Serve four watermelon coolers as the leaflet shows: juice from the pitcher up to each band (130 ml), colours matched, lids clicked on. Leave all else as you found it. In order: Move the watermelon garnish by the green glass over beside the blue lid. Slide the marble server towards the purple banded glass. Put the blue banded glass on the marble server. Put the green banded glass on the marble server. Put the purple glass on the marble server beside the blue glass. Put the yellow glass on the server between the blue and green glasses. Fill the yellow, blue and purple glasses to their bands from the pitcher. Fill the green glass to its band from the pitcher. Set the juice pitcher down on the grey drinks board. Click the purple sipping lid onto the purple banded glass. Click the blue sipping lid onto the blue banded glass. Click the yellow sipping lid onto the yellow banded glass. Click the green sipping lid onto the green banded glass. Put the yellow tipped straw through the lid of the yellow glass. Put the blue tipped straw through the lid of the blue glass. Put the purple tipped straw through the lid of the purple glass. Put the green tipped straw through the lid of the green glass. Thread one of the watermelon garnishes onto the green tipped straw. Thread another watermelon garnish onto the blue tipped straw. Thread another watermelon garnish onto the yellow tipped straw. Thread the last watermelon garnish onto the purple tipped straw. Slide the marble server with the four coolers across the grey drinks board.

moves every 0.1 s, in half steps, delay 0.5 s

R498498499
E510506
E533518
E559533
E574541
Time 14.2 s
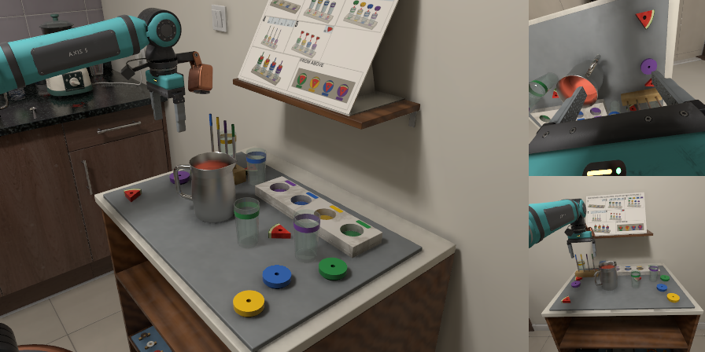C527 R439599523500600500438500578110

E566537
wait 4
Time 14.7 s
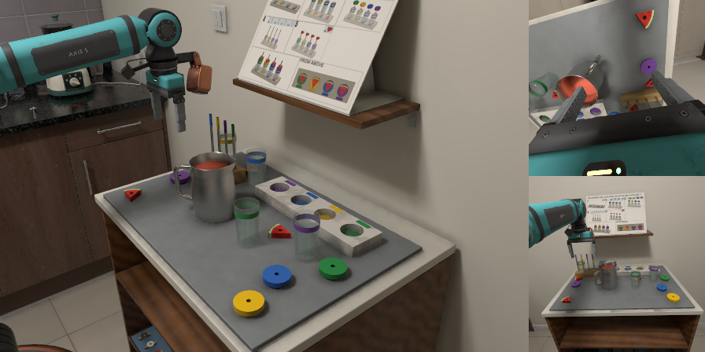C527 R439599523500600500438500578110

hold
hold
hold
R502482494500504500494
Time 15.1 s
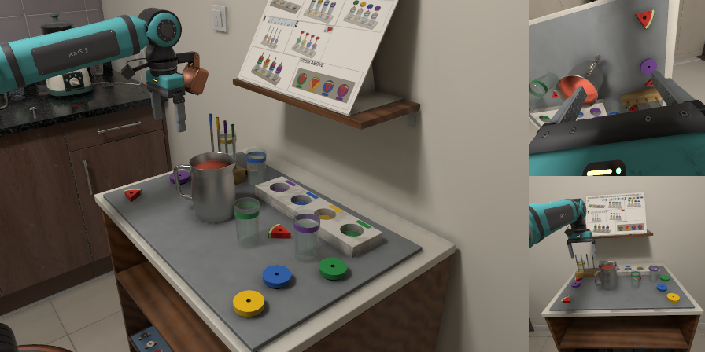C527 R439599523500600500438500578110

R514468486499508502489
R540454468499514502500
R570456451499518502494
R598468438502520497500
R611484431506518492495
R618502428507516485500
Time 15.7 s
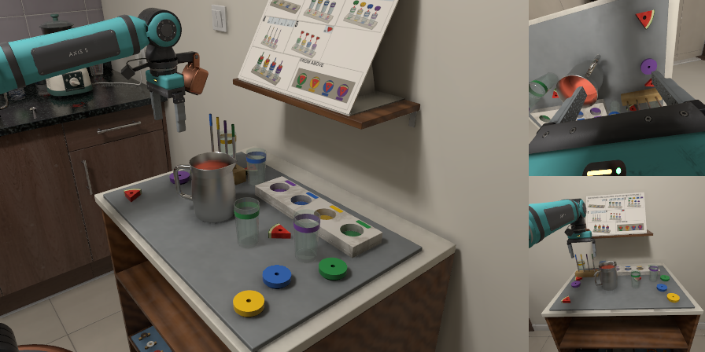C527 R439598523500600500439500579099

R620514430508516484494
R620528433508516482500
R618540434508516481495
R612554436506518485500
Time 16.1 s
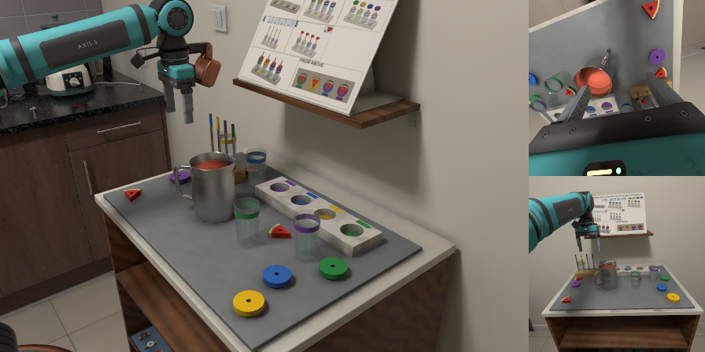C527 R451591515500600500447500585088

R607566439503520488494
R600578444501524494500
R591588447499526497495
R578598452496530505500
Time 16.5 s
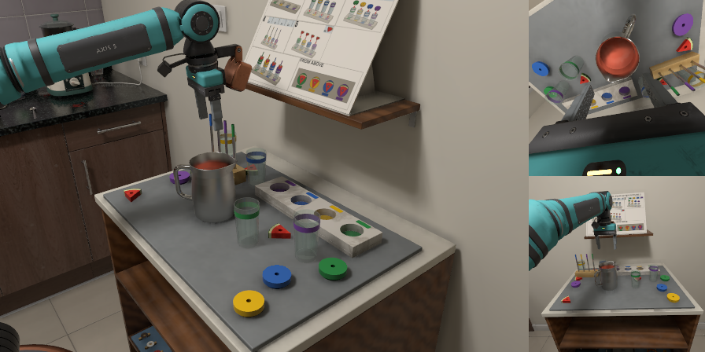C527 R472594503508600505455499590077

R566608454494532511500
R553616461495534519500
R540618466495534523500
R527618474498534526500
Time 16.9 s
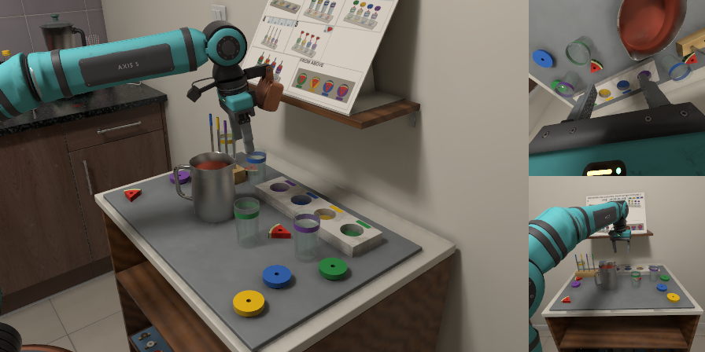C527 R491606493514599506467499594066

R515612480497532526500
R505592486499524520500
R502566494500516514500
R498534498500508506500
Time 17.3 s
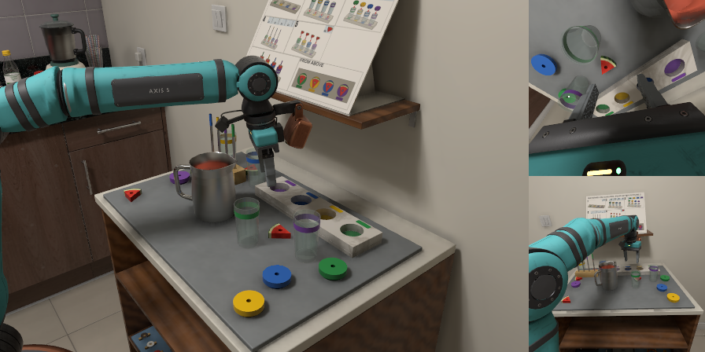C527 R502625485507600501486500599066

R498514500
hold
hold
hold
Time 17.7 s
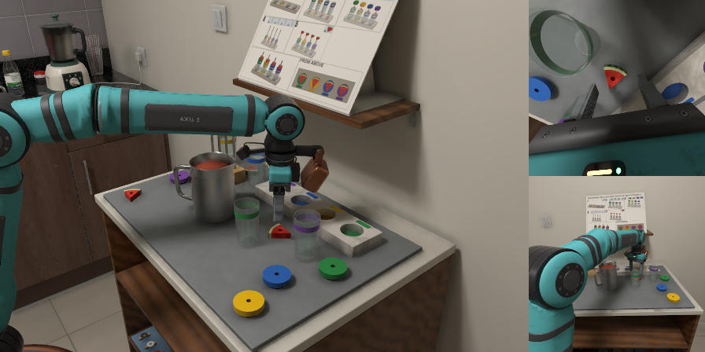C527 R505643482493600500503500600066

hold
R496494500
hold
hold
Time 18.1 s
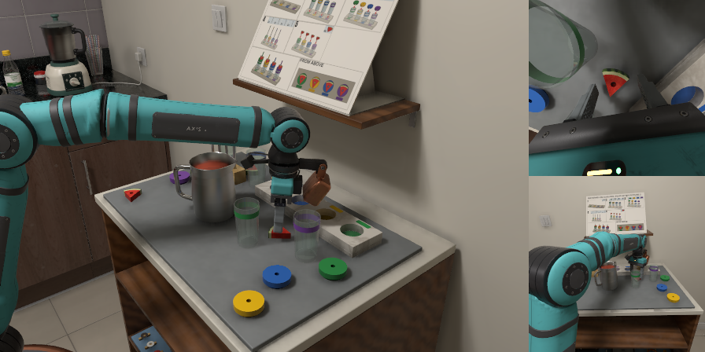C527 R506647481491600500505500600066

R496496500
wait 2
R498510502
R498522502
R498532502
R496532502
hold
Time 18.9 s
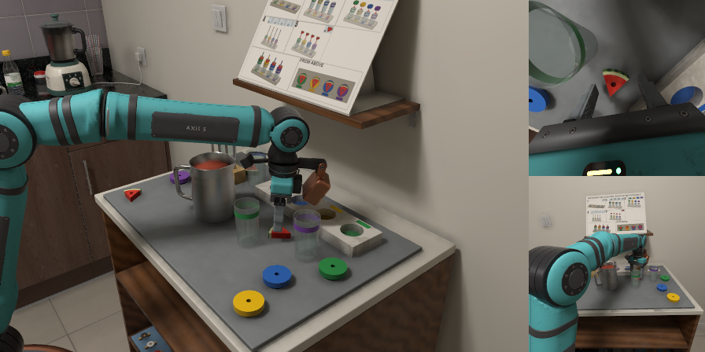C527 R505646481491600500505500600066

hold
R498498500
R498498500500500500471
hold
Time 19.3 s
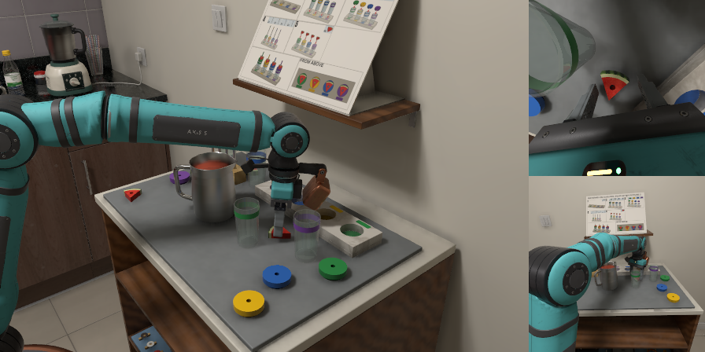C527 R505651482491600500505500600066

hold
hold
hold
hold
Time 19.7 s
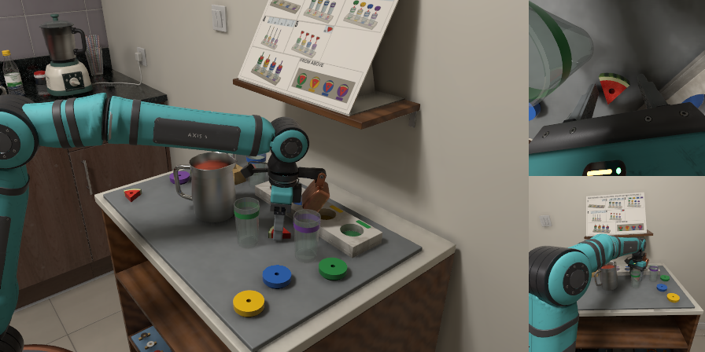C527 R505653482491600500505500600054

R496482500500500500495
R498462500
R502428496
R508404492500498498500
R511384481500496500500
R508378470500492500500
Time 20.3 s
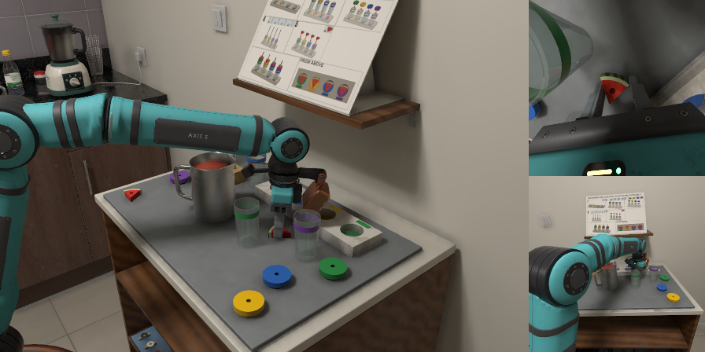C527 R505653482491600500505500600041

R496382452
R478392435500494500500
R452412421
R433438411
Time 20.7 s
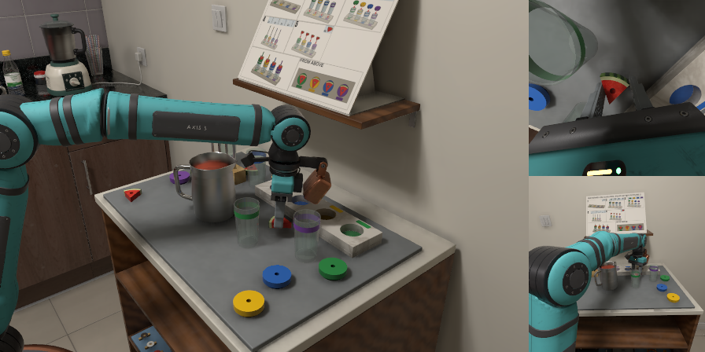C527 R506641481492600500505500600041

R417476411498502500500
R411508413498504500500
R411542421
R419566429500504500500
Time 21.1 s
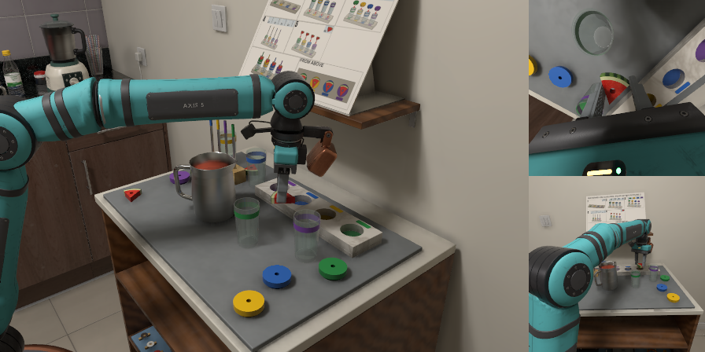C527 R505622473492600501501500600041

R429588442500504500500
R441600452500504500500
R455608464498504500500
R465606473
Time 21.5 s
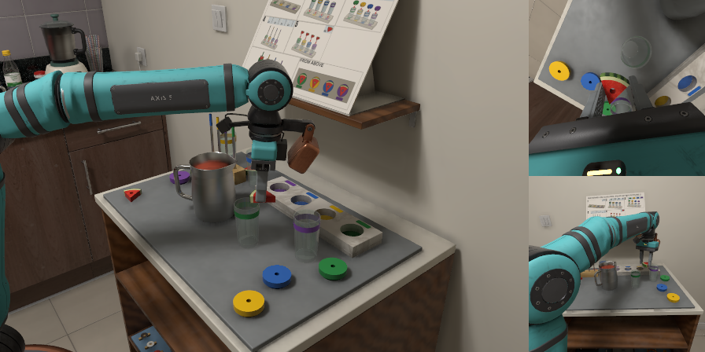C527 R492618457492600500502500600041

R479588485
R488562493
R494532498
hold
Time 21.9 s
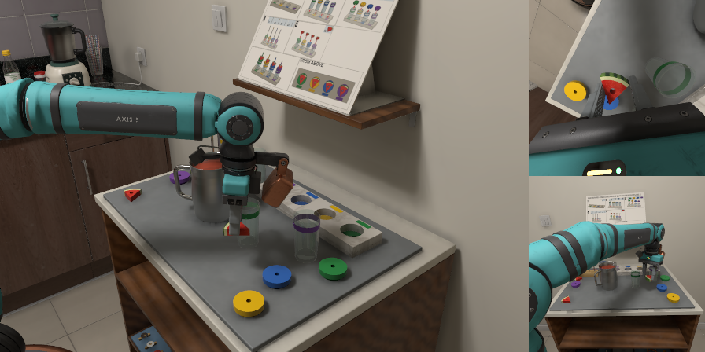C527 R481634447491600501505500600041

hold
hold
R498500498
R498504498502500500500
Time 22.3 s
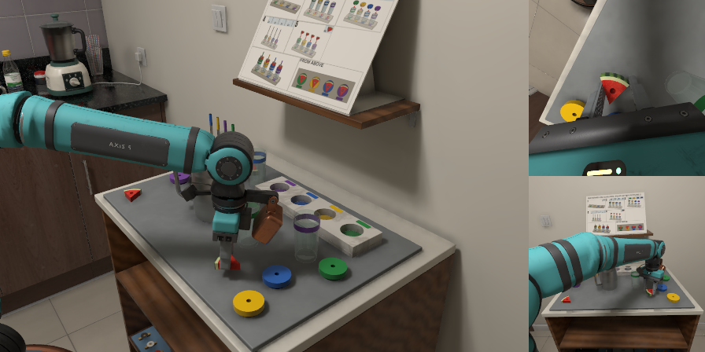C527 R477648445491600500505500600041

R498510498
R498512500
R498512500
R498512500
hold
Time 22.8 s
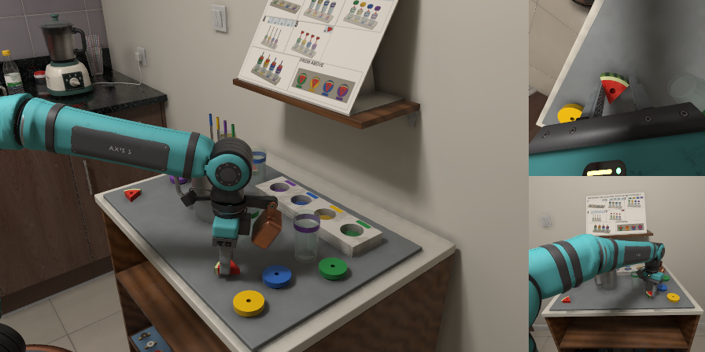C527 R477650445491600500505500600041

hold
hold
R498500500500500500519
hold
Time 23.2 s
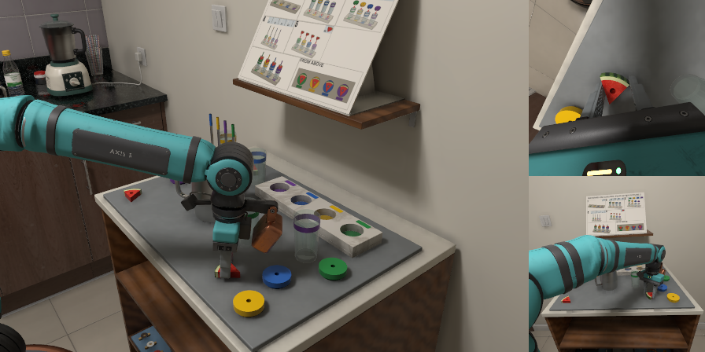C527 R477652444491600501505499600041

hold
hold
hold
hold
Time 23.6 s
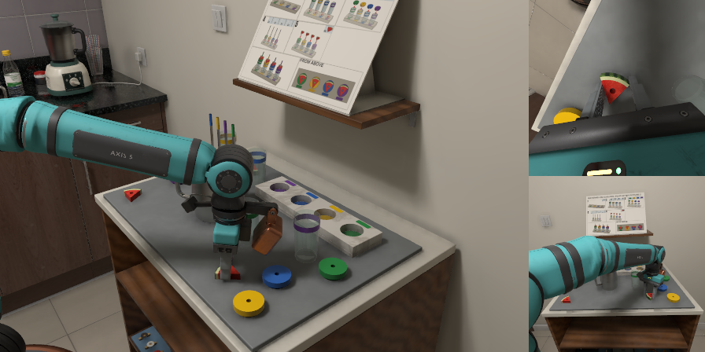C527 R477653444491600501505500600046

R496480500
R500460502500500498500
R512426503500494496500
R530402506500486492503
R549386510500480490500
R558382517500476488500
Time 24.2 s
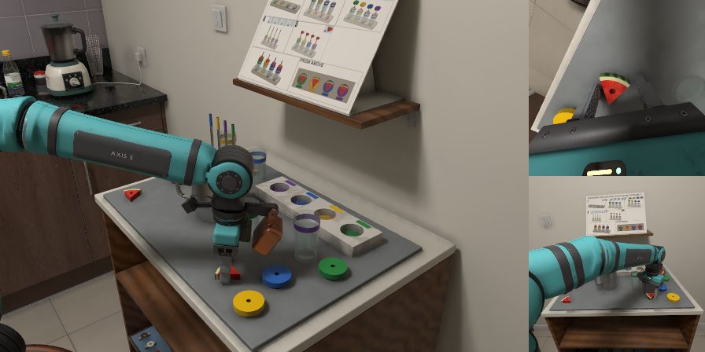C527 R477653444491600501505500600060

R566390535500474486500
R568404557503472484500
R567432586503470484500
R563462607504470484504
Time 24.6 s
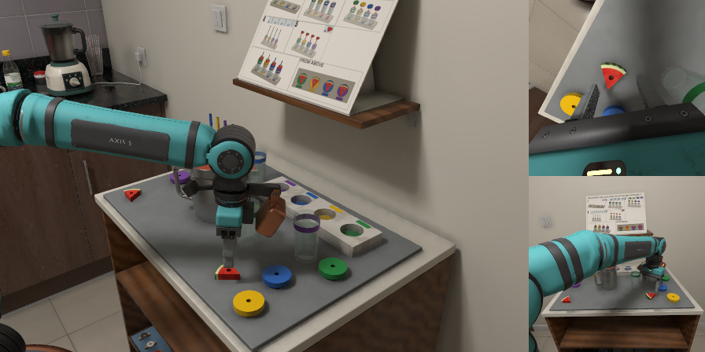C527 R482638445495600500499500600063

R558498620502470486500
R553526622503472486500
R552554613506472487500
R554572603506470487503
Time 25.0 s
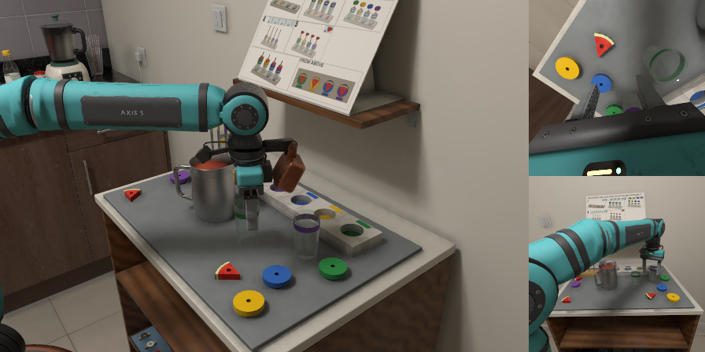C527 R493621453503600501483500599063

R562580593507470487500
R571576590507470488500
R581558586508472488500
R584540582506474489500
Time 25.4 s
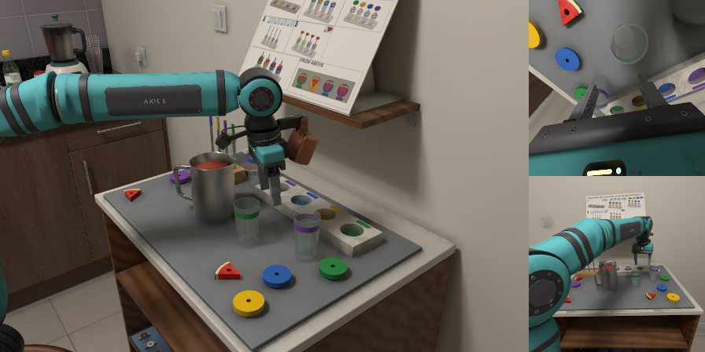C527 R503624473510599503466500594067

R572520567505480491500
R552510549503484495500
R527500528
hold
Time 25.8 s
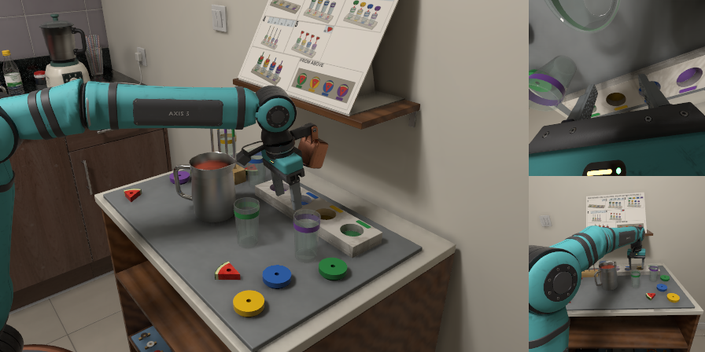C527 R515637489516598509450500587070

hold
R497498500501500498500
hold
hold
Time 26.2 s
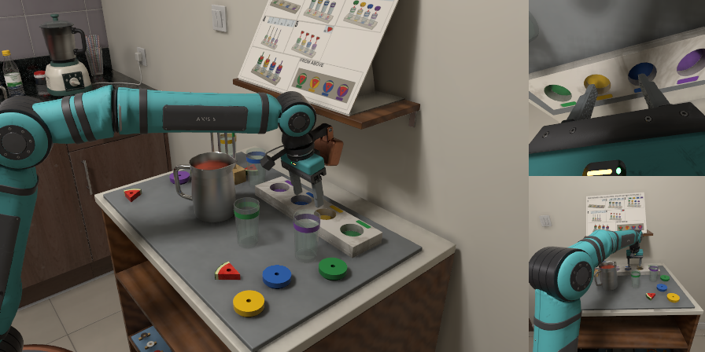C527 R526640498518598513441500581070

R500508503
R502520504
R505532506
R505536506
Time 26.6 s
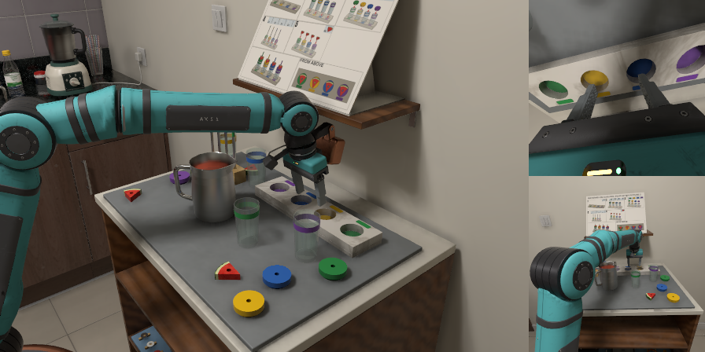C527 R526640499518597513441500581070

R505536506
R504532505
hold
R499506502
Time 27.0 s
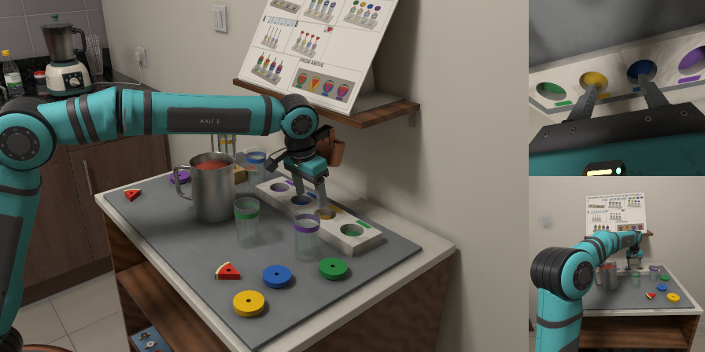C527 R527643499518597513441500581070

hold
R497496500500500500460
R497498500500500500460
R498498499500500500460
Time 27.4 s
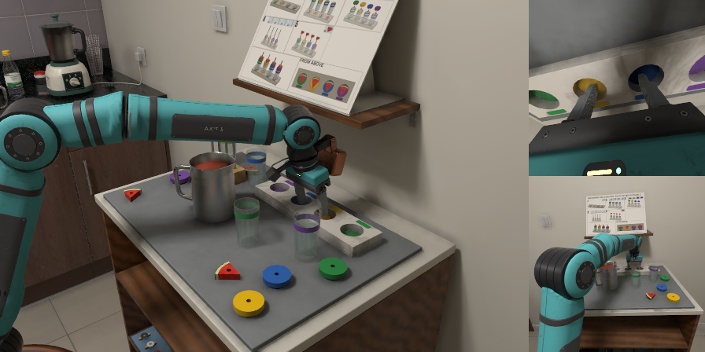C527 R528649500518597513441500581070

R497496500500500500480
R498496499
hold
hold
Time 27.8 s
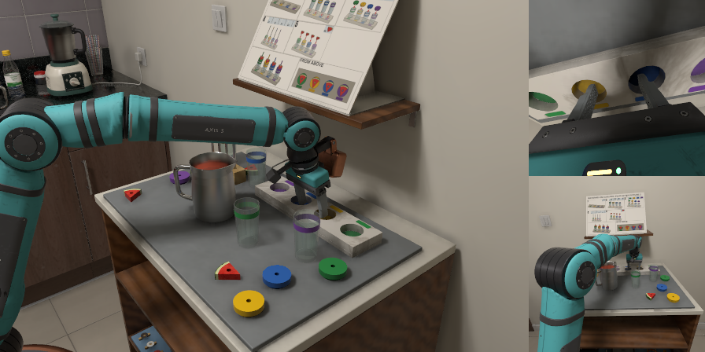C527 R528649500518597513441500581046

hold
R496496495500498500500
R495496489500494500500
R496496482500490500500
R493496475500486500500
R492496467500482500500
R492496464500482500500
R494496467500482500500
R494496466497482500500
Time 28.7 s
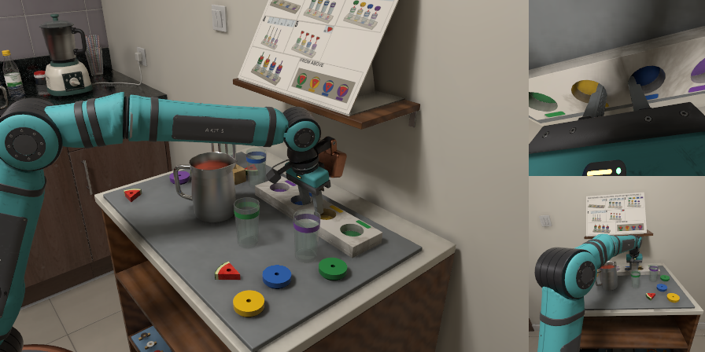C527 R528649500518597514441500580036

R495496466497480500500
R494496465497480500500
R493496466499480499500
R494496466499478499500
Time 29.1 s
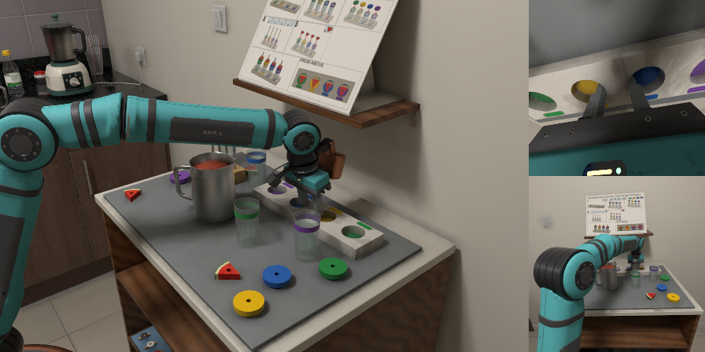C527 R527649496517597516435499576036

R495496466499478499500
R494496464499478501500
R495496467499480501500
R496496467500480500500
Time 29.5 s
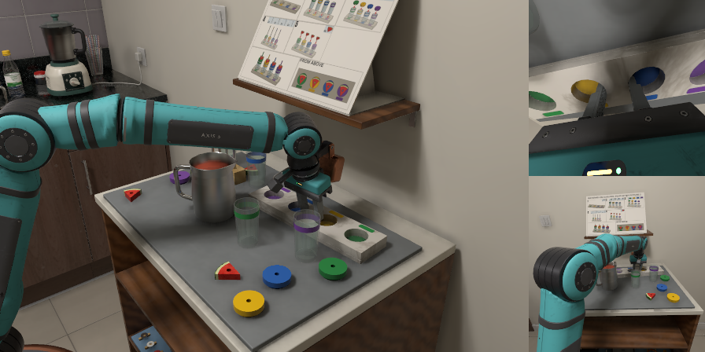C527 R527649492516597517429499571036

R495496468499480498500
R494496469497482500500
R494496475497484500500
R497496478498486501500
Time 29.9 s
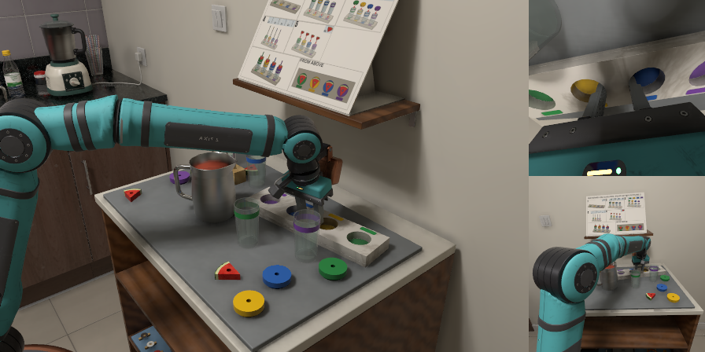C527 R526649487514597518423500564037

hold
R498496487
hold
hold
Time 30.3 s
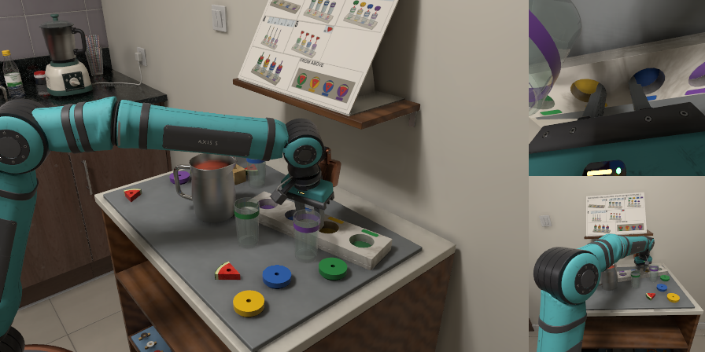C527 R525649483513597519418500558037

R498496497498496501533
R497496499498500501500
hold
hold
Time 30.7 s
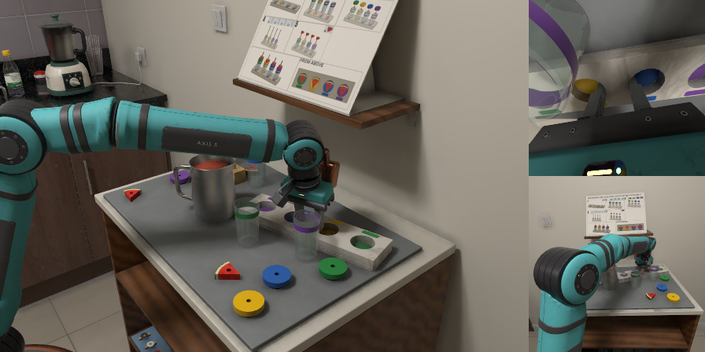C527 R525649481513597520416499555037

hold
hold
hold
hold
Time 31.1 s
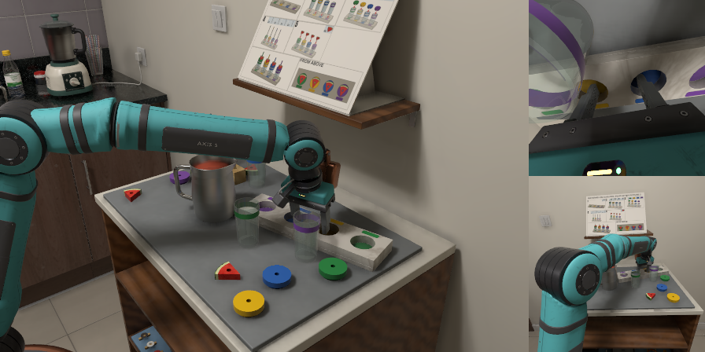C527 R525649480512597520417499555070

hold
R496480498
R492462496
R481434500504494495500
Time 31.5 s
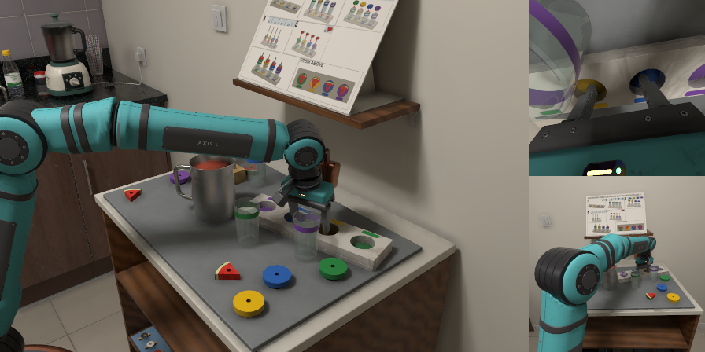C527 R525649481512597519416499555070

R469422511510486493500
R460428531517474489500
R458446547520466490503
R462468558520462491500
R466482561521460492500
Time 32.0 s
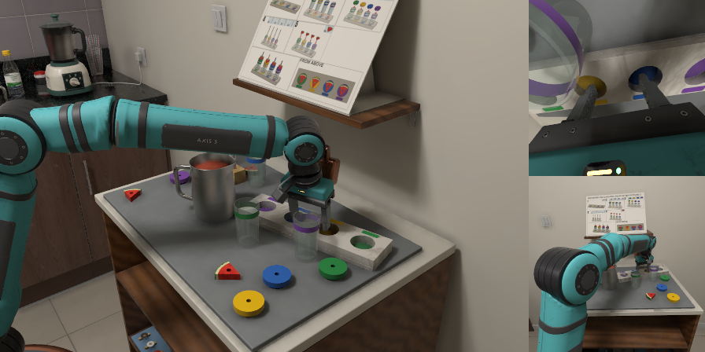C527 R524644481512597520416499554070

R468490563523460493500
R468492564523460494500
R467494568524460495500
R467498571524460497503
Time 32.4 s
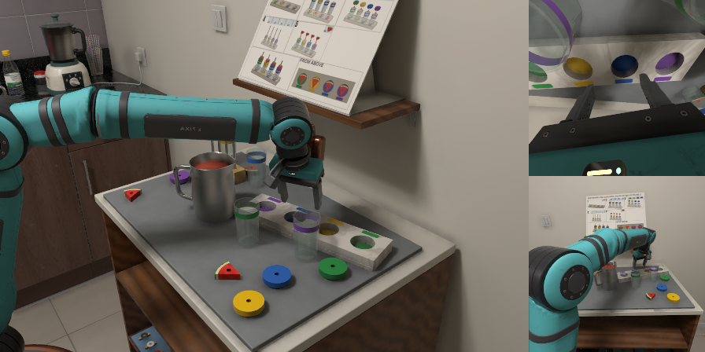C527 R518634487513594532408500539073

R463498575526462500500
R461498578526462501500
R455494586528464503500
R451492595532466502500
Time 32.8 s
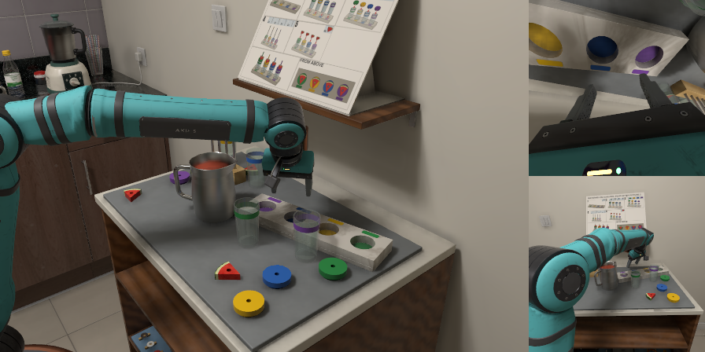C527 R513633498508588546401500516073

R443486602534472504500
R439482601532478506500
R448480583525486506500
R462482560520490504500
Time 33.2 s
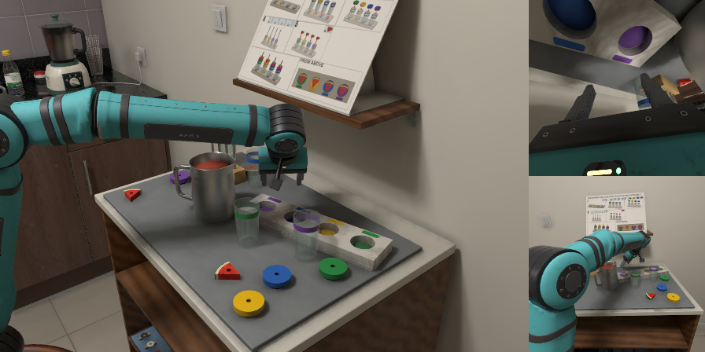C527 R507633511496580559400500493076

R479488530
R489494514508498502500
hold
hold
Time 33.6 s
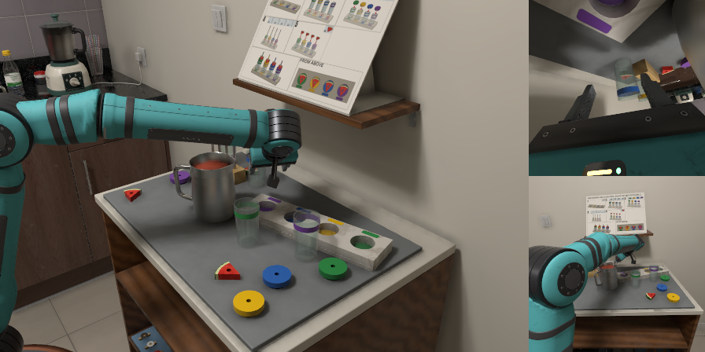C527 R497631528484568571402500479076

hold
R495500513
R492504527498500500500
R487508546
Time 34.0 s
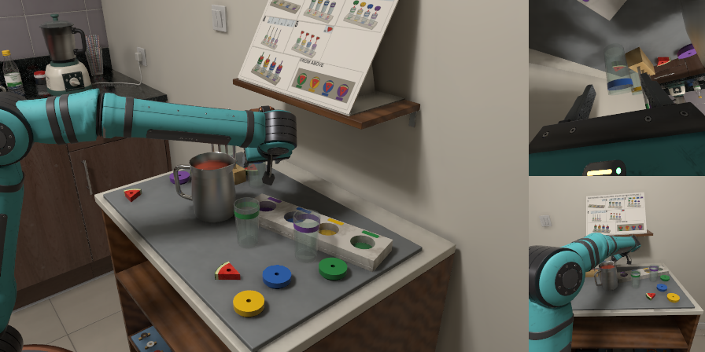C527 R495630532482564575403500477076

R484510558
R483510562
R483508555
R485506546
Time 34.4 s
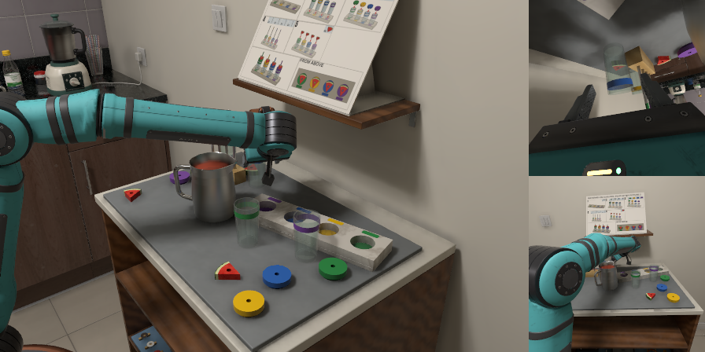C527 R495631534482564575403500477076

R487504536
R492502523
hold
R497498503
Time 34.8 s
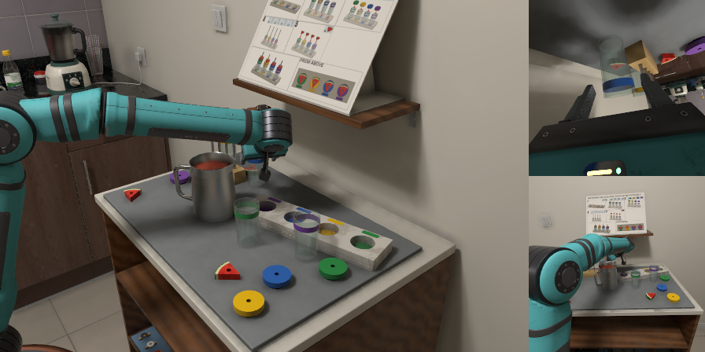C527 R492633544482565574403500477076

hold
R498498501500500500474
hold
R498498500
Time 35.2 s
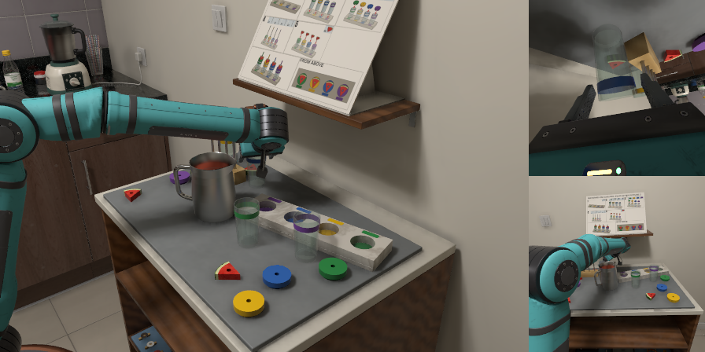C527 R491634549482565574403500477076

hold
hold
R496498499500500500492
hold
hold
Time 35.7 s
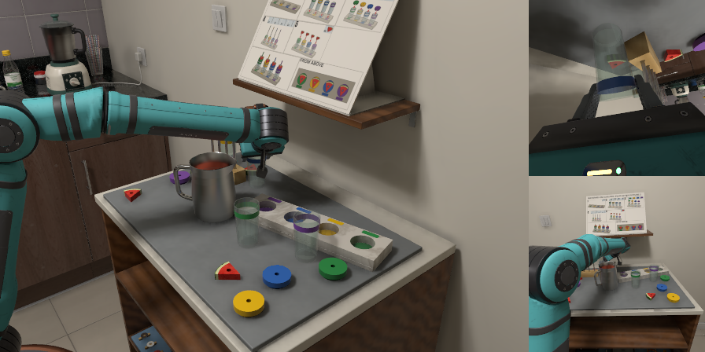C527 R491634549482564574403500477056

R497486497
R496472489
R495462460500504500500
R496458429500506500500
R502450406500510500500
R515442397500512500500
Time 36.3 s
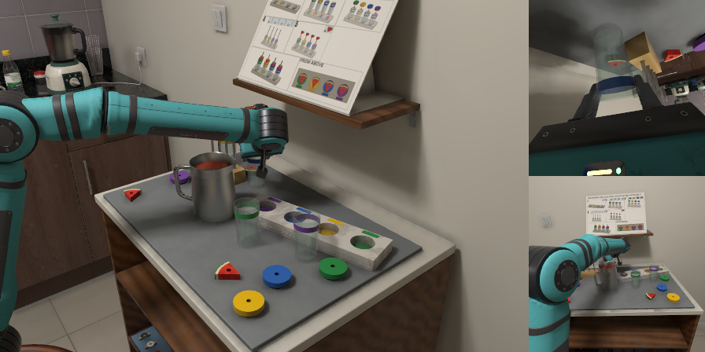C527 R491634549482564574403500477056

R532444396500516500500
R545452392500520498500
R554470391500524498500
R559486391500526500500
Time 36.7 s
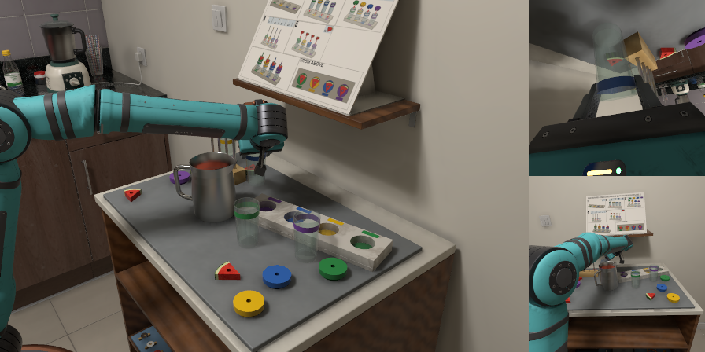C527 R491627539484564575402500480056

R563502392500528500500
R566512392498530500500
R564518397498530498500
R560520406498530498500
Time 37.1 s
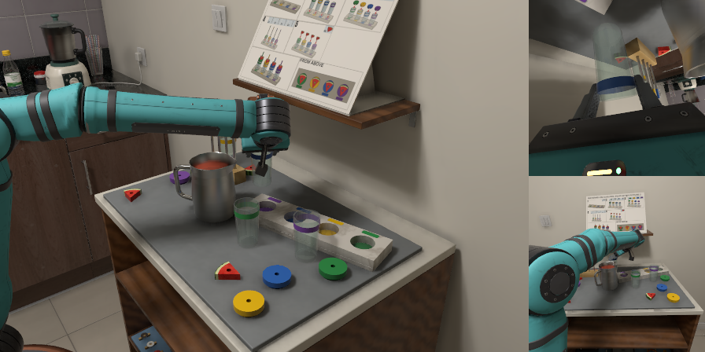C527 R498619520493564576400500490056

R547518426500524498500
R532514448500518500500
R516508473500510500500
hold
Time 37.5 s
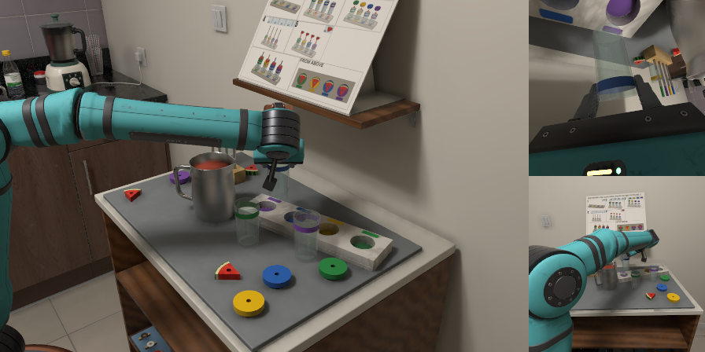C527 R509621502505564576400499507056

hold
hold
R498502500
R498506498500502498500
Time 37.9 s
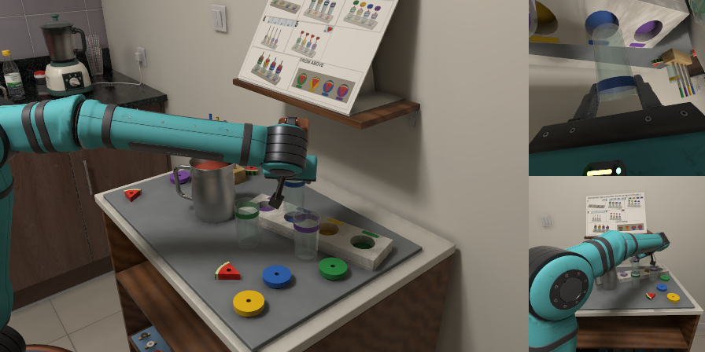C527 R516624491514564575402500519056

R498512498
R498514500
R498518500
R498522500
R496522501
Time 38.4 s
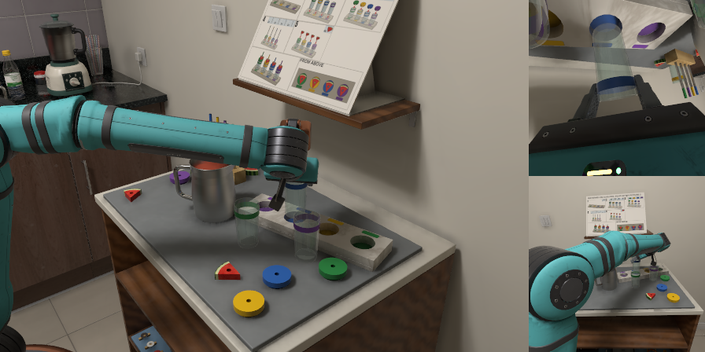C527 R517624491515564575402500520056

R496520501
R496512501
hold
hold
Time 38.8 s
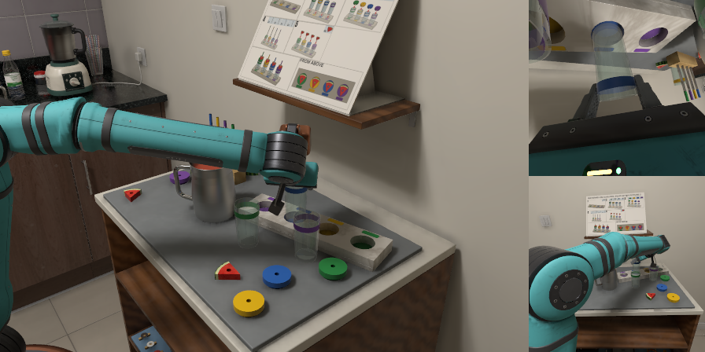C527 R517628491516564575402501521056

R498500500498500500516
hold
R498498500
hold
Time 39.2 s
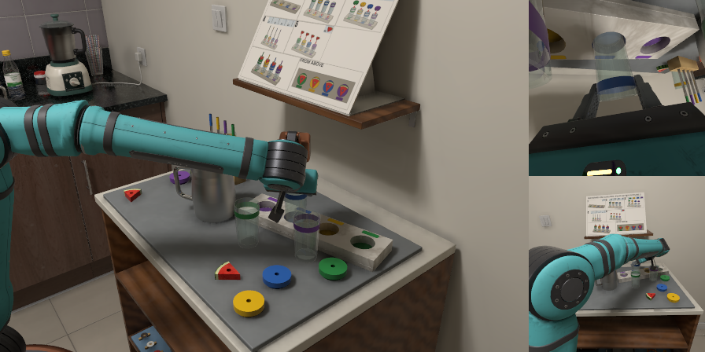C527 R517631491516564575402501520056

hold
hold
R496488489
R493476475
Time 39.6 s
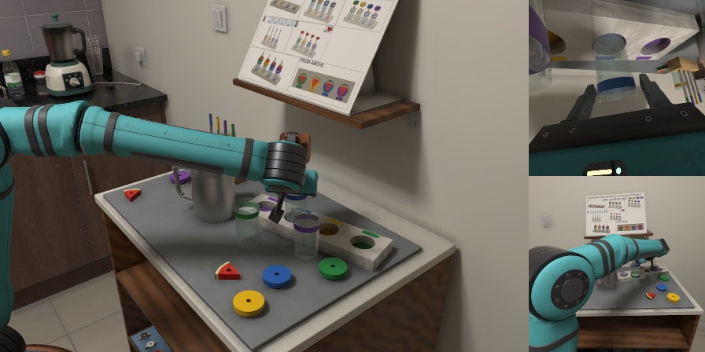C527 R517632491516565575402500520072

R488458453
R483446440
R479442437494508501500
R476446446486518503500
R468452456479526507500
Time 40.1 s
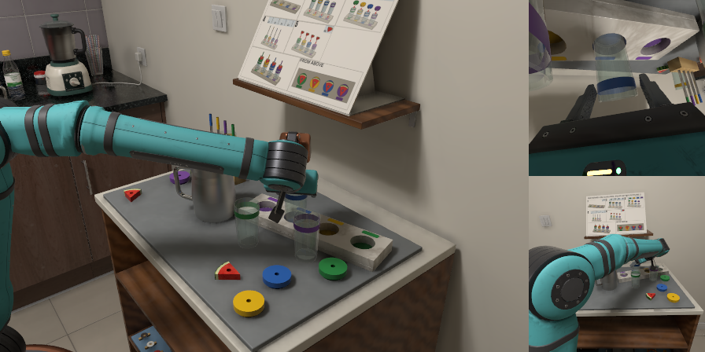C527 R517631490516565575402500520072

R458458465475530508500
R448462472474532510500
R442470478472532510503
R436480485473532513500
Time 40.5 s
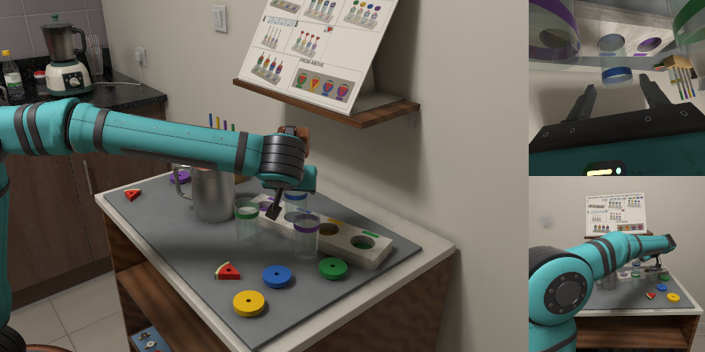C527 R514623480517566573403500523072

R431492489474532514500
R431506497474532515500
R434520501475532517500
R443532504476530515500
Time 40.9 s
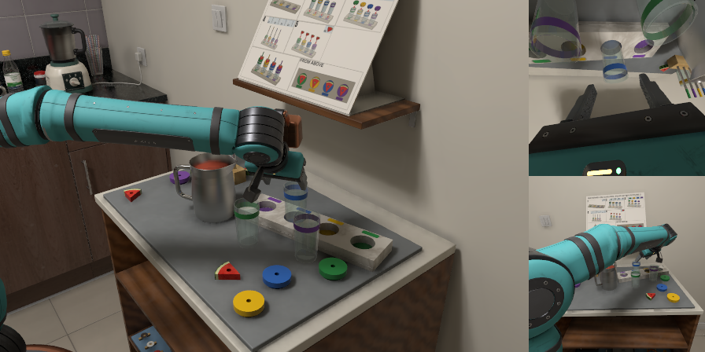C527 R508616474525576559408500539072

R452540502479528515500
R467534500483522514500
R480526498488516510500
hold
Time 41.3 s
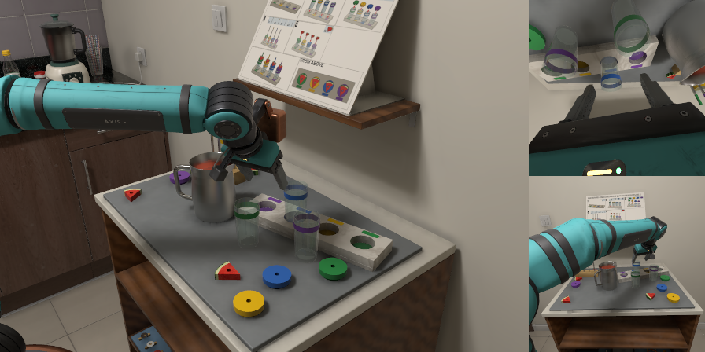C527 R496615473528587542417500556075

R494504500497504503500
hold
hold
hold
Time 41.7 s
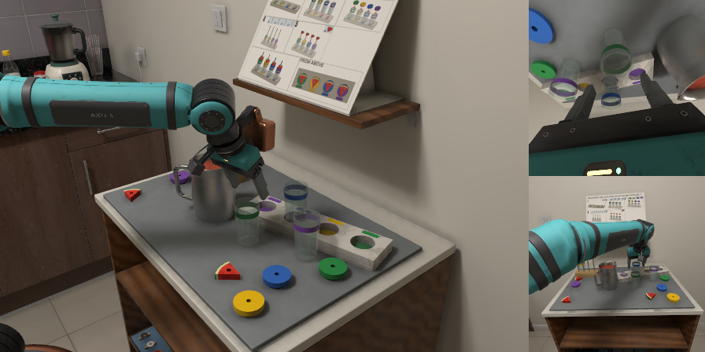C527 R489622473525593527427500569075

R499510501
R497526503
R497542503
R496550501
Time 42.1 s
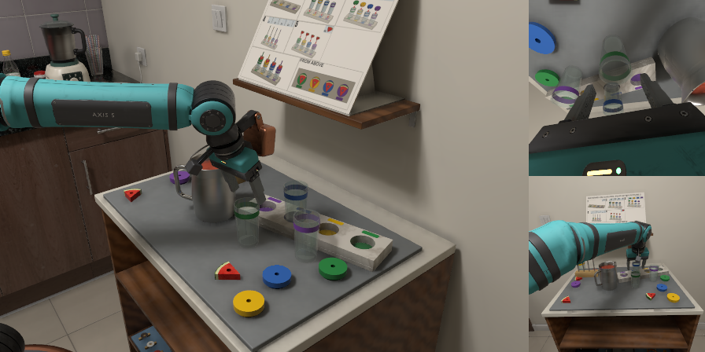C527 R489623473524594524429500571075

R497548500500500500500
R497540500
R497522500
hold
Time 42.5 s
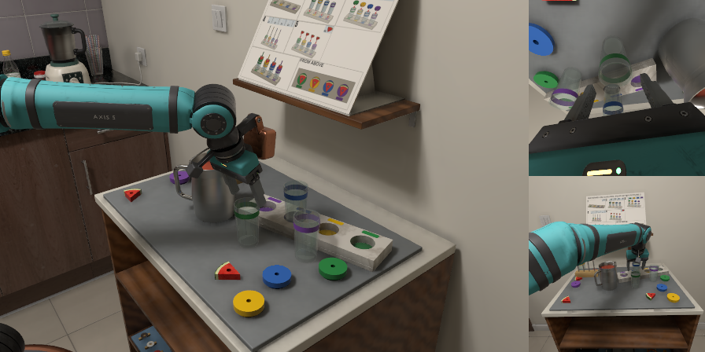C527 R489627473524594524429500571075

hold
R497498500500500500475
hold
hold
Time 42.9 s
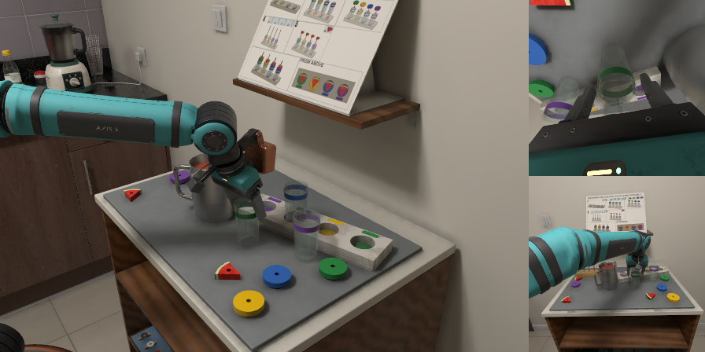C527 R489635473524594524429500571075

hold
hold
hold
R497480500500500500490
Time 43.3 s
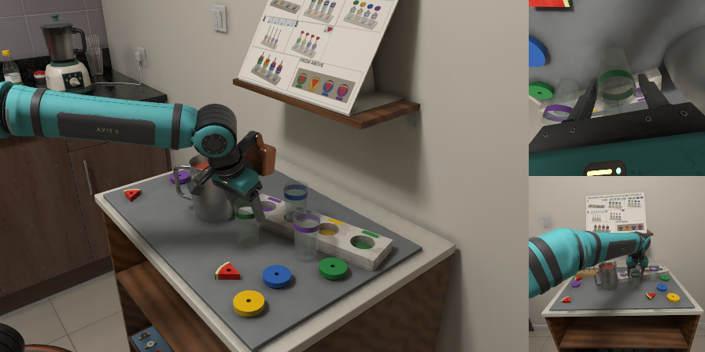C527 R489635473524594524429500571057

R499460499500502500500
R510426493500510500500
R523400483500520500500
R542386474500528500500
R558384466500532500500
R573392462498534499500
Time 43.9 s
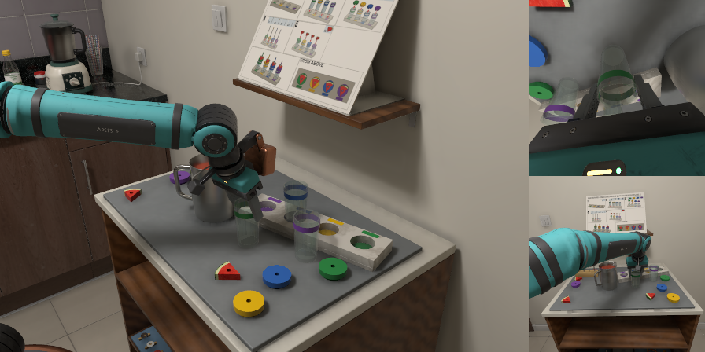C527 R489633473524594524429500571057

R586400459498534499500
R600416459499532497500
R613432461501530498500
R621458465501526498500
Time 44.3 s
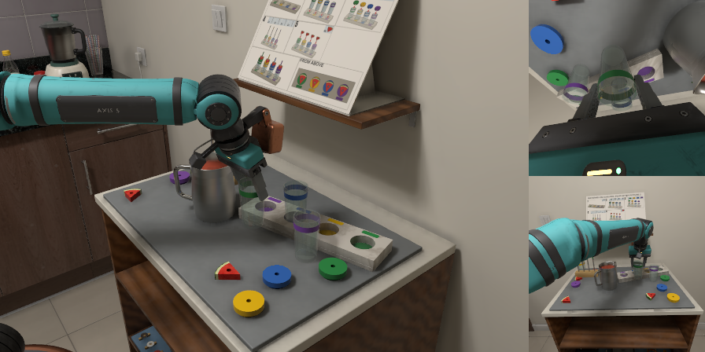C527 R495616469526594521440499580057

R627482472499520497500
R626514481499514497500
R623540489
R610566497
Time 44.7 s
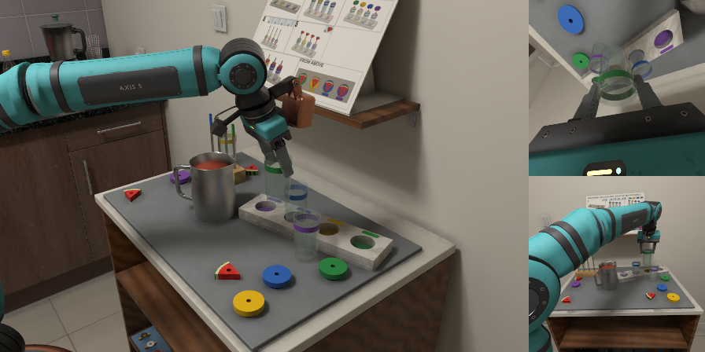C527 R511600462530594515456499590057

R599584504500498500500
R579596510500496500500
R564598513501494498500
R543584512
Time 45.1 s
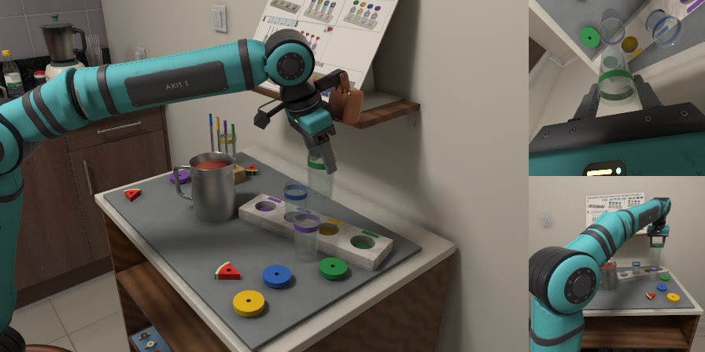C527 R534601458532594512466500594057

R524560509
R509530506
hold
hold
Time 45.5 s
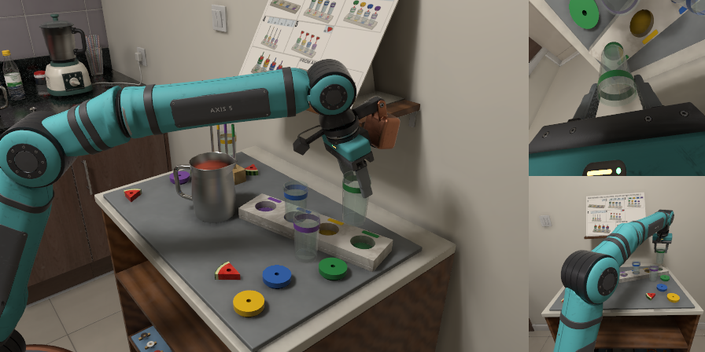C527 R549617459531594512464500593057

hold
R497500501
R497506501497500501500
R497510501
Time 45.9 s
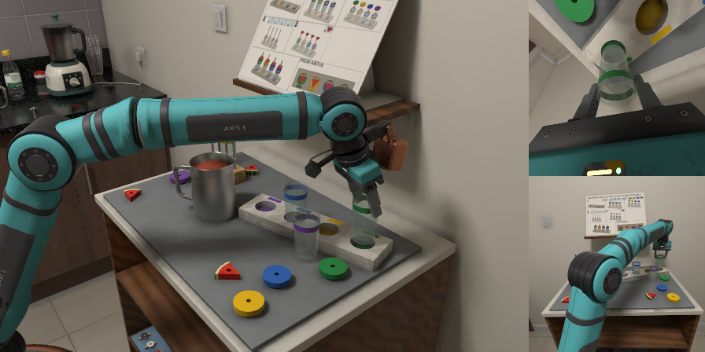C527 R553626461532594513463500593057

R496514500
R496518500
R496520500
R497522501
R497518501
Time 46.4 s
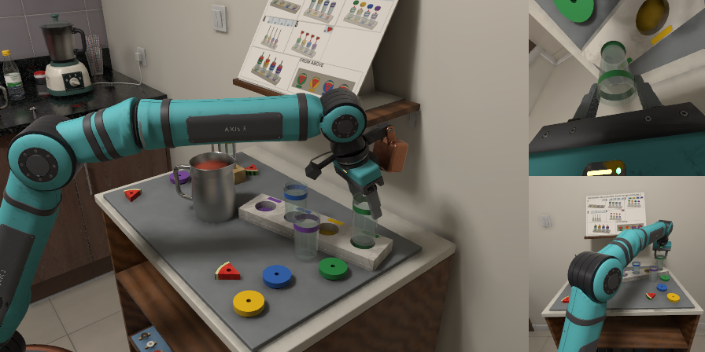C527 R553627461532594512463500593057

hold
R496502500
hold
hold
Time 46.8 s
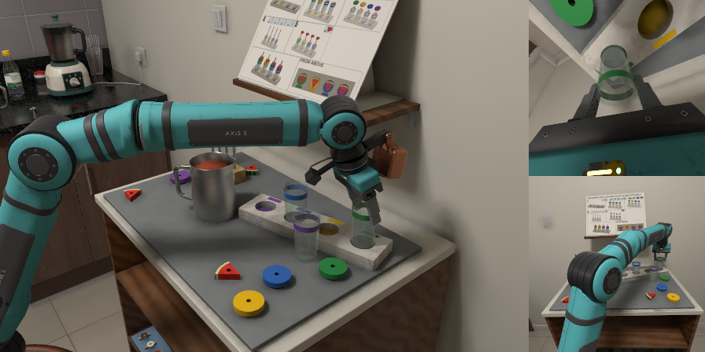C527 R553631461532594512463500593057

R497500501500500500515
hold
hold
hold
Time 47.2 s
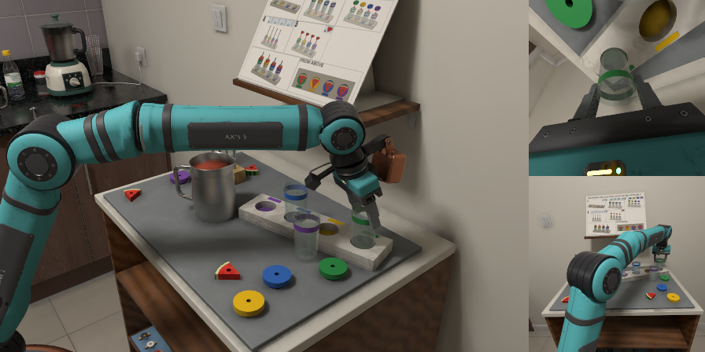C527 R553632461532594512463501593057

hold
hold
R498480499
R496462499
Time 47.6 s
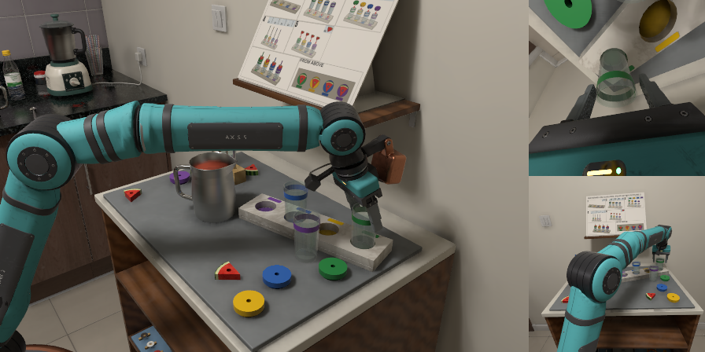C527 R553633461532594512463500593072

R490434498500502500500
R477416497500504500503
R451412494501506498500
R420422491501506498500
R392450487501506498500
R378478490500506500500
R384514493500508500500
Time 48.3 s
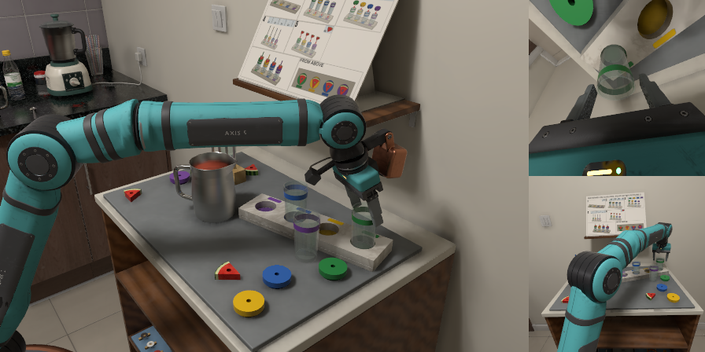C527 R552626461532594512464500593072

R398538495499510502500
R427546497499510502500
R454542500
R477524501500504500500
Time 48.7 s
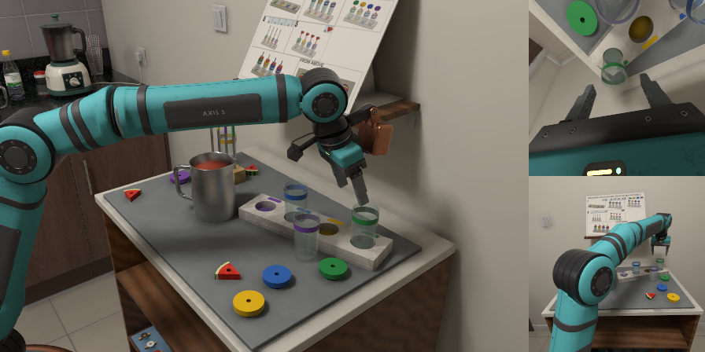C527 R539615459533594511467500594075

hold
hold
hold
hold
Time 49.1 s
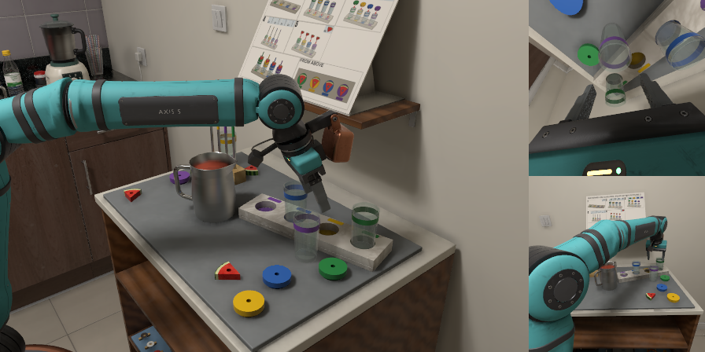C527 R523621458533594509472500596075

R498510499499500502500
R498524499
R498542499
R498548499
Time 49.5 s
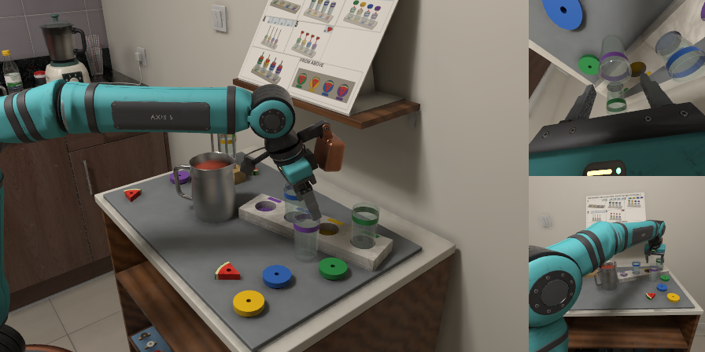C527 R521623458533594509474500596075

R496546499
R496538499
R496522499
hold
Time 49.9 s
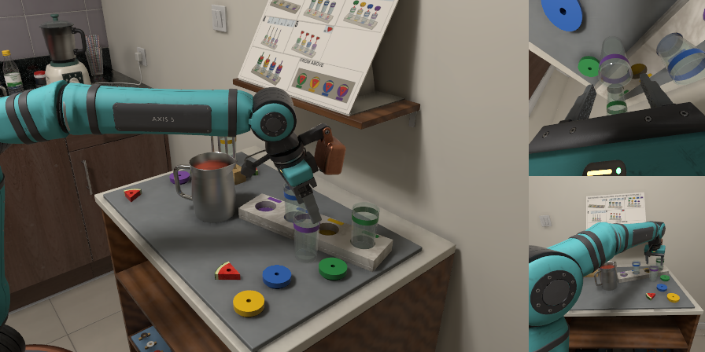C527 R522627458532594509474500596075

hold
R498498501500500500475
hold
hold
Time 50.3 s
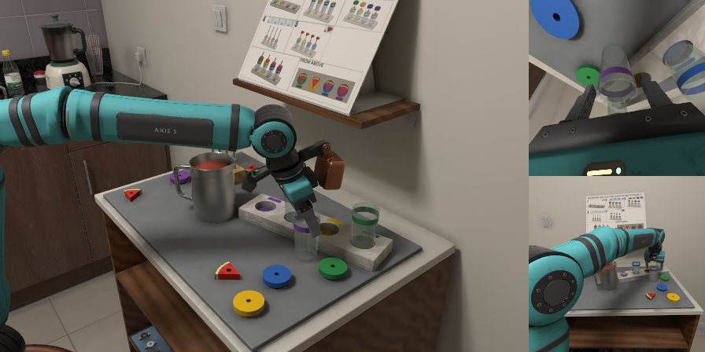C527 R521635458532594509473500596075

hold
hold
R496498501502500501492
hold
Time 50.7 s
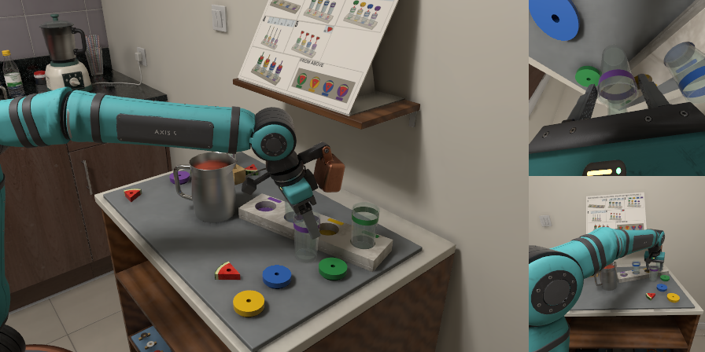C527 R521635458532594509473500596056

hold
R498498501500500500500
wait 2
R496480501
R491460502
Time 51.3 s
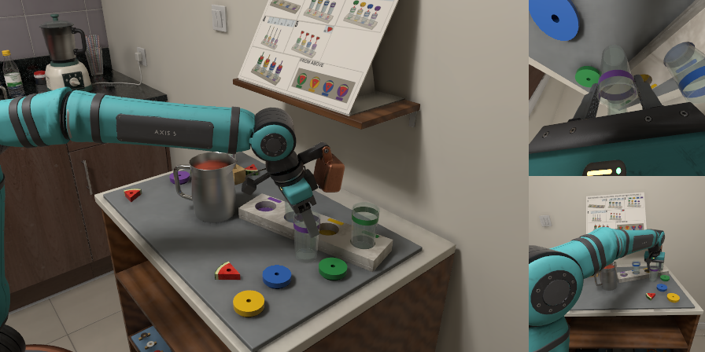C527 R521635458533594509473500596056

R470432512502502501500
R444418528500504500500
R420416551
R407426569500504500500
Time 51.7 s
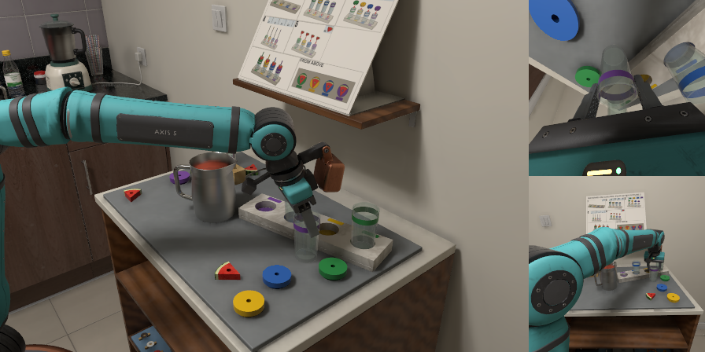C527 R521635458532594509473500596056

R409444588
R418460603
R436484618500500500500
R455504625
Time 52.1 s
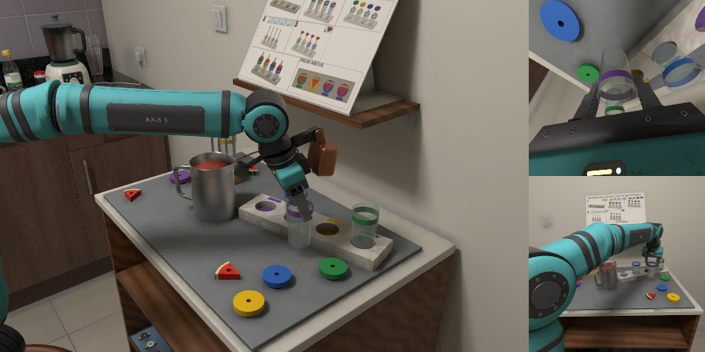C527 R514623462532594508475500597056

R478530624500502500500
R497542614500504500500
R508546586
R509540558502504500500
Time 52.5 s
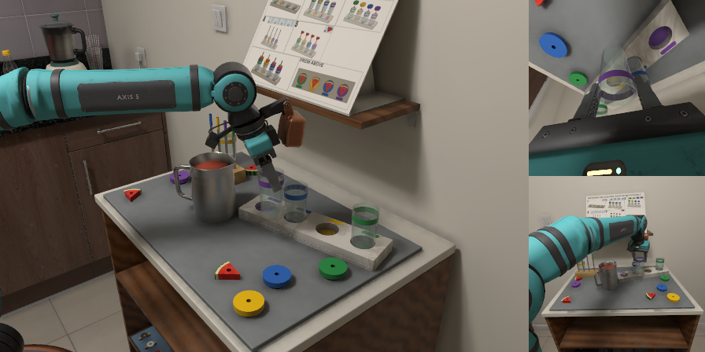C527 R500615478533594508476500597056

R506524528
hold
hold
hold
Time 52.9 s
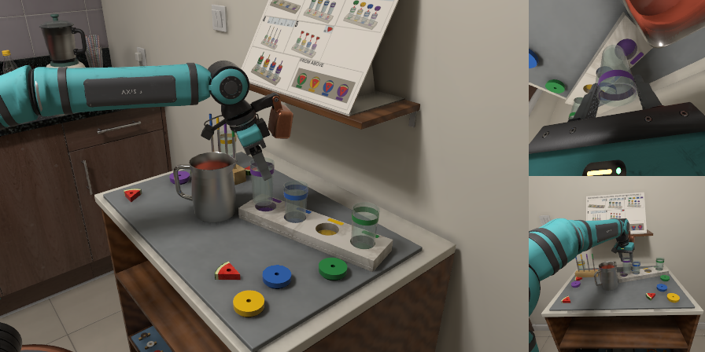C527 R498622498533594507478501598056

R496502501
R496506501498500498500
R496510501
R498512502
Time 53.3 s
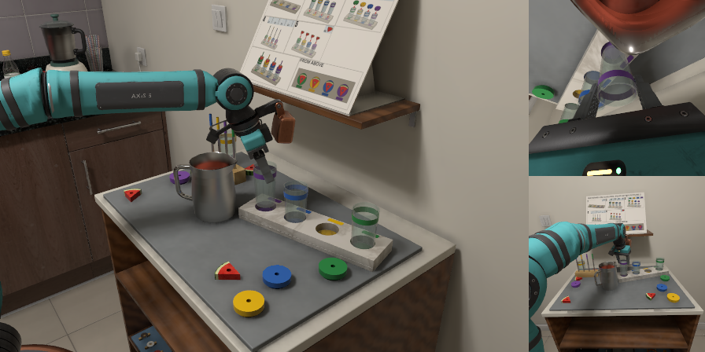C527 R499625502532594507479500598056

R498518500
R498522500
R496522499
R498518500
R498512500
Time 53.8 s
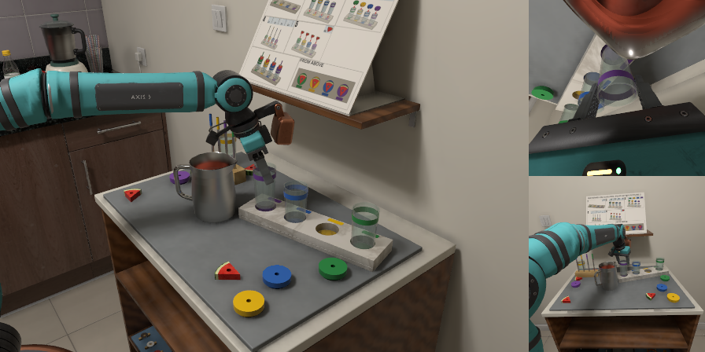C527 R499627502533594507479500598056

hold
hold
hold
R496498501500500500516
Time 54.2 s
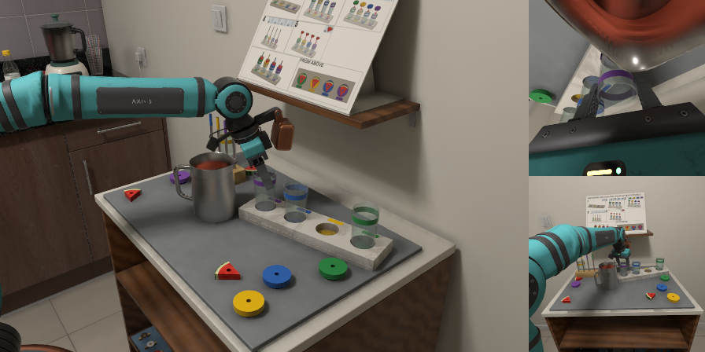C527 R499631502533594507479501598056

hold
hold
R498498500
hold
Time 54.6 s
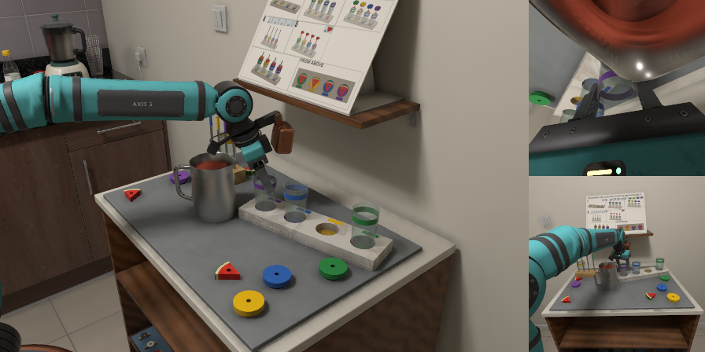C527 R499632502534594507479500598056

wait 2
R492480498
R484460499
R472430498499494504500
R458410505499488506500
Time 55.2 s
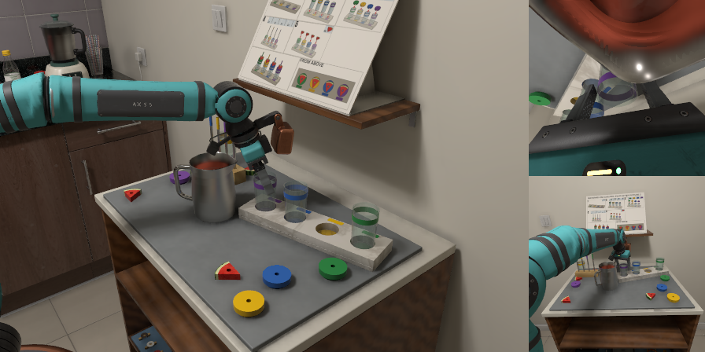C527 R499633502533594507479500598072

R445400525498480510500
R433400547497472514500
R426408571496466513500
R424418587496464513500
R422428597496462511500
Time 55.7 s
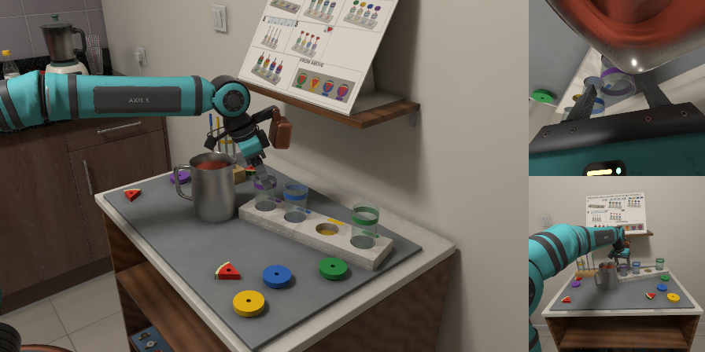C527 R497626502532594507477500597072

R423436604496462509500
R424444609495462509500
R426452614495462509500
R429460618494460508500
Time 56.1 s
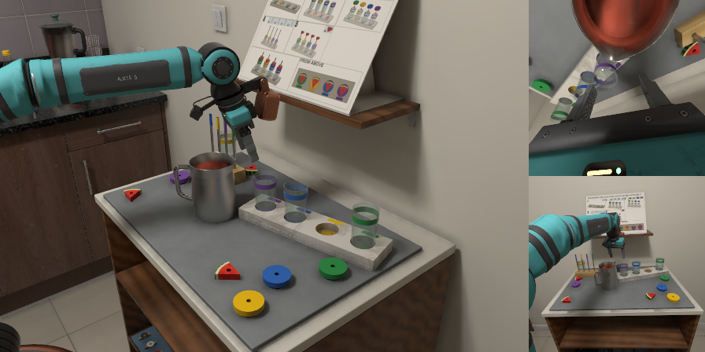C527 R486609510524596510462500592072

R433466620494458508503
R435472623494458508500
R437480626493458507500
R444490628494460508500
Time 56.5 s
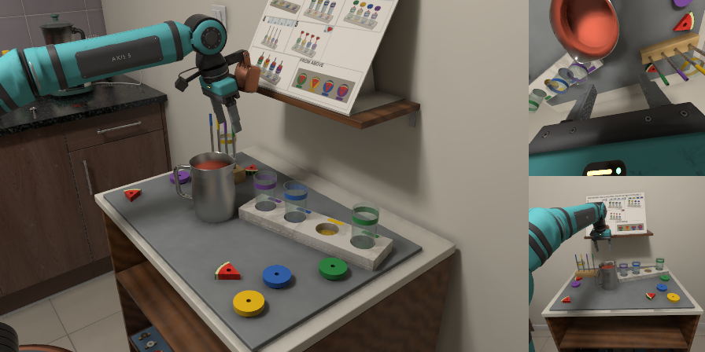C527 R473599527517598511442501582072

R448500630493458508500
R458514631491458509500
R468528629488460507500
R487550619484464509500
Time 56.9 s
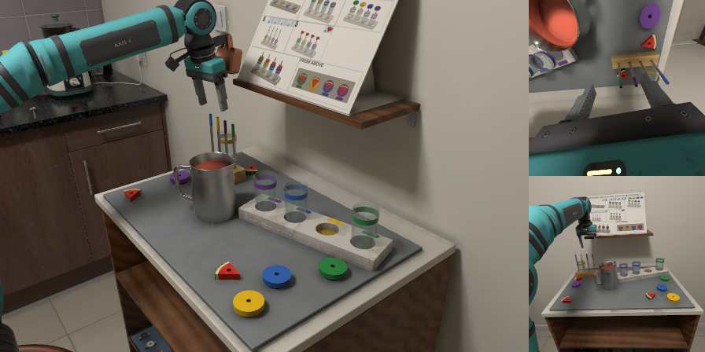C527 R462593548510599510424501565075

R506570603482468508500
R532590573480476508500
R551600544479484507500
R567602507481494506500
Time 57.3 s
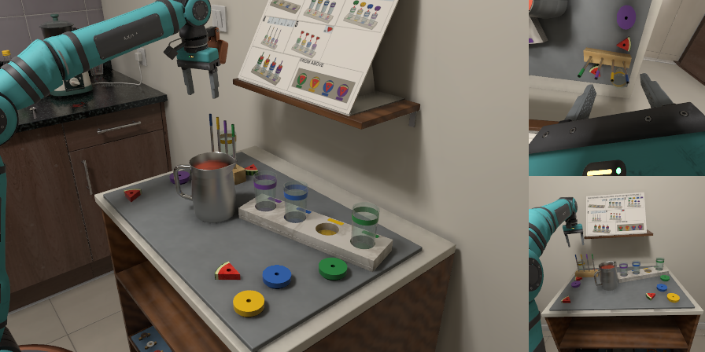C527 R454593570504600507411501545075

R570592482483500505500
R559572472485502504500
R541550474488502503500
R520526484
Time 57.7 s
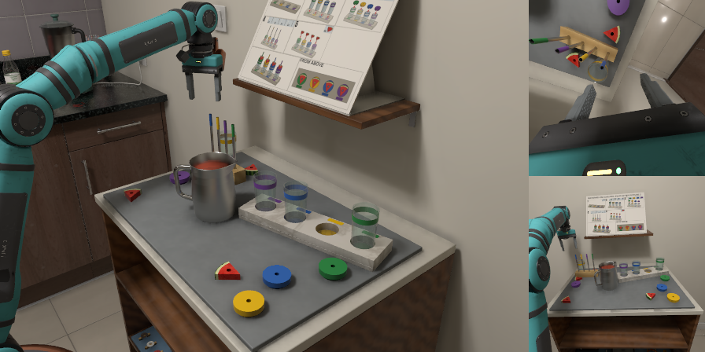C527 R456606587499600496404500528075

hold
hold
hold
hold
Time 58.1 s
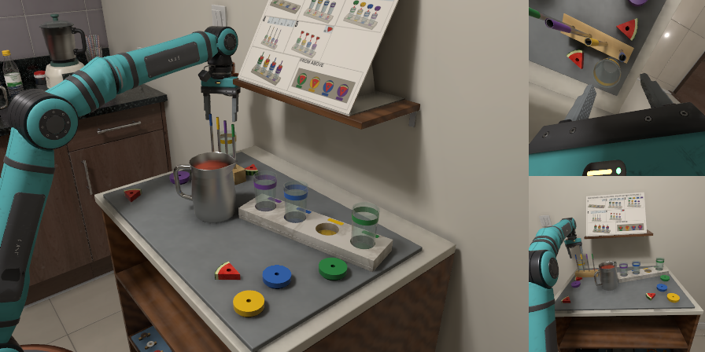C527 R467621585496599485404500527075

hold
hold
R501498496
hold
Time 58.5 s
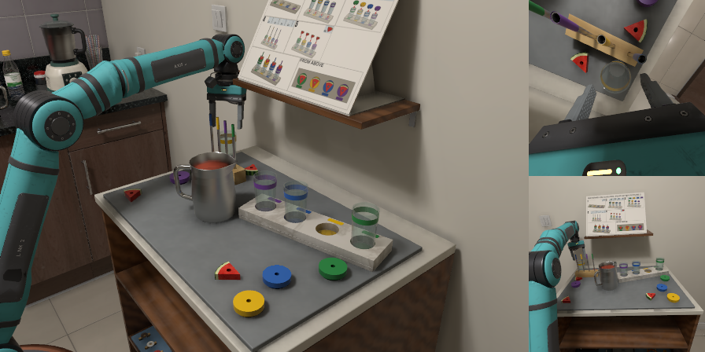C527 R469624584495599483404500527075

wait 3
R499510496500498500500
R500524494
R500540492
R497548490
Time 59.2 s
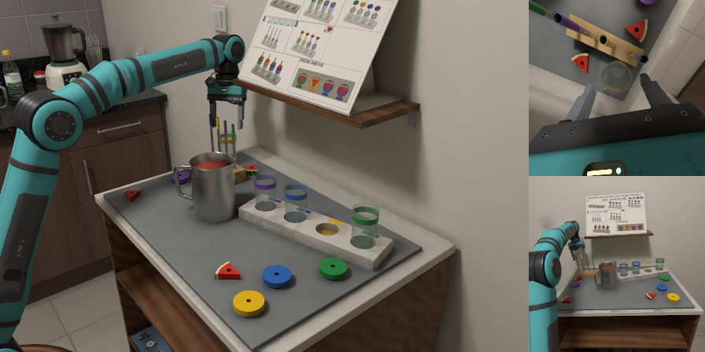C527 R469624584495599483404500527075

R497546490
R495536491
R498520492
hold
hold
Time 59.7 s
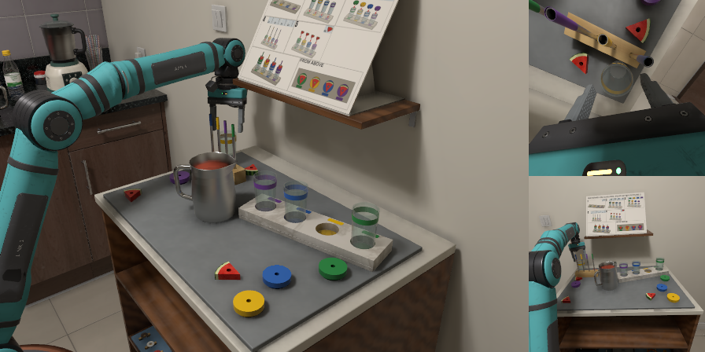C527 R469629583495598483404500527075

hold
R498498499500500500475
hold
hold
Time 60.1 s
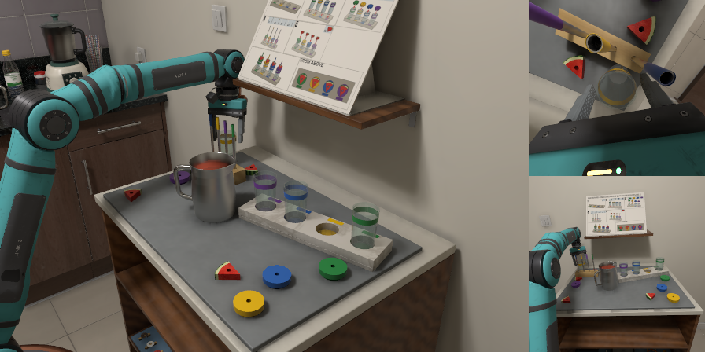C527 R469635582496598483404500527075

hold
R499498498
hold
R499498498500500500490
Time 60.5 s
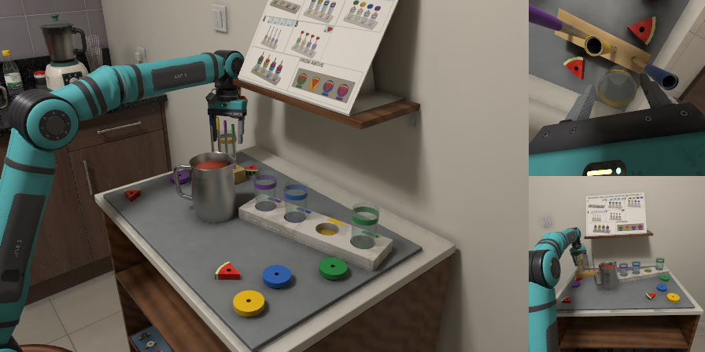C527 R469635582496598483404500527057

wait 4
R498480501500498500500
R494460508500496500500
R479432522500492500500
R462412535500486500500
R437402535500480500500
R420400525500476500500
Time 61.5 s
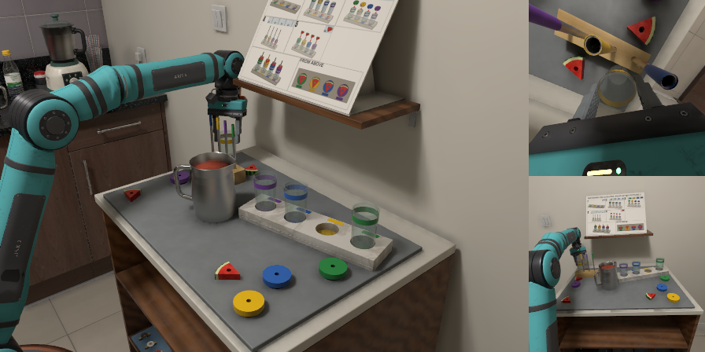C527 R469635582495598483404500526057

R406402500500474500500
R405408473500474500500
R422418437500474500500
R445426408500472502500
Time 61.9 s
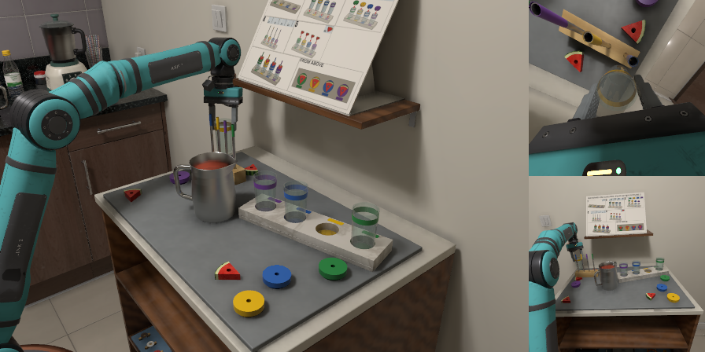C527 R464622587497598483402500519057

R484436385500474502500
R515448376500474502500
R540460374500476500500
R554466376500478500500
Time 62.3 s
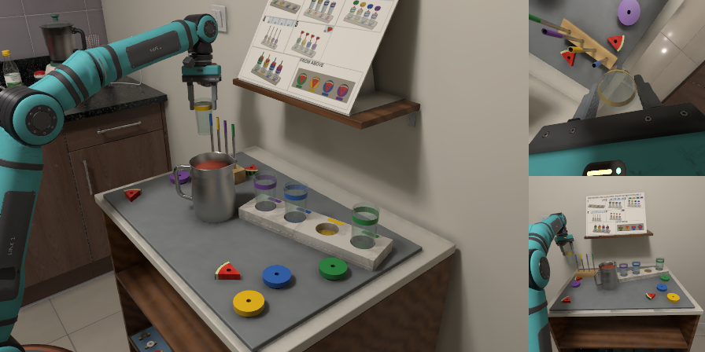C527 R448607585500598482400501504057

R563472377500480498500
R570474377500480498500
R575476380498480498500
R577478382498480500500
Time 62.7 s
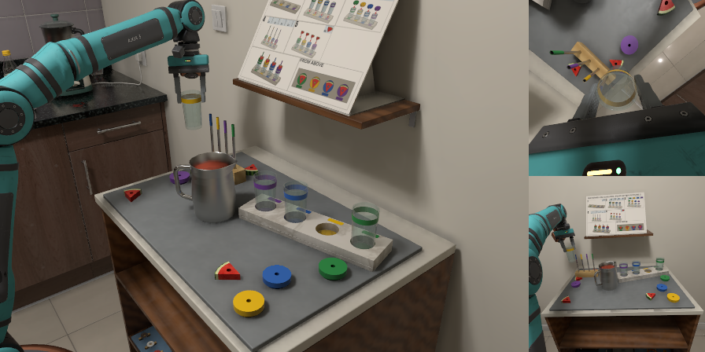C527 R448597565502598483401499488057

R579482384498480500500
R580486385500482500500
R580488385501482498500
R582490387499482497500
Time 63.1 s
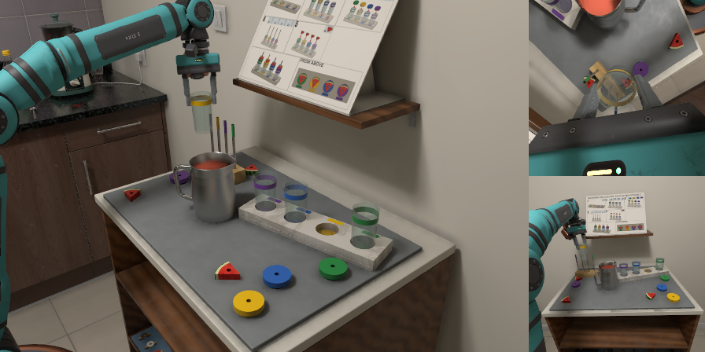C527 R459593544504599484403500476056

R583494386498480499500
R585498388498480499500
R585504387498482499500
R585508388498482499500
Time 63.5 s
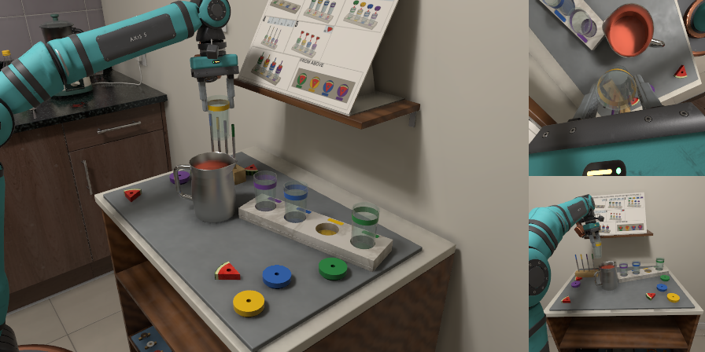C527 R473591524506599484406500465056

R586514391499482497500
R587520392498480499500
R589526397498480499500
R591534401498478499500
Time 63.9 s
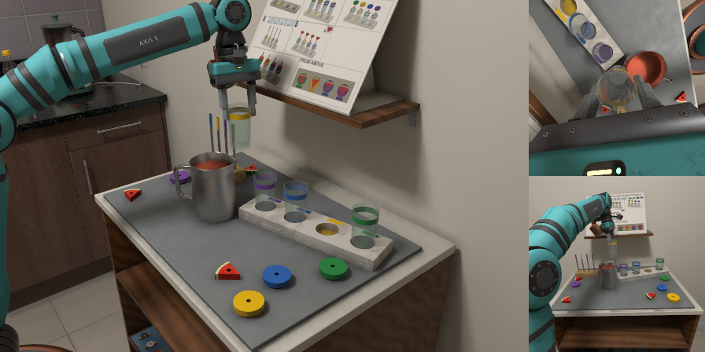C527 R487591505507599485411500454056

R593548413498478499500
R594560427500478497500
R593576448500478497500
R591590472500478500500
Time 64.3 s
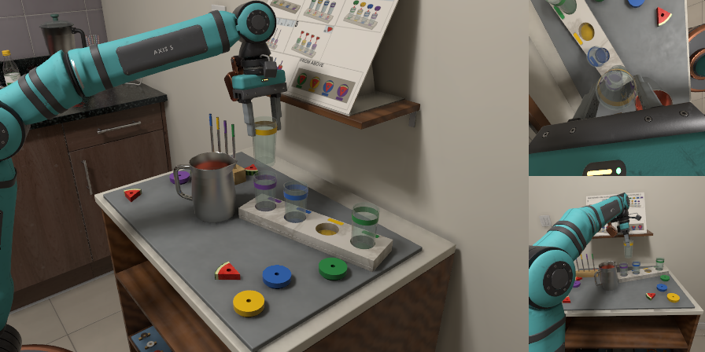C527 R502594486509599486417500444056

R583600494500480500500
R574600507500482500500
R554582512499484499500
R535558511499488499500
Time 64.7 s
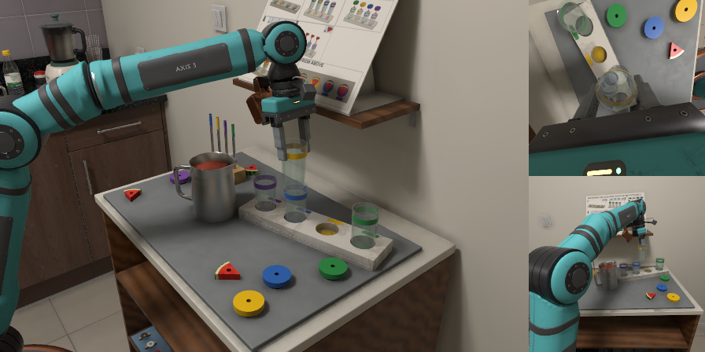C527 R518604473512598487425500434056

R515530508
R504510505
R498498501502500499500
R498496501
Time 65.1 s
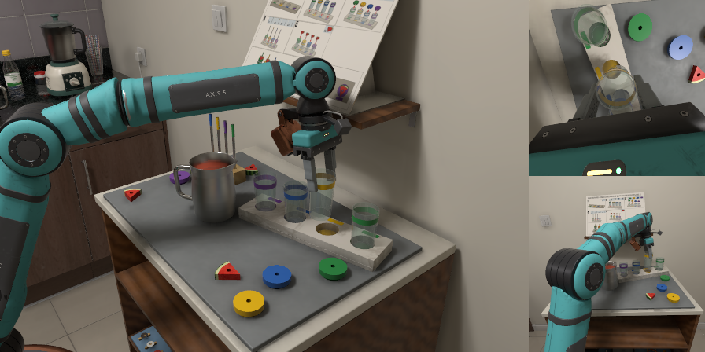C527 R532621472512599488433500426056

hold
hold
hold
R496496501
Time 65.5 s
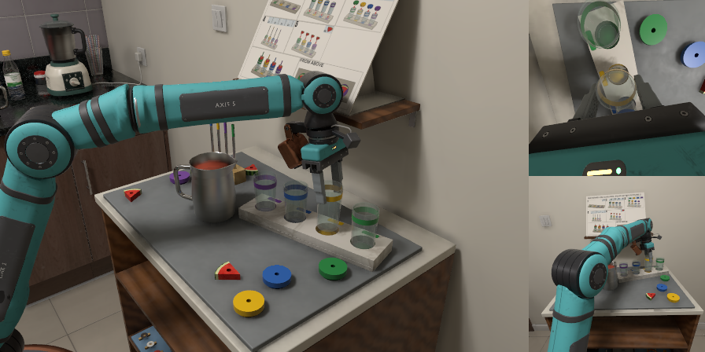C527 R534626473513598488435500424056

R494496502
hold
hold
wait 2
R497500500
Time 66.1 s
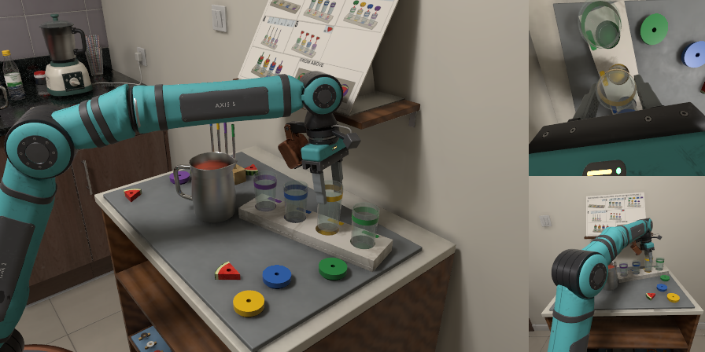C527 R534626473513598489435500424056

R497504503
R497510503
R496512501
R497518500
R497520500
R497522500
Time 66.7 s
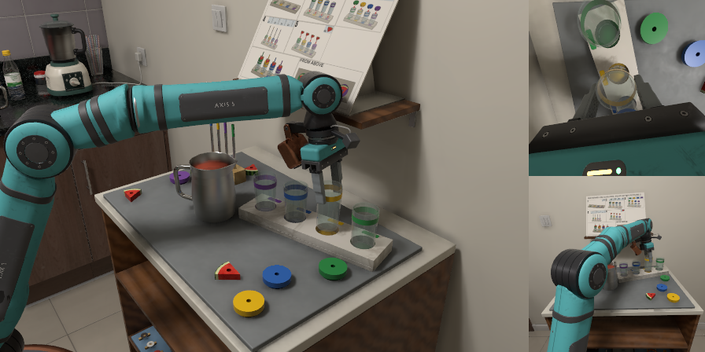C527 R534626474513598489435500424056

R497518500
R497510500
R497502500
hold
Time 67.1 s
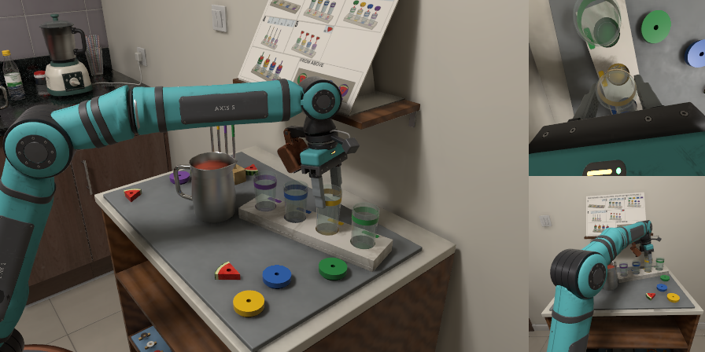C527 R534630474513598489435500424056

hold
R497498500500500500516
hold
hold
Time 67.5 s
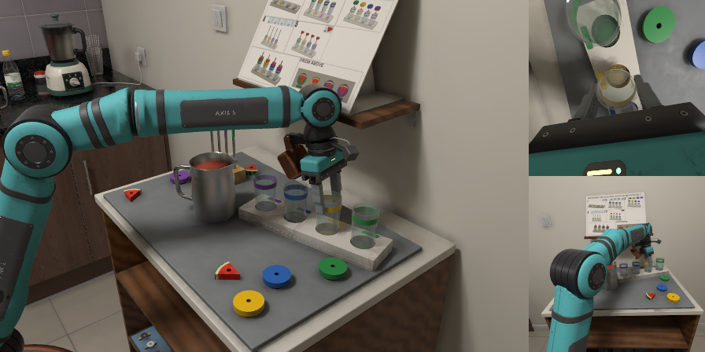C527 R534632474514598489435500424056

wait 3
R495480504
R491462505
R484442509500506500500
R471436509501514502497
R451438513503528503500
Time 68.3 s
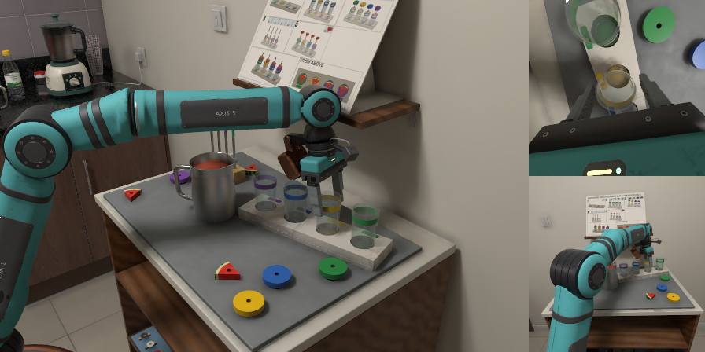C527 R534633474513598489435500424072

R430444515504538504500
R412450519504544504500
R406454521504546504496
R405456524505546504500
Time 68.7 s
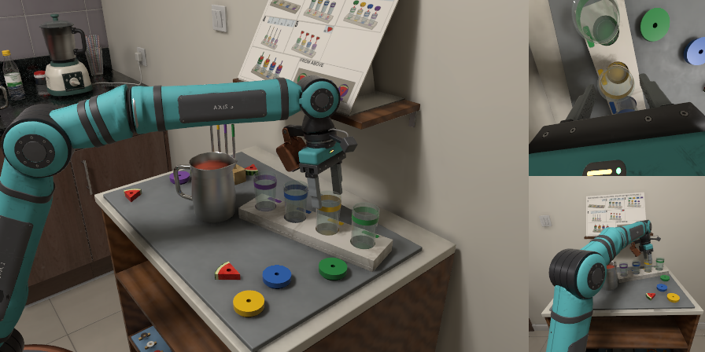C527 R532625475513599488433500426069

R408460525507546504500
R412462525507546504500
R414464525508546502495
R418466525507546503500
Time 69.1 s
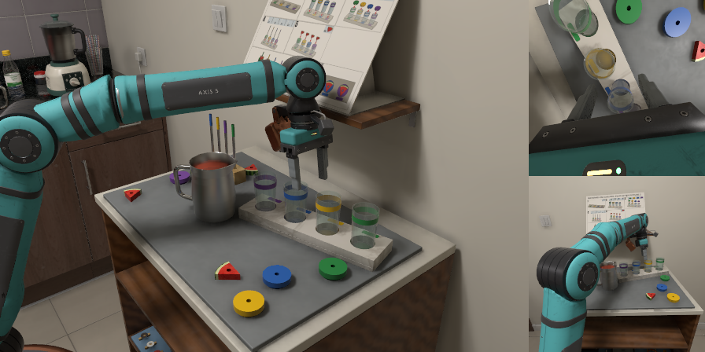C527 R519617478508599488417500444065

R422468525508546503500
R428472525510546502500
R429476524510546502496
R431476525510546499500
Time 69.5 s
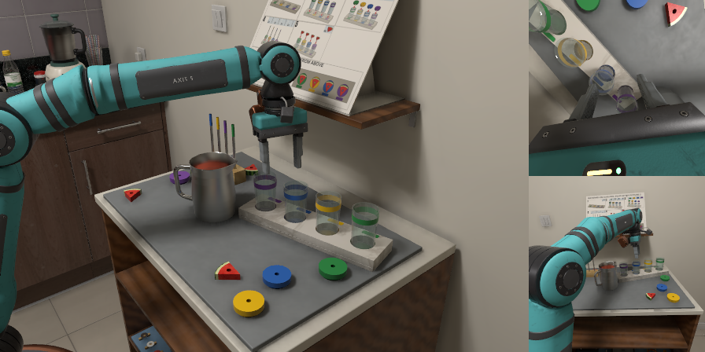C527 R504610482503599490405500469060

R435480525508544500497
R439480526508544500500
R442484526508546499500
R443484523508546497500
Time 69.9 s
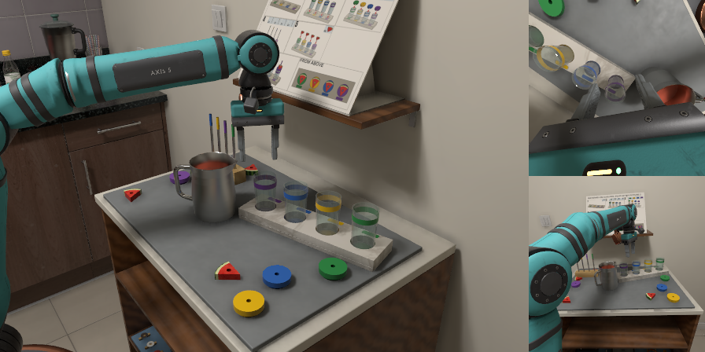C527 R492606486500600495400500496056

R444486525509546496496
R447490525509544495500
R452492525509546496500
R454494524509546496500
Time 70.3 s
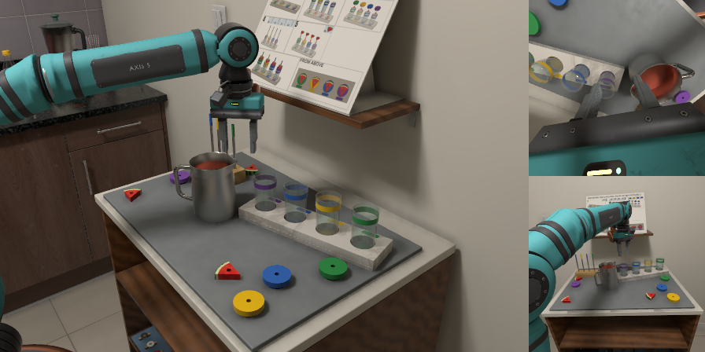C527 R482603490500600500403500523053

R456496524509546495495
R457498521507544496500
R458500521505546494500
R460502521505546493500
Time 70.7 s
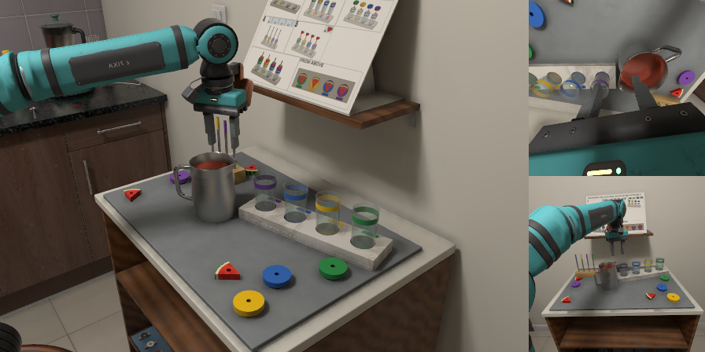C527 R473601495503600504412500548049

R462502521506546492496
R463506521507544492500
R467508520506544492500
R467514521505546492500
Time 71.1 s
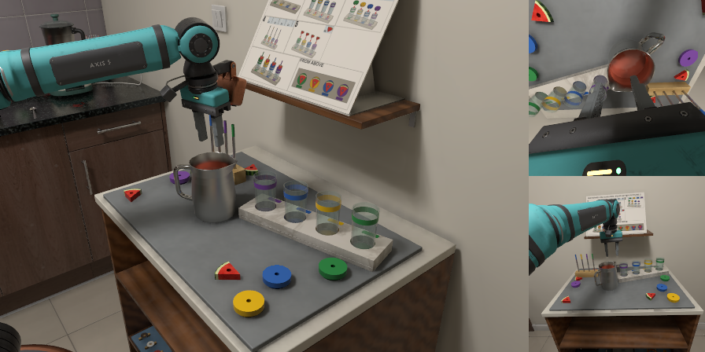C527 R466601499507599507429500570044

R468514521503546490500
R469518518504546491500
R469522518503544493500
R470528516502546492500
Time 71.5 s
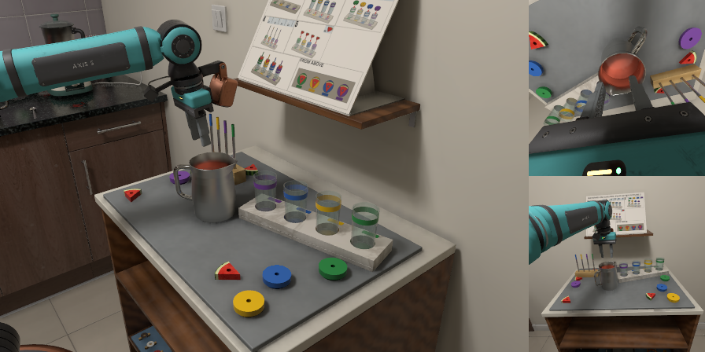C527 R460603502514599508451500587040

R470534515500546492500
R471540513499544492500
R475544510501540492500
R484540505500532494500
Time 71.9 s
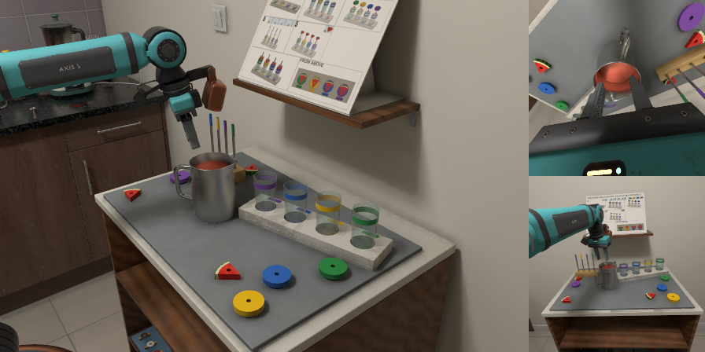C527 R455606506520598505476500597040

R490530502500524496500
R496516500
hold
hold
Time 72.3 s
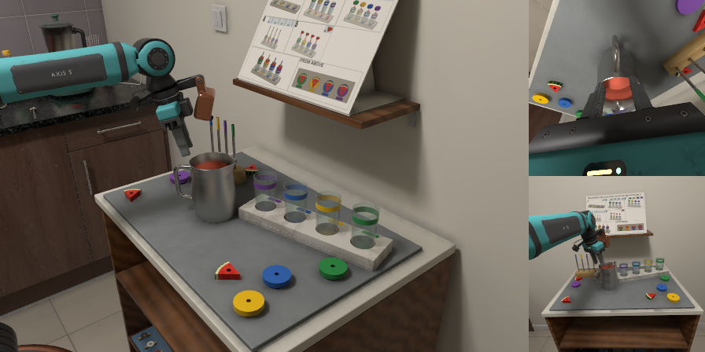C527 R450613508526597499503500600040

R498498498
hold
hold
hold
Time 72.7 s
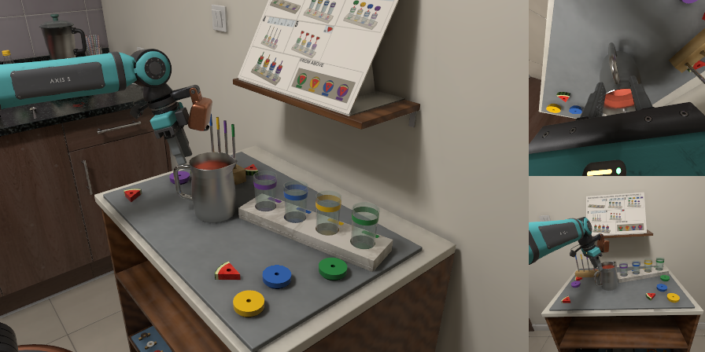C527 R449617509527596496513500599040

hold
R500498498
hold
hold
R498498498
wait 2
E500492
E500470
E500438
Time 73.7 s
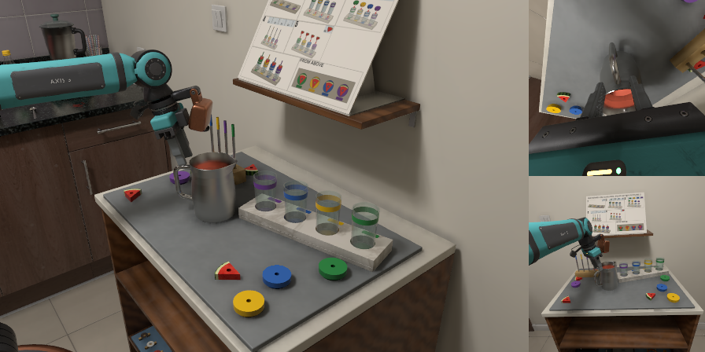C527 R449617508527596496513500599040

E500402
E500374
E500357
E500356
E500371
E500400
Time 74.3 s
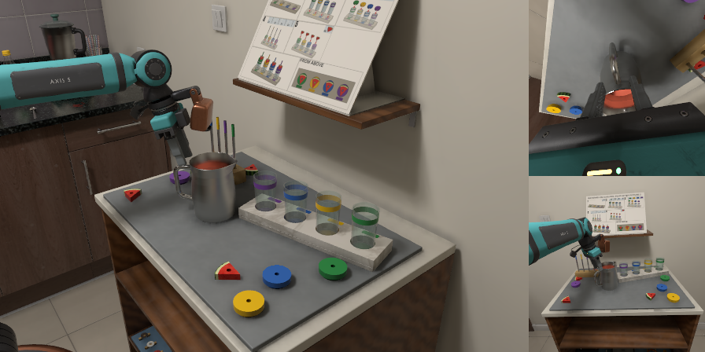C527 R449617508527596496513500599040

E500437
hold
hold
hold
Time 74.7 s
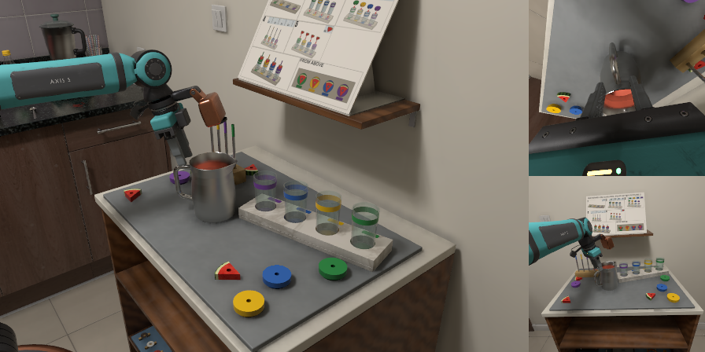C527 R449617508527596496513500599040

hold
hold
hold
R498508500500502500500
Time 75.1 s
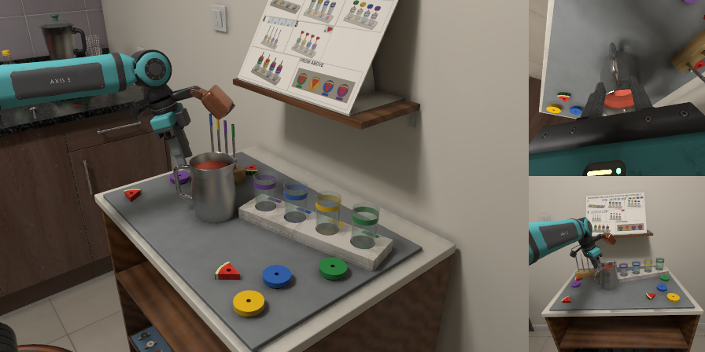C527 R449617508527596496513500599040

R496522501500504498500
R496540501
R496552501
R498554498
R498550500502500500500
R498546498
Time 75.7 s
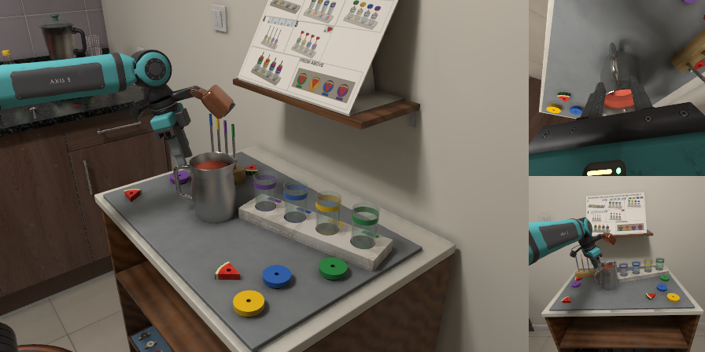C527 R449618508527596496514500599040

R498542498
R498538498
R498530500
R498518500
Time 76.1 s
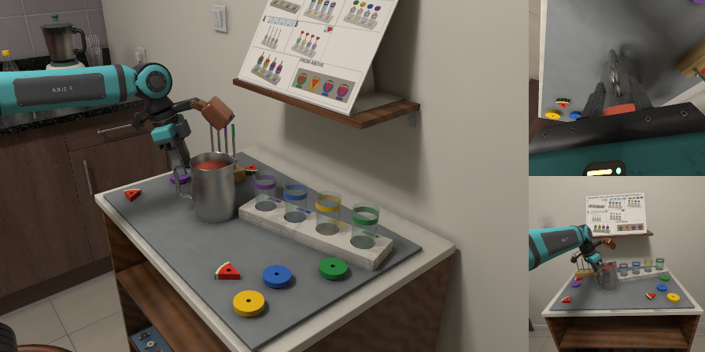C527 R449627509528596495515500599040

hold
hold
R498498498500500500460
hold
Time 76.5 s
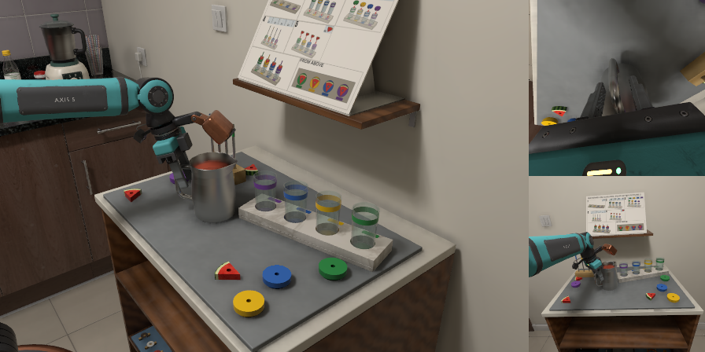C527 R449634509528596496515500599040

hold
hold
hold
hold
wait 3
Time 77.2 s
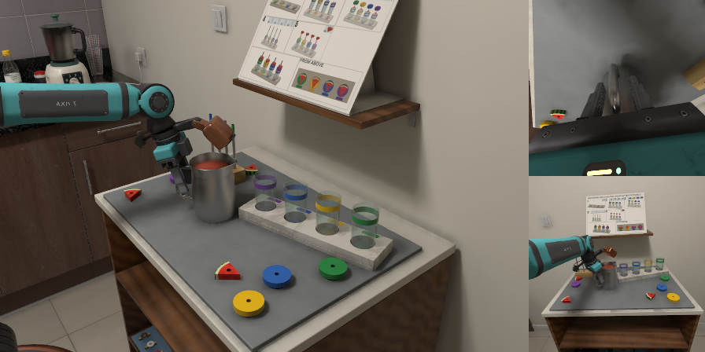C527 R449636509528596496515500599040

hold
R500488498
R500476498
R500458498500498502500
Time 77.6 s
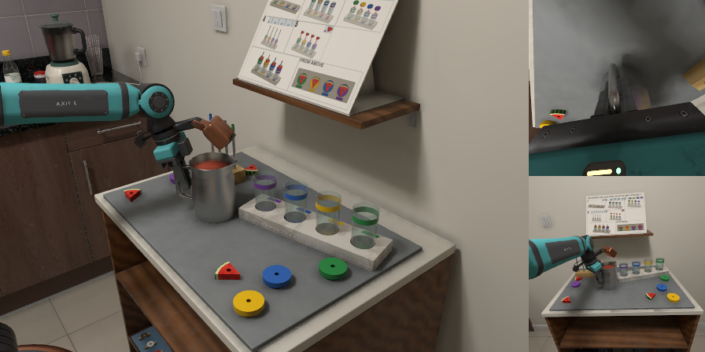C527 R449636509528596496515500599012

R501440496501492504500
R506428485501482508500
R517420474501474508500
R524412457501470510500
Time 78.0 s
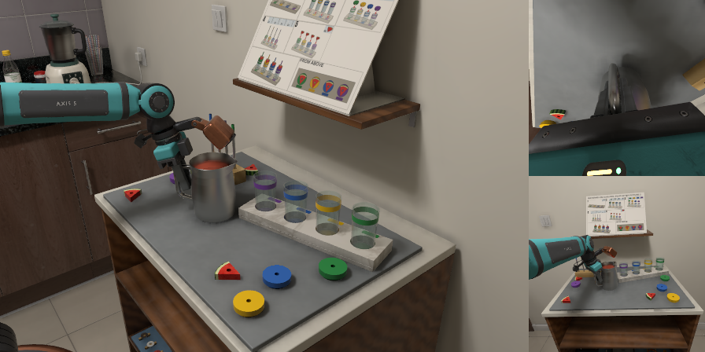C527 R449636509527596496515500599012

R529414444499468512500
R531420434498468512500
R533430425498466514500
R535438421497466514500
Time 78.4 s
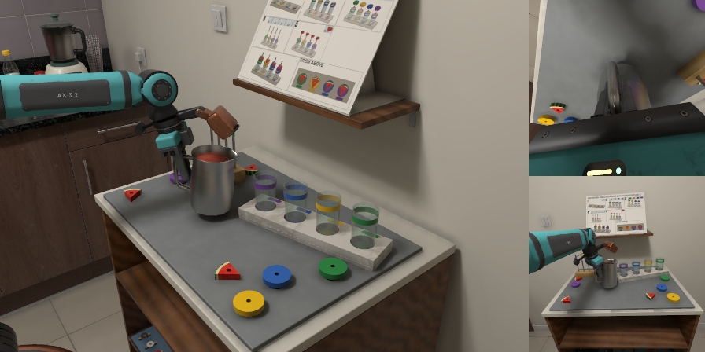C527 R450626507521598499506499600012

R539444419496466514500
R542450418496466511500
R543456418495466513500
R546462416494466513500
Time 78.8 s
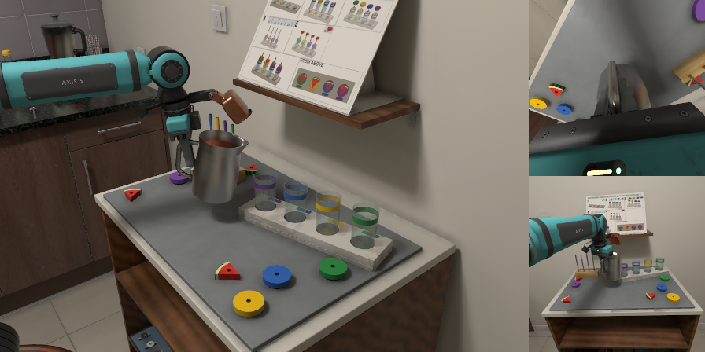C527 R455613497511599502487499599012

R549468416492466512500
R553474418491466511500
R556478420492466512500
R561484424492464511500
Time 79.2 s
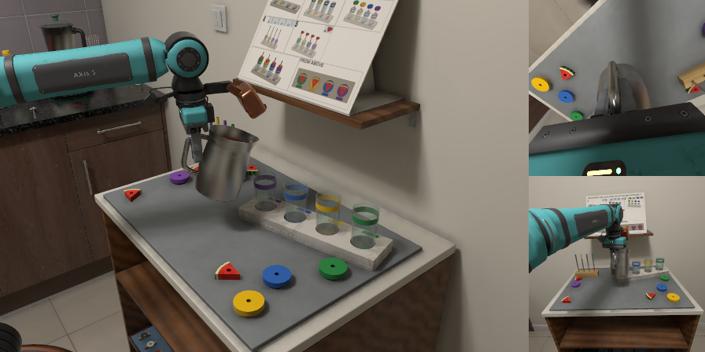C527 R462605483500600501466499594012

R566490426492464509500
R571496428490464508500
R574500431490464510500
R580504434489464509500
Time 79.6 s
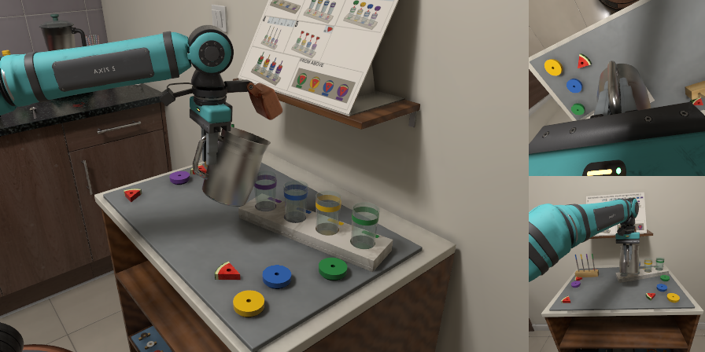C527 R471602469491599495448500585012

R583508439489464509500
R588514445490464507500
R591518447490464506500
R595524453489464506500
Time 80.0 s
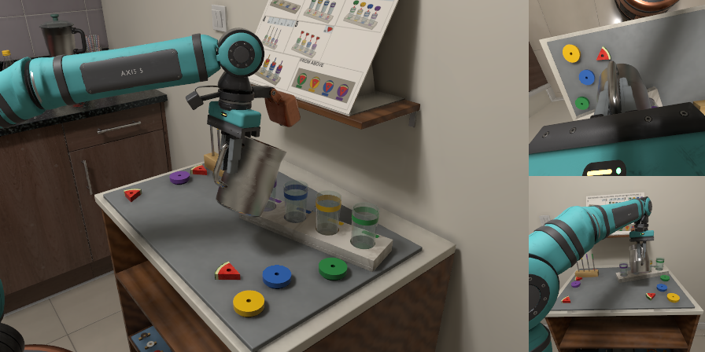C527 R483602456486598486431500572012

R597526458489464505500
R596530466489464504500
R593530471490466503500
R578526479492470502500
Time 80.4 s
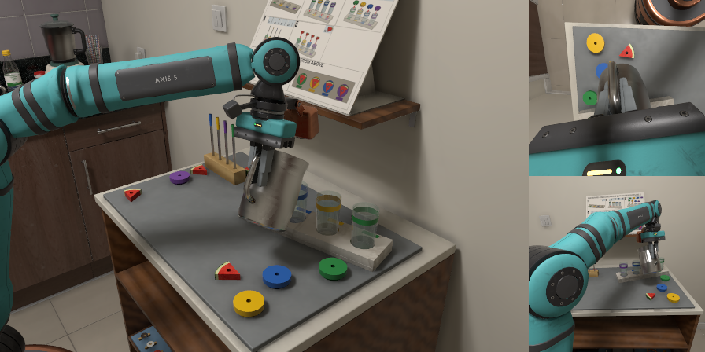C527 R498605446484596477417500556012

R561520486492474501500
R538512493494480502500
R520502498496486501500
R508498500
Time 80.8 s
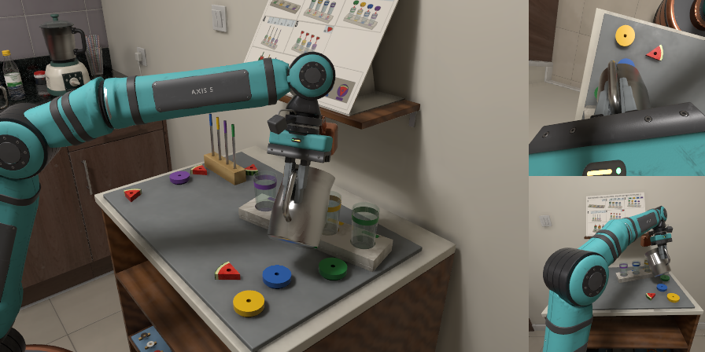C527 R515611439486593467407500537012

R502494501
hold
hold
hold
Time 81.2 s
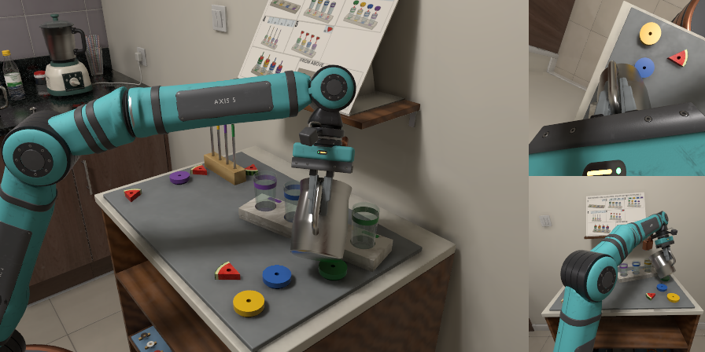C527 R524615437489591461403499525012

hold
hold
R495490503
hold
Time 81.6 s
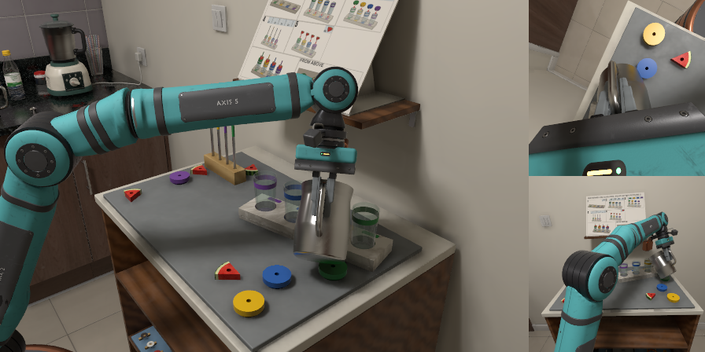C527 R525615437490591461403500524012

hold
hold
hold
hold
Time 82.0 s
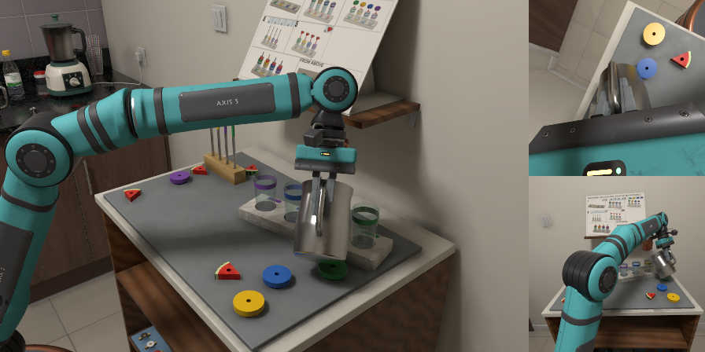C527 R525615437490591460403500524012

hold
R497486503498498500500
R497480505494500501500
R498476507490500502500
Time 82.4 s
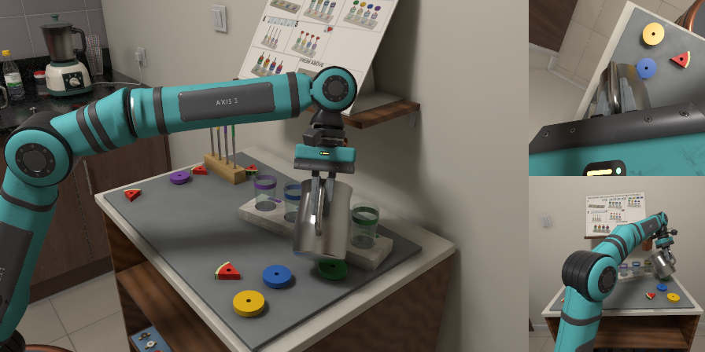C527 R524615437490591460403500524012

R499476506488500501500
R499476504488500501500
R499476504490500500500
R498476507490500502500
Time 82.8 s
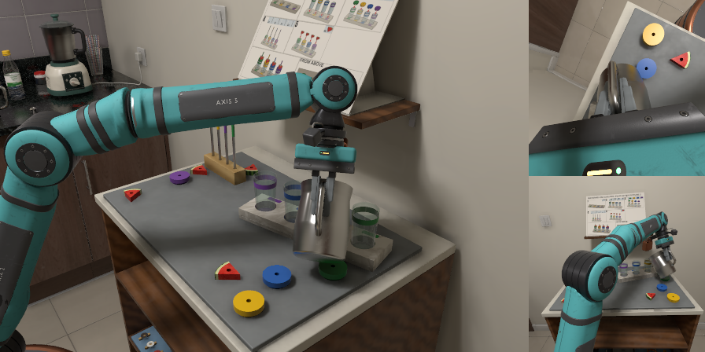C527 R524614437490591459403500523012

R498478507490500502500
R498482507492500502500
hold
hold
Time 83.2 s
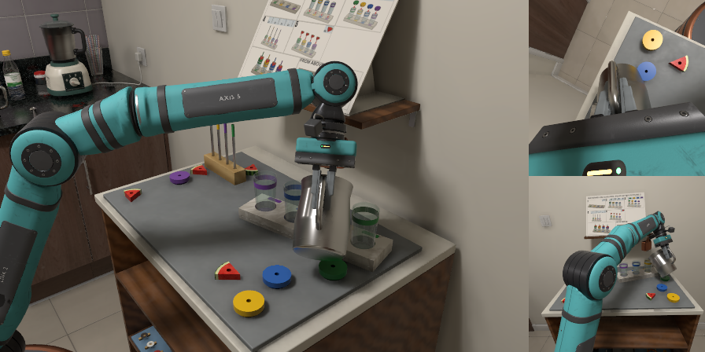C527 R525611438489587452403500524012

hold
hold
hold
hold
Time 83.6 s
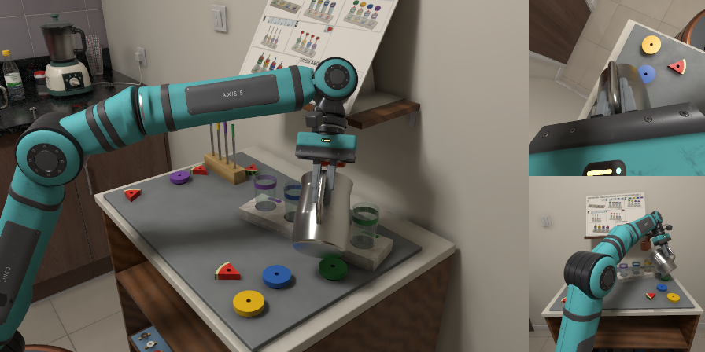C527 R525609438487584448403500523012

hold
R496498499504500499500
R495504497510500498500
R495512495516500496500
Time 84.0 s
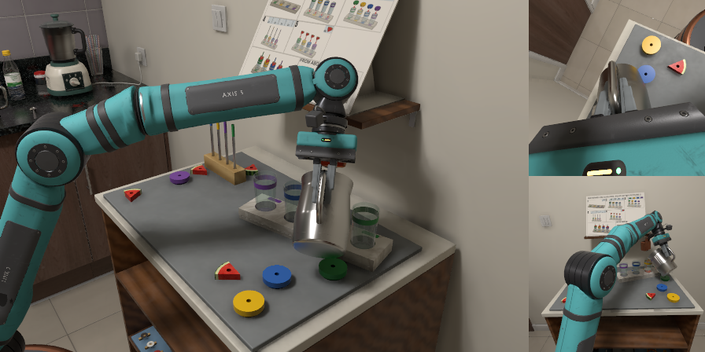C527 R525610438487584448403500523012

R497516495519500495500
R495516495519500495500
R497510497517500496500
R495504497
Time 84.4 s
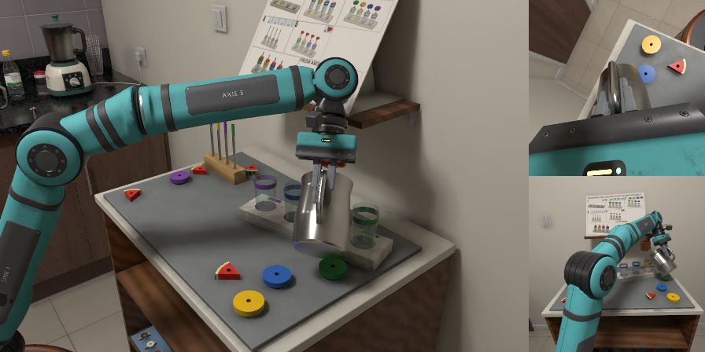C527 R525610438488585449403500524012

R496498501506500499500
hold
hold
hold
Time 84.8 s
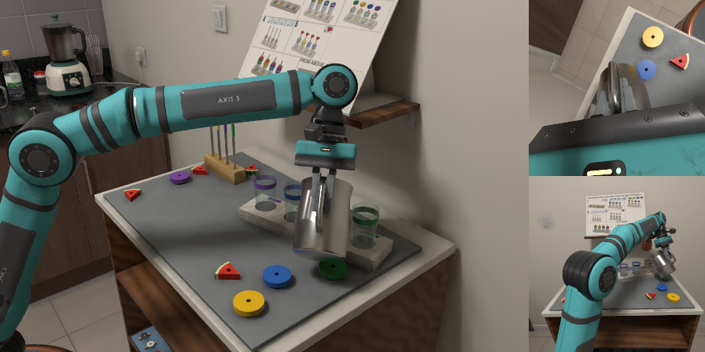C527 R524614437490591459403500524012

hold
hold
hold
hold
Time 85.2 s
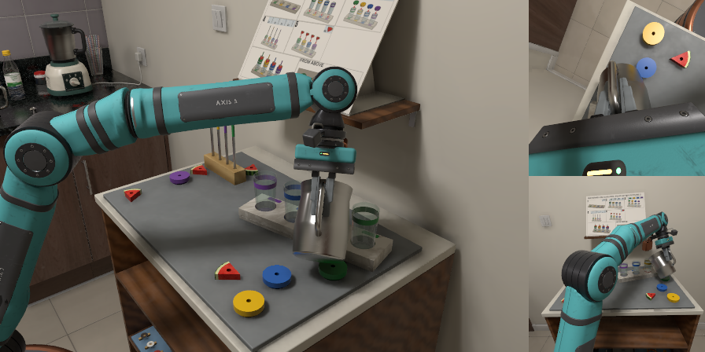C527 R524615437490592461403500524012

hold
hold
hold
hold
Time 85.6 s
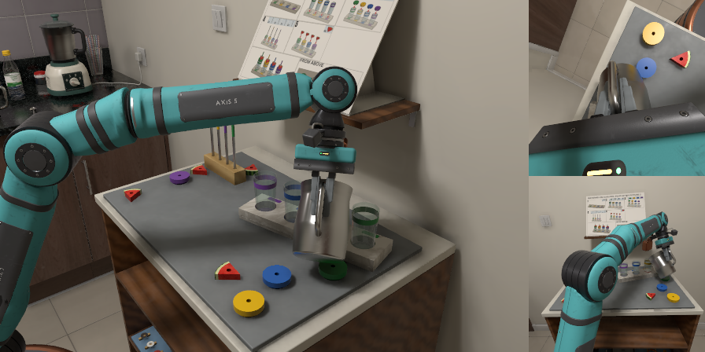C527 R524615437490592461403500524012

R499486502498500499500
R499480504494500499500
R498476507490500502500
R498476507490500502500
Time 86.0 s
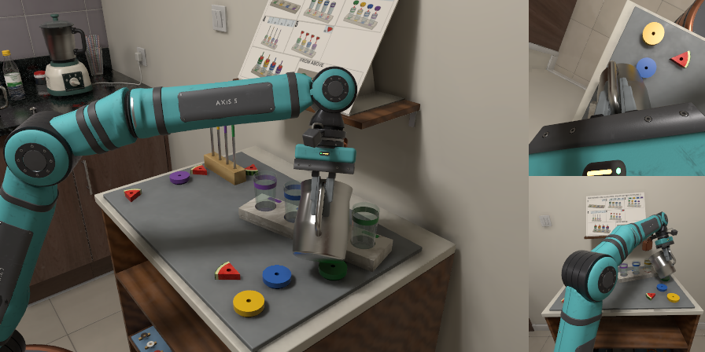C527 R524615437490592461403500524012

R497476505488500503500
R499476504488500503500
R498476507488500503500
R499478506490500502500
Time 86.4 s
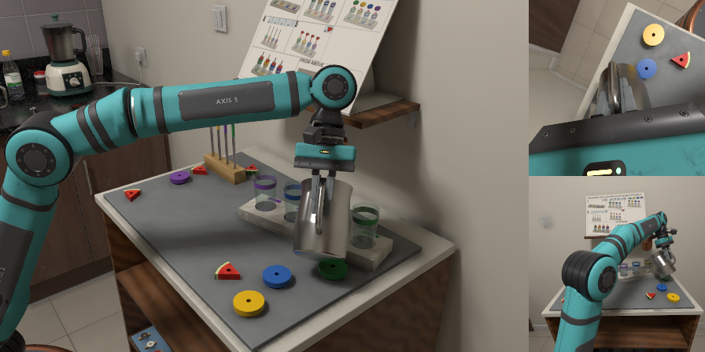C527 R525614437490590458403500524012

R498480507492500502500
R497482505494500501500
R497486505496500501500
hold
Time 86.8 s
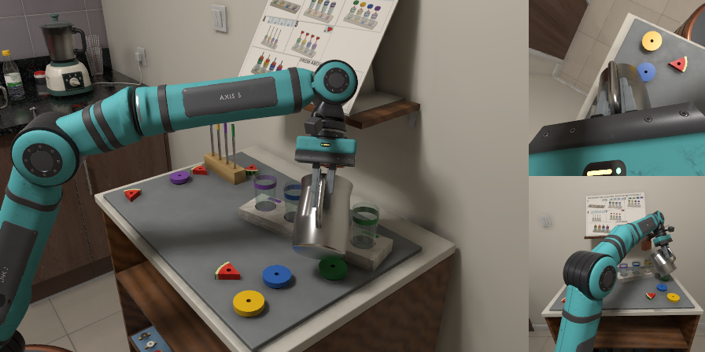C527 R525611438488586451403500524012

R499490502498500499500
hold
R497490503498500500500
R497490503
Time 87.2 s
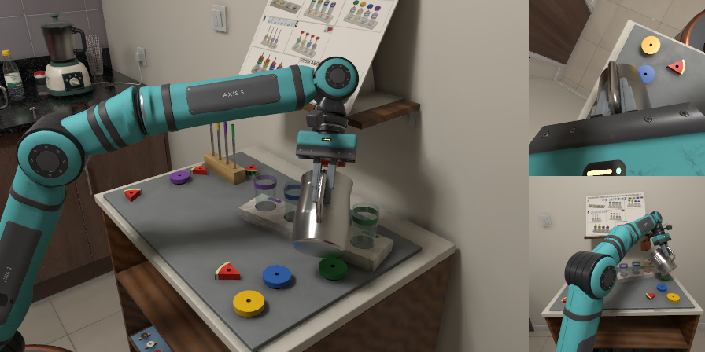C527 R525609439487584447403500524012

R497488503498500500500
hold
hold
hold
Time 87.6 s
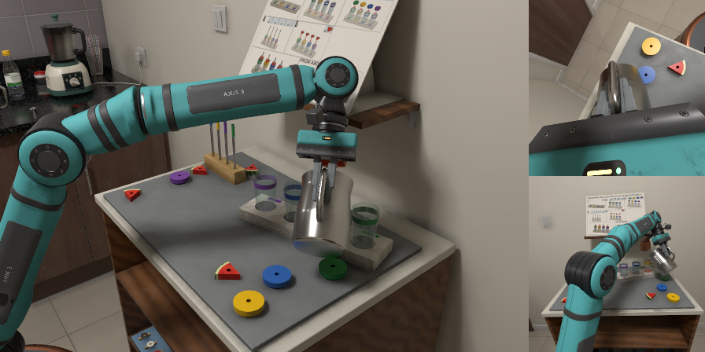C527 R525609439487583446403500523012

R498490500500500500500
hold
hold
hold
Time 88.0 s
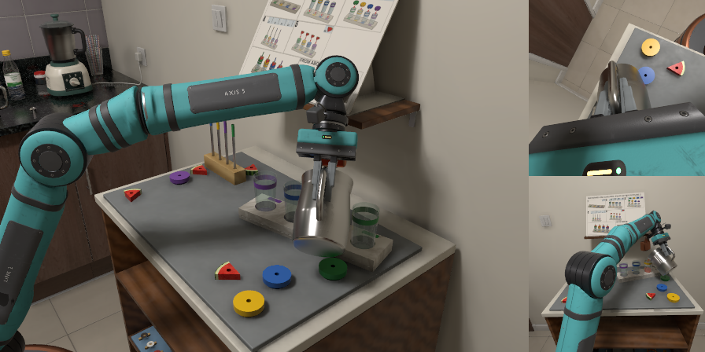C527 R525608439487582445403500523012

hold
hold
R497494503
R496496501502500500500
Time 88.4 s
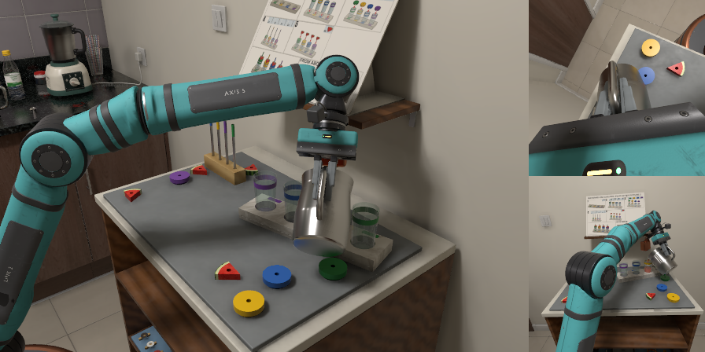C527 R525608439486582445403500524012

R496500499506500499500
R495506497510500498500
R495510495514500497500
R495512495516500496500
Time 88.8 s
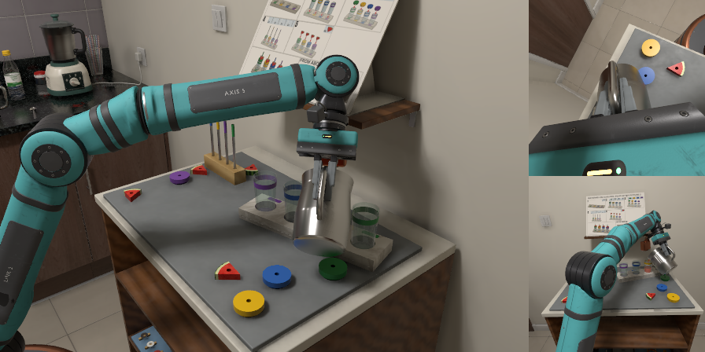C527 R525608439486582445403500524012

R495508495514500497500
R498504499509500496500
R496498501506500499500
hold
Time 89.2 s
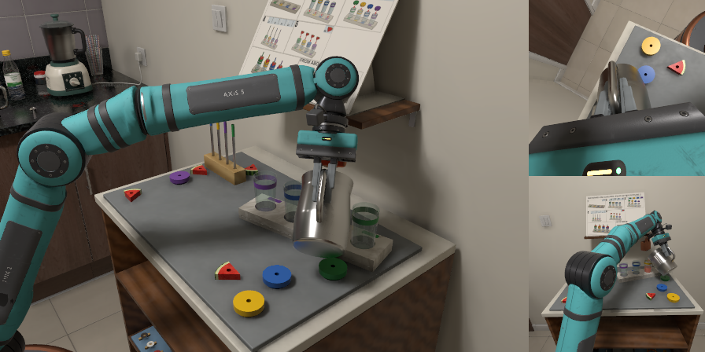C527 R525610438487585449403500523012

hold
R498492500
hold
hold
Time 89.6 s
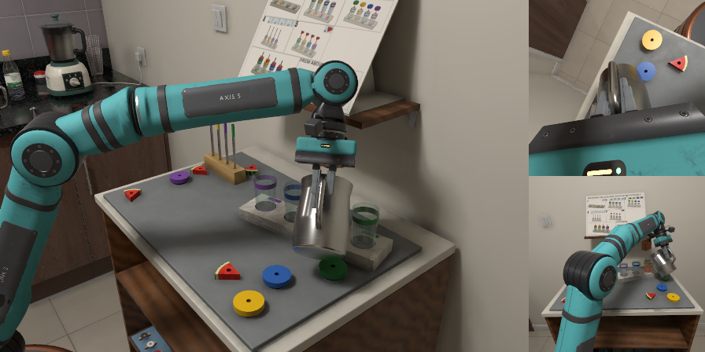C527 R525612438489588454403500524012

hold
hold
hold
hold
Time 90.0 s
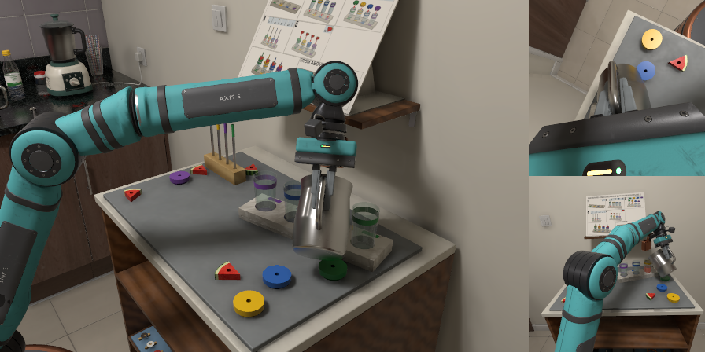C527 R525612438489588455403499523012

hold
hold
R497488503498500499500
R497484503494500499500
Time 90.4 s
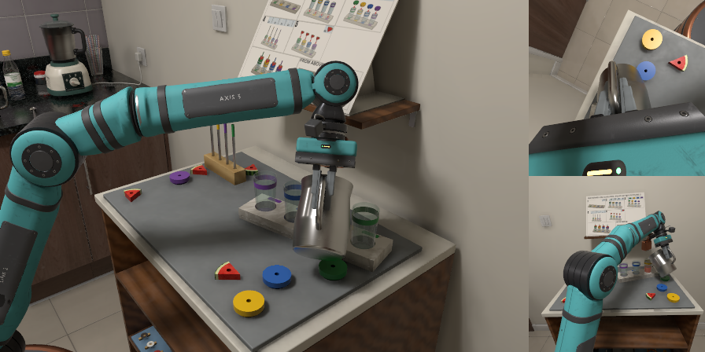C527 R525612438489588455403499523012

R497478505490500502500
R498478507488500503500
R500478508488500503500
R500478508488500503500
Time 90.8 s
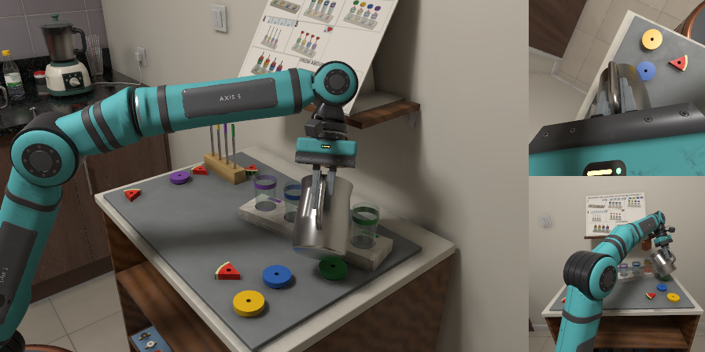C527 R525612438489588454403500524012

R498478507488500503500
R498478507490500502500
R497482505492500500500
hold
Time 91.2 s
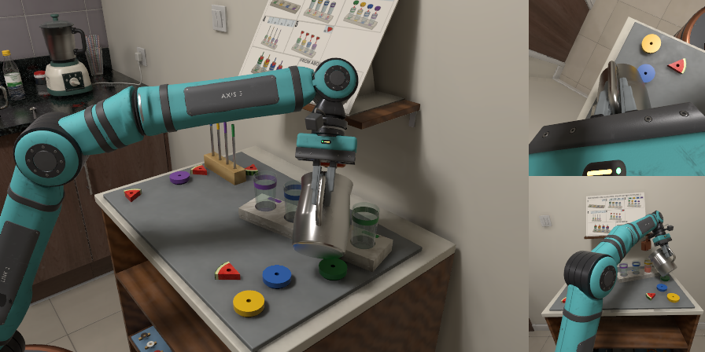C527 R525610438487585448403500524012

hold
R497492503500500500500
hold
hold
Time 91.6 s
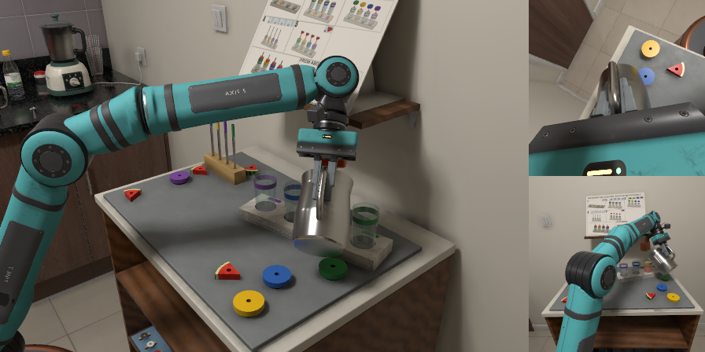C527 R525607439486581443403500523012

hold
hold
hold
hold
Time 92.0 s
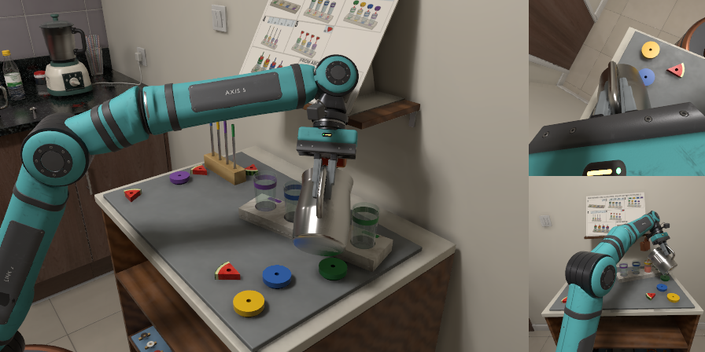C527 R525607439486580442403500523012

hold
hold
hold
hold
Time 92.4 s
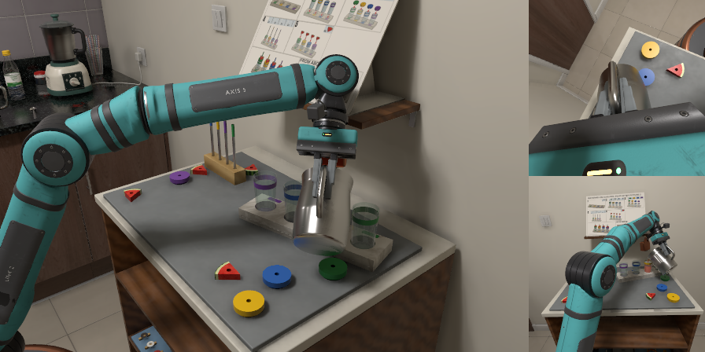C527 R525607439486580442403500523012

hold
hold
hold
hold
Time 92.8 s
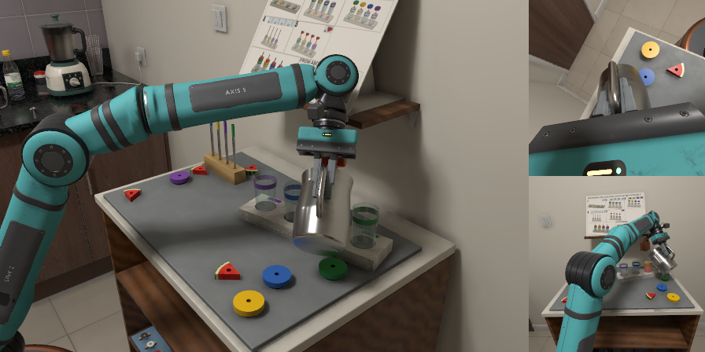C527 R525607439486580442403500523012

hold
hold
hold
hold
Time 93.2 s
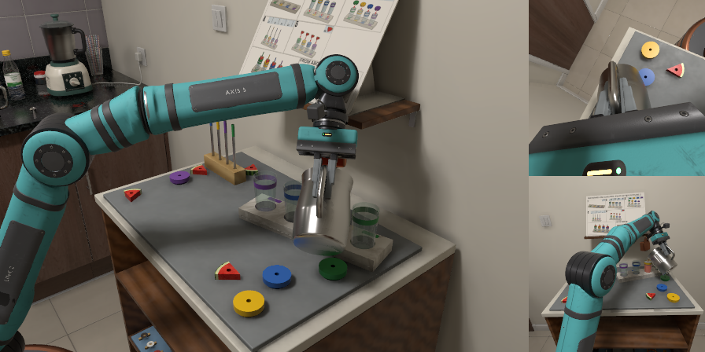C527 R525607439486580442403500523012

hold
hold
R498496499502500500500
R498500499506500499500
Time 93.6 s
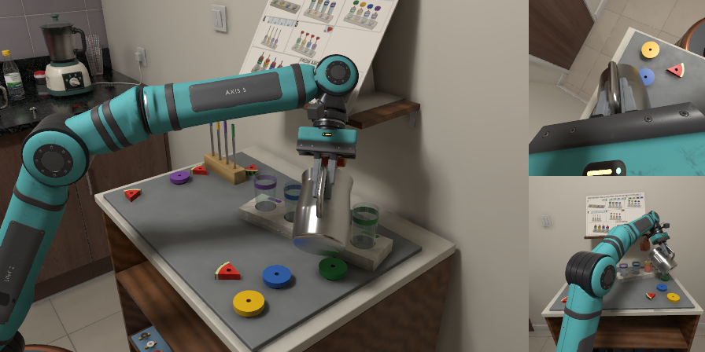C527 R525607439486580442403500523012

R497504497510500498500
R495506495512500497500
R495506495512500497500
R495504495510500498500
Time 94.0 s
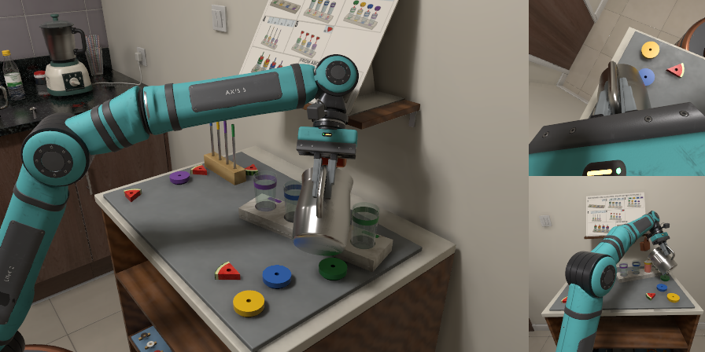C527 R525607439486580442403500523012

R496502499
hold
hold
R499494502502500500500
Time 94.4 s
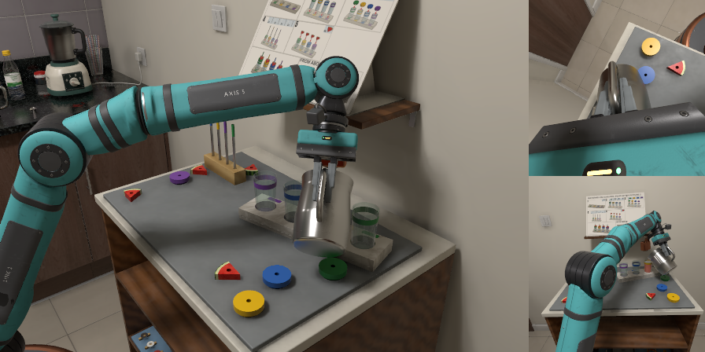C527 R525609438487584447403500523012

R498492500
hold
hold
hold
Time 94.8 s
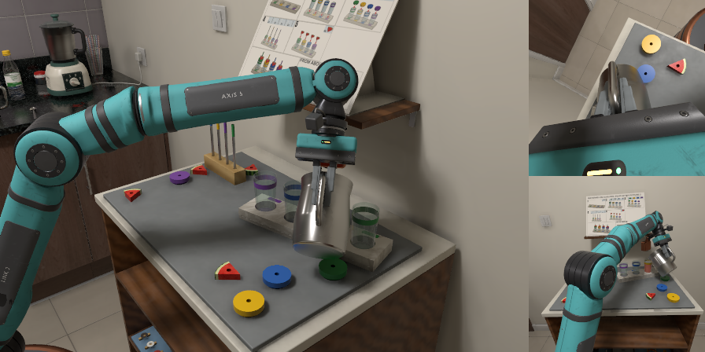C527 R525610438487585449403500523012

hold
hold
R492486502503500497500
R486478501505500497500
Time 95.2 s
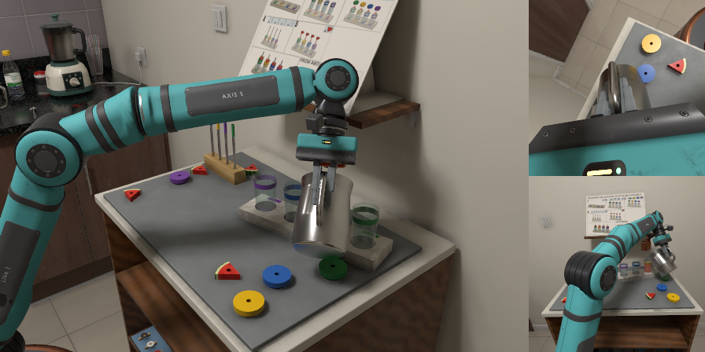C527 R525610438487586450403499523012

R473470498511498495500
R460468495514498497500
R445470495518498496500
R433470493519498495500
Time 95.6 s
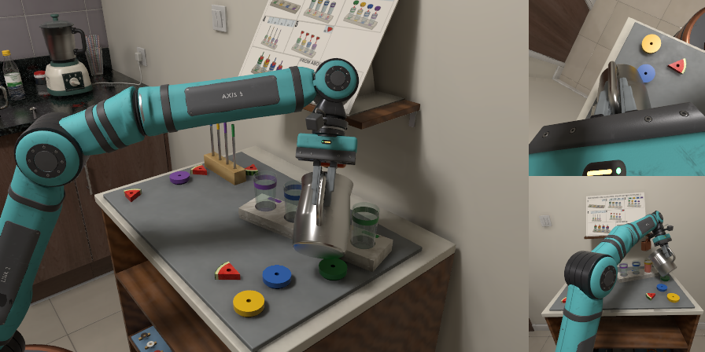C527 R525610438488586450403500523012

R424474493519498495500
R419476494518498496500
R418480498516498497500
R418484500516498497500
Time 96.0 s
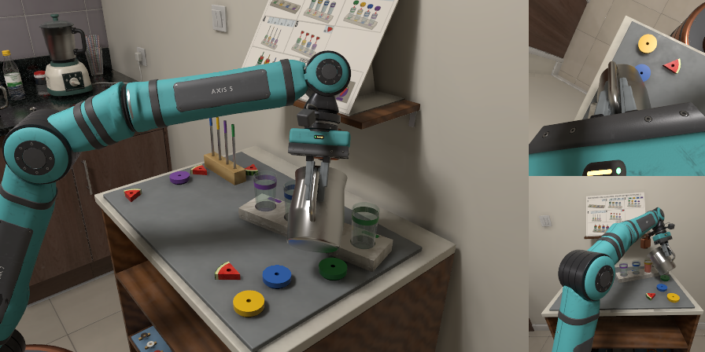C527 R519607437490589456403500523012

R419484505514496497500
R425486512512496498500
R461492529502494500500
R502498540494494501500
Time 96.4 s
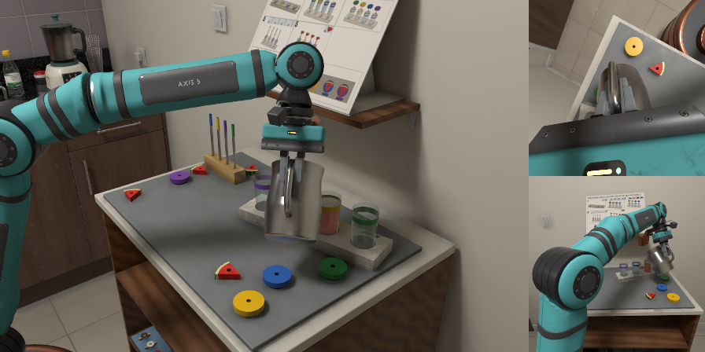C527 R506604436492594466402500521012

R542506547486494503500
R559510546482496503500
R560508541480496501500
R557512539480496503500
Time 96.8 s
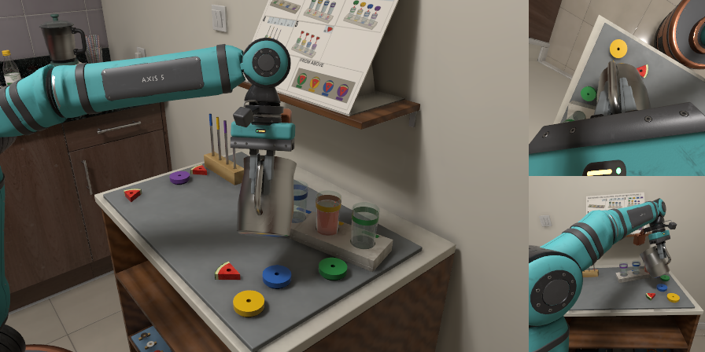C527 R494603438495596471402500519012

R548514533480496503500
R537518529482498503500
R521516519486500500500
R508512513490500501500
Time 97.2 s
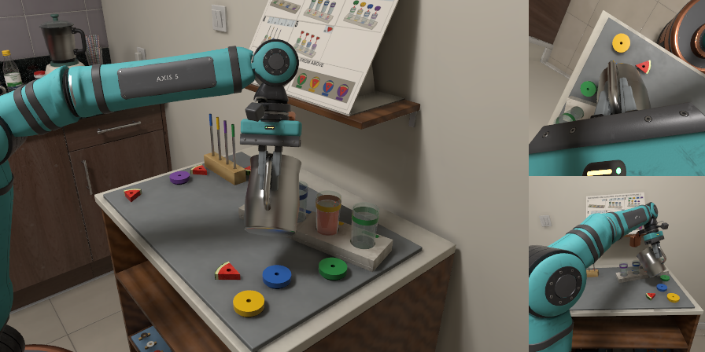C527 R503605445494592461401500516012

R499502508492500501500
R497490507492498501500
R497480508490500501500
R497476508488500502500
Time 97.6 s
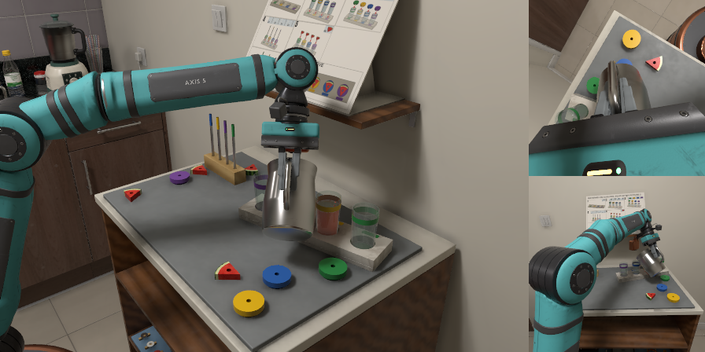C527 R510609450493587450401500514012

R499478508488500502500
R499480508488500500500
R497480507490500501500
R497482507492500501500
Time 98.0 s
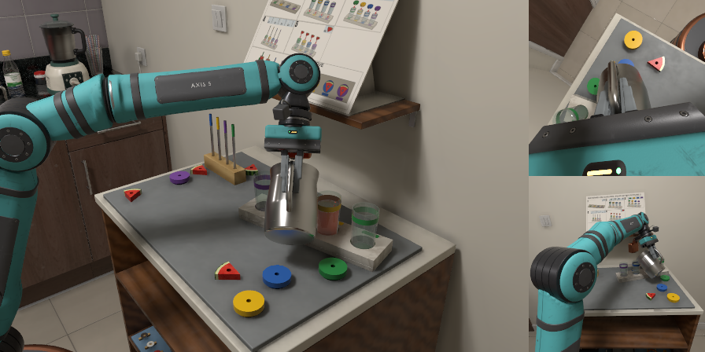C527 R511609451492584446401500514012

R499486504494500501500
R499488504
hold
hold
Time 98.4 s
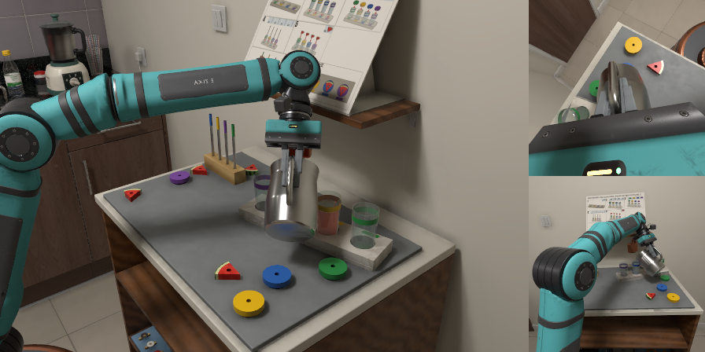C527 R511607452491579439401500514012

R496492503498500500500
hold
hold
R496492503498500500500
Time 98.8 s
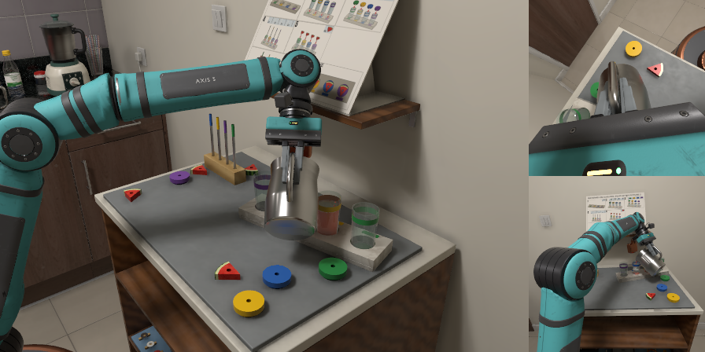C527 R511606453491577437401500514012

hold
R498490502
hold
R498490500498500500500
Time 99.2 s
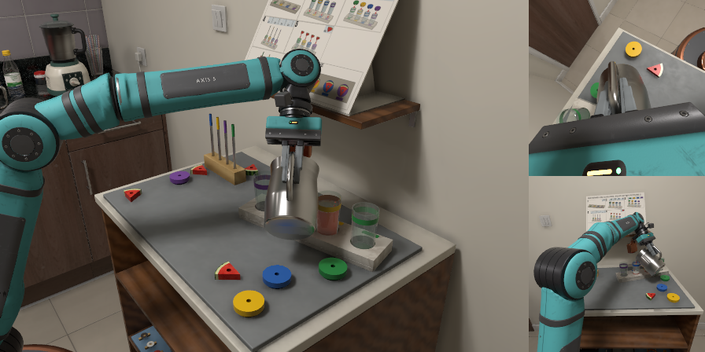C527 R511606453491577437401500514012

hold
R496492503
hold
hold
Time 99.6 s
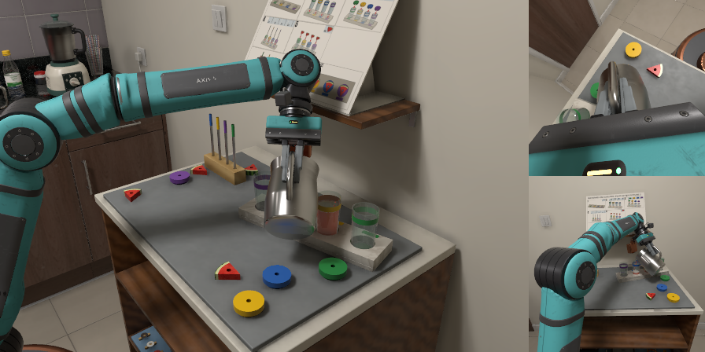C527 R511605453491576436401500514012

hold
hold
hold
R496492503498500498500
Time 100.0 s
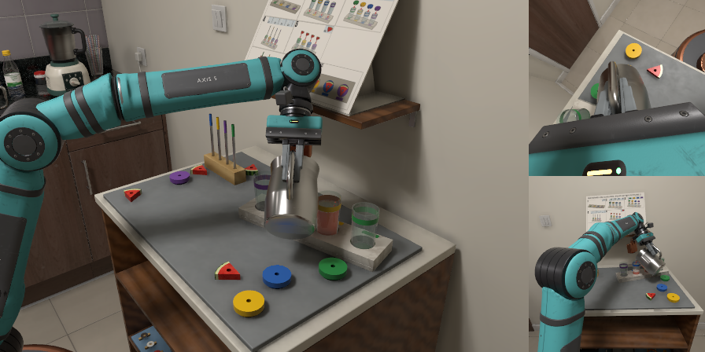C527 R511605453490576435401499514012

R496490503496500499500
hold
R496490503
R498490502498500500500
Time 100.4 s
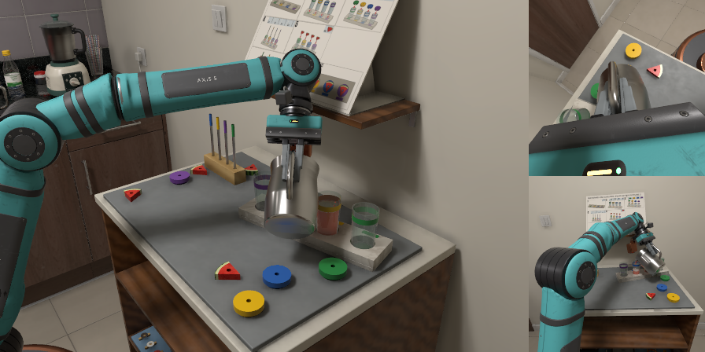C527 R511605453490576435401500514012

hold
hold
R496492503498500500500
hold
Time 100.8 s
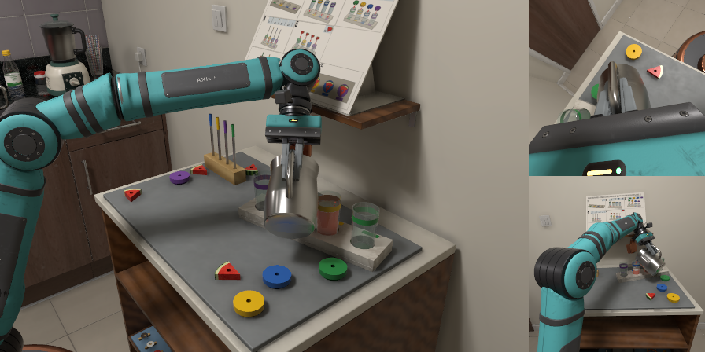C527 R511604454491575434401500514012

R496492503498500500500
R498492502498500500500
hold
hold
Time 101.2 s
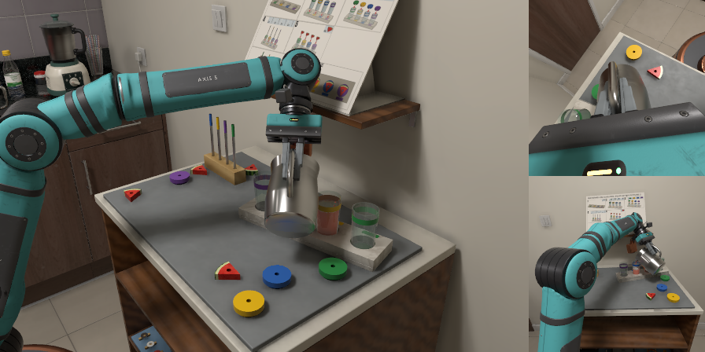C527 R511604454490574433401500514012

hold
hold
hold
hold
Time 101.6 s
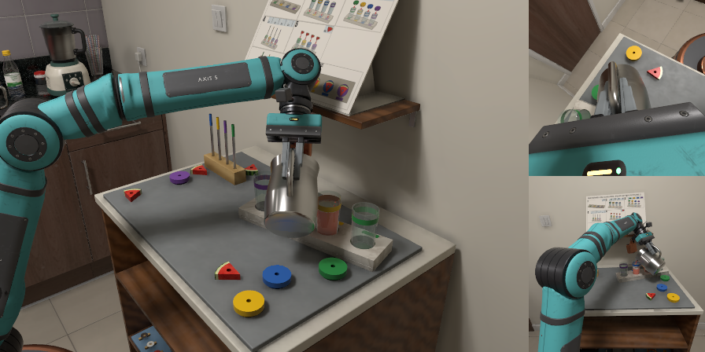C527 R511604454490573432401500514012

hold
hold
hold
hold
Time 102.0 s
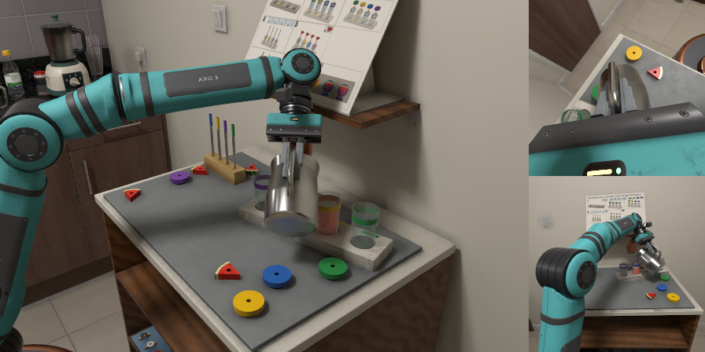C527 R511604454490573432401500514012

hold
hold
hold
hold
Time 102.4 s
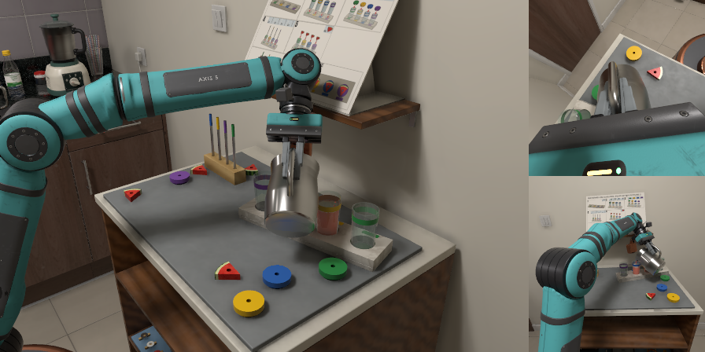C527 R511604454490573432401500514012

hold
hold
hold
hold
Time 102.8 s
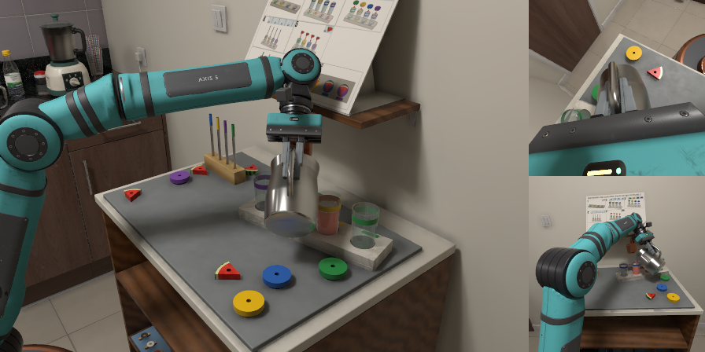C527 R511604454490573432401500514012

hold
hold
hold
hold
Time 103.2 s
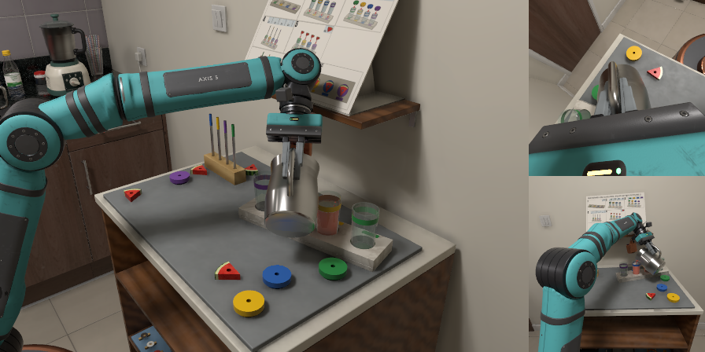C527 R511604454490573432401500514012

hold
hold
R496494501
R496500499504500499500
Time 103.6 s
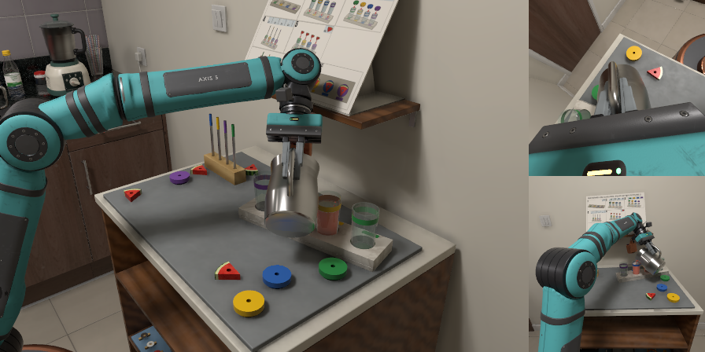C527 R511604454490573432401500514012

R495504497510500499500
R495508495512500498500
R495506493512500498500
R497504496510500499500
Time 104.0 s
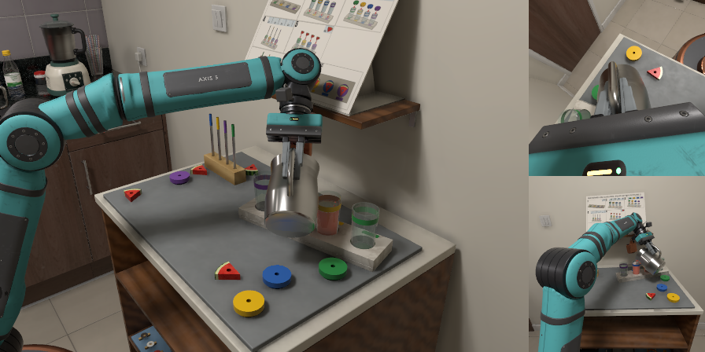C527 R511604454490573432401500514012

R498500498
R498498500
hold
R496494501
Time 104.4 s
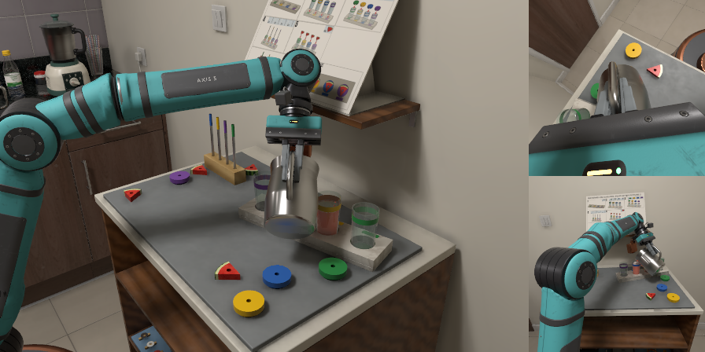C527 R511606453491577437401500514012

hold
hold
hold
hold
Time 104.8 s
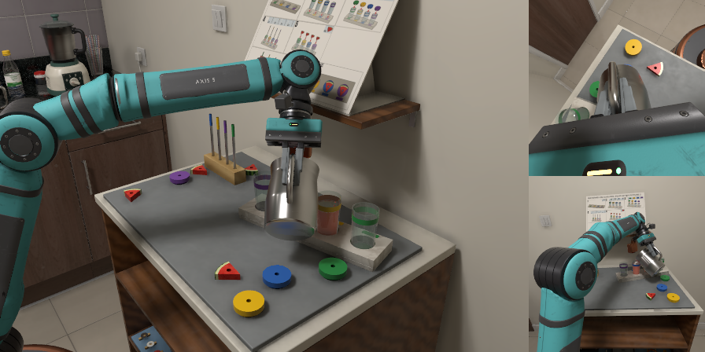C527 R511607452491579439401499514012

R494486503
R489478506500498498500
R477468507
R465460507500496498500
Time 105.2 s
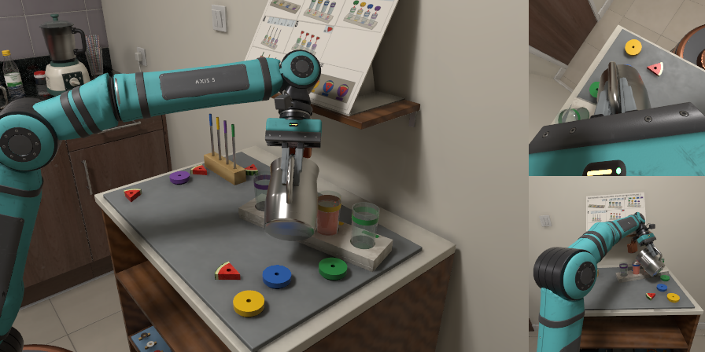C527 R511607452491579439401499514012

R450456505502496500500
R438456504502494500500
R430460505500494500500
R428466508500492500500
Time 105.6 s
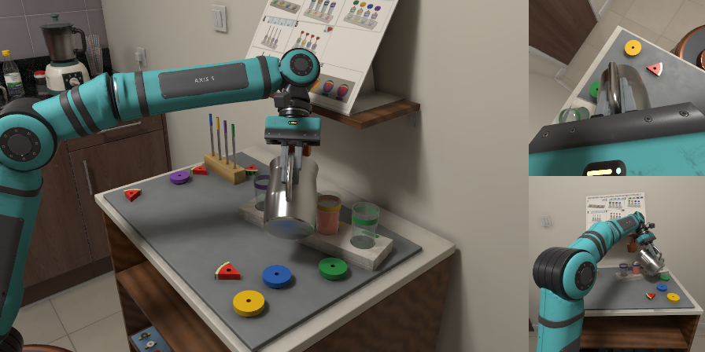C527 R510605453492579439401500513012

R446480524500492500500
R467498539502490500500
R498518550500490500500
R519530549500492500500
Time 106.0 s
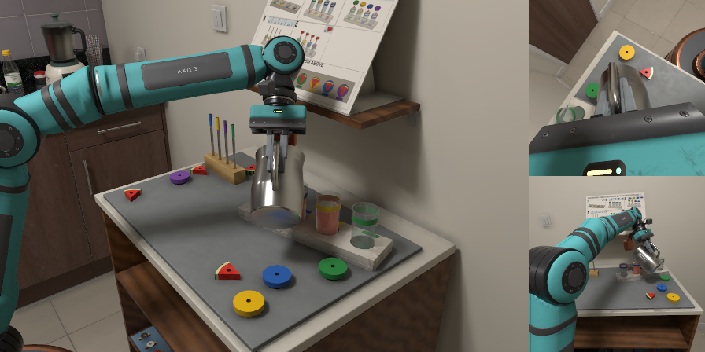C527 R501598454494579439401500510012

R526536541500494500500
R519536531500494500500
R505528522
R498520514
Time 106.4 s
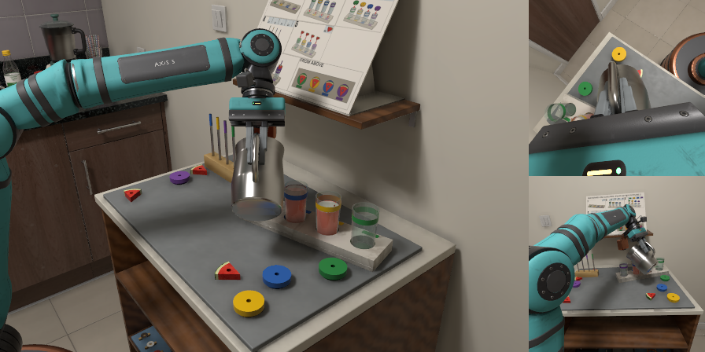C527 R494598459497579439400500505012

R496504510496498500500
R496492510492498500500
R496482510488500500500
R496480510488500500500
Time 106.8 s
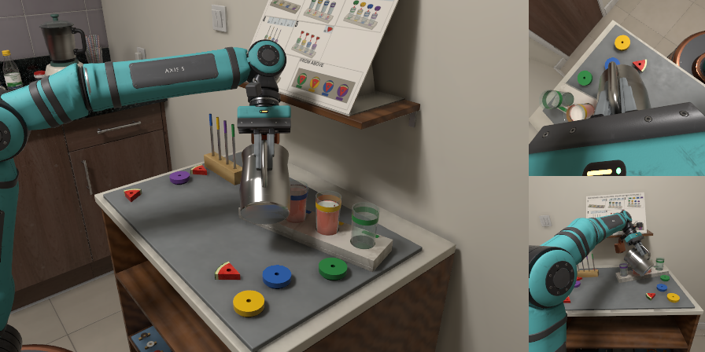C527 R498605465499579438400500501012

R498480508488500500500
R498482508488500500500
R496482508490500498500
R496484508492500498500
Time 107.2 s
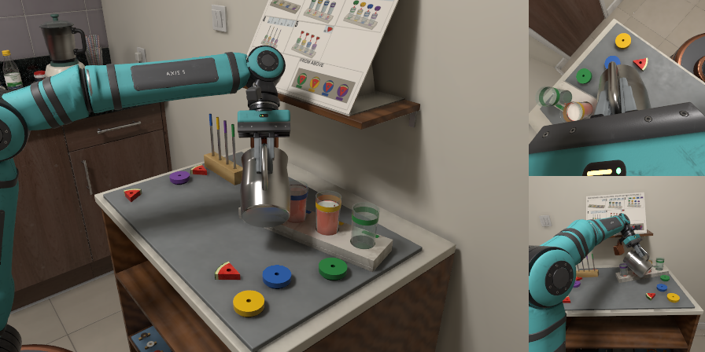C527 R498605466500576435400500500012

R496486504494500500500
R498490502496500500500
hold
hold
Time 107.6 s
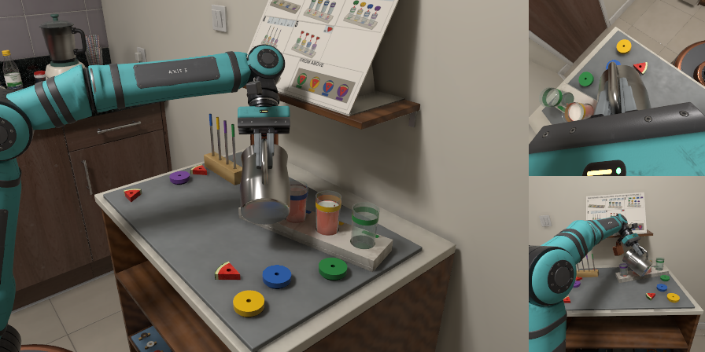C527 R498603467500571430400500500012

R496492502498500500500
hold
R496492502
R496492502498500500500
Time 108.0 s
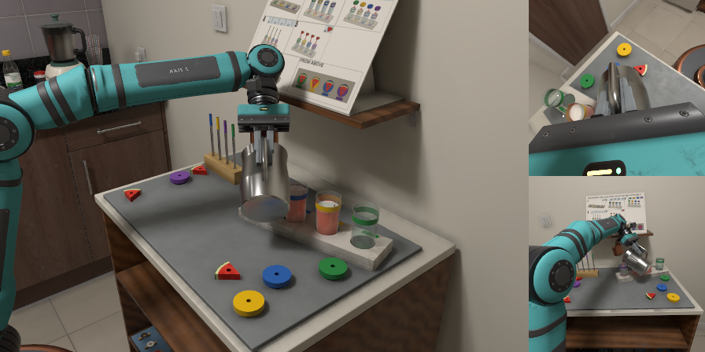C527 R498602468500569428400500500012

hold
R496492502496500500500
hold
hold
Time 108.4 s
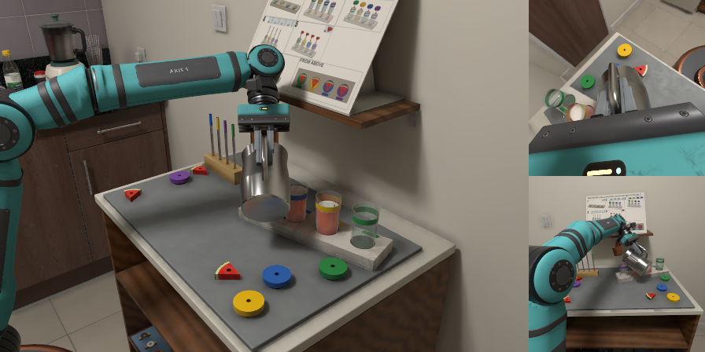C527 R498602468500569427400500500012

R496492502
R496492502498500498500
hold
hold
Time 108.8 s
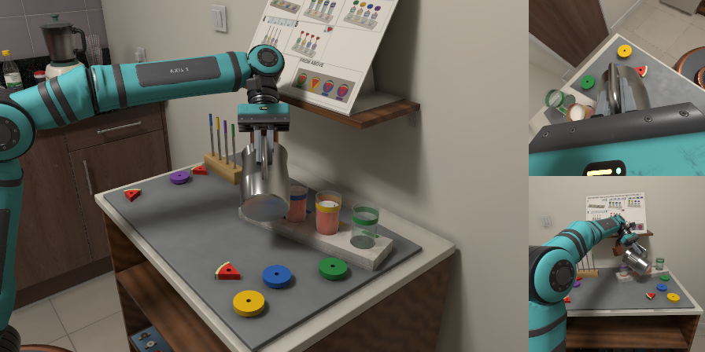C527 R498602468500568426400500500012

hold
hold
hold
R498492502498500500500
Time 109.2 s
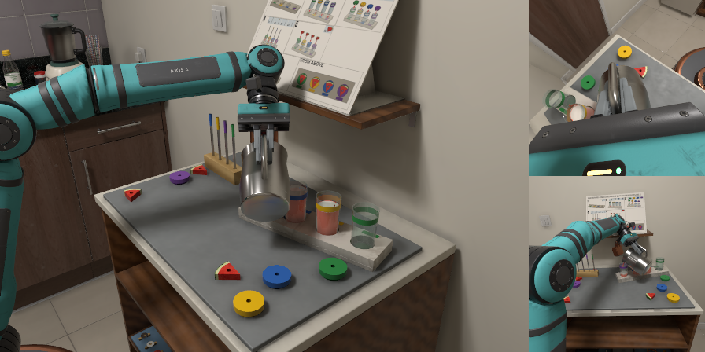C527 R498601468500567426400500500012

R498490502496500500500
hold
R496492502496500500500
R496492502
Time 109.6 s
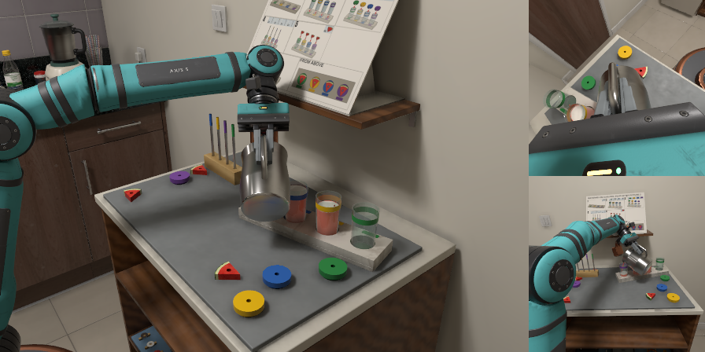C527 R498601468500567426400500500012

hold
R498492502498500500500
hold
R496492502
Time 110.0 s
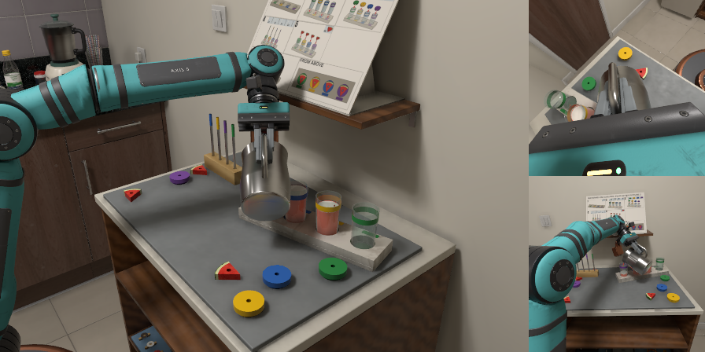C527 R498601468500566425400500500012

R496492502498500500500
hold
R498494502496500500500
R498494504
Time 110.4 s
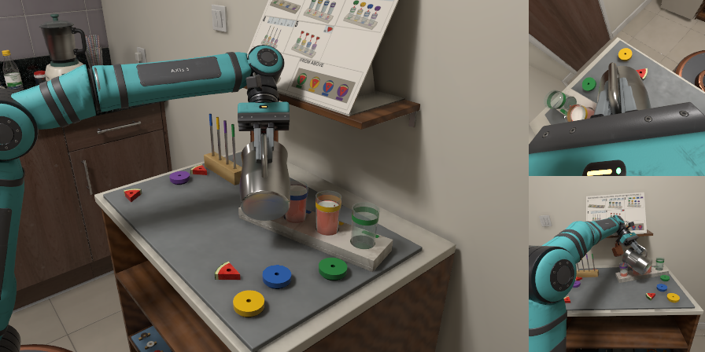C527 R498600469500565424400500500012

hold
R496492502
R496492502498500498500
hold
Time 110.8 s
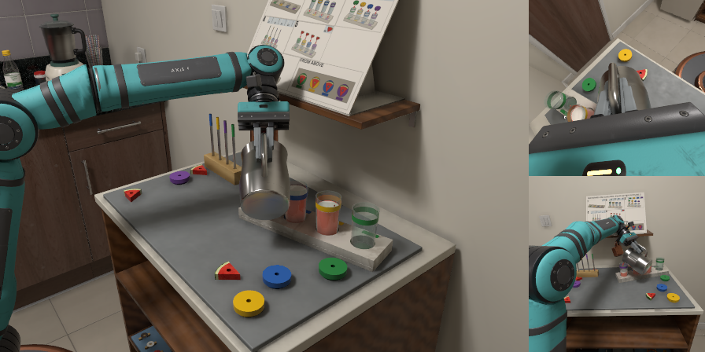C527 R498600469500564423400500500012

R496494502
hold
hold
hold
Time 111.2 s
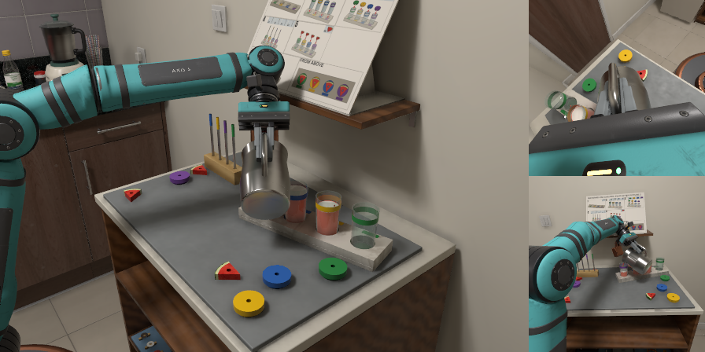C527 R498600469500563423400500500012

hold
R498492502498500500500
R498490504496500500500
hold
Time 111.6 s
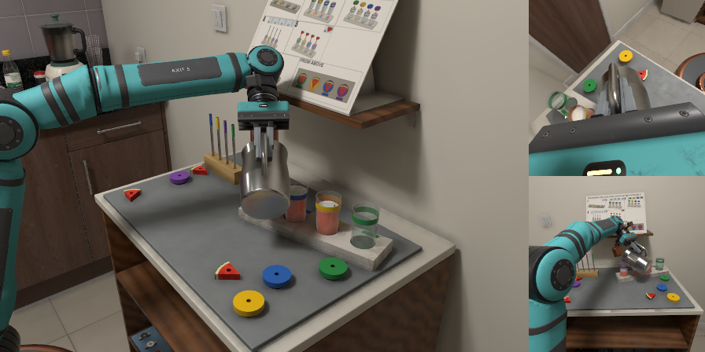C527 R498600469500563422400500500012

hold
hold
hold
hold
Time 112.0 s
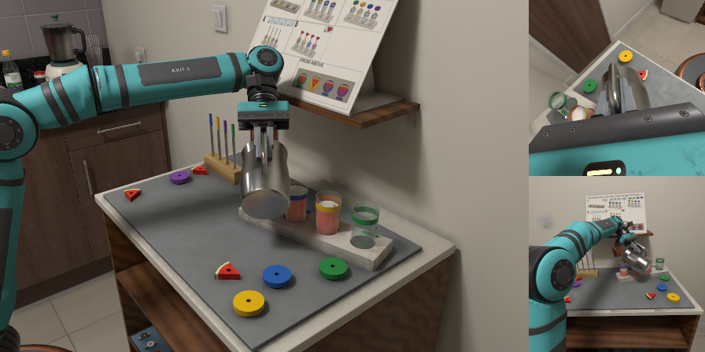C527 R498599469500562422400500500012

R496494502498500500500
hold
hold
hold
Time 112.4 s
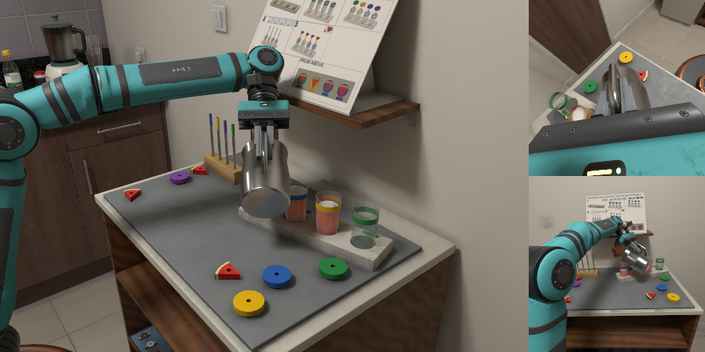C527 R498599469500562421400500500012

hold
hold
hold
hold
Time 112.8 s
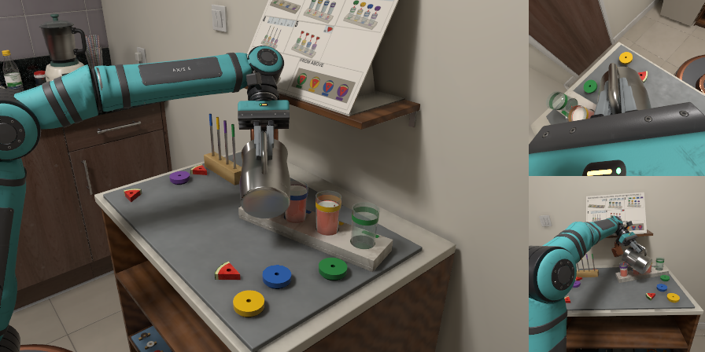C527 R498599470500561421400500500012

hold
hold
hold
hold
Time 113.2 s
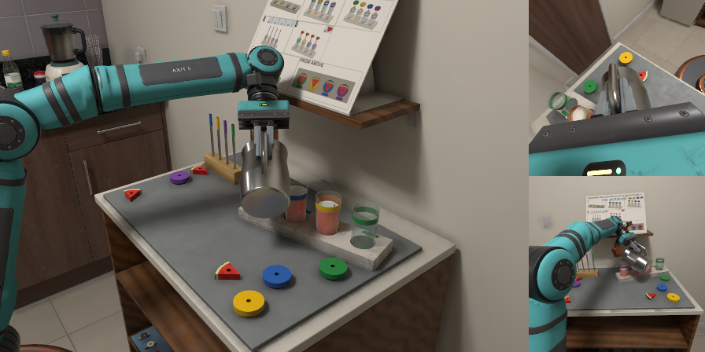C527 R498599469500561421400500500012

hold
hold
hold
hold
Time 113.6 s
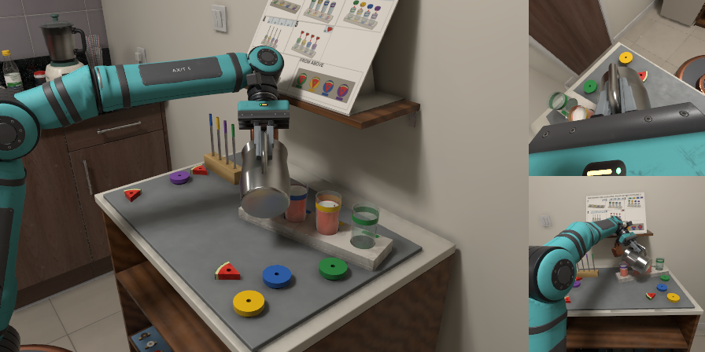C527 R498599469500561421400500500012

hold
hold
hold
hold
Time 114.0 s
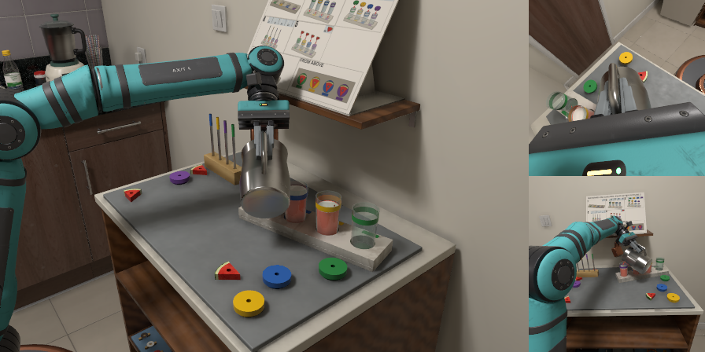C527 R498599469500561421400500500012

hold
R496498498502500500500
R496502496506500500500
R496506492510500500500
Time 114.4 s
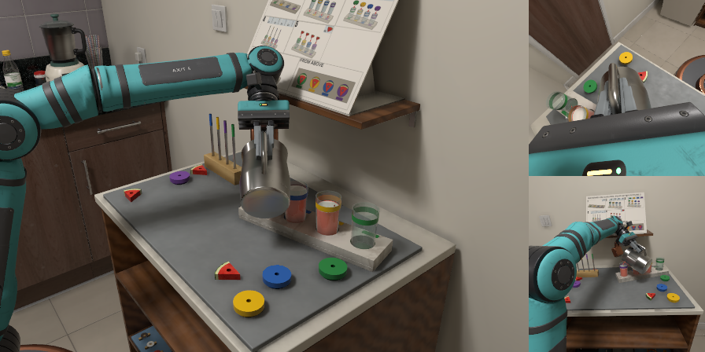C527 R498599469500561421400500500012

R496506492512500500500
R498506494512500500500
R498504496
R498500498506500500500
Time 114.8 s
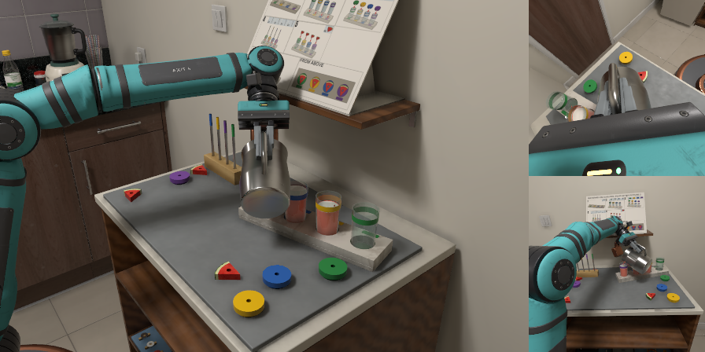C527 R498600469500562422400500500012

hold
R496494500
hold
hold
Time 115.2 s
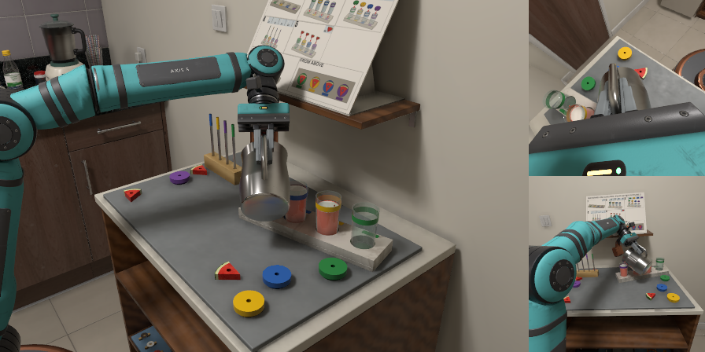C527 R498602468500567426400500500012

hold
hold
hold
hold
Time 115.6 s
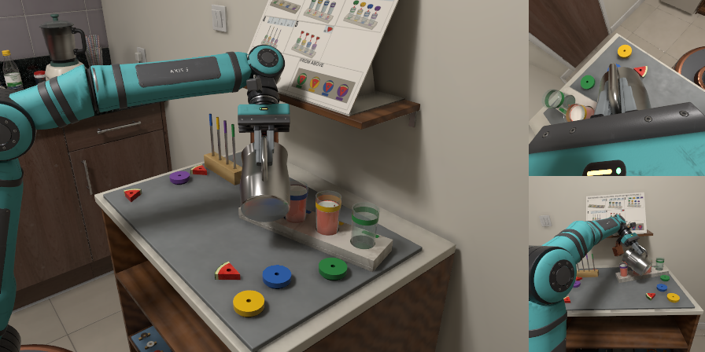C527 R498602468500568427400500500012

hold
hold
hold
hold
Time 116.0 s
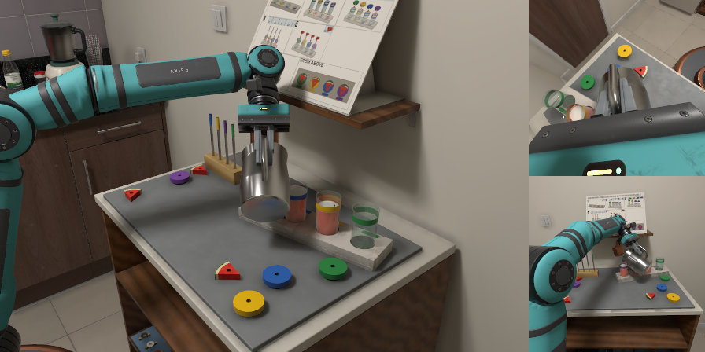C527 R498602468500568427400500500012

R504490498500498498500
R512482494500496498500
R524474488500492500500
R534468482500488500500
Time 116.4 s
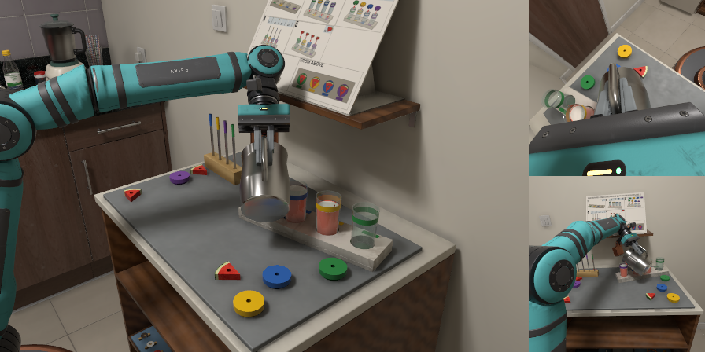C527 R498602468500568427400499500012

R546462477498484500500
R553458474498482500500
R560456472498480500500
R565458472500478500500
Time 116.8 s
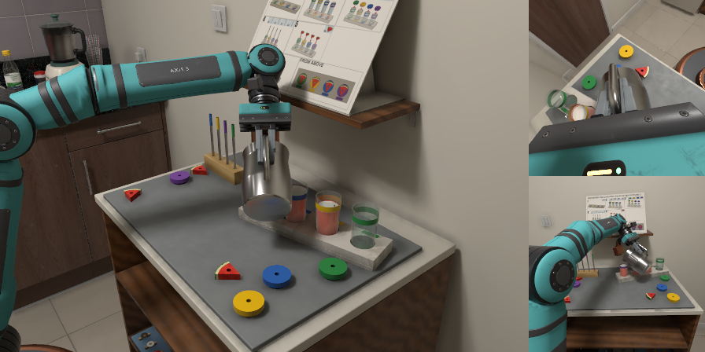C527 R500600467501568427400500498012

R566458470500478498500
R567460470500476498500
R571464470498476500500
R572468471498476500500
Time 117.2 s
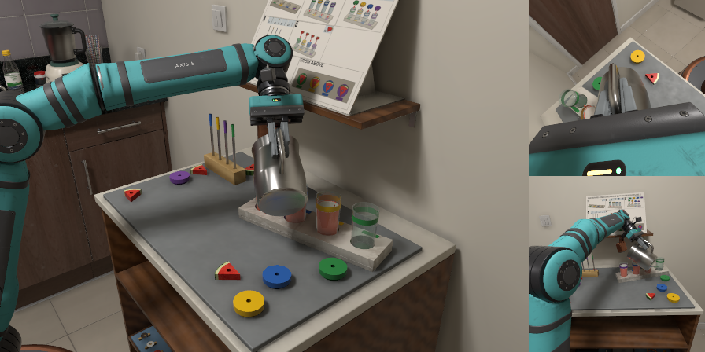C527 R509594462508568427401499488012

R573472472498476499500
R573478472500476500500
R575482472500474500500
R576488473500474500500
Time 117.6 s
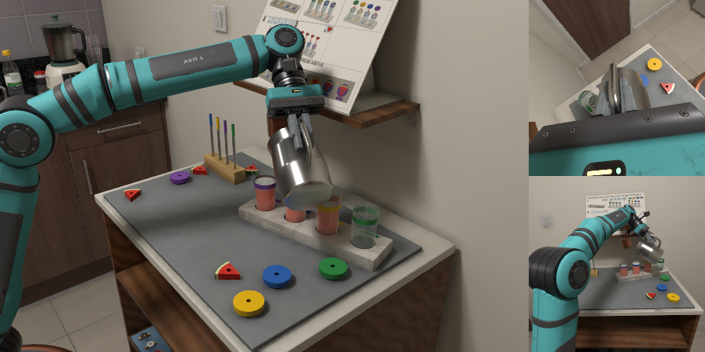C527 R522588457518568429403500475012

R576496473498474499500
R575500476499474497500
R575508476499472497500
R574512475500472500500
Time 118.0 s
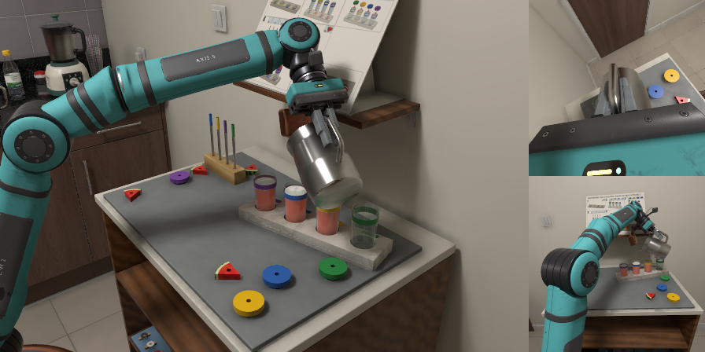C527 R535585452528569433408500461012

R572520479500474500500
R572524479500474500500
R569530481498474499500
R568532482498474499500
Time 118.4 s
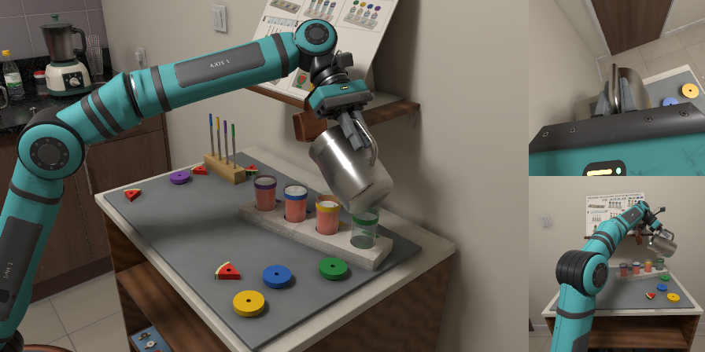C527 R549586447538568438415500447012

R563536483500476500500
R560536485500478500500
R552536487500480500500
R543532490500484500500
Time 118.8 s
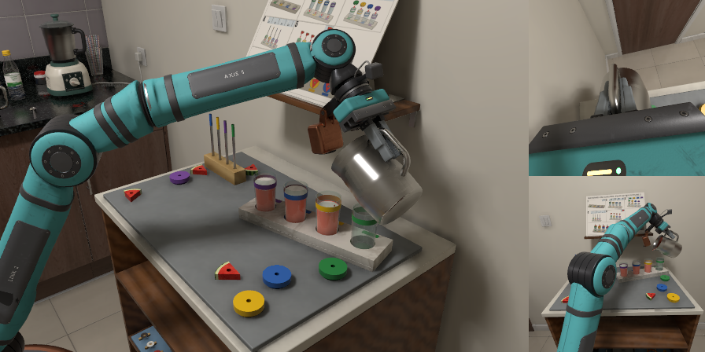C527 R562591443548568444424500435012

R529522493501486499500
R520516496500490500500
hold
R502500499
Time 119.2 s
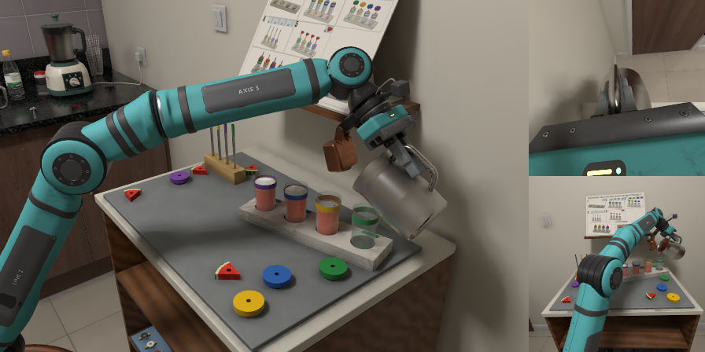C527 R573598440555568451434499425012

hold
hold
R496494501
hold
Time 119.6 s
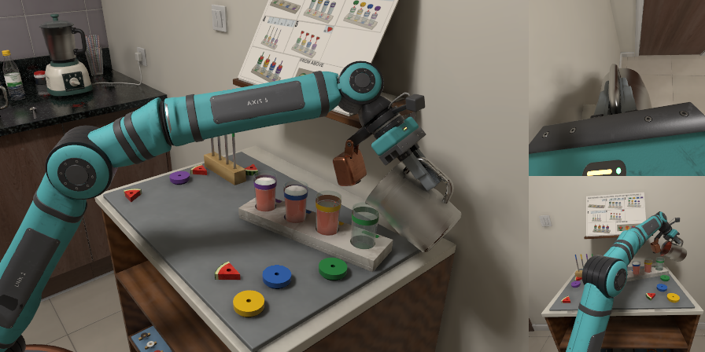C527 R578602439558568455439500421012

hold
R494490502498500497500
R492484503495500494500
R489480506494500489500
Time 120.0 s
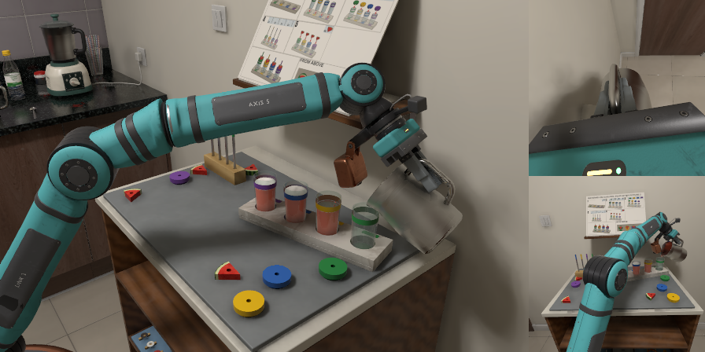C527 R578602439558568455439500421012

R488480507494500489500
R489482506493500491500
R489480506493500491500
R491482507493500491500
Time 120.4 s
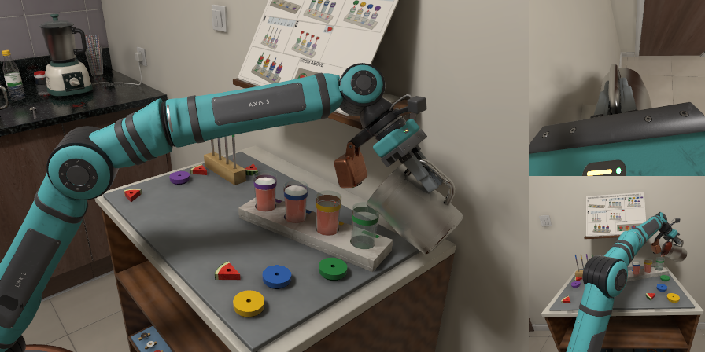C527 R578602439559567454439500421012

R492484506494500492500
R492488503495500494500
hold
hold
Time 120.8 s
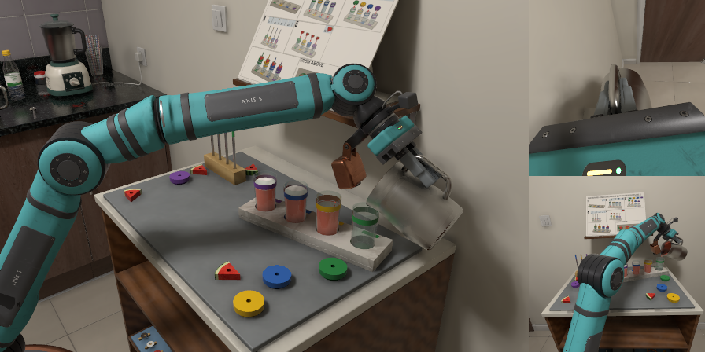C527 R577600440563561452439500421012

R494492499499500498500
R496492501
hold
R494492502499500498500
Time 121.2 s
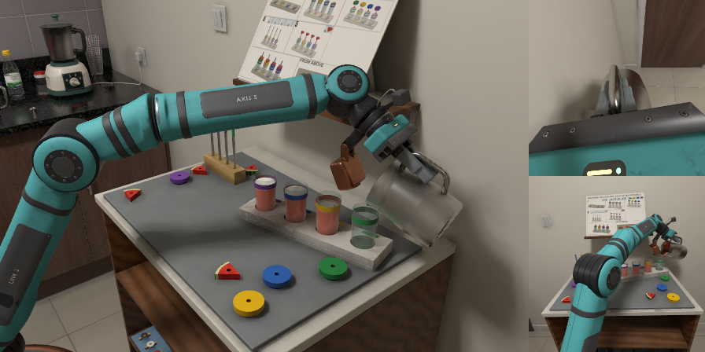C527 R577598441565557450439500421012

R494492502498500497500
hold
hold
R496492501499500498500
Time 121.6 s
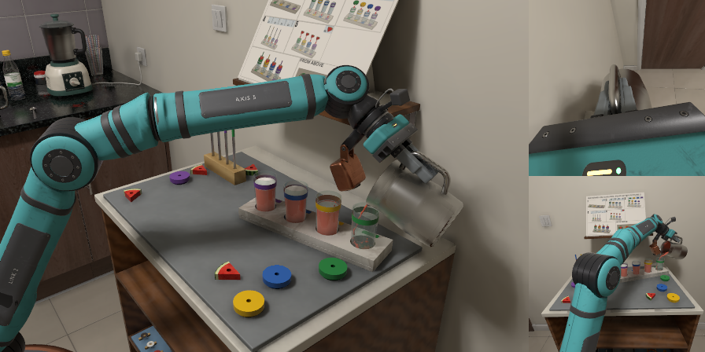C527 R576598441565557450439500421012

hold
R496492501498500497500
R496492501
hold
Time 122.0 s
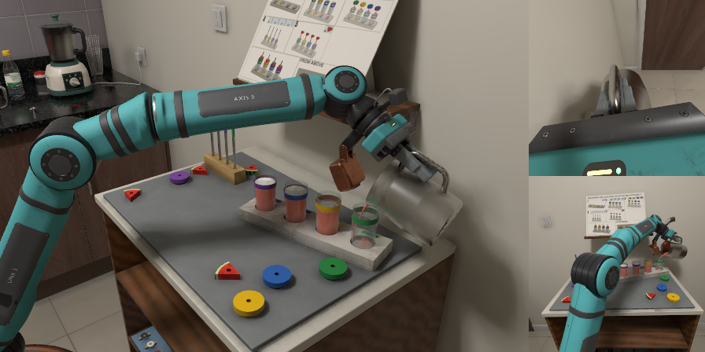C527 R576598441566555449439500421012

hold
hold
hold
R494490502498500497500
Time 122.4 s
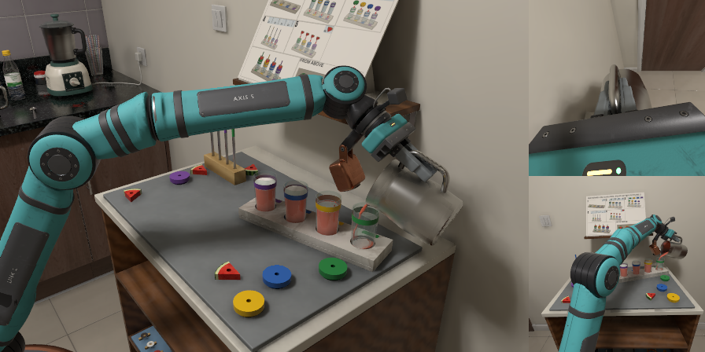C527 R576597441567554449439500421012

R492488503496500495500
R492488503495500494500
hold
R496494501
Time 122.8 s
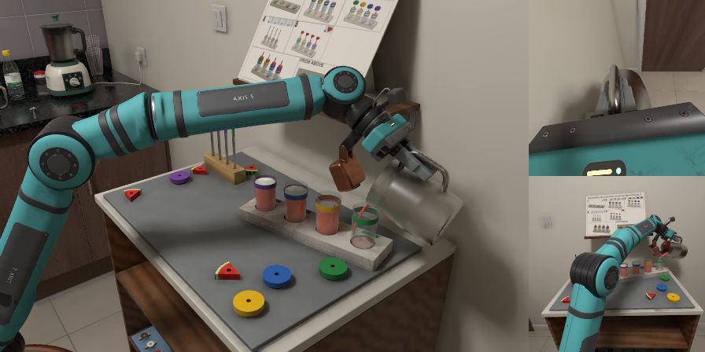C527 R576597441567554449439500421012

R496492501499500498500
R494490502
R495492504498500497500
R495492504
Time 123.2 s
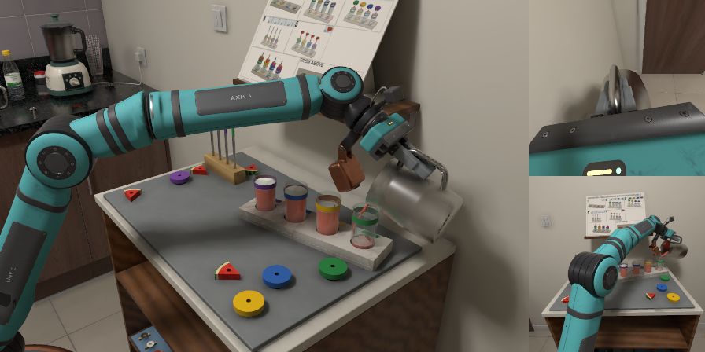C527 R576596441568551447439500421012

hold
R494490502499500498500
R494490502498500497500
hold
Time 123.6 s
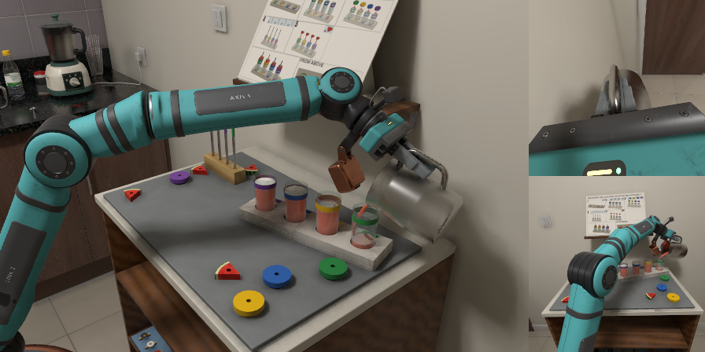C527 R575596441568551447439500421012

R494492502498500497500
R494492502
R494492502498500497500
hold
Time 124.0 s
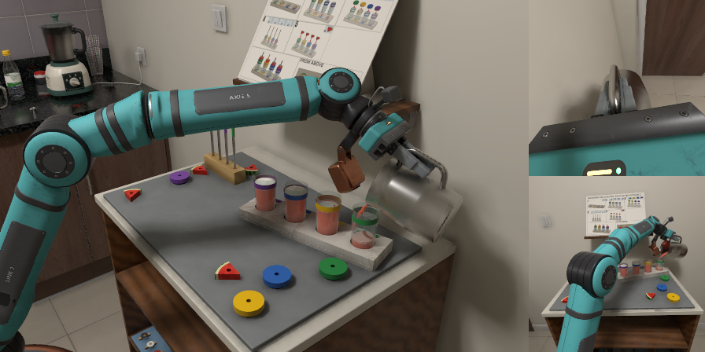C527 R575596442569549447439500421012

hold
hold
hold
hold
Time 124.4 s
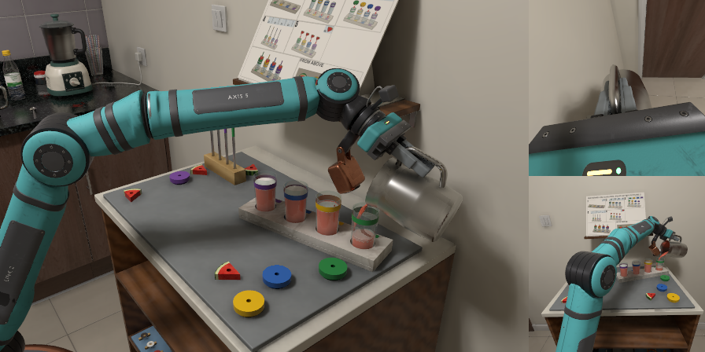C527 R575595442569548446439500421012

R494492502498500497500
R492488503496500495500
R492488503497500492500
R492488503
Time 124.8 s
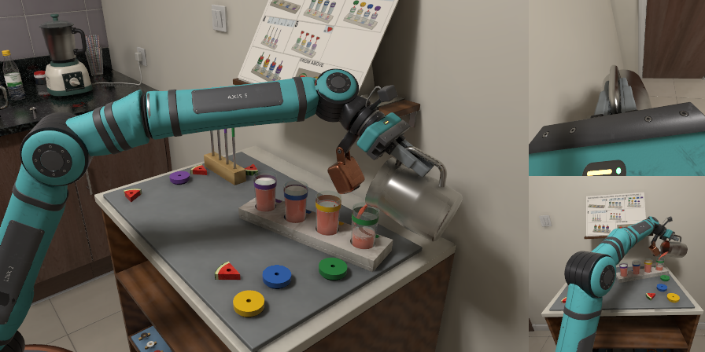C527 R575595442570547446439500421012

R494492502498500497500
hold
R494494502498500497500
R494492502
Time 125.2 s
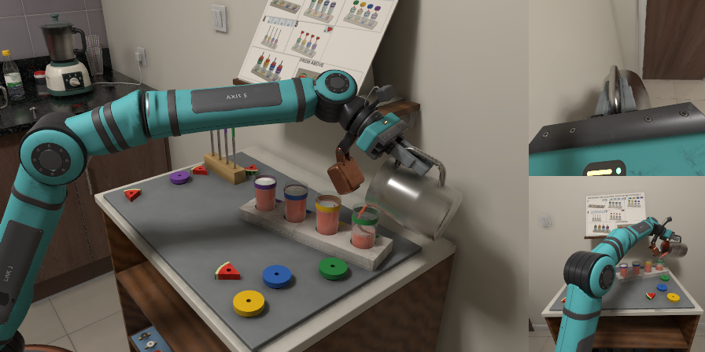C527 R574594442571545445439500421012

R494492502498500497500
R494490502498500497500
R494492502498500497500
R494492502498500497500
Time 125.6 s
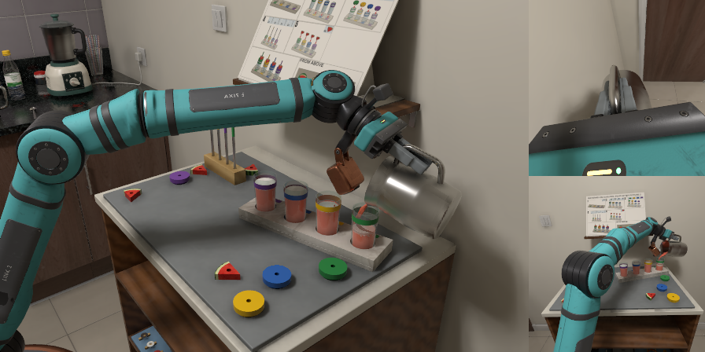C527 R574594443571544445439500421012

hold
hold
hold
hold
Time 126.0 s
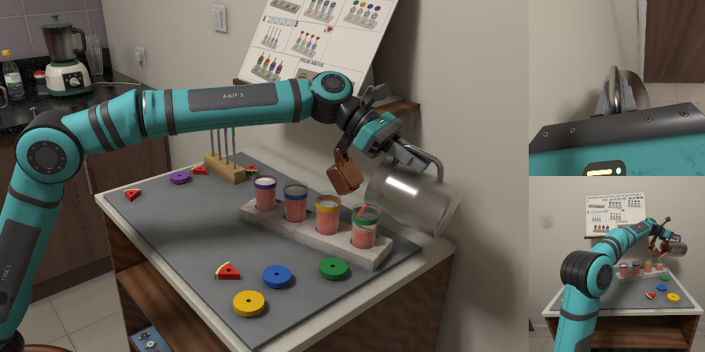C527 R574594443572542444439500421012

hold
R496492501499500498500
hold
hold
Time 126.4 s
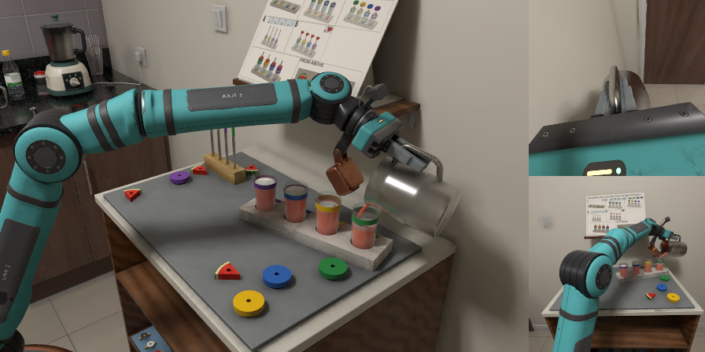C527 R573594443572541444439500421012

R496494501499500498500
hold
hold
hold
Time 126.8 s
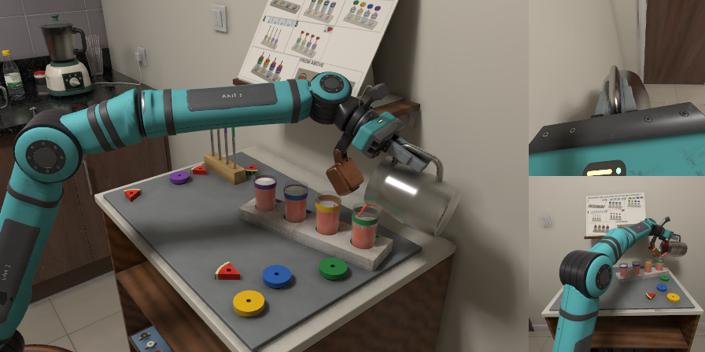C527 R573593443572541444439500421012

hold
hold
hold
hold
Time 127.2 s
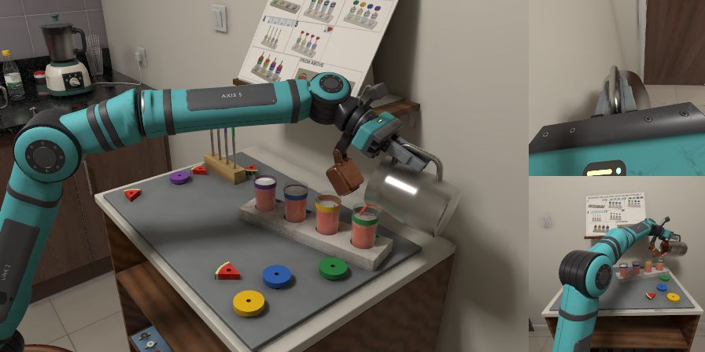C527 R573593443572540444439500421012

hold
R500498497502500503500
R504504495506500508500
R508510491509500511500
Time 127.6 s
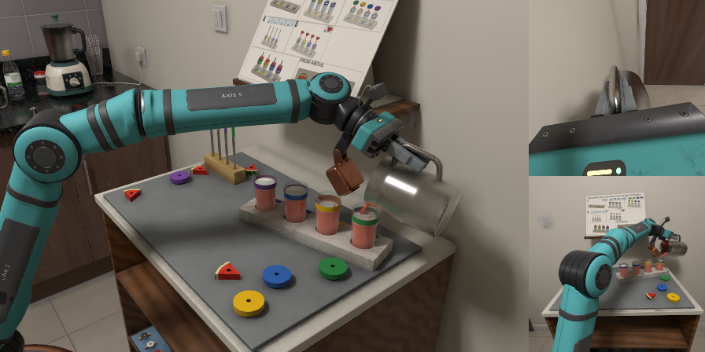C527 R573593443572540444439500421012

R508512491510500513500
R508510494510500510500
R505504496509500508500
R500500497
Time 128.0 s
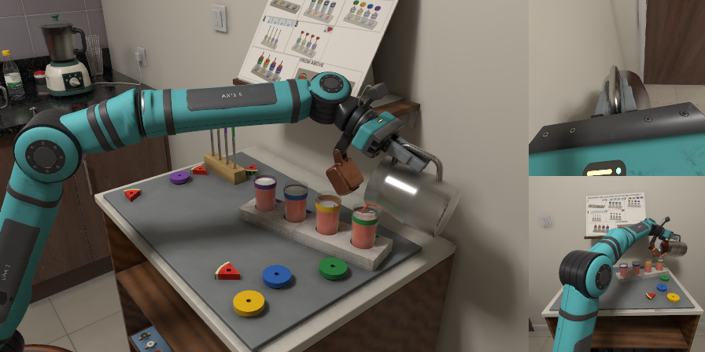C527 R574594443572542444439500421012

hold
hold
hold
hold
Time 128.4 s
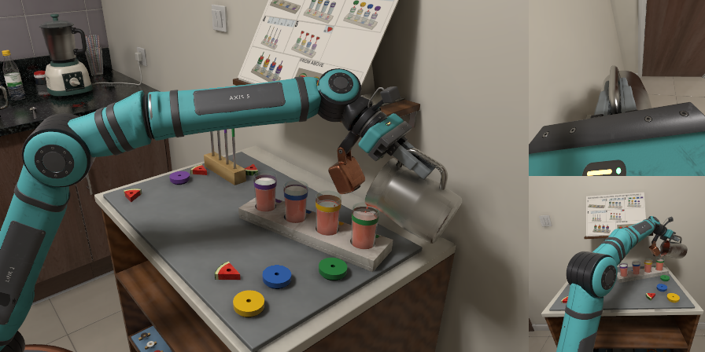C527 R576596441568551447439500421012

hold
hold
hold
hold
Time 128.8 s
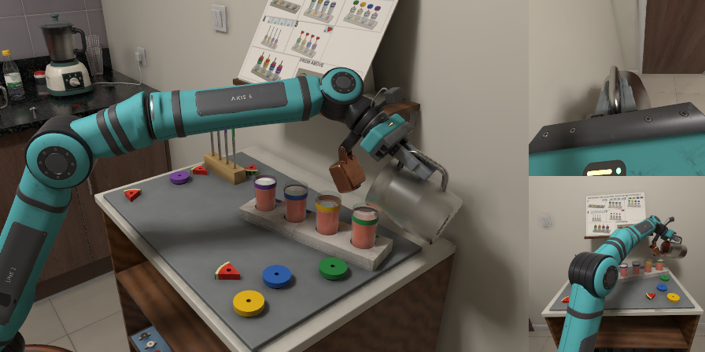C527 R576597441568552448439500421012

hold
hold
hold
hold
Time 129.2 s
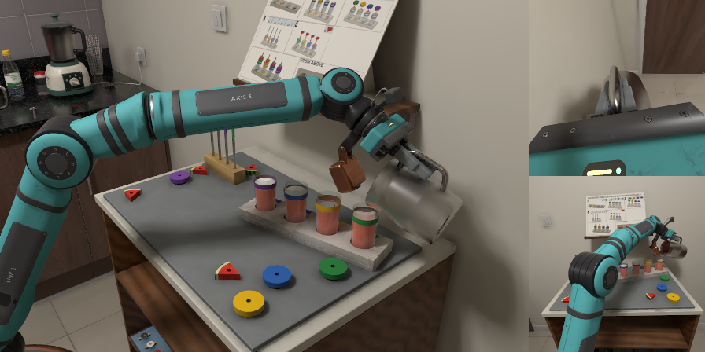C527 R576597441568552448439500421012

hold
hold
hold
hold
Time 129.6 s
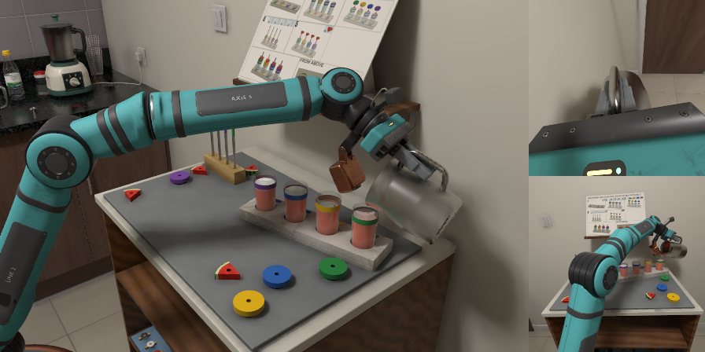C527 R576597441568552448439500421012

R493484501501502502500
R487472500502506503500
R470456501505514506500
R451448503506522508500
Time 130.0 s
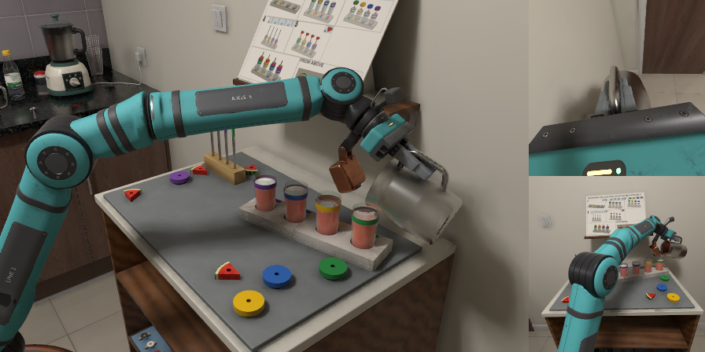C527 R576597441568552448439500421012

R421448505509528511500
R397454511512532511500
R378464515514536512500
R370474520516538512500
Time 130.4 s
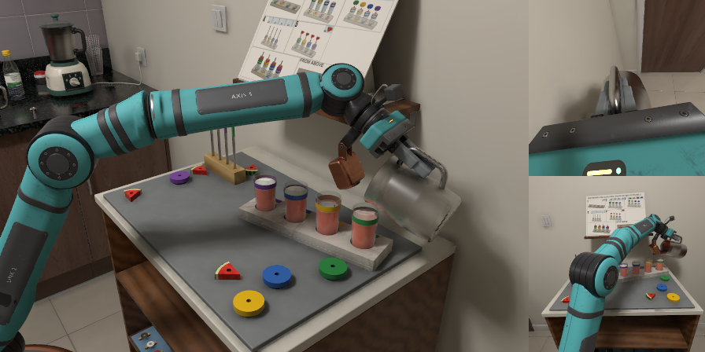C527 R574594441565554447436500423012

R369484525518538513500
R371492530519538512500
R374498533519538511500
R376502535518538509500
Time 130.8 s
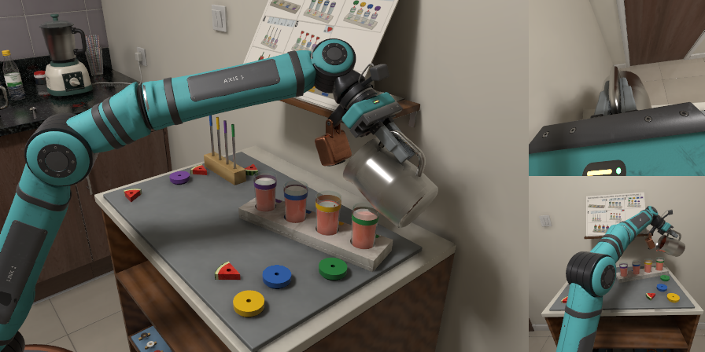C527 R560587442551561440424500435012

R380504538519538508500
R385506540518538508500
R389508540520538508500
R395510543521540507500
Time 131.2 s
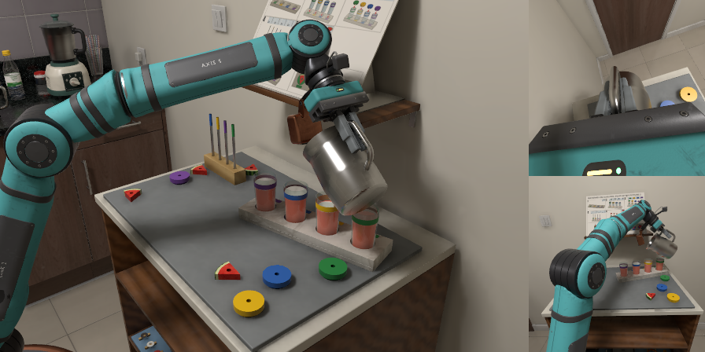C527 R538585447533571438412500453012

R397510544520540503500
R400512546520540502500
R404512546520538501500
R409514548522538500500
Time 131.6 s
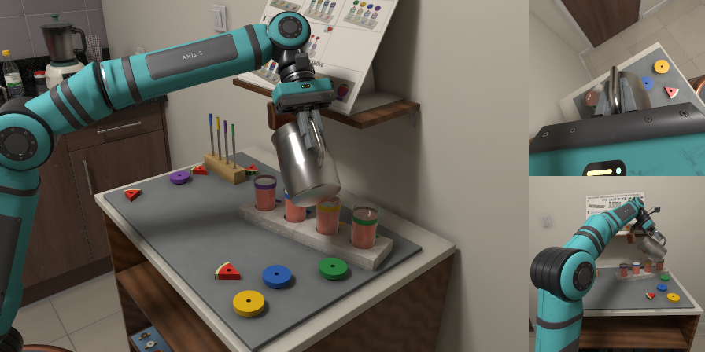C527 R519587453516579440404500474012

R414516549520538499500
R417516550520538498500
R420516550520538496500
R422516549520538495500
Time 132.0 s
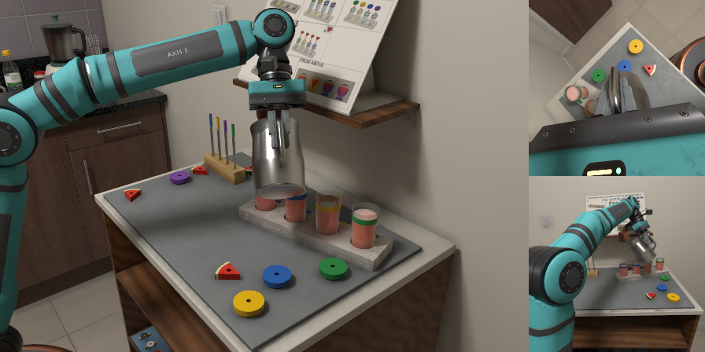C527 R502590461502585448400500497012

R426518549520538496500
R430520550519538495500
R434520550519538494500
R437520549518540491500
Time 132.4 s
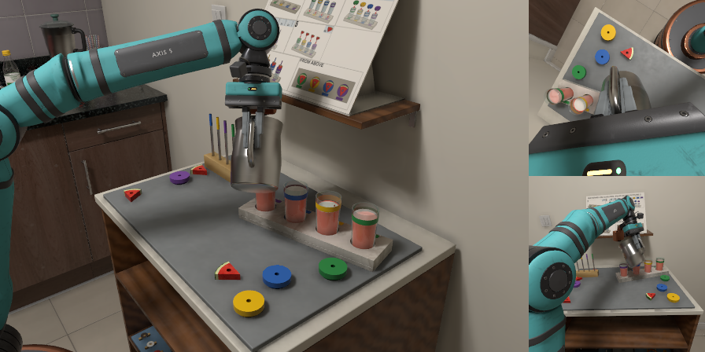C527 R489593469493591459402501519012

R440520548518540490500
R444520549519540488500
R445522549518538487500
R448522547515538487500
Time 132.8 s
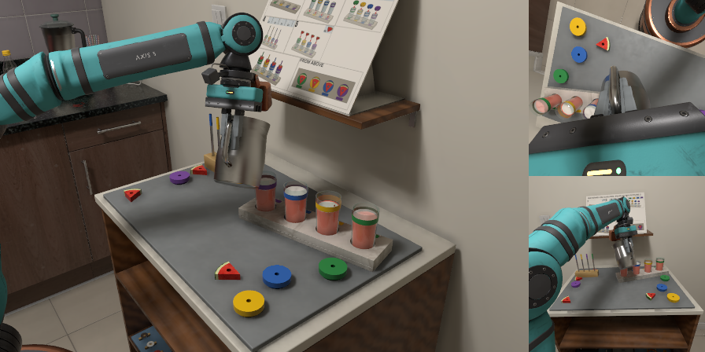C527 R477597478487595471408500540012

R451522548516538488500
R454524545515538487500
R458524543514538486500
R459524541512538484500
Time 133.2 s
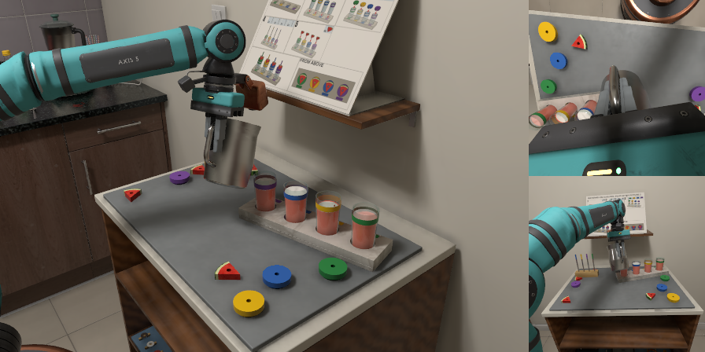C527 R468602486488598483420500560012

R463526542511538483500
R464526538510538483500
R467528536509538482500
R469528535510538483500
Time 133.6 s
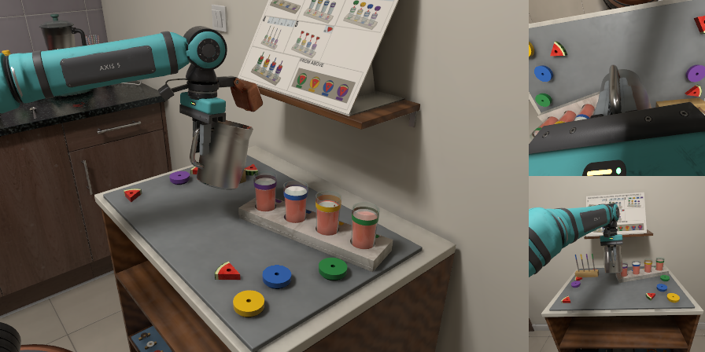C527 R460607493492600494436500577012

R472530533509538482500
R474530530508538482500
R477532528505538480500
R478532525504536480500
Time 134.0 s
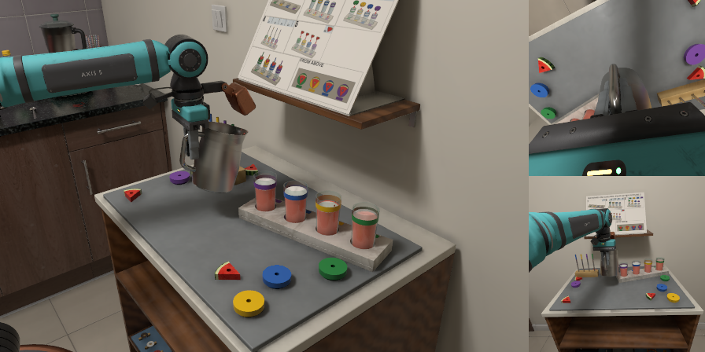C527 R454612500501600500456501590012

R481534522502536482500
R483536517503536482500
R484538514502536482500
R487536509501534484500
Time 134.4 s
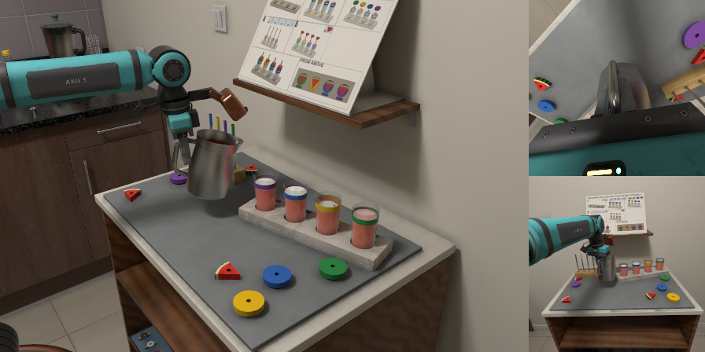C527 R450618506512599502478500597012

R492524506500522488500
hold
hold
hold
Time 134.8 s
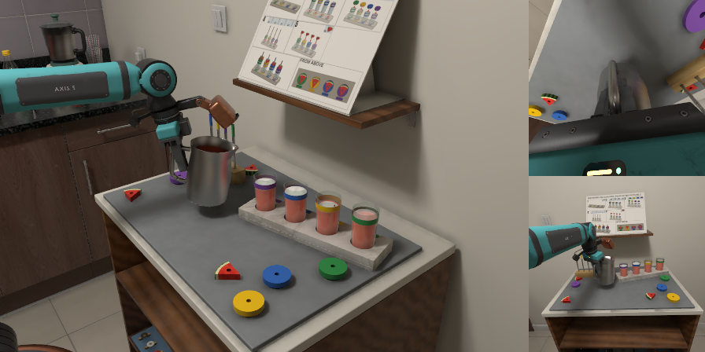C527 R447625509522598500500500600012

hold
hold
R498496498
R500496498
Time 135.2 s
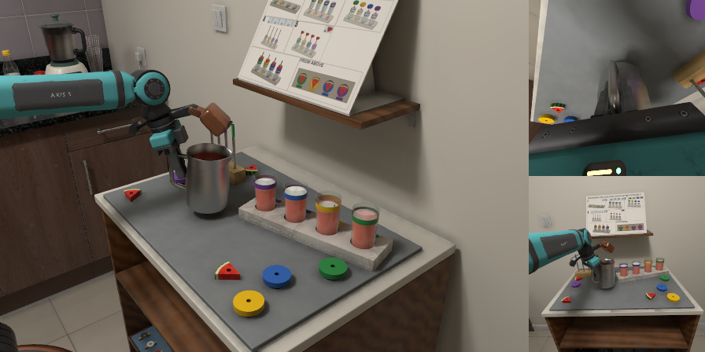C527 R446629510526596498510500600012

hold
R500496498
hold
hold
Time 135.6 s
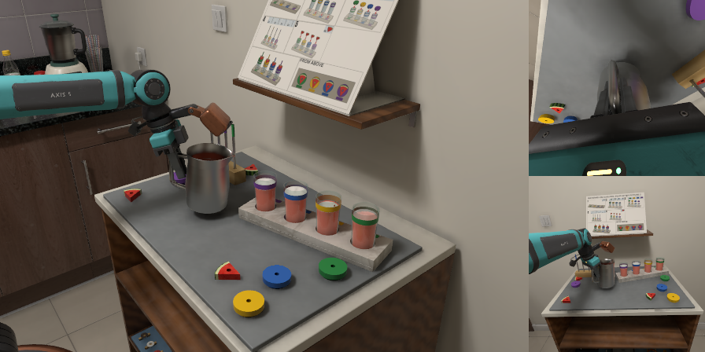C527 R446629510526596498509500600012

R498506498499506494500
R498516498499512492500
R498526498
R498526500500506496500
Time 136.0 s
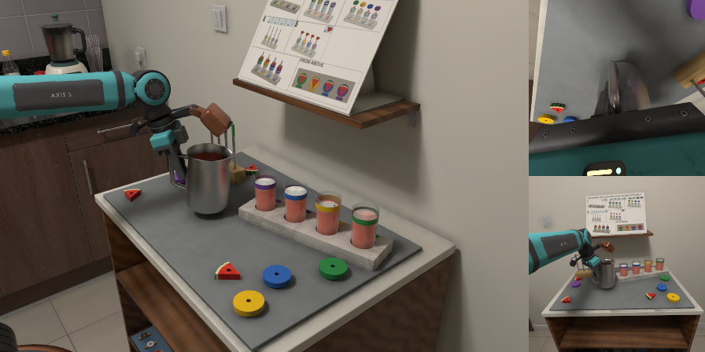C527 R447629510526596498509500600012

R498524500
R498516500
R498510498
hold
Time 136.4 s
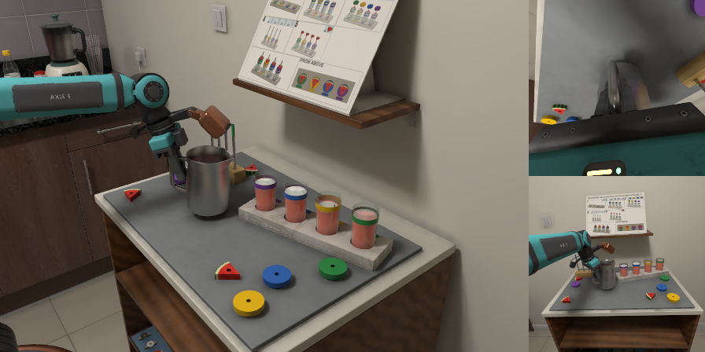C527 R447631510529596496514500599012

hold
hold
R502508498501500504522
hold
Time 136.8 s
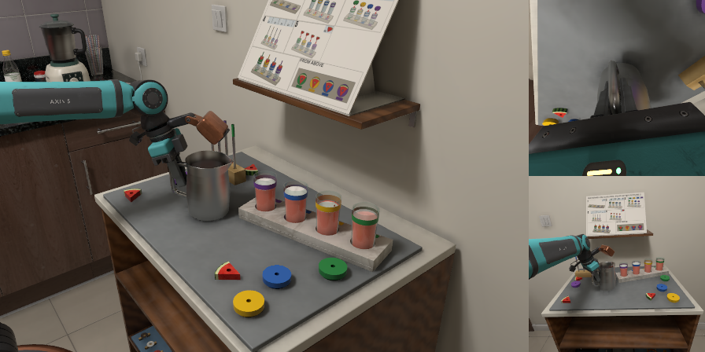C527 R446634510530595495515500599012

hold
R500500498
R498490498500500502500
R496476499501500506500
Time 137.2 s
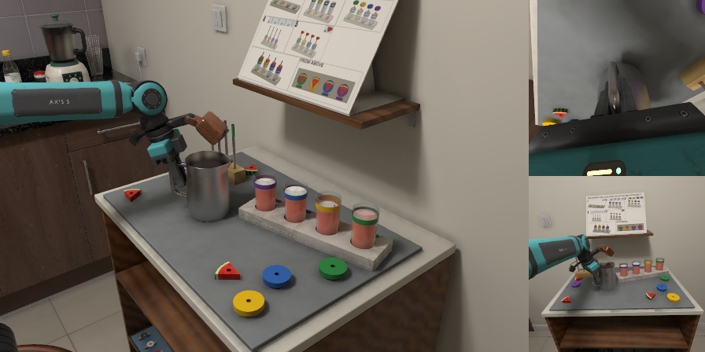C527 R446635510530595495515500599022

R492454499502500512500
R488430502503500520500
R484412502504500526500
R484404502504500530500
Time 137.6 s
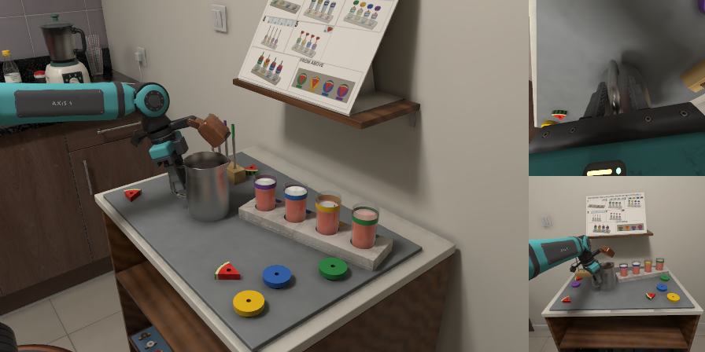C527 R446636510528596496515500599034

R486414500504500528500
R488432500503500522500
R490454500502500514500
hold
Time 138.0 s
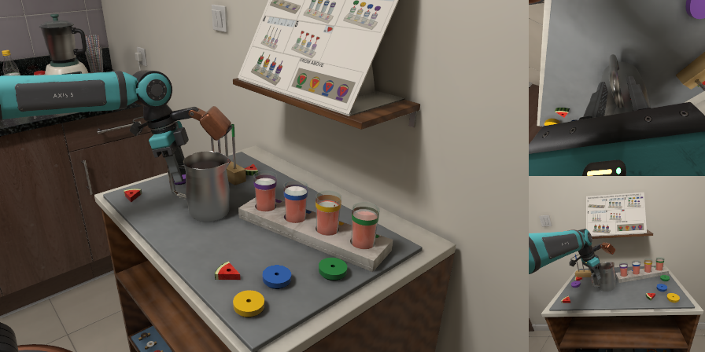C527 R445626510519598497515500599034

hold
hold
hold
E500508
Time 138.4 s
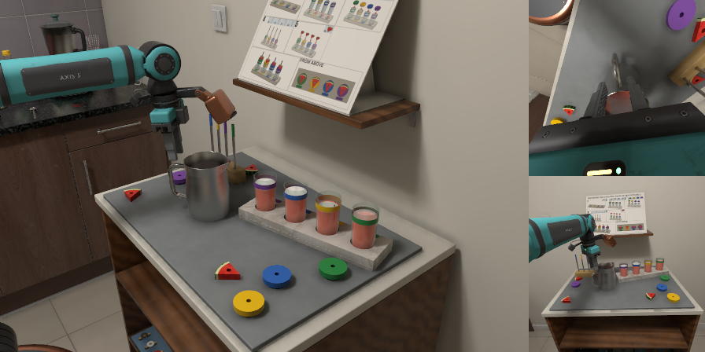C527 R443613510506600499515500599034

E500530
E500563
E500598
E500627
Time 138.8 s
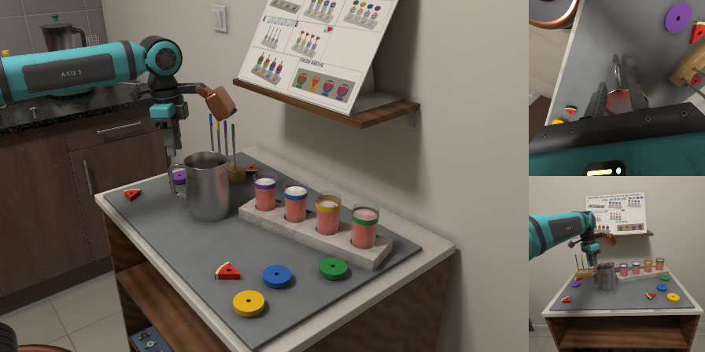C527 R443612510504600499515500599034

E500643
E500644
E500629
E500600
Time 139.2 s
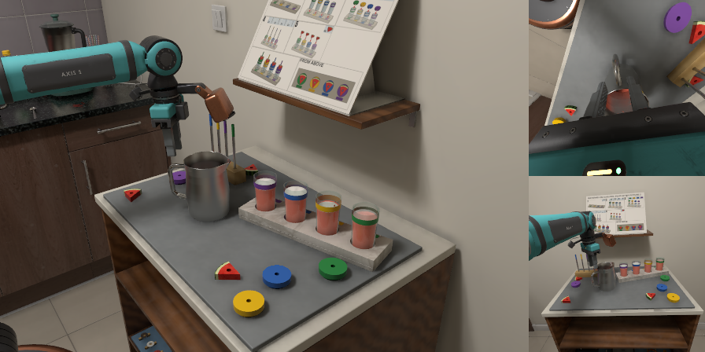C527 R443612510504600499515500599034

E500563
hold
hold
hold
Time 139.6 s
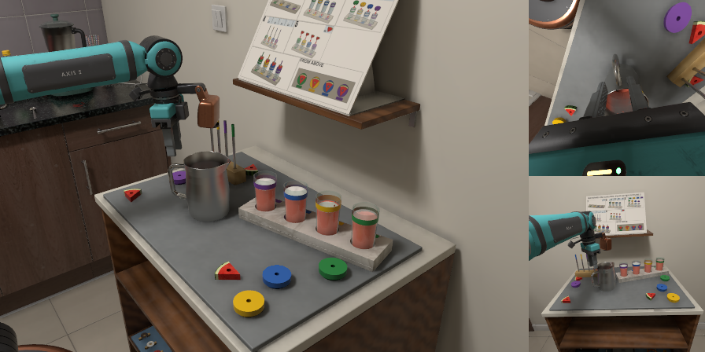C527 R443612510504600499515500599034

hold
hold
hold
R493484509499496496509
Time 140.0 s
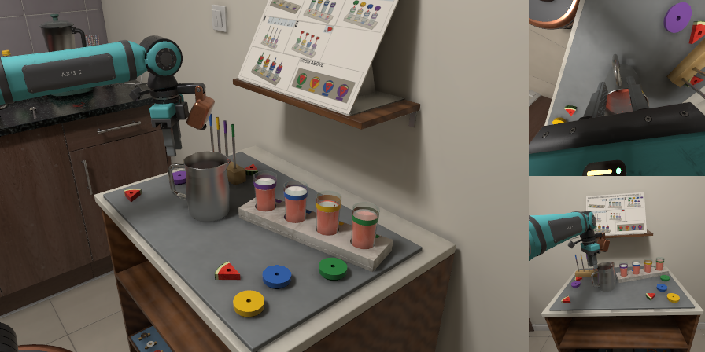C527 R443612510504600499515500599034

R487474522499492492518
R469472549498484484500
R451488573499478478509
R441518589499474474500
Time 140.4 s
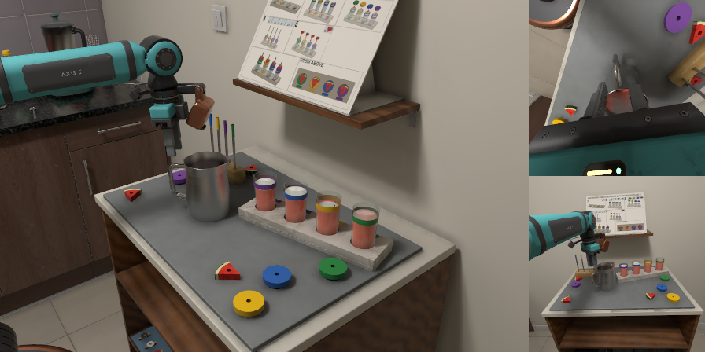C527 R443612510504600499515500599034

R441546595500474474508
R449572594501476478500
R459590592502480482509
R468600587503484486500
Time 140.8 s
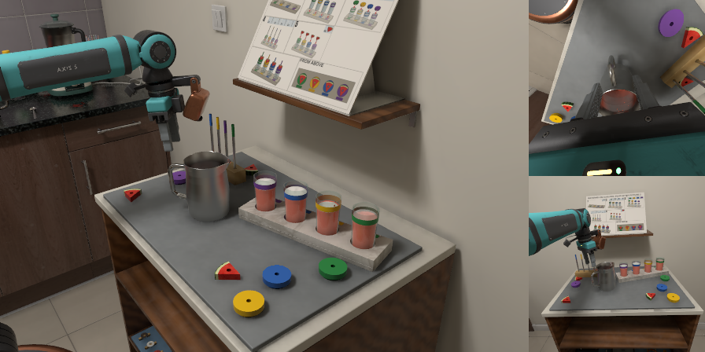C527 R439609517512599499507500600061

R478604583503486486500
R487602579503488490500
R494598574503490492500
R500580559503494494500
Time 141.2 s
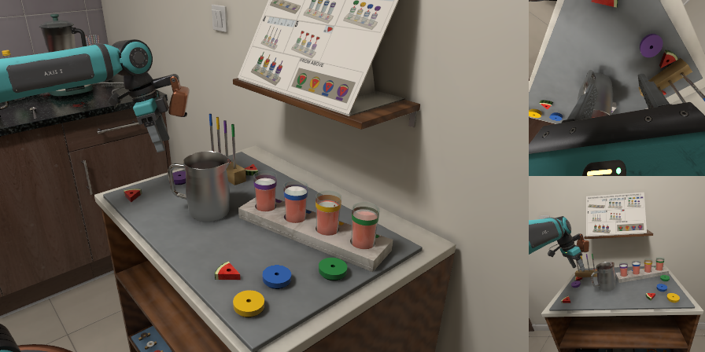C527 R430619533525597501493501600078

R504558541503494494500
R503530519
R501512506
hold
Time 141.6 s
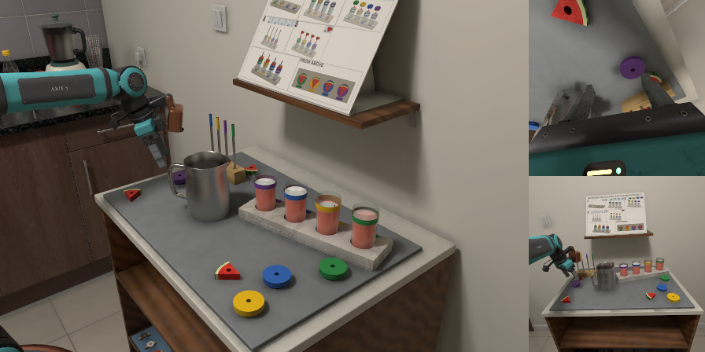C527 R427637547532595504486501599078

hold
R508504499
R516512501
R528522503
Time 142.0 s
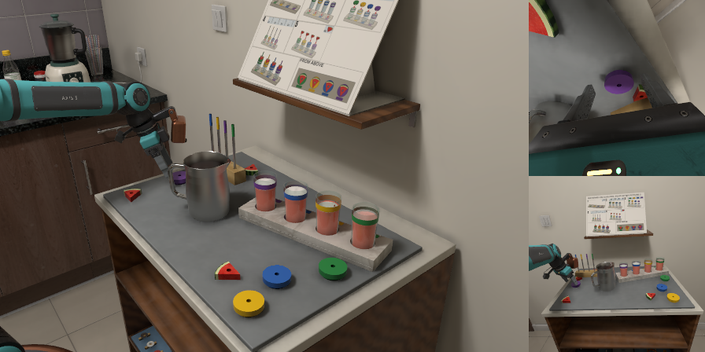C527 R428645553534594505483500599078

R532528505
R532526503
R526522502
hold
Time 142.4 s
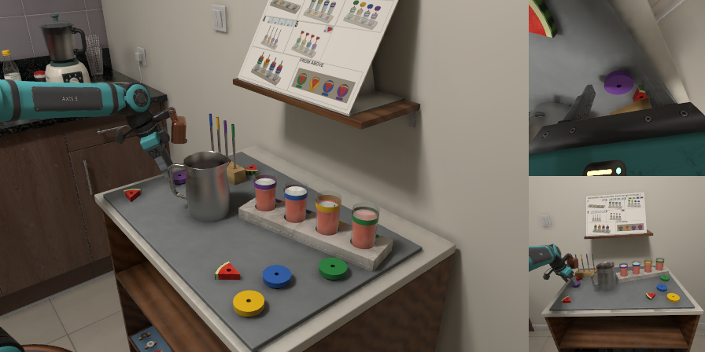C527 R429646553534594506483500599078

R506504501
hold
R500498498500502500468
hold
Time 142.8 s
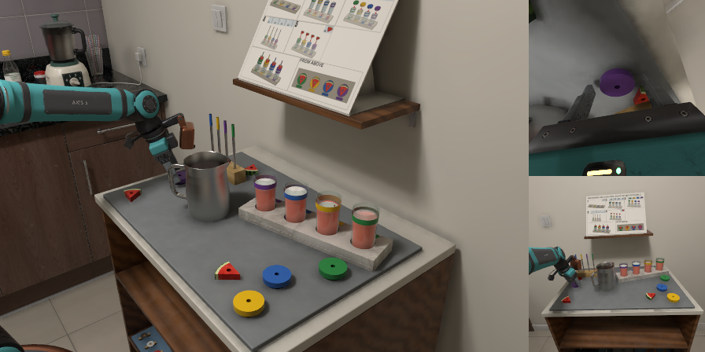C527 R435651554534594506483500599078

hold
hold
hold
hold
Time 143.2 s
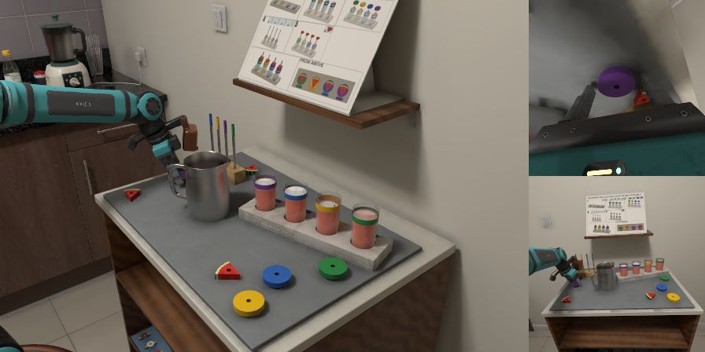C527 R435651554534594506483500599078

R500482498500498500500
R505464497
R524438492502496500500
R543420485502494500500
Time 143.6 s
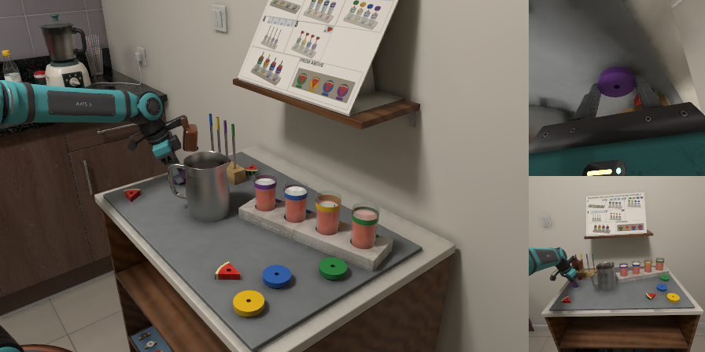C527 R435651554534594505484500599057

R563406477500490500500
R573400469500490500500
R579402461500490500500
R582404455500492500500
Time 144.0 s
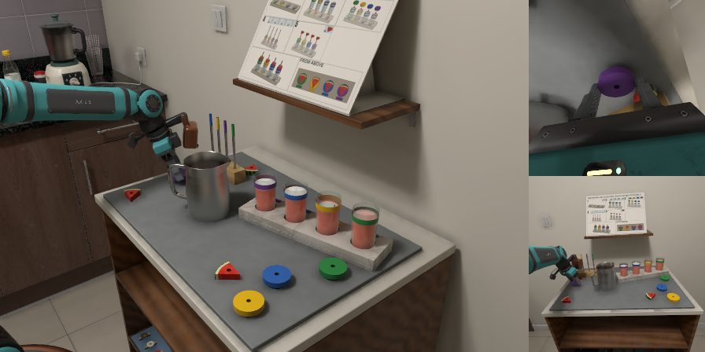C527 R437647554534594506483500598057

R584410448500492498500
R584416443499494498500
R587426436499494498500
R588434429499494498500
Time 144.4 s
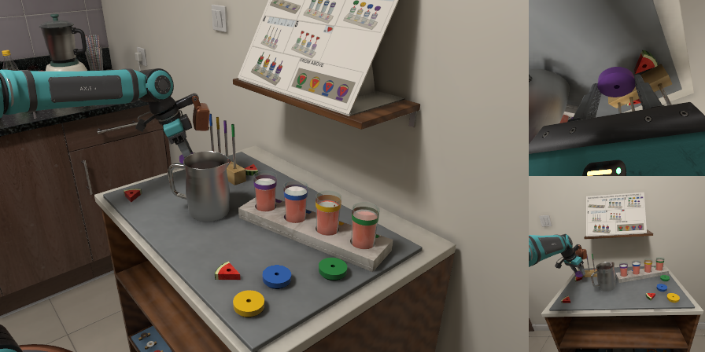C527 R448631549532594508477499597057

R589446421500494500500
R590456414
R589474408500498500500
R589488404499498497500
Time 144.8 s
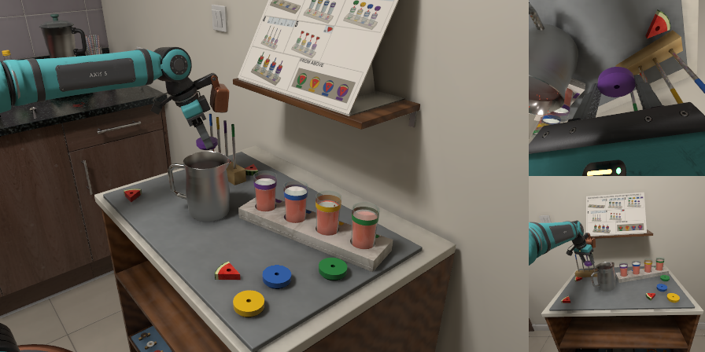C527 R463616540532594510473500596057

R583506402
R581522404
R571542411
R559552420
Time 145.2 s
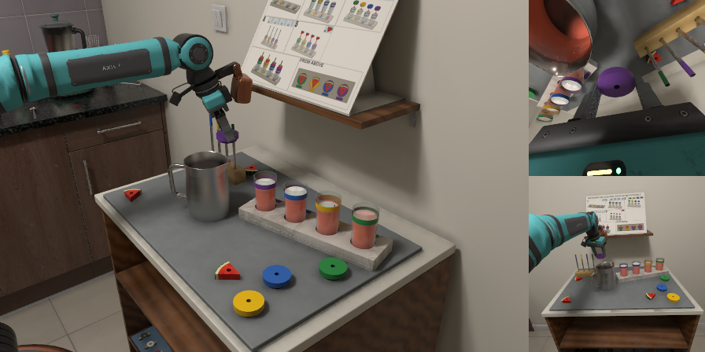C527 R479609526532594511470499595057

R539554443
R524544464
R509526484
hold
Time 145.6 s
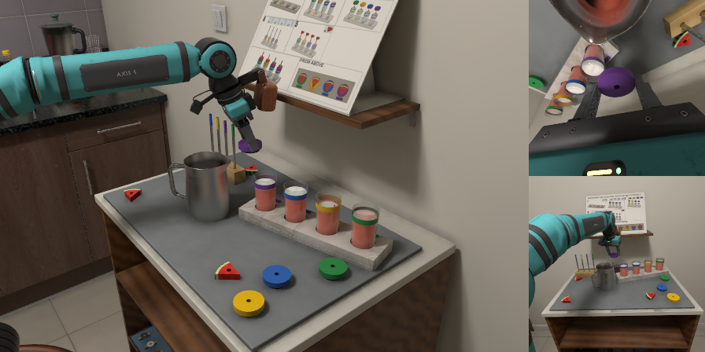C527 R493612510532594511469499595057

hold
hold
hold
hold
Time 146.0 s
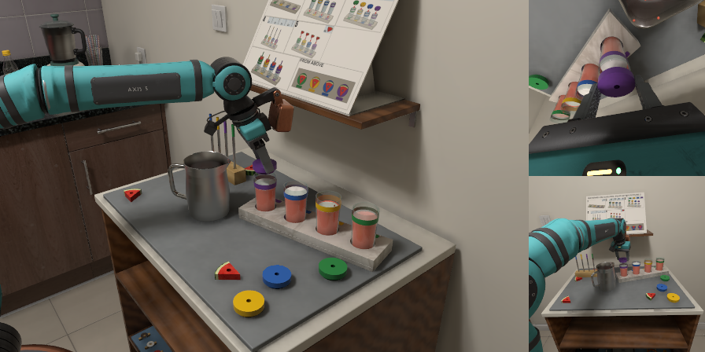C527 R499620502532594511469500595057

hold
R495496503
hold
hold
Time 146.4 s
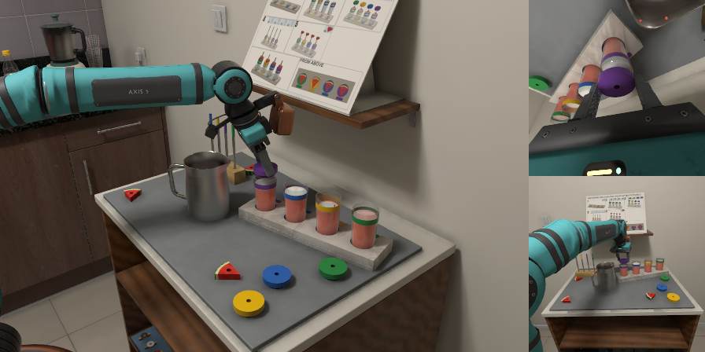C527 R499621502533594510469500595057

hold
hold
R498500499500498500500
R499504502501498498500
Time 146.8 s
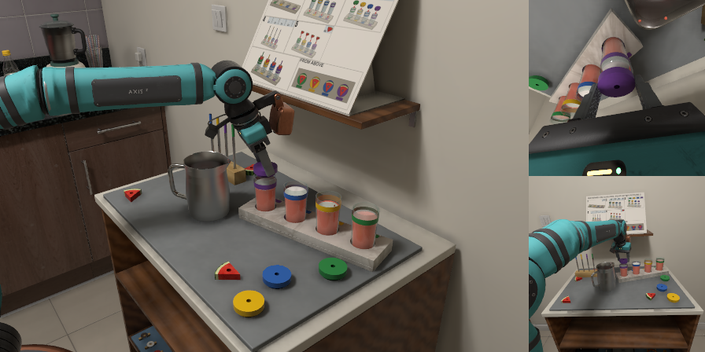C527 R499621502533594510469500595057

R499510502
R497512501
R496512499
R496512499
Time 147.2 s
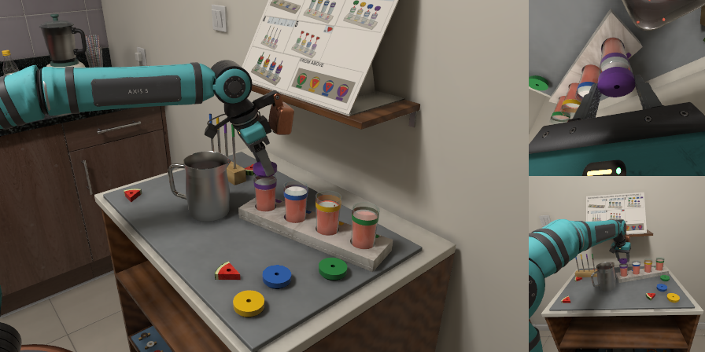C527 R499621502533594511469500595057

R498516499
R497518501
R497518501
R498524499
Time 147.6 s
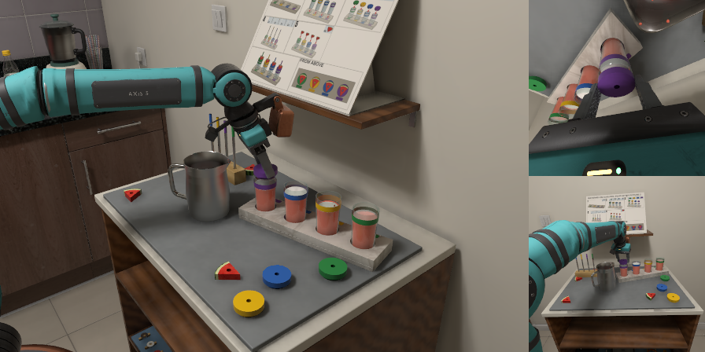C527 R499623502533594511469500595057

R500524500
R500520500
R500512500
R500502500
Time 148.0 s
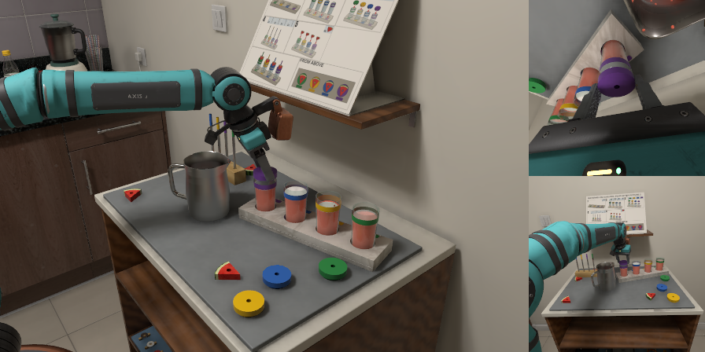C527 R499624502534593511469500595057

R500492500
R500486500
R498484499
hold
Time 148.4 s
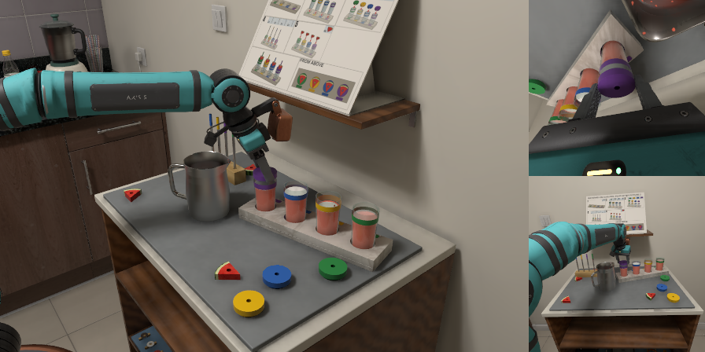C527 R499625502534593511469500595056

hold
hold
hold
R497502501
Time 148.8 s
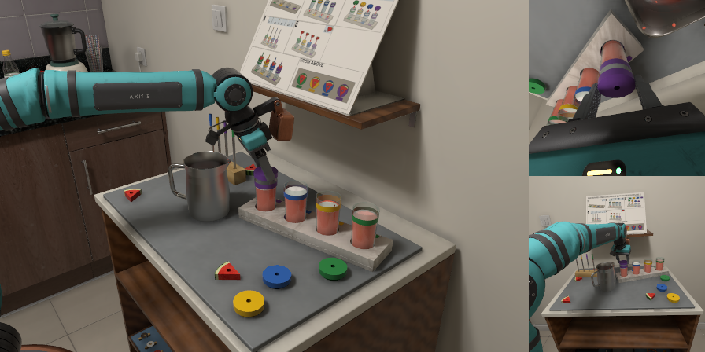C527 R499624502533594511469500595056

R496508501
R496510501
hold
R498500499
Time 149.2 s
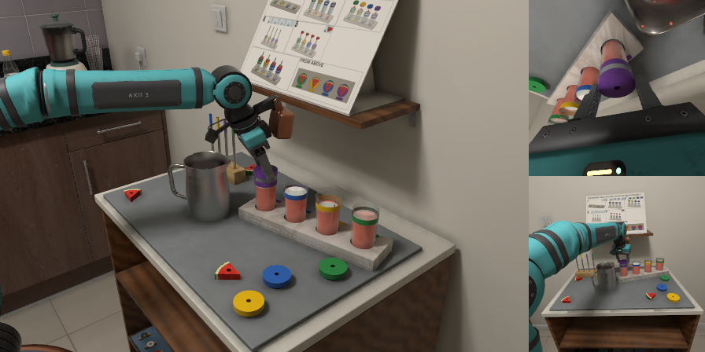C527 R499623502533594511469500595056

hold
hold
R498500499500500500516
hold
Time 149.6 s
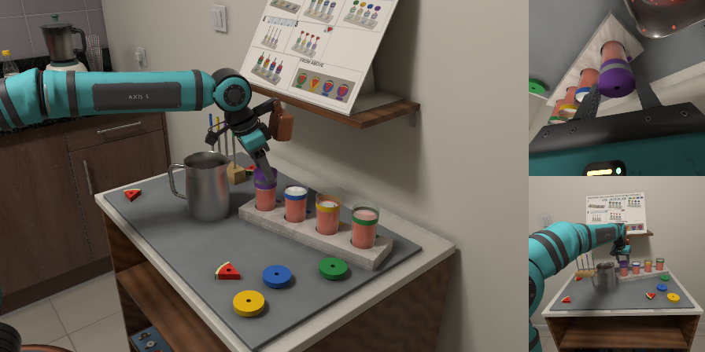C527 R499625502534594511469500595056

hold
hold
hold
hold
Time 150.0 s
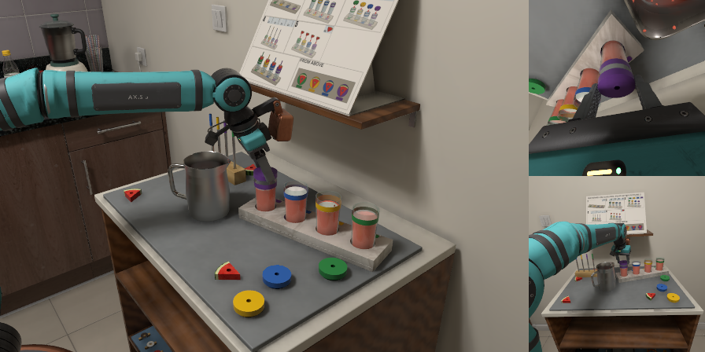C527 R499625502533594511469500595062

R486486497
R473474491
R457458471501502498500
R450452448501506496500
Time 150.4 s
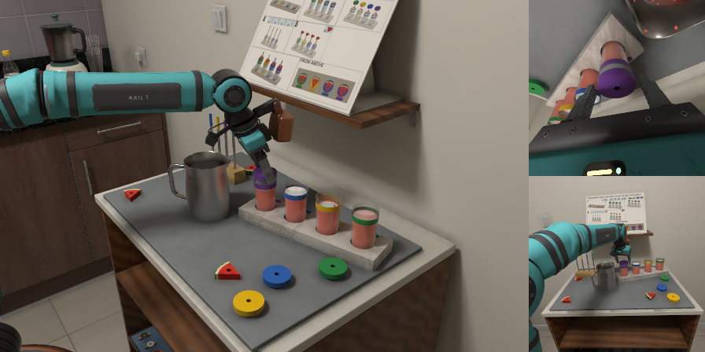C527 R499625502533594511469500595072

R456460416503508492500
R472476392502510492503
R494496377501510490500
R510512374500510492500
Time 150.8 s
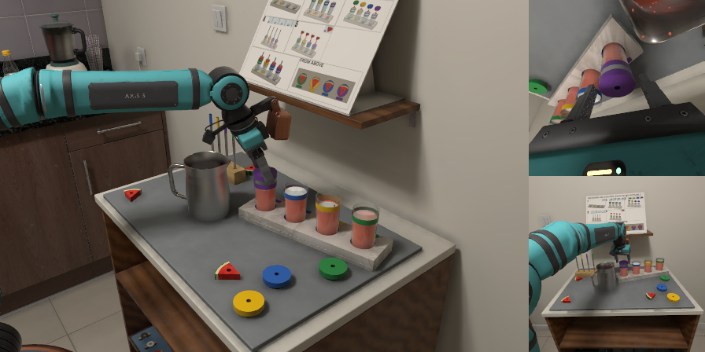C527 R496622501533594511469500595072

R524526376500510492500
R531536380502510492500
R537544383500508492500
R536552387500508492503
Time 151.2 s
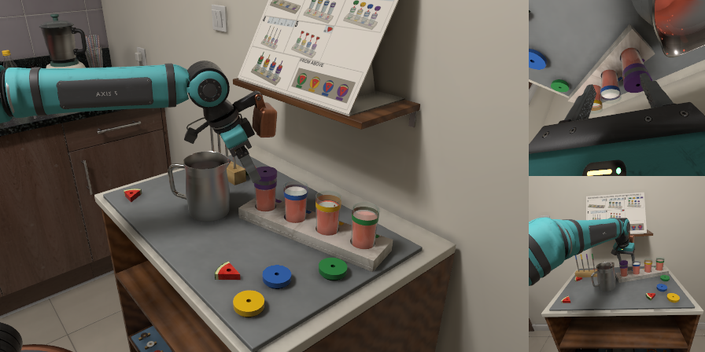C527 R491617484538592511474499596075

R538560391500506492500
R536568395500506492500
R533574405499506494500
R526574417499506494500
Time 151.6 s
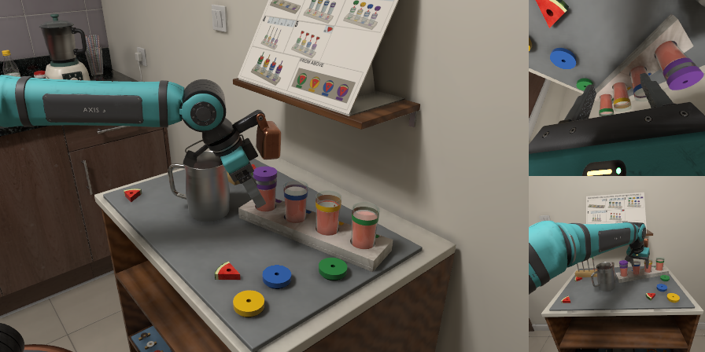C527 R496623463543590510479499598075

R515564442
R506550465501502496500
R500528486
hold
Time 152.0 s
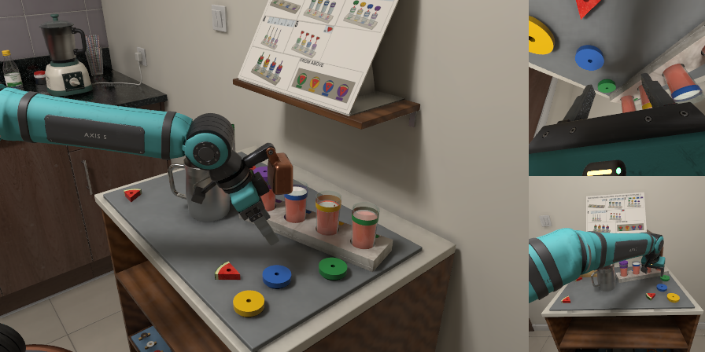C527 R502634445547588509482500598078

hold
hold
R498510500498502500500
R498522500
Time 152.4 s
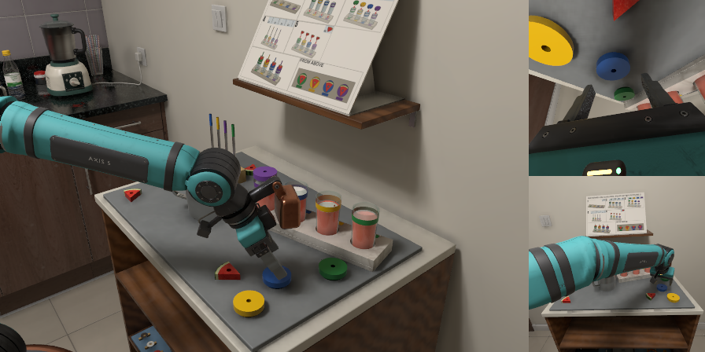C527 R504644437549587508484500599078

R498532502
R498530502500500498500
R496520501
hold
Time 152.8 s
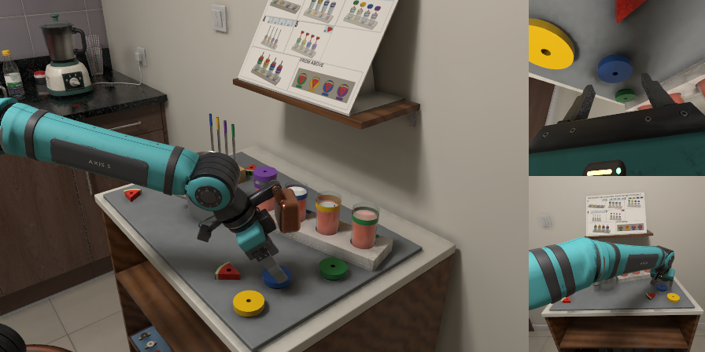C527 R504645437549587508484500599078

hold
hold
R498498500500500500468
hold
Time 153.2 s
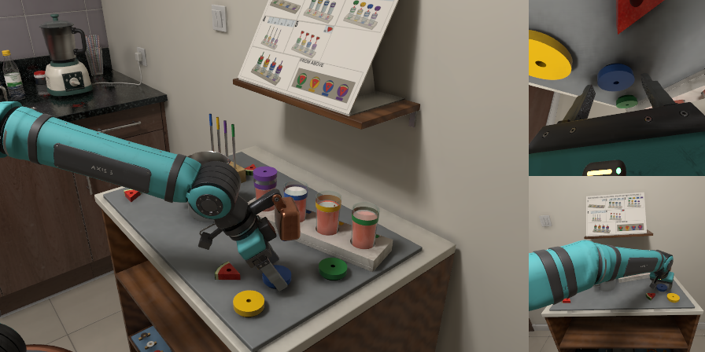C527 R504651437549587507485500599078

hold
hold
hold
hold
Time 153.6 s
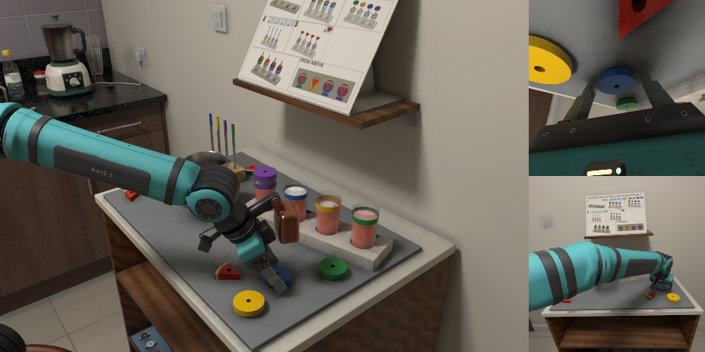C527 R504651437550586507485500599077

hold
hold
R498482500
R497464504
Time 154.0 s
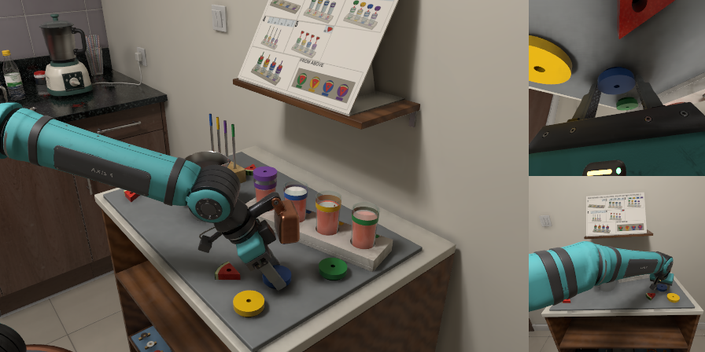C527 R504651437550587507485500599058

R501436518
R506418537
R513408561500498500500
R518406578
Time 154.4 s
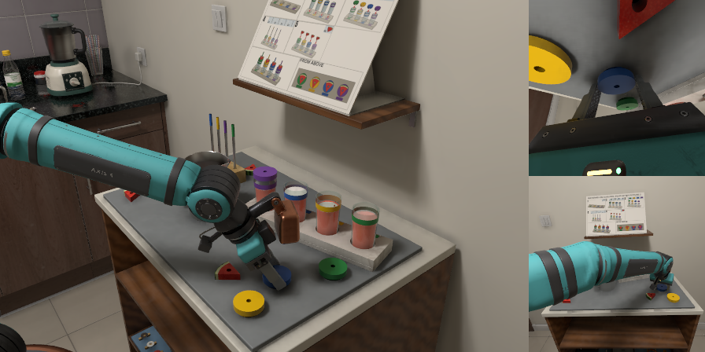C527 R504651437549587507485500599058

R521410588500496500500
R521414595
R522420601
R523426605502496498500
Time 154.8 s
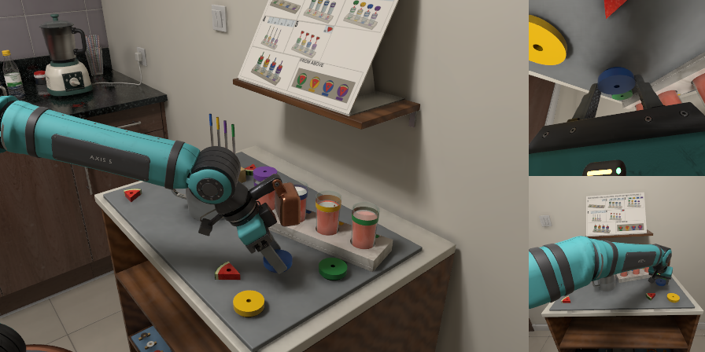C527 R506639442549587507485500599058

R526438612
R525452614502494498500
R524476612500494500500
R521500604500494500500
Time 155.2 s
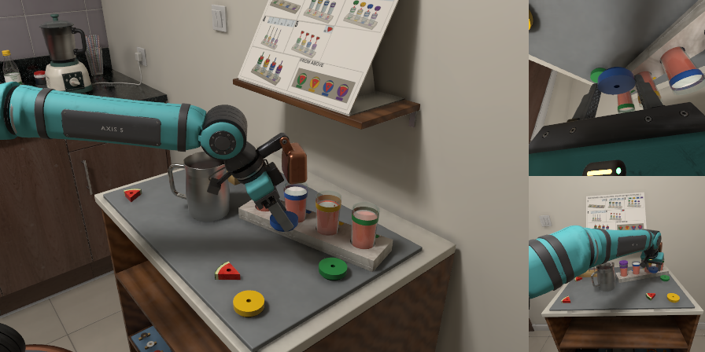C527 R510624458549587508483501599058

R517520579
R508526551502496498500
R501518525
R498508508
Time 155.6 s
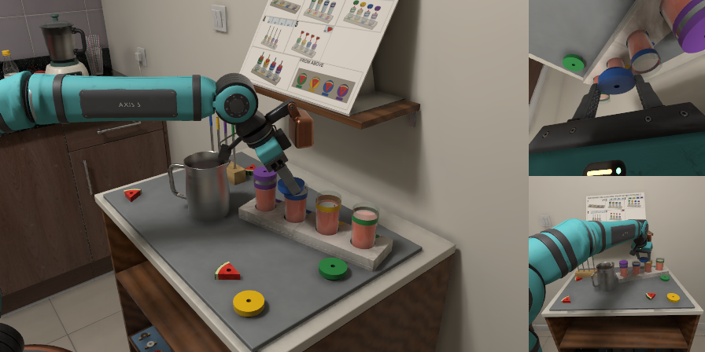C527 R514616477549587509481500598058

hold
hold
hold
R498500500500500502500
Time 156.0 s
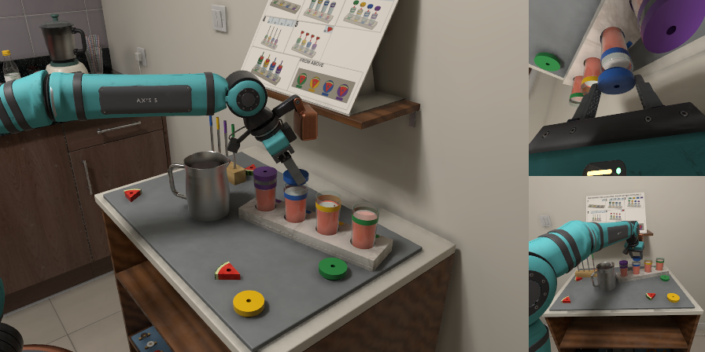C527 R517620488549586511478500598058

R498504500
R498508502
R498510502
R496510501
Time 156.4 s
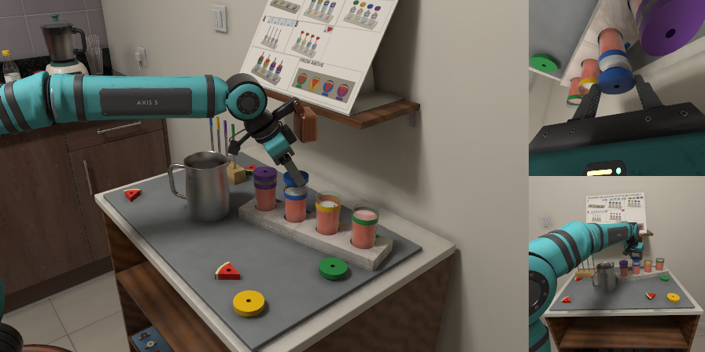C527 R517620488549586511478500598058

R496512499
R496514499
R498516500
R498518502
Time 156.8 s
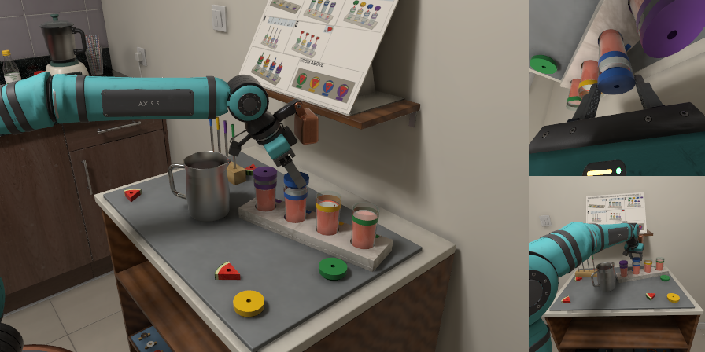C527 R517622488548587511478500598058

R498522502
R498524502499500504500
R498520500
R500510500
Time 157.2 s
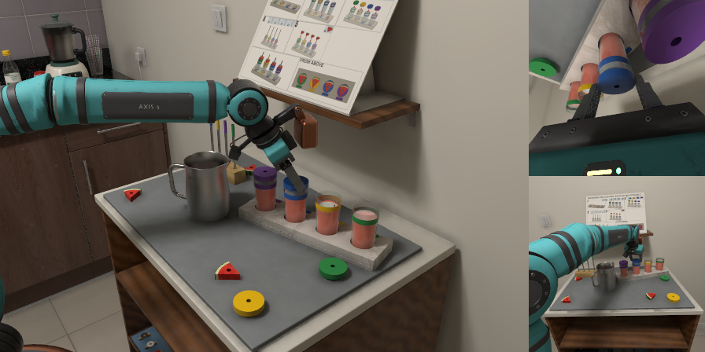C527 R517624488549586511478500598058

R500500500
R500492500
R498484500
hold
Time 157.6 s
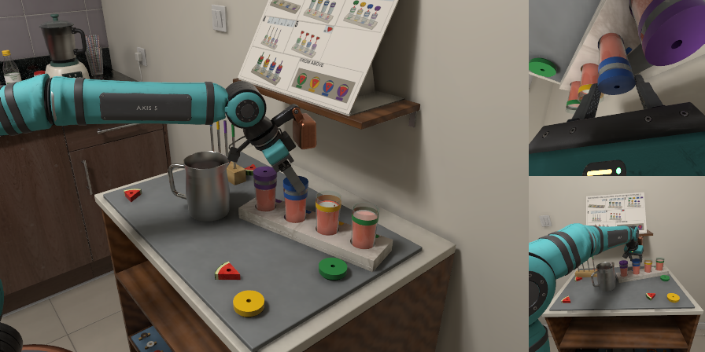C527 R517624488550586511478500598058

hold
R496490501
hold
hold
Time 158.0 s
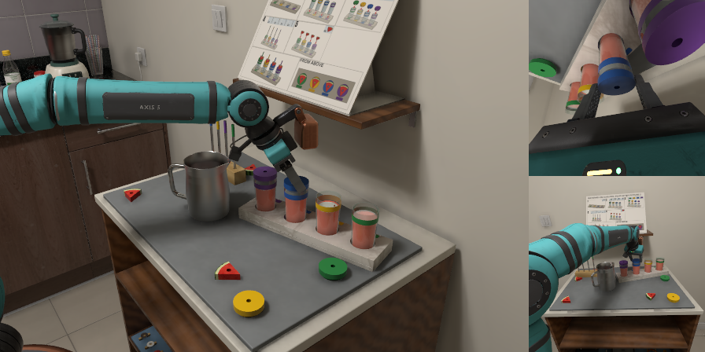C527 R517624488548587511478500598058

hold
R496502499
R496508499
hold
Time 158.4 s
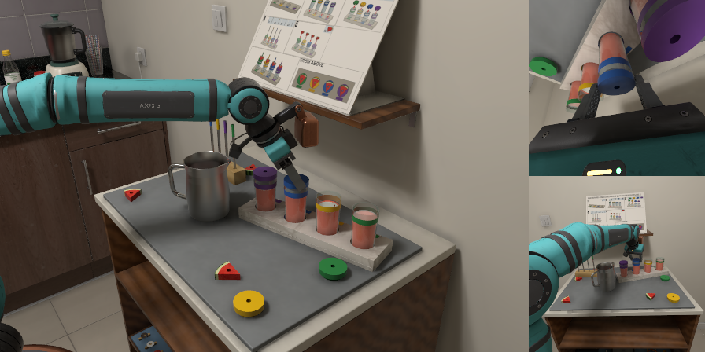C527 R517623488548587511478500598058

hold
hold
hold
hold
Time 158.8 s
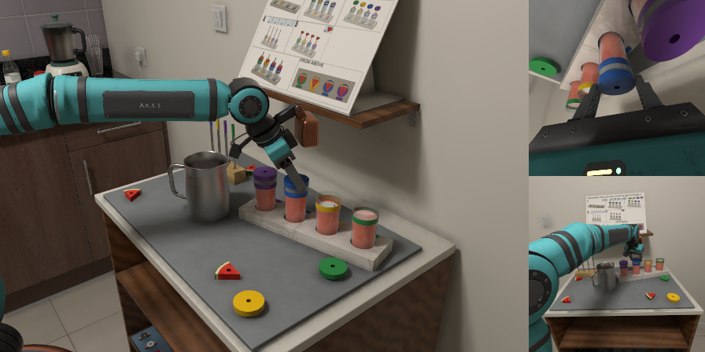C527 R517624488548587511478500598058

R498498502500500500514
hold
hold
hold
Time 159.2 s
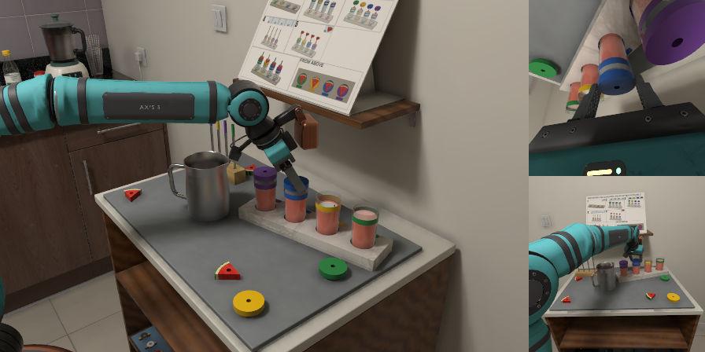C527 R517624488548587511478500598058

hold
hold
R496478499
R495458495498502498500
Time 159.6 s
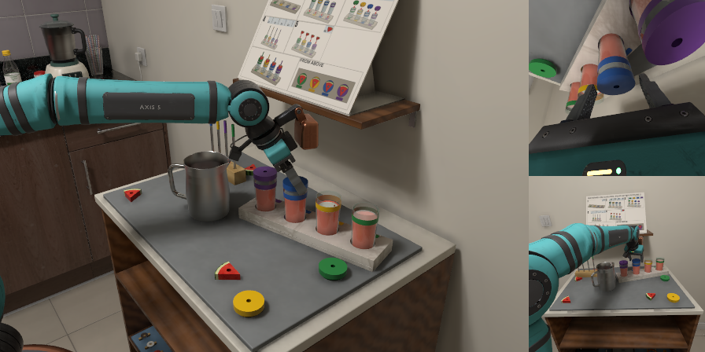C527 R517624488548587511478500598072

R487436468499504496500
R475430437501508494500
R461444404502510492500
R452470384502512490503
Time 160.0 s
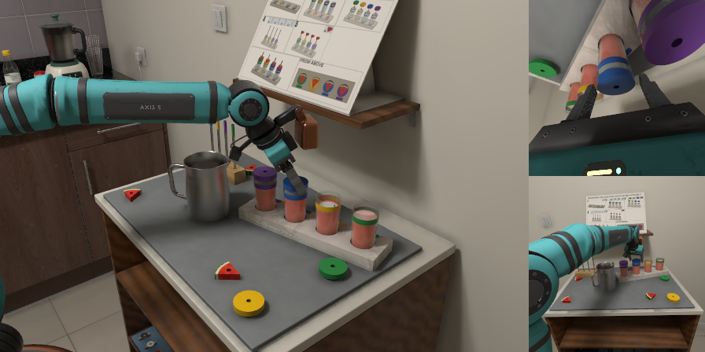C527 R517624488548587511478500598072

R446500376502512488500
R446522373502512488500
R448542377500512488500
R450554380499510490500
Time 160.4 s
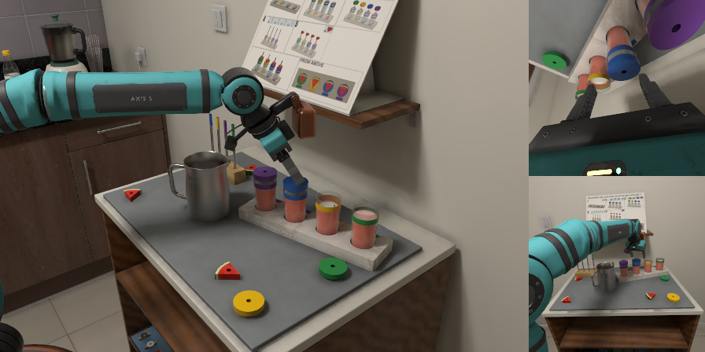C527 R514614480550586510482500598072

R451562384499508490500
R454568385501508492503
R456572387499508494500
R457576390499508494500
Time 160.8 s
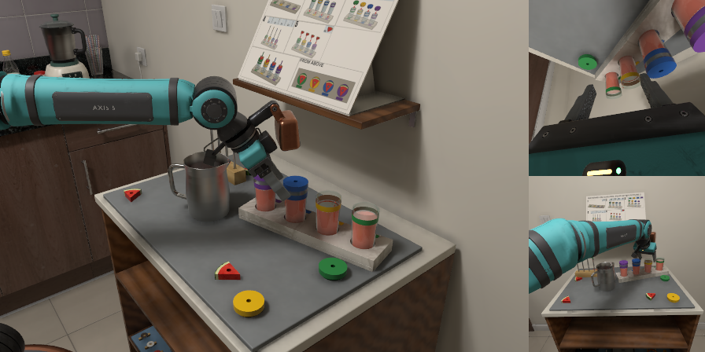C527 R506616458557582507488499599075

R459576395
R462574402500506496500
R470562422498504496500
R479544445
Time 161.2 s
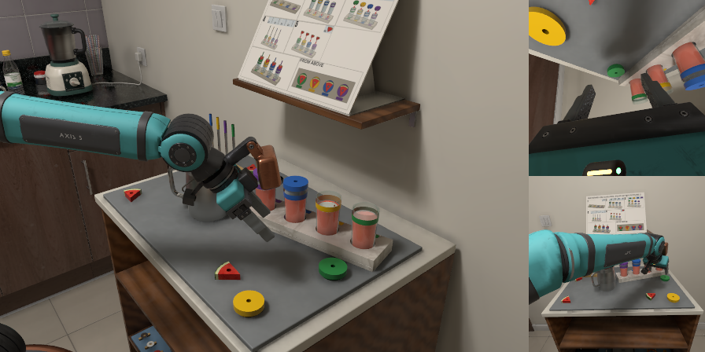C527 R498628438561579505493499600078

R487524471498502498500
hold
hold
hold
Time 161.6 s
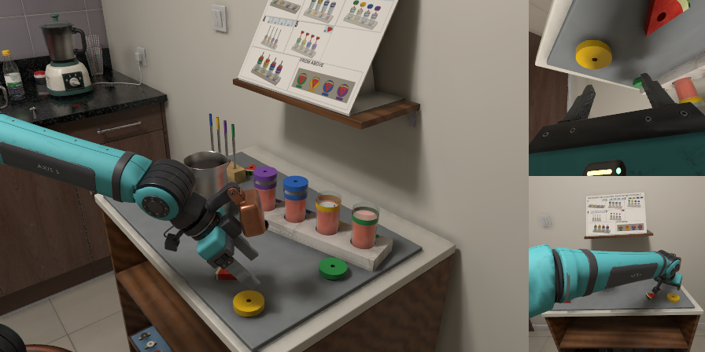C527 R492641421564577503496499600078

R498510500
R500522500
R500532500
R498532500
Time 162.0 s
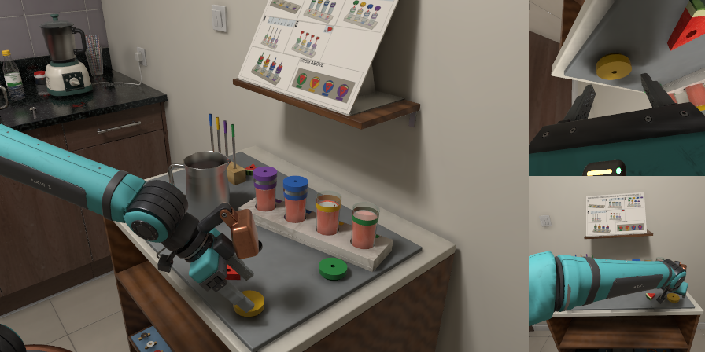C527 R491644418564577502497500600078

R496522500
hold
hold
hold
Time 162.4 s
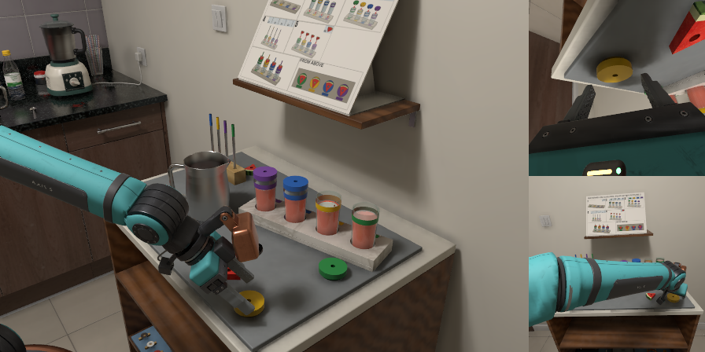C527 R491647418564577502497500600078

R498498500500500500468
hold
hold
hold
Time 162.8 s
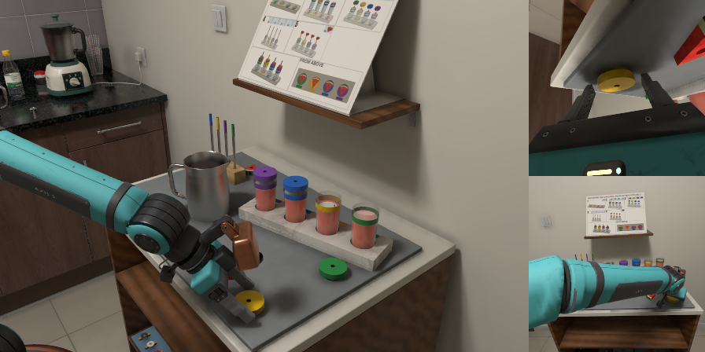C527 R491651417564577502497500600078

hold
hold
hold
hold
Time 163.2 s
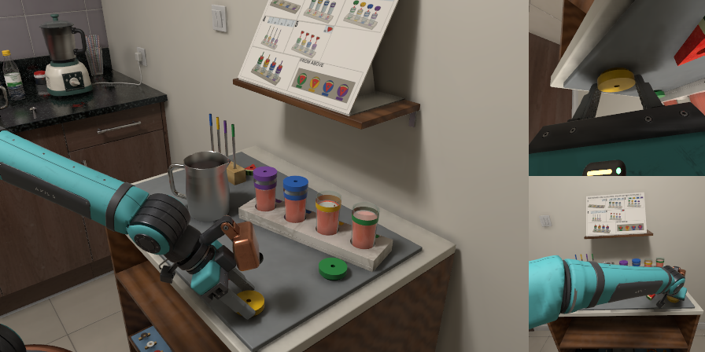C527 R491651417564577502497500600057

R498480502
R500460504
R511432520500498500500
R529414539
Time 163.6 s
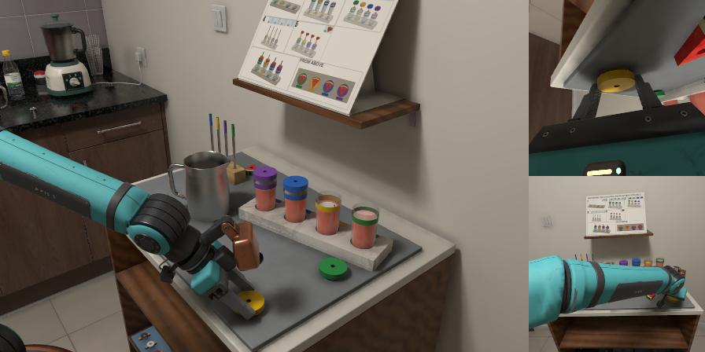C527 R491651417564577502497500600057

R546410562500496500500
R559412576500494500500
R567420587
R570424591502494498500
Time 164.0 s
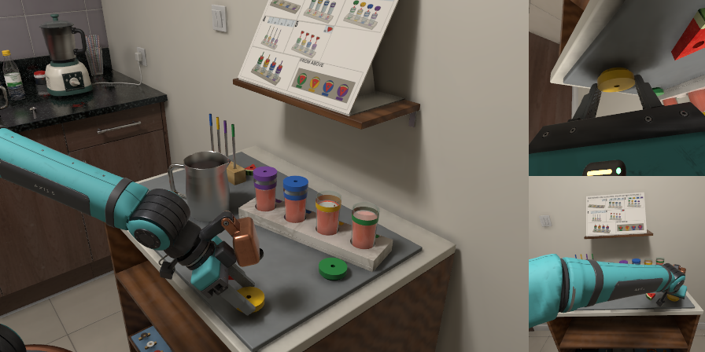C527 R491646418564577502497500600057

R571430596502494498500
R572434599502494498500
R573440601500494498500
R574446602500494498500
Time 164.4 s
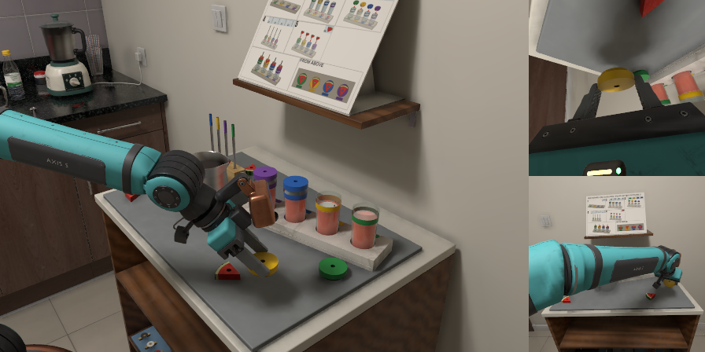C527 R501631430563577503494501600057

R575454605500494498500
R576466606
R574490602502496500500
R568512594500496500500
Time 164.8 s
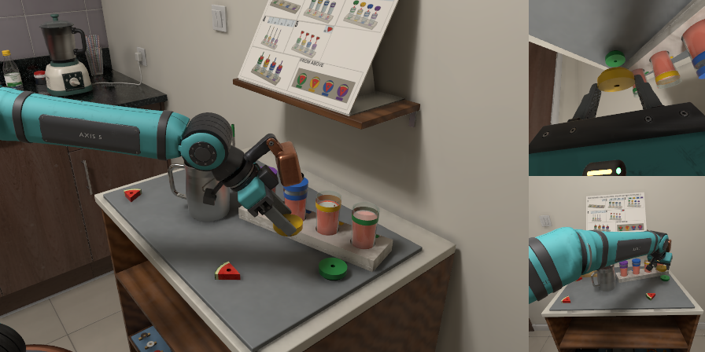C527 R514620447564577505491500600057

R550526570
R533530546500496498500
R513520522
hold
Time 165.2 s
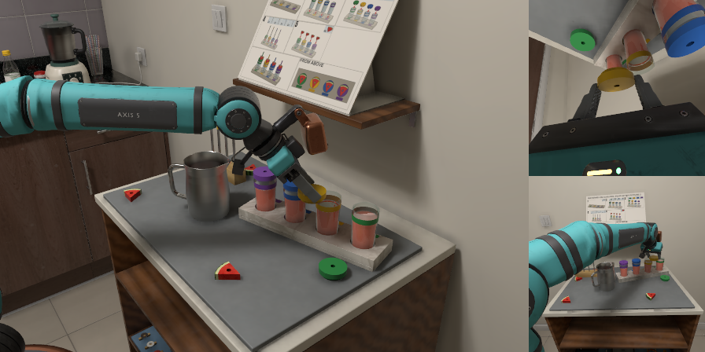C527 R527614464563577507489500599057

hold
hold
hold
R498502500
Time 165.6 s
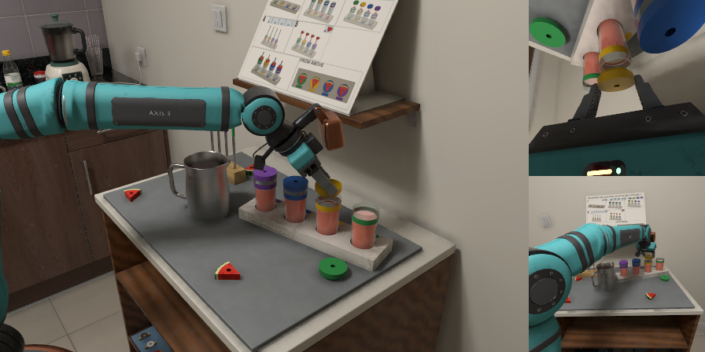C527 R535619474563577508487500599057

R496506499
R496510499
R496510499502500500500
R498510500
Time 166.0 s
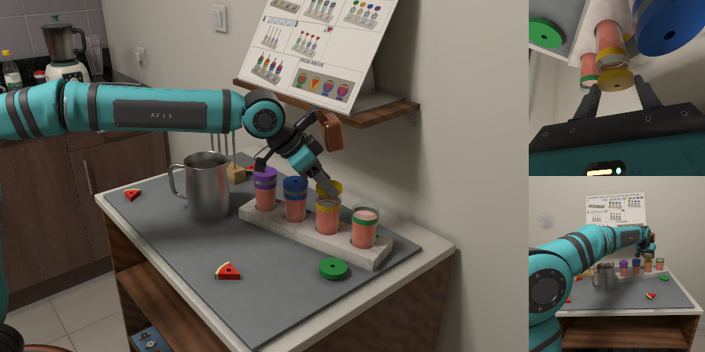C527 R535620475564577509486500599057

R498510500
R498512500
R496516501
R496518501
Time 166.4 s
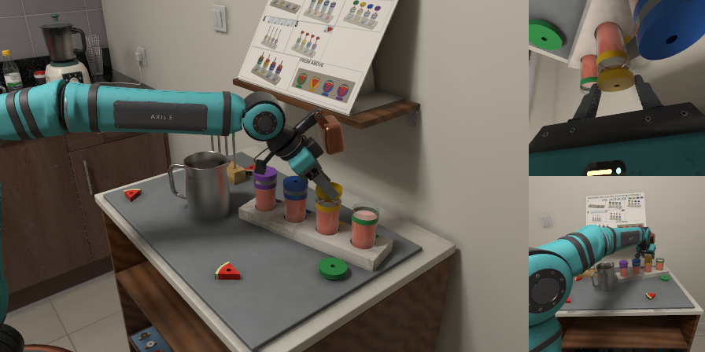C527 R535622474564577509486500599057

R498522502
R498524500
R500520500
R498512500
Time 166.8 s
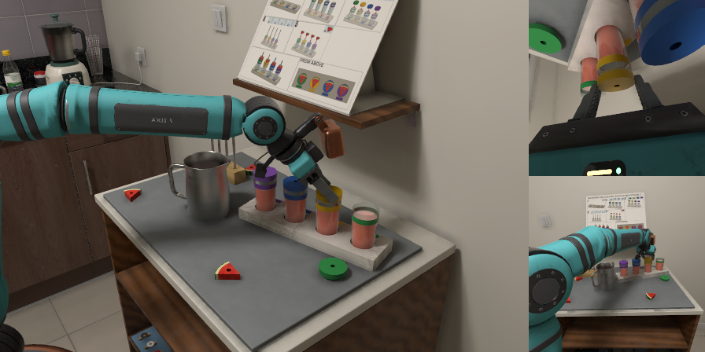C527 R535623474564576509486500599057

R500502500
R498494500497500504500
R498486500
R498484500
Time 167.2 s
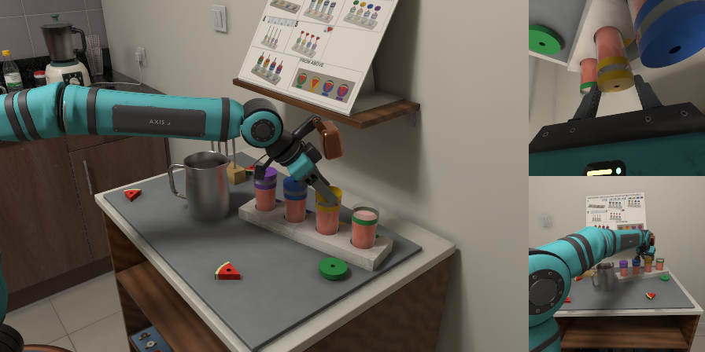C527 R534624474565575510487499599057

hold
hold
R496494499
hold
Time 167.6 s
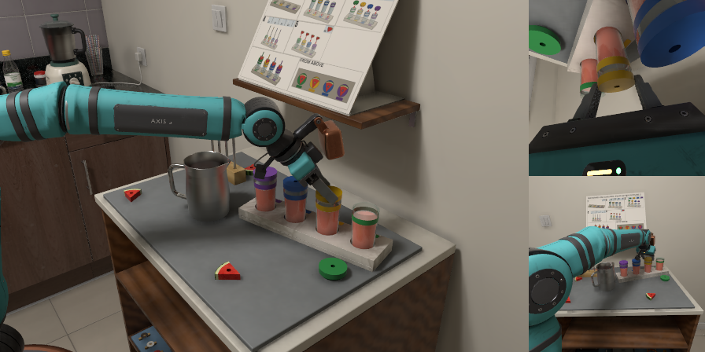C527 R535624475563577509487499599056

hold
R496502499
R496508499
hold
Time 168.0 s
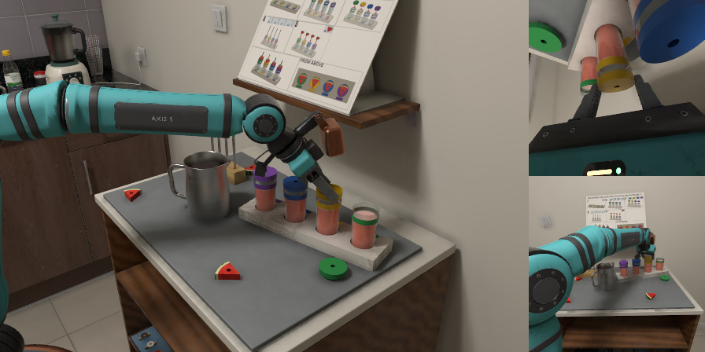C527 R535622474563577509487500599056

hold
hold
R498498502500500500516
hold
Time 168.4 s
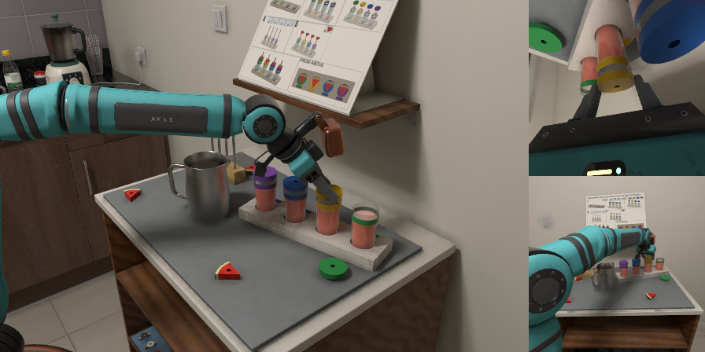C527 R535623474563577509487500599056

hold
hold
hold
hold
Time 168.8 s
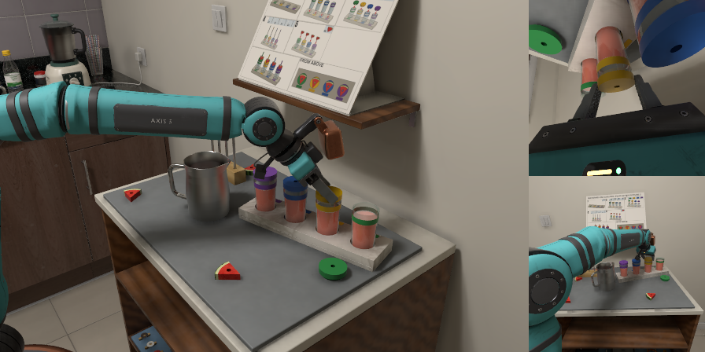C527 R535624474564577509487499599069

R498482500
R494464497500500502500
R483444479497494508500
R467438457496490516500
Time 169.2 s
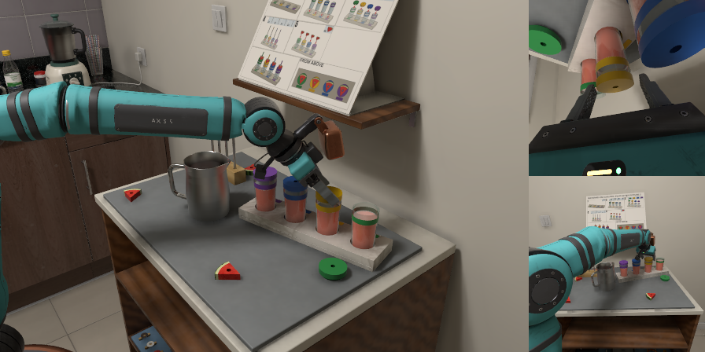C527 R535624474564577509487499599072

R449458430496486518500
R439492411498484514504
R442532404499486508500
R454562405499488506500
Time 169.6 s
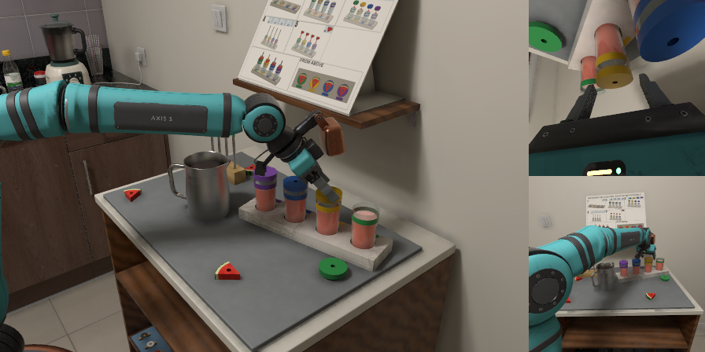C527 R534620474562578509486500599072

R470586415499492506500
R484598422499494506500
R495602433498494506500
R504598441498496508500
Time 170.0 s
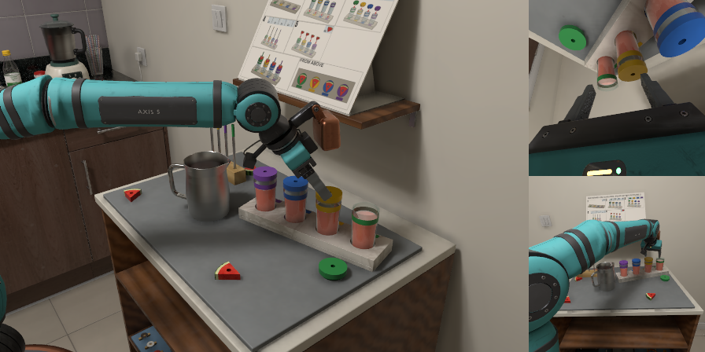C527 R525616460555583513477500597076

R508578458496496507500
R508554471496498505500
R504528487
hold
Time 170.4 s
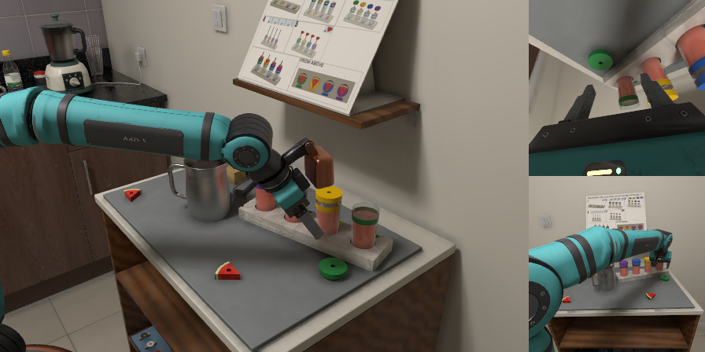C527 R522633446552584515473500596076

hold
hold
R505502504
R513508506499500502500
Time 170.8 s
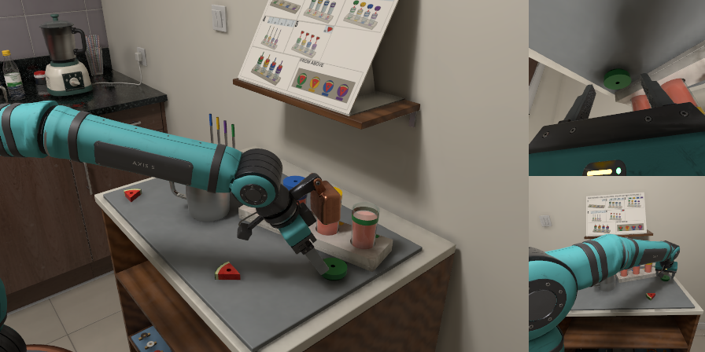C527 R524644440548586514471500596076

R524514509
R532520512
R534522510
R533520510
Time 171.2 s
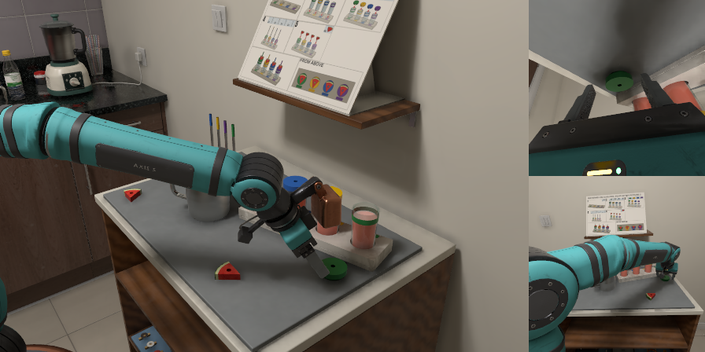C527 R524645440548586514471500596076

R527514508
R521510506
R511504505
hold
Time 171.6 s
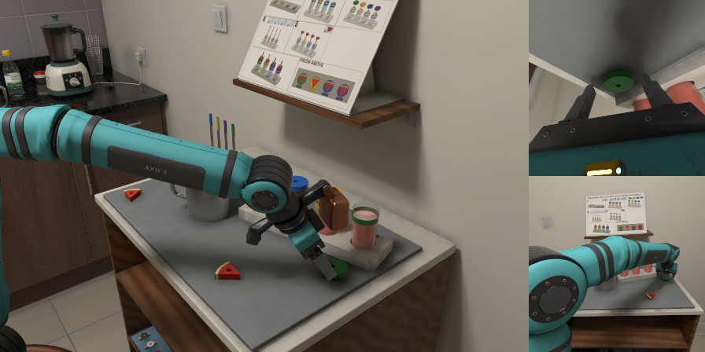C527 R529648442547587514471500596076

hold
R498498499500500500470
hold
hold
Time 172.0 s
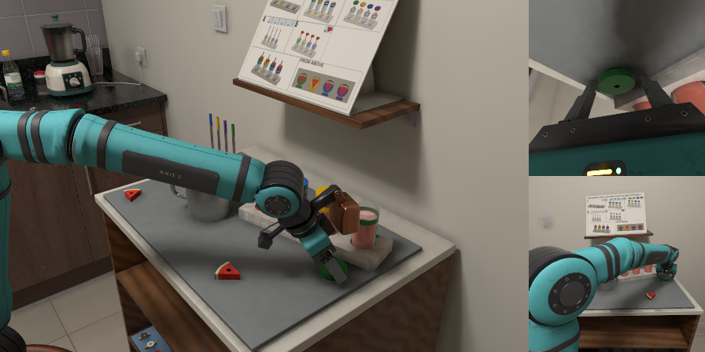C527 R534651443547587514471500596076

hold
hold
hold
R498480501501500498490
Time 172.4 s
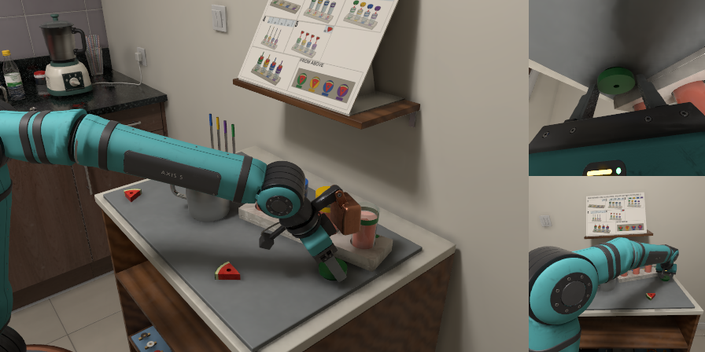C527 R534651443547587514471500596055

R498458501
R498420499500506500500
R498392499500514500500
R506372508500518500500
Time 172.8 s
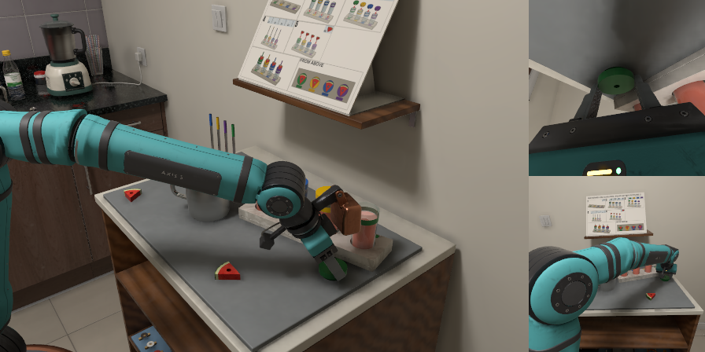C527 R534651443547587514471500596054

R517368521500520500500
R535376541500518500500
R553398558500516500500
R571436569500516500500
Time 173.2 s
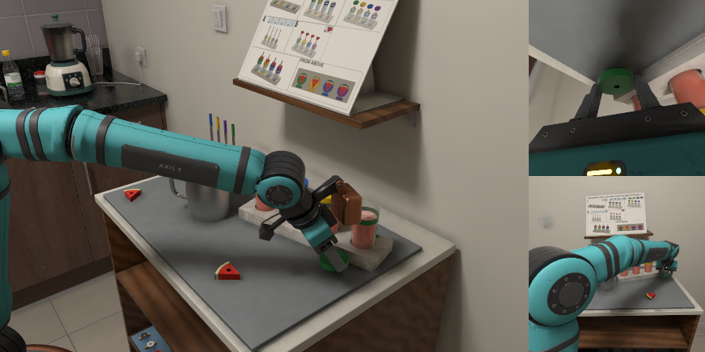C527 R534641443548587513474500597054

R580476575500514500500
R569510561500512500500
R548522541500510498500
R522516520
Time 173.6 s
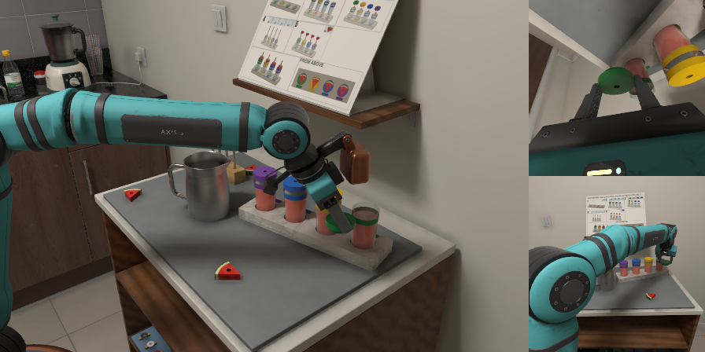C527 R539620448549587507485500599054

hold
hold
hold
R496502502
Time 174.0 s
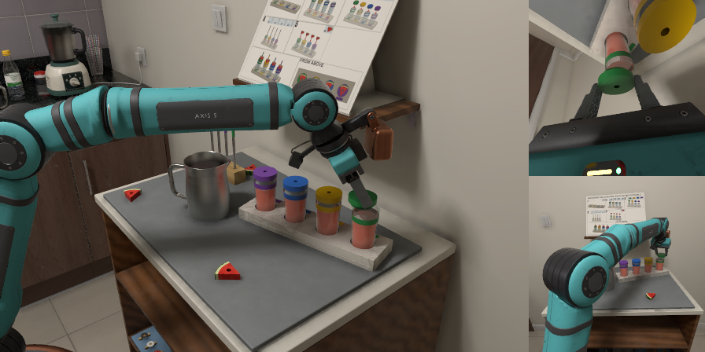C527 R551619459548587503493500600054

R496508502
R496510502
R496512500
R496510500
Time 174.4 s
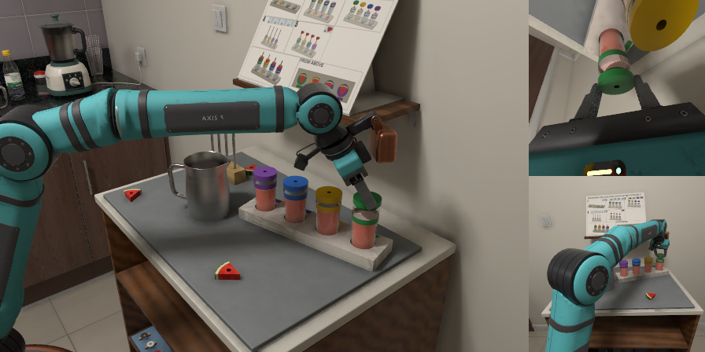C527 R552620460549587503494500600054

R496510500
R496512502
R496516502
R498518502
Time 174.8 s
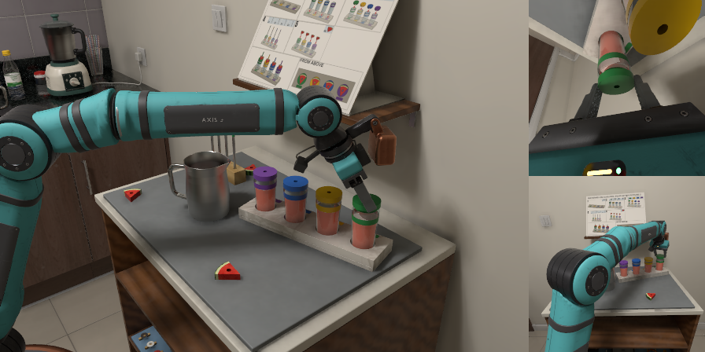C527 R552622460549587503494500600054

R498524500
R500524500500500504500
hold
R500514502
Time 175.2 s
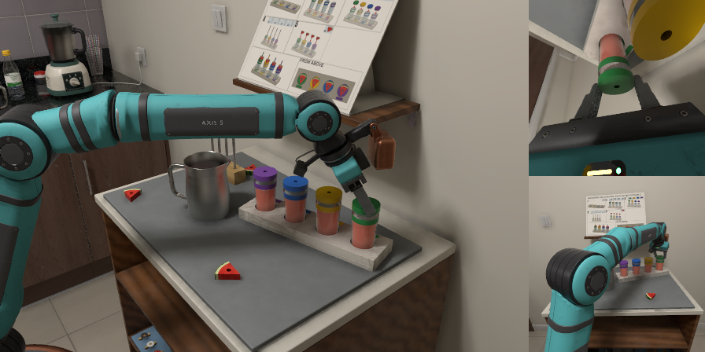C527 R552624460550587503494500600054

R500504502
R500496502
R498488502
hold
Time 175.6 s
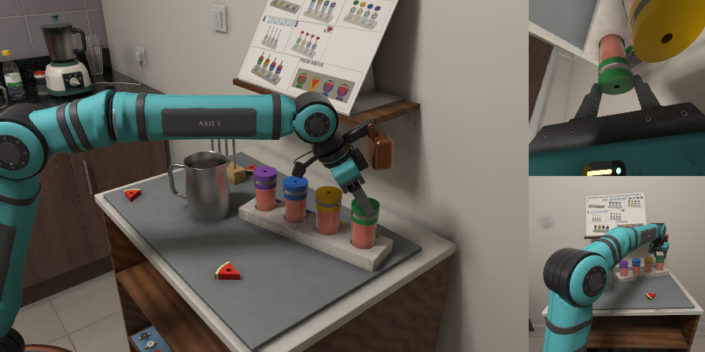C527 R552624460551586503494500600054

hold
hold
hold
hold
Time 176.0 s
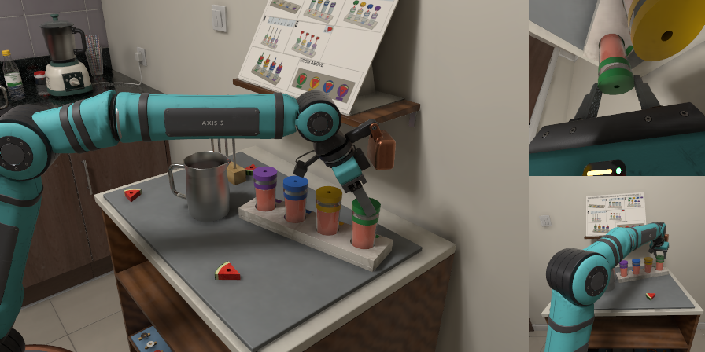C527 R552624460549587503494500600054

R498498500
R498504500
hold
hold
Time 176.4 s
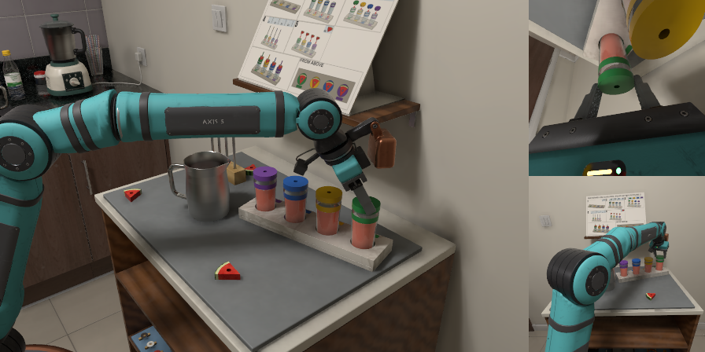C527 R552623460549587503494500600054

R496498500
hold
hold
hold
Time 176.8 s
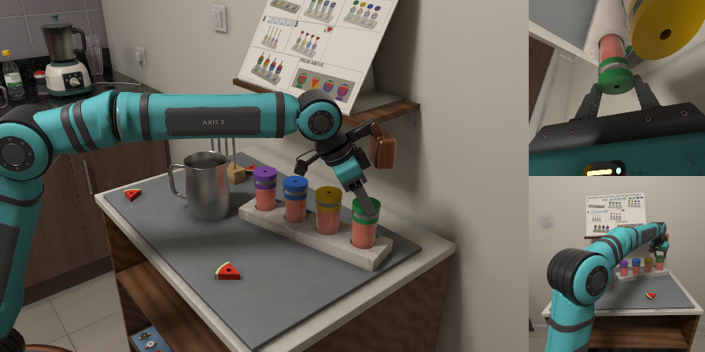C527 R552624460549587503494500600054

R498498500500500500518
hold
hold
hold
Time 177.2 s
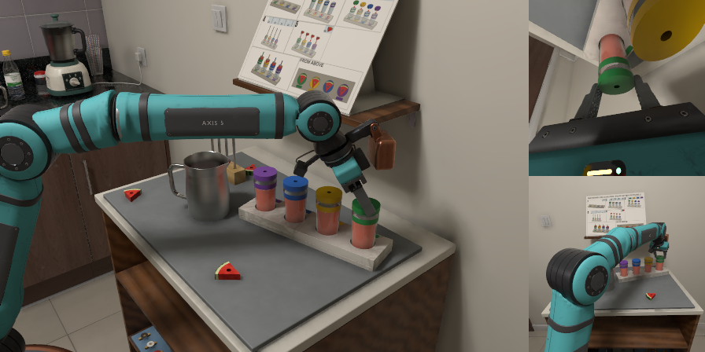C527 R552624460549587503494500600054

hold
hold
R496478500
R494456502
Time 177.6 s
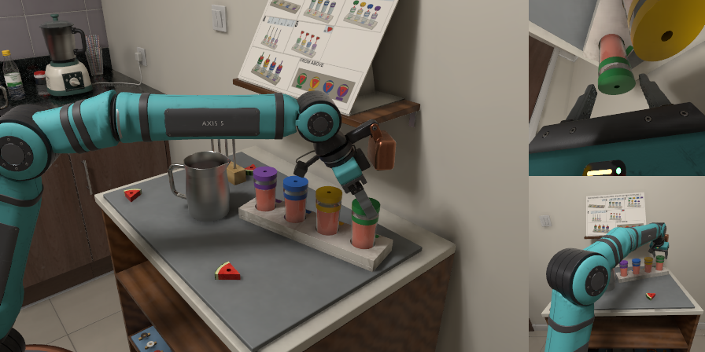C527 R552624460549587503494500600072

R486420505500498498500
R471396512500496496495
R448384525500496494500
R429388539501496492495
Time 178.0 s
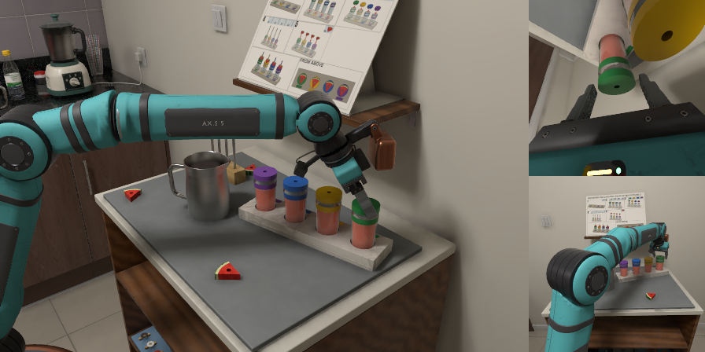C527 R552624460549587503494500600072

R413402555501494492500
R404414568501492492495
R401428577501490492500
R401438586501490490495
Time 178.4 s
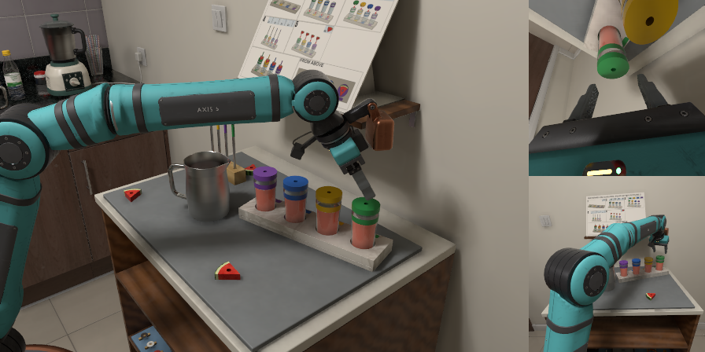C527 R549609462550586504492500600067

R400448593501488490500
R402456598503486490495
R404464603503484492500
R406468608503484492495
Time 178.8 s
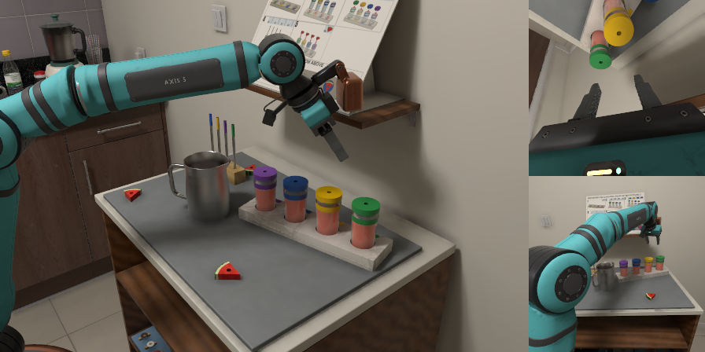C527 R533594473554584506488500599057

R409476613502484492500
R411480616502482492495
R414488617504482493500
R416494620504480493495
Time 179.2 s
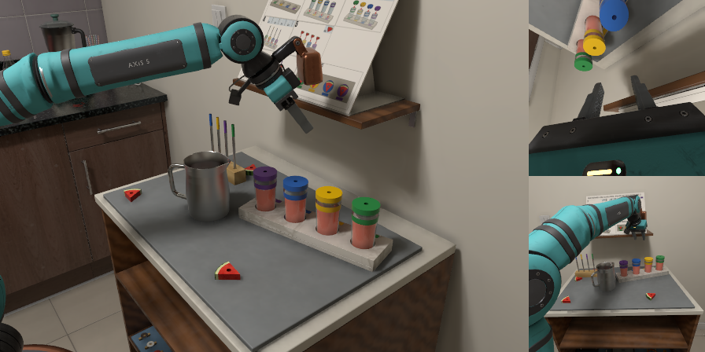C527 R517586489559580511481500598047

R419502622504480493500
R421508624505480491494
R423514623505480491500
R425520623506480491495
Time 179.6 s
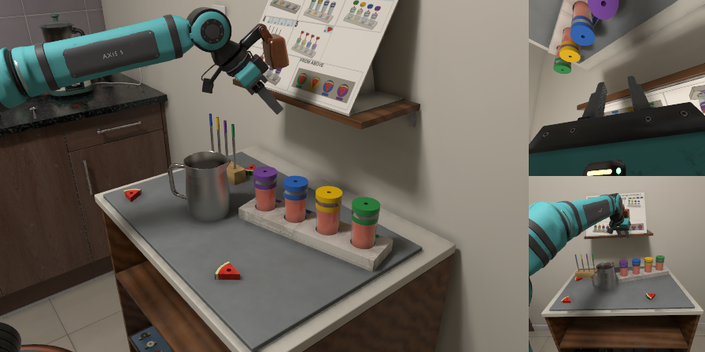C527 R502583508561577518471501596037

R428528623505480493500
R430538622505480494500
R433548621506482492500
R435554617506482492500
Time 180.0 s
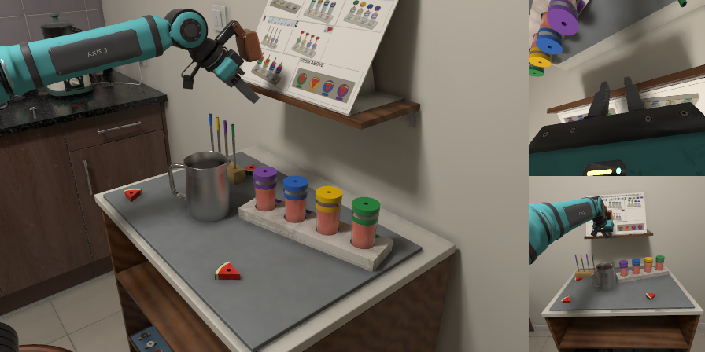C527 R489584529562574526461500592026

R440562611507482492500
R446566598505484491500
R458562573506486494500
R469548549506490494500
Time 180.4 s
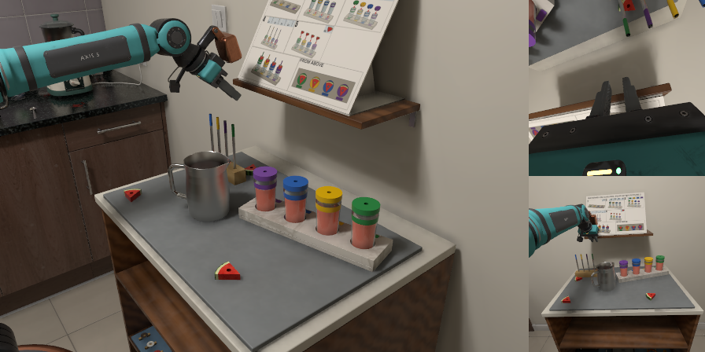C527 R477590550562570535451500587021

R484528523
R491512509502496497500
hold
hold
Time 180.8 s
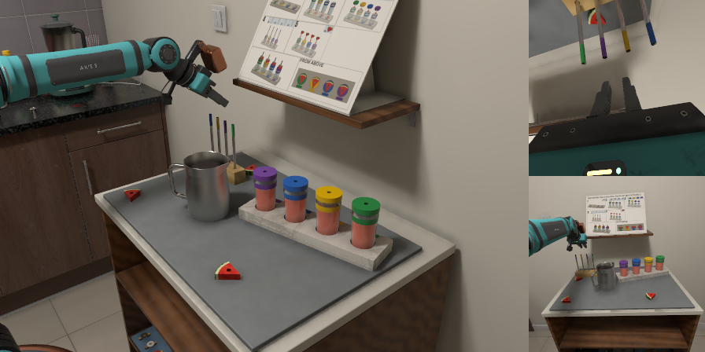C527 R468601568562566542443501582021

hold
hold
hold
R501498496
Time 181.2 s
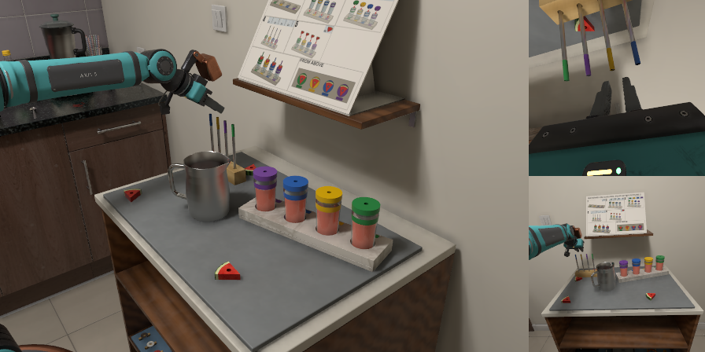C527 R466605571562564545441500580021

hold
hold
hold
hold
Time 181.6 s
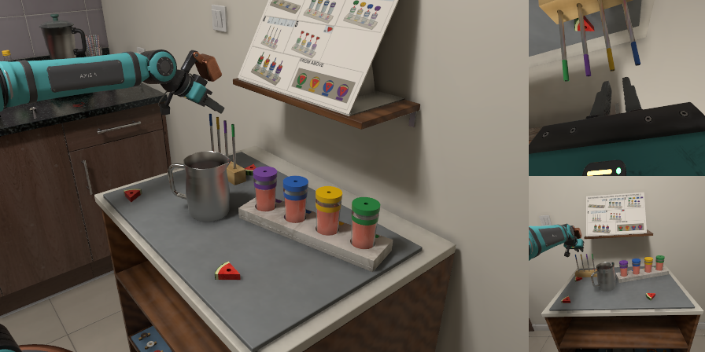C527 R466605571562564546440500580021

R500510500
R500526500
R500548500500500503500
R500560497
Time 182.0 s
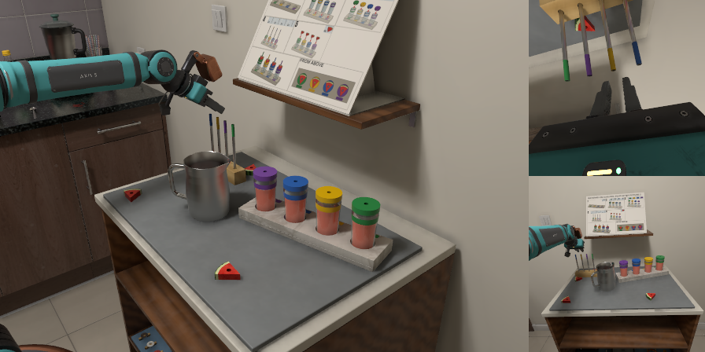C527 R466605571562564546440500580021

R500564497
R498558499
R498548499
R497536498
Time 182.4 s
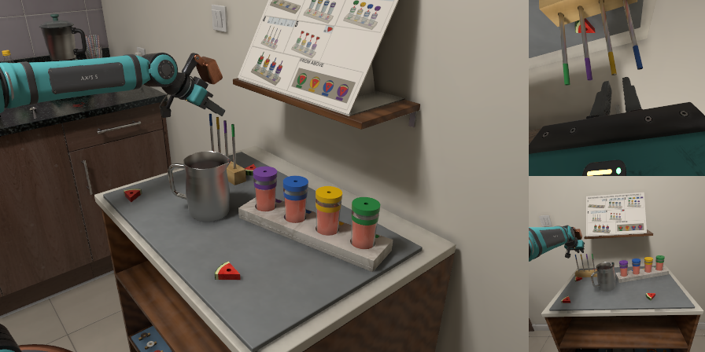C527 R466609571562564546440500580021

R497522498
hold
R498500499
hold
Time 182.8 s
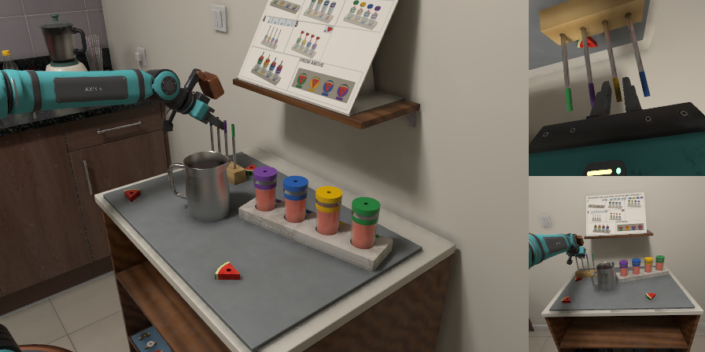C527 R466619571561565546440499580021

R498498499500500500479
R498498499
hold
hold
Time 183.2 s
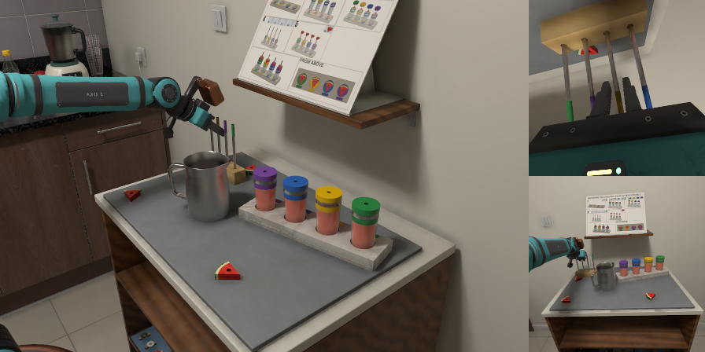C527 R466623571561565546440499580021

hold
hold
R498480499
R498462499
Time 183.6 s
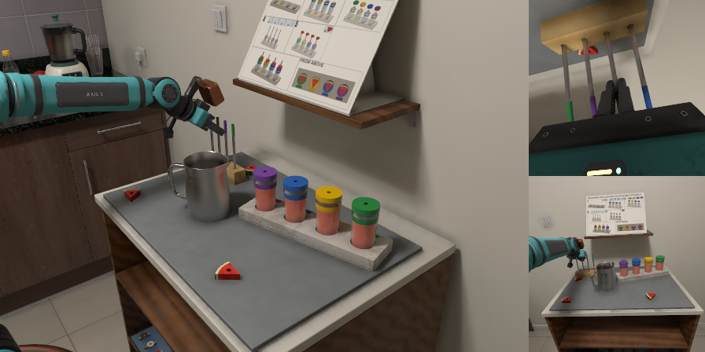C527 R466623571561565546440499580007

R498440499
R499430494
R498420479501506498500
R498414456501512498500
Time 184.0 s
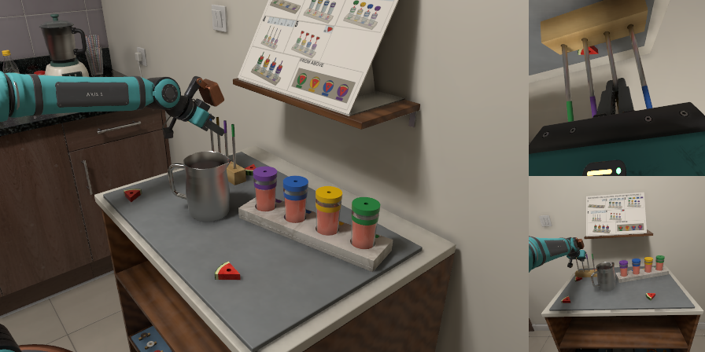C527 R466622571561565546440499580007

R503414425498518499500
R514418400498522499500
R533428385498526499500
R549432380500526500500
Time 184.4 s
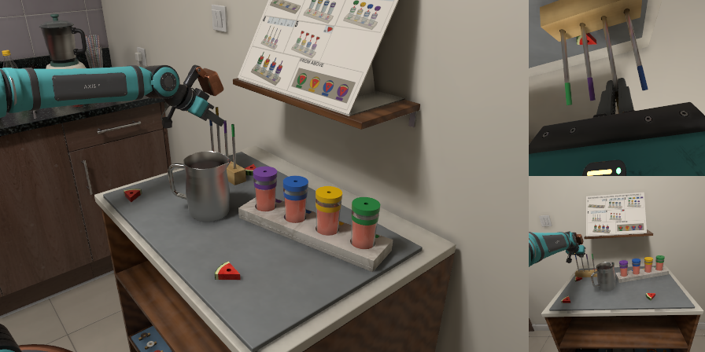C527 R466612570561565545441499581007

R563438382500526500500
R570442386500524500500
R579444389498522499500
R584448392498520499500
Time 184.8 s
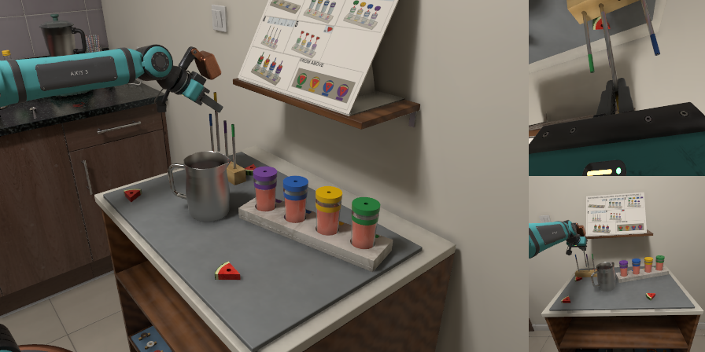C527 R468598556566564538451500587007

R590454394498518499500
R593458396500518500500
R596462395501516498500
R597468396499514497500
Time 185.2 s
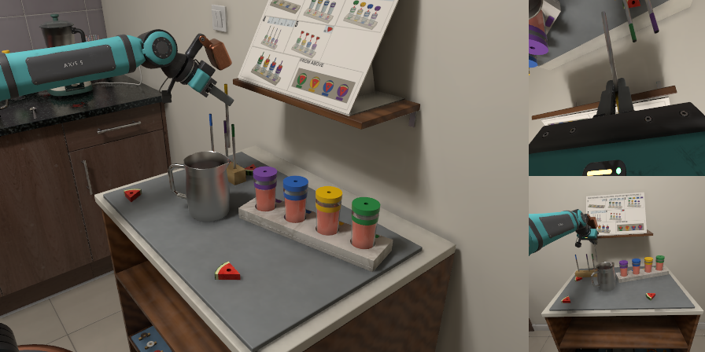C527 R480588536571565529463499593007

R598476397499514498500
R597482397498512499500
R599490397500512500500
R599496395500510500500
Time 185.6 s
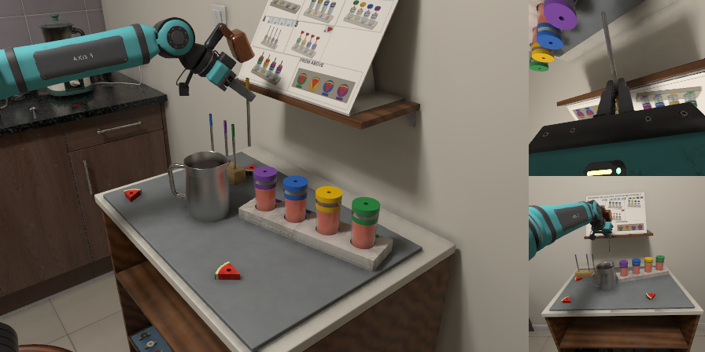C527 R495580518573565521473499596007

R597506396500508498500
R593516398498508498500
R585532402
R574544411498506500500
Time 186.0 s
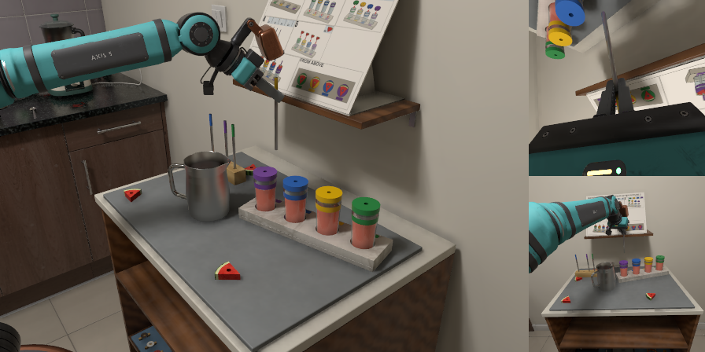C527 R512577501574565516480500598007

R551548435
R531544460500504500500
R509528483500504498500
R501512494
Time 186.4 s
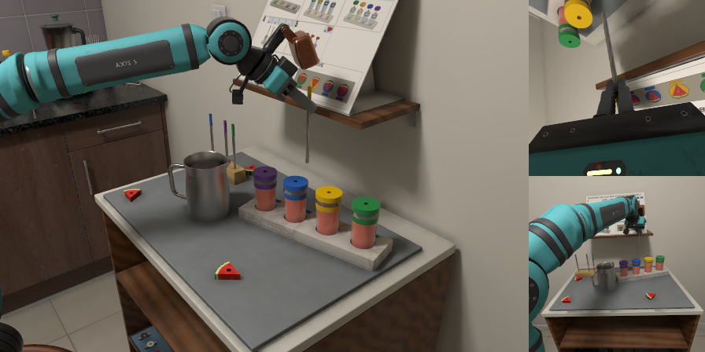C527 R529580483575565512484500599007

hold
hold
hold
hold
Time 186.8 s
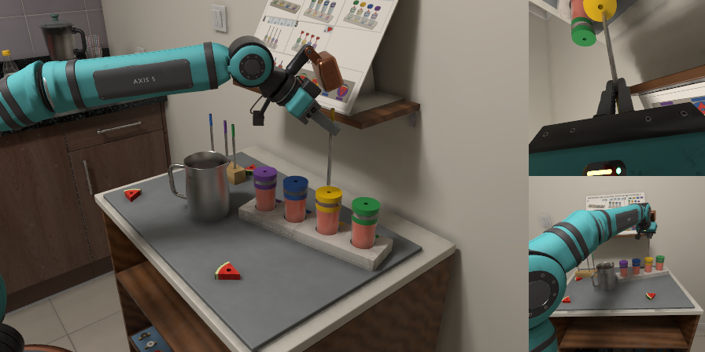C527 R537588474575565511486500599007

hold
R496496503
hold
hold
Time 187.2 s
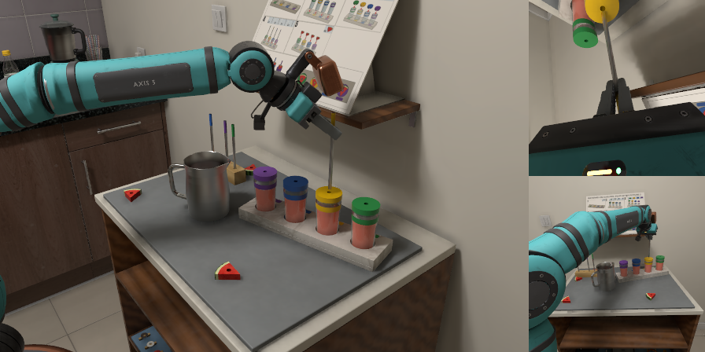C527 R537589474576565510487500599007

R496496501
hold
hold
R496500499
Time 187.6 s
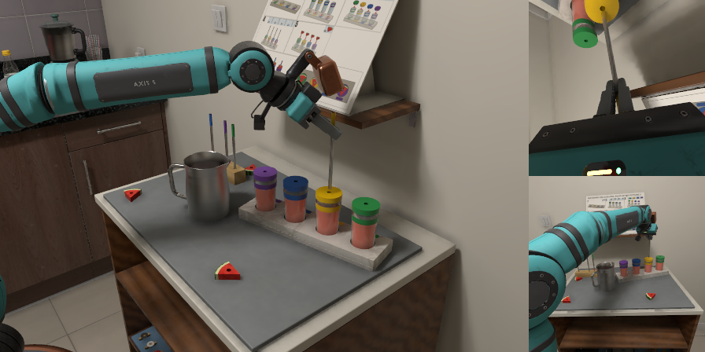C527 R537589474576565510487500599007

R496506499
R496508499498500500500
R496510499
R496508499
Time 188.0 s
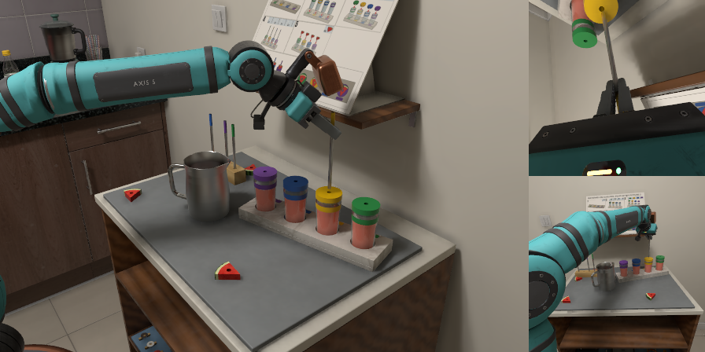C527 R536588474576565510487500599007

R496508499
hold
hold
hold
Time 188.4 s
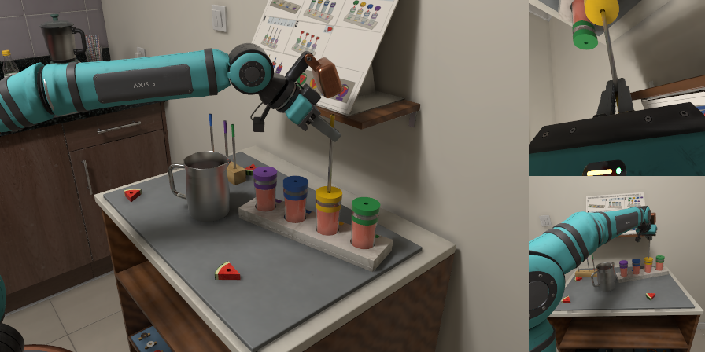C527 R536590474576565510487500599007

hold
R496512499
R496528499
R496550499
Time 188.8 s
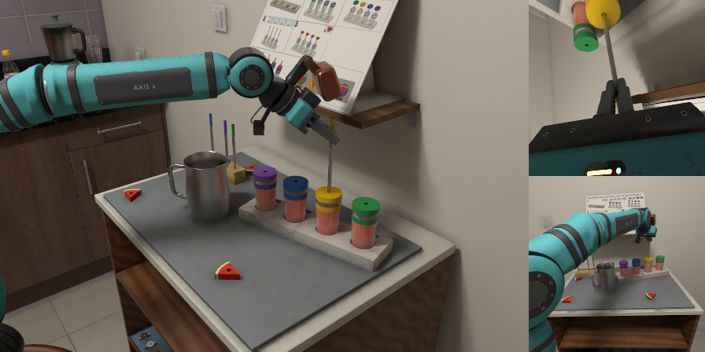C527 R536592474576565510487501599007

R498564502
R496576501
R496580501
R496576499
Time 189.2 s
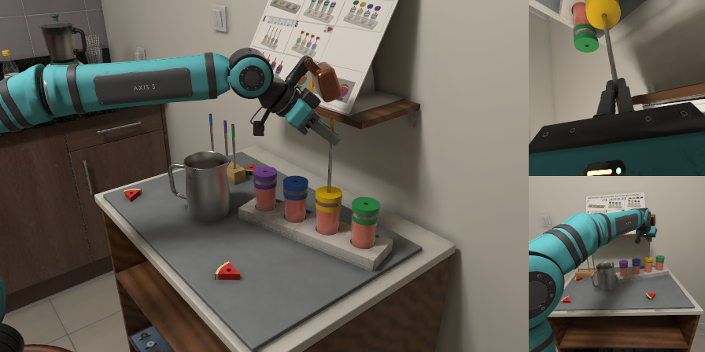C527 R536594474576565510487500599007

R496568499
R498552500
R496538499
R498518500
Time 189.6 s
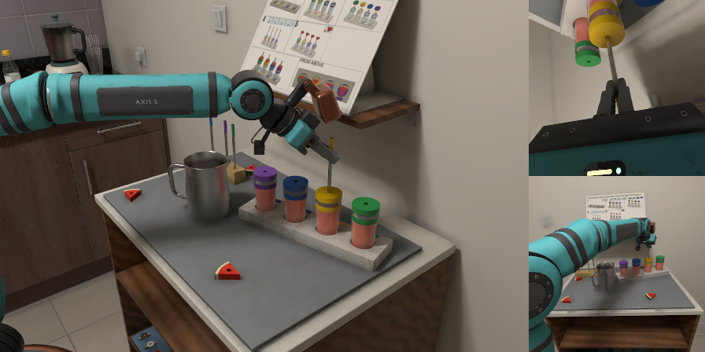C527 R536606474576565510487501599007

hold
R498498502
hold
hold
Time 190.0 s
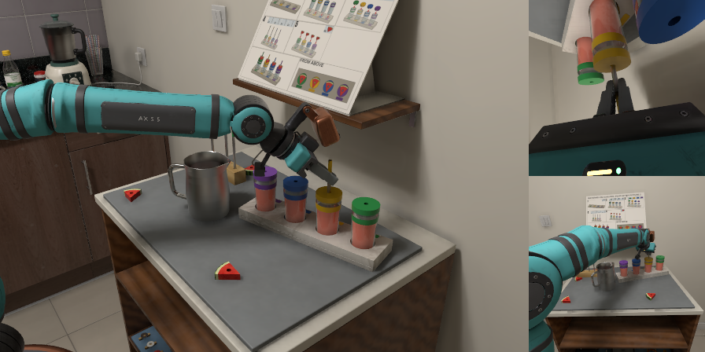C527 R536617474576565510487501599007

R496496499500500500517
hold
hold
hold
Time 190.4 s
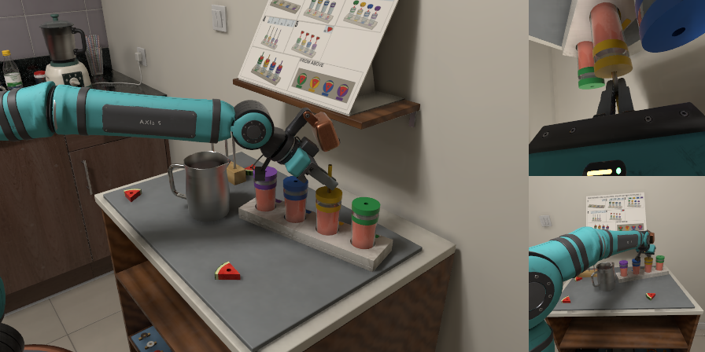C527 R536618474576565510487501599007

hold
hold
hold
hold
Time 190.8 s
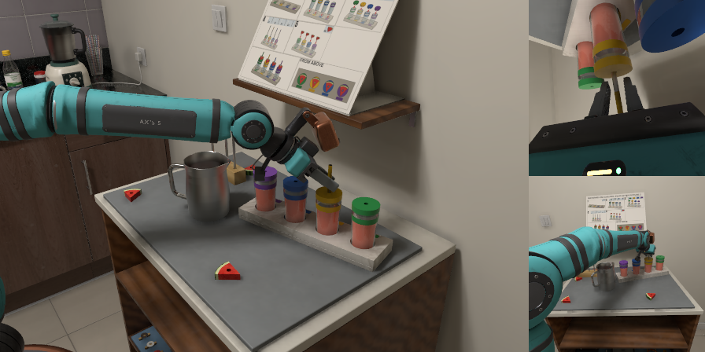C527 R536618474576565510487501599024

R486488500
R470476498
R447458501500498502500
R428446509
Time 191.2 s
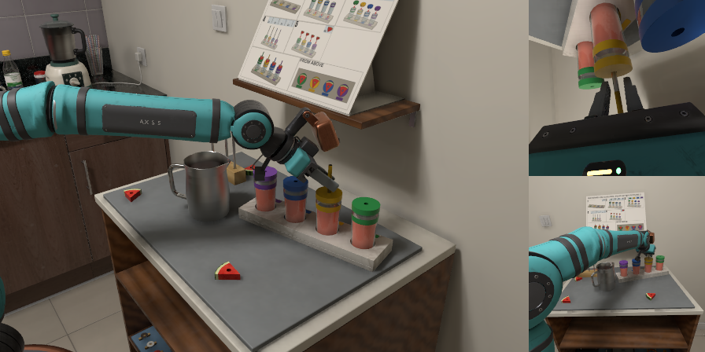C527 R536618474576565510487501599024

R415446533499496504500
R405450559499494506500
R402458579499492508500
R401464588499492508503
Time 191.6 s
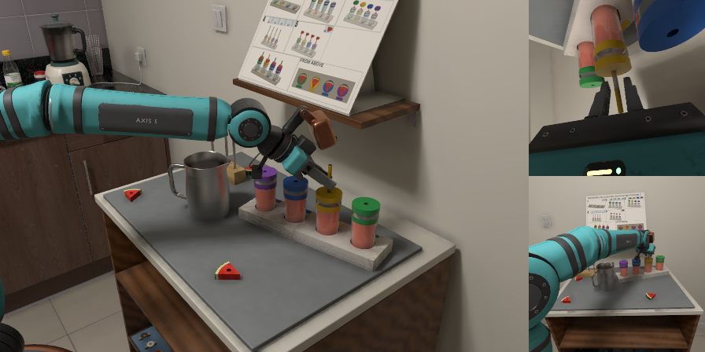C527 R532615474575565510487501599024

R402466589499492508500
R404468593499490508500
R407470594499490508500
R409472598500488508500
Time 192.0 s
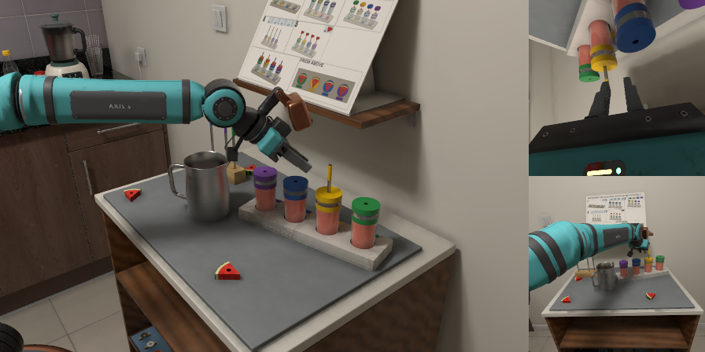C527 R517607482573567512484501599024

R409476599500488508500
R409478600500486508500
R410480603498486510500
R413484605497486510503
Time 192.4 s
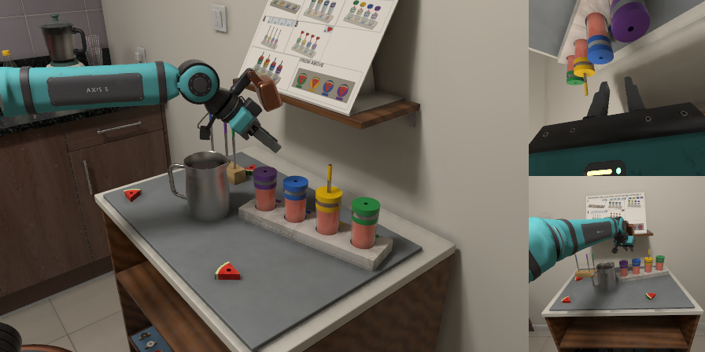C527 R501602498570570515479501598027

R416488608497484510500
R417490608499484510500
R418492610499482510500
R421494611498482512500
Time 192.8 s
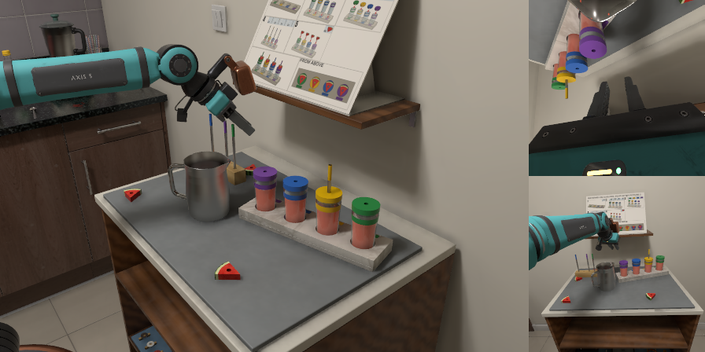C527 R486598515565573519472501596027

R423500614496482511500
R425506614495482511500
R428512614495482511500
R432518616496482513500
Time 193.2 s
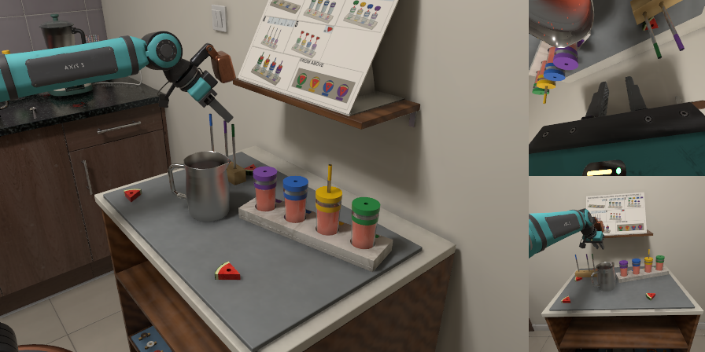C527 R472596533559577523463501593030

R442530612495484513500
R455540603495484513500
R474544577497488510500
R491538549498492508500
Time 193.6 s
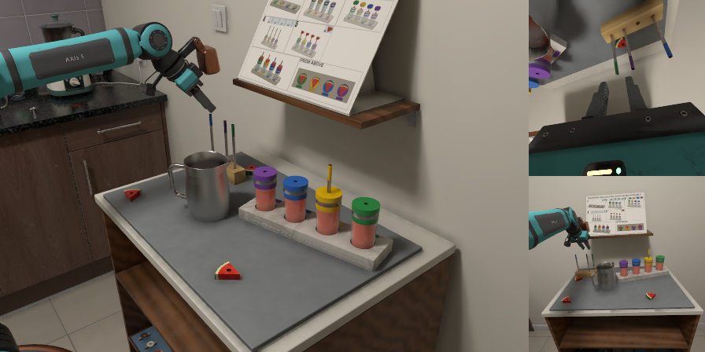C527 R459597552552581526454501589030

R500524522500496504500
hold
hold
hold
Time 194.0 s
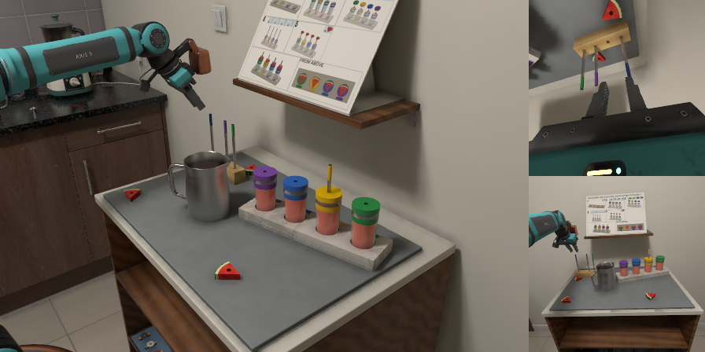C527 R451603570544586527446501584030

hold
hold
R499498497
R502498497
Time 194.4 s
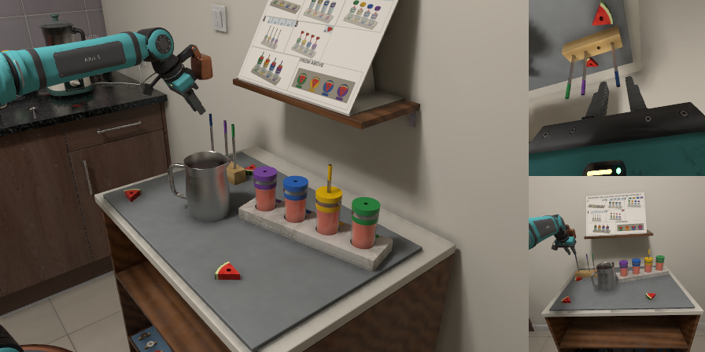C527 R451607573541587528445500583030

hold
hold
R499498497
hold
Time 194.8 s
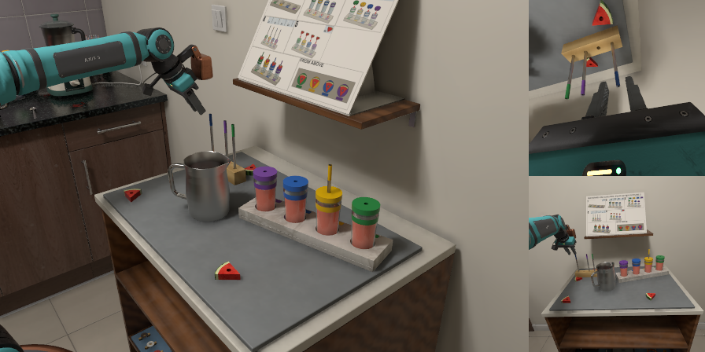C527 R451607573541587528445500583030

hold
R502506501
R507518504
R516536508
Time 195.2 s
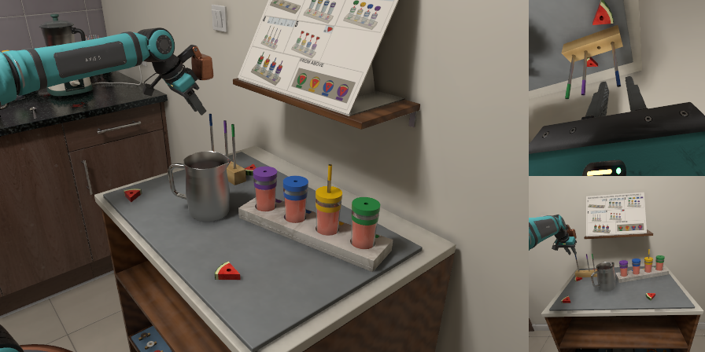C527 R451607573541587528445500583030

R521546512
R523550513
R523546513
R521542512
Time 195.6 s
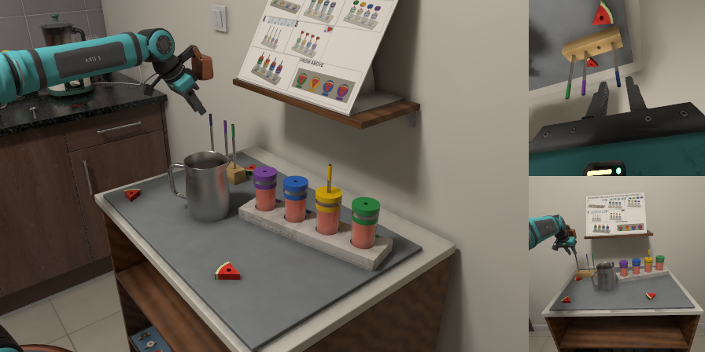C527 R452608573541587528445500583030

R519538511
R515532510
R510524507
R507514504
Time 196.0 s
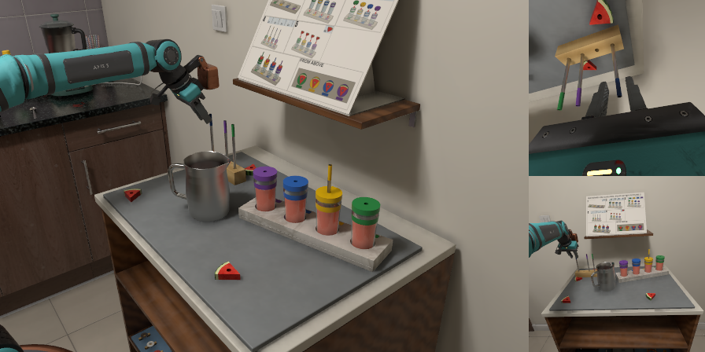C527 R456616576541587528445500583030

hold
hold
hold
R498496499500500500470
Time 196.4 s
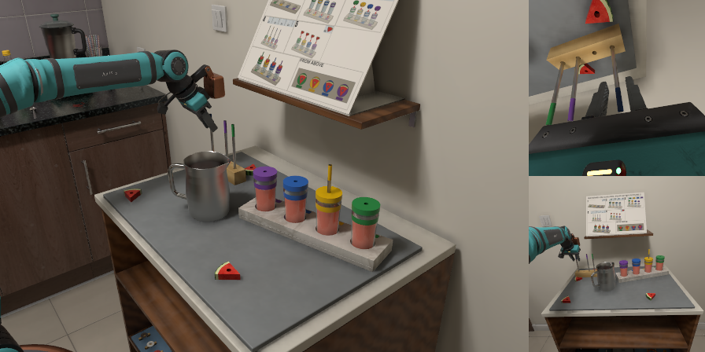C527 R459623578541587528445500583030

hold
hold
R499498497
hold
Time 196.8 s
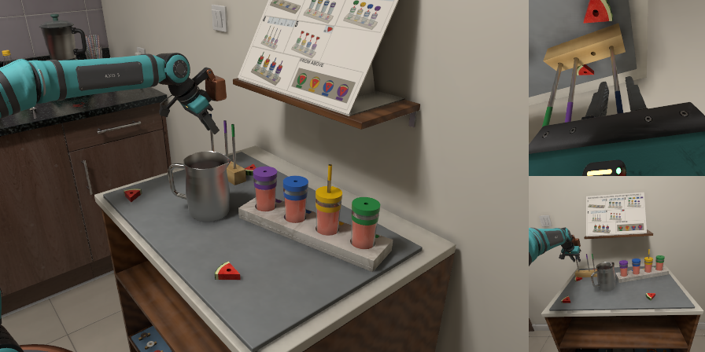C527 R459624578541587528445500583030

hold
R499480497
R498462499
R498440499
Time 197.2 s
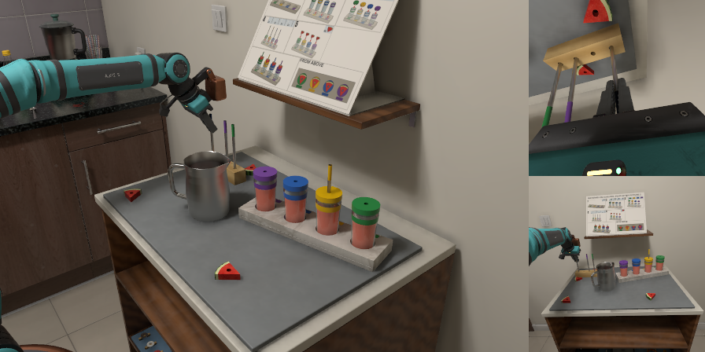C527 R459623578541587528445500583007

R498430496
R499420483501502498500
R501414462501504498500
R507414428500508500500
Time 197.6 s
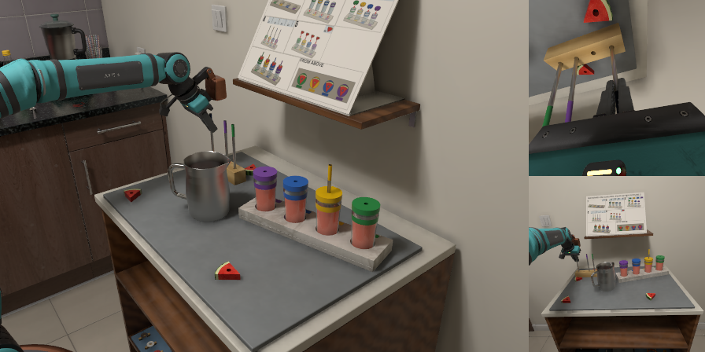C527 R459621578541587528445500583007

R517420401500510500500
R530432382500512500500
R540442377498514499500
R551450374498514499500
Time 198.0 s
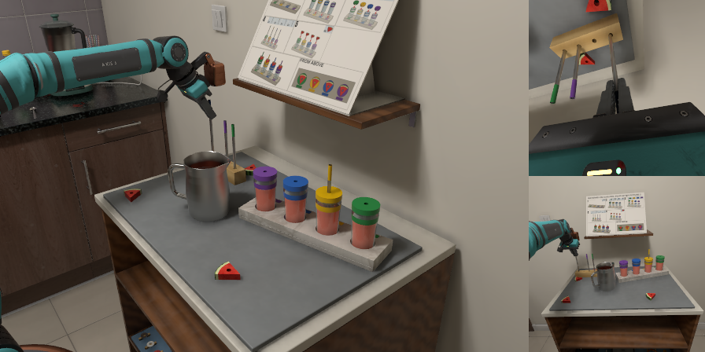C527 R459609576542586527445500584007

R558452377498514499500
R565456378498512499500
R571458384500512500500
R576462386500510500500
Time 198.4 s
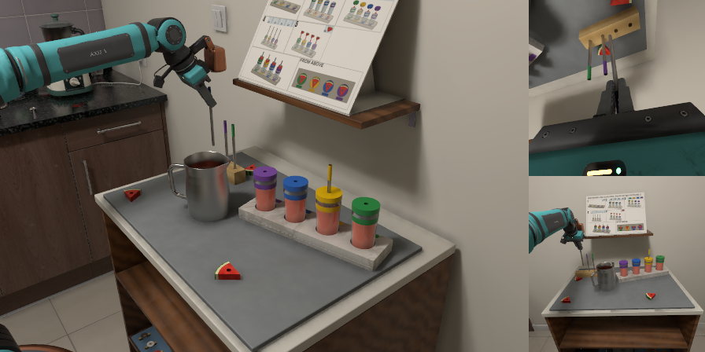C527 R464597558543587525451499587007

R580464387498510499500
R585468389498510499500
R588472390498510499500
R591476393500508500500
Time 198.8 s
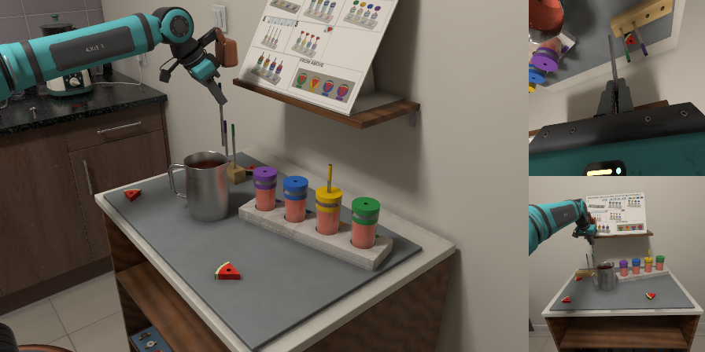C527 R474589538545587522457500590007

R592480395498508499500
R594488397498506499500
R596496400498506499500
R593514404
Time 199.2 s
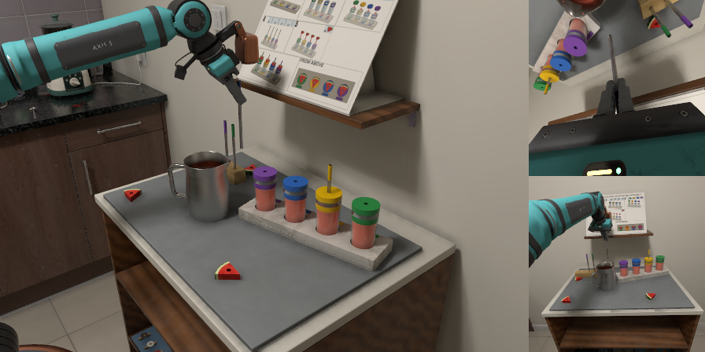C527 R489584519546587519463500593007

R584528414501504498500
R558538438
R534538463
R512526485498502499500
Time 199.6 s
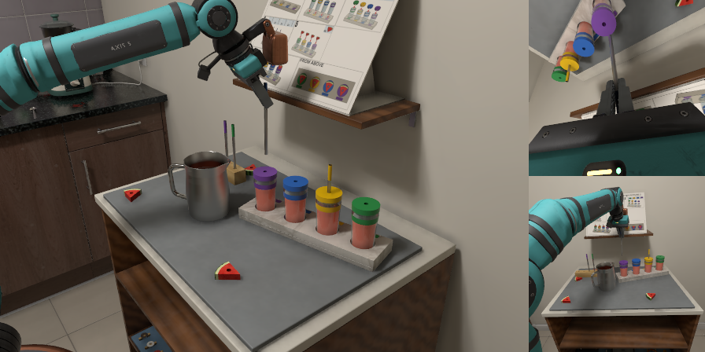C527 R505582501546587517466500594007

R501512496
hold
hold
hold
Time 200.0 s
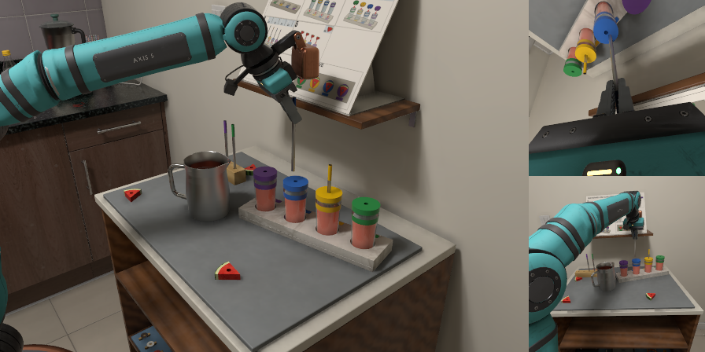C527 R517588489547587517468499595007

hold
hold
R495496503
R493496502
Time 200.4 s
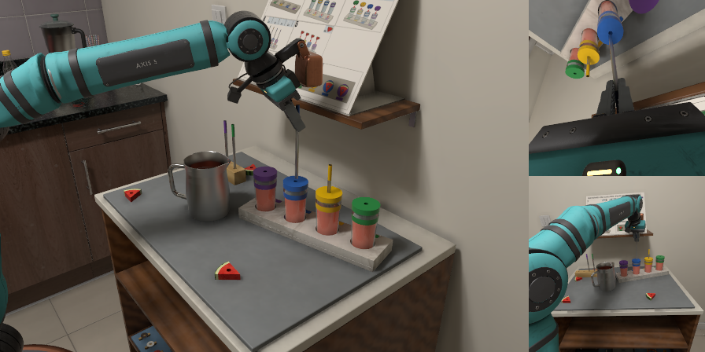C527 R518590488547587516468500595007

hold
hold
hold
hold
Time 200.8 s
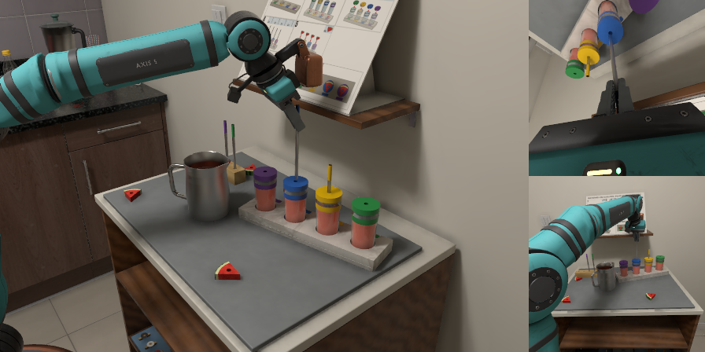C527 R518590488547587516468500595007

R497500501
R497506503
R495510503
R496510501
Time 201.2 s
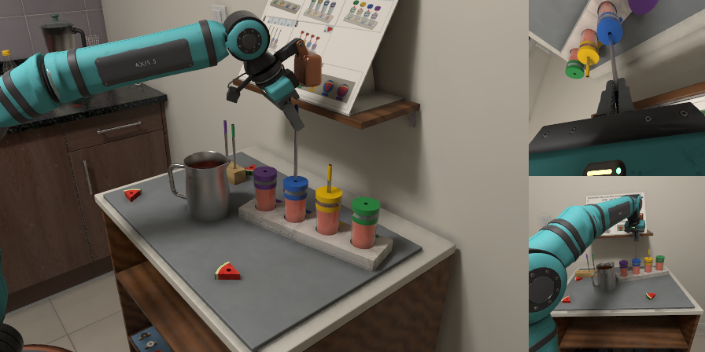C527 R518589488547587516468500595007

R496508499
R498508499
hold
hold
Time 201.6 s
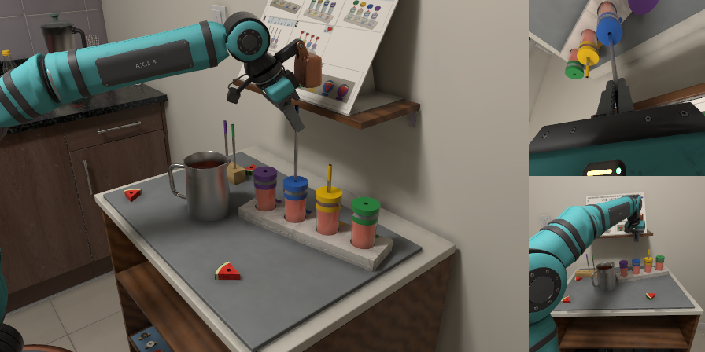C527 R518591489547587516468500595007

hold
R496510501
R496528501
R496550501
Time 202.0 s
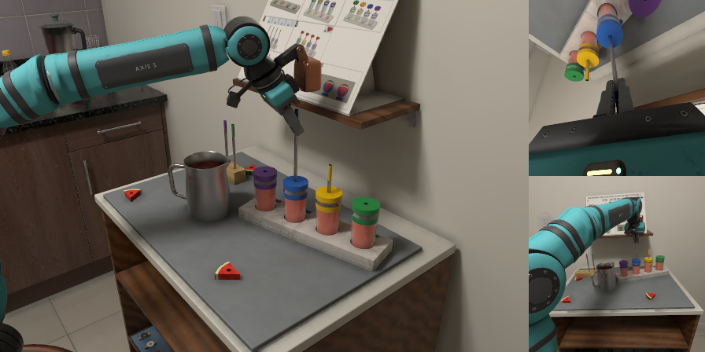C527 R518593488547587516468500595007

R497566501
R497576501
R498582499
R496578499
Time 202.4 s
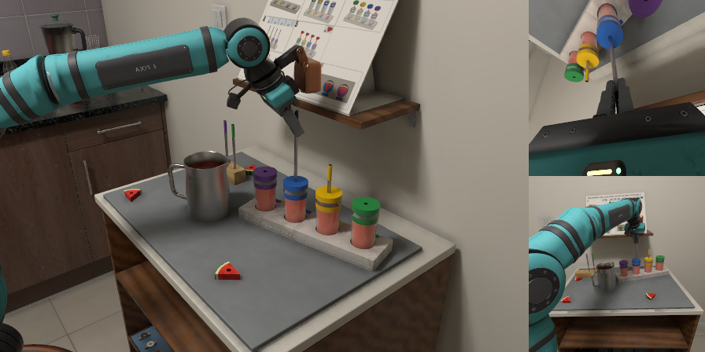C527 R517594489547587516468500595007

R496568501
R496552501
R496536501
R496520499
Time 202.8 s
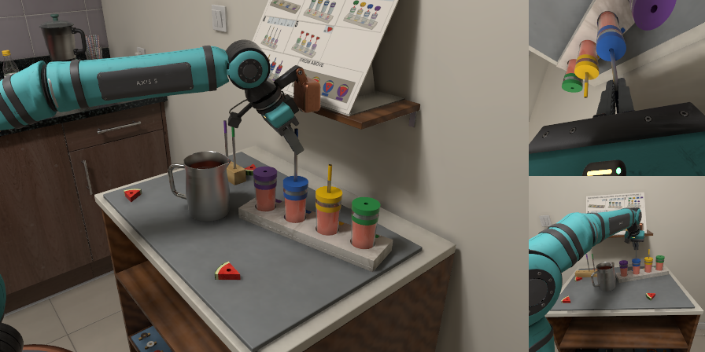C527 R518607489547587516468500595007

hold
hold
hold
hold
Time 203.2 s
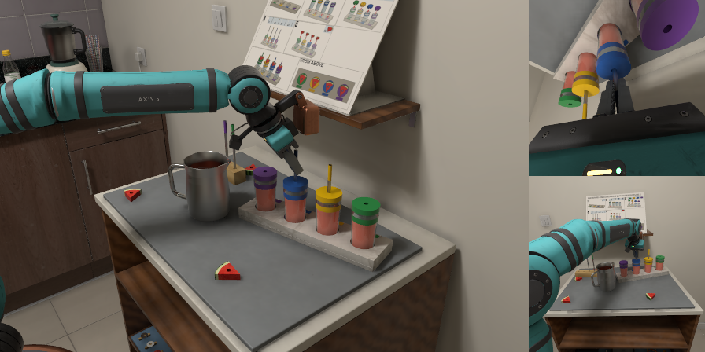C527 R517618489547587516468500595007

hold
R497498501500500500517
hold
hold
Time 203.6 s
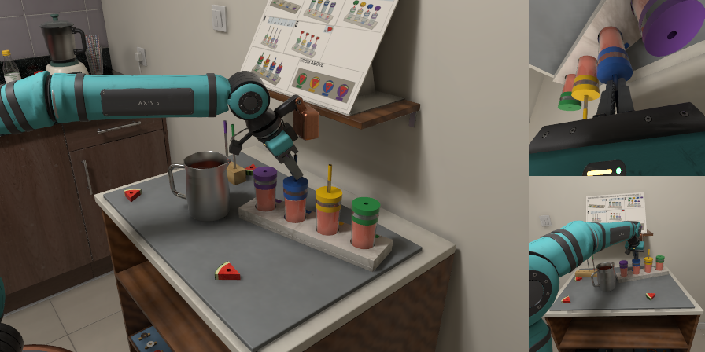C527 R517619488547587516468500595007

hold
hold
hold
R491482497
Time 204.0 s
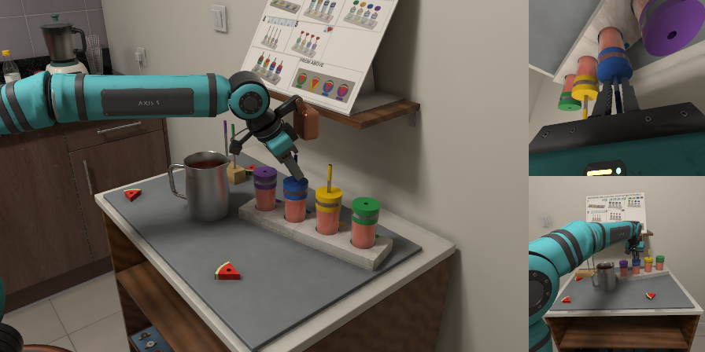C527 R517619489547587516468500595024

R481464494
R465438490
R453422489501500498500
R439414499501498498500
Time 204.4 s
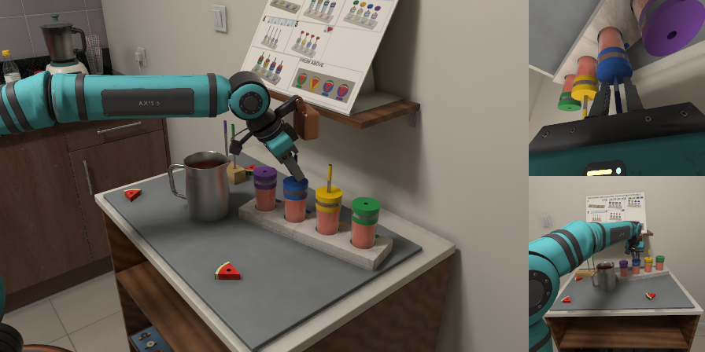C527 R517619489547587516468500595024

R427416516501496498500
R415432545501494498500
R410452570501494496503
R407470588502492494500
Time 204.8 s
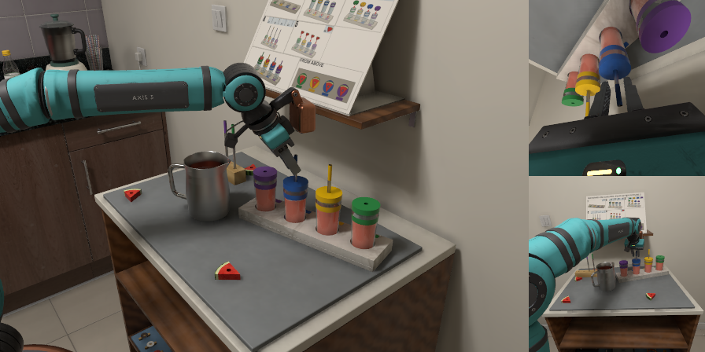C527 R513611487547587516468500595024

R407480596502490494500
R411488601502486494500
R413494605505484493500
R418500609505484493500
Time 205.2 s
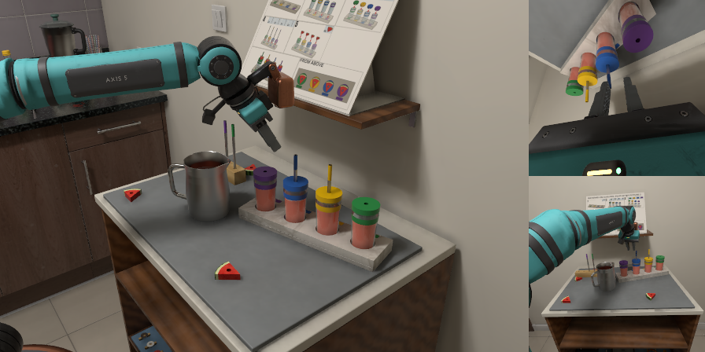C527 R500599493548586517466500594027

R422506612506484492503
R428512614506482492500
R432520618506480492500
R440528617506480494500
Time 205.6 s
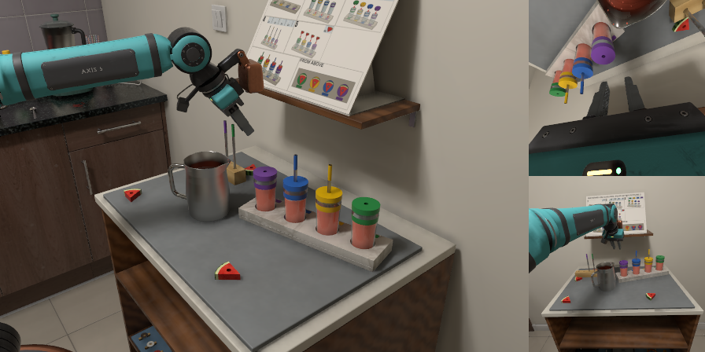C527 R485597510550584522459501591027

R446538619506480494500
R458544615506480494500
R467550605506482494500
R482544582505484496500
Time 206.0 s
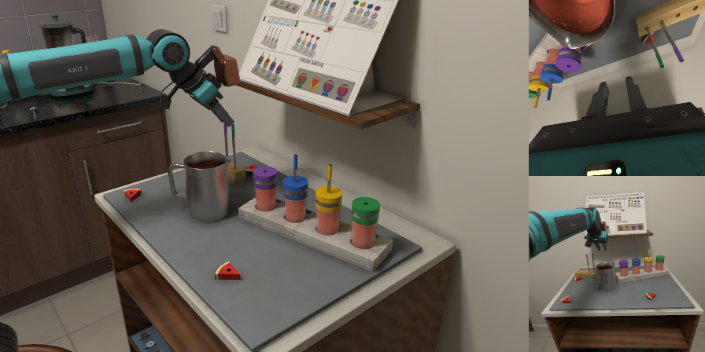C527 R473599529551581529450500587030

R490536557502488497500
R497520530
R498508512501496498500
hold
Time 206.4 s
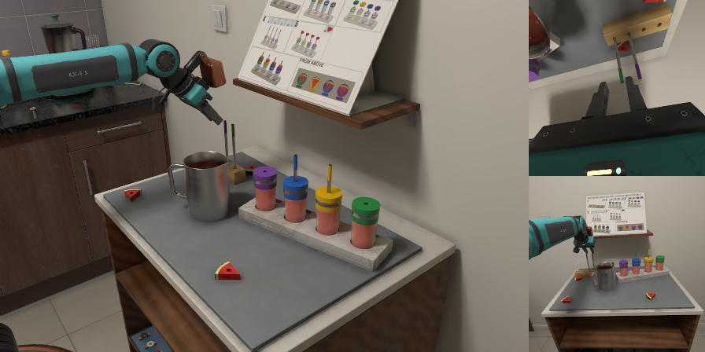C527 R465606549551578537441500581030

hold
hold
hold
hold
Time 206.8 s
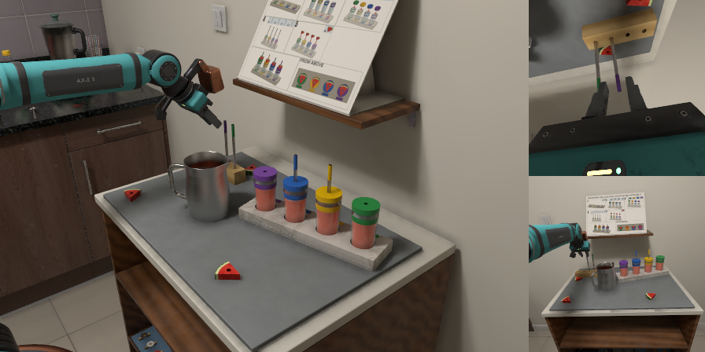C527 R464611557550577540437501578030

R501498496
hold
hold
hold
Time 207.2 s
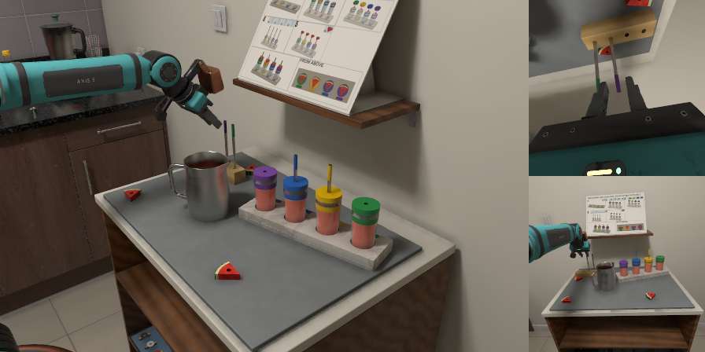C527 R464611557550577541436500577030

hold
R505506504
R511516509
R520532517502500501500
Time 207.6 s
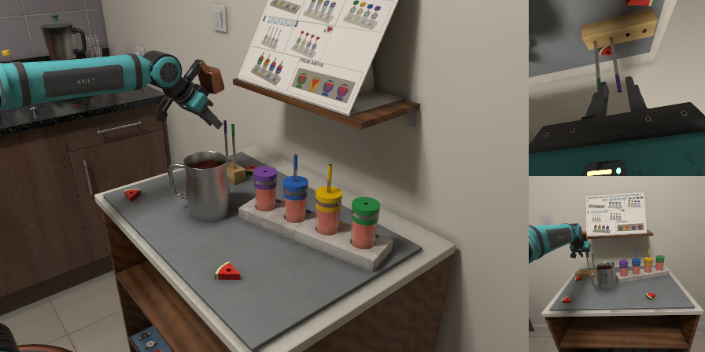C527 R464611556550577541436500577030

R526540522
R528542523
R525538520
R520532517
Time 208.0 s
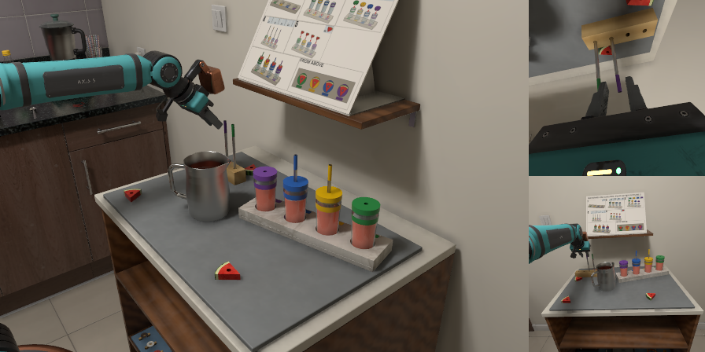C527 R465612557550577541436500577030

R515526513
R509514508
hold
hold
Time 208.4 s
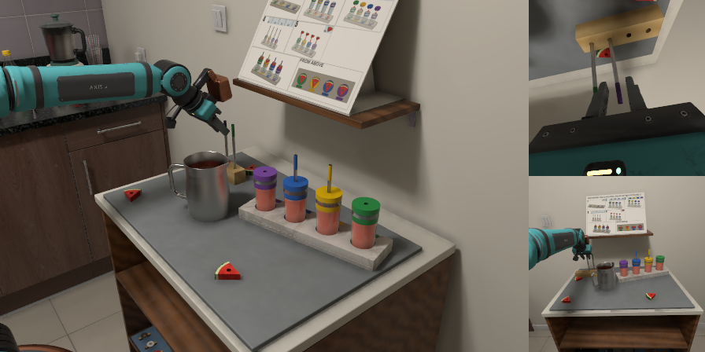C527 R469619561549577541436499577030

R498498499501500498470
R498498499
hold
hold
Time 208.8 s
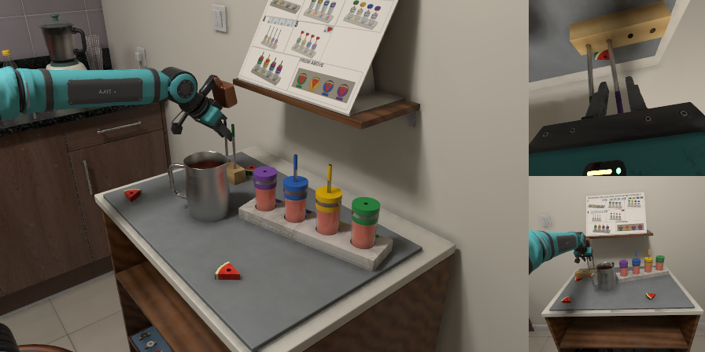C527 R472623563549577541436499577030

hold
hold
R498480499
R498464499
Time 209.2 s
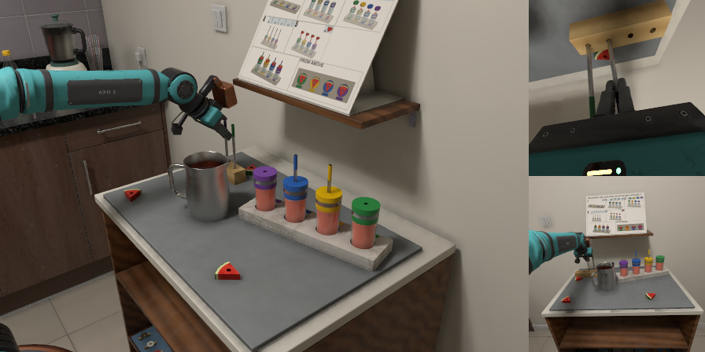C527 R472623563550576541436499577007

R498444499
R498434496
R497420487500504500500
R496414473500508500500
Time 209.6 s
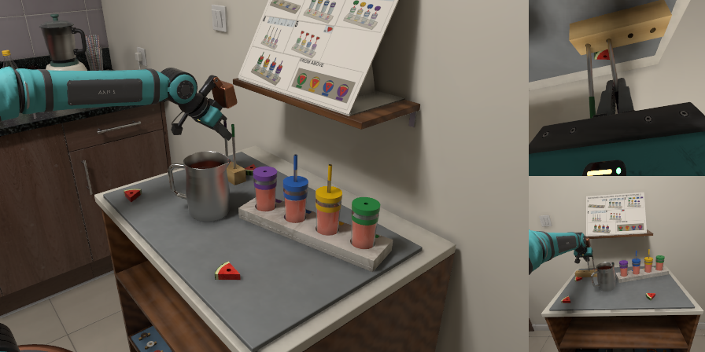C527 R472623563550576541436499577007

R496410445500514500500
R502412417500520500500
R512416396500524500500
R525420390498526499500
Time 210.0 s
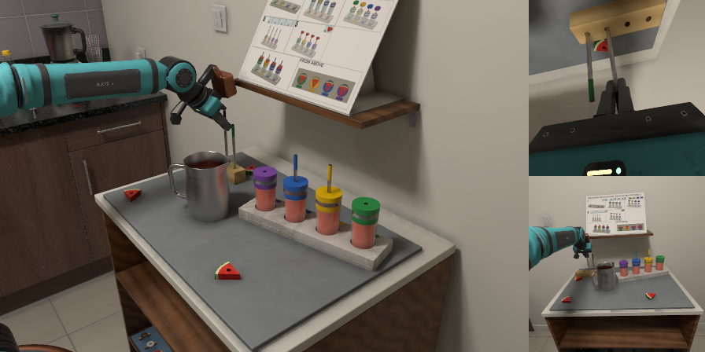C527 R472613562550576541437499577007

R542426389498526499500
R555432391498524499500
R565444392498522499500
R572454391498520499500
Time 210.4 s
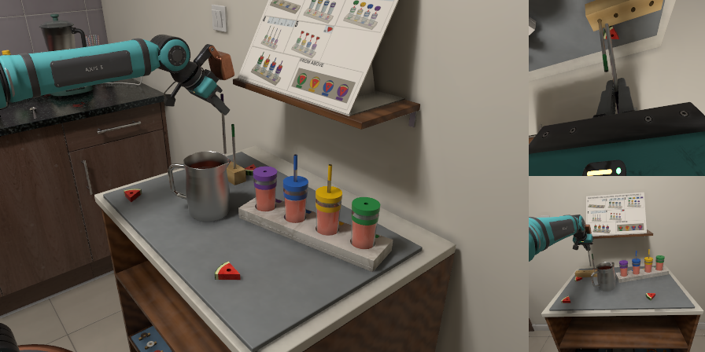C527 R472598551553576536445499583007

R577472390498518499500
R579490390500516500500
R574510394501512498500
R566526401499508497500
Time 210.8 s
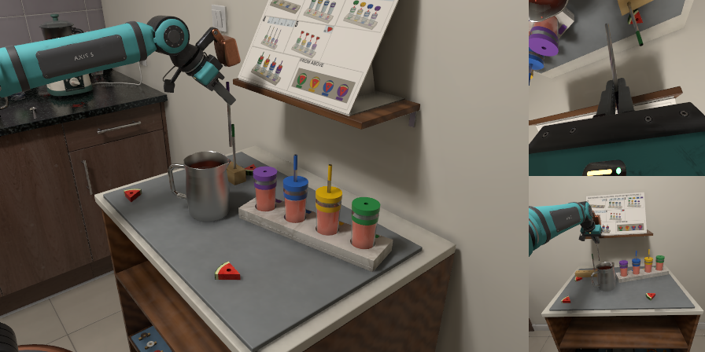C527 R480586532558577528457499590007

R547534423499506497500
R529532447498504499500
R514520473
hold
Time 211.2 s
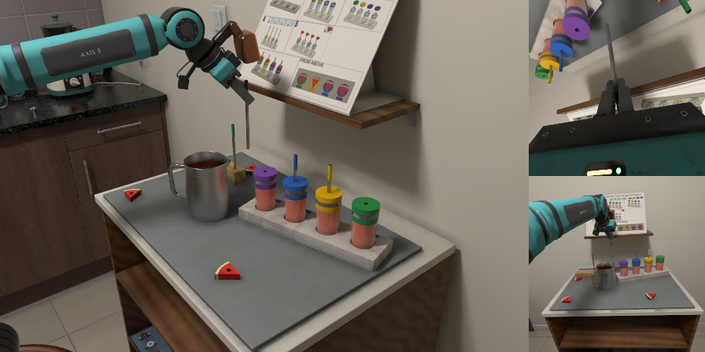C527 R493583514560577523466499594007

hold
hold
hold
hold
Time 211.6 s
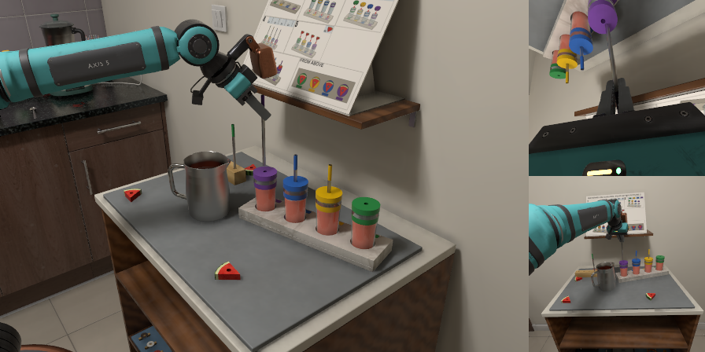C527 R500589503561576521468500595007

hold
R496498501
hold
hold
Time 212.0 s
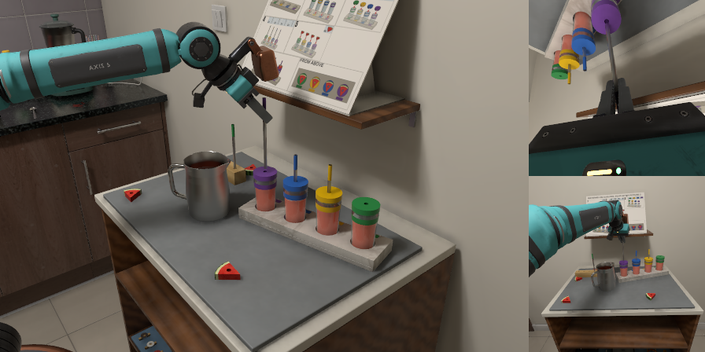C527 R501589502561576520468500595007

hold
R497500501500502500500
R496504501
R496508501
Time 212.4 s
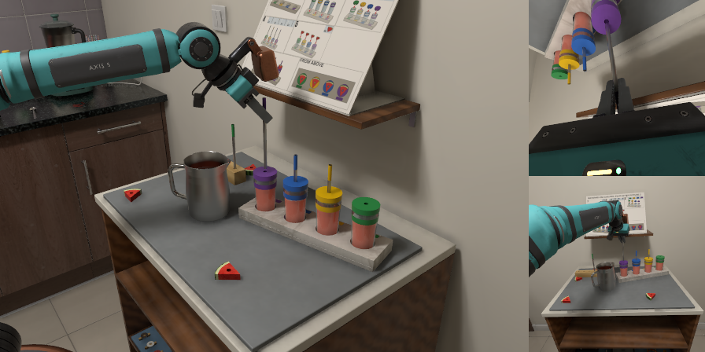C527 R501589502561576520468500595007

R496510499
R498510499
R498508499
R497504501
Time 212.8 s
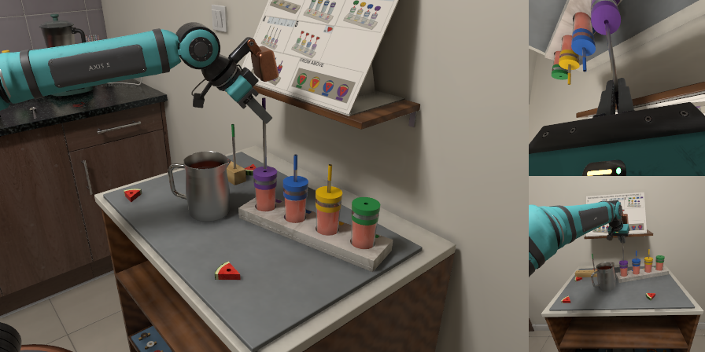C527 R500590503561576520469500595007

hold
hold
hold
R498512499
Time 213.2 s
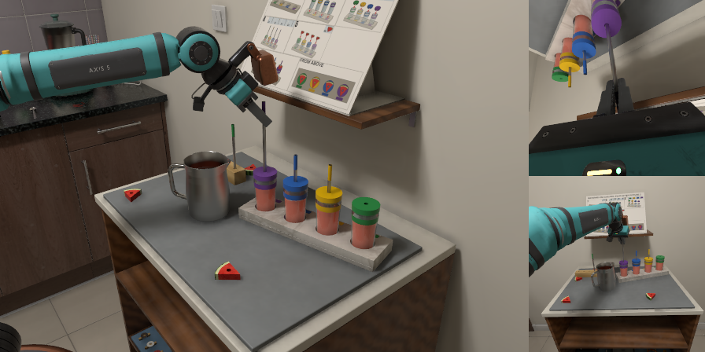C527 R500592503561576520469500595007

R498528499
R498550499
R496566499
R496578499
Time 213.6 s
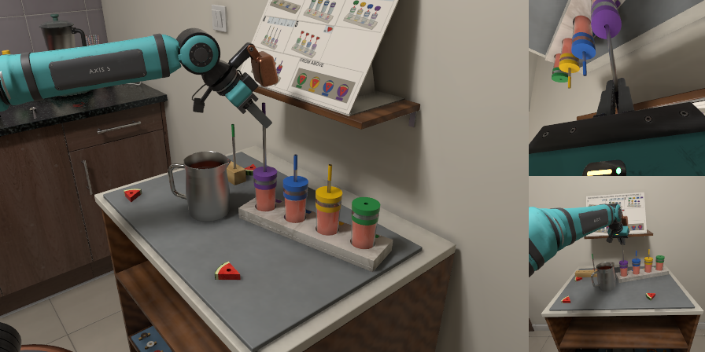C527 R500592503561576520469500595007

R498582499
R498578499
R497568501
R496554501
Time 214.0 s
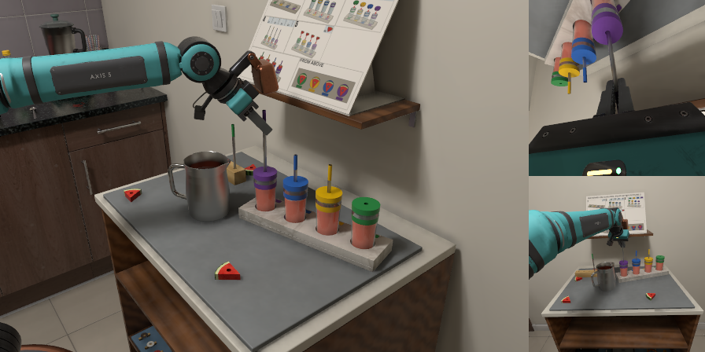C527 R500600503561576520469500595007

R496536501
R496520499
hold
hold
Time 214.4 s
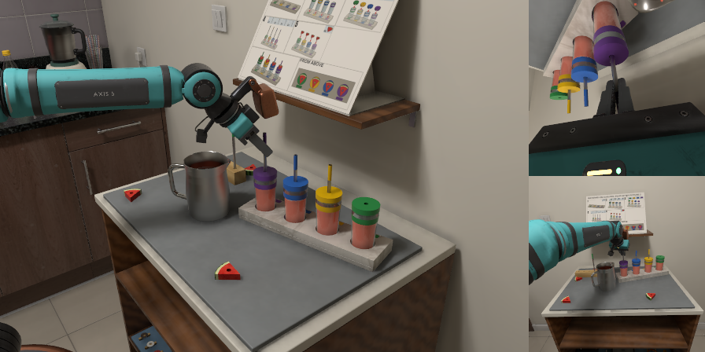C527 R501614503561576520469500595007

hold
hold
R498498499500500500517
hold
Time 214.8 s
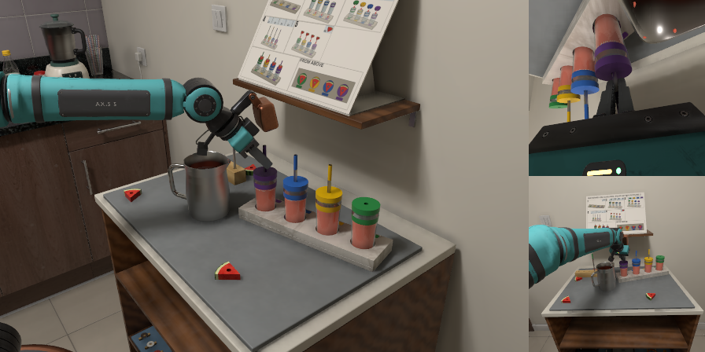C527 R500619503561576520469500595007

hold
hold
hold
hold
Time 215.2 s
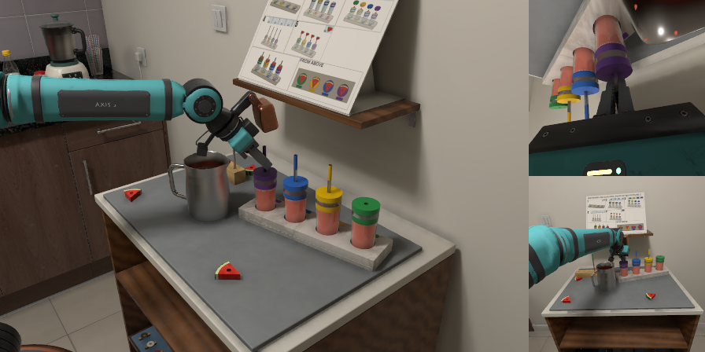C527 R500619503561576520469500595021

R497482501
R497462501
R497434501
R495414503
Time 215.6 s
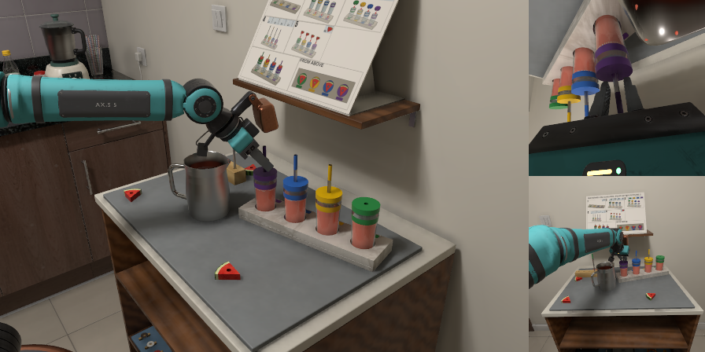C527 R500619502561576520469500595024

R482404515501498498500
R466406535501496496500
R443426559502494494500
R425450578503492492503
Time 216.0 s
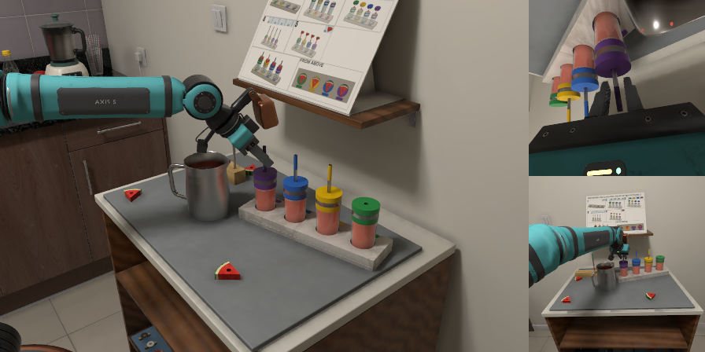C527 R500614503561576520469500595024

R414478589503490491500
R411500594503490491504
R413518596506488489500
R417532597506488490500
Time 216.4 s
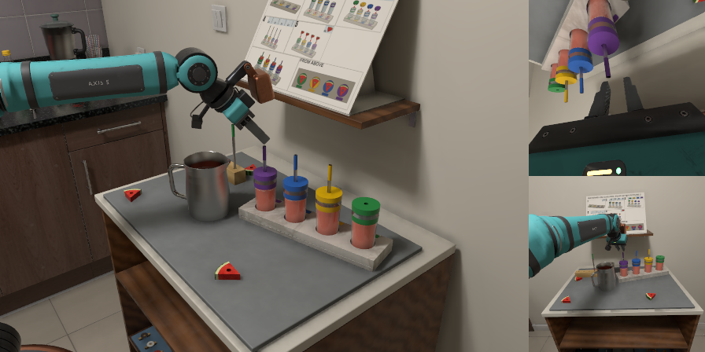C527 R496599508562575521468500595024

R426544597506486490500
R435552596506484492500
R451560594505484494500
R467562588505486494500
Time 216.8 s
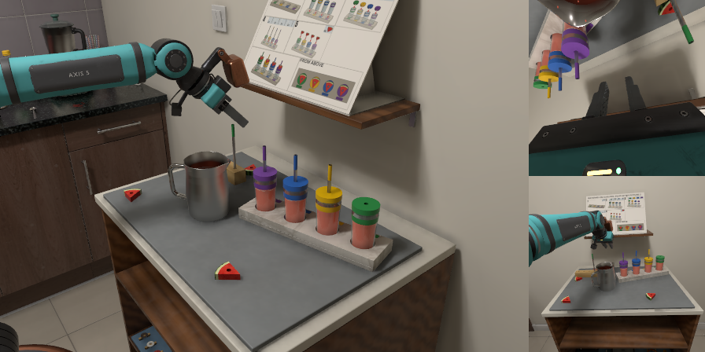C527 R482597523565571526462501593029

R487554570503488495500
R501540546502492496500
R506520522
hold
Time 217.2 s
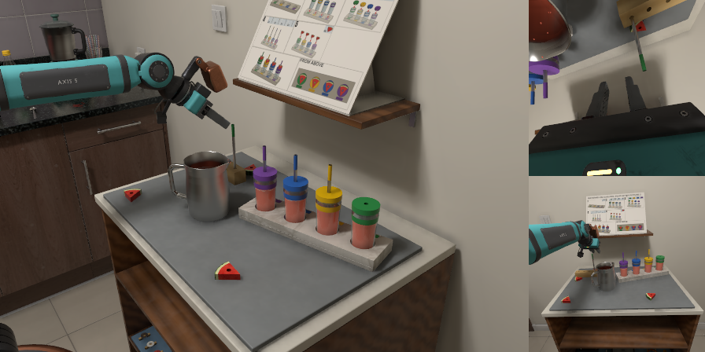C527 R470606540567567534455500589029

hold
R498498499
hold
hold
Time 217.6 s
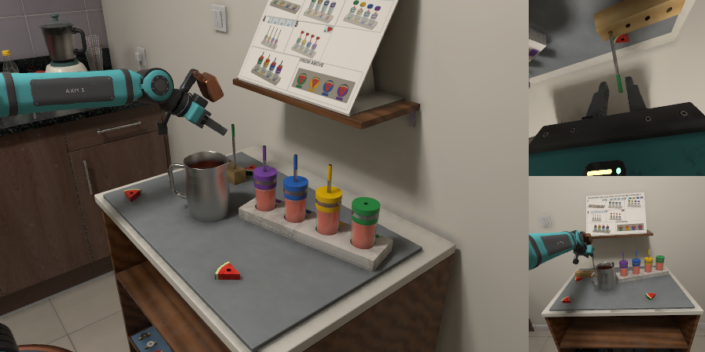C527 R469614550566565538450500587029

R504504500501500498500
R511510504
R522522510
R530528515
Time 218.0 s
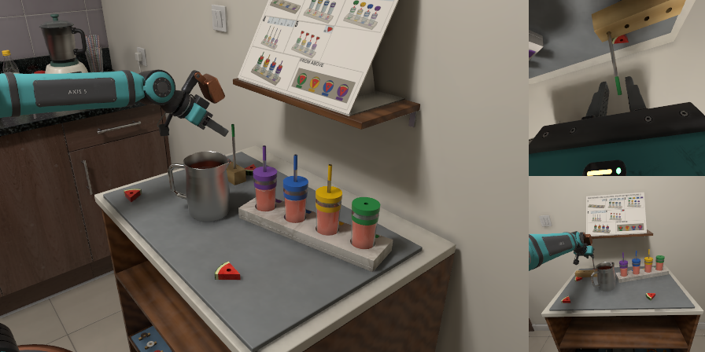C527 R469614550566565538450500587029

R532530516
R529526517
R523520513
R517516510
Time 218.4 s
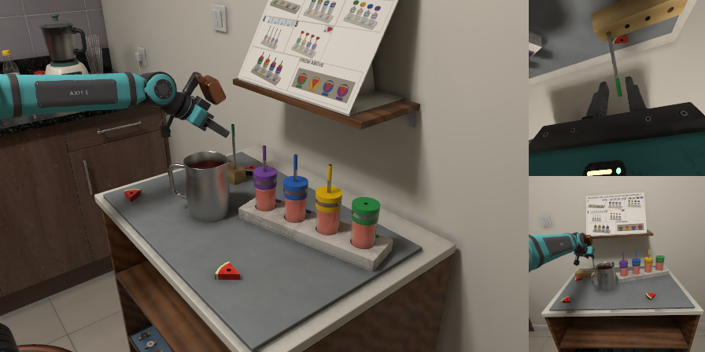C527 R471616551567564538450500587029

R510510506
hold
hold
R498498499500498500471
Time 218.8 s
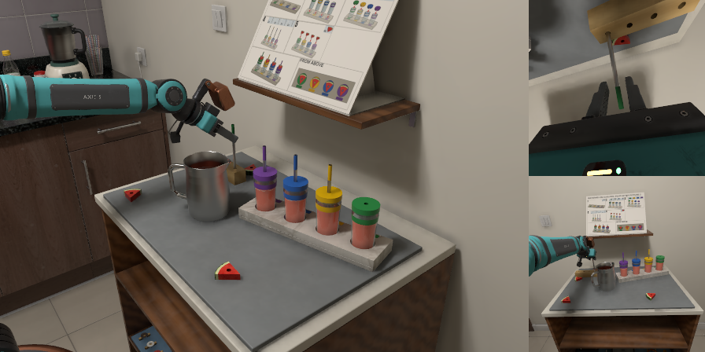C527 R477621554567564538450500587029

R498498499
hold
hold
hold
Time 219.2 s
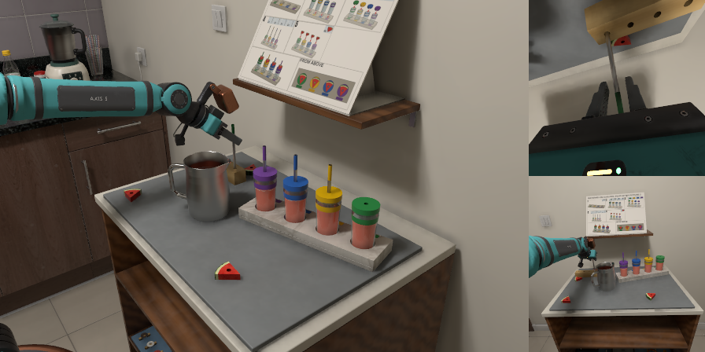C527 R478623555567564538450500587029

hold
hold
hold
R499498497
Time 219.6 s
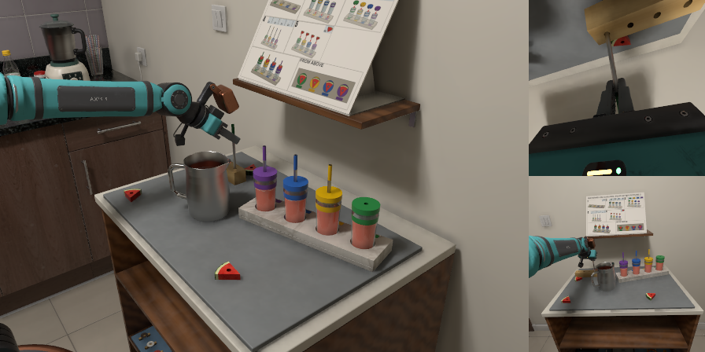C527 R478623555566564539449500586007

hold
hold
hold
R498480499
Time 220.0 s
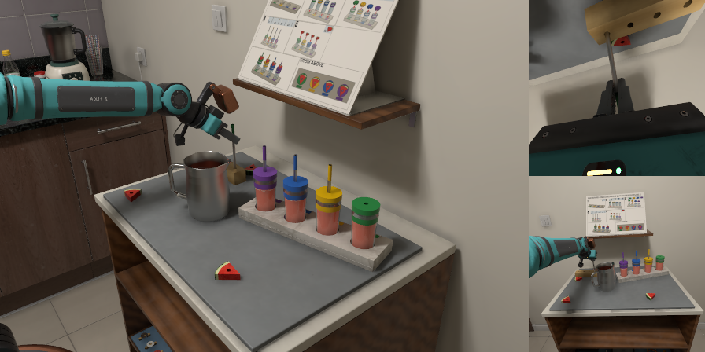C527 R478623555566564539449500586007

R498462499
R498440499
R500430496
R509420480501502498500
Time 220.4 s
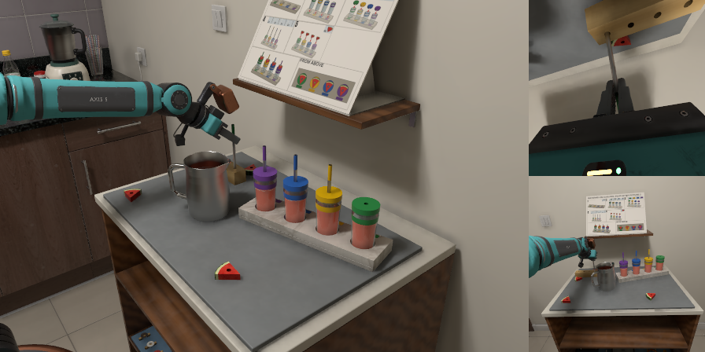C527 R478623555566564539449500586007

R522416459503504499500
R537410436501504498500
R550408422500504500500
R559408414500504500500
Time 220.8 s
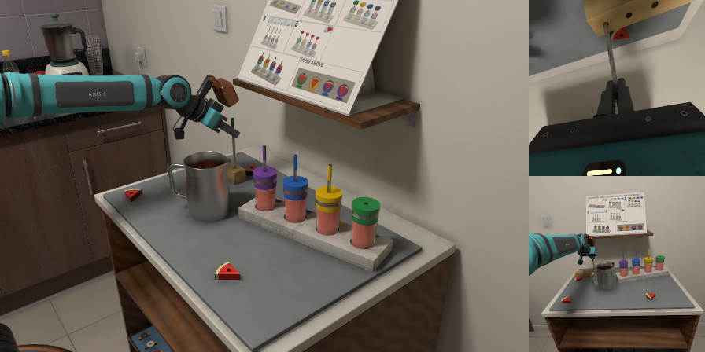C527 R478615555566564539449500586007

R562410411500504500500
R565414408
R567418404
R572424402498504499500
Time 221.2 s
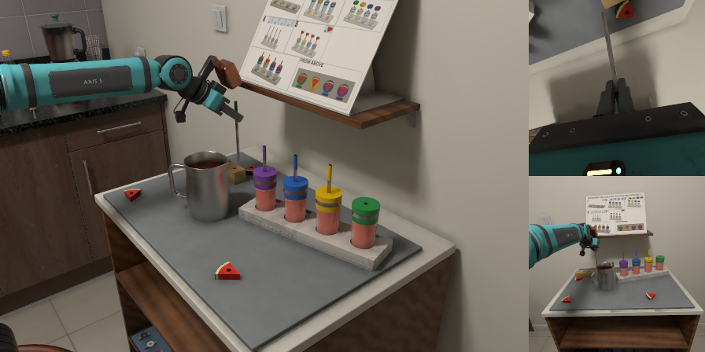C527 R484600546567564538451500587007

R574428402
R577434401
R577438398501504498500
R579446397
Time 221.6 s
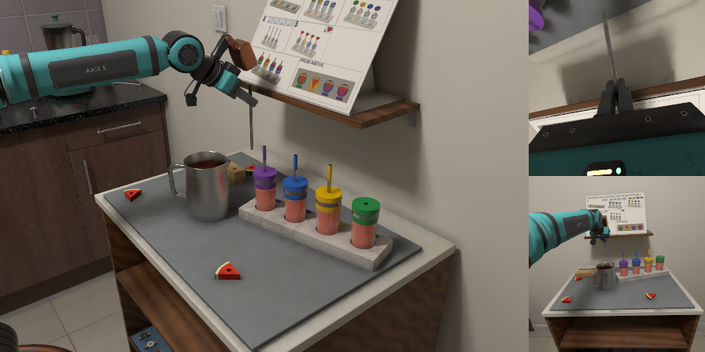C527 R495586530567564537452499588007

R581452398
R585460397498504499500
R587468396
R588478394498504499500
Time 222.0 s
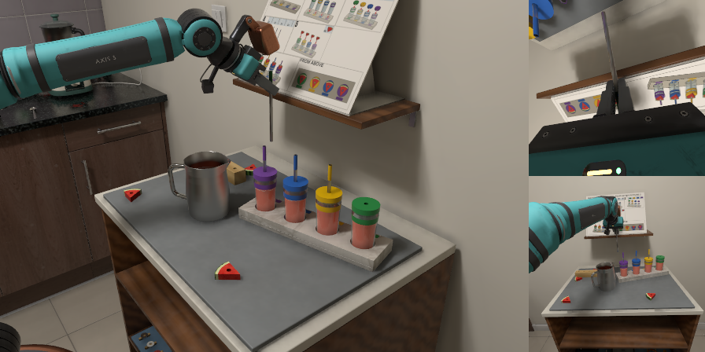C527 R508575513568564536453500589007

R589488395501504498500
R588504394501506498500
R588518398501506498500
R585540403498508499500
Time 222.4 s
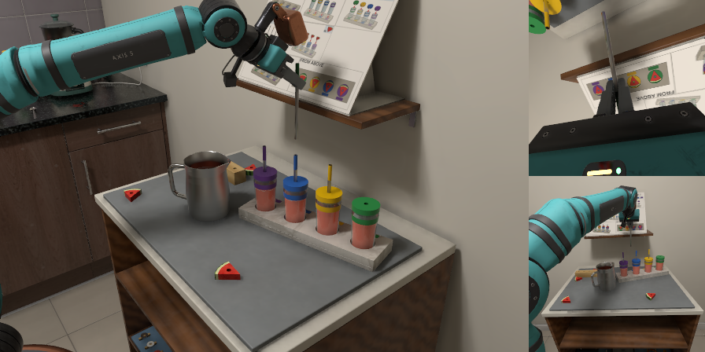C527 R523568496568564535455500589007

R579558411498508499500
R567578423498508499500
R553590440500508500500
R532582462500506500500
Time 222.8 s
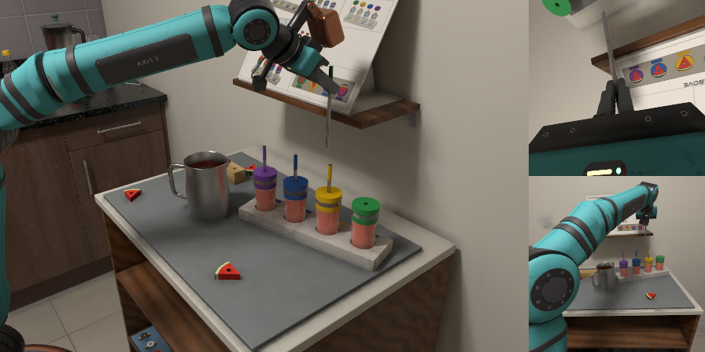C527 R539568478569564533457499590007

R515562480
R503534493
R497514497500502500500
hold
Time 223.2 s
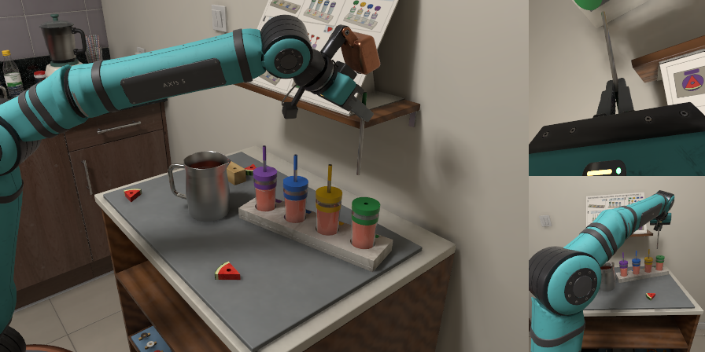C527 R552580464571564530461500592007

hold
hold
hold
hold
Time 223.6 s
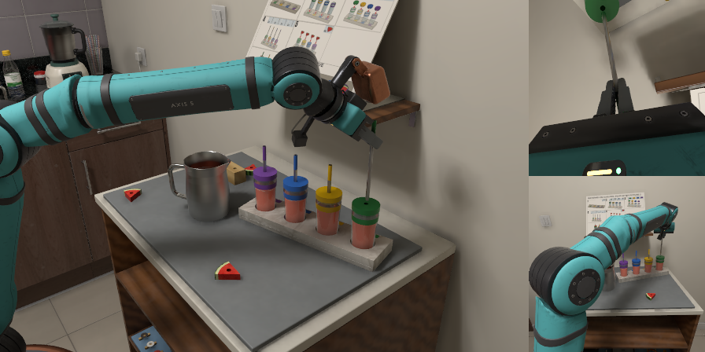C527 R554589461571564529463500593007

R495496502
R495494502
hold
hold
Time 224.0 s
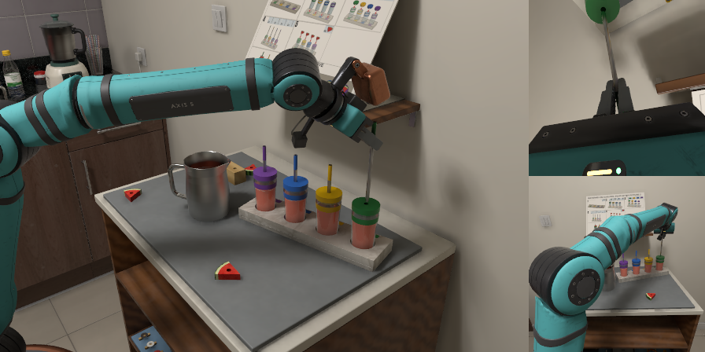C527 R554589461571564528463500593007

hold
R497502501
R497506501
R497510501
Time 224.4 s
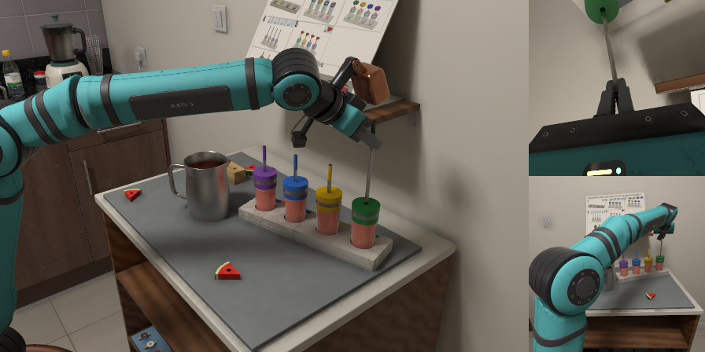C527 R554589461571564528463500593007

R497510501
R496508500
R496506500
hold
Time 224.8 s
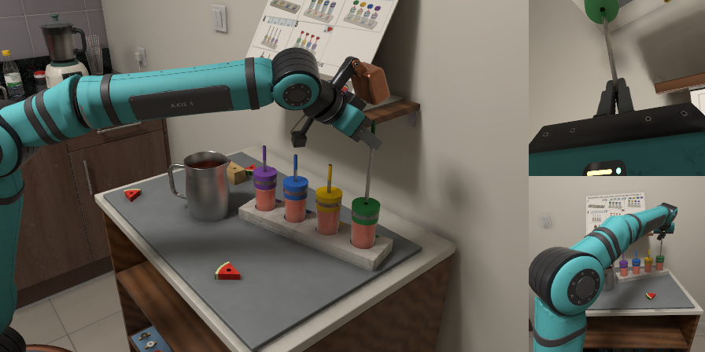C527 R554590461571564528463500593007

R497500501
hold
hold
R498510499
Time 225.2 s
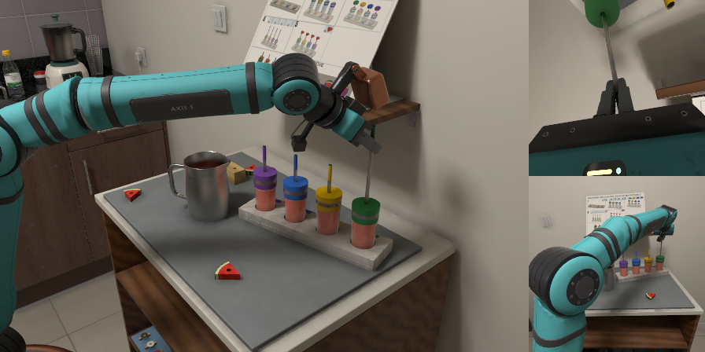C527 R554592461571564528463500593007

R498526499
R498550499
R496566500
R496576500
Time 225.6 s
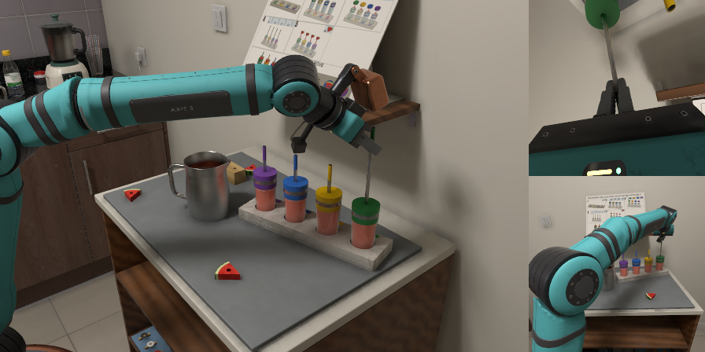C527 R554592461571564528463500593007

R496580500
R496578500
R496568500
R496552500498500499500
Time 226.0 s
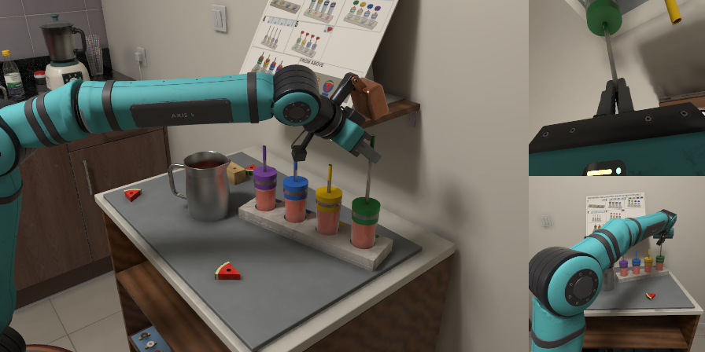C527 R554599461571564528463500593007

R497536501
R497518501
hold
hold
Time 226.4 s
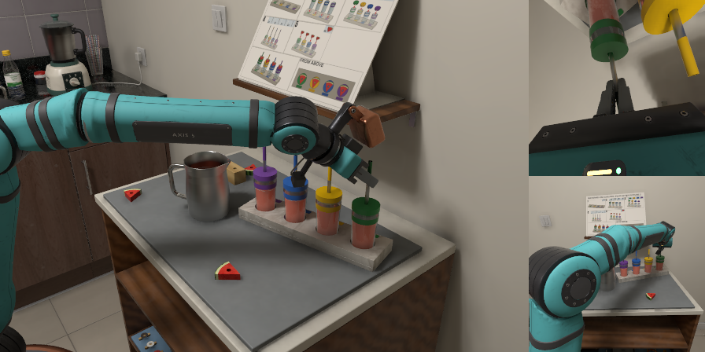C527 R554613461571564528463500593007

R498500499
hold
R498500499500500500517
hold
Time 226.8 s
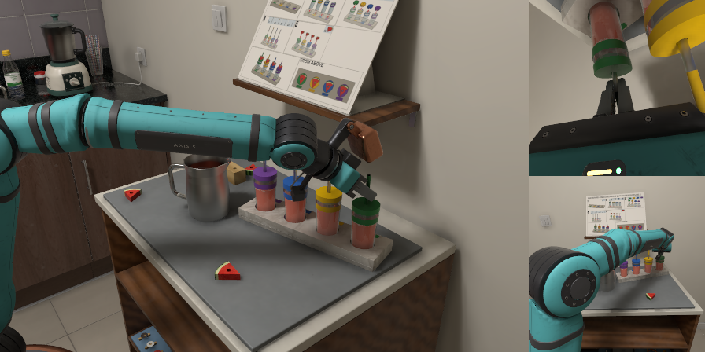C527 R554618461572564528463500593007

hold
hold
hold
hold
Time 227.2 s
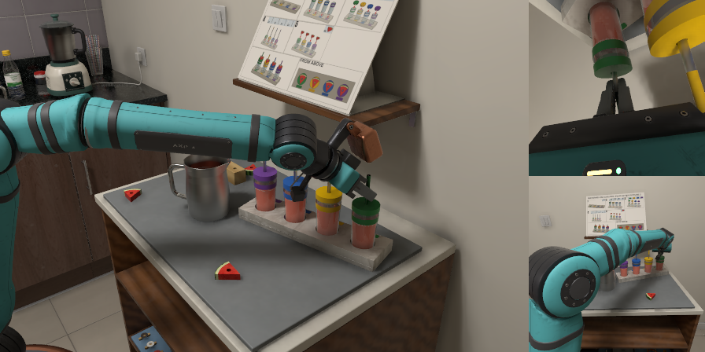C527 R554618461572564528463500593008

hold
R497480501
R497460501
R496428500
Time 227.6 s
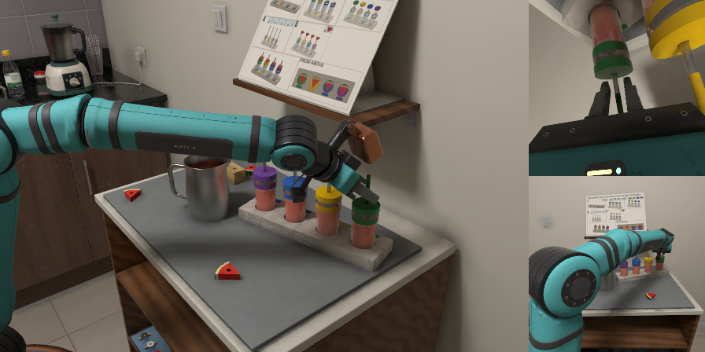C527 R554619461572564528463500593024

R490410498499500502500
R468406489496506509500
R437420479495512517509
R401452472494518521500
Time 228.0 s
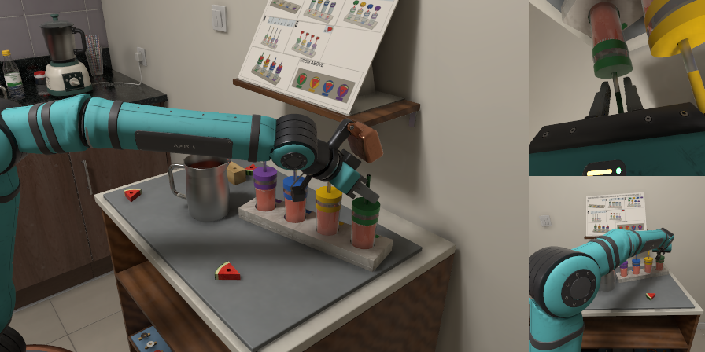C527 R554616461572564528463500593024

R379488469493518519509
R372522468494516517500
R371542469496514513509
R375556472497514512500
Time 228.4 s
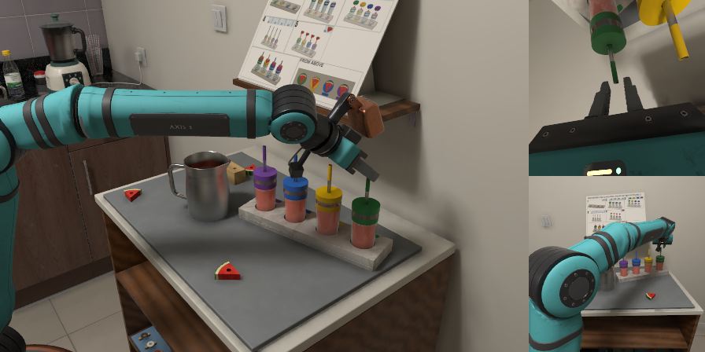C527 R550602460569568525466500594032

R378564475498514510508
R382572476498514510500
R386576478498514510509
R390582479498514510500
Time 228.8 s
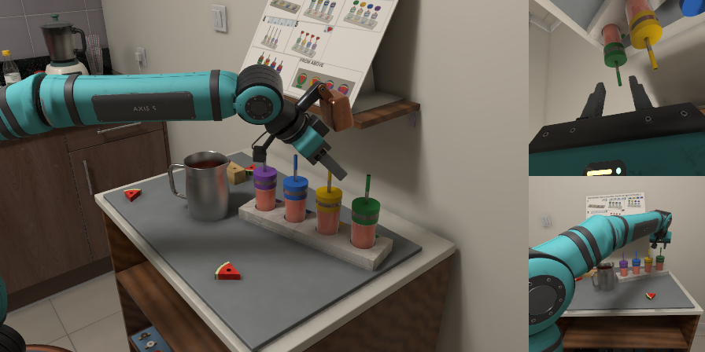C527 R530603454564575516475500597050

R394584480498514510500
R396588481498516512500
R397590483499518512500
R403592484499518514500
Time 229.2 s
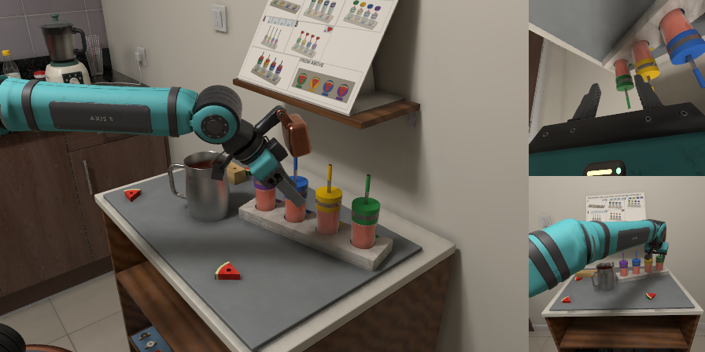C527 R510615450561578510483500599067

R411588485499518514500
R432572489499516512500
R452552493500514510500
R474528496
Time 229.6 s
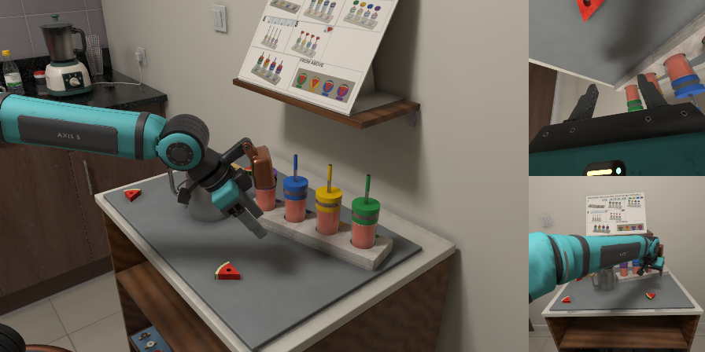C527 R492631447557582504493500600067

hold
hold
hold
hold
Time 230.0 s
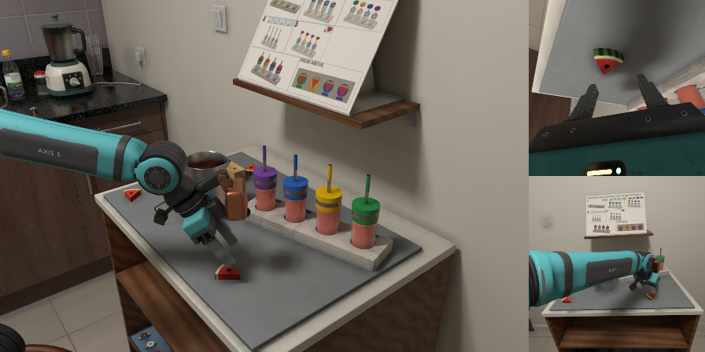C527 R479644445552586499503500600067

hold
hold
R500510500
R500522500
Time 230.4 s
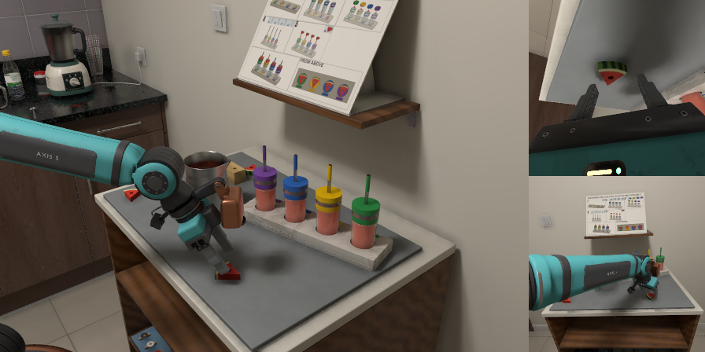C527 R478646445550586498504500600067

R500532500
R498530500
R498522500
hold
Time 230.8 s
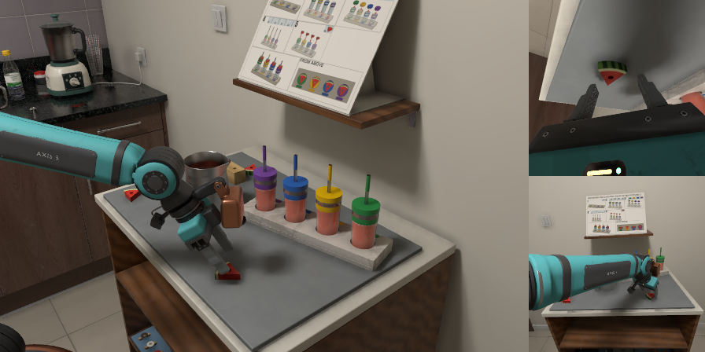C527 R478646445550586498504500600067

hold
hold
R496496498500500502471
hold
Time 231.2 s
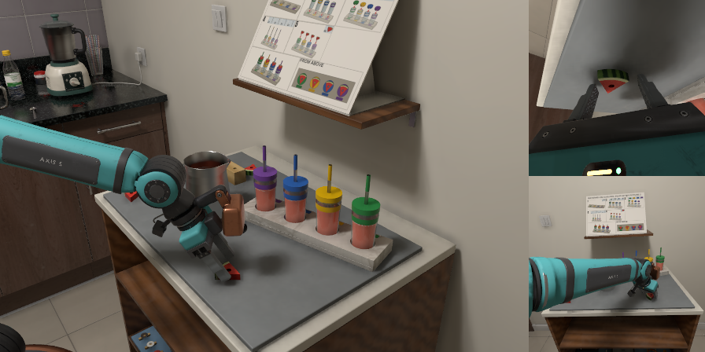C527 R478652445550586498504500600067

hold
R498498500
hold
hold
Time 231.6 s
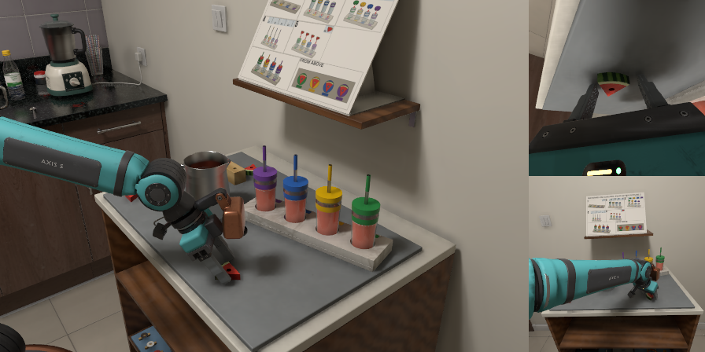C527 R478652445550587498504500600056

R498498500500500498495
R498494500
R498480500
R500462500500496500500
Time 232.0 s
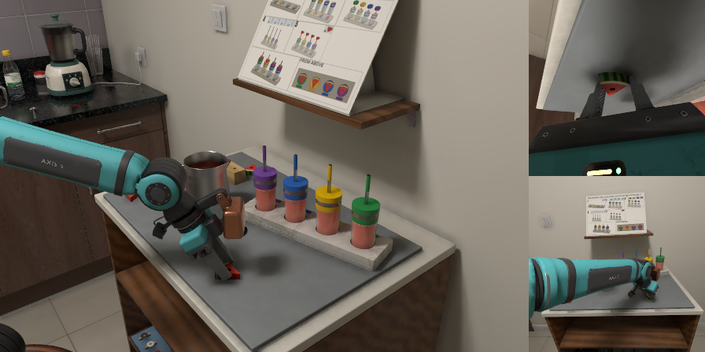C527 R478652444549587498504500600041

R506436502500484500500
R514416501500470500500
R528400504500460500500
R538392503500454500500
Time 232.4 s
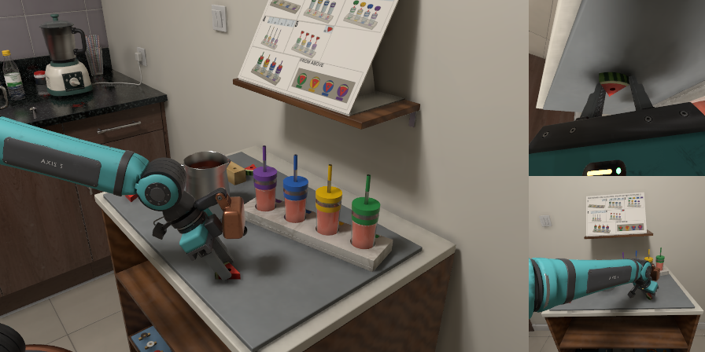C527 R478652444550587498504500600041

R550390505500452500500
R558388508502452500500
R566390510502454500500
R572392511502454501500
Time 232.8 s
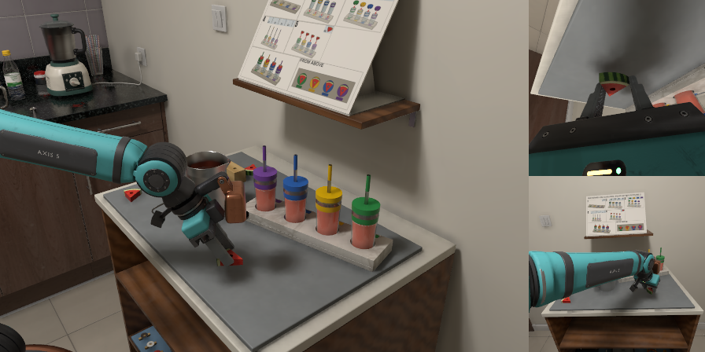C527 R481639445550587505490500600041

R579398512500454500500
R585402512501452498500
R591410515501452498500
R597418514501452498500
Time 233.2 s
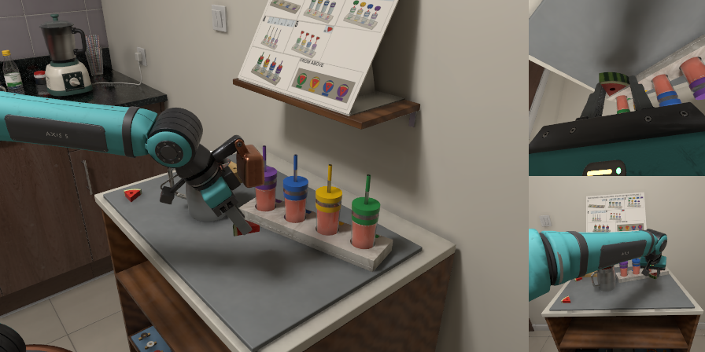C527 R490620446546587518463500593041

R602430516500454500500
R608442517500454500500
R613458519501454501500
R616472520502452499500
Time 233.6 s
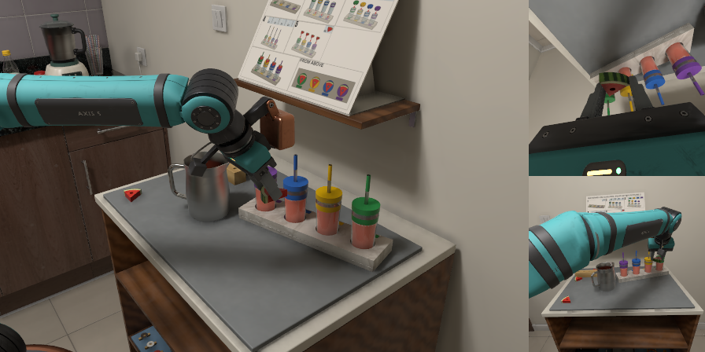C527 R505604448539587530439500579041

R619494520502452499500
R616512520502454499500
R610534519501456502500
R597546517501458502500
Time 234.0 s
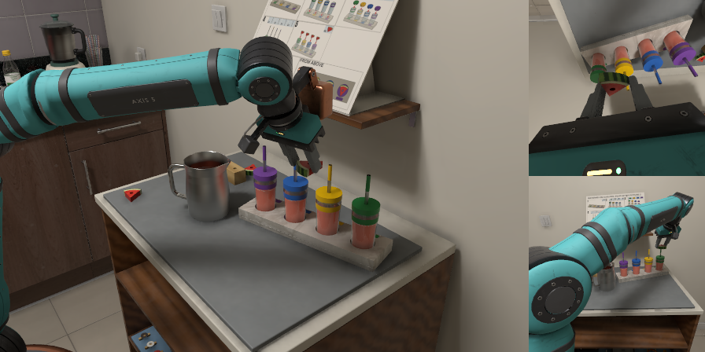C527 R523593450529587539419500559041

R569544513500466500500
R540532507500476500500
R513514503500486500500
R502504502
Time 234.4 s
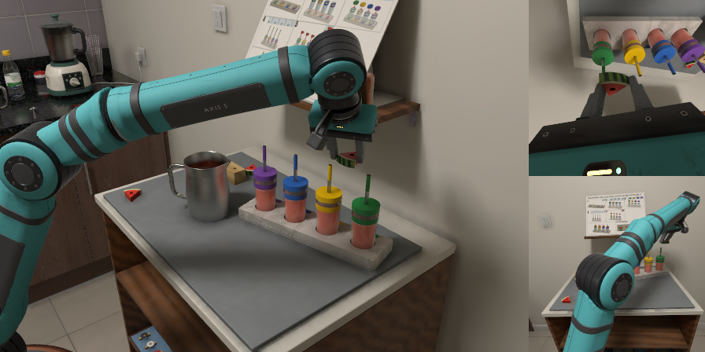C527 R543594454517587546406500534041

hold
hold
hold
R491498508500502500500
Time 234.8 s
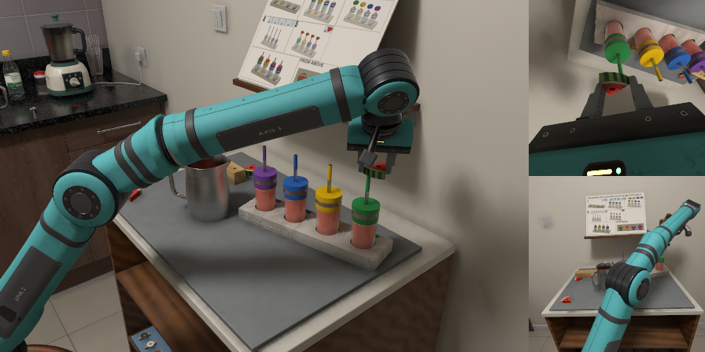C527 R553600455509587548402500518041

R486498515
R480498524502504500500
R478498526502504498500
R482502522502506498500
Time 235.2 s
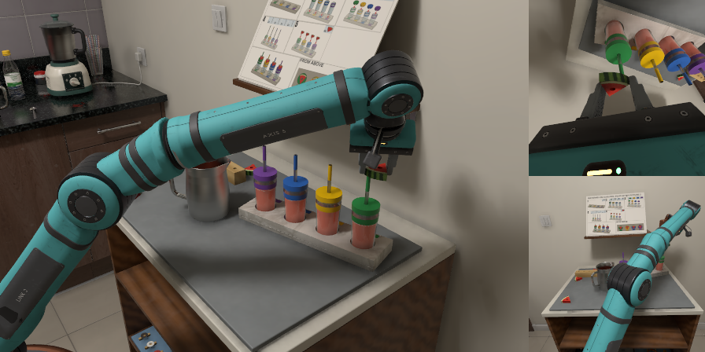C527 R553601455508587549401500517041

R485508515
R491510508
R495512503
R496510501
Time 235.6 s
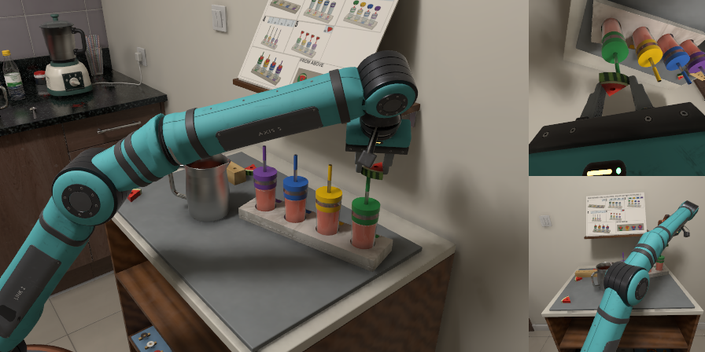C527 R551601458509587549402500519041

R496508501
hold
R496500501
hold
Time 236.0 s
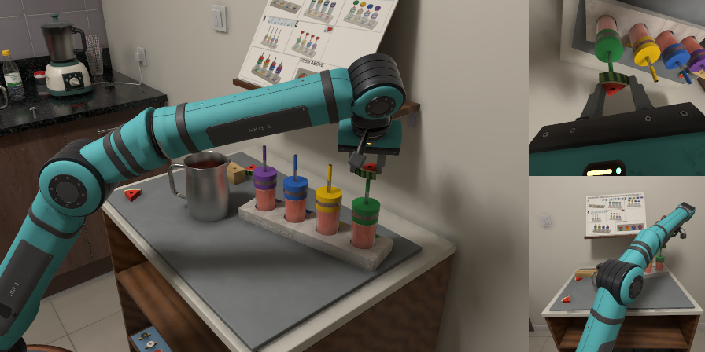C527 R550603460510586549402500520041

hold
hold
R498508500
R496520501
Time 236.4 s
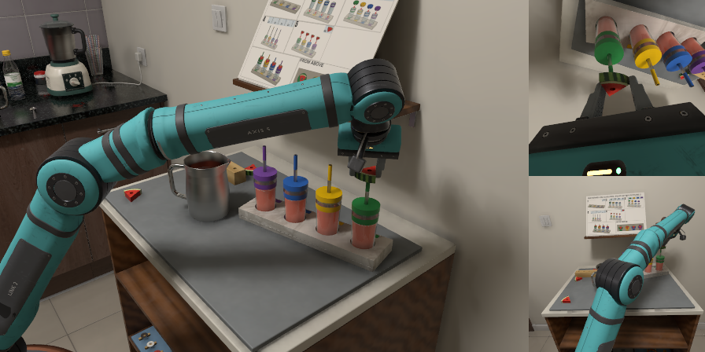C527 R550605461510586549402500520041

R496540499
R496554499
R496560499
R498556500
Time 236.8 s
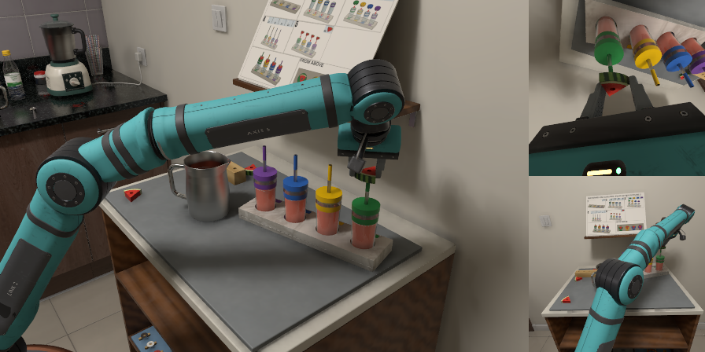C527 R550605461510586549402500520041

R496542501
R496528499
R496514499
hold
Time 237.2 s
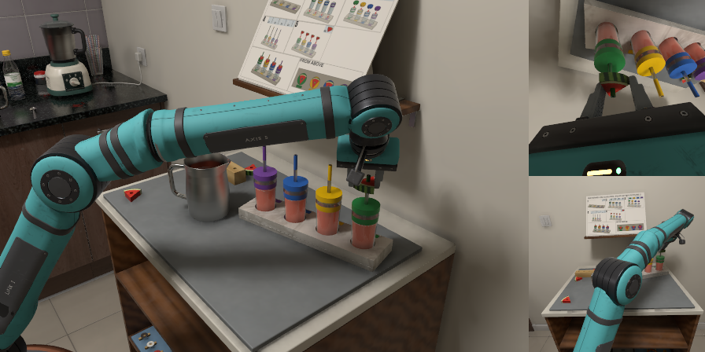C527 R549614460510586549402500520041

hold
hold
R498498500500500500519
hold
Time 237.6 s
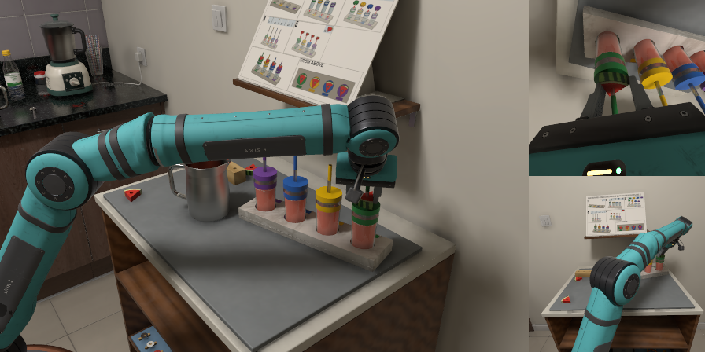C527 R549620460510586549402500520041

hold
R496496501
hold
hold
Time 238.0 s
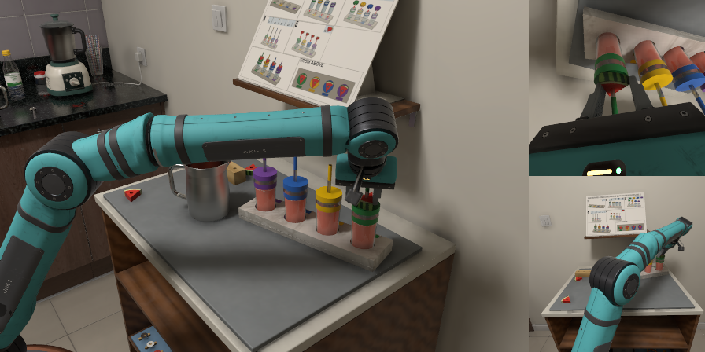C527 R549620460510586549402500520047

R496480491
R494462481
R489434466
R482416463500502500500
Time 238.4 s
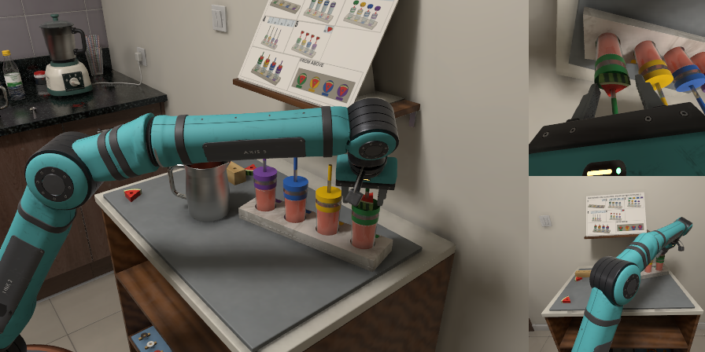C527 R549621460510586549402500520060

R463402479500508500500
R440398506504512499500
R416410539506516499500
R402426561510518498500
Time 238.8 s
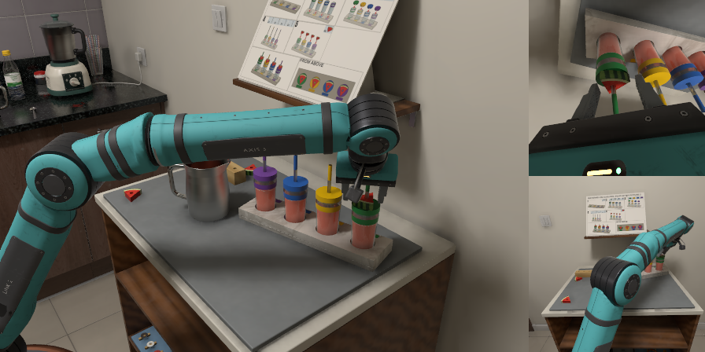C527 R549616458511586549402500520060

R397448578512518497500
R394460584511518497503
R394472586513516494500
R393478587512516493500
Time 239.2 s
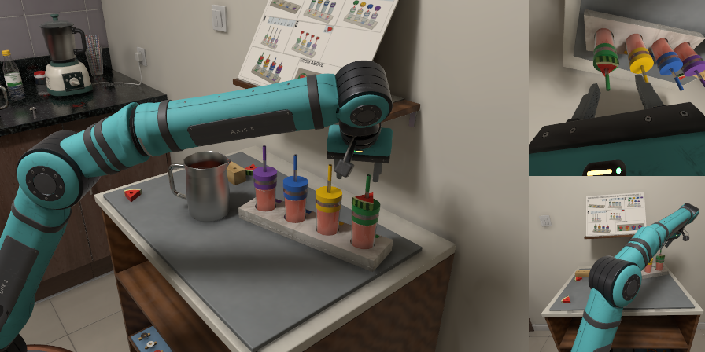C527 R541600457514586550403500526060

R395486588512516493500
R394492589513516495500
R395498593513516494500
R396504594514514493500
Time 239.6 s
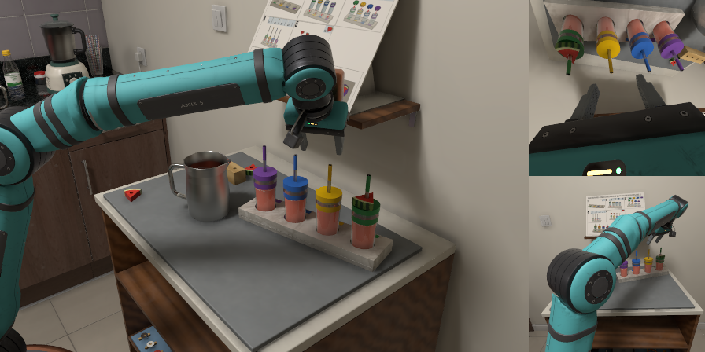C527 R523592471521582554407500536063

R397508594512514494500
R400514594512514493500
R404520595510514494500
R406526597510512494500
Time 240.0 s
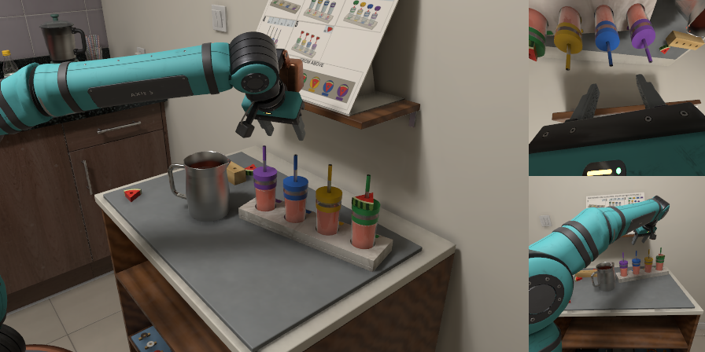C527 R506591486529577557411500545063

R411534600509512495500
R418540601507512496503
R425548603505512497500
R434556605503510498500
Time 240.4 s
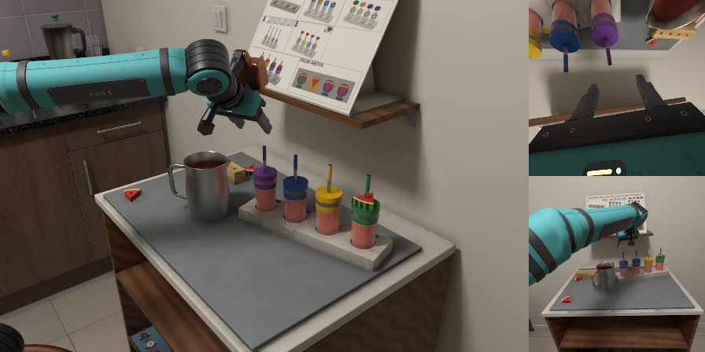C527 R489594502537571560415500553063

R449566607500508500500
R462572606497508502500
R481582606492506506500
R497586602489506509500
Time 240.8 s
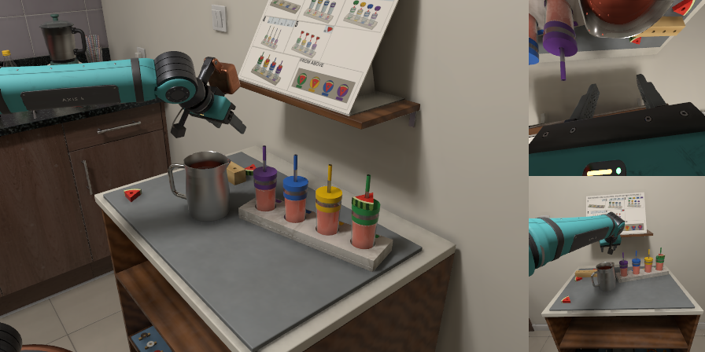C527 R475601520543568559419500559066

R514590597484504513500
R533592590482502515500
R550592581480500520500
R565590573477500522500
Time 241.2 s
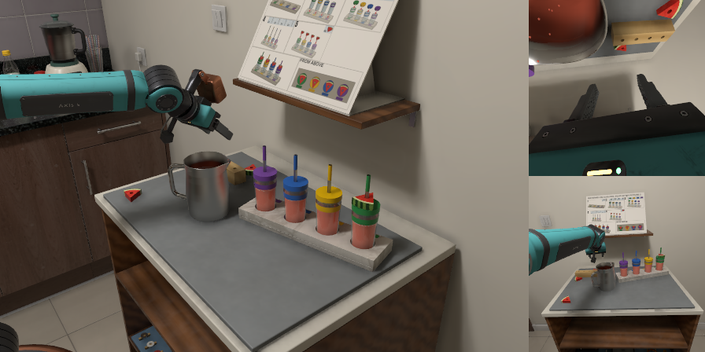C527 R468613538546569556423500563066

R574584563476500521500
R576574553476500521500
R564558538480500517500
R548540522485500513500
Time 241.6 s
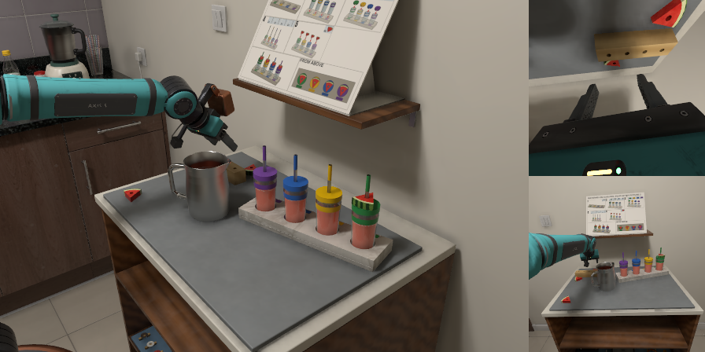C527 R473629554541578548424500565066

R525520511
hold
hold
hold
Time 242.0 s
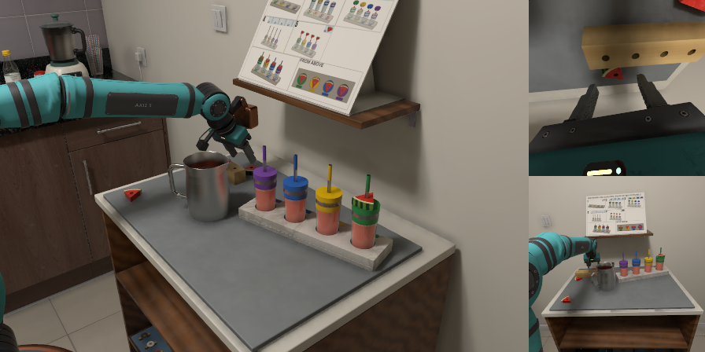C527 R485643564530589536424500565066

hold
hold
R500498497
hold
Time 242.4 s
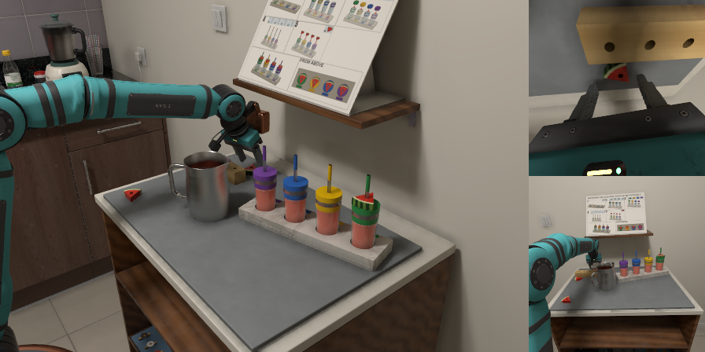C527 R489646566527591532424500565066

hold
hold
hold
R500510500
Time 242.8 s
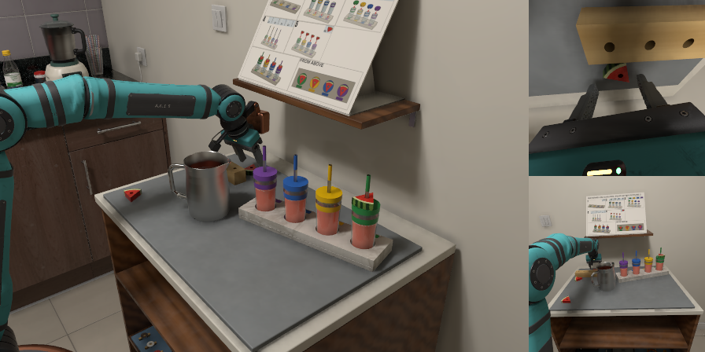C527 R489646566528590532424500565066

R498524501498502501500
R498534501
R497532500
R497520497
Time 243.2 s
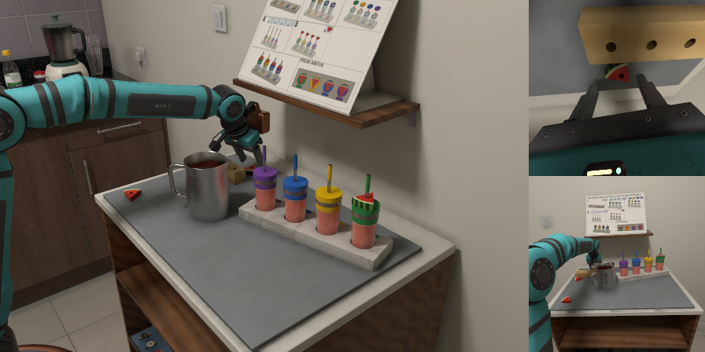C527 R489646566528590532424500565066

R497508497
hold
hold
R499496498502500499471
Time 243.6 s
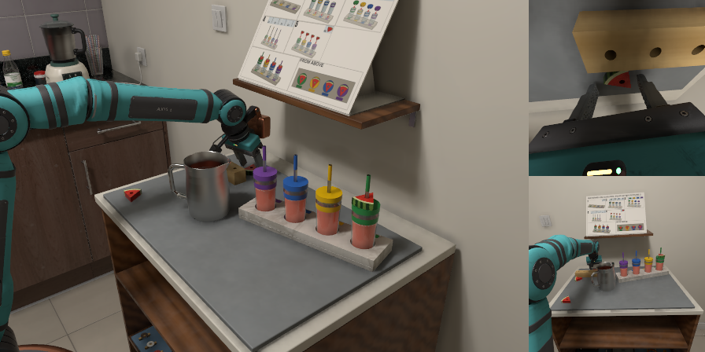C527 R489651566527591532424500565066

hold
hold
hold
hold
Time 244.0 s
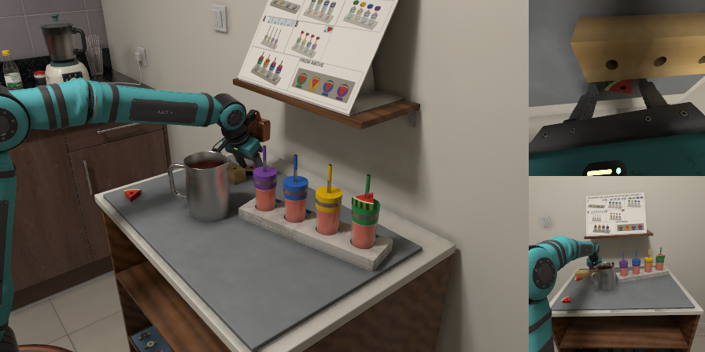C527 R489652566527591532424500565066

hold
R499480498500500500495
R496460495
R483434477500506500500
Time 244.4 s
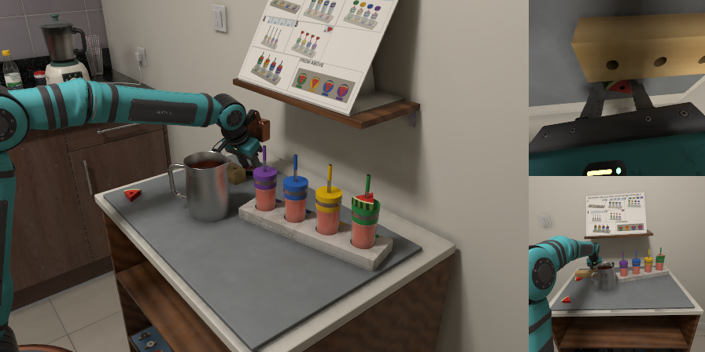C527 R489652566528591532424500565041

R466422455500512500500
R446426425500518500500
R434438403500518500500
R440440391500518500500
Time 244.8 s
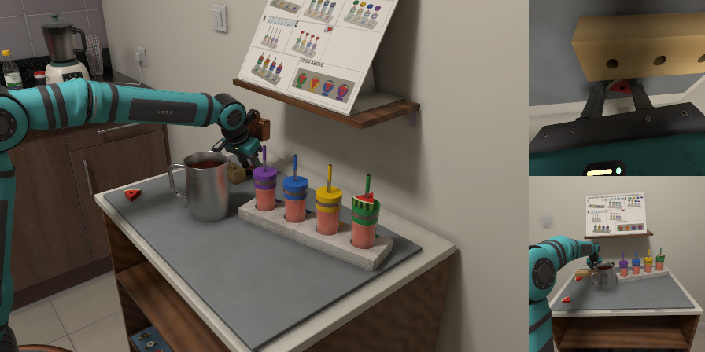C527 R489650565528591532424500565041

R456428390500518500500
R484412394499518501500
R506404399497516500500
R527402400497514500500
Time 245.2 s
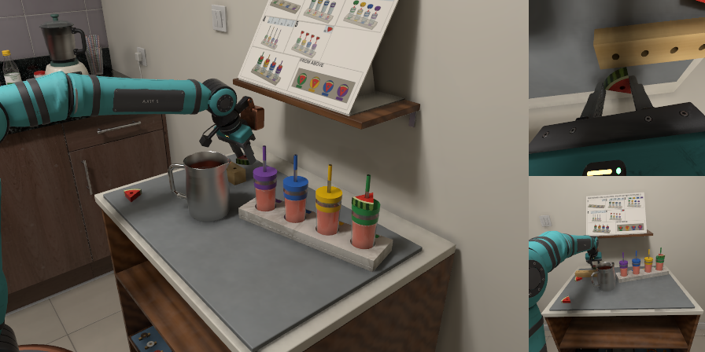C527 R482638555530591530430500571041

R534402399498514499500
R541404398500514500500
R544408396500514500500
R550414394498514499500
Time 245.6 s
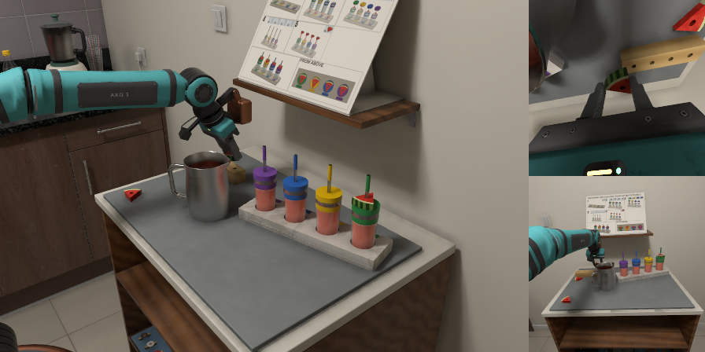C527 R477625537533591527438499578041

R559426395498516499500
R573446395498516499500
R588468399500516500500
R598492406500514500500
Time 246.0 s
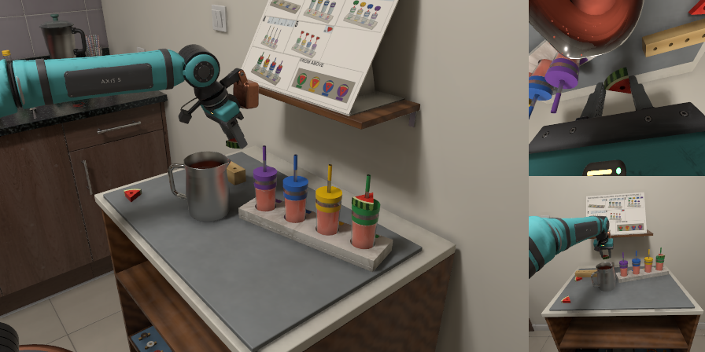C527 R484609519535590524444499583041

R598508417498514499500
R582516434498512499500
R559516453498510499500
R532508475
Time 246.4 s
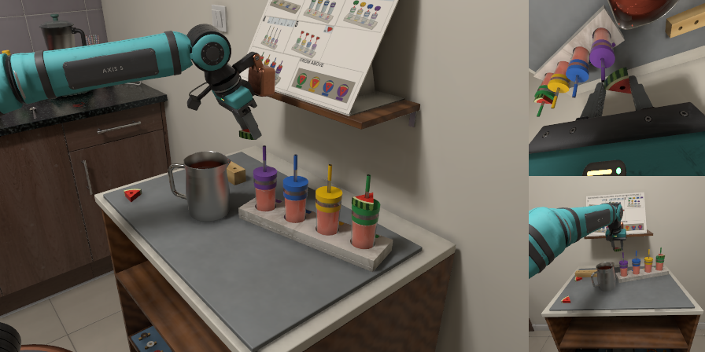C527 R495598502537591521452500588041

hold
hold
hold
hold
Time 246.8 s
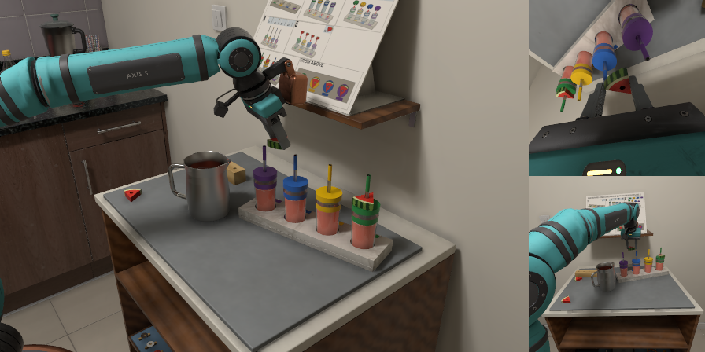C527 R510601489538591518458499591041

hold
hold
R495496502
hold
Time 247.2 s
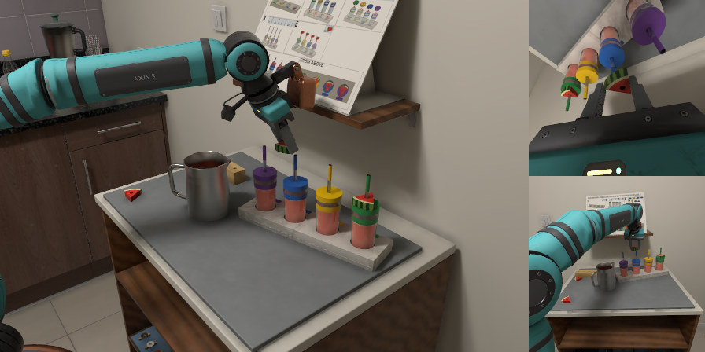C527 R512601488539591517459500591041

hold
hold
hold
R506496496
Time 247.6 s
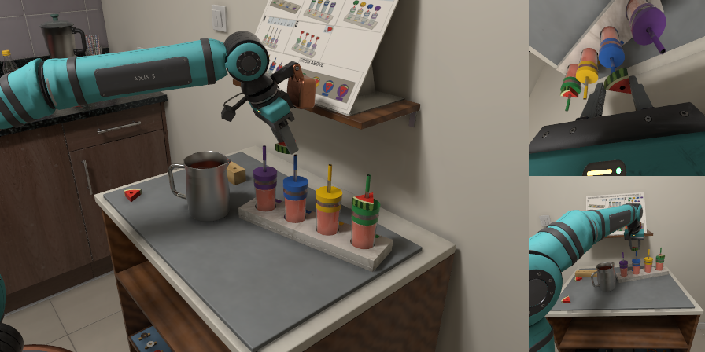C527 R512601488539591517459500591041

R515498491501498498500
R521502487501496498500
R521508487
R512510492
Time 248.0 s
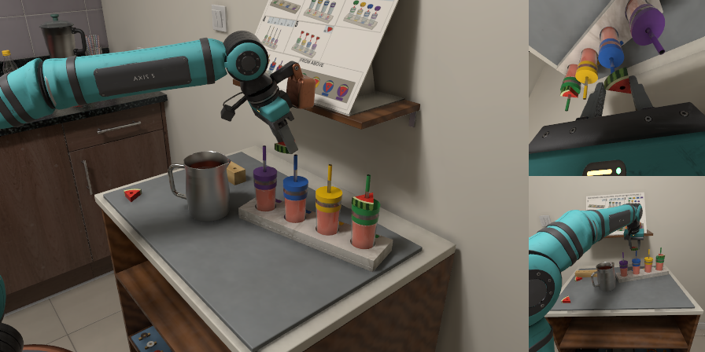C527 R512601488539591517459500591041

R504510495
R498510499
R496508500
hold
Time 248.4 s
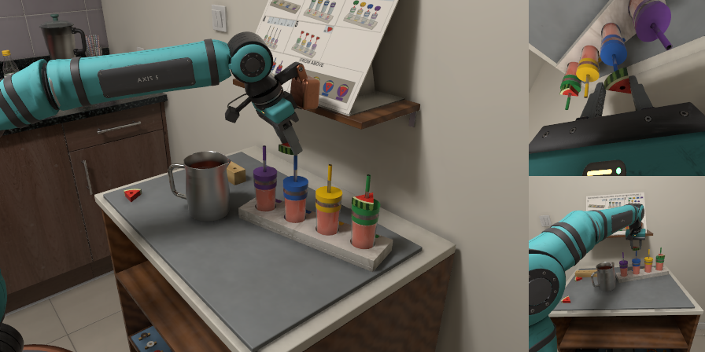C527 R515602486539590518458500591041

hold
hold
R497510501
R497522501
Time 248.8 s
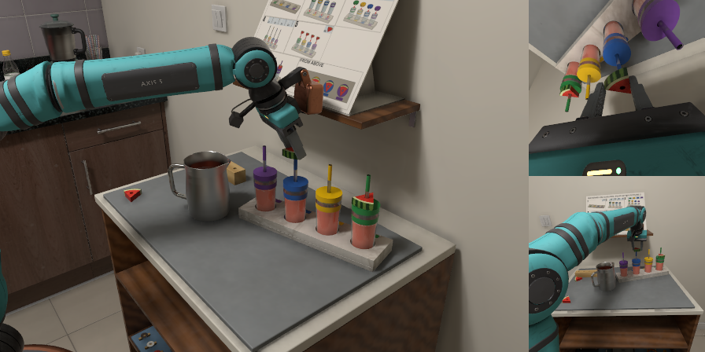C527 R516604486539590518458500591041

R498542499
R498554499
R498560499
R497556501
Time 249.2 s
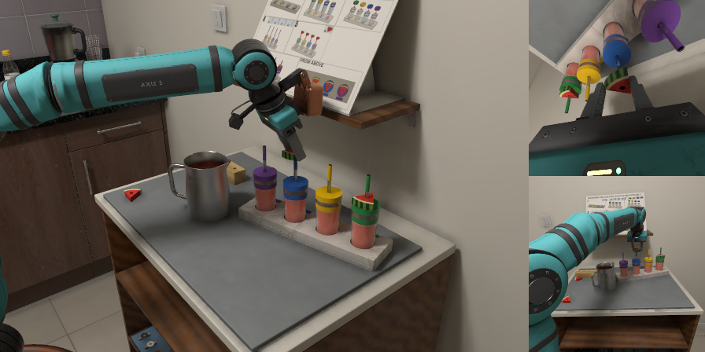C527 R516605486539590518458500591041

R497544501
R496530500
hold
hold
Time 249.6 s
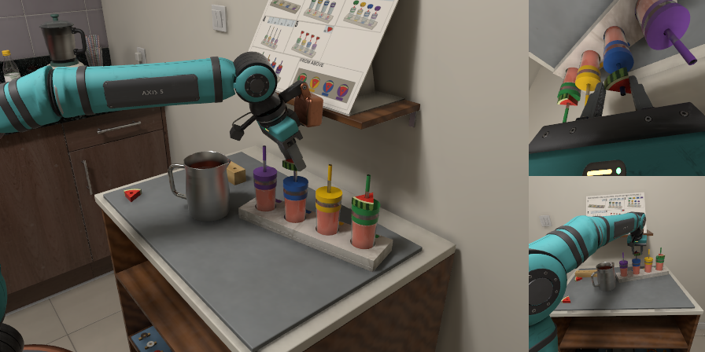C527 R516614486539590518458500591041

hold
hold
R497498501500500500519
hold
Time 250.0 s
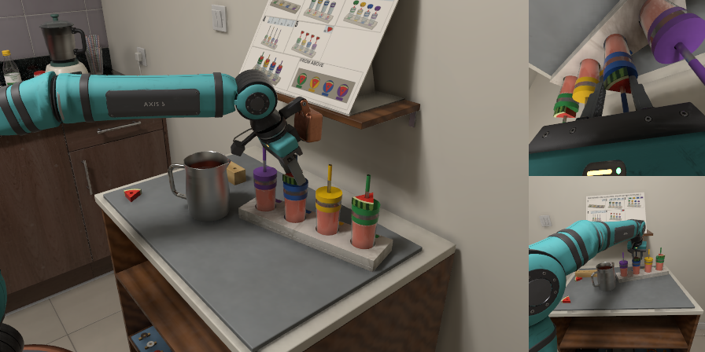C527 R516620486539590518458500591041

hold
hold
hold
hold
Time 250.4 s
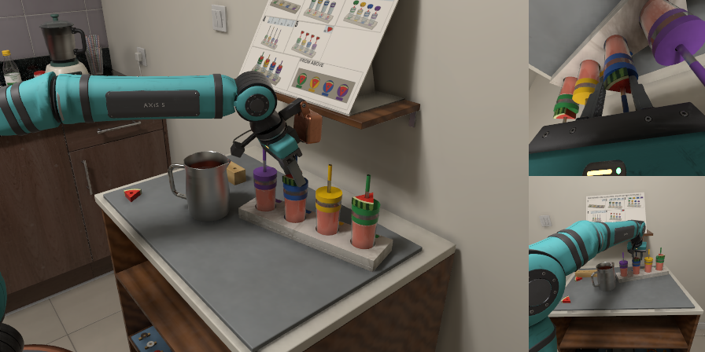C527 R516621486539590518458500591053

R491480496
R483462494
R470432488
R458414487501502498500
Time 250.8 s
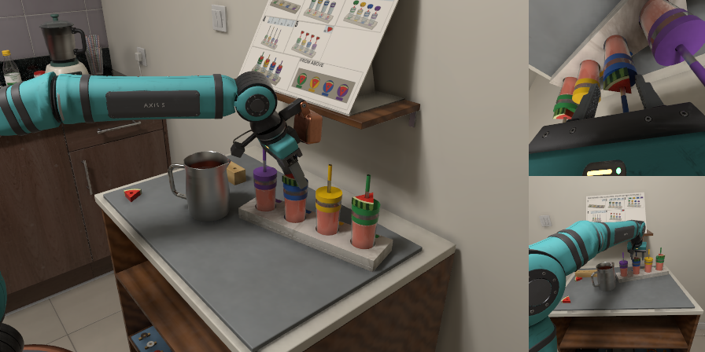C527 R516621486539590518458500591060

R435408494503512495500
R411414507502522490503
R390434526503528488500
R379456538503532486500
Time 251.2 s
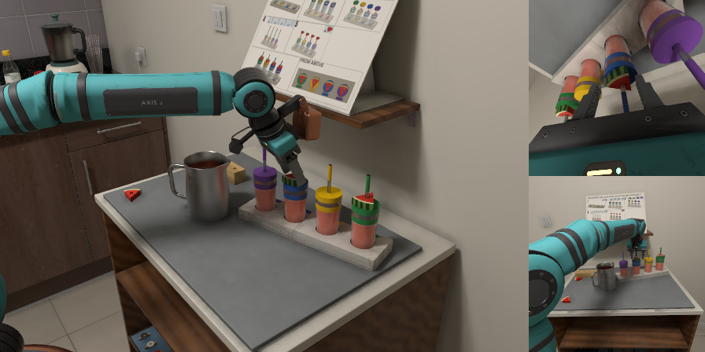C527 R514616485539590518458500591060

R374478545504534489500
R373492550503534488500
R373504550502536490500
R373514552500536490500
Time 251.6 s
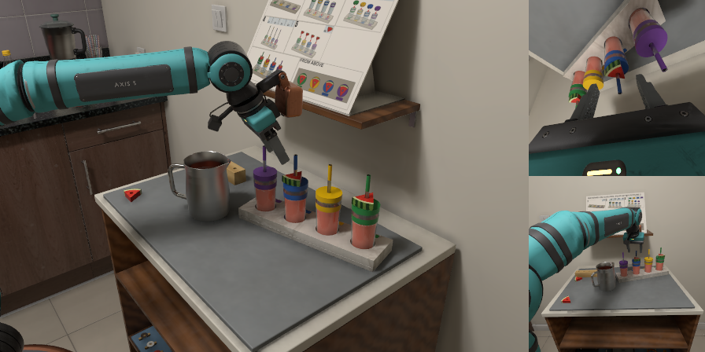C527 R501602485544588515467500594063

R374522552501538492500
R376528553501540492500
R379534554500542494500
R382540555500542496503
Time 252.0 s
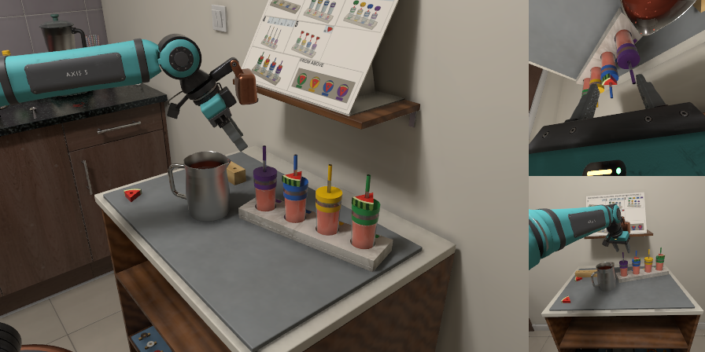C527 R480599494553585507487500599063

R385546557500542496500
R386552556499544496500
R388558555499544496500
R390564557498546499500
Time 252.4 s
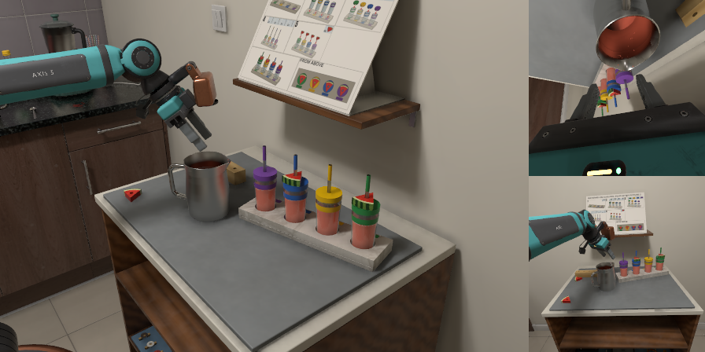C527 R459604503558582494511500599063

R393568556497546499500
R394574557497546499500
R398578556497546499500
R404584554497548499500
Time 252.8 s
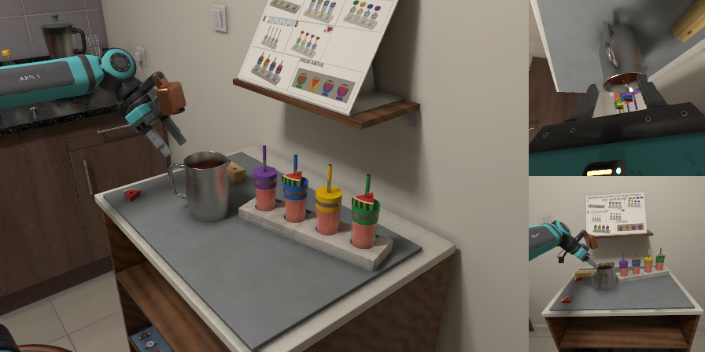C527 R439613512557579479536499593066

R415590553498546501500
R427594546498544501500
R447582532499534501500
R468564517499524501500
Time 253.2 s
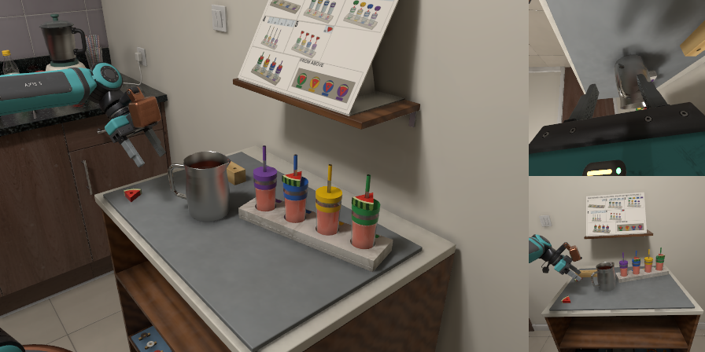C527 R421625522551578463559499581066

R486536504499514502500
R496516499
hold
hold
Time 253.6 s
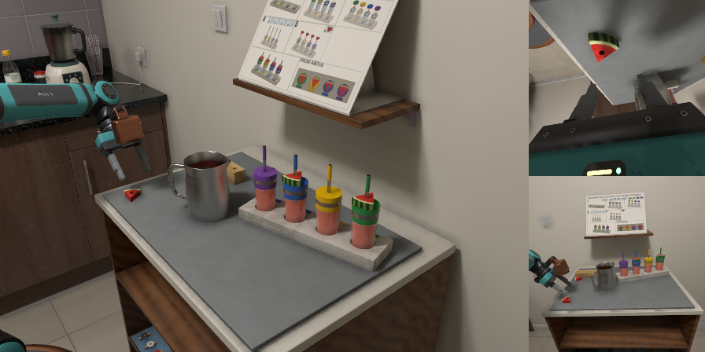C527 R408640531541577451578499563066

hold
hold
hold
hold
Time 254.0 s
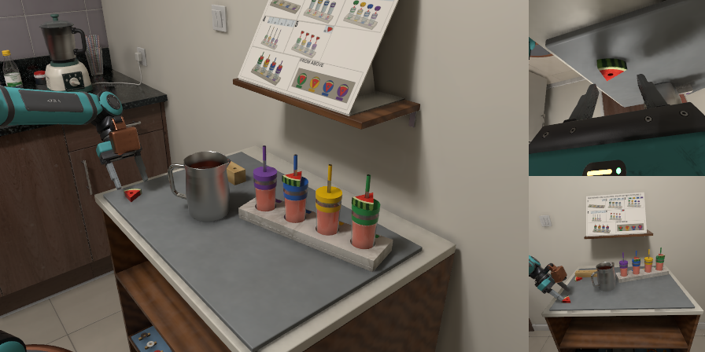C527 R407645531538576448581500558066

R501498496
hold
hold
hold
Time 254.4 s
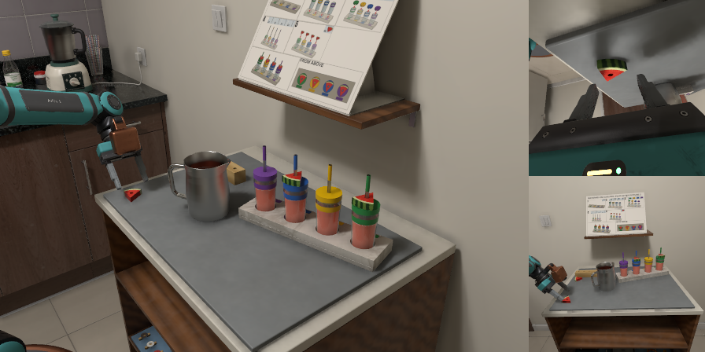C527 R407645531538576448581500558066

hold
R501512498
R501524498
R501534498
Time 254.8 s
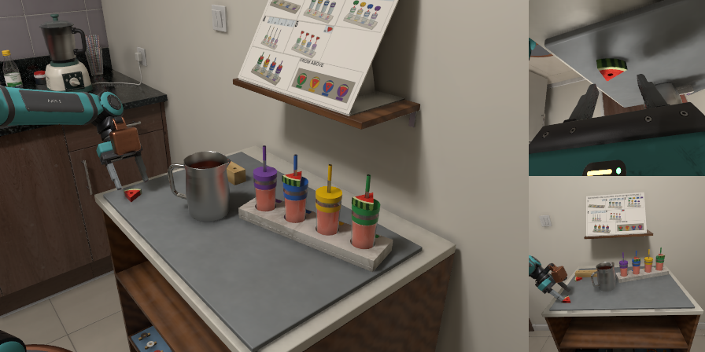C527 R407645531538576448581500558066

R498532499
R498522499
hold
R500502497
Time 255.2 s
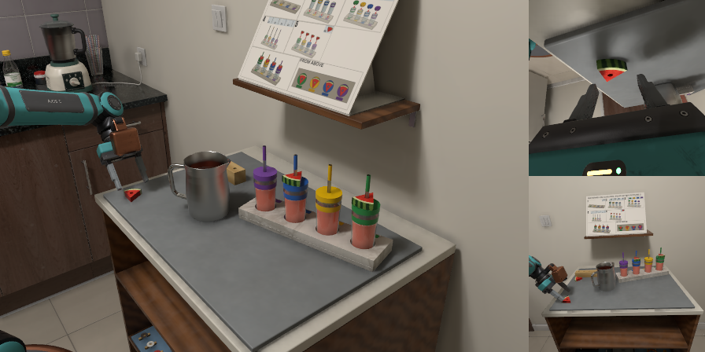C527 R407647531538576448581500558066

hold
R500498497502500501471
hold
hold
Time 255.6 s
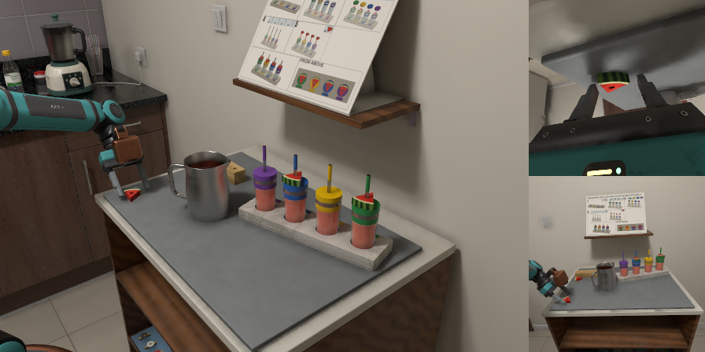C527 R407652531538576448581500558066

hold
hold
hold
R500480497500498500495
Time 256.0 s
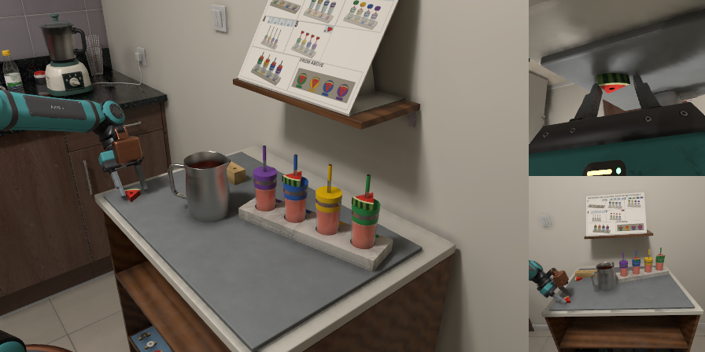C527 R407652531537577448581500558043

R502460497500492500500
R515426493500480500500
R530402487500470500500
R547386479498460499500
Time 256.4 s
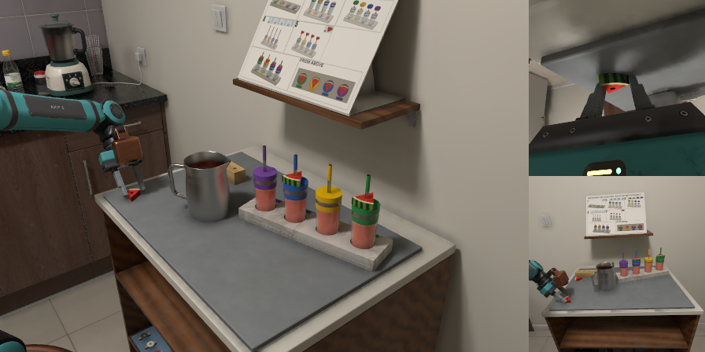C527 R407652531537577448581500558041

R562382472500454497500
R573384468500452497500
R580388464501452499500
R586394462500452497500
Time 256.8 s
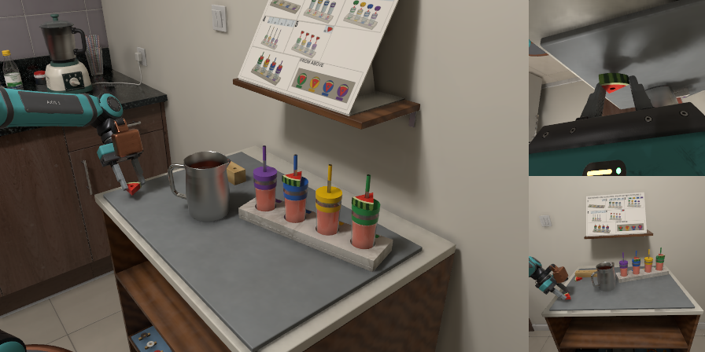C527 R409642531542577452576501566041

R591398459501450497500
R596402458501450497500
R599406456501450497500
R601412455501452497500
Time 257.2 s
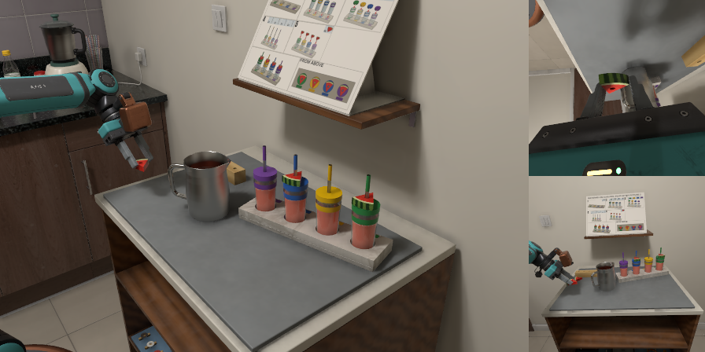C527 R421623526553577465555501583041

R603418454499452498500
R605424454500452498500
R606430454500452498500
R609434452502452498500
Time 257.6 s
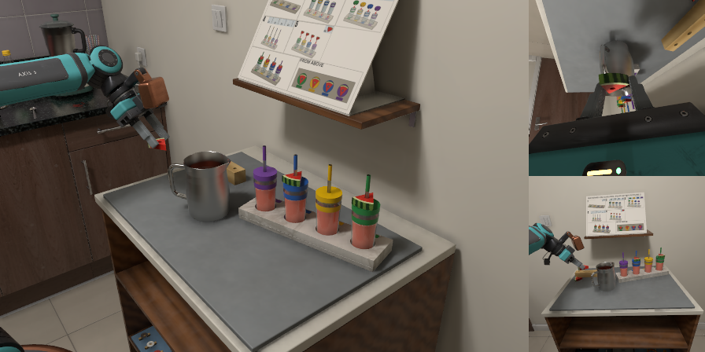C527 R437606519560577482529500596041

R610440450502452498500
R610448447502452498500
R611454447500452498500
R610460446501452496500
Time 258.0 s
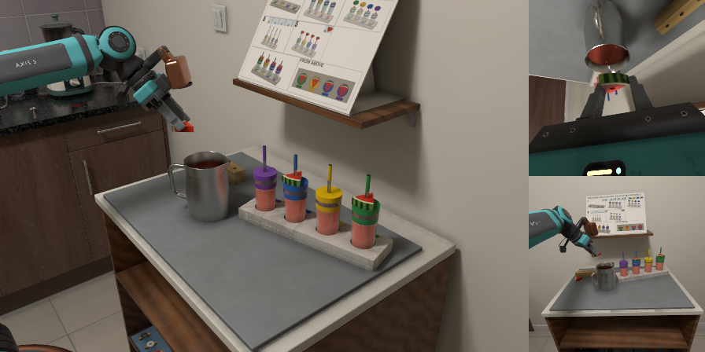C527 R455593511563578499500501600041

R609466447501452498500
R608474446501452498500
R606480445501452498500
R606490444501452498500
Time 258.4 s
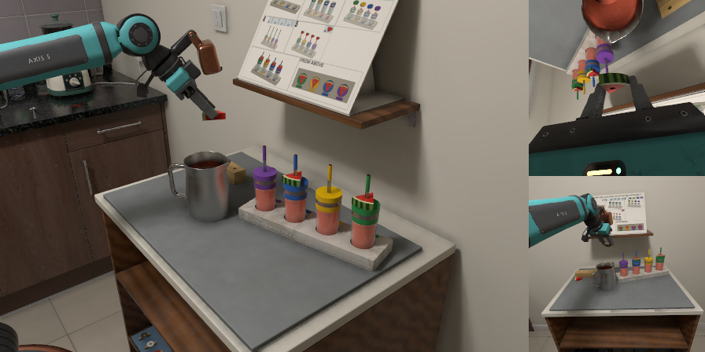C527 R474584503561578518472500596041

R605498444501452498500
R604506445500452500500
R601514445500452500500
R595524445500452500500
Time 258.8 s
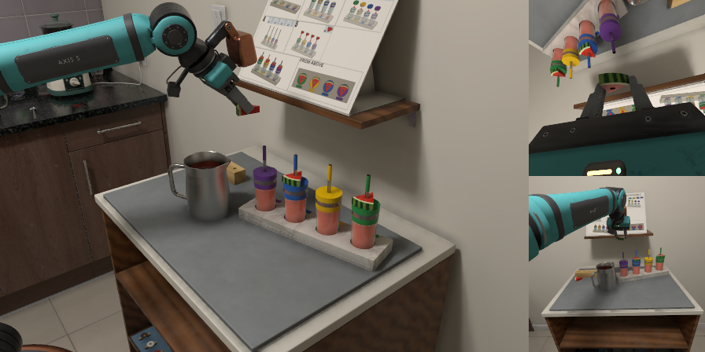C527 R493579494553577535446500584041

R592532445500452500500
R586542448500452500500
R582552450500452500500
R571564455500454500500
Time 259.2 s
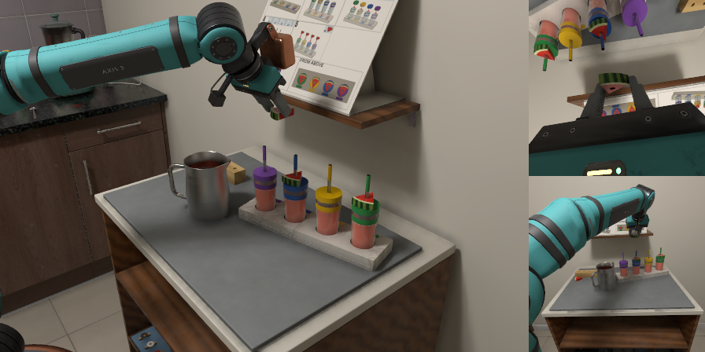C527 R511580484542577548424500565041

R557570461500456500500
R536566472500466500500
R518552484500474500500
R504530493
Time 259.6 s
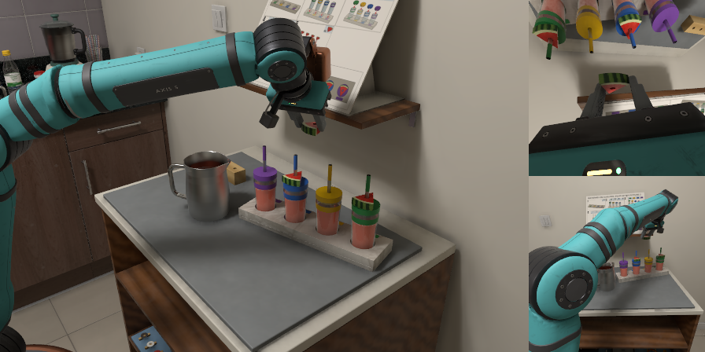C527 R527587475526577558409500541041

hold
hold
hold
hold
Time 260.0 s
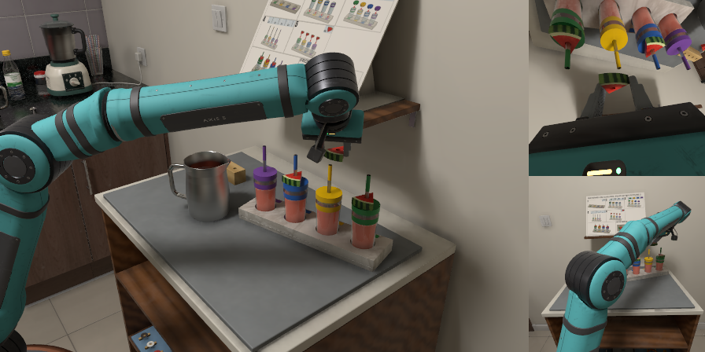C527 R535599469513577563402500520041

hold
R496496503
R494496503
hold
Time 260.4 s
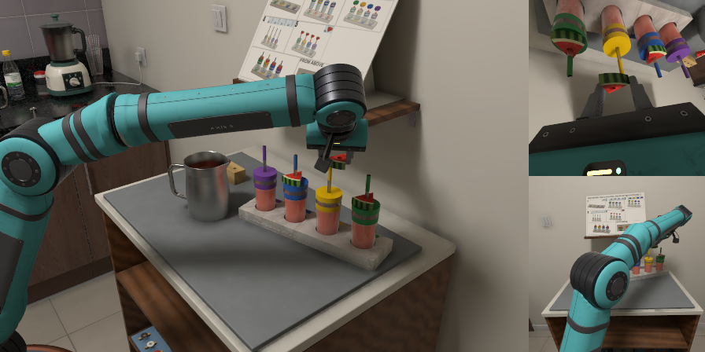C527 R535601469511577563402500517041

hold
hold
R491496506
R486498513
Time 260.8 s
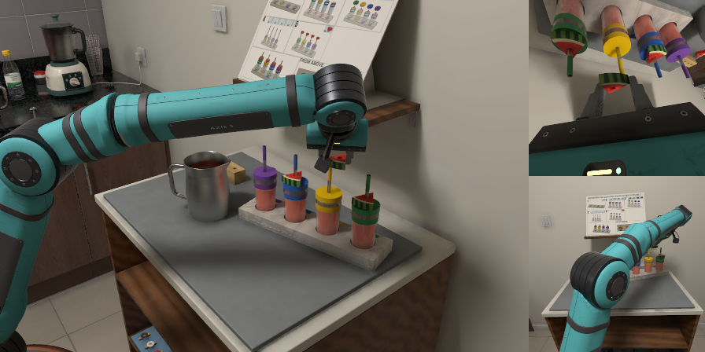C527 R535601469511577563402500517041

R479498522502502500500
R478500524502504500500
R482504522
R484506515500504498500
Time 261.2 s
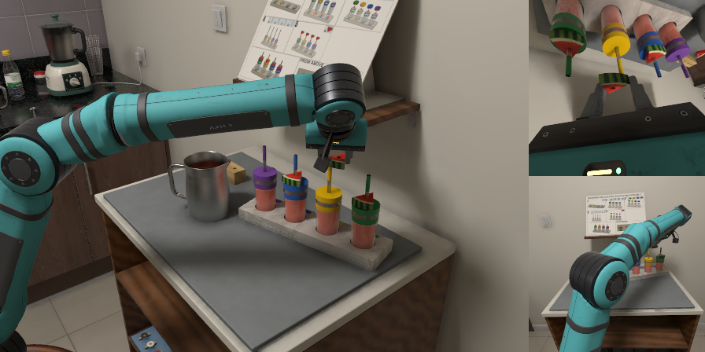C527 R535601469511577563402500517041

R490510510
R494510503
R496510501500500500500
R498508498
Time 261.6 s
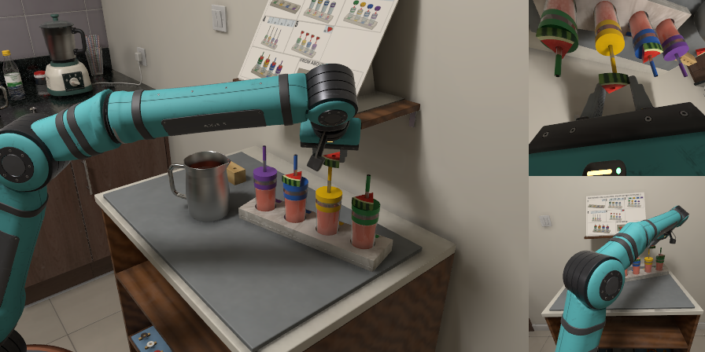C527 R532601473512576563402500519041

hold
hold
hold
R496508501
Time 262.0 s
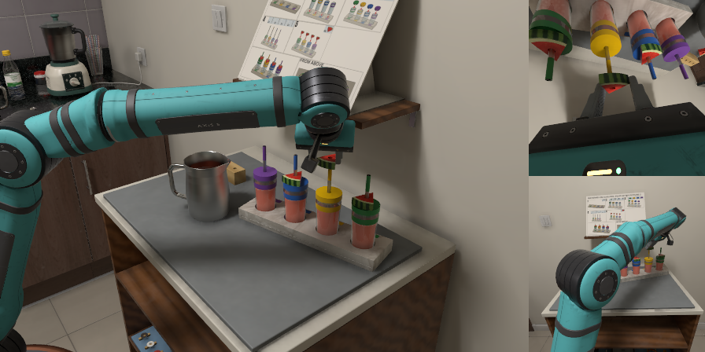C527 R531603474513577563402500520041

R496522501
R498542500
R498554500
R498560500
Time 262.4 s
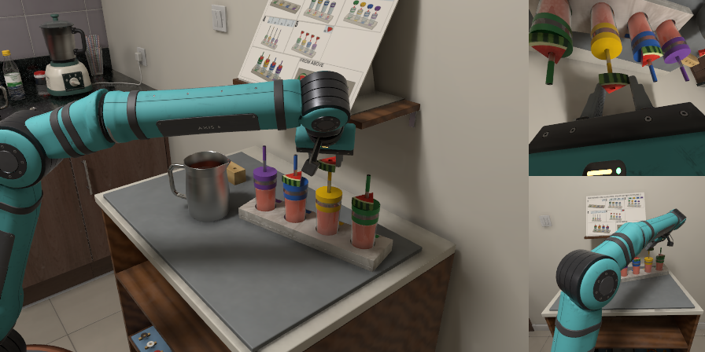C527 R531604474513577563402500520041

R498554500
R498542500
R496530501
hold
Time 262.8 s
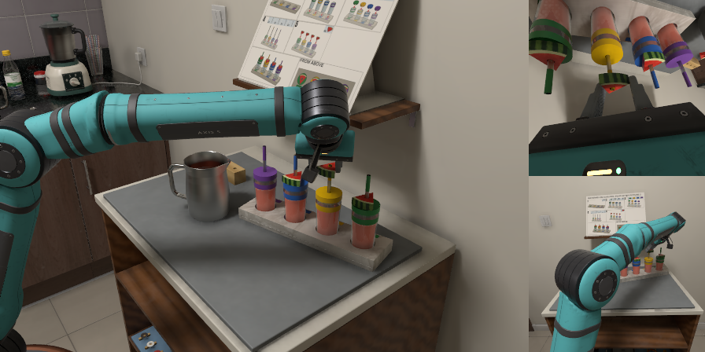C527 R531610474513577563402500520041

R496504501
hold
hold
R498498500500500500519
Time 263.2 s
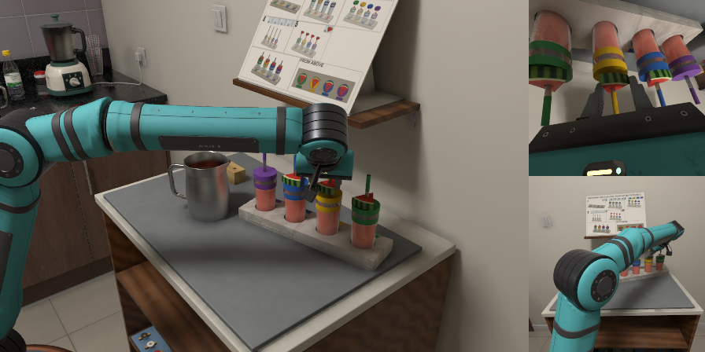C527 R532619474513577563402500520041

hold
hold
hold
hold
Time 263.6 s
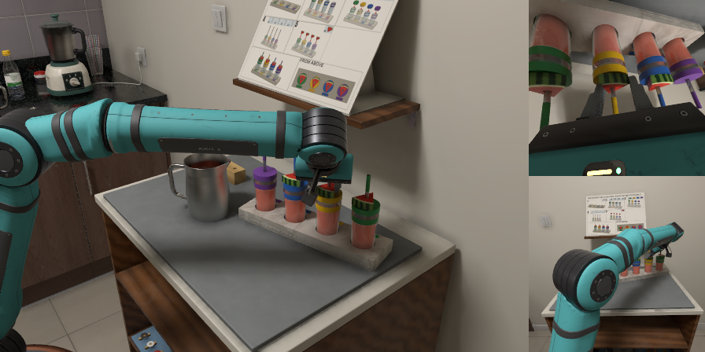C527 R531620474513577563402500520041

hold
R496484489
R491468477
R485442458496502501500
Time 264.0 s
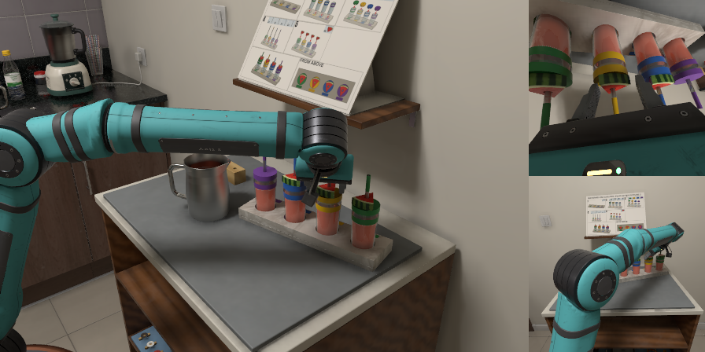C527 R532620474513577563402500520060

R474424452492506502503
R453412469484514503500
R428416497478518505500
R408428536477520506500
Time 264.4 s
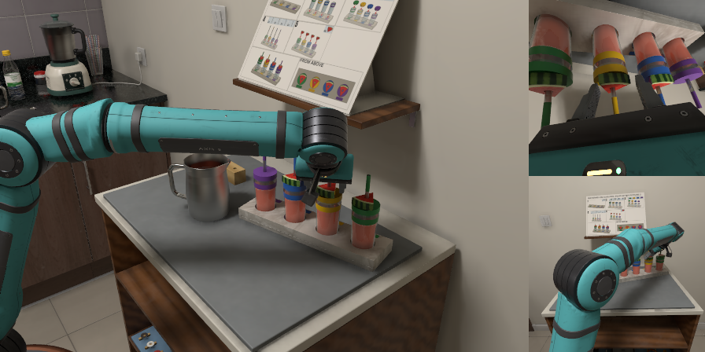C527 R531618473513577563402500520060

R398444561479518506500
R398462577483514505500
R399474584485512505503
R402484588489510504500
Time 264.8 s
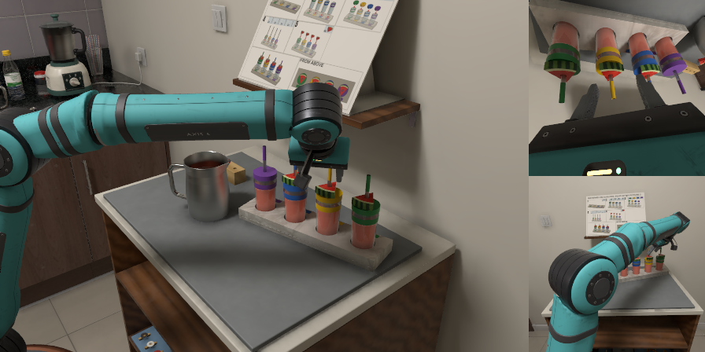C527 R525606467515581557403500526063

R405490593491508504500
R404498596493506503500
R408504598494504502503
R409512599496504502500
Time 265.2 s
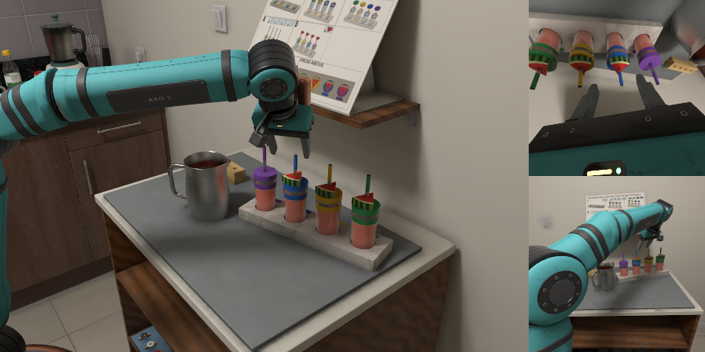C527 R508598479517588545406500535065

R411518601497506503500
R413524601
R416530601496506502504
R418536599498504501500
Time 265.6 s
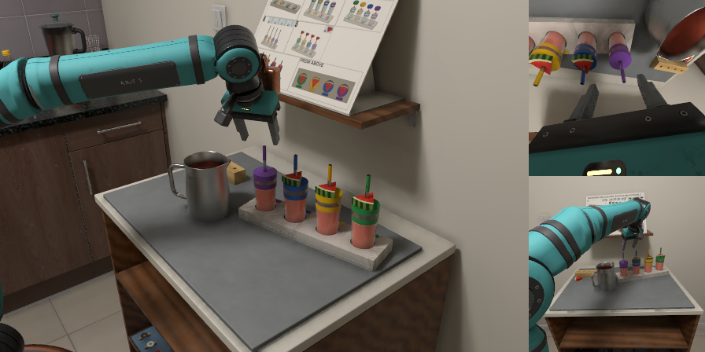C527 R492598495517590540408500539069

R419542602498506501500
R423546599498506501500
R426552598496506502500
R429560596497508504500
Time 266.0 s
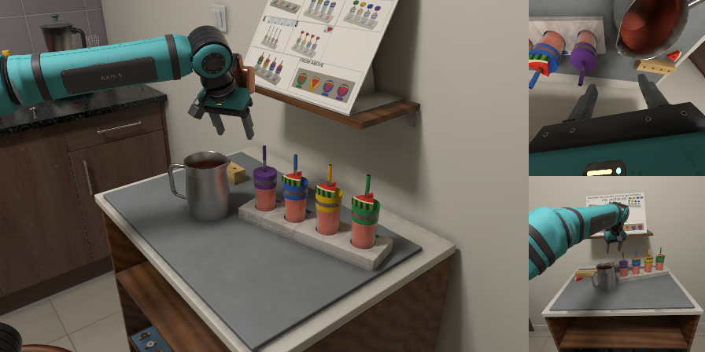C527 R478602512517591537409500542073

R434566595497508504503
R437572592497510504500
R442578589495510503500
R445584586493514504500
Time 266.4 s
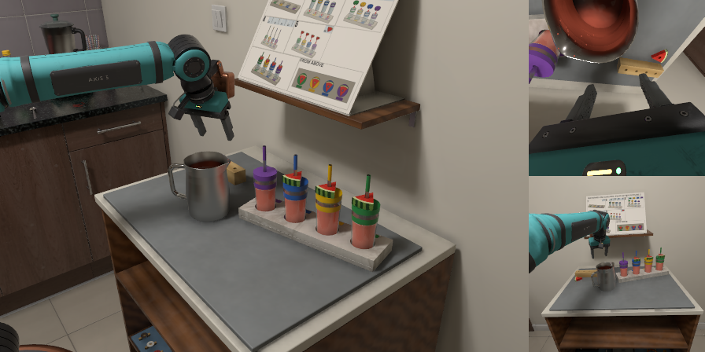C527 R465610529518592534411501546073

R450590580491514505500
R458592573493516507500
R465592563491516508500
R477576547493516507500
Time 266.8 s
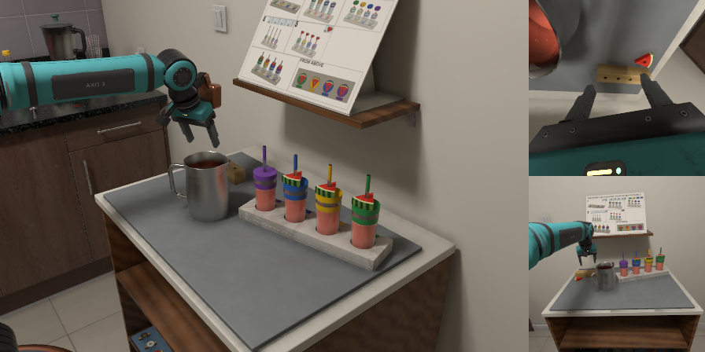C527 R454623546518593531414500551076

R485554533494514505500
R492528516497508502500
hold
hold
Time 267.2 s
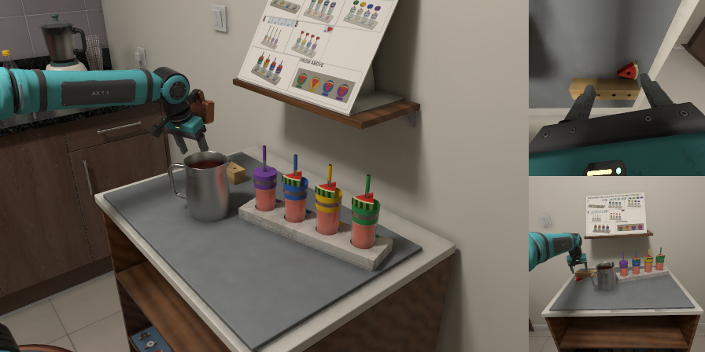C527 R447639559518595524419500558076

hold
hold
hold
R500498497
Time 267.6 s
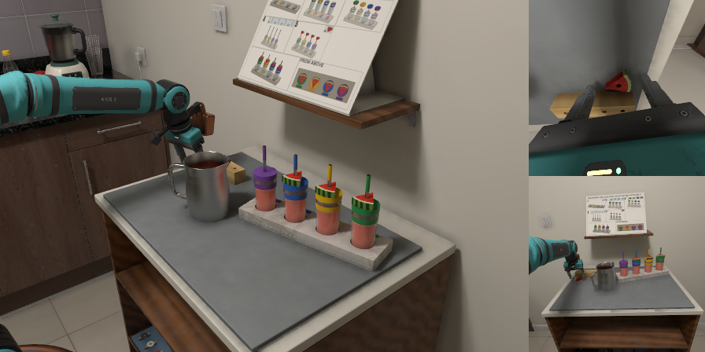C527 R445646563517597520423500563076

R502498496
hold
hold
hold
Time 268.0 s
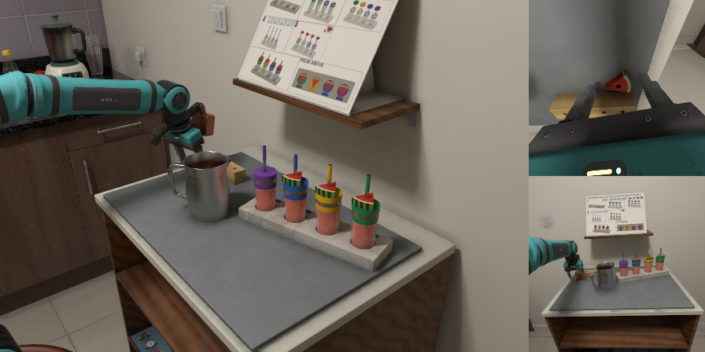C527 R445646563517596520423500563076

R504504505
R506512511498500501500
R512522518
R516528520
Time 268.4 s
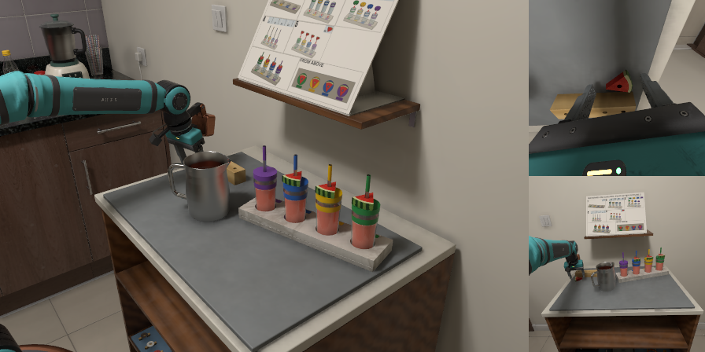C527 R445646563517596520423500563076

R516526520
R513520515
R508512509
hold
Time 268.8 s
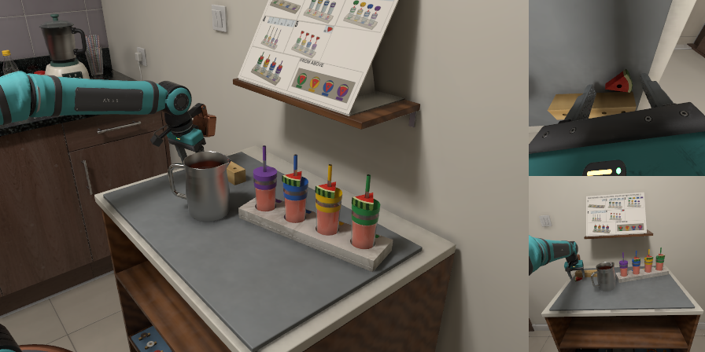C527 R446648565516597520423500563076

hold
hold
R499496498500500500470
hold
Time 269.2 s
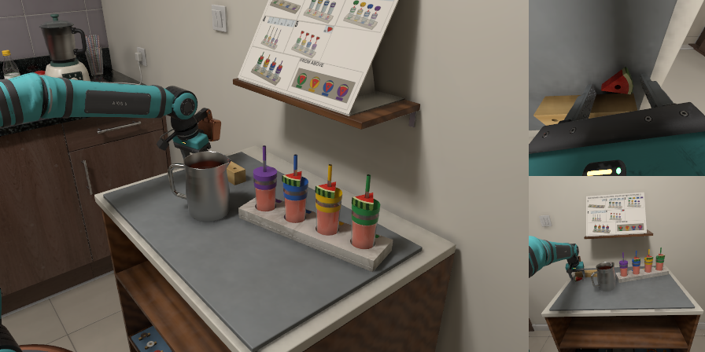C527 R449653568516597519423500563076

hold
hold
hold
hold
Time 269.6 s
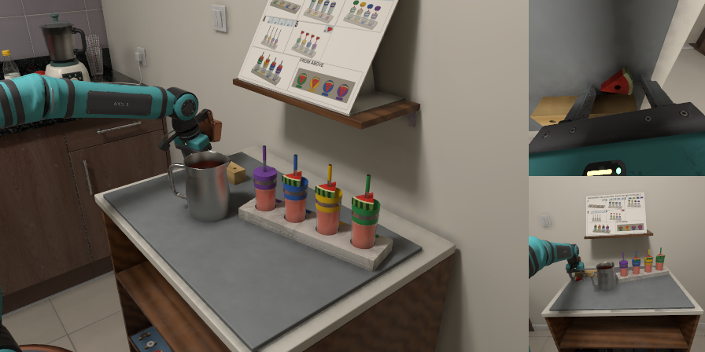C527 R449653568516597519423500563061

R499480498502498499495
R499460496502494499500
R497428484500482500500
R501406469500470500500
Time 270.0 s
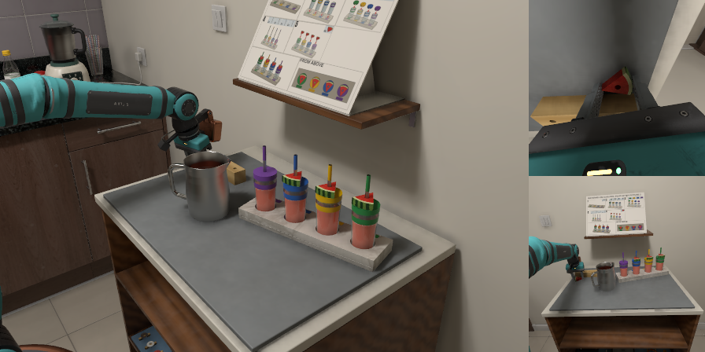C527 R449653568516597519423500563050

R508390451500460500500
R517384440501456502500
R529386432501454502500
R537392427498454501500
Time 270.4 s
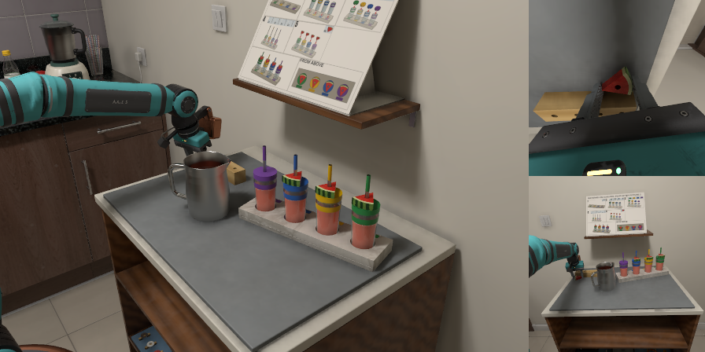C527 R449647567516597520420500560049

R546398424498452501500
R551400421498452501500
R558406421500452500500
R562410419500454500500
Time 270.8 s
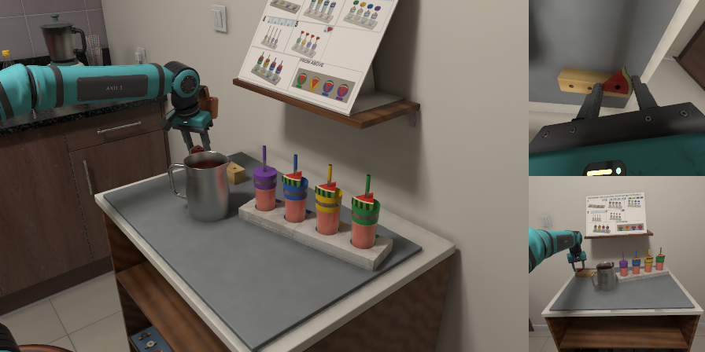C527 R451629558510597524408500539049

R567418418500454500500
R569424419498454500500
R572434418498454500500
R572442419498454500500
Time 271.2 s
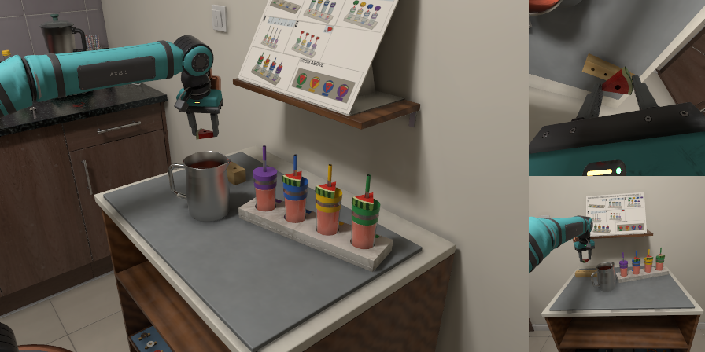C527 R460611545502597525401500511049

R575452417498454500500
R576460417498452500500
R576472419498452499500
R573484419500452500500
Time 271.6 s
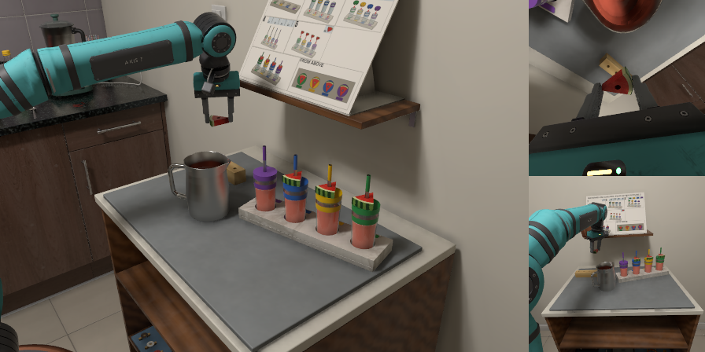C527 R472598532496597525401500483049

R570502421500454500500
R566518423500454500500
R557536430498456499500
R547548440497458500500
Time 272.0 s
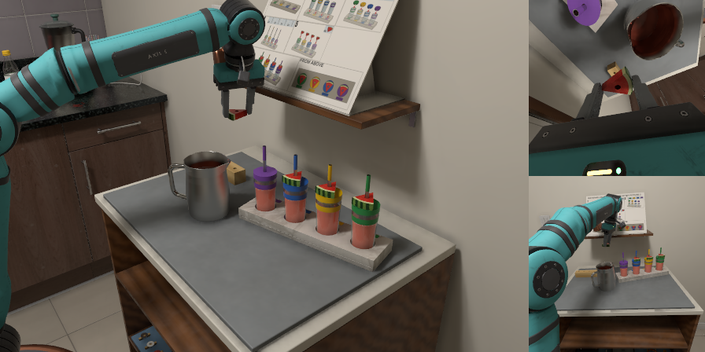C527 R485591517489597523410500456049

R529552459497466500500
R514544475497476500500
R504528489499486499500
hold
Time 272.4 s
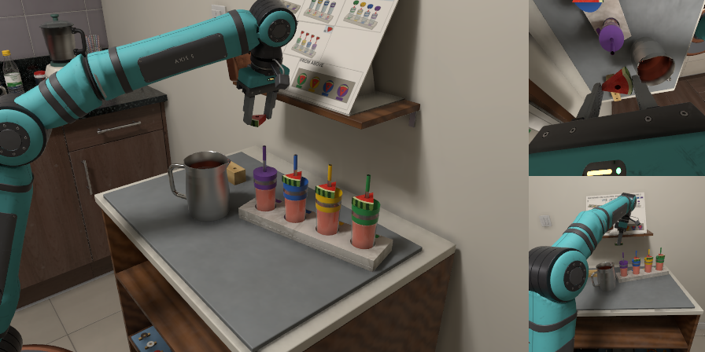C527 R497593504483597520426501433049

hold
hold
hold
hold
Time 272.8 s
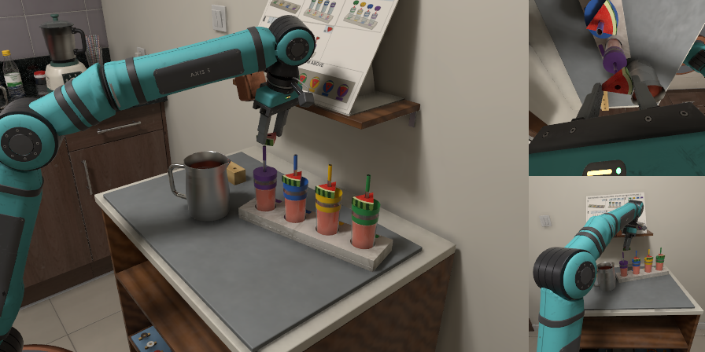C527 R501601498480597516438500422049

R497498502
R495498504
hold
hold
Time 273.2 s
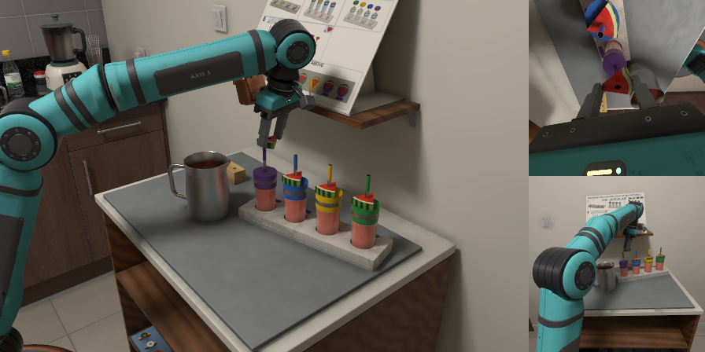C527 R501601498480597515439500421049

hold
R491496507
R484498515501500502500
R479500522
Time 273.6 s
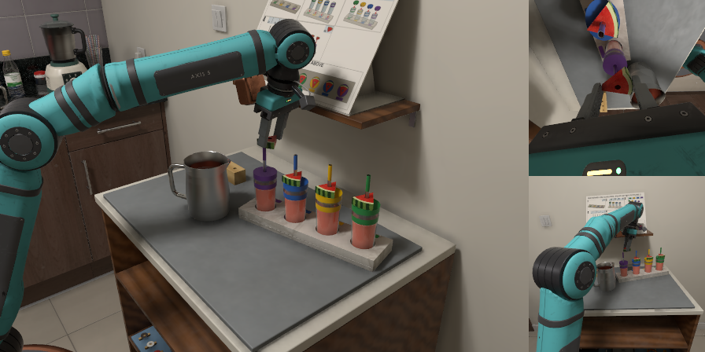C527 R501602498480597515439500421049

R479506522
R484508515
R489510509
R494510502
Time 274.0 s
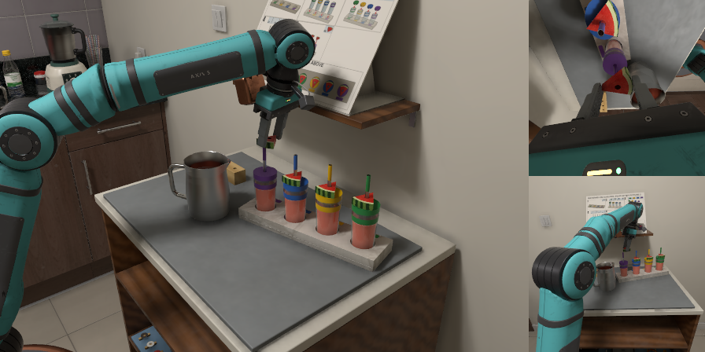C527 R500602499480597515439500421049

R496510501
R497506500
hold
hold
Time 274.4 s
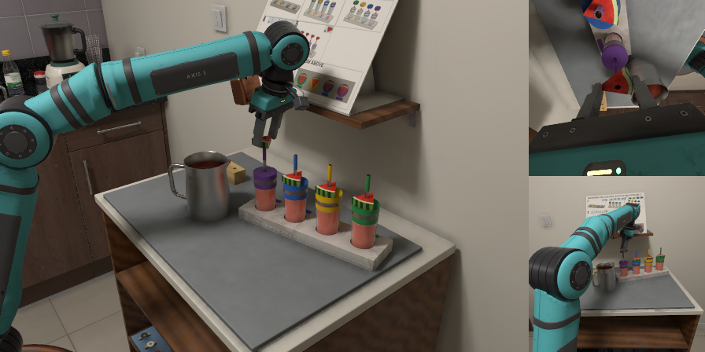C527 R498603502480597516439500421049

hold
R498508501
R498522501
R497542500
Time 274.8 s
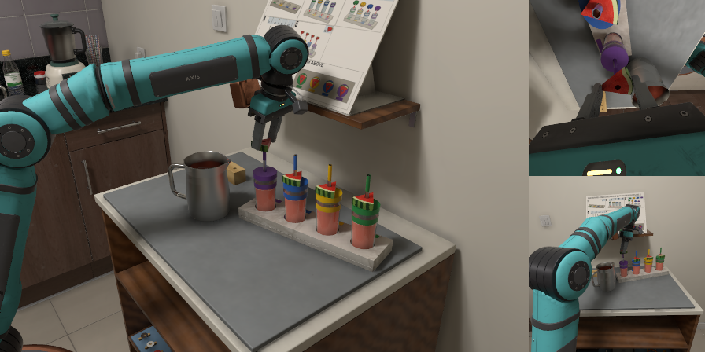C527 R498605502480597516439500421049

R497556500
R497560500
R498556501
R497542500
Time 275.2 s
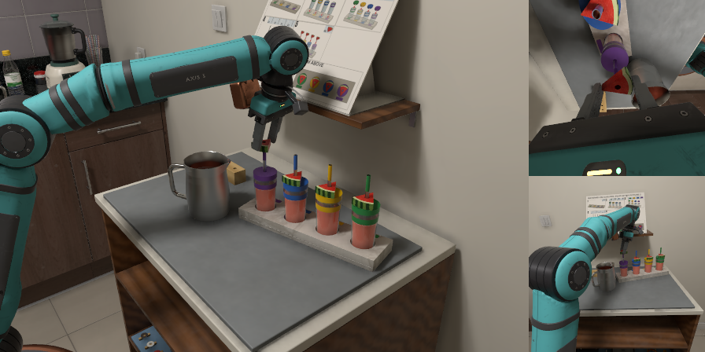C527 R498607502480597516439500421049

R497528500
R497514500
hold
hold
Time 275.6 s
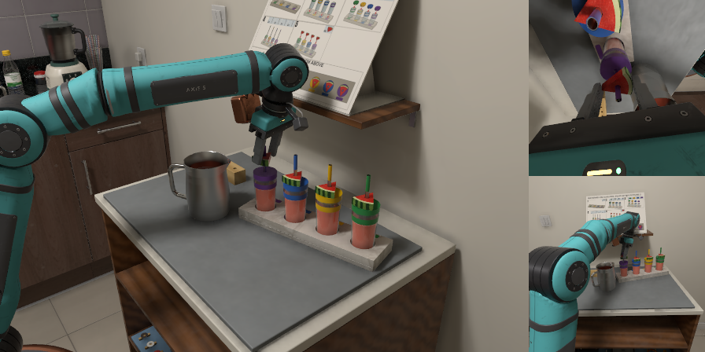C527 R498617502479597516439500421049

hold
R497498500500500500520
hold
hold
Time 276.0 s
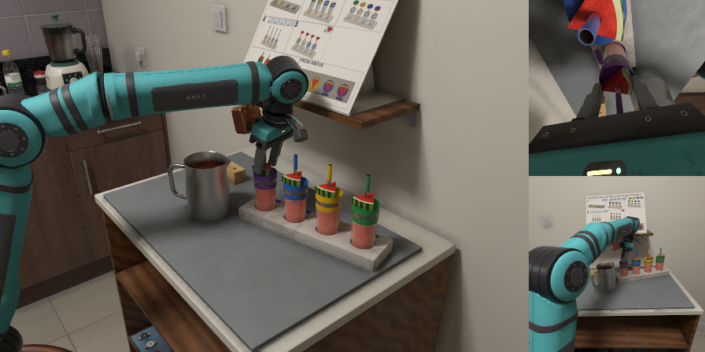C527 R498621502479597516439500421049

R496496501
hold
hold
hold
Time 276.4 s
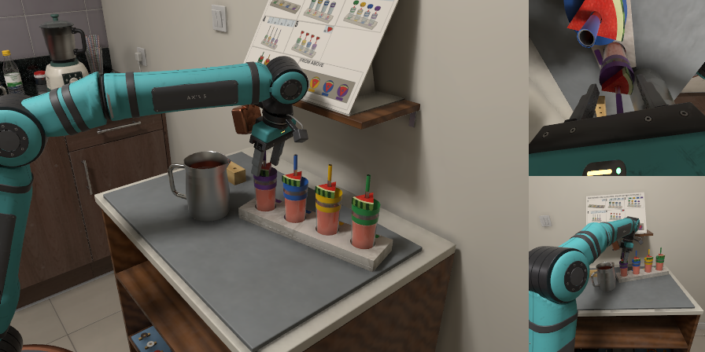C527 R498621502479597516439500421069

R498480501
R498460501
R497430500
R496412498501502502500
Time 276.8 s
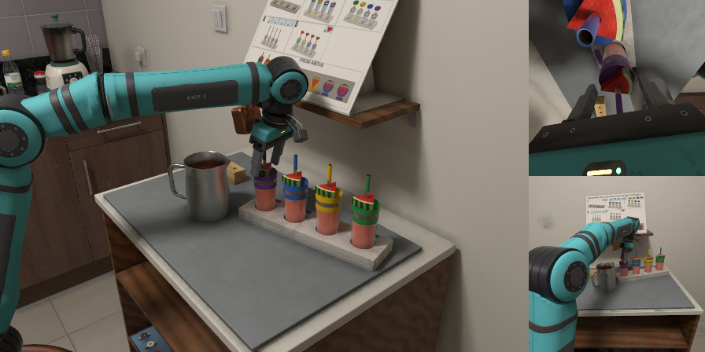C527 R498621502479597516439500421069

R496412495502512503500
R497424490505522506500
R494442479508534507500
R491450468511540509503
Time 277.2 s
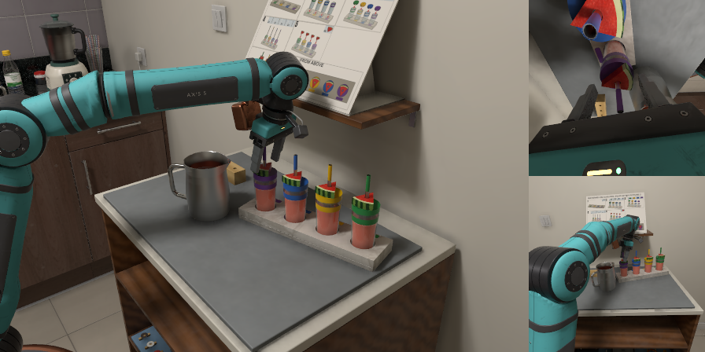C527 R498616502479597516439500421069

R487458460511544509500
R488468457513544509500
R488480454514544508500
R487488452516544509500
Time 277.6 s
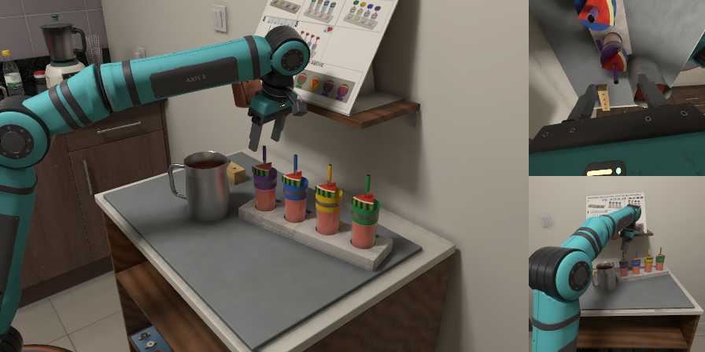C527 R498602501479596520431500428069

R489498452516544508500
R492506451517544506503
R495516452517542505500
R496524452518542504500
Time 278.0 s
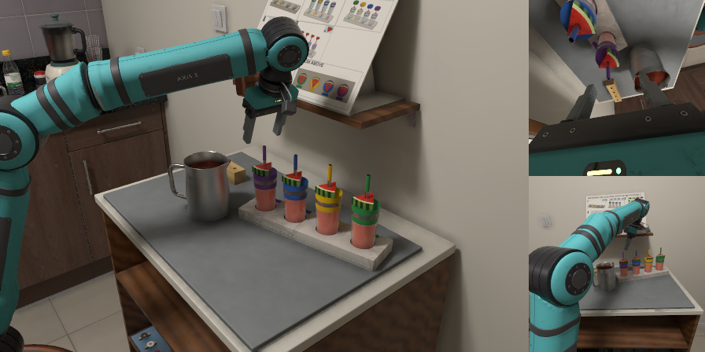C527 R496597494481592533414500449072

R499532454518542503500
R502540453518544502500
R507548455518544501500
R510556455518542500504
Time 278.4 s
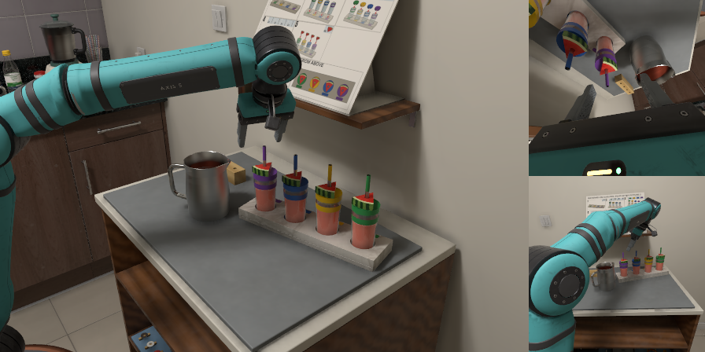C527 R495598485487588546404500473075

R515564458518542498500
R518570459516542495500
R524578463516544494500
R528584463515544493500
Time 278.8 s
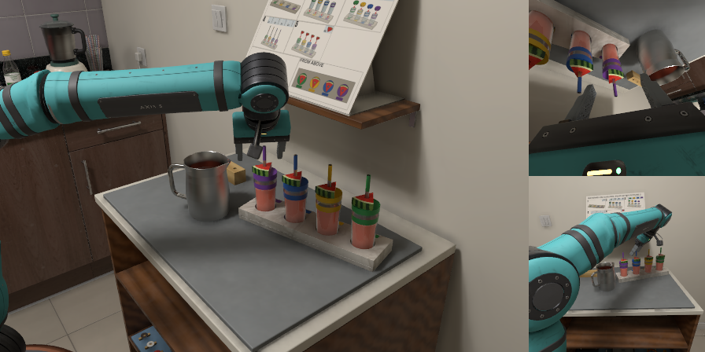C527 R496605477498582558400500498075

R533590468515544494500
R537594470515544493500
R540592476512544493500
R540584482511540491500
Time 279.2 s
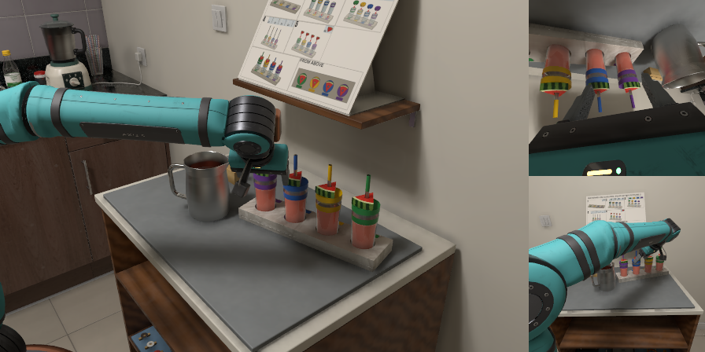C527 R499617470515575564403500523079

R531562490508534494500
R520538495506524494500
R509516499502514496500
hold
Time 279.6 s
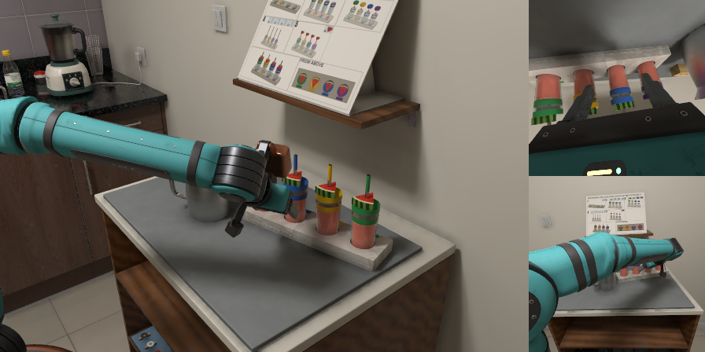C527 R506633465534568565412499547079

hold
hold
hold
hold
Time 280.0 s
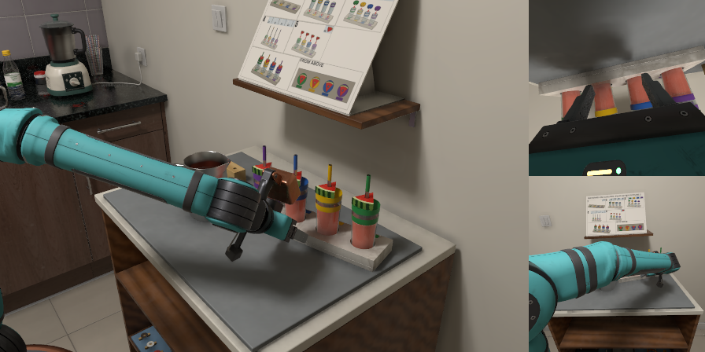C527 R511642463546564561421499561079

R498504504
R501514507
R506526511
R509532515
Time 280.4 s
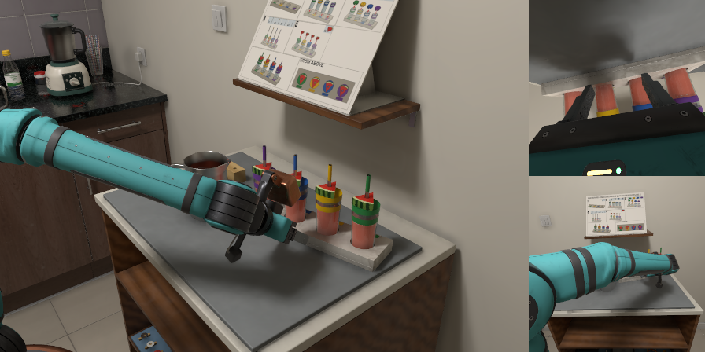C527 R511642463547564560421500562079

R513534520
R516532523
R516522523
R513510520
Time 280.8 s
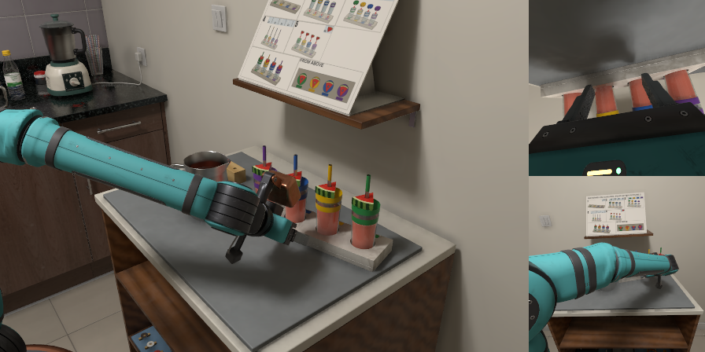C527 R511644464547564560421500562079

R509500518
R509498515
R511498517
R513498520
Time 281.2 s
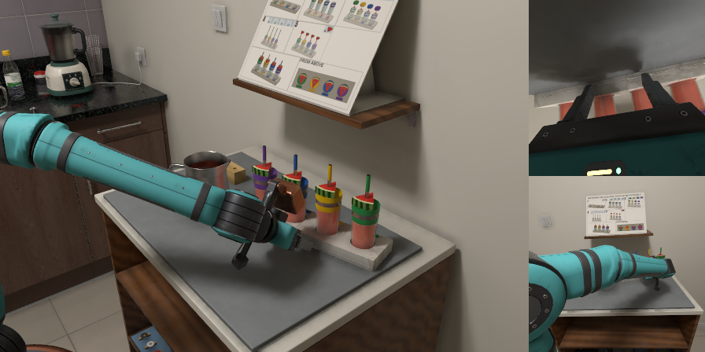C527 R514650468547564560421500561079

R518496526
R525498536
R533500545
R533502548
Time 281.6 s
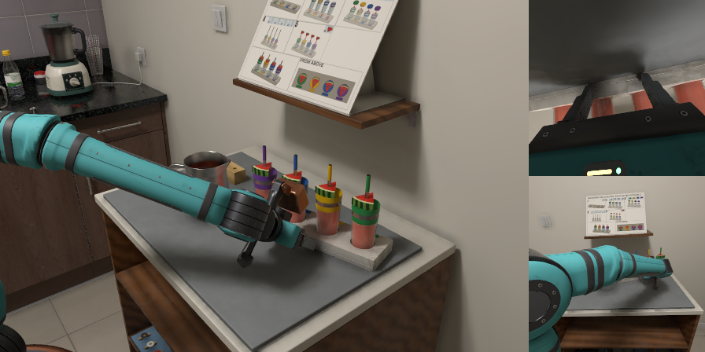C527 R516651470547564560421500561079

R530498545
R528498542
R528498542
R528500542
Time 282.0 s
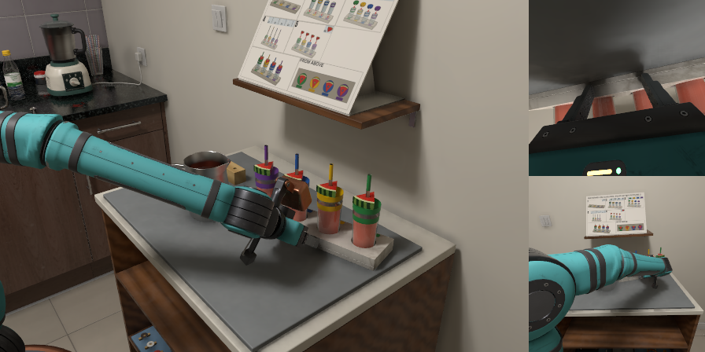C527 R519651473547565560421500562079

R525498539
R522498534
R515498526
hold
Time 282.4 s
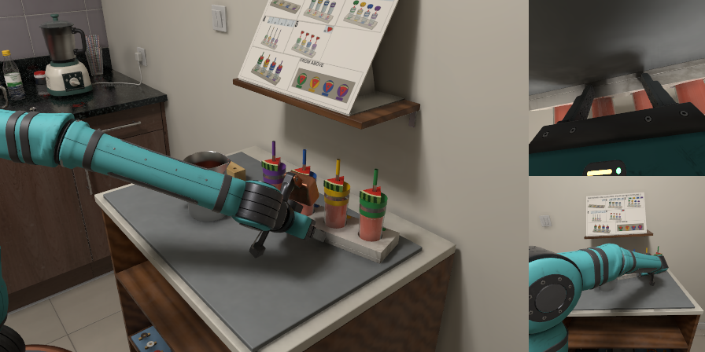C527 R523651479547565560421500562079

hold
hold
hold
hold
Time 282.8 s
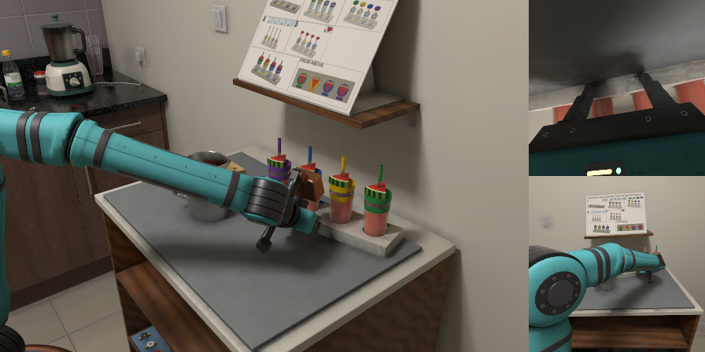C527 R526651483547565560421500562079

hold
hold
R504496512
R498486504
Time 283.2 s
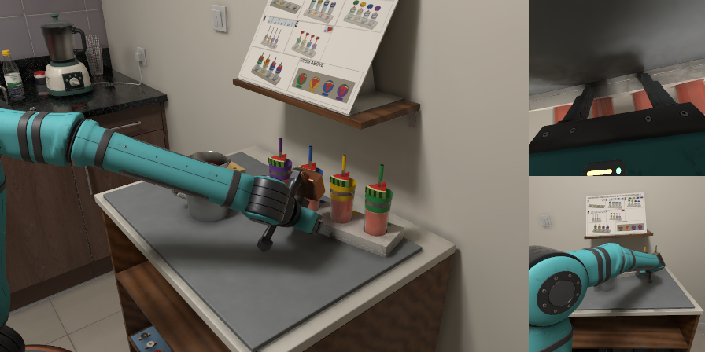C527 R526651483547565560421500562079

R488470491
R473446475500498500500
R458420459498498501511
R448392459495498504500
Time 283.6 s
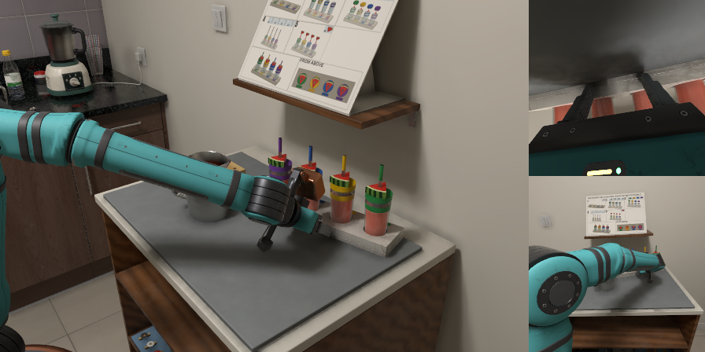C527 R526650483547565560421500562079

R450374471494500505510
R455366491490500507500
R460364503490500507510
R463362511489498509500
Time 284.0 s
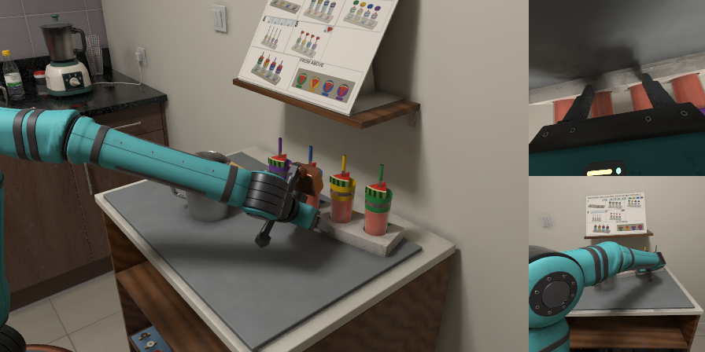C527 R523644480546565560421500561090

R464364513489500509500
R465366514489500509500
R464374512490500507500
R470396510494500505500
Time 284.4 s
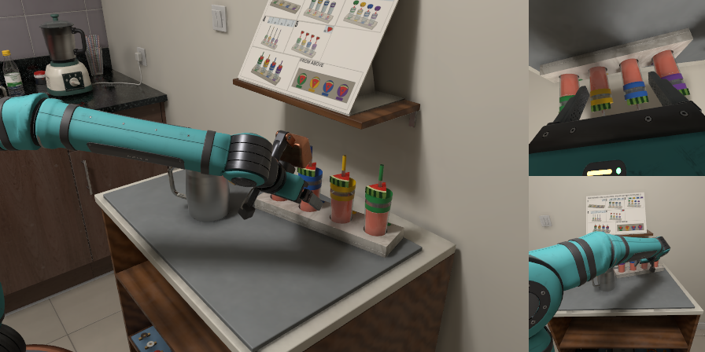C527 R515622476544569557421500561110

R479424506
R487458503
R493480501
hold
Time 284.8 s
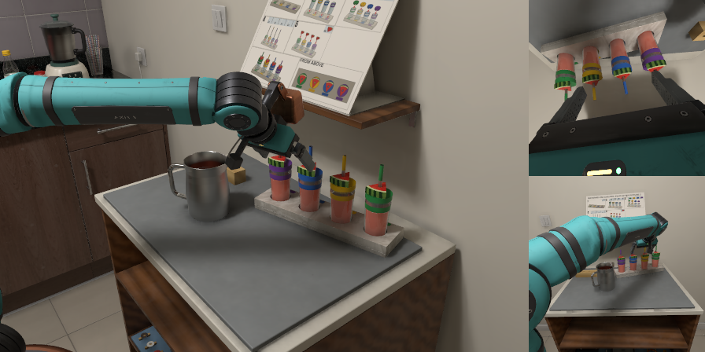C527 R510599478540575552421500561110

hold
hold
hold
hold
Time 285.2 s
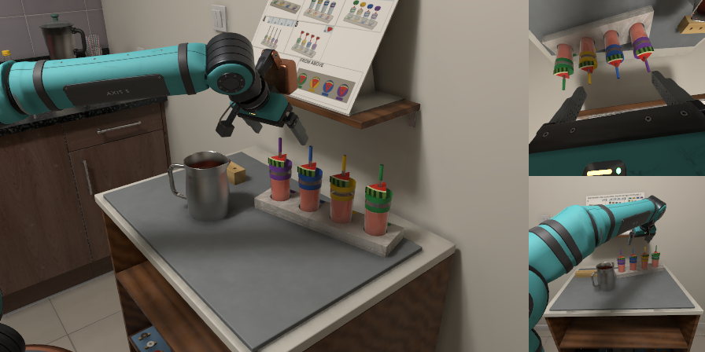C527 R507590479539576551421500561110

hold
hold
hold
hold
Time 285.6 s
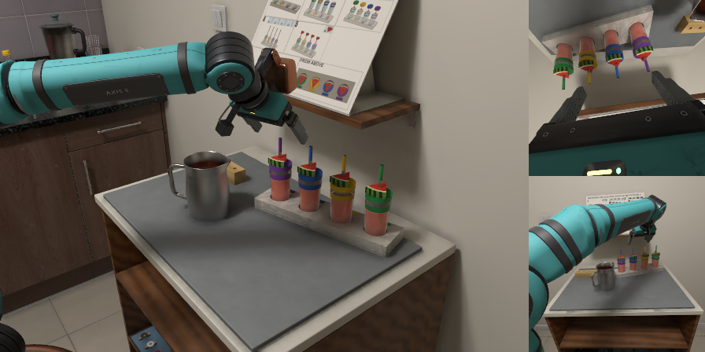C527 R507590479539576551421500561110

hold
hold
hold
hold
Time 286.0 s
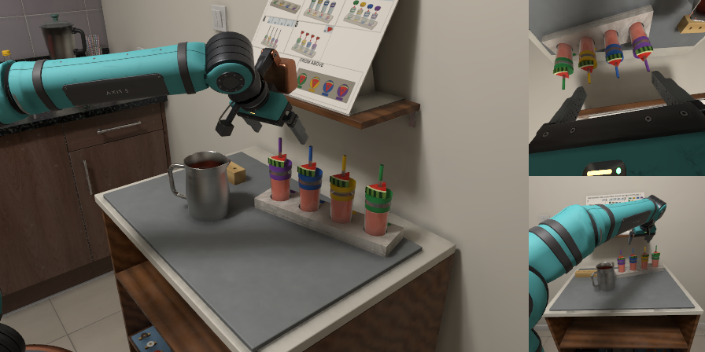C527 R507590479539576551421500561110

hold
hold
hold
hold
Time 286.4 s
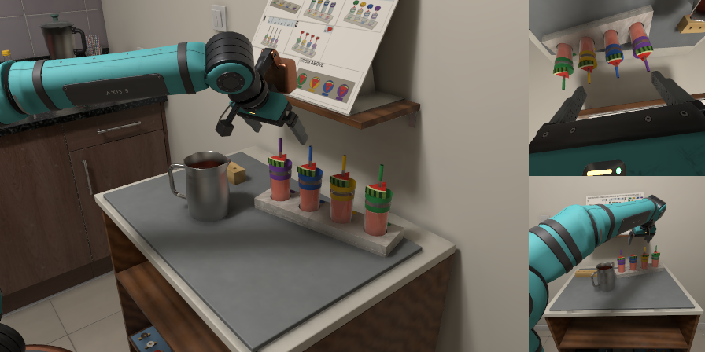C527 R507590479539576551421500561110

hold
hold
hold
hold
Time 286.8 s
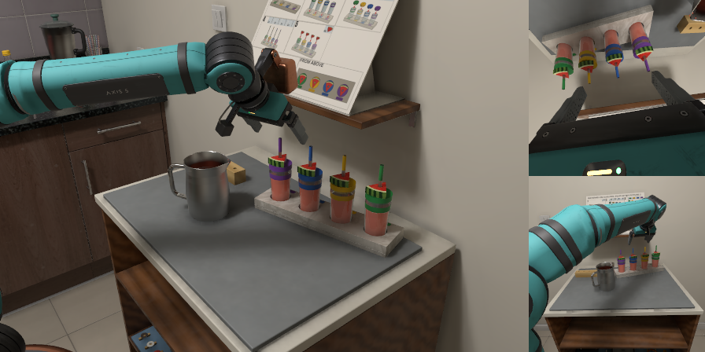C527 R507590479539576551421500561110

done
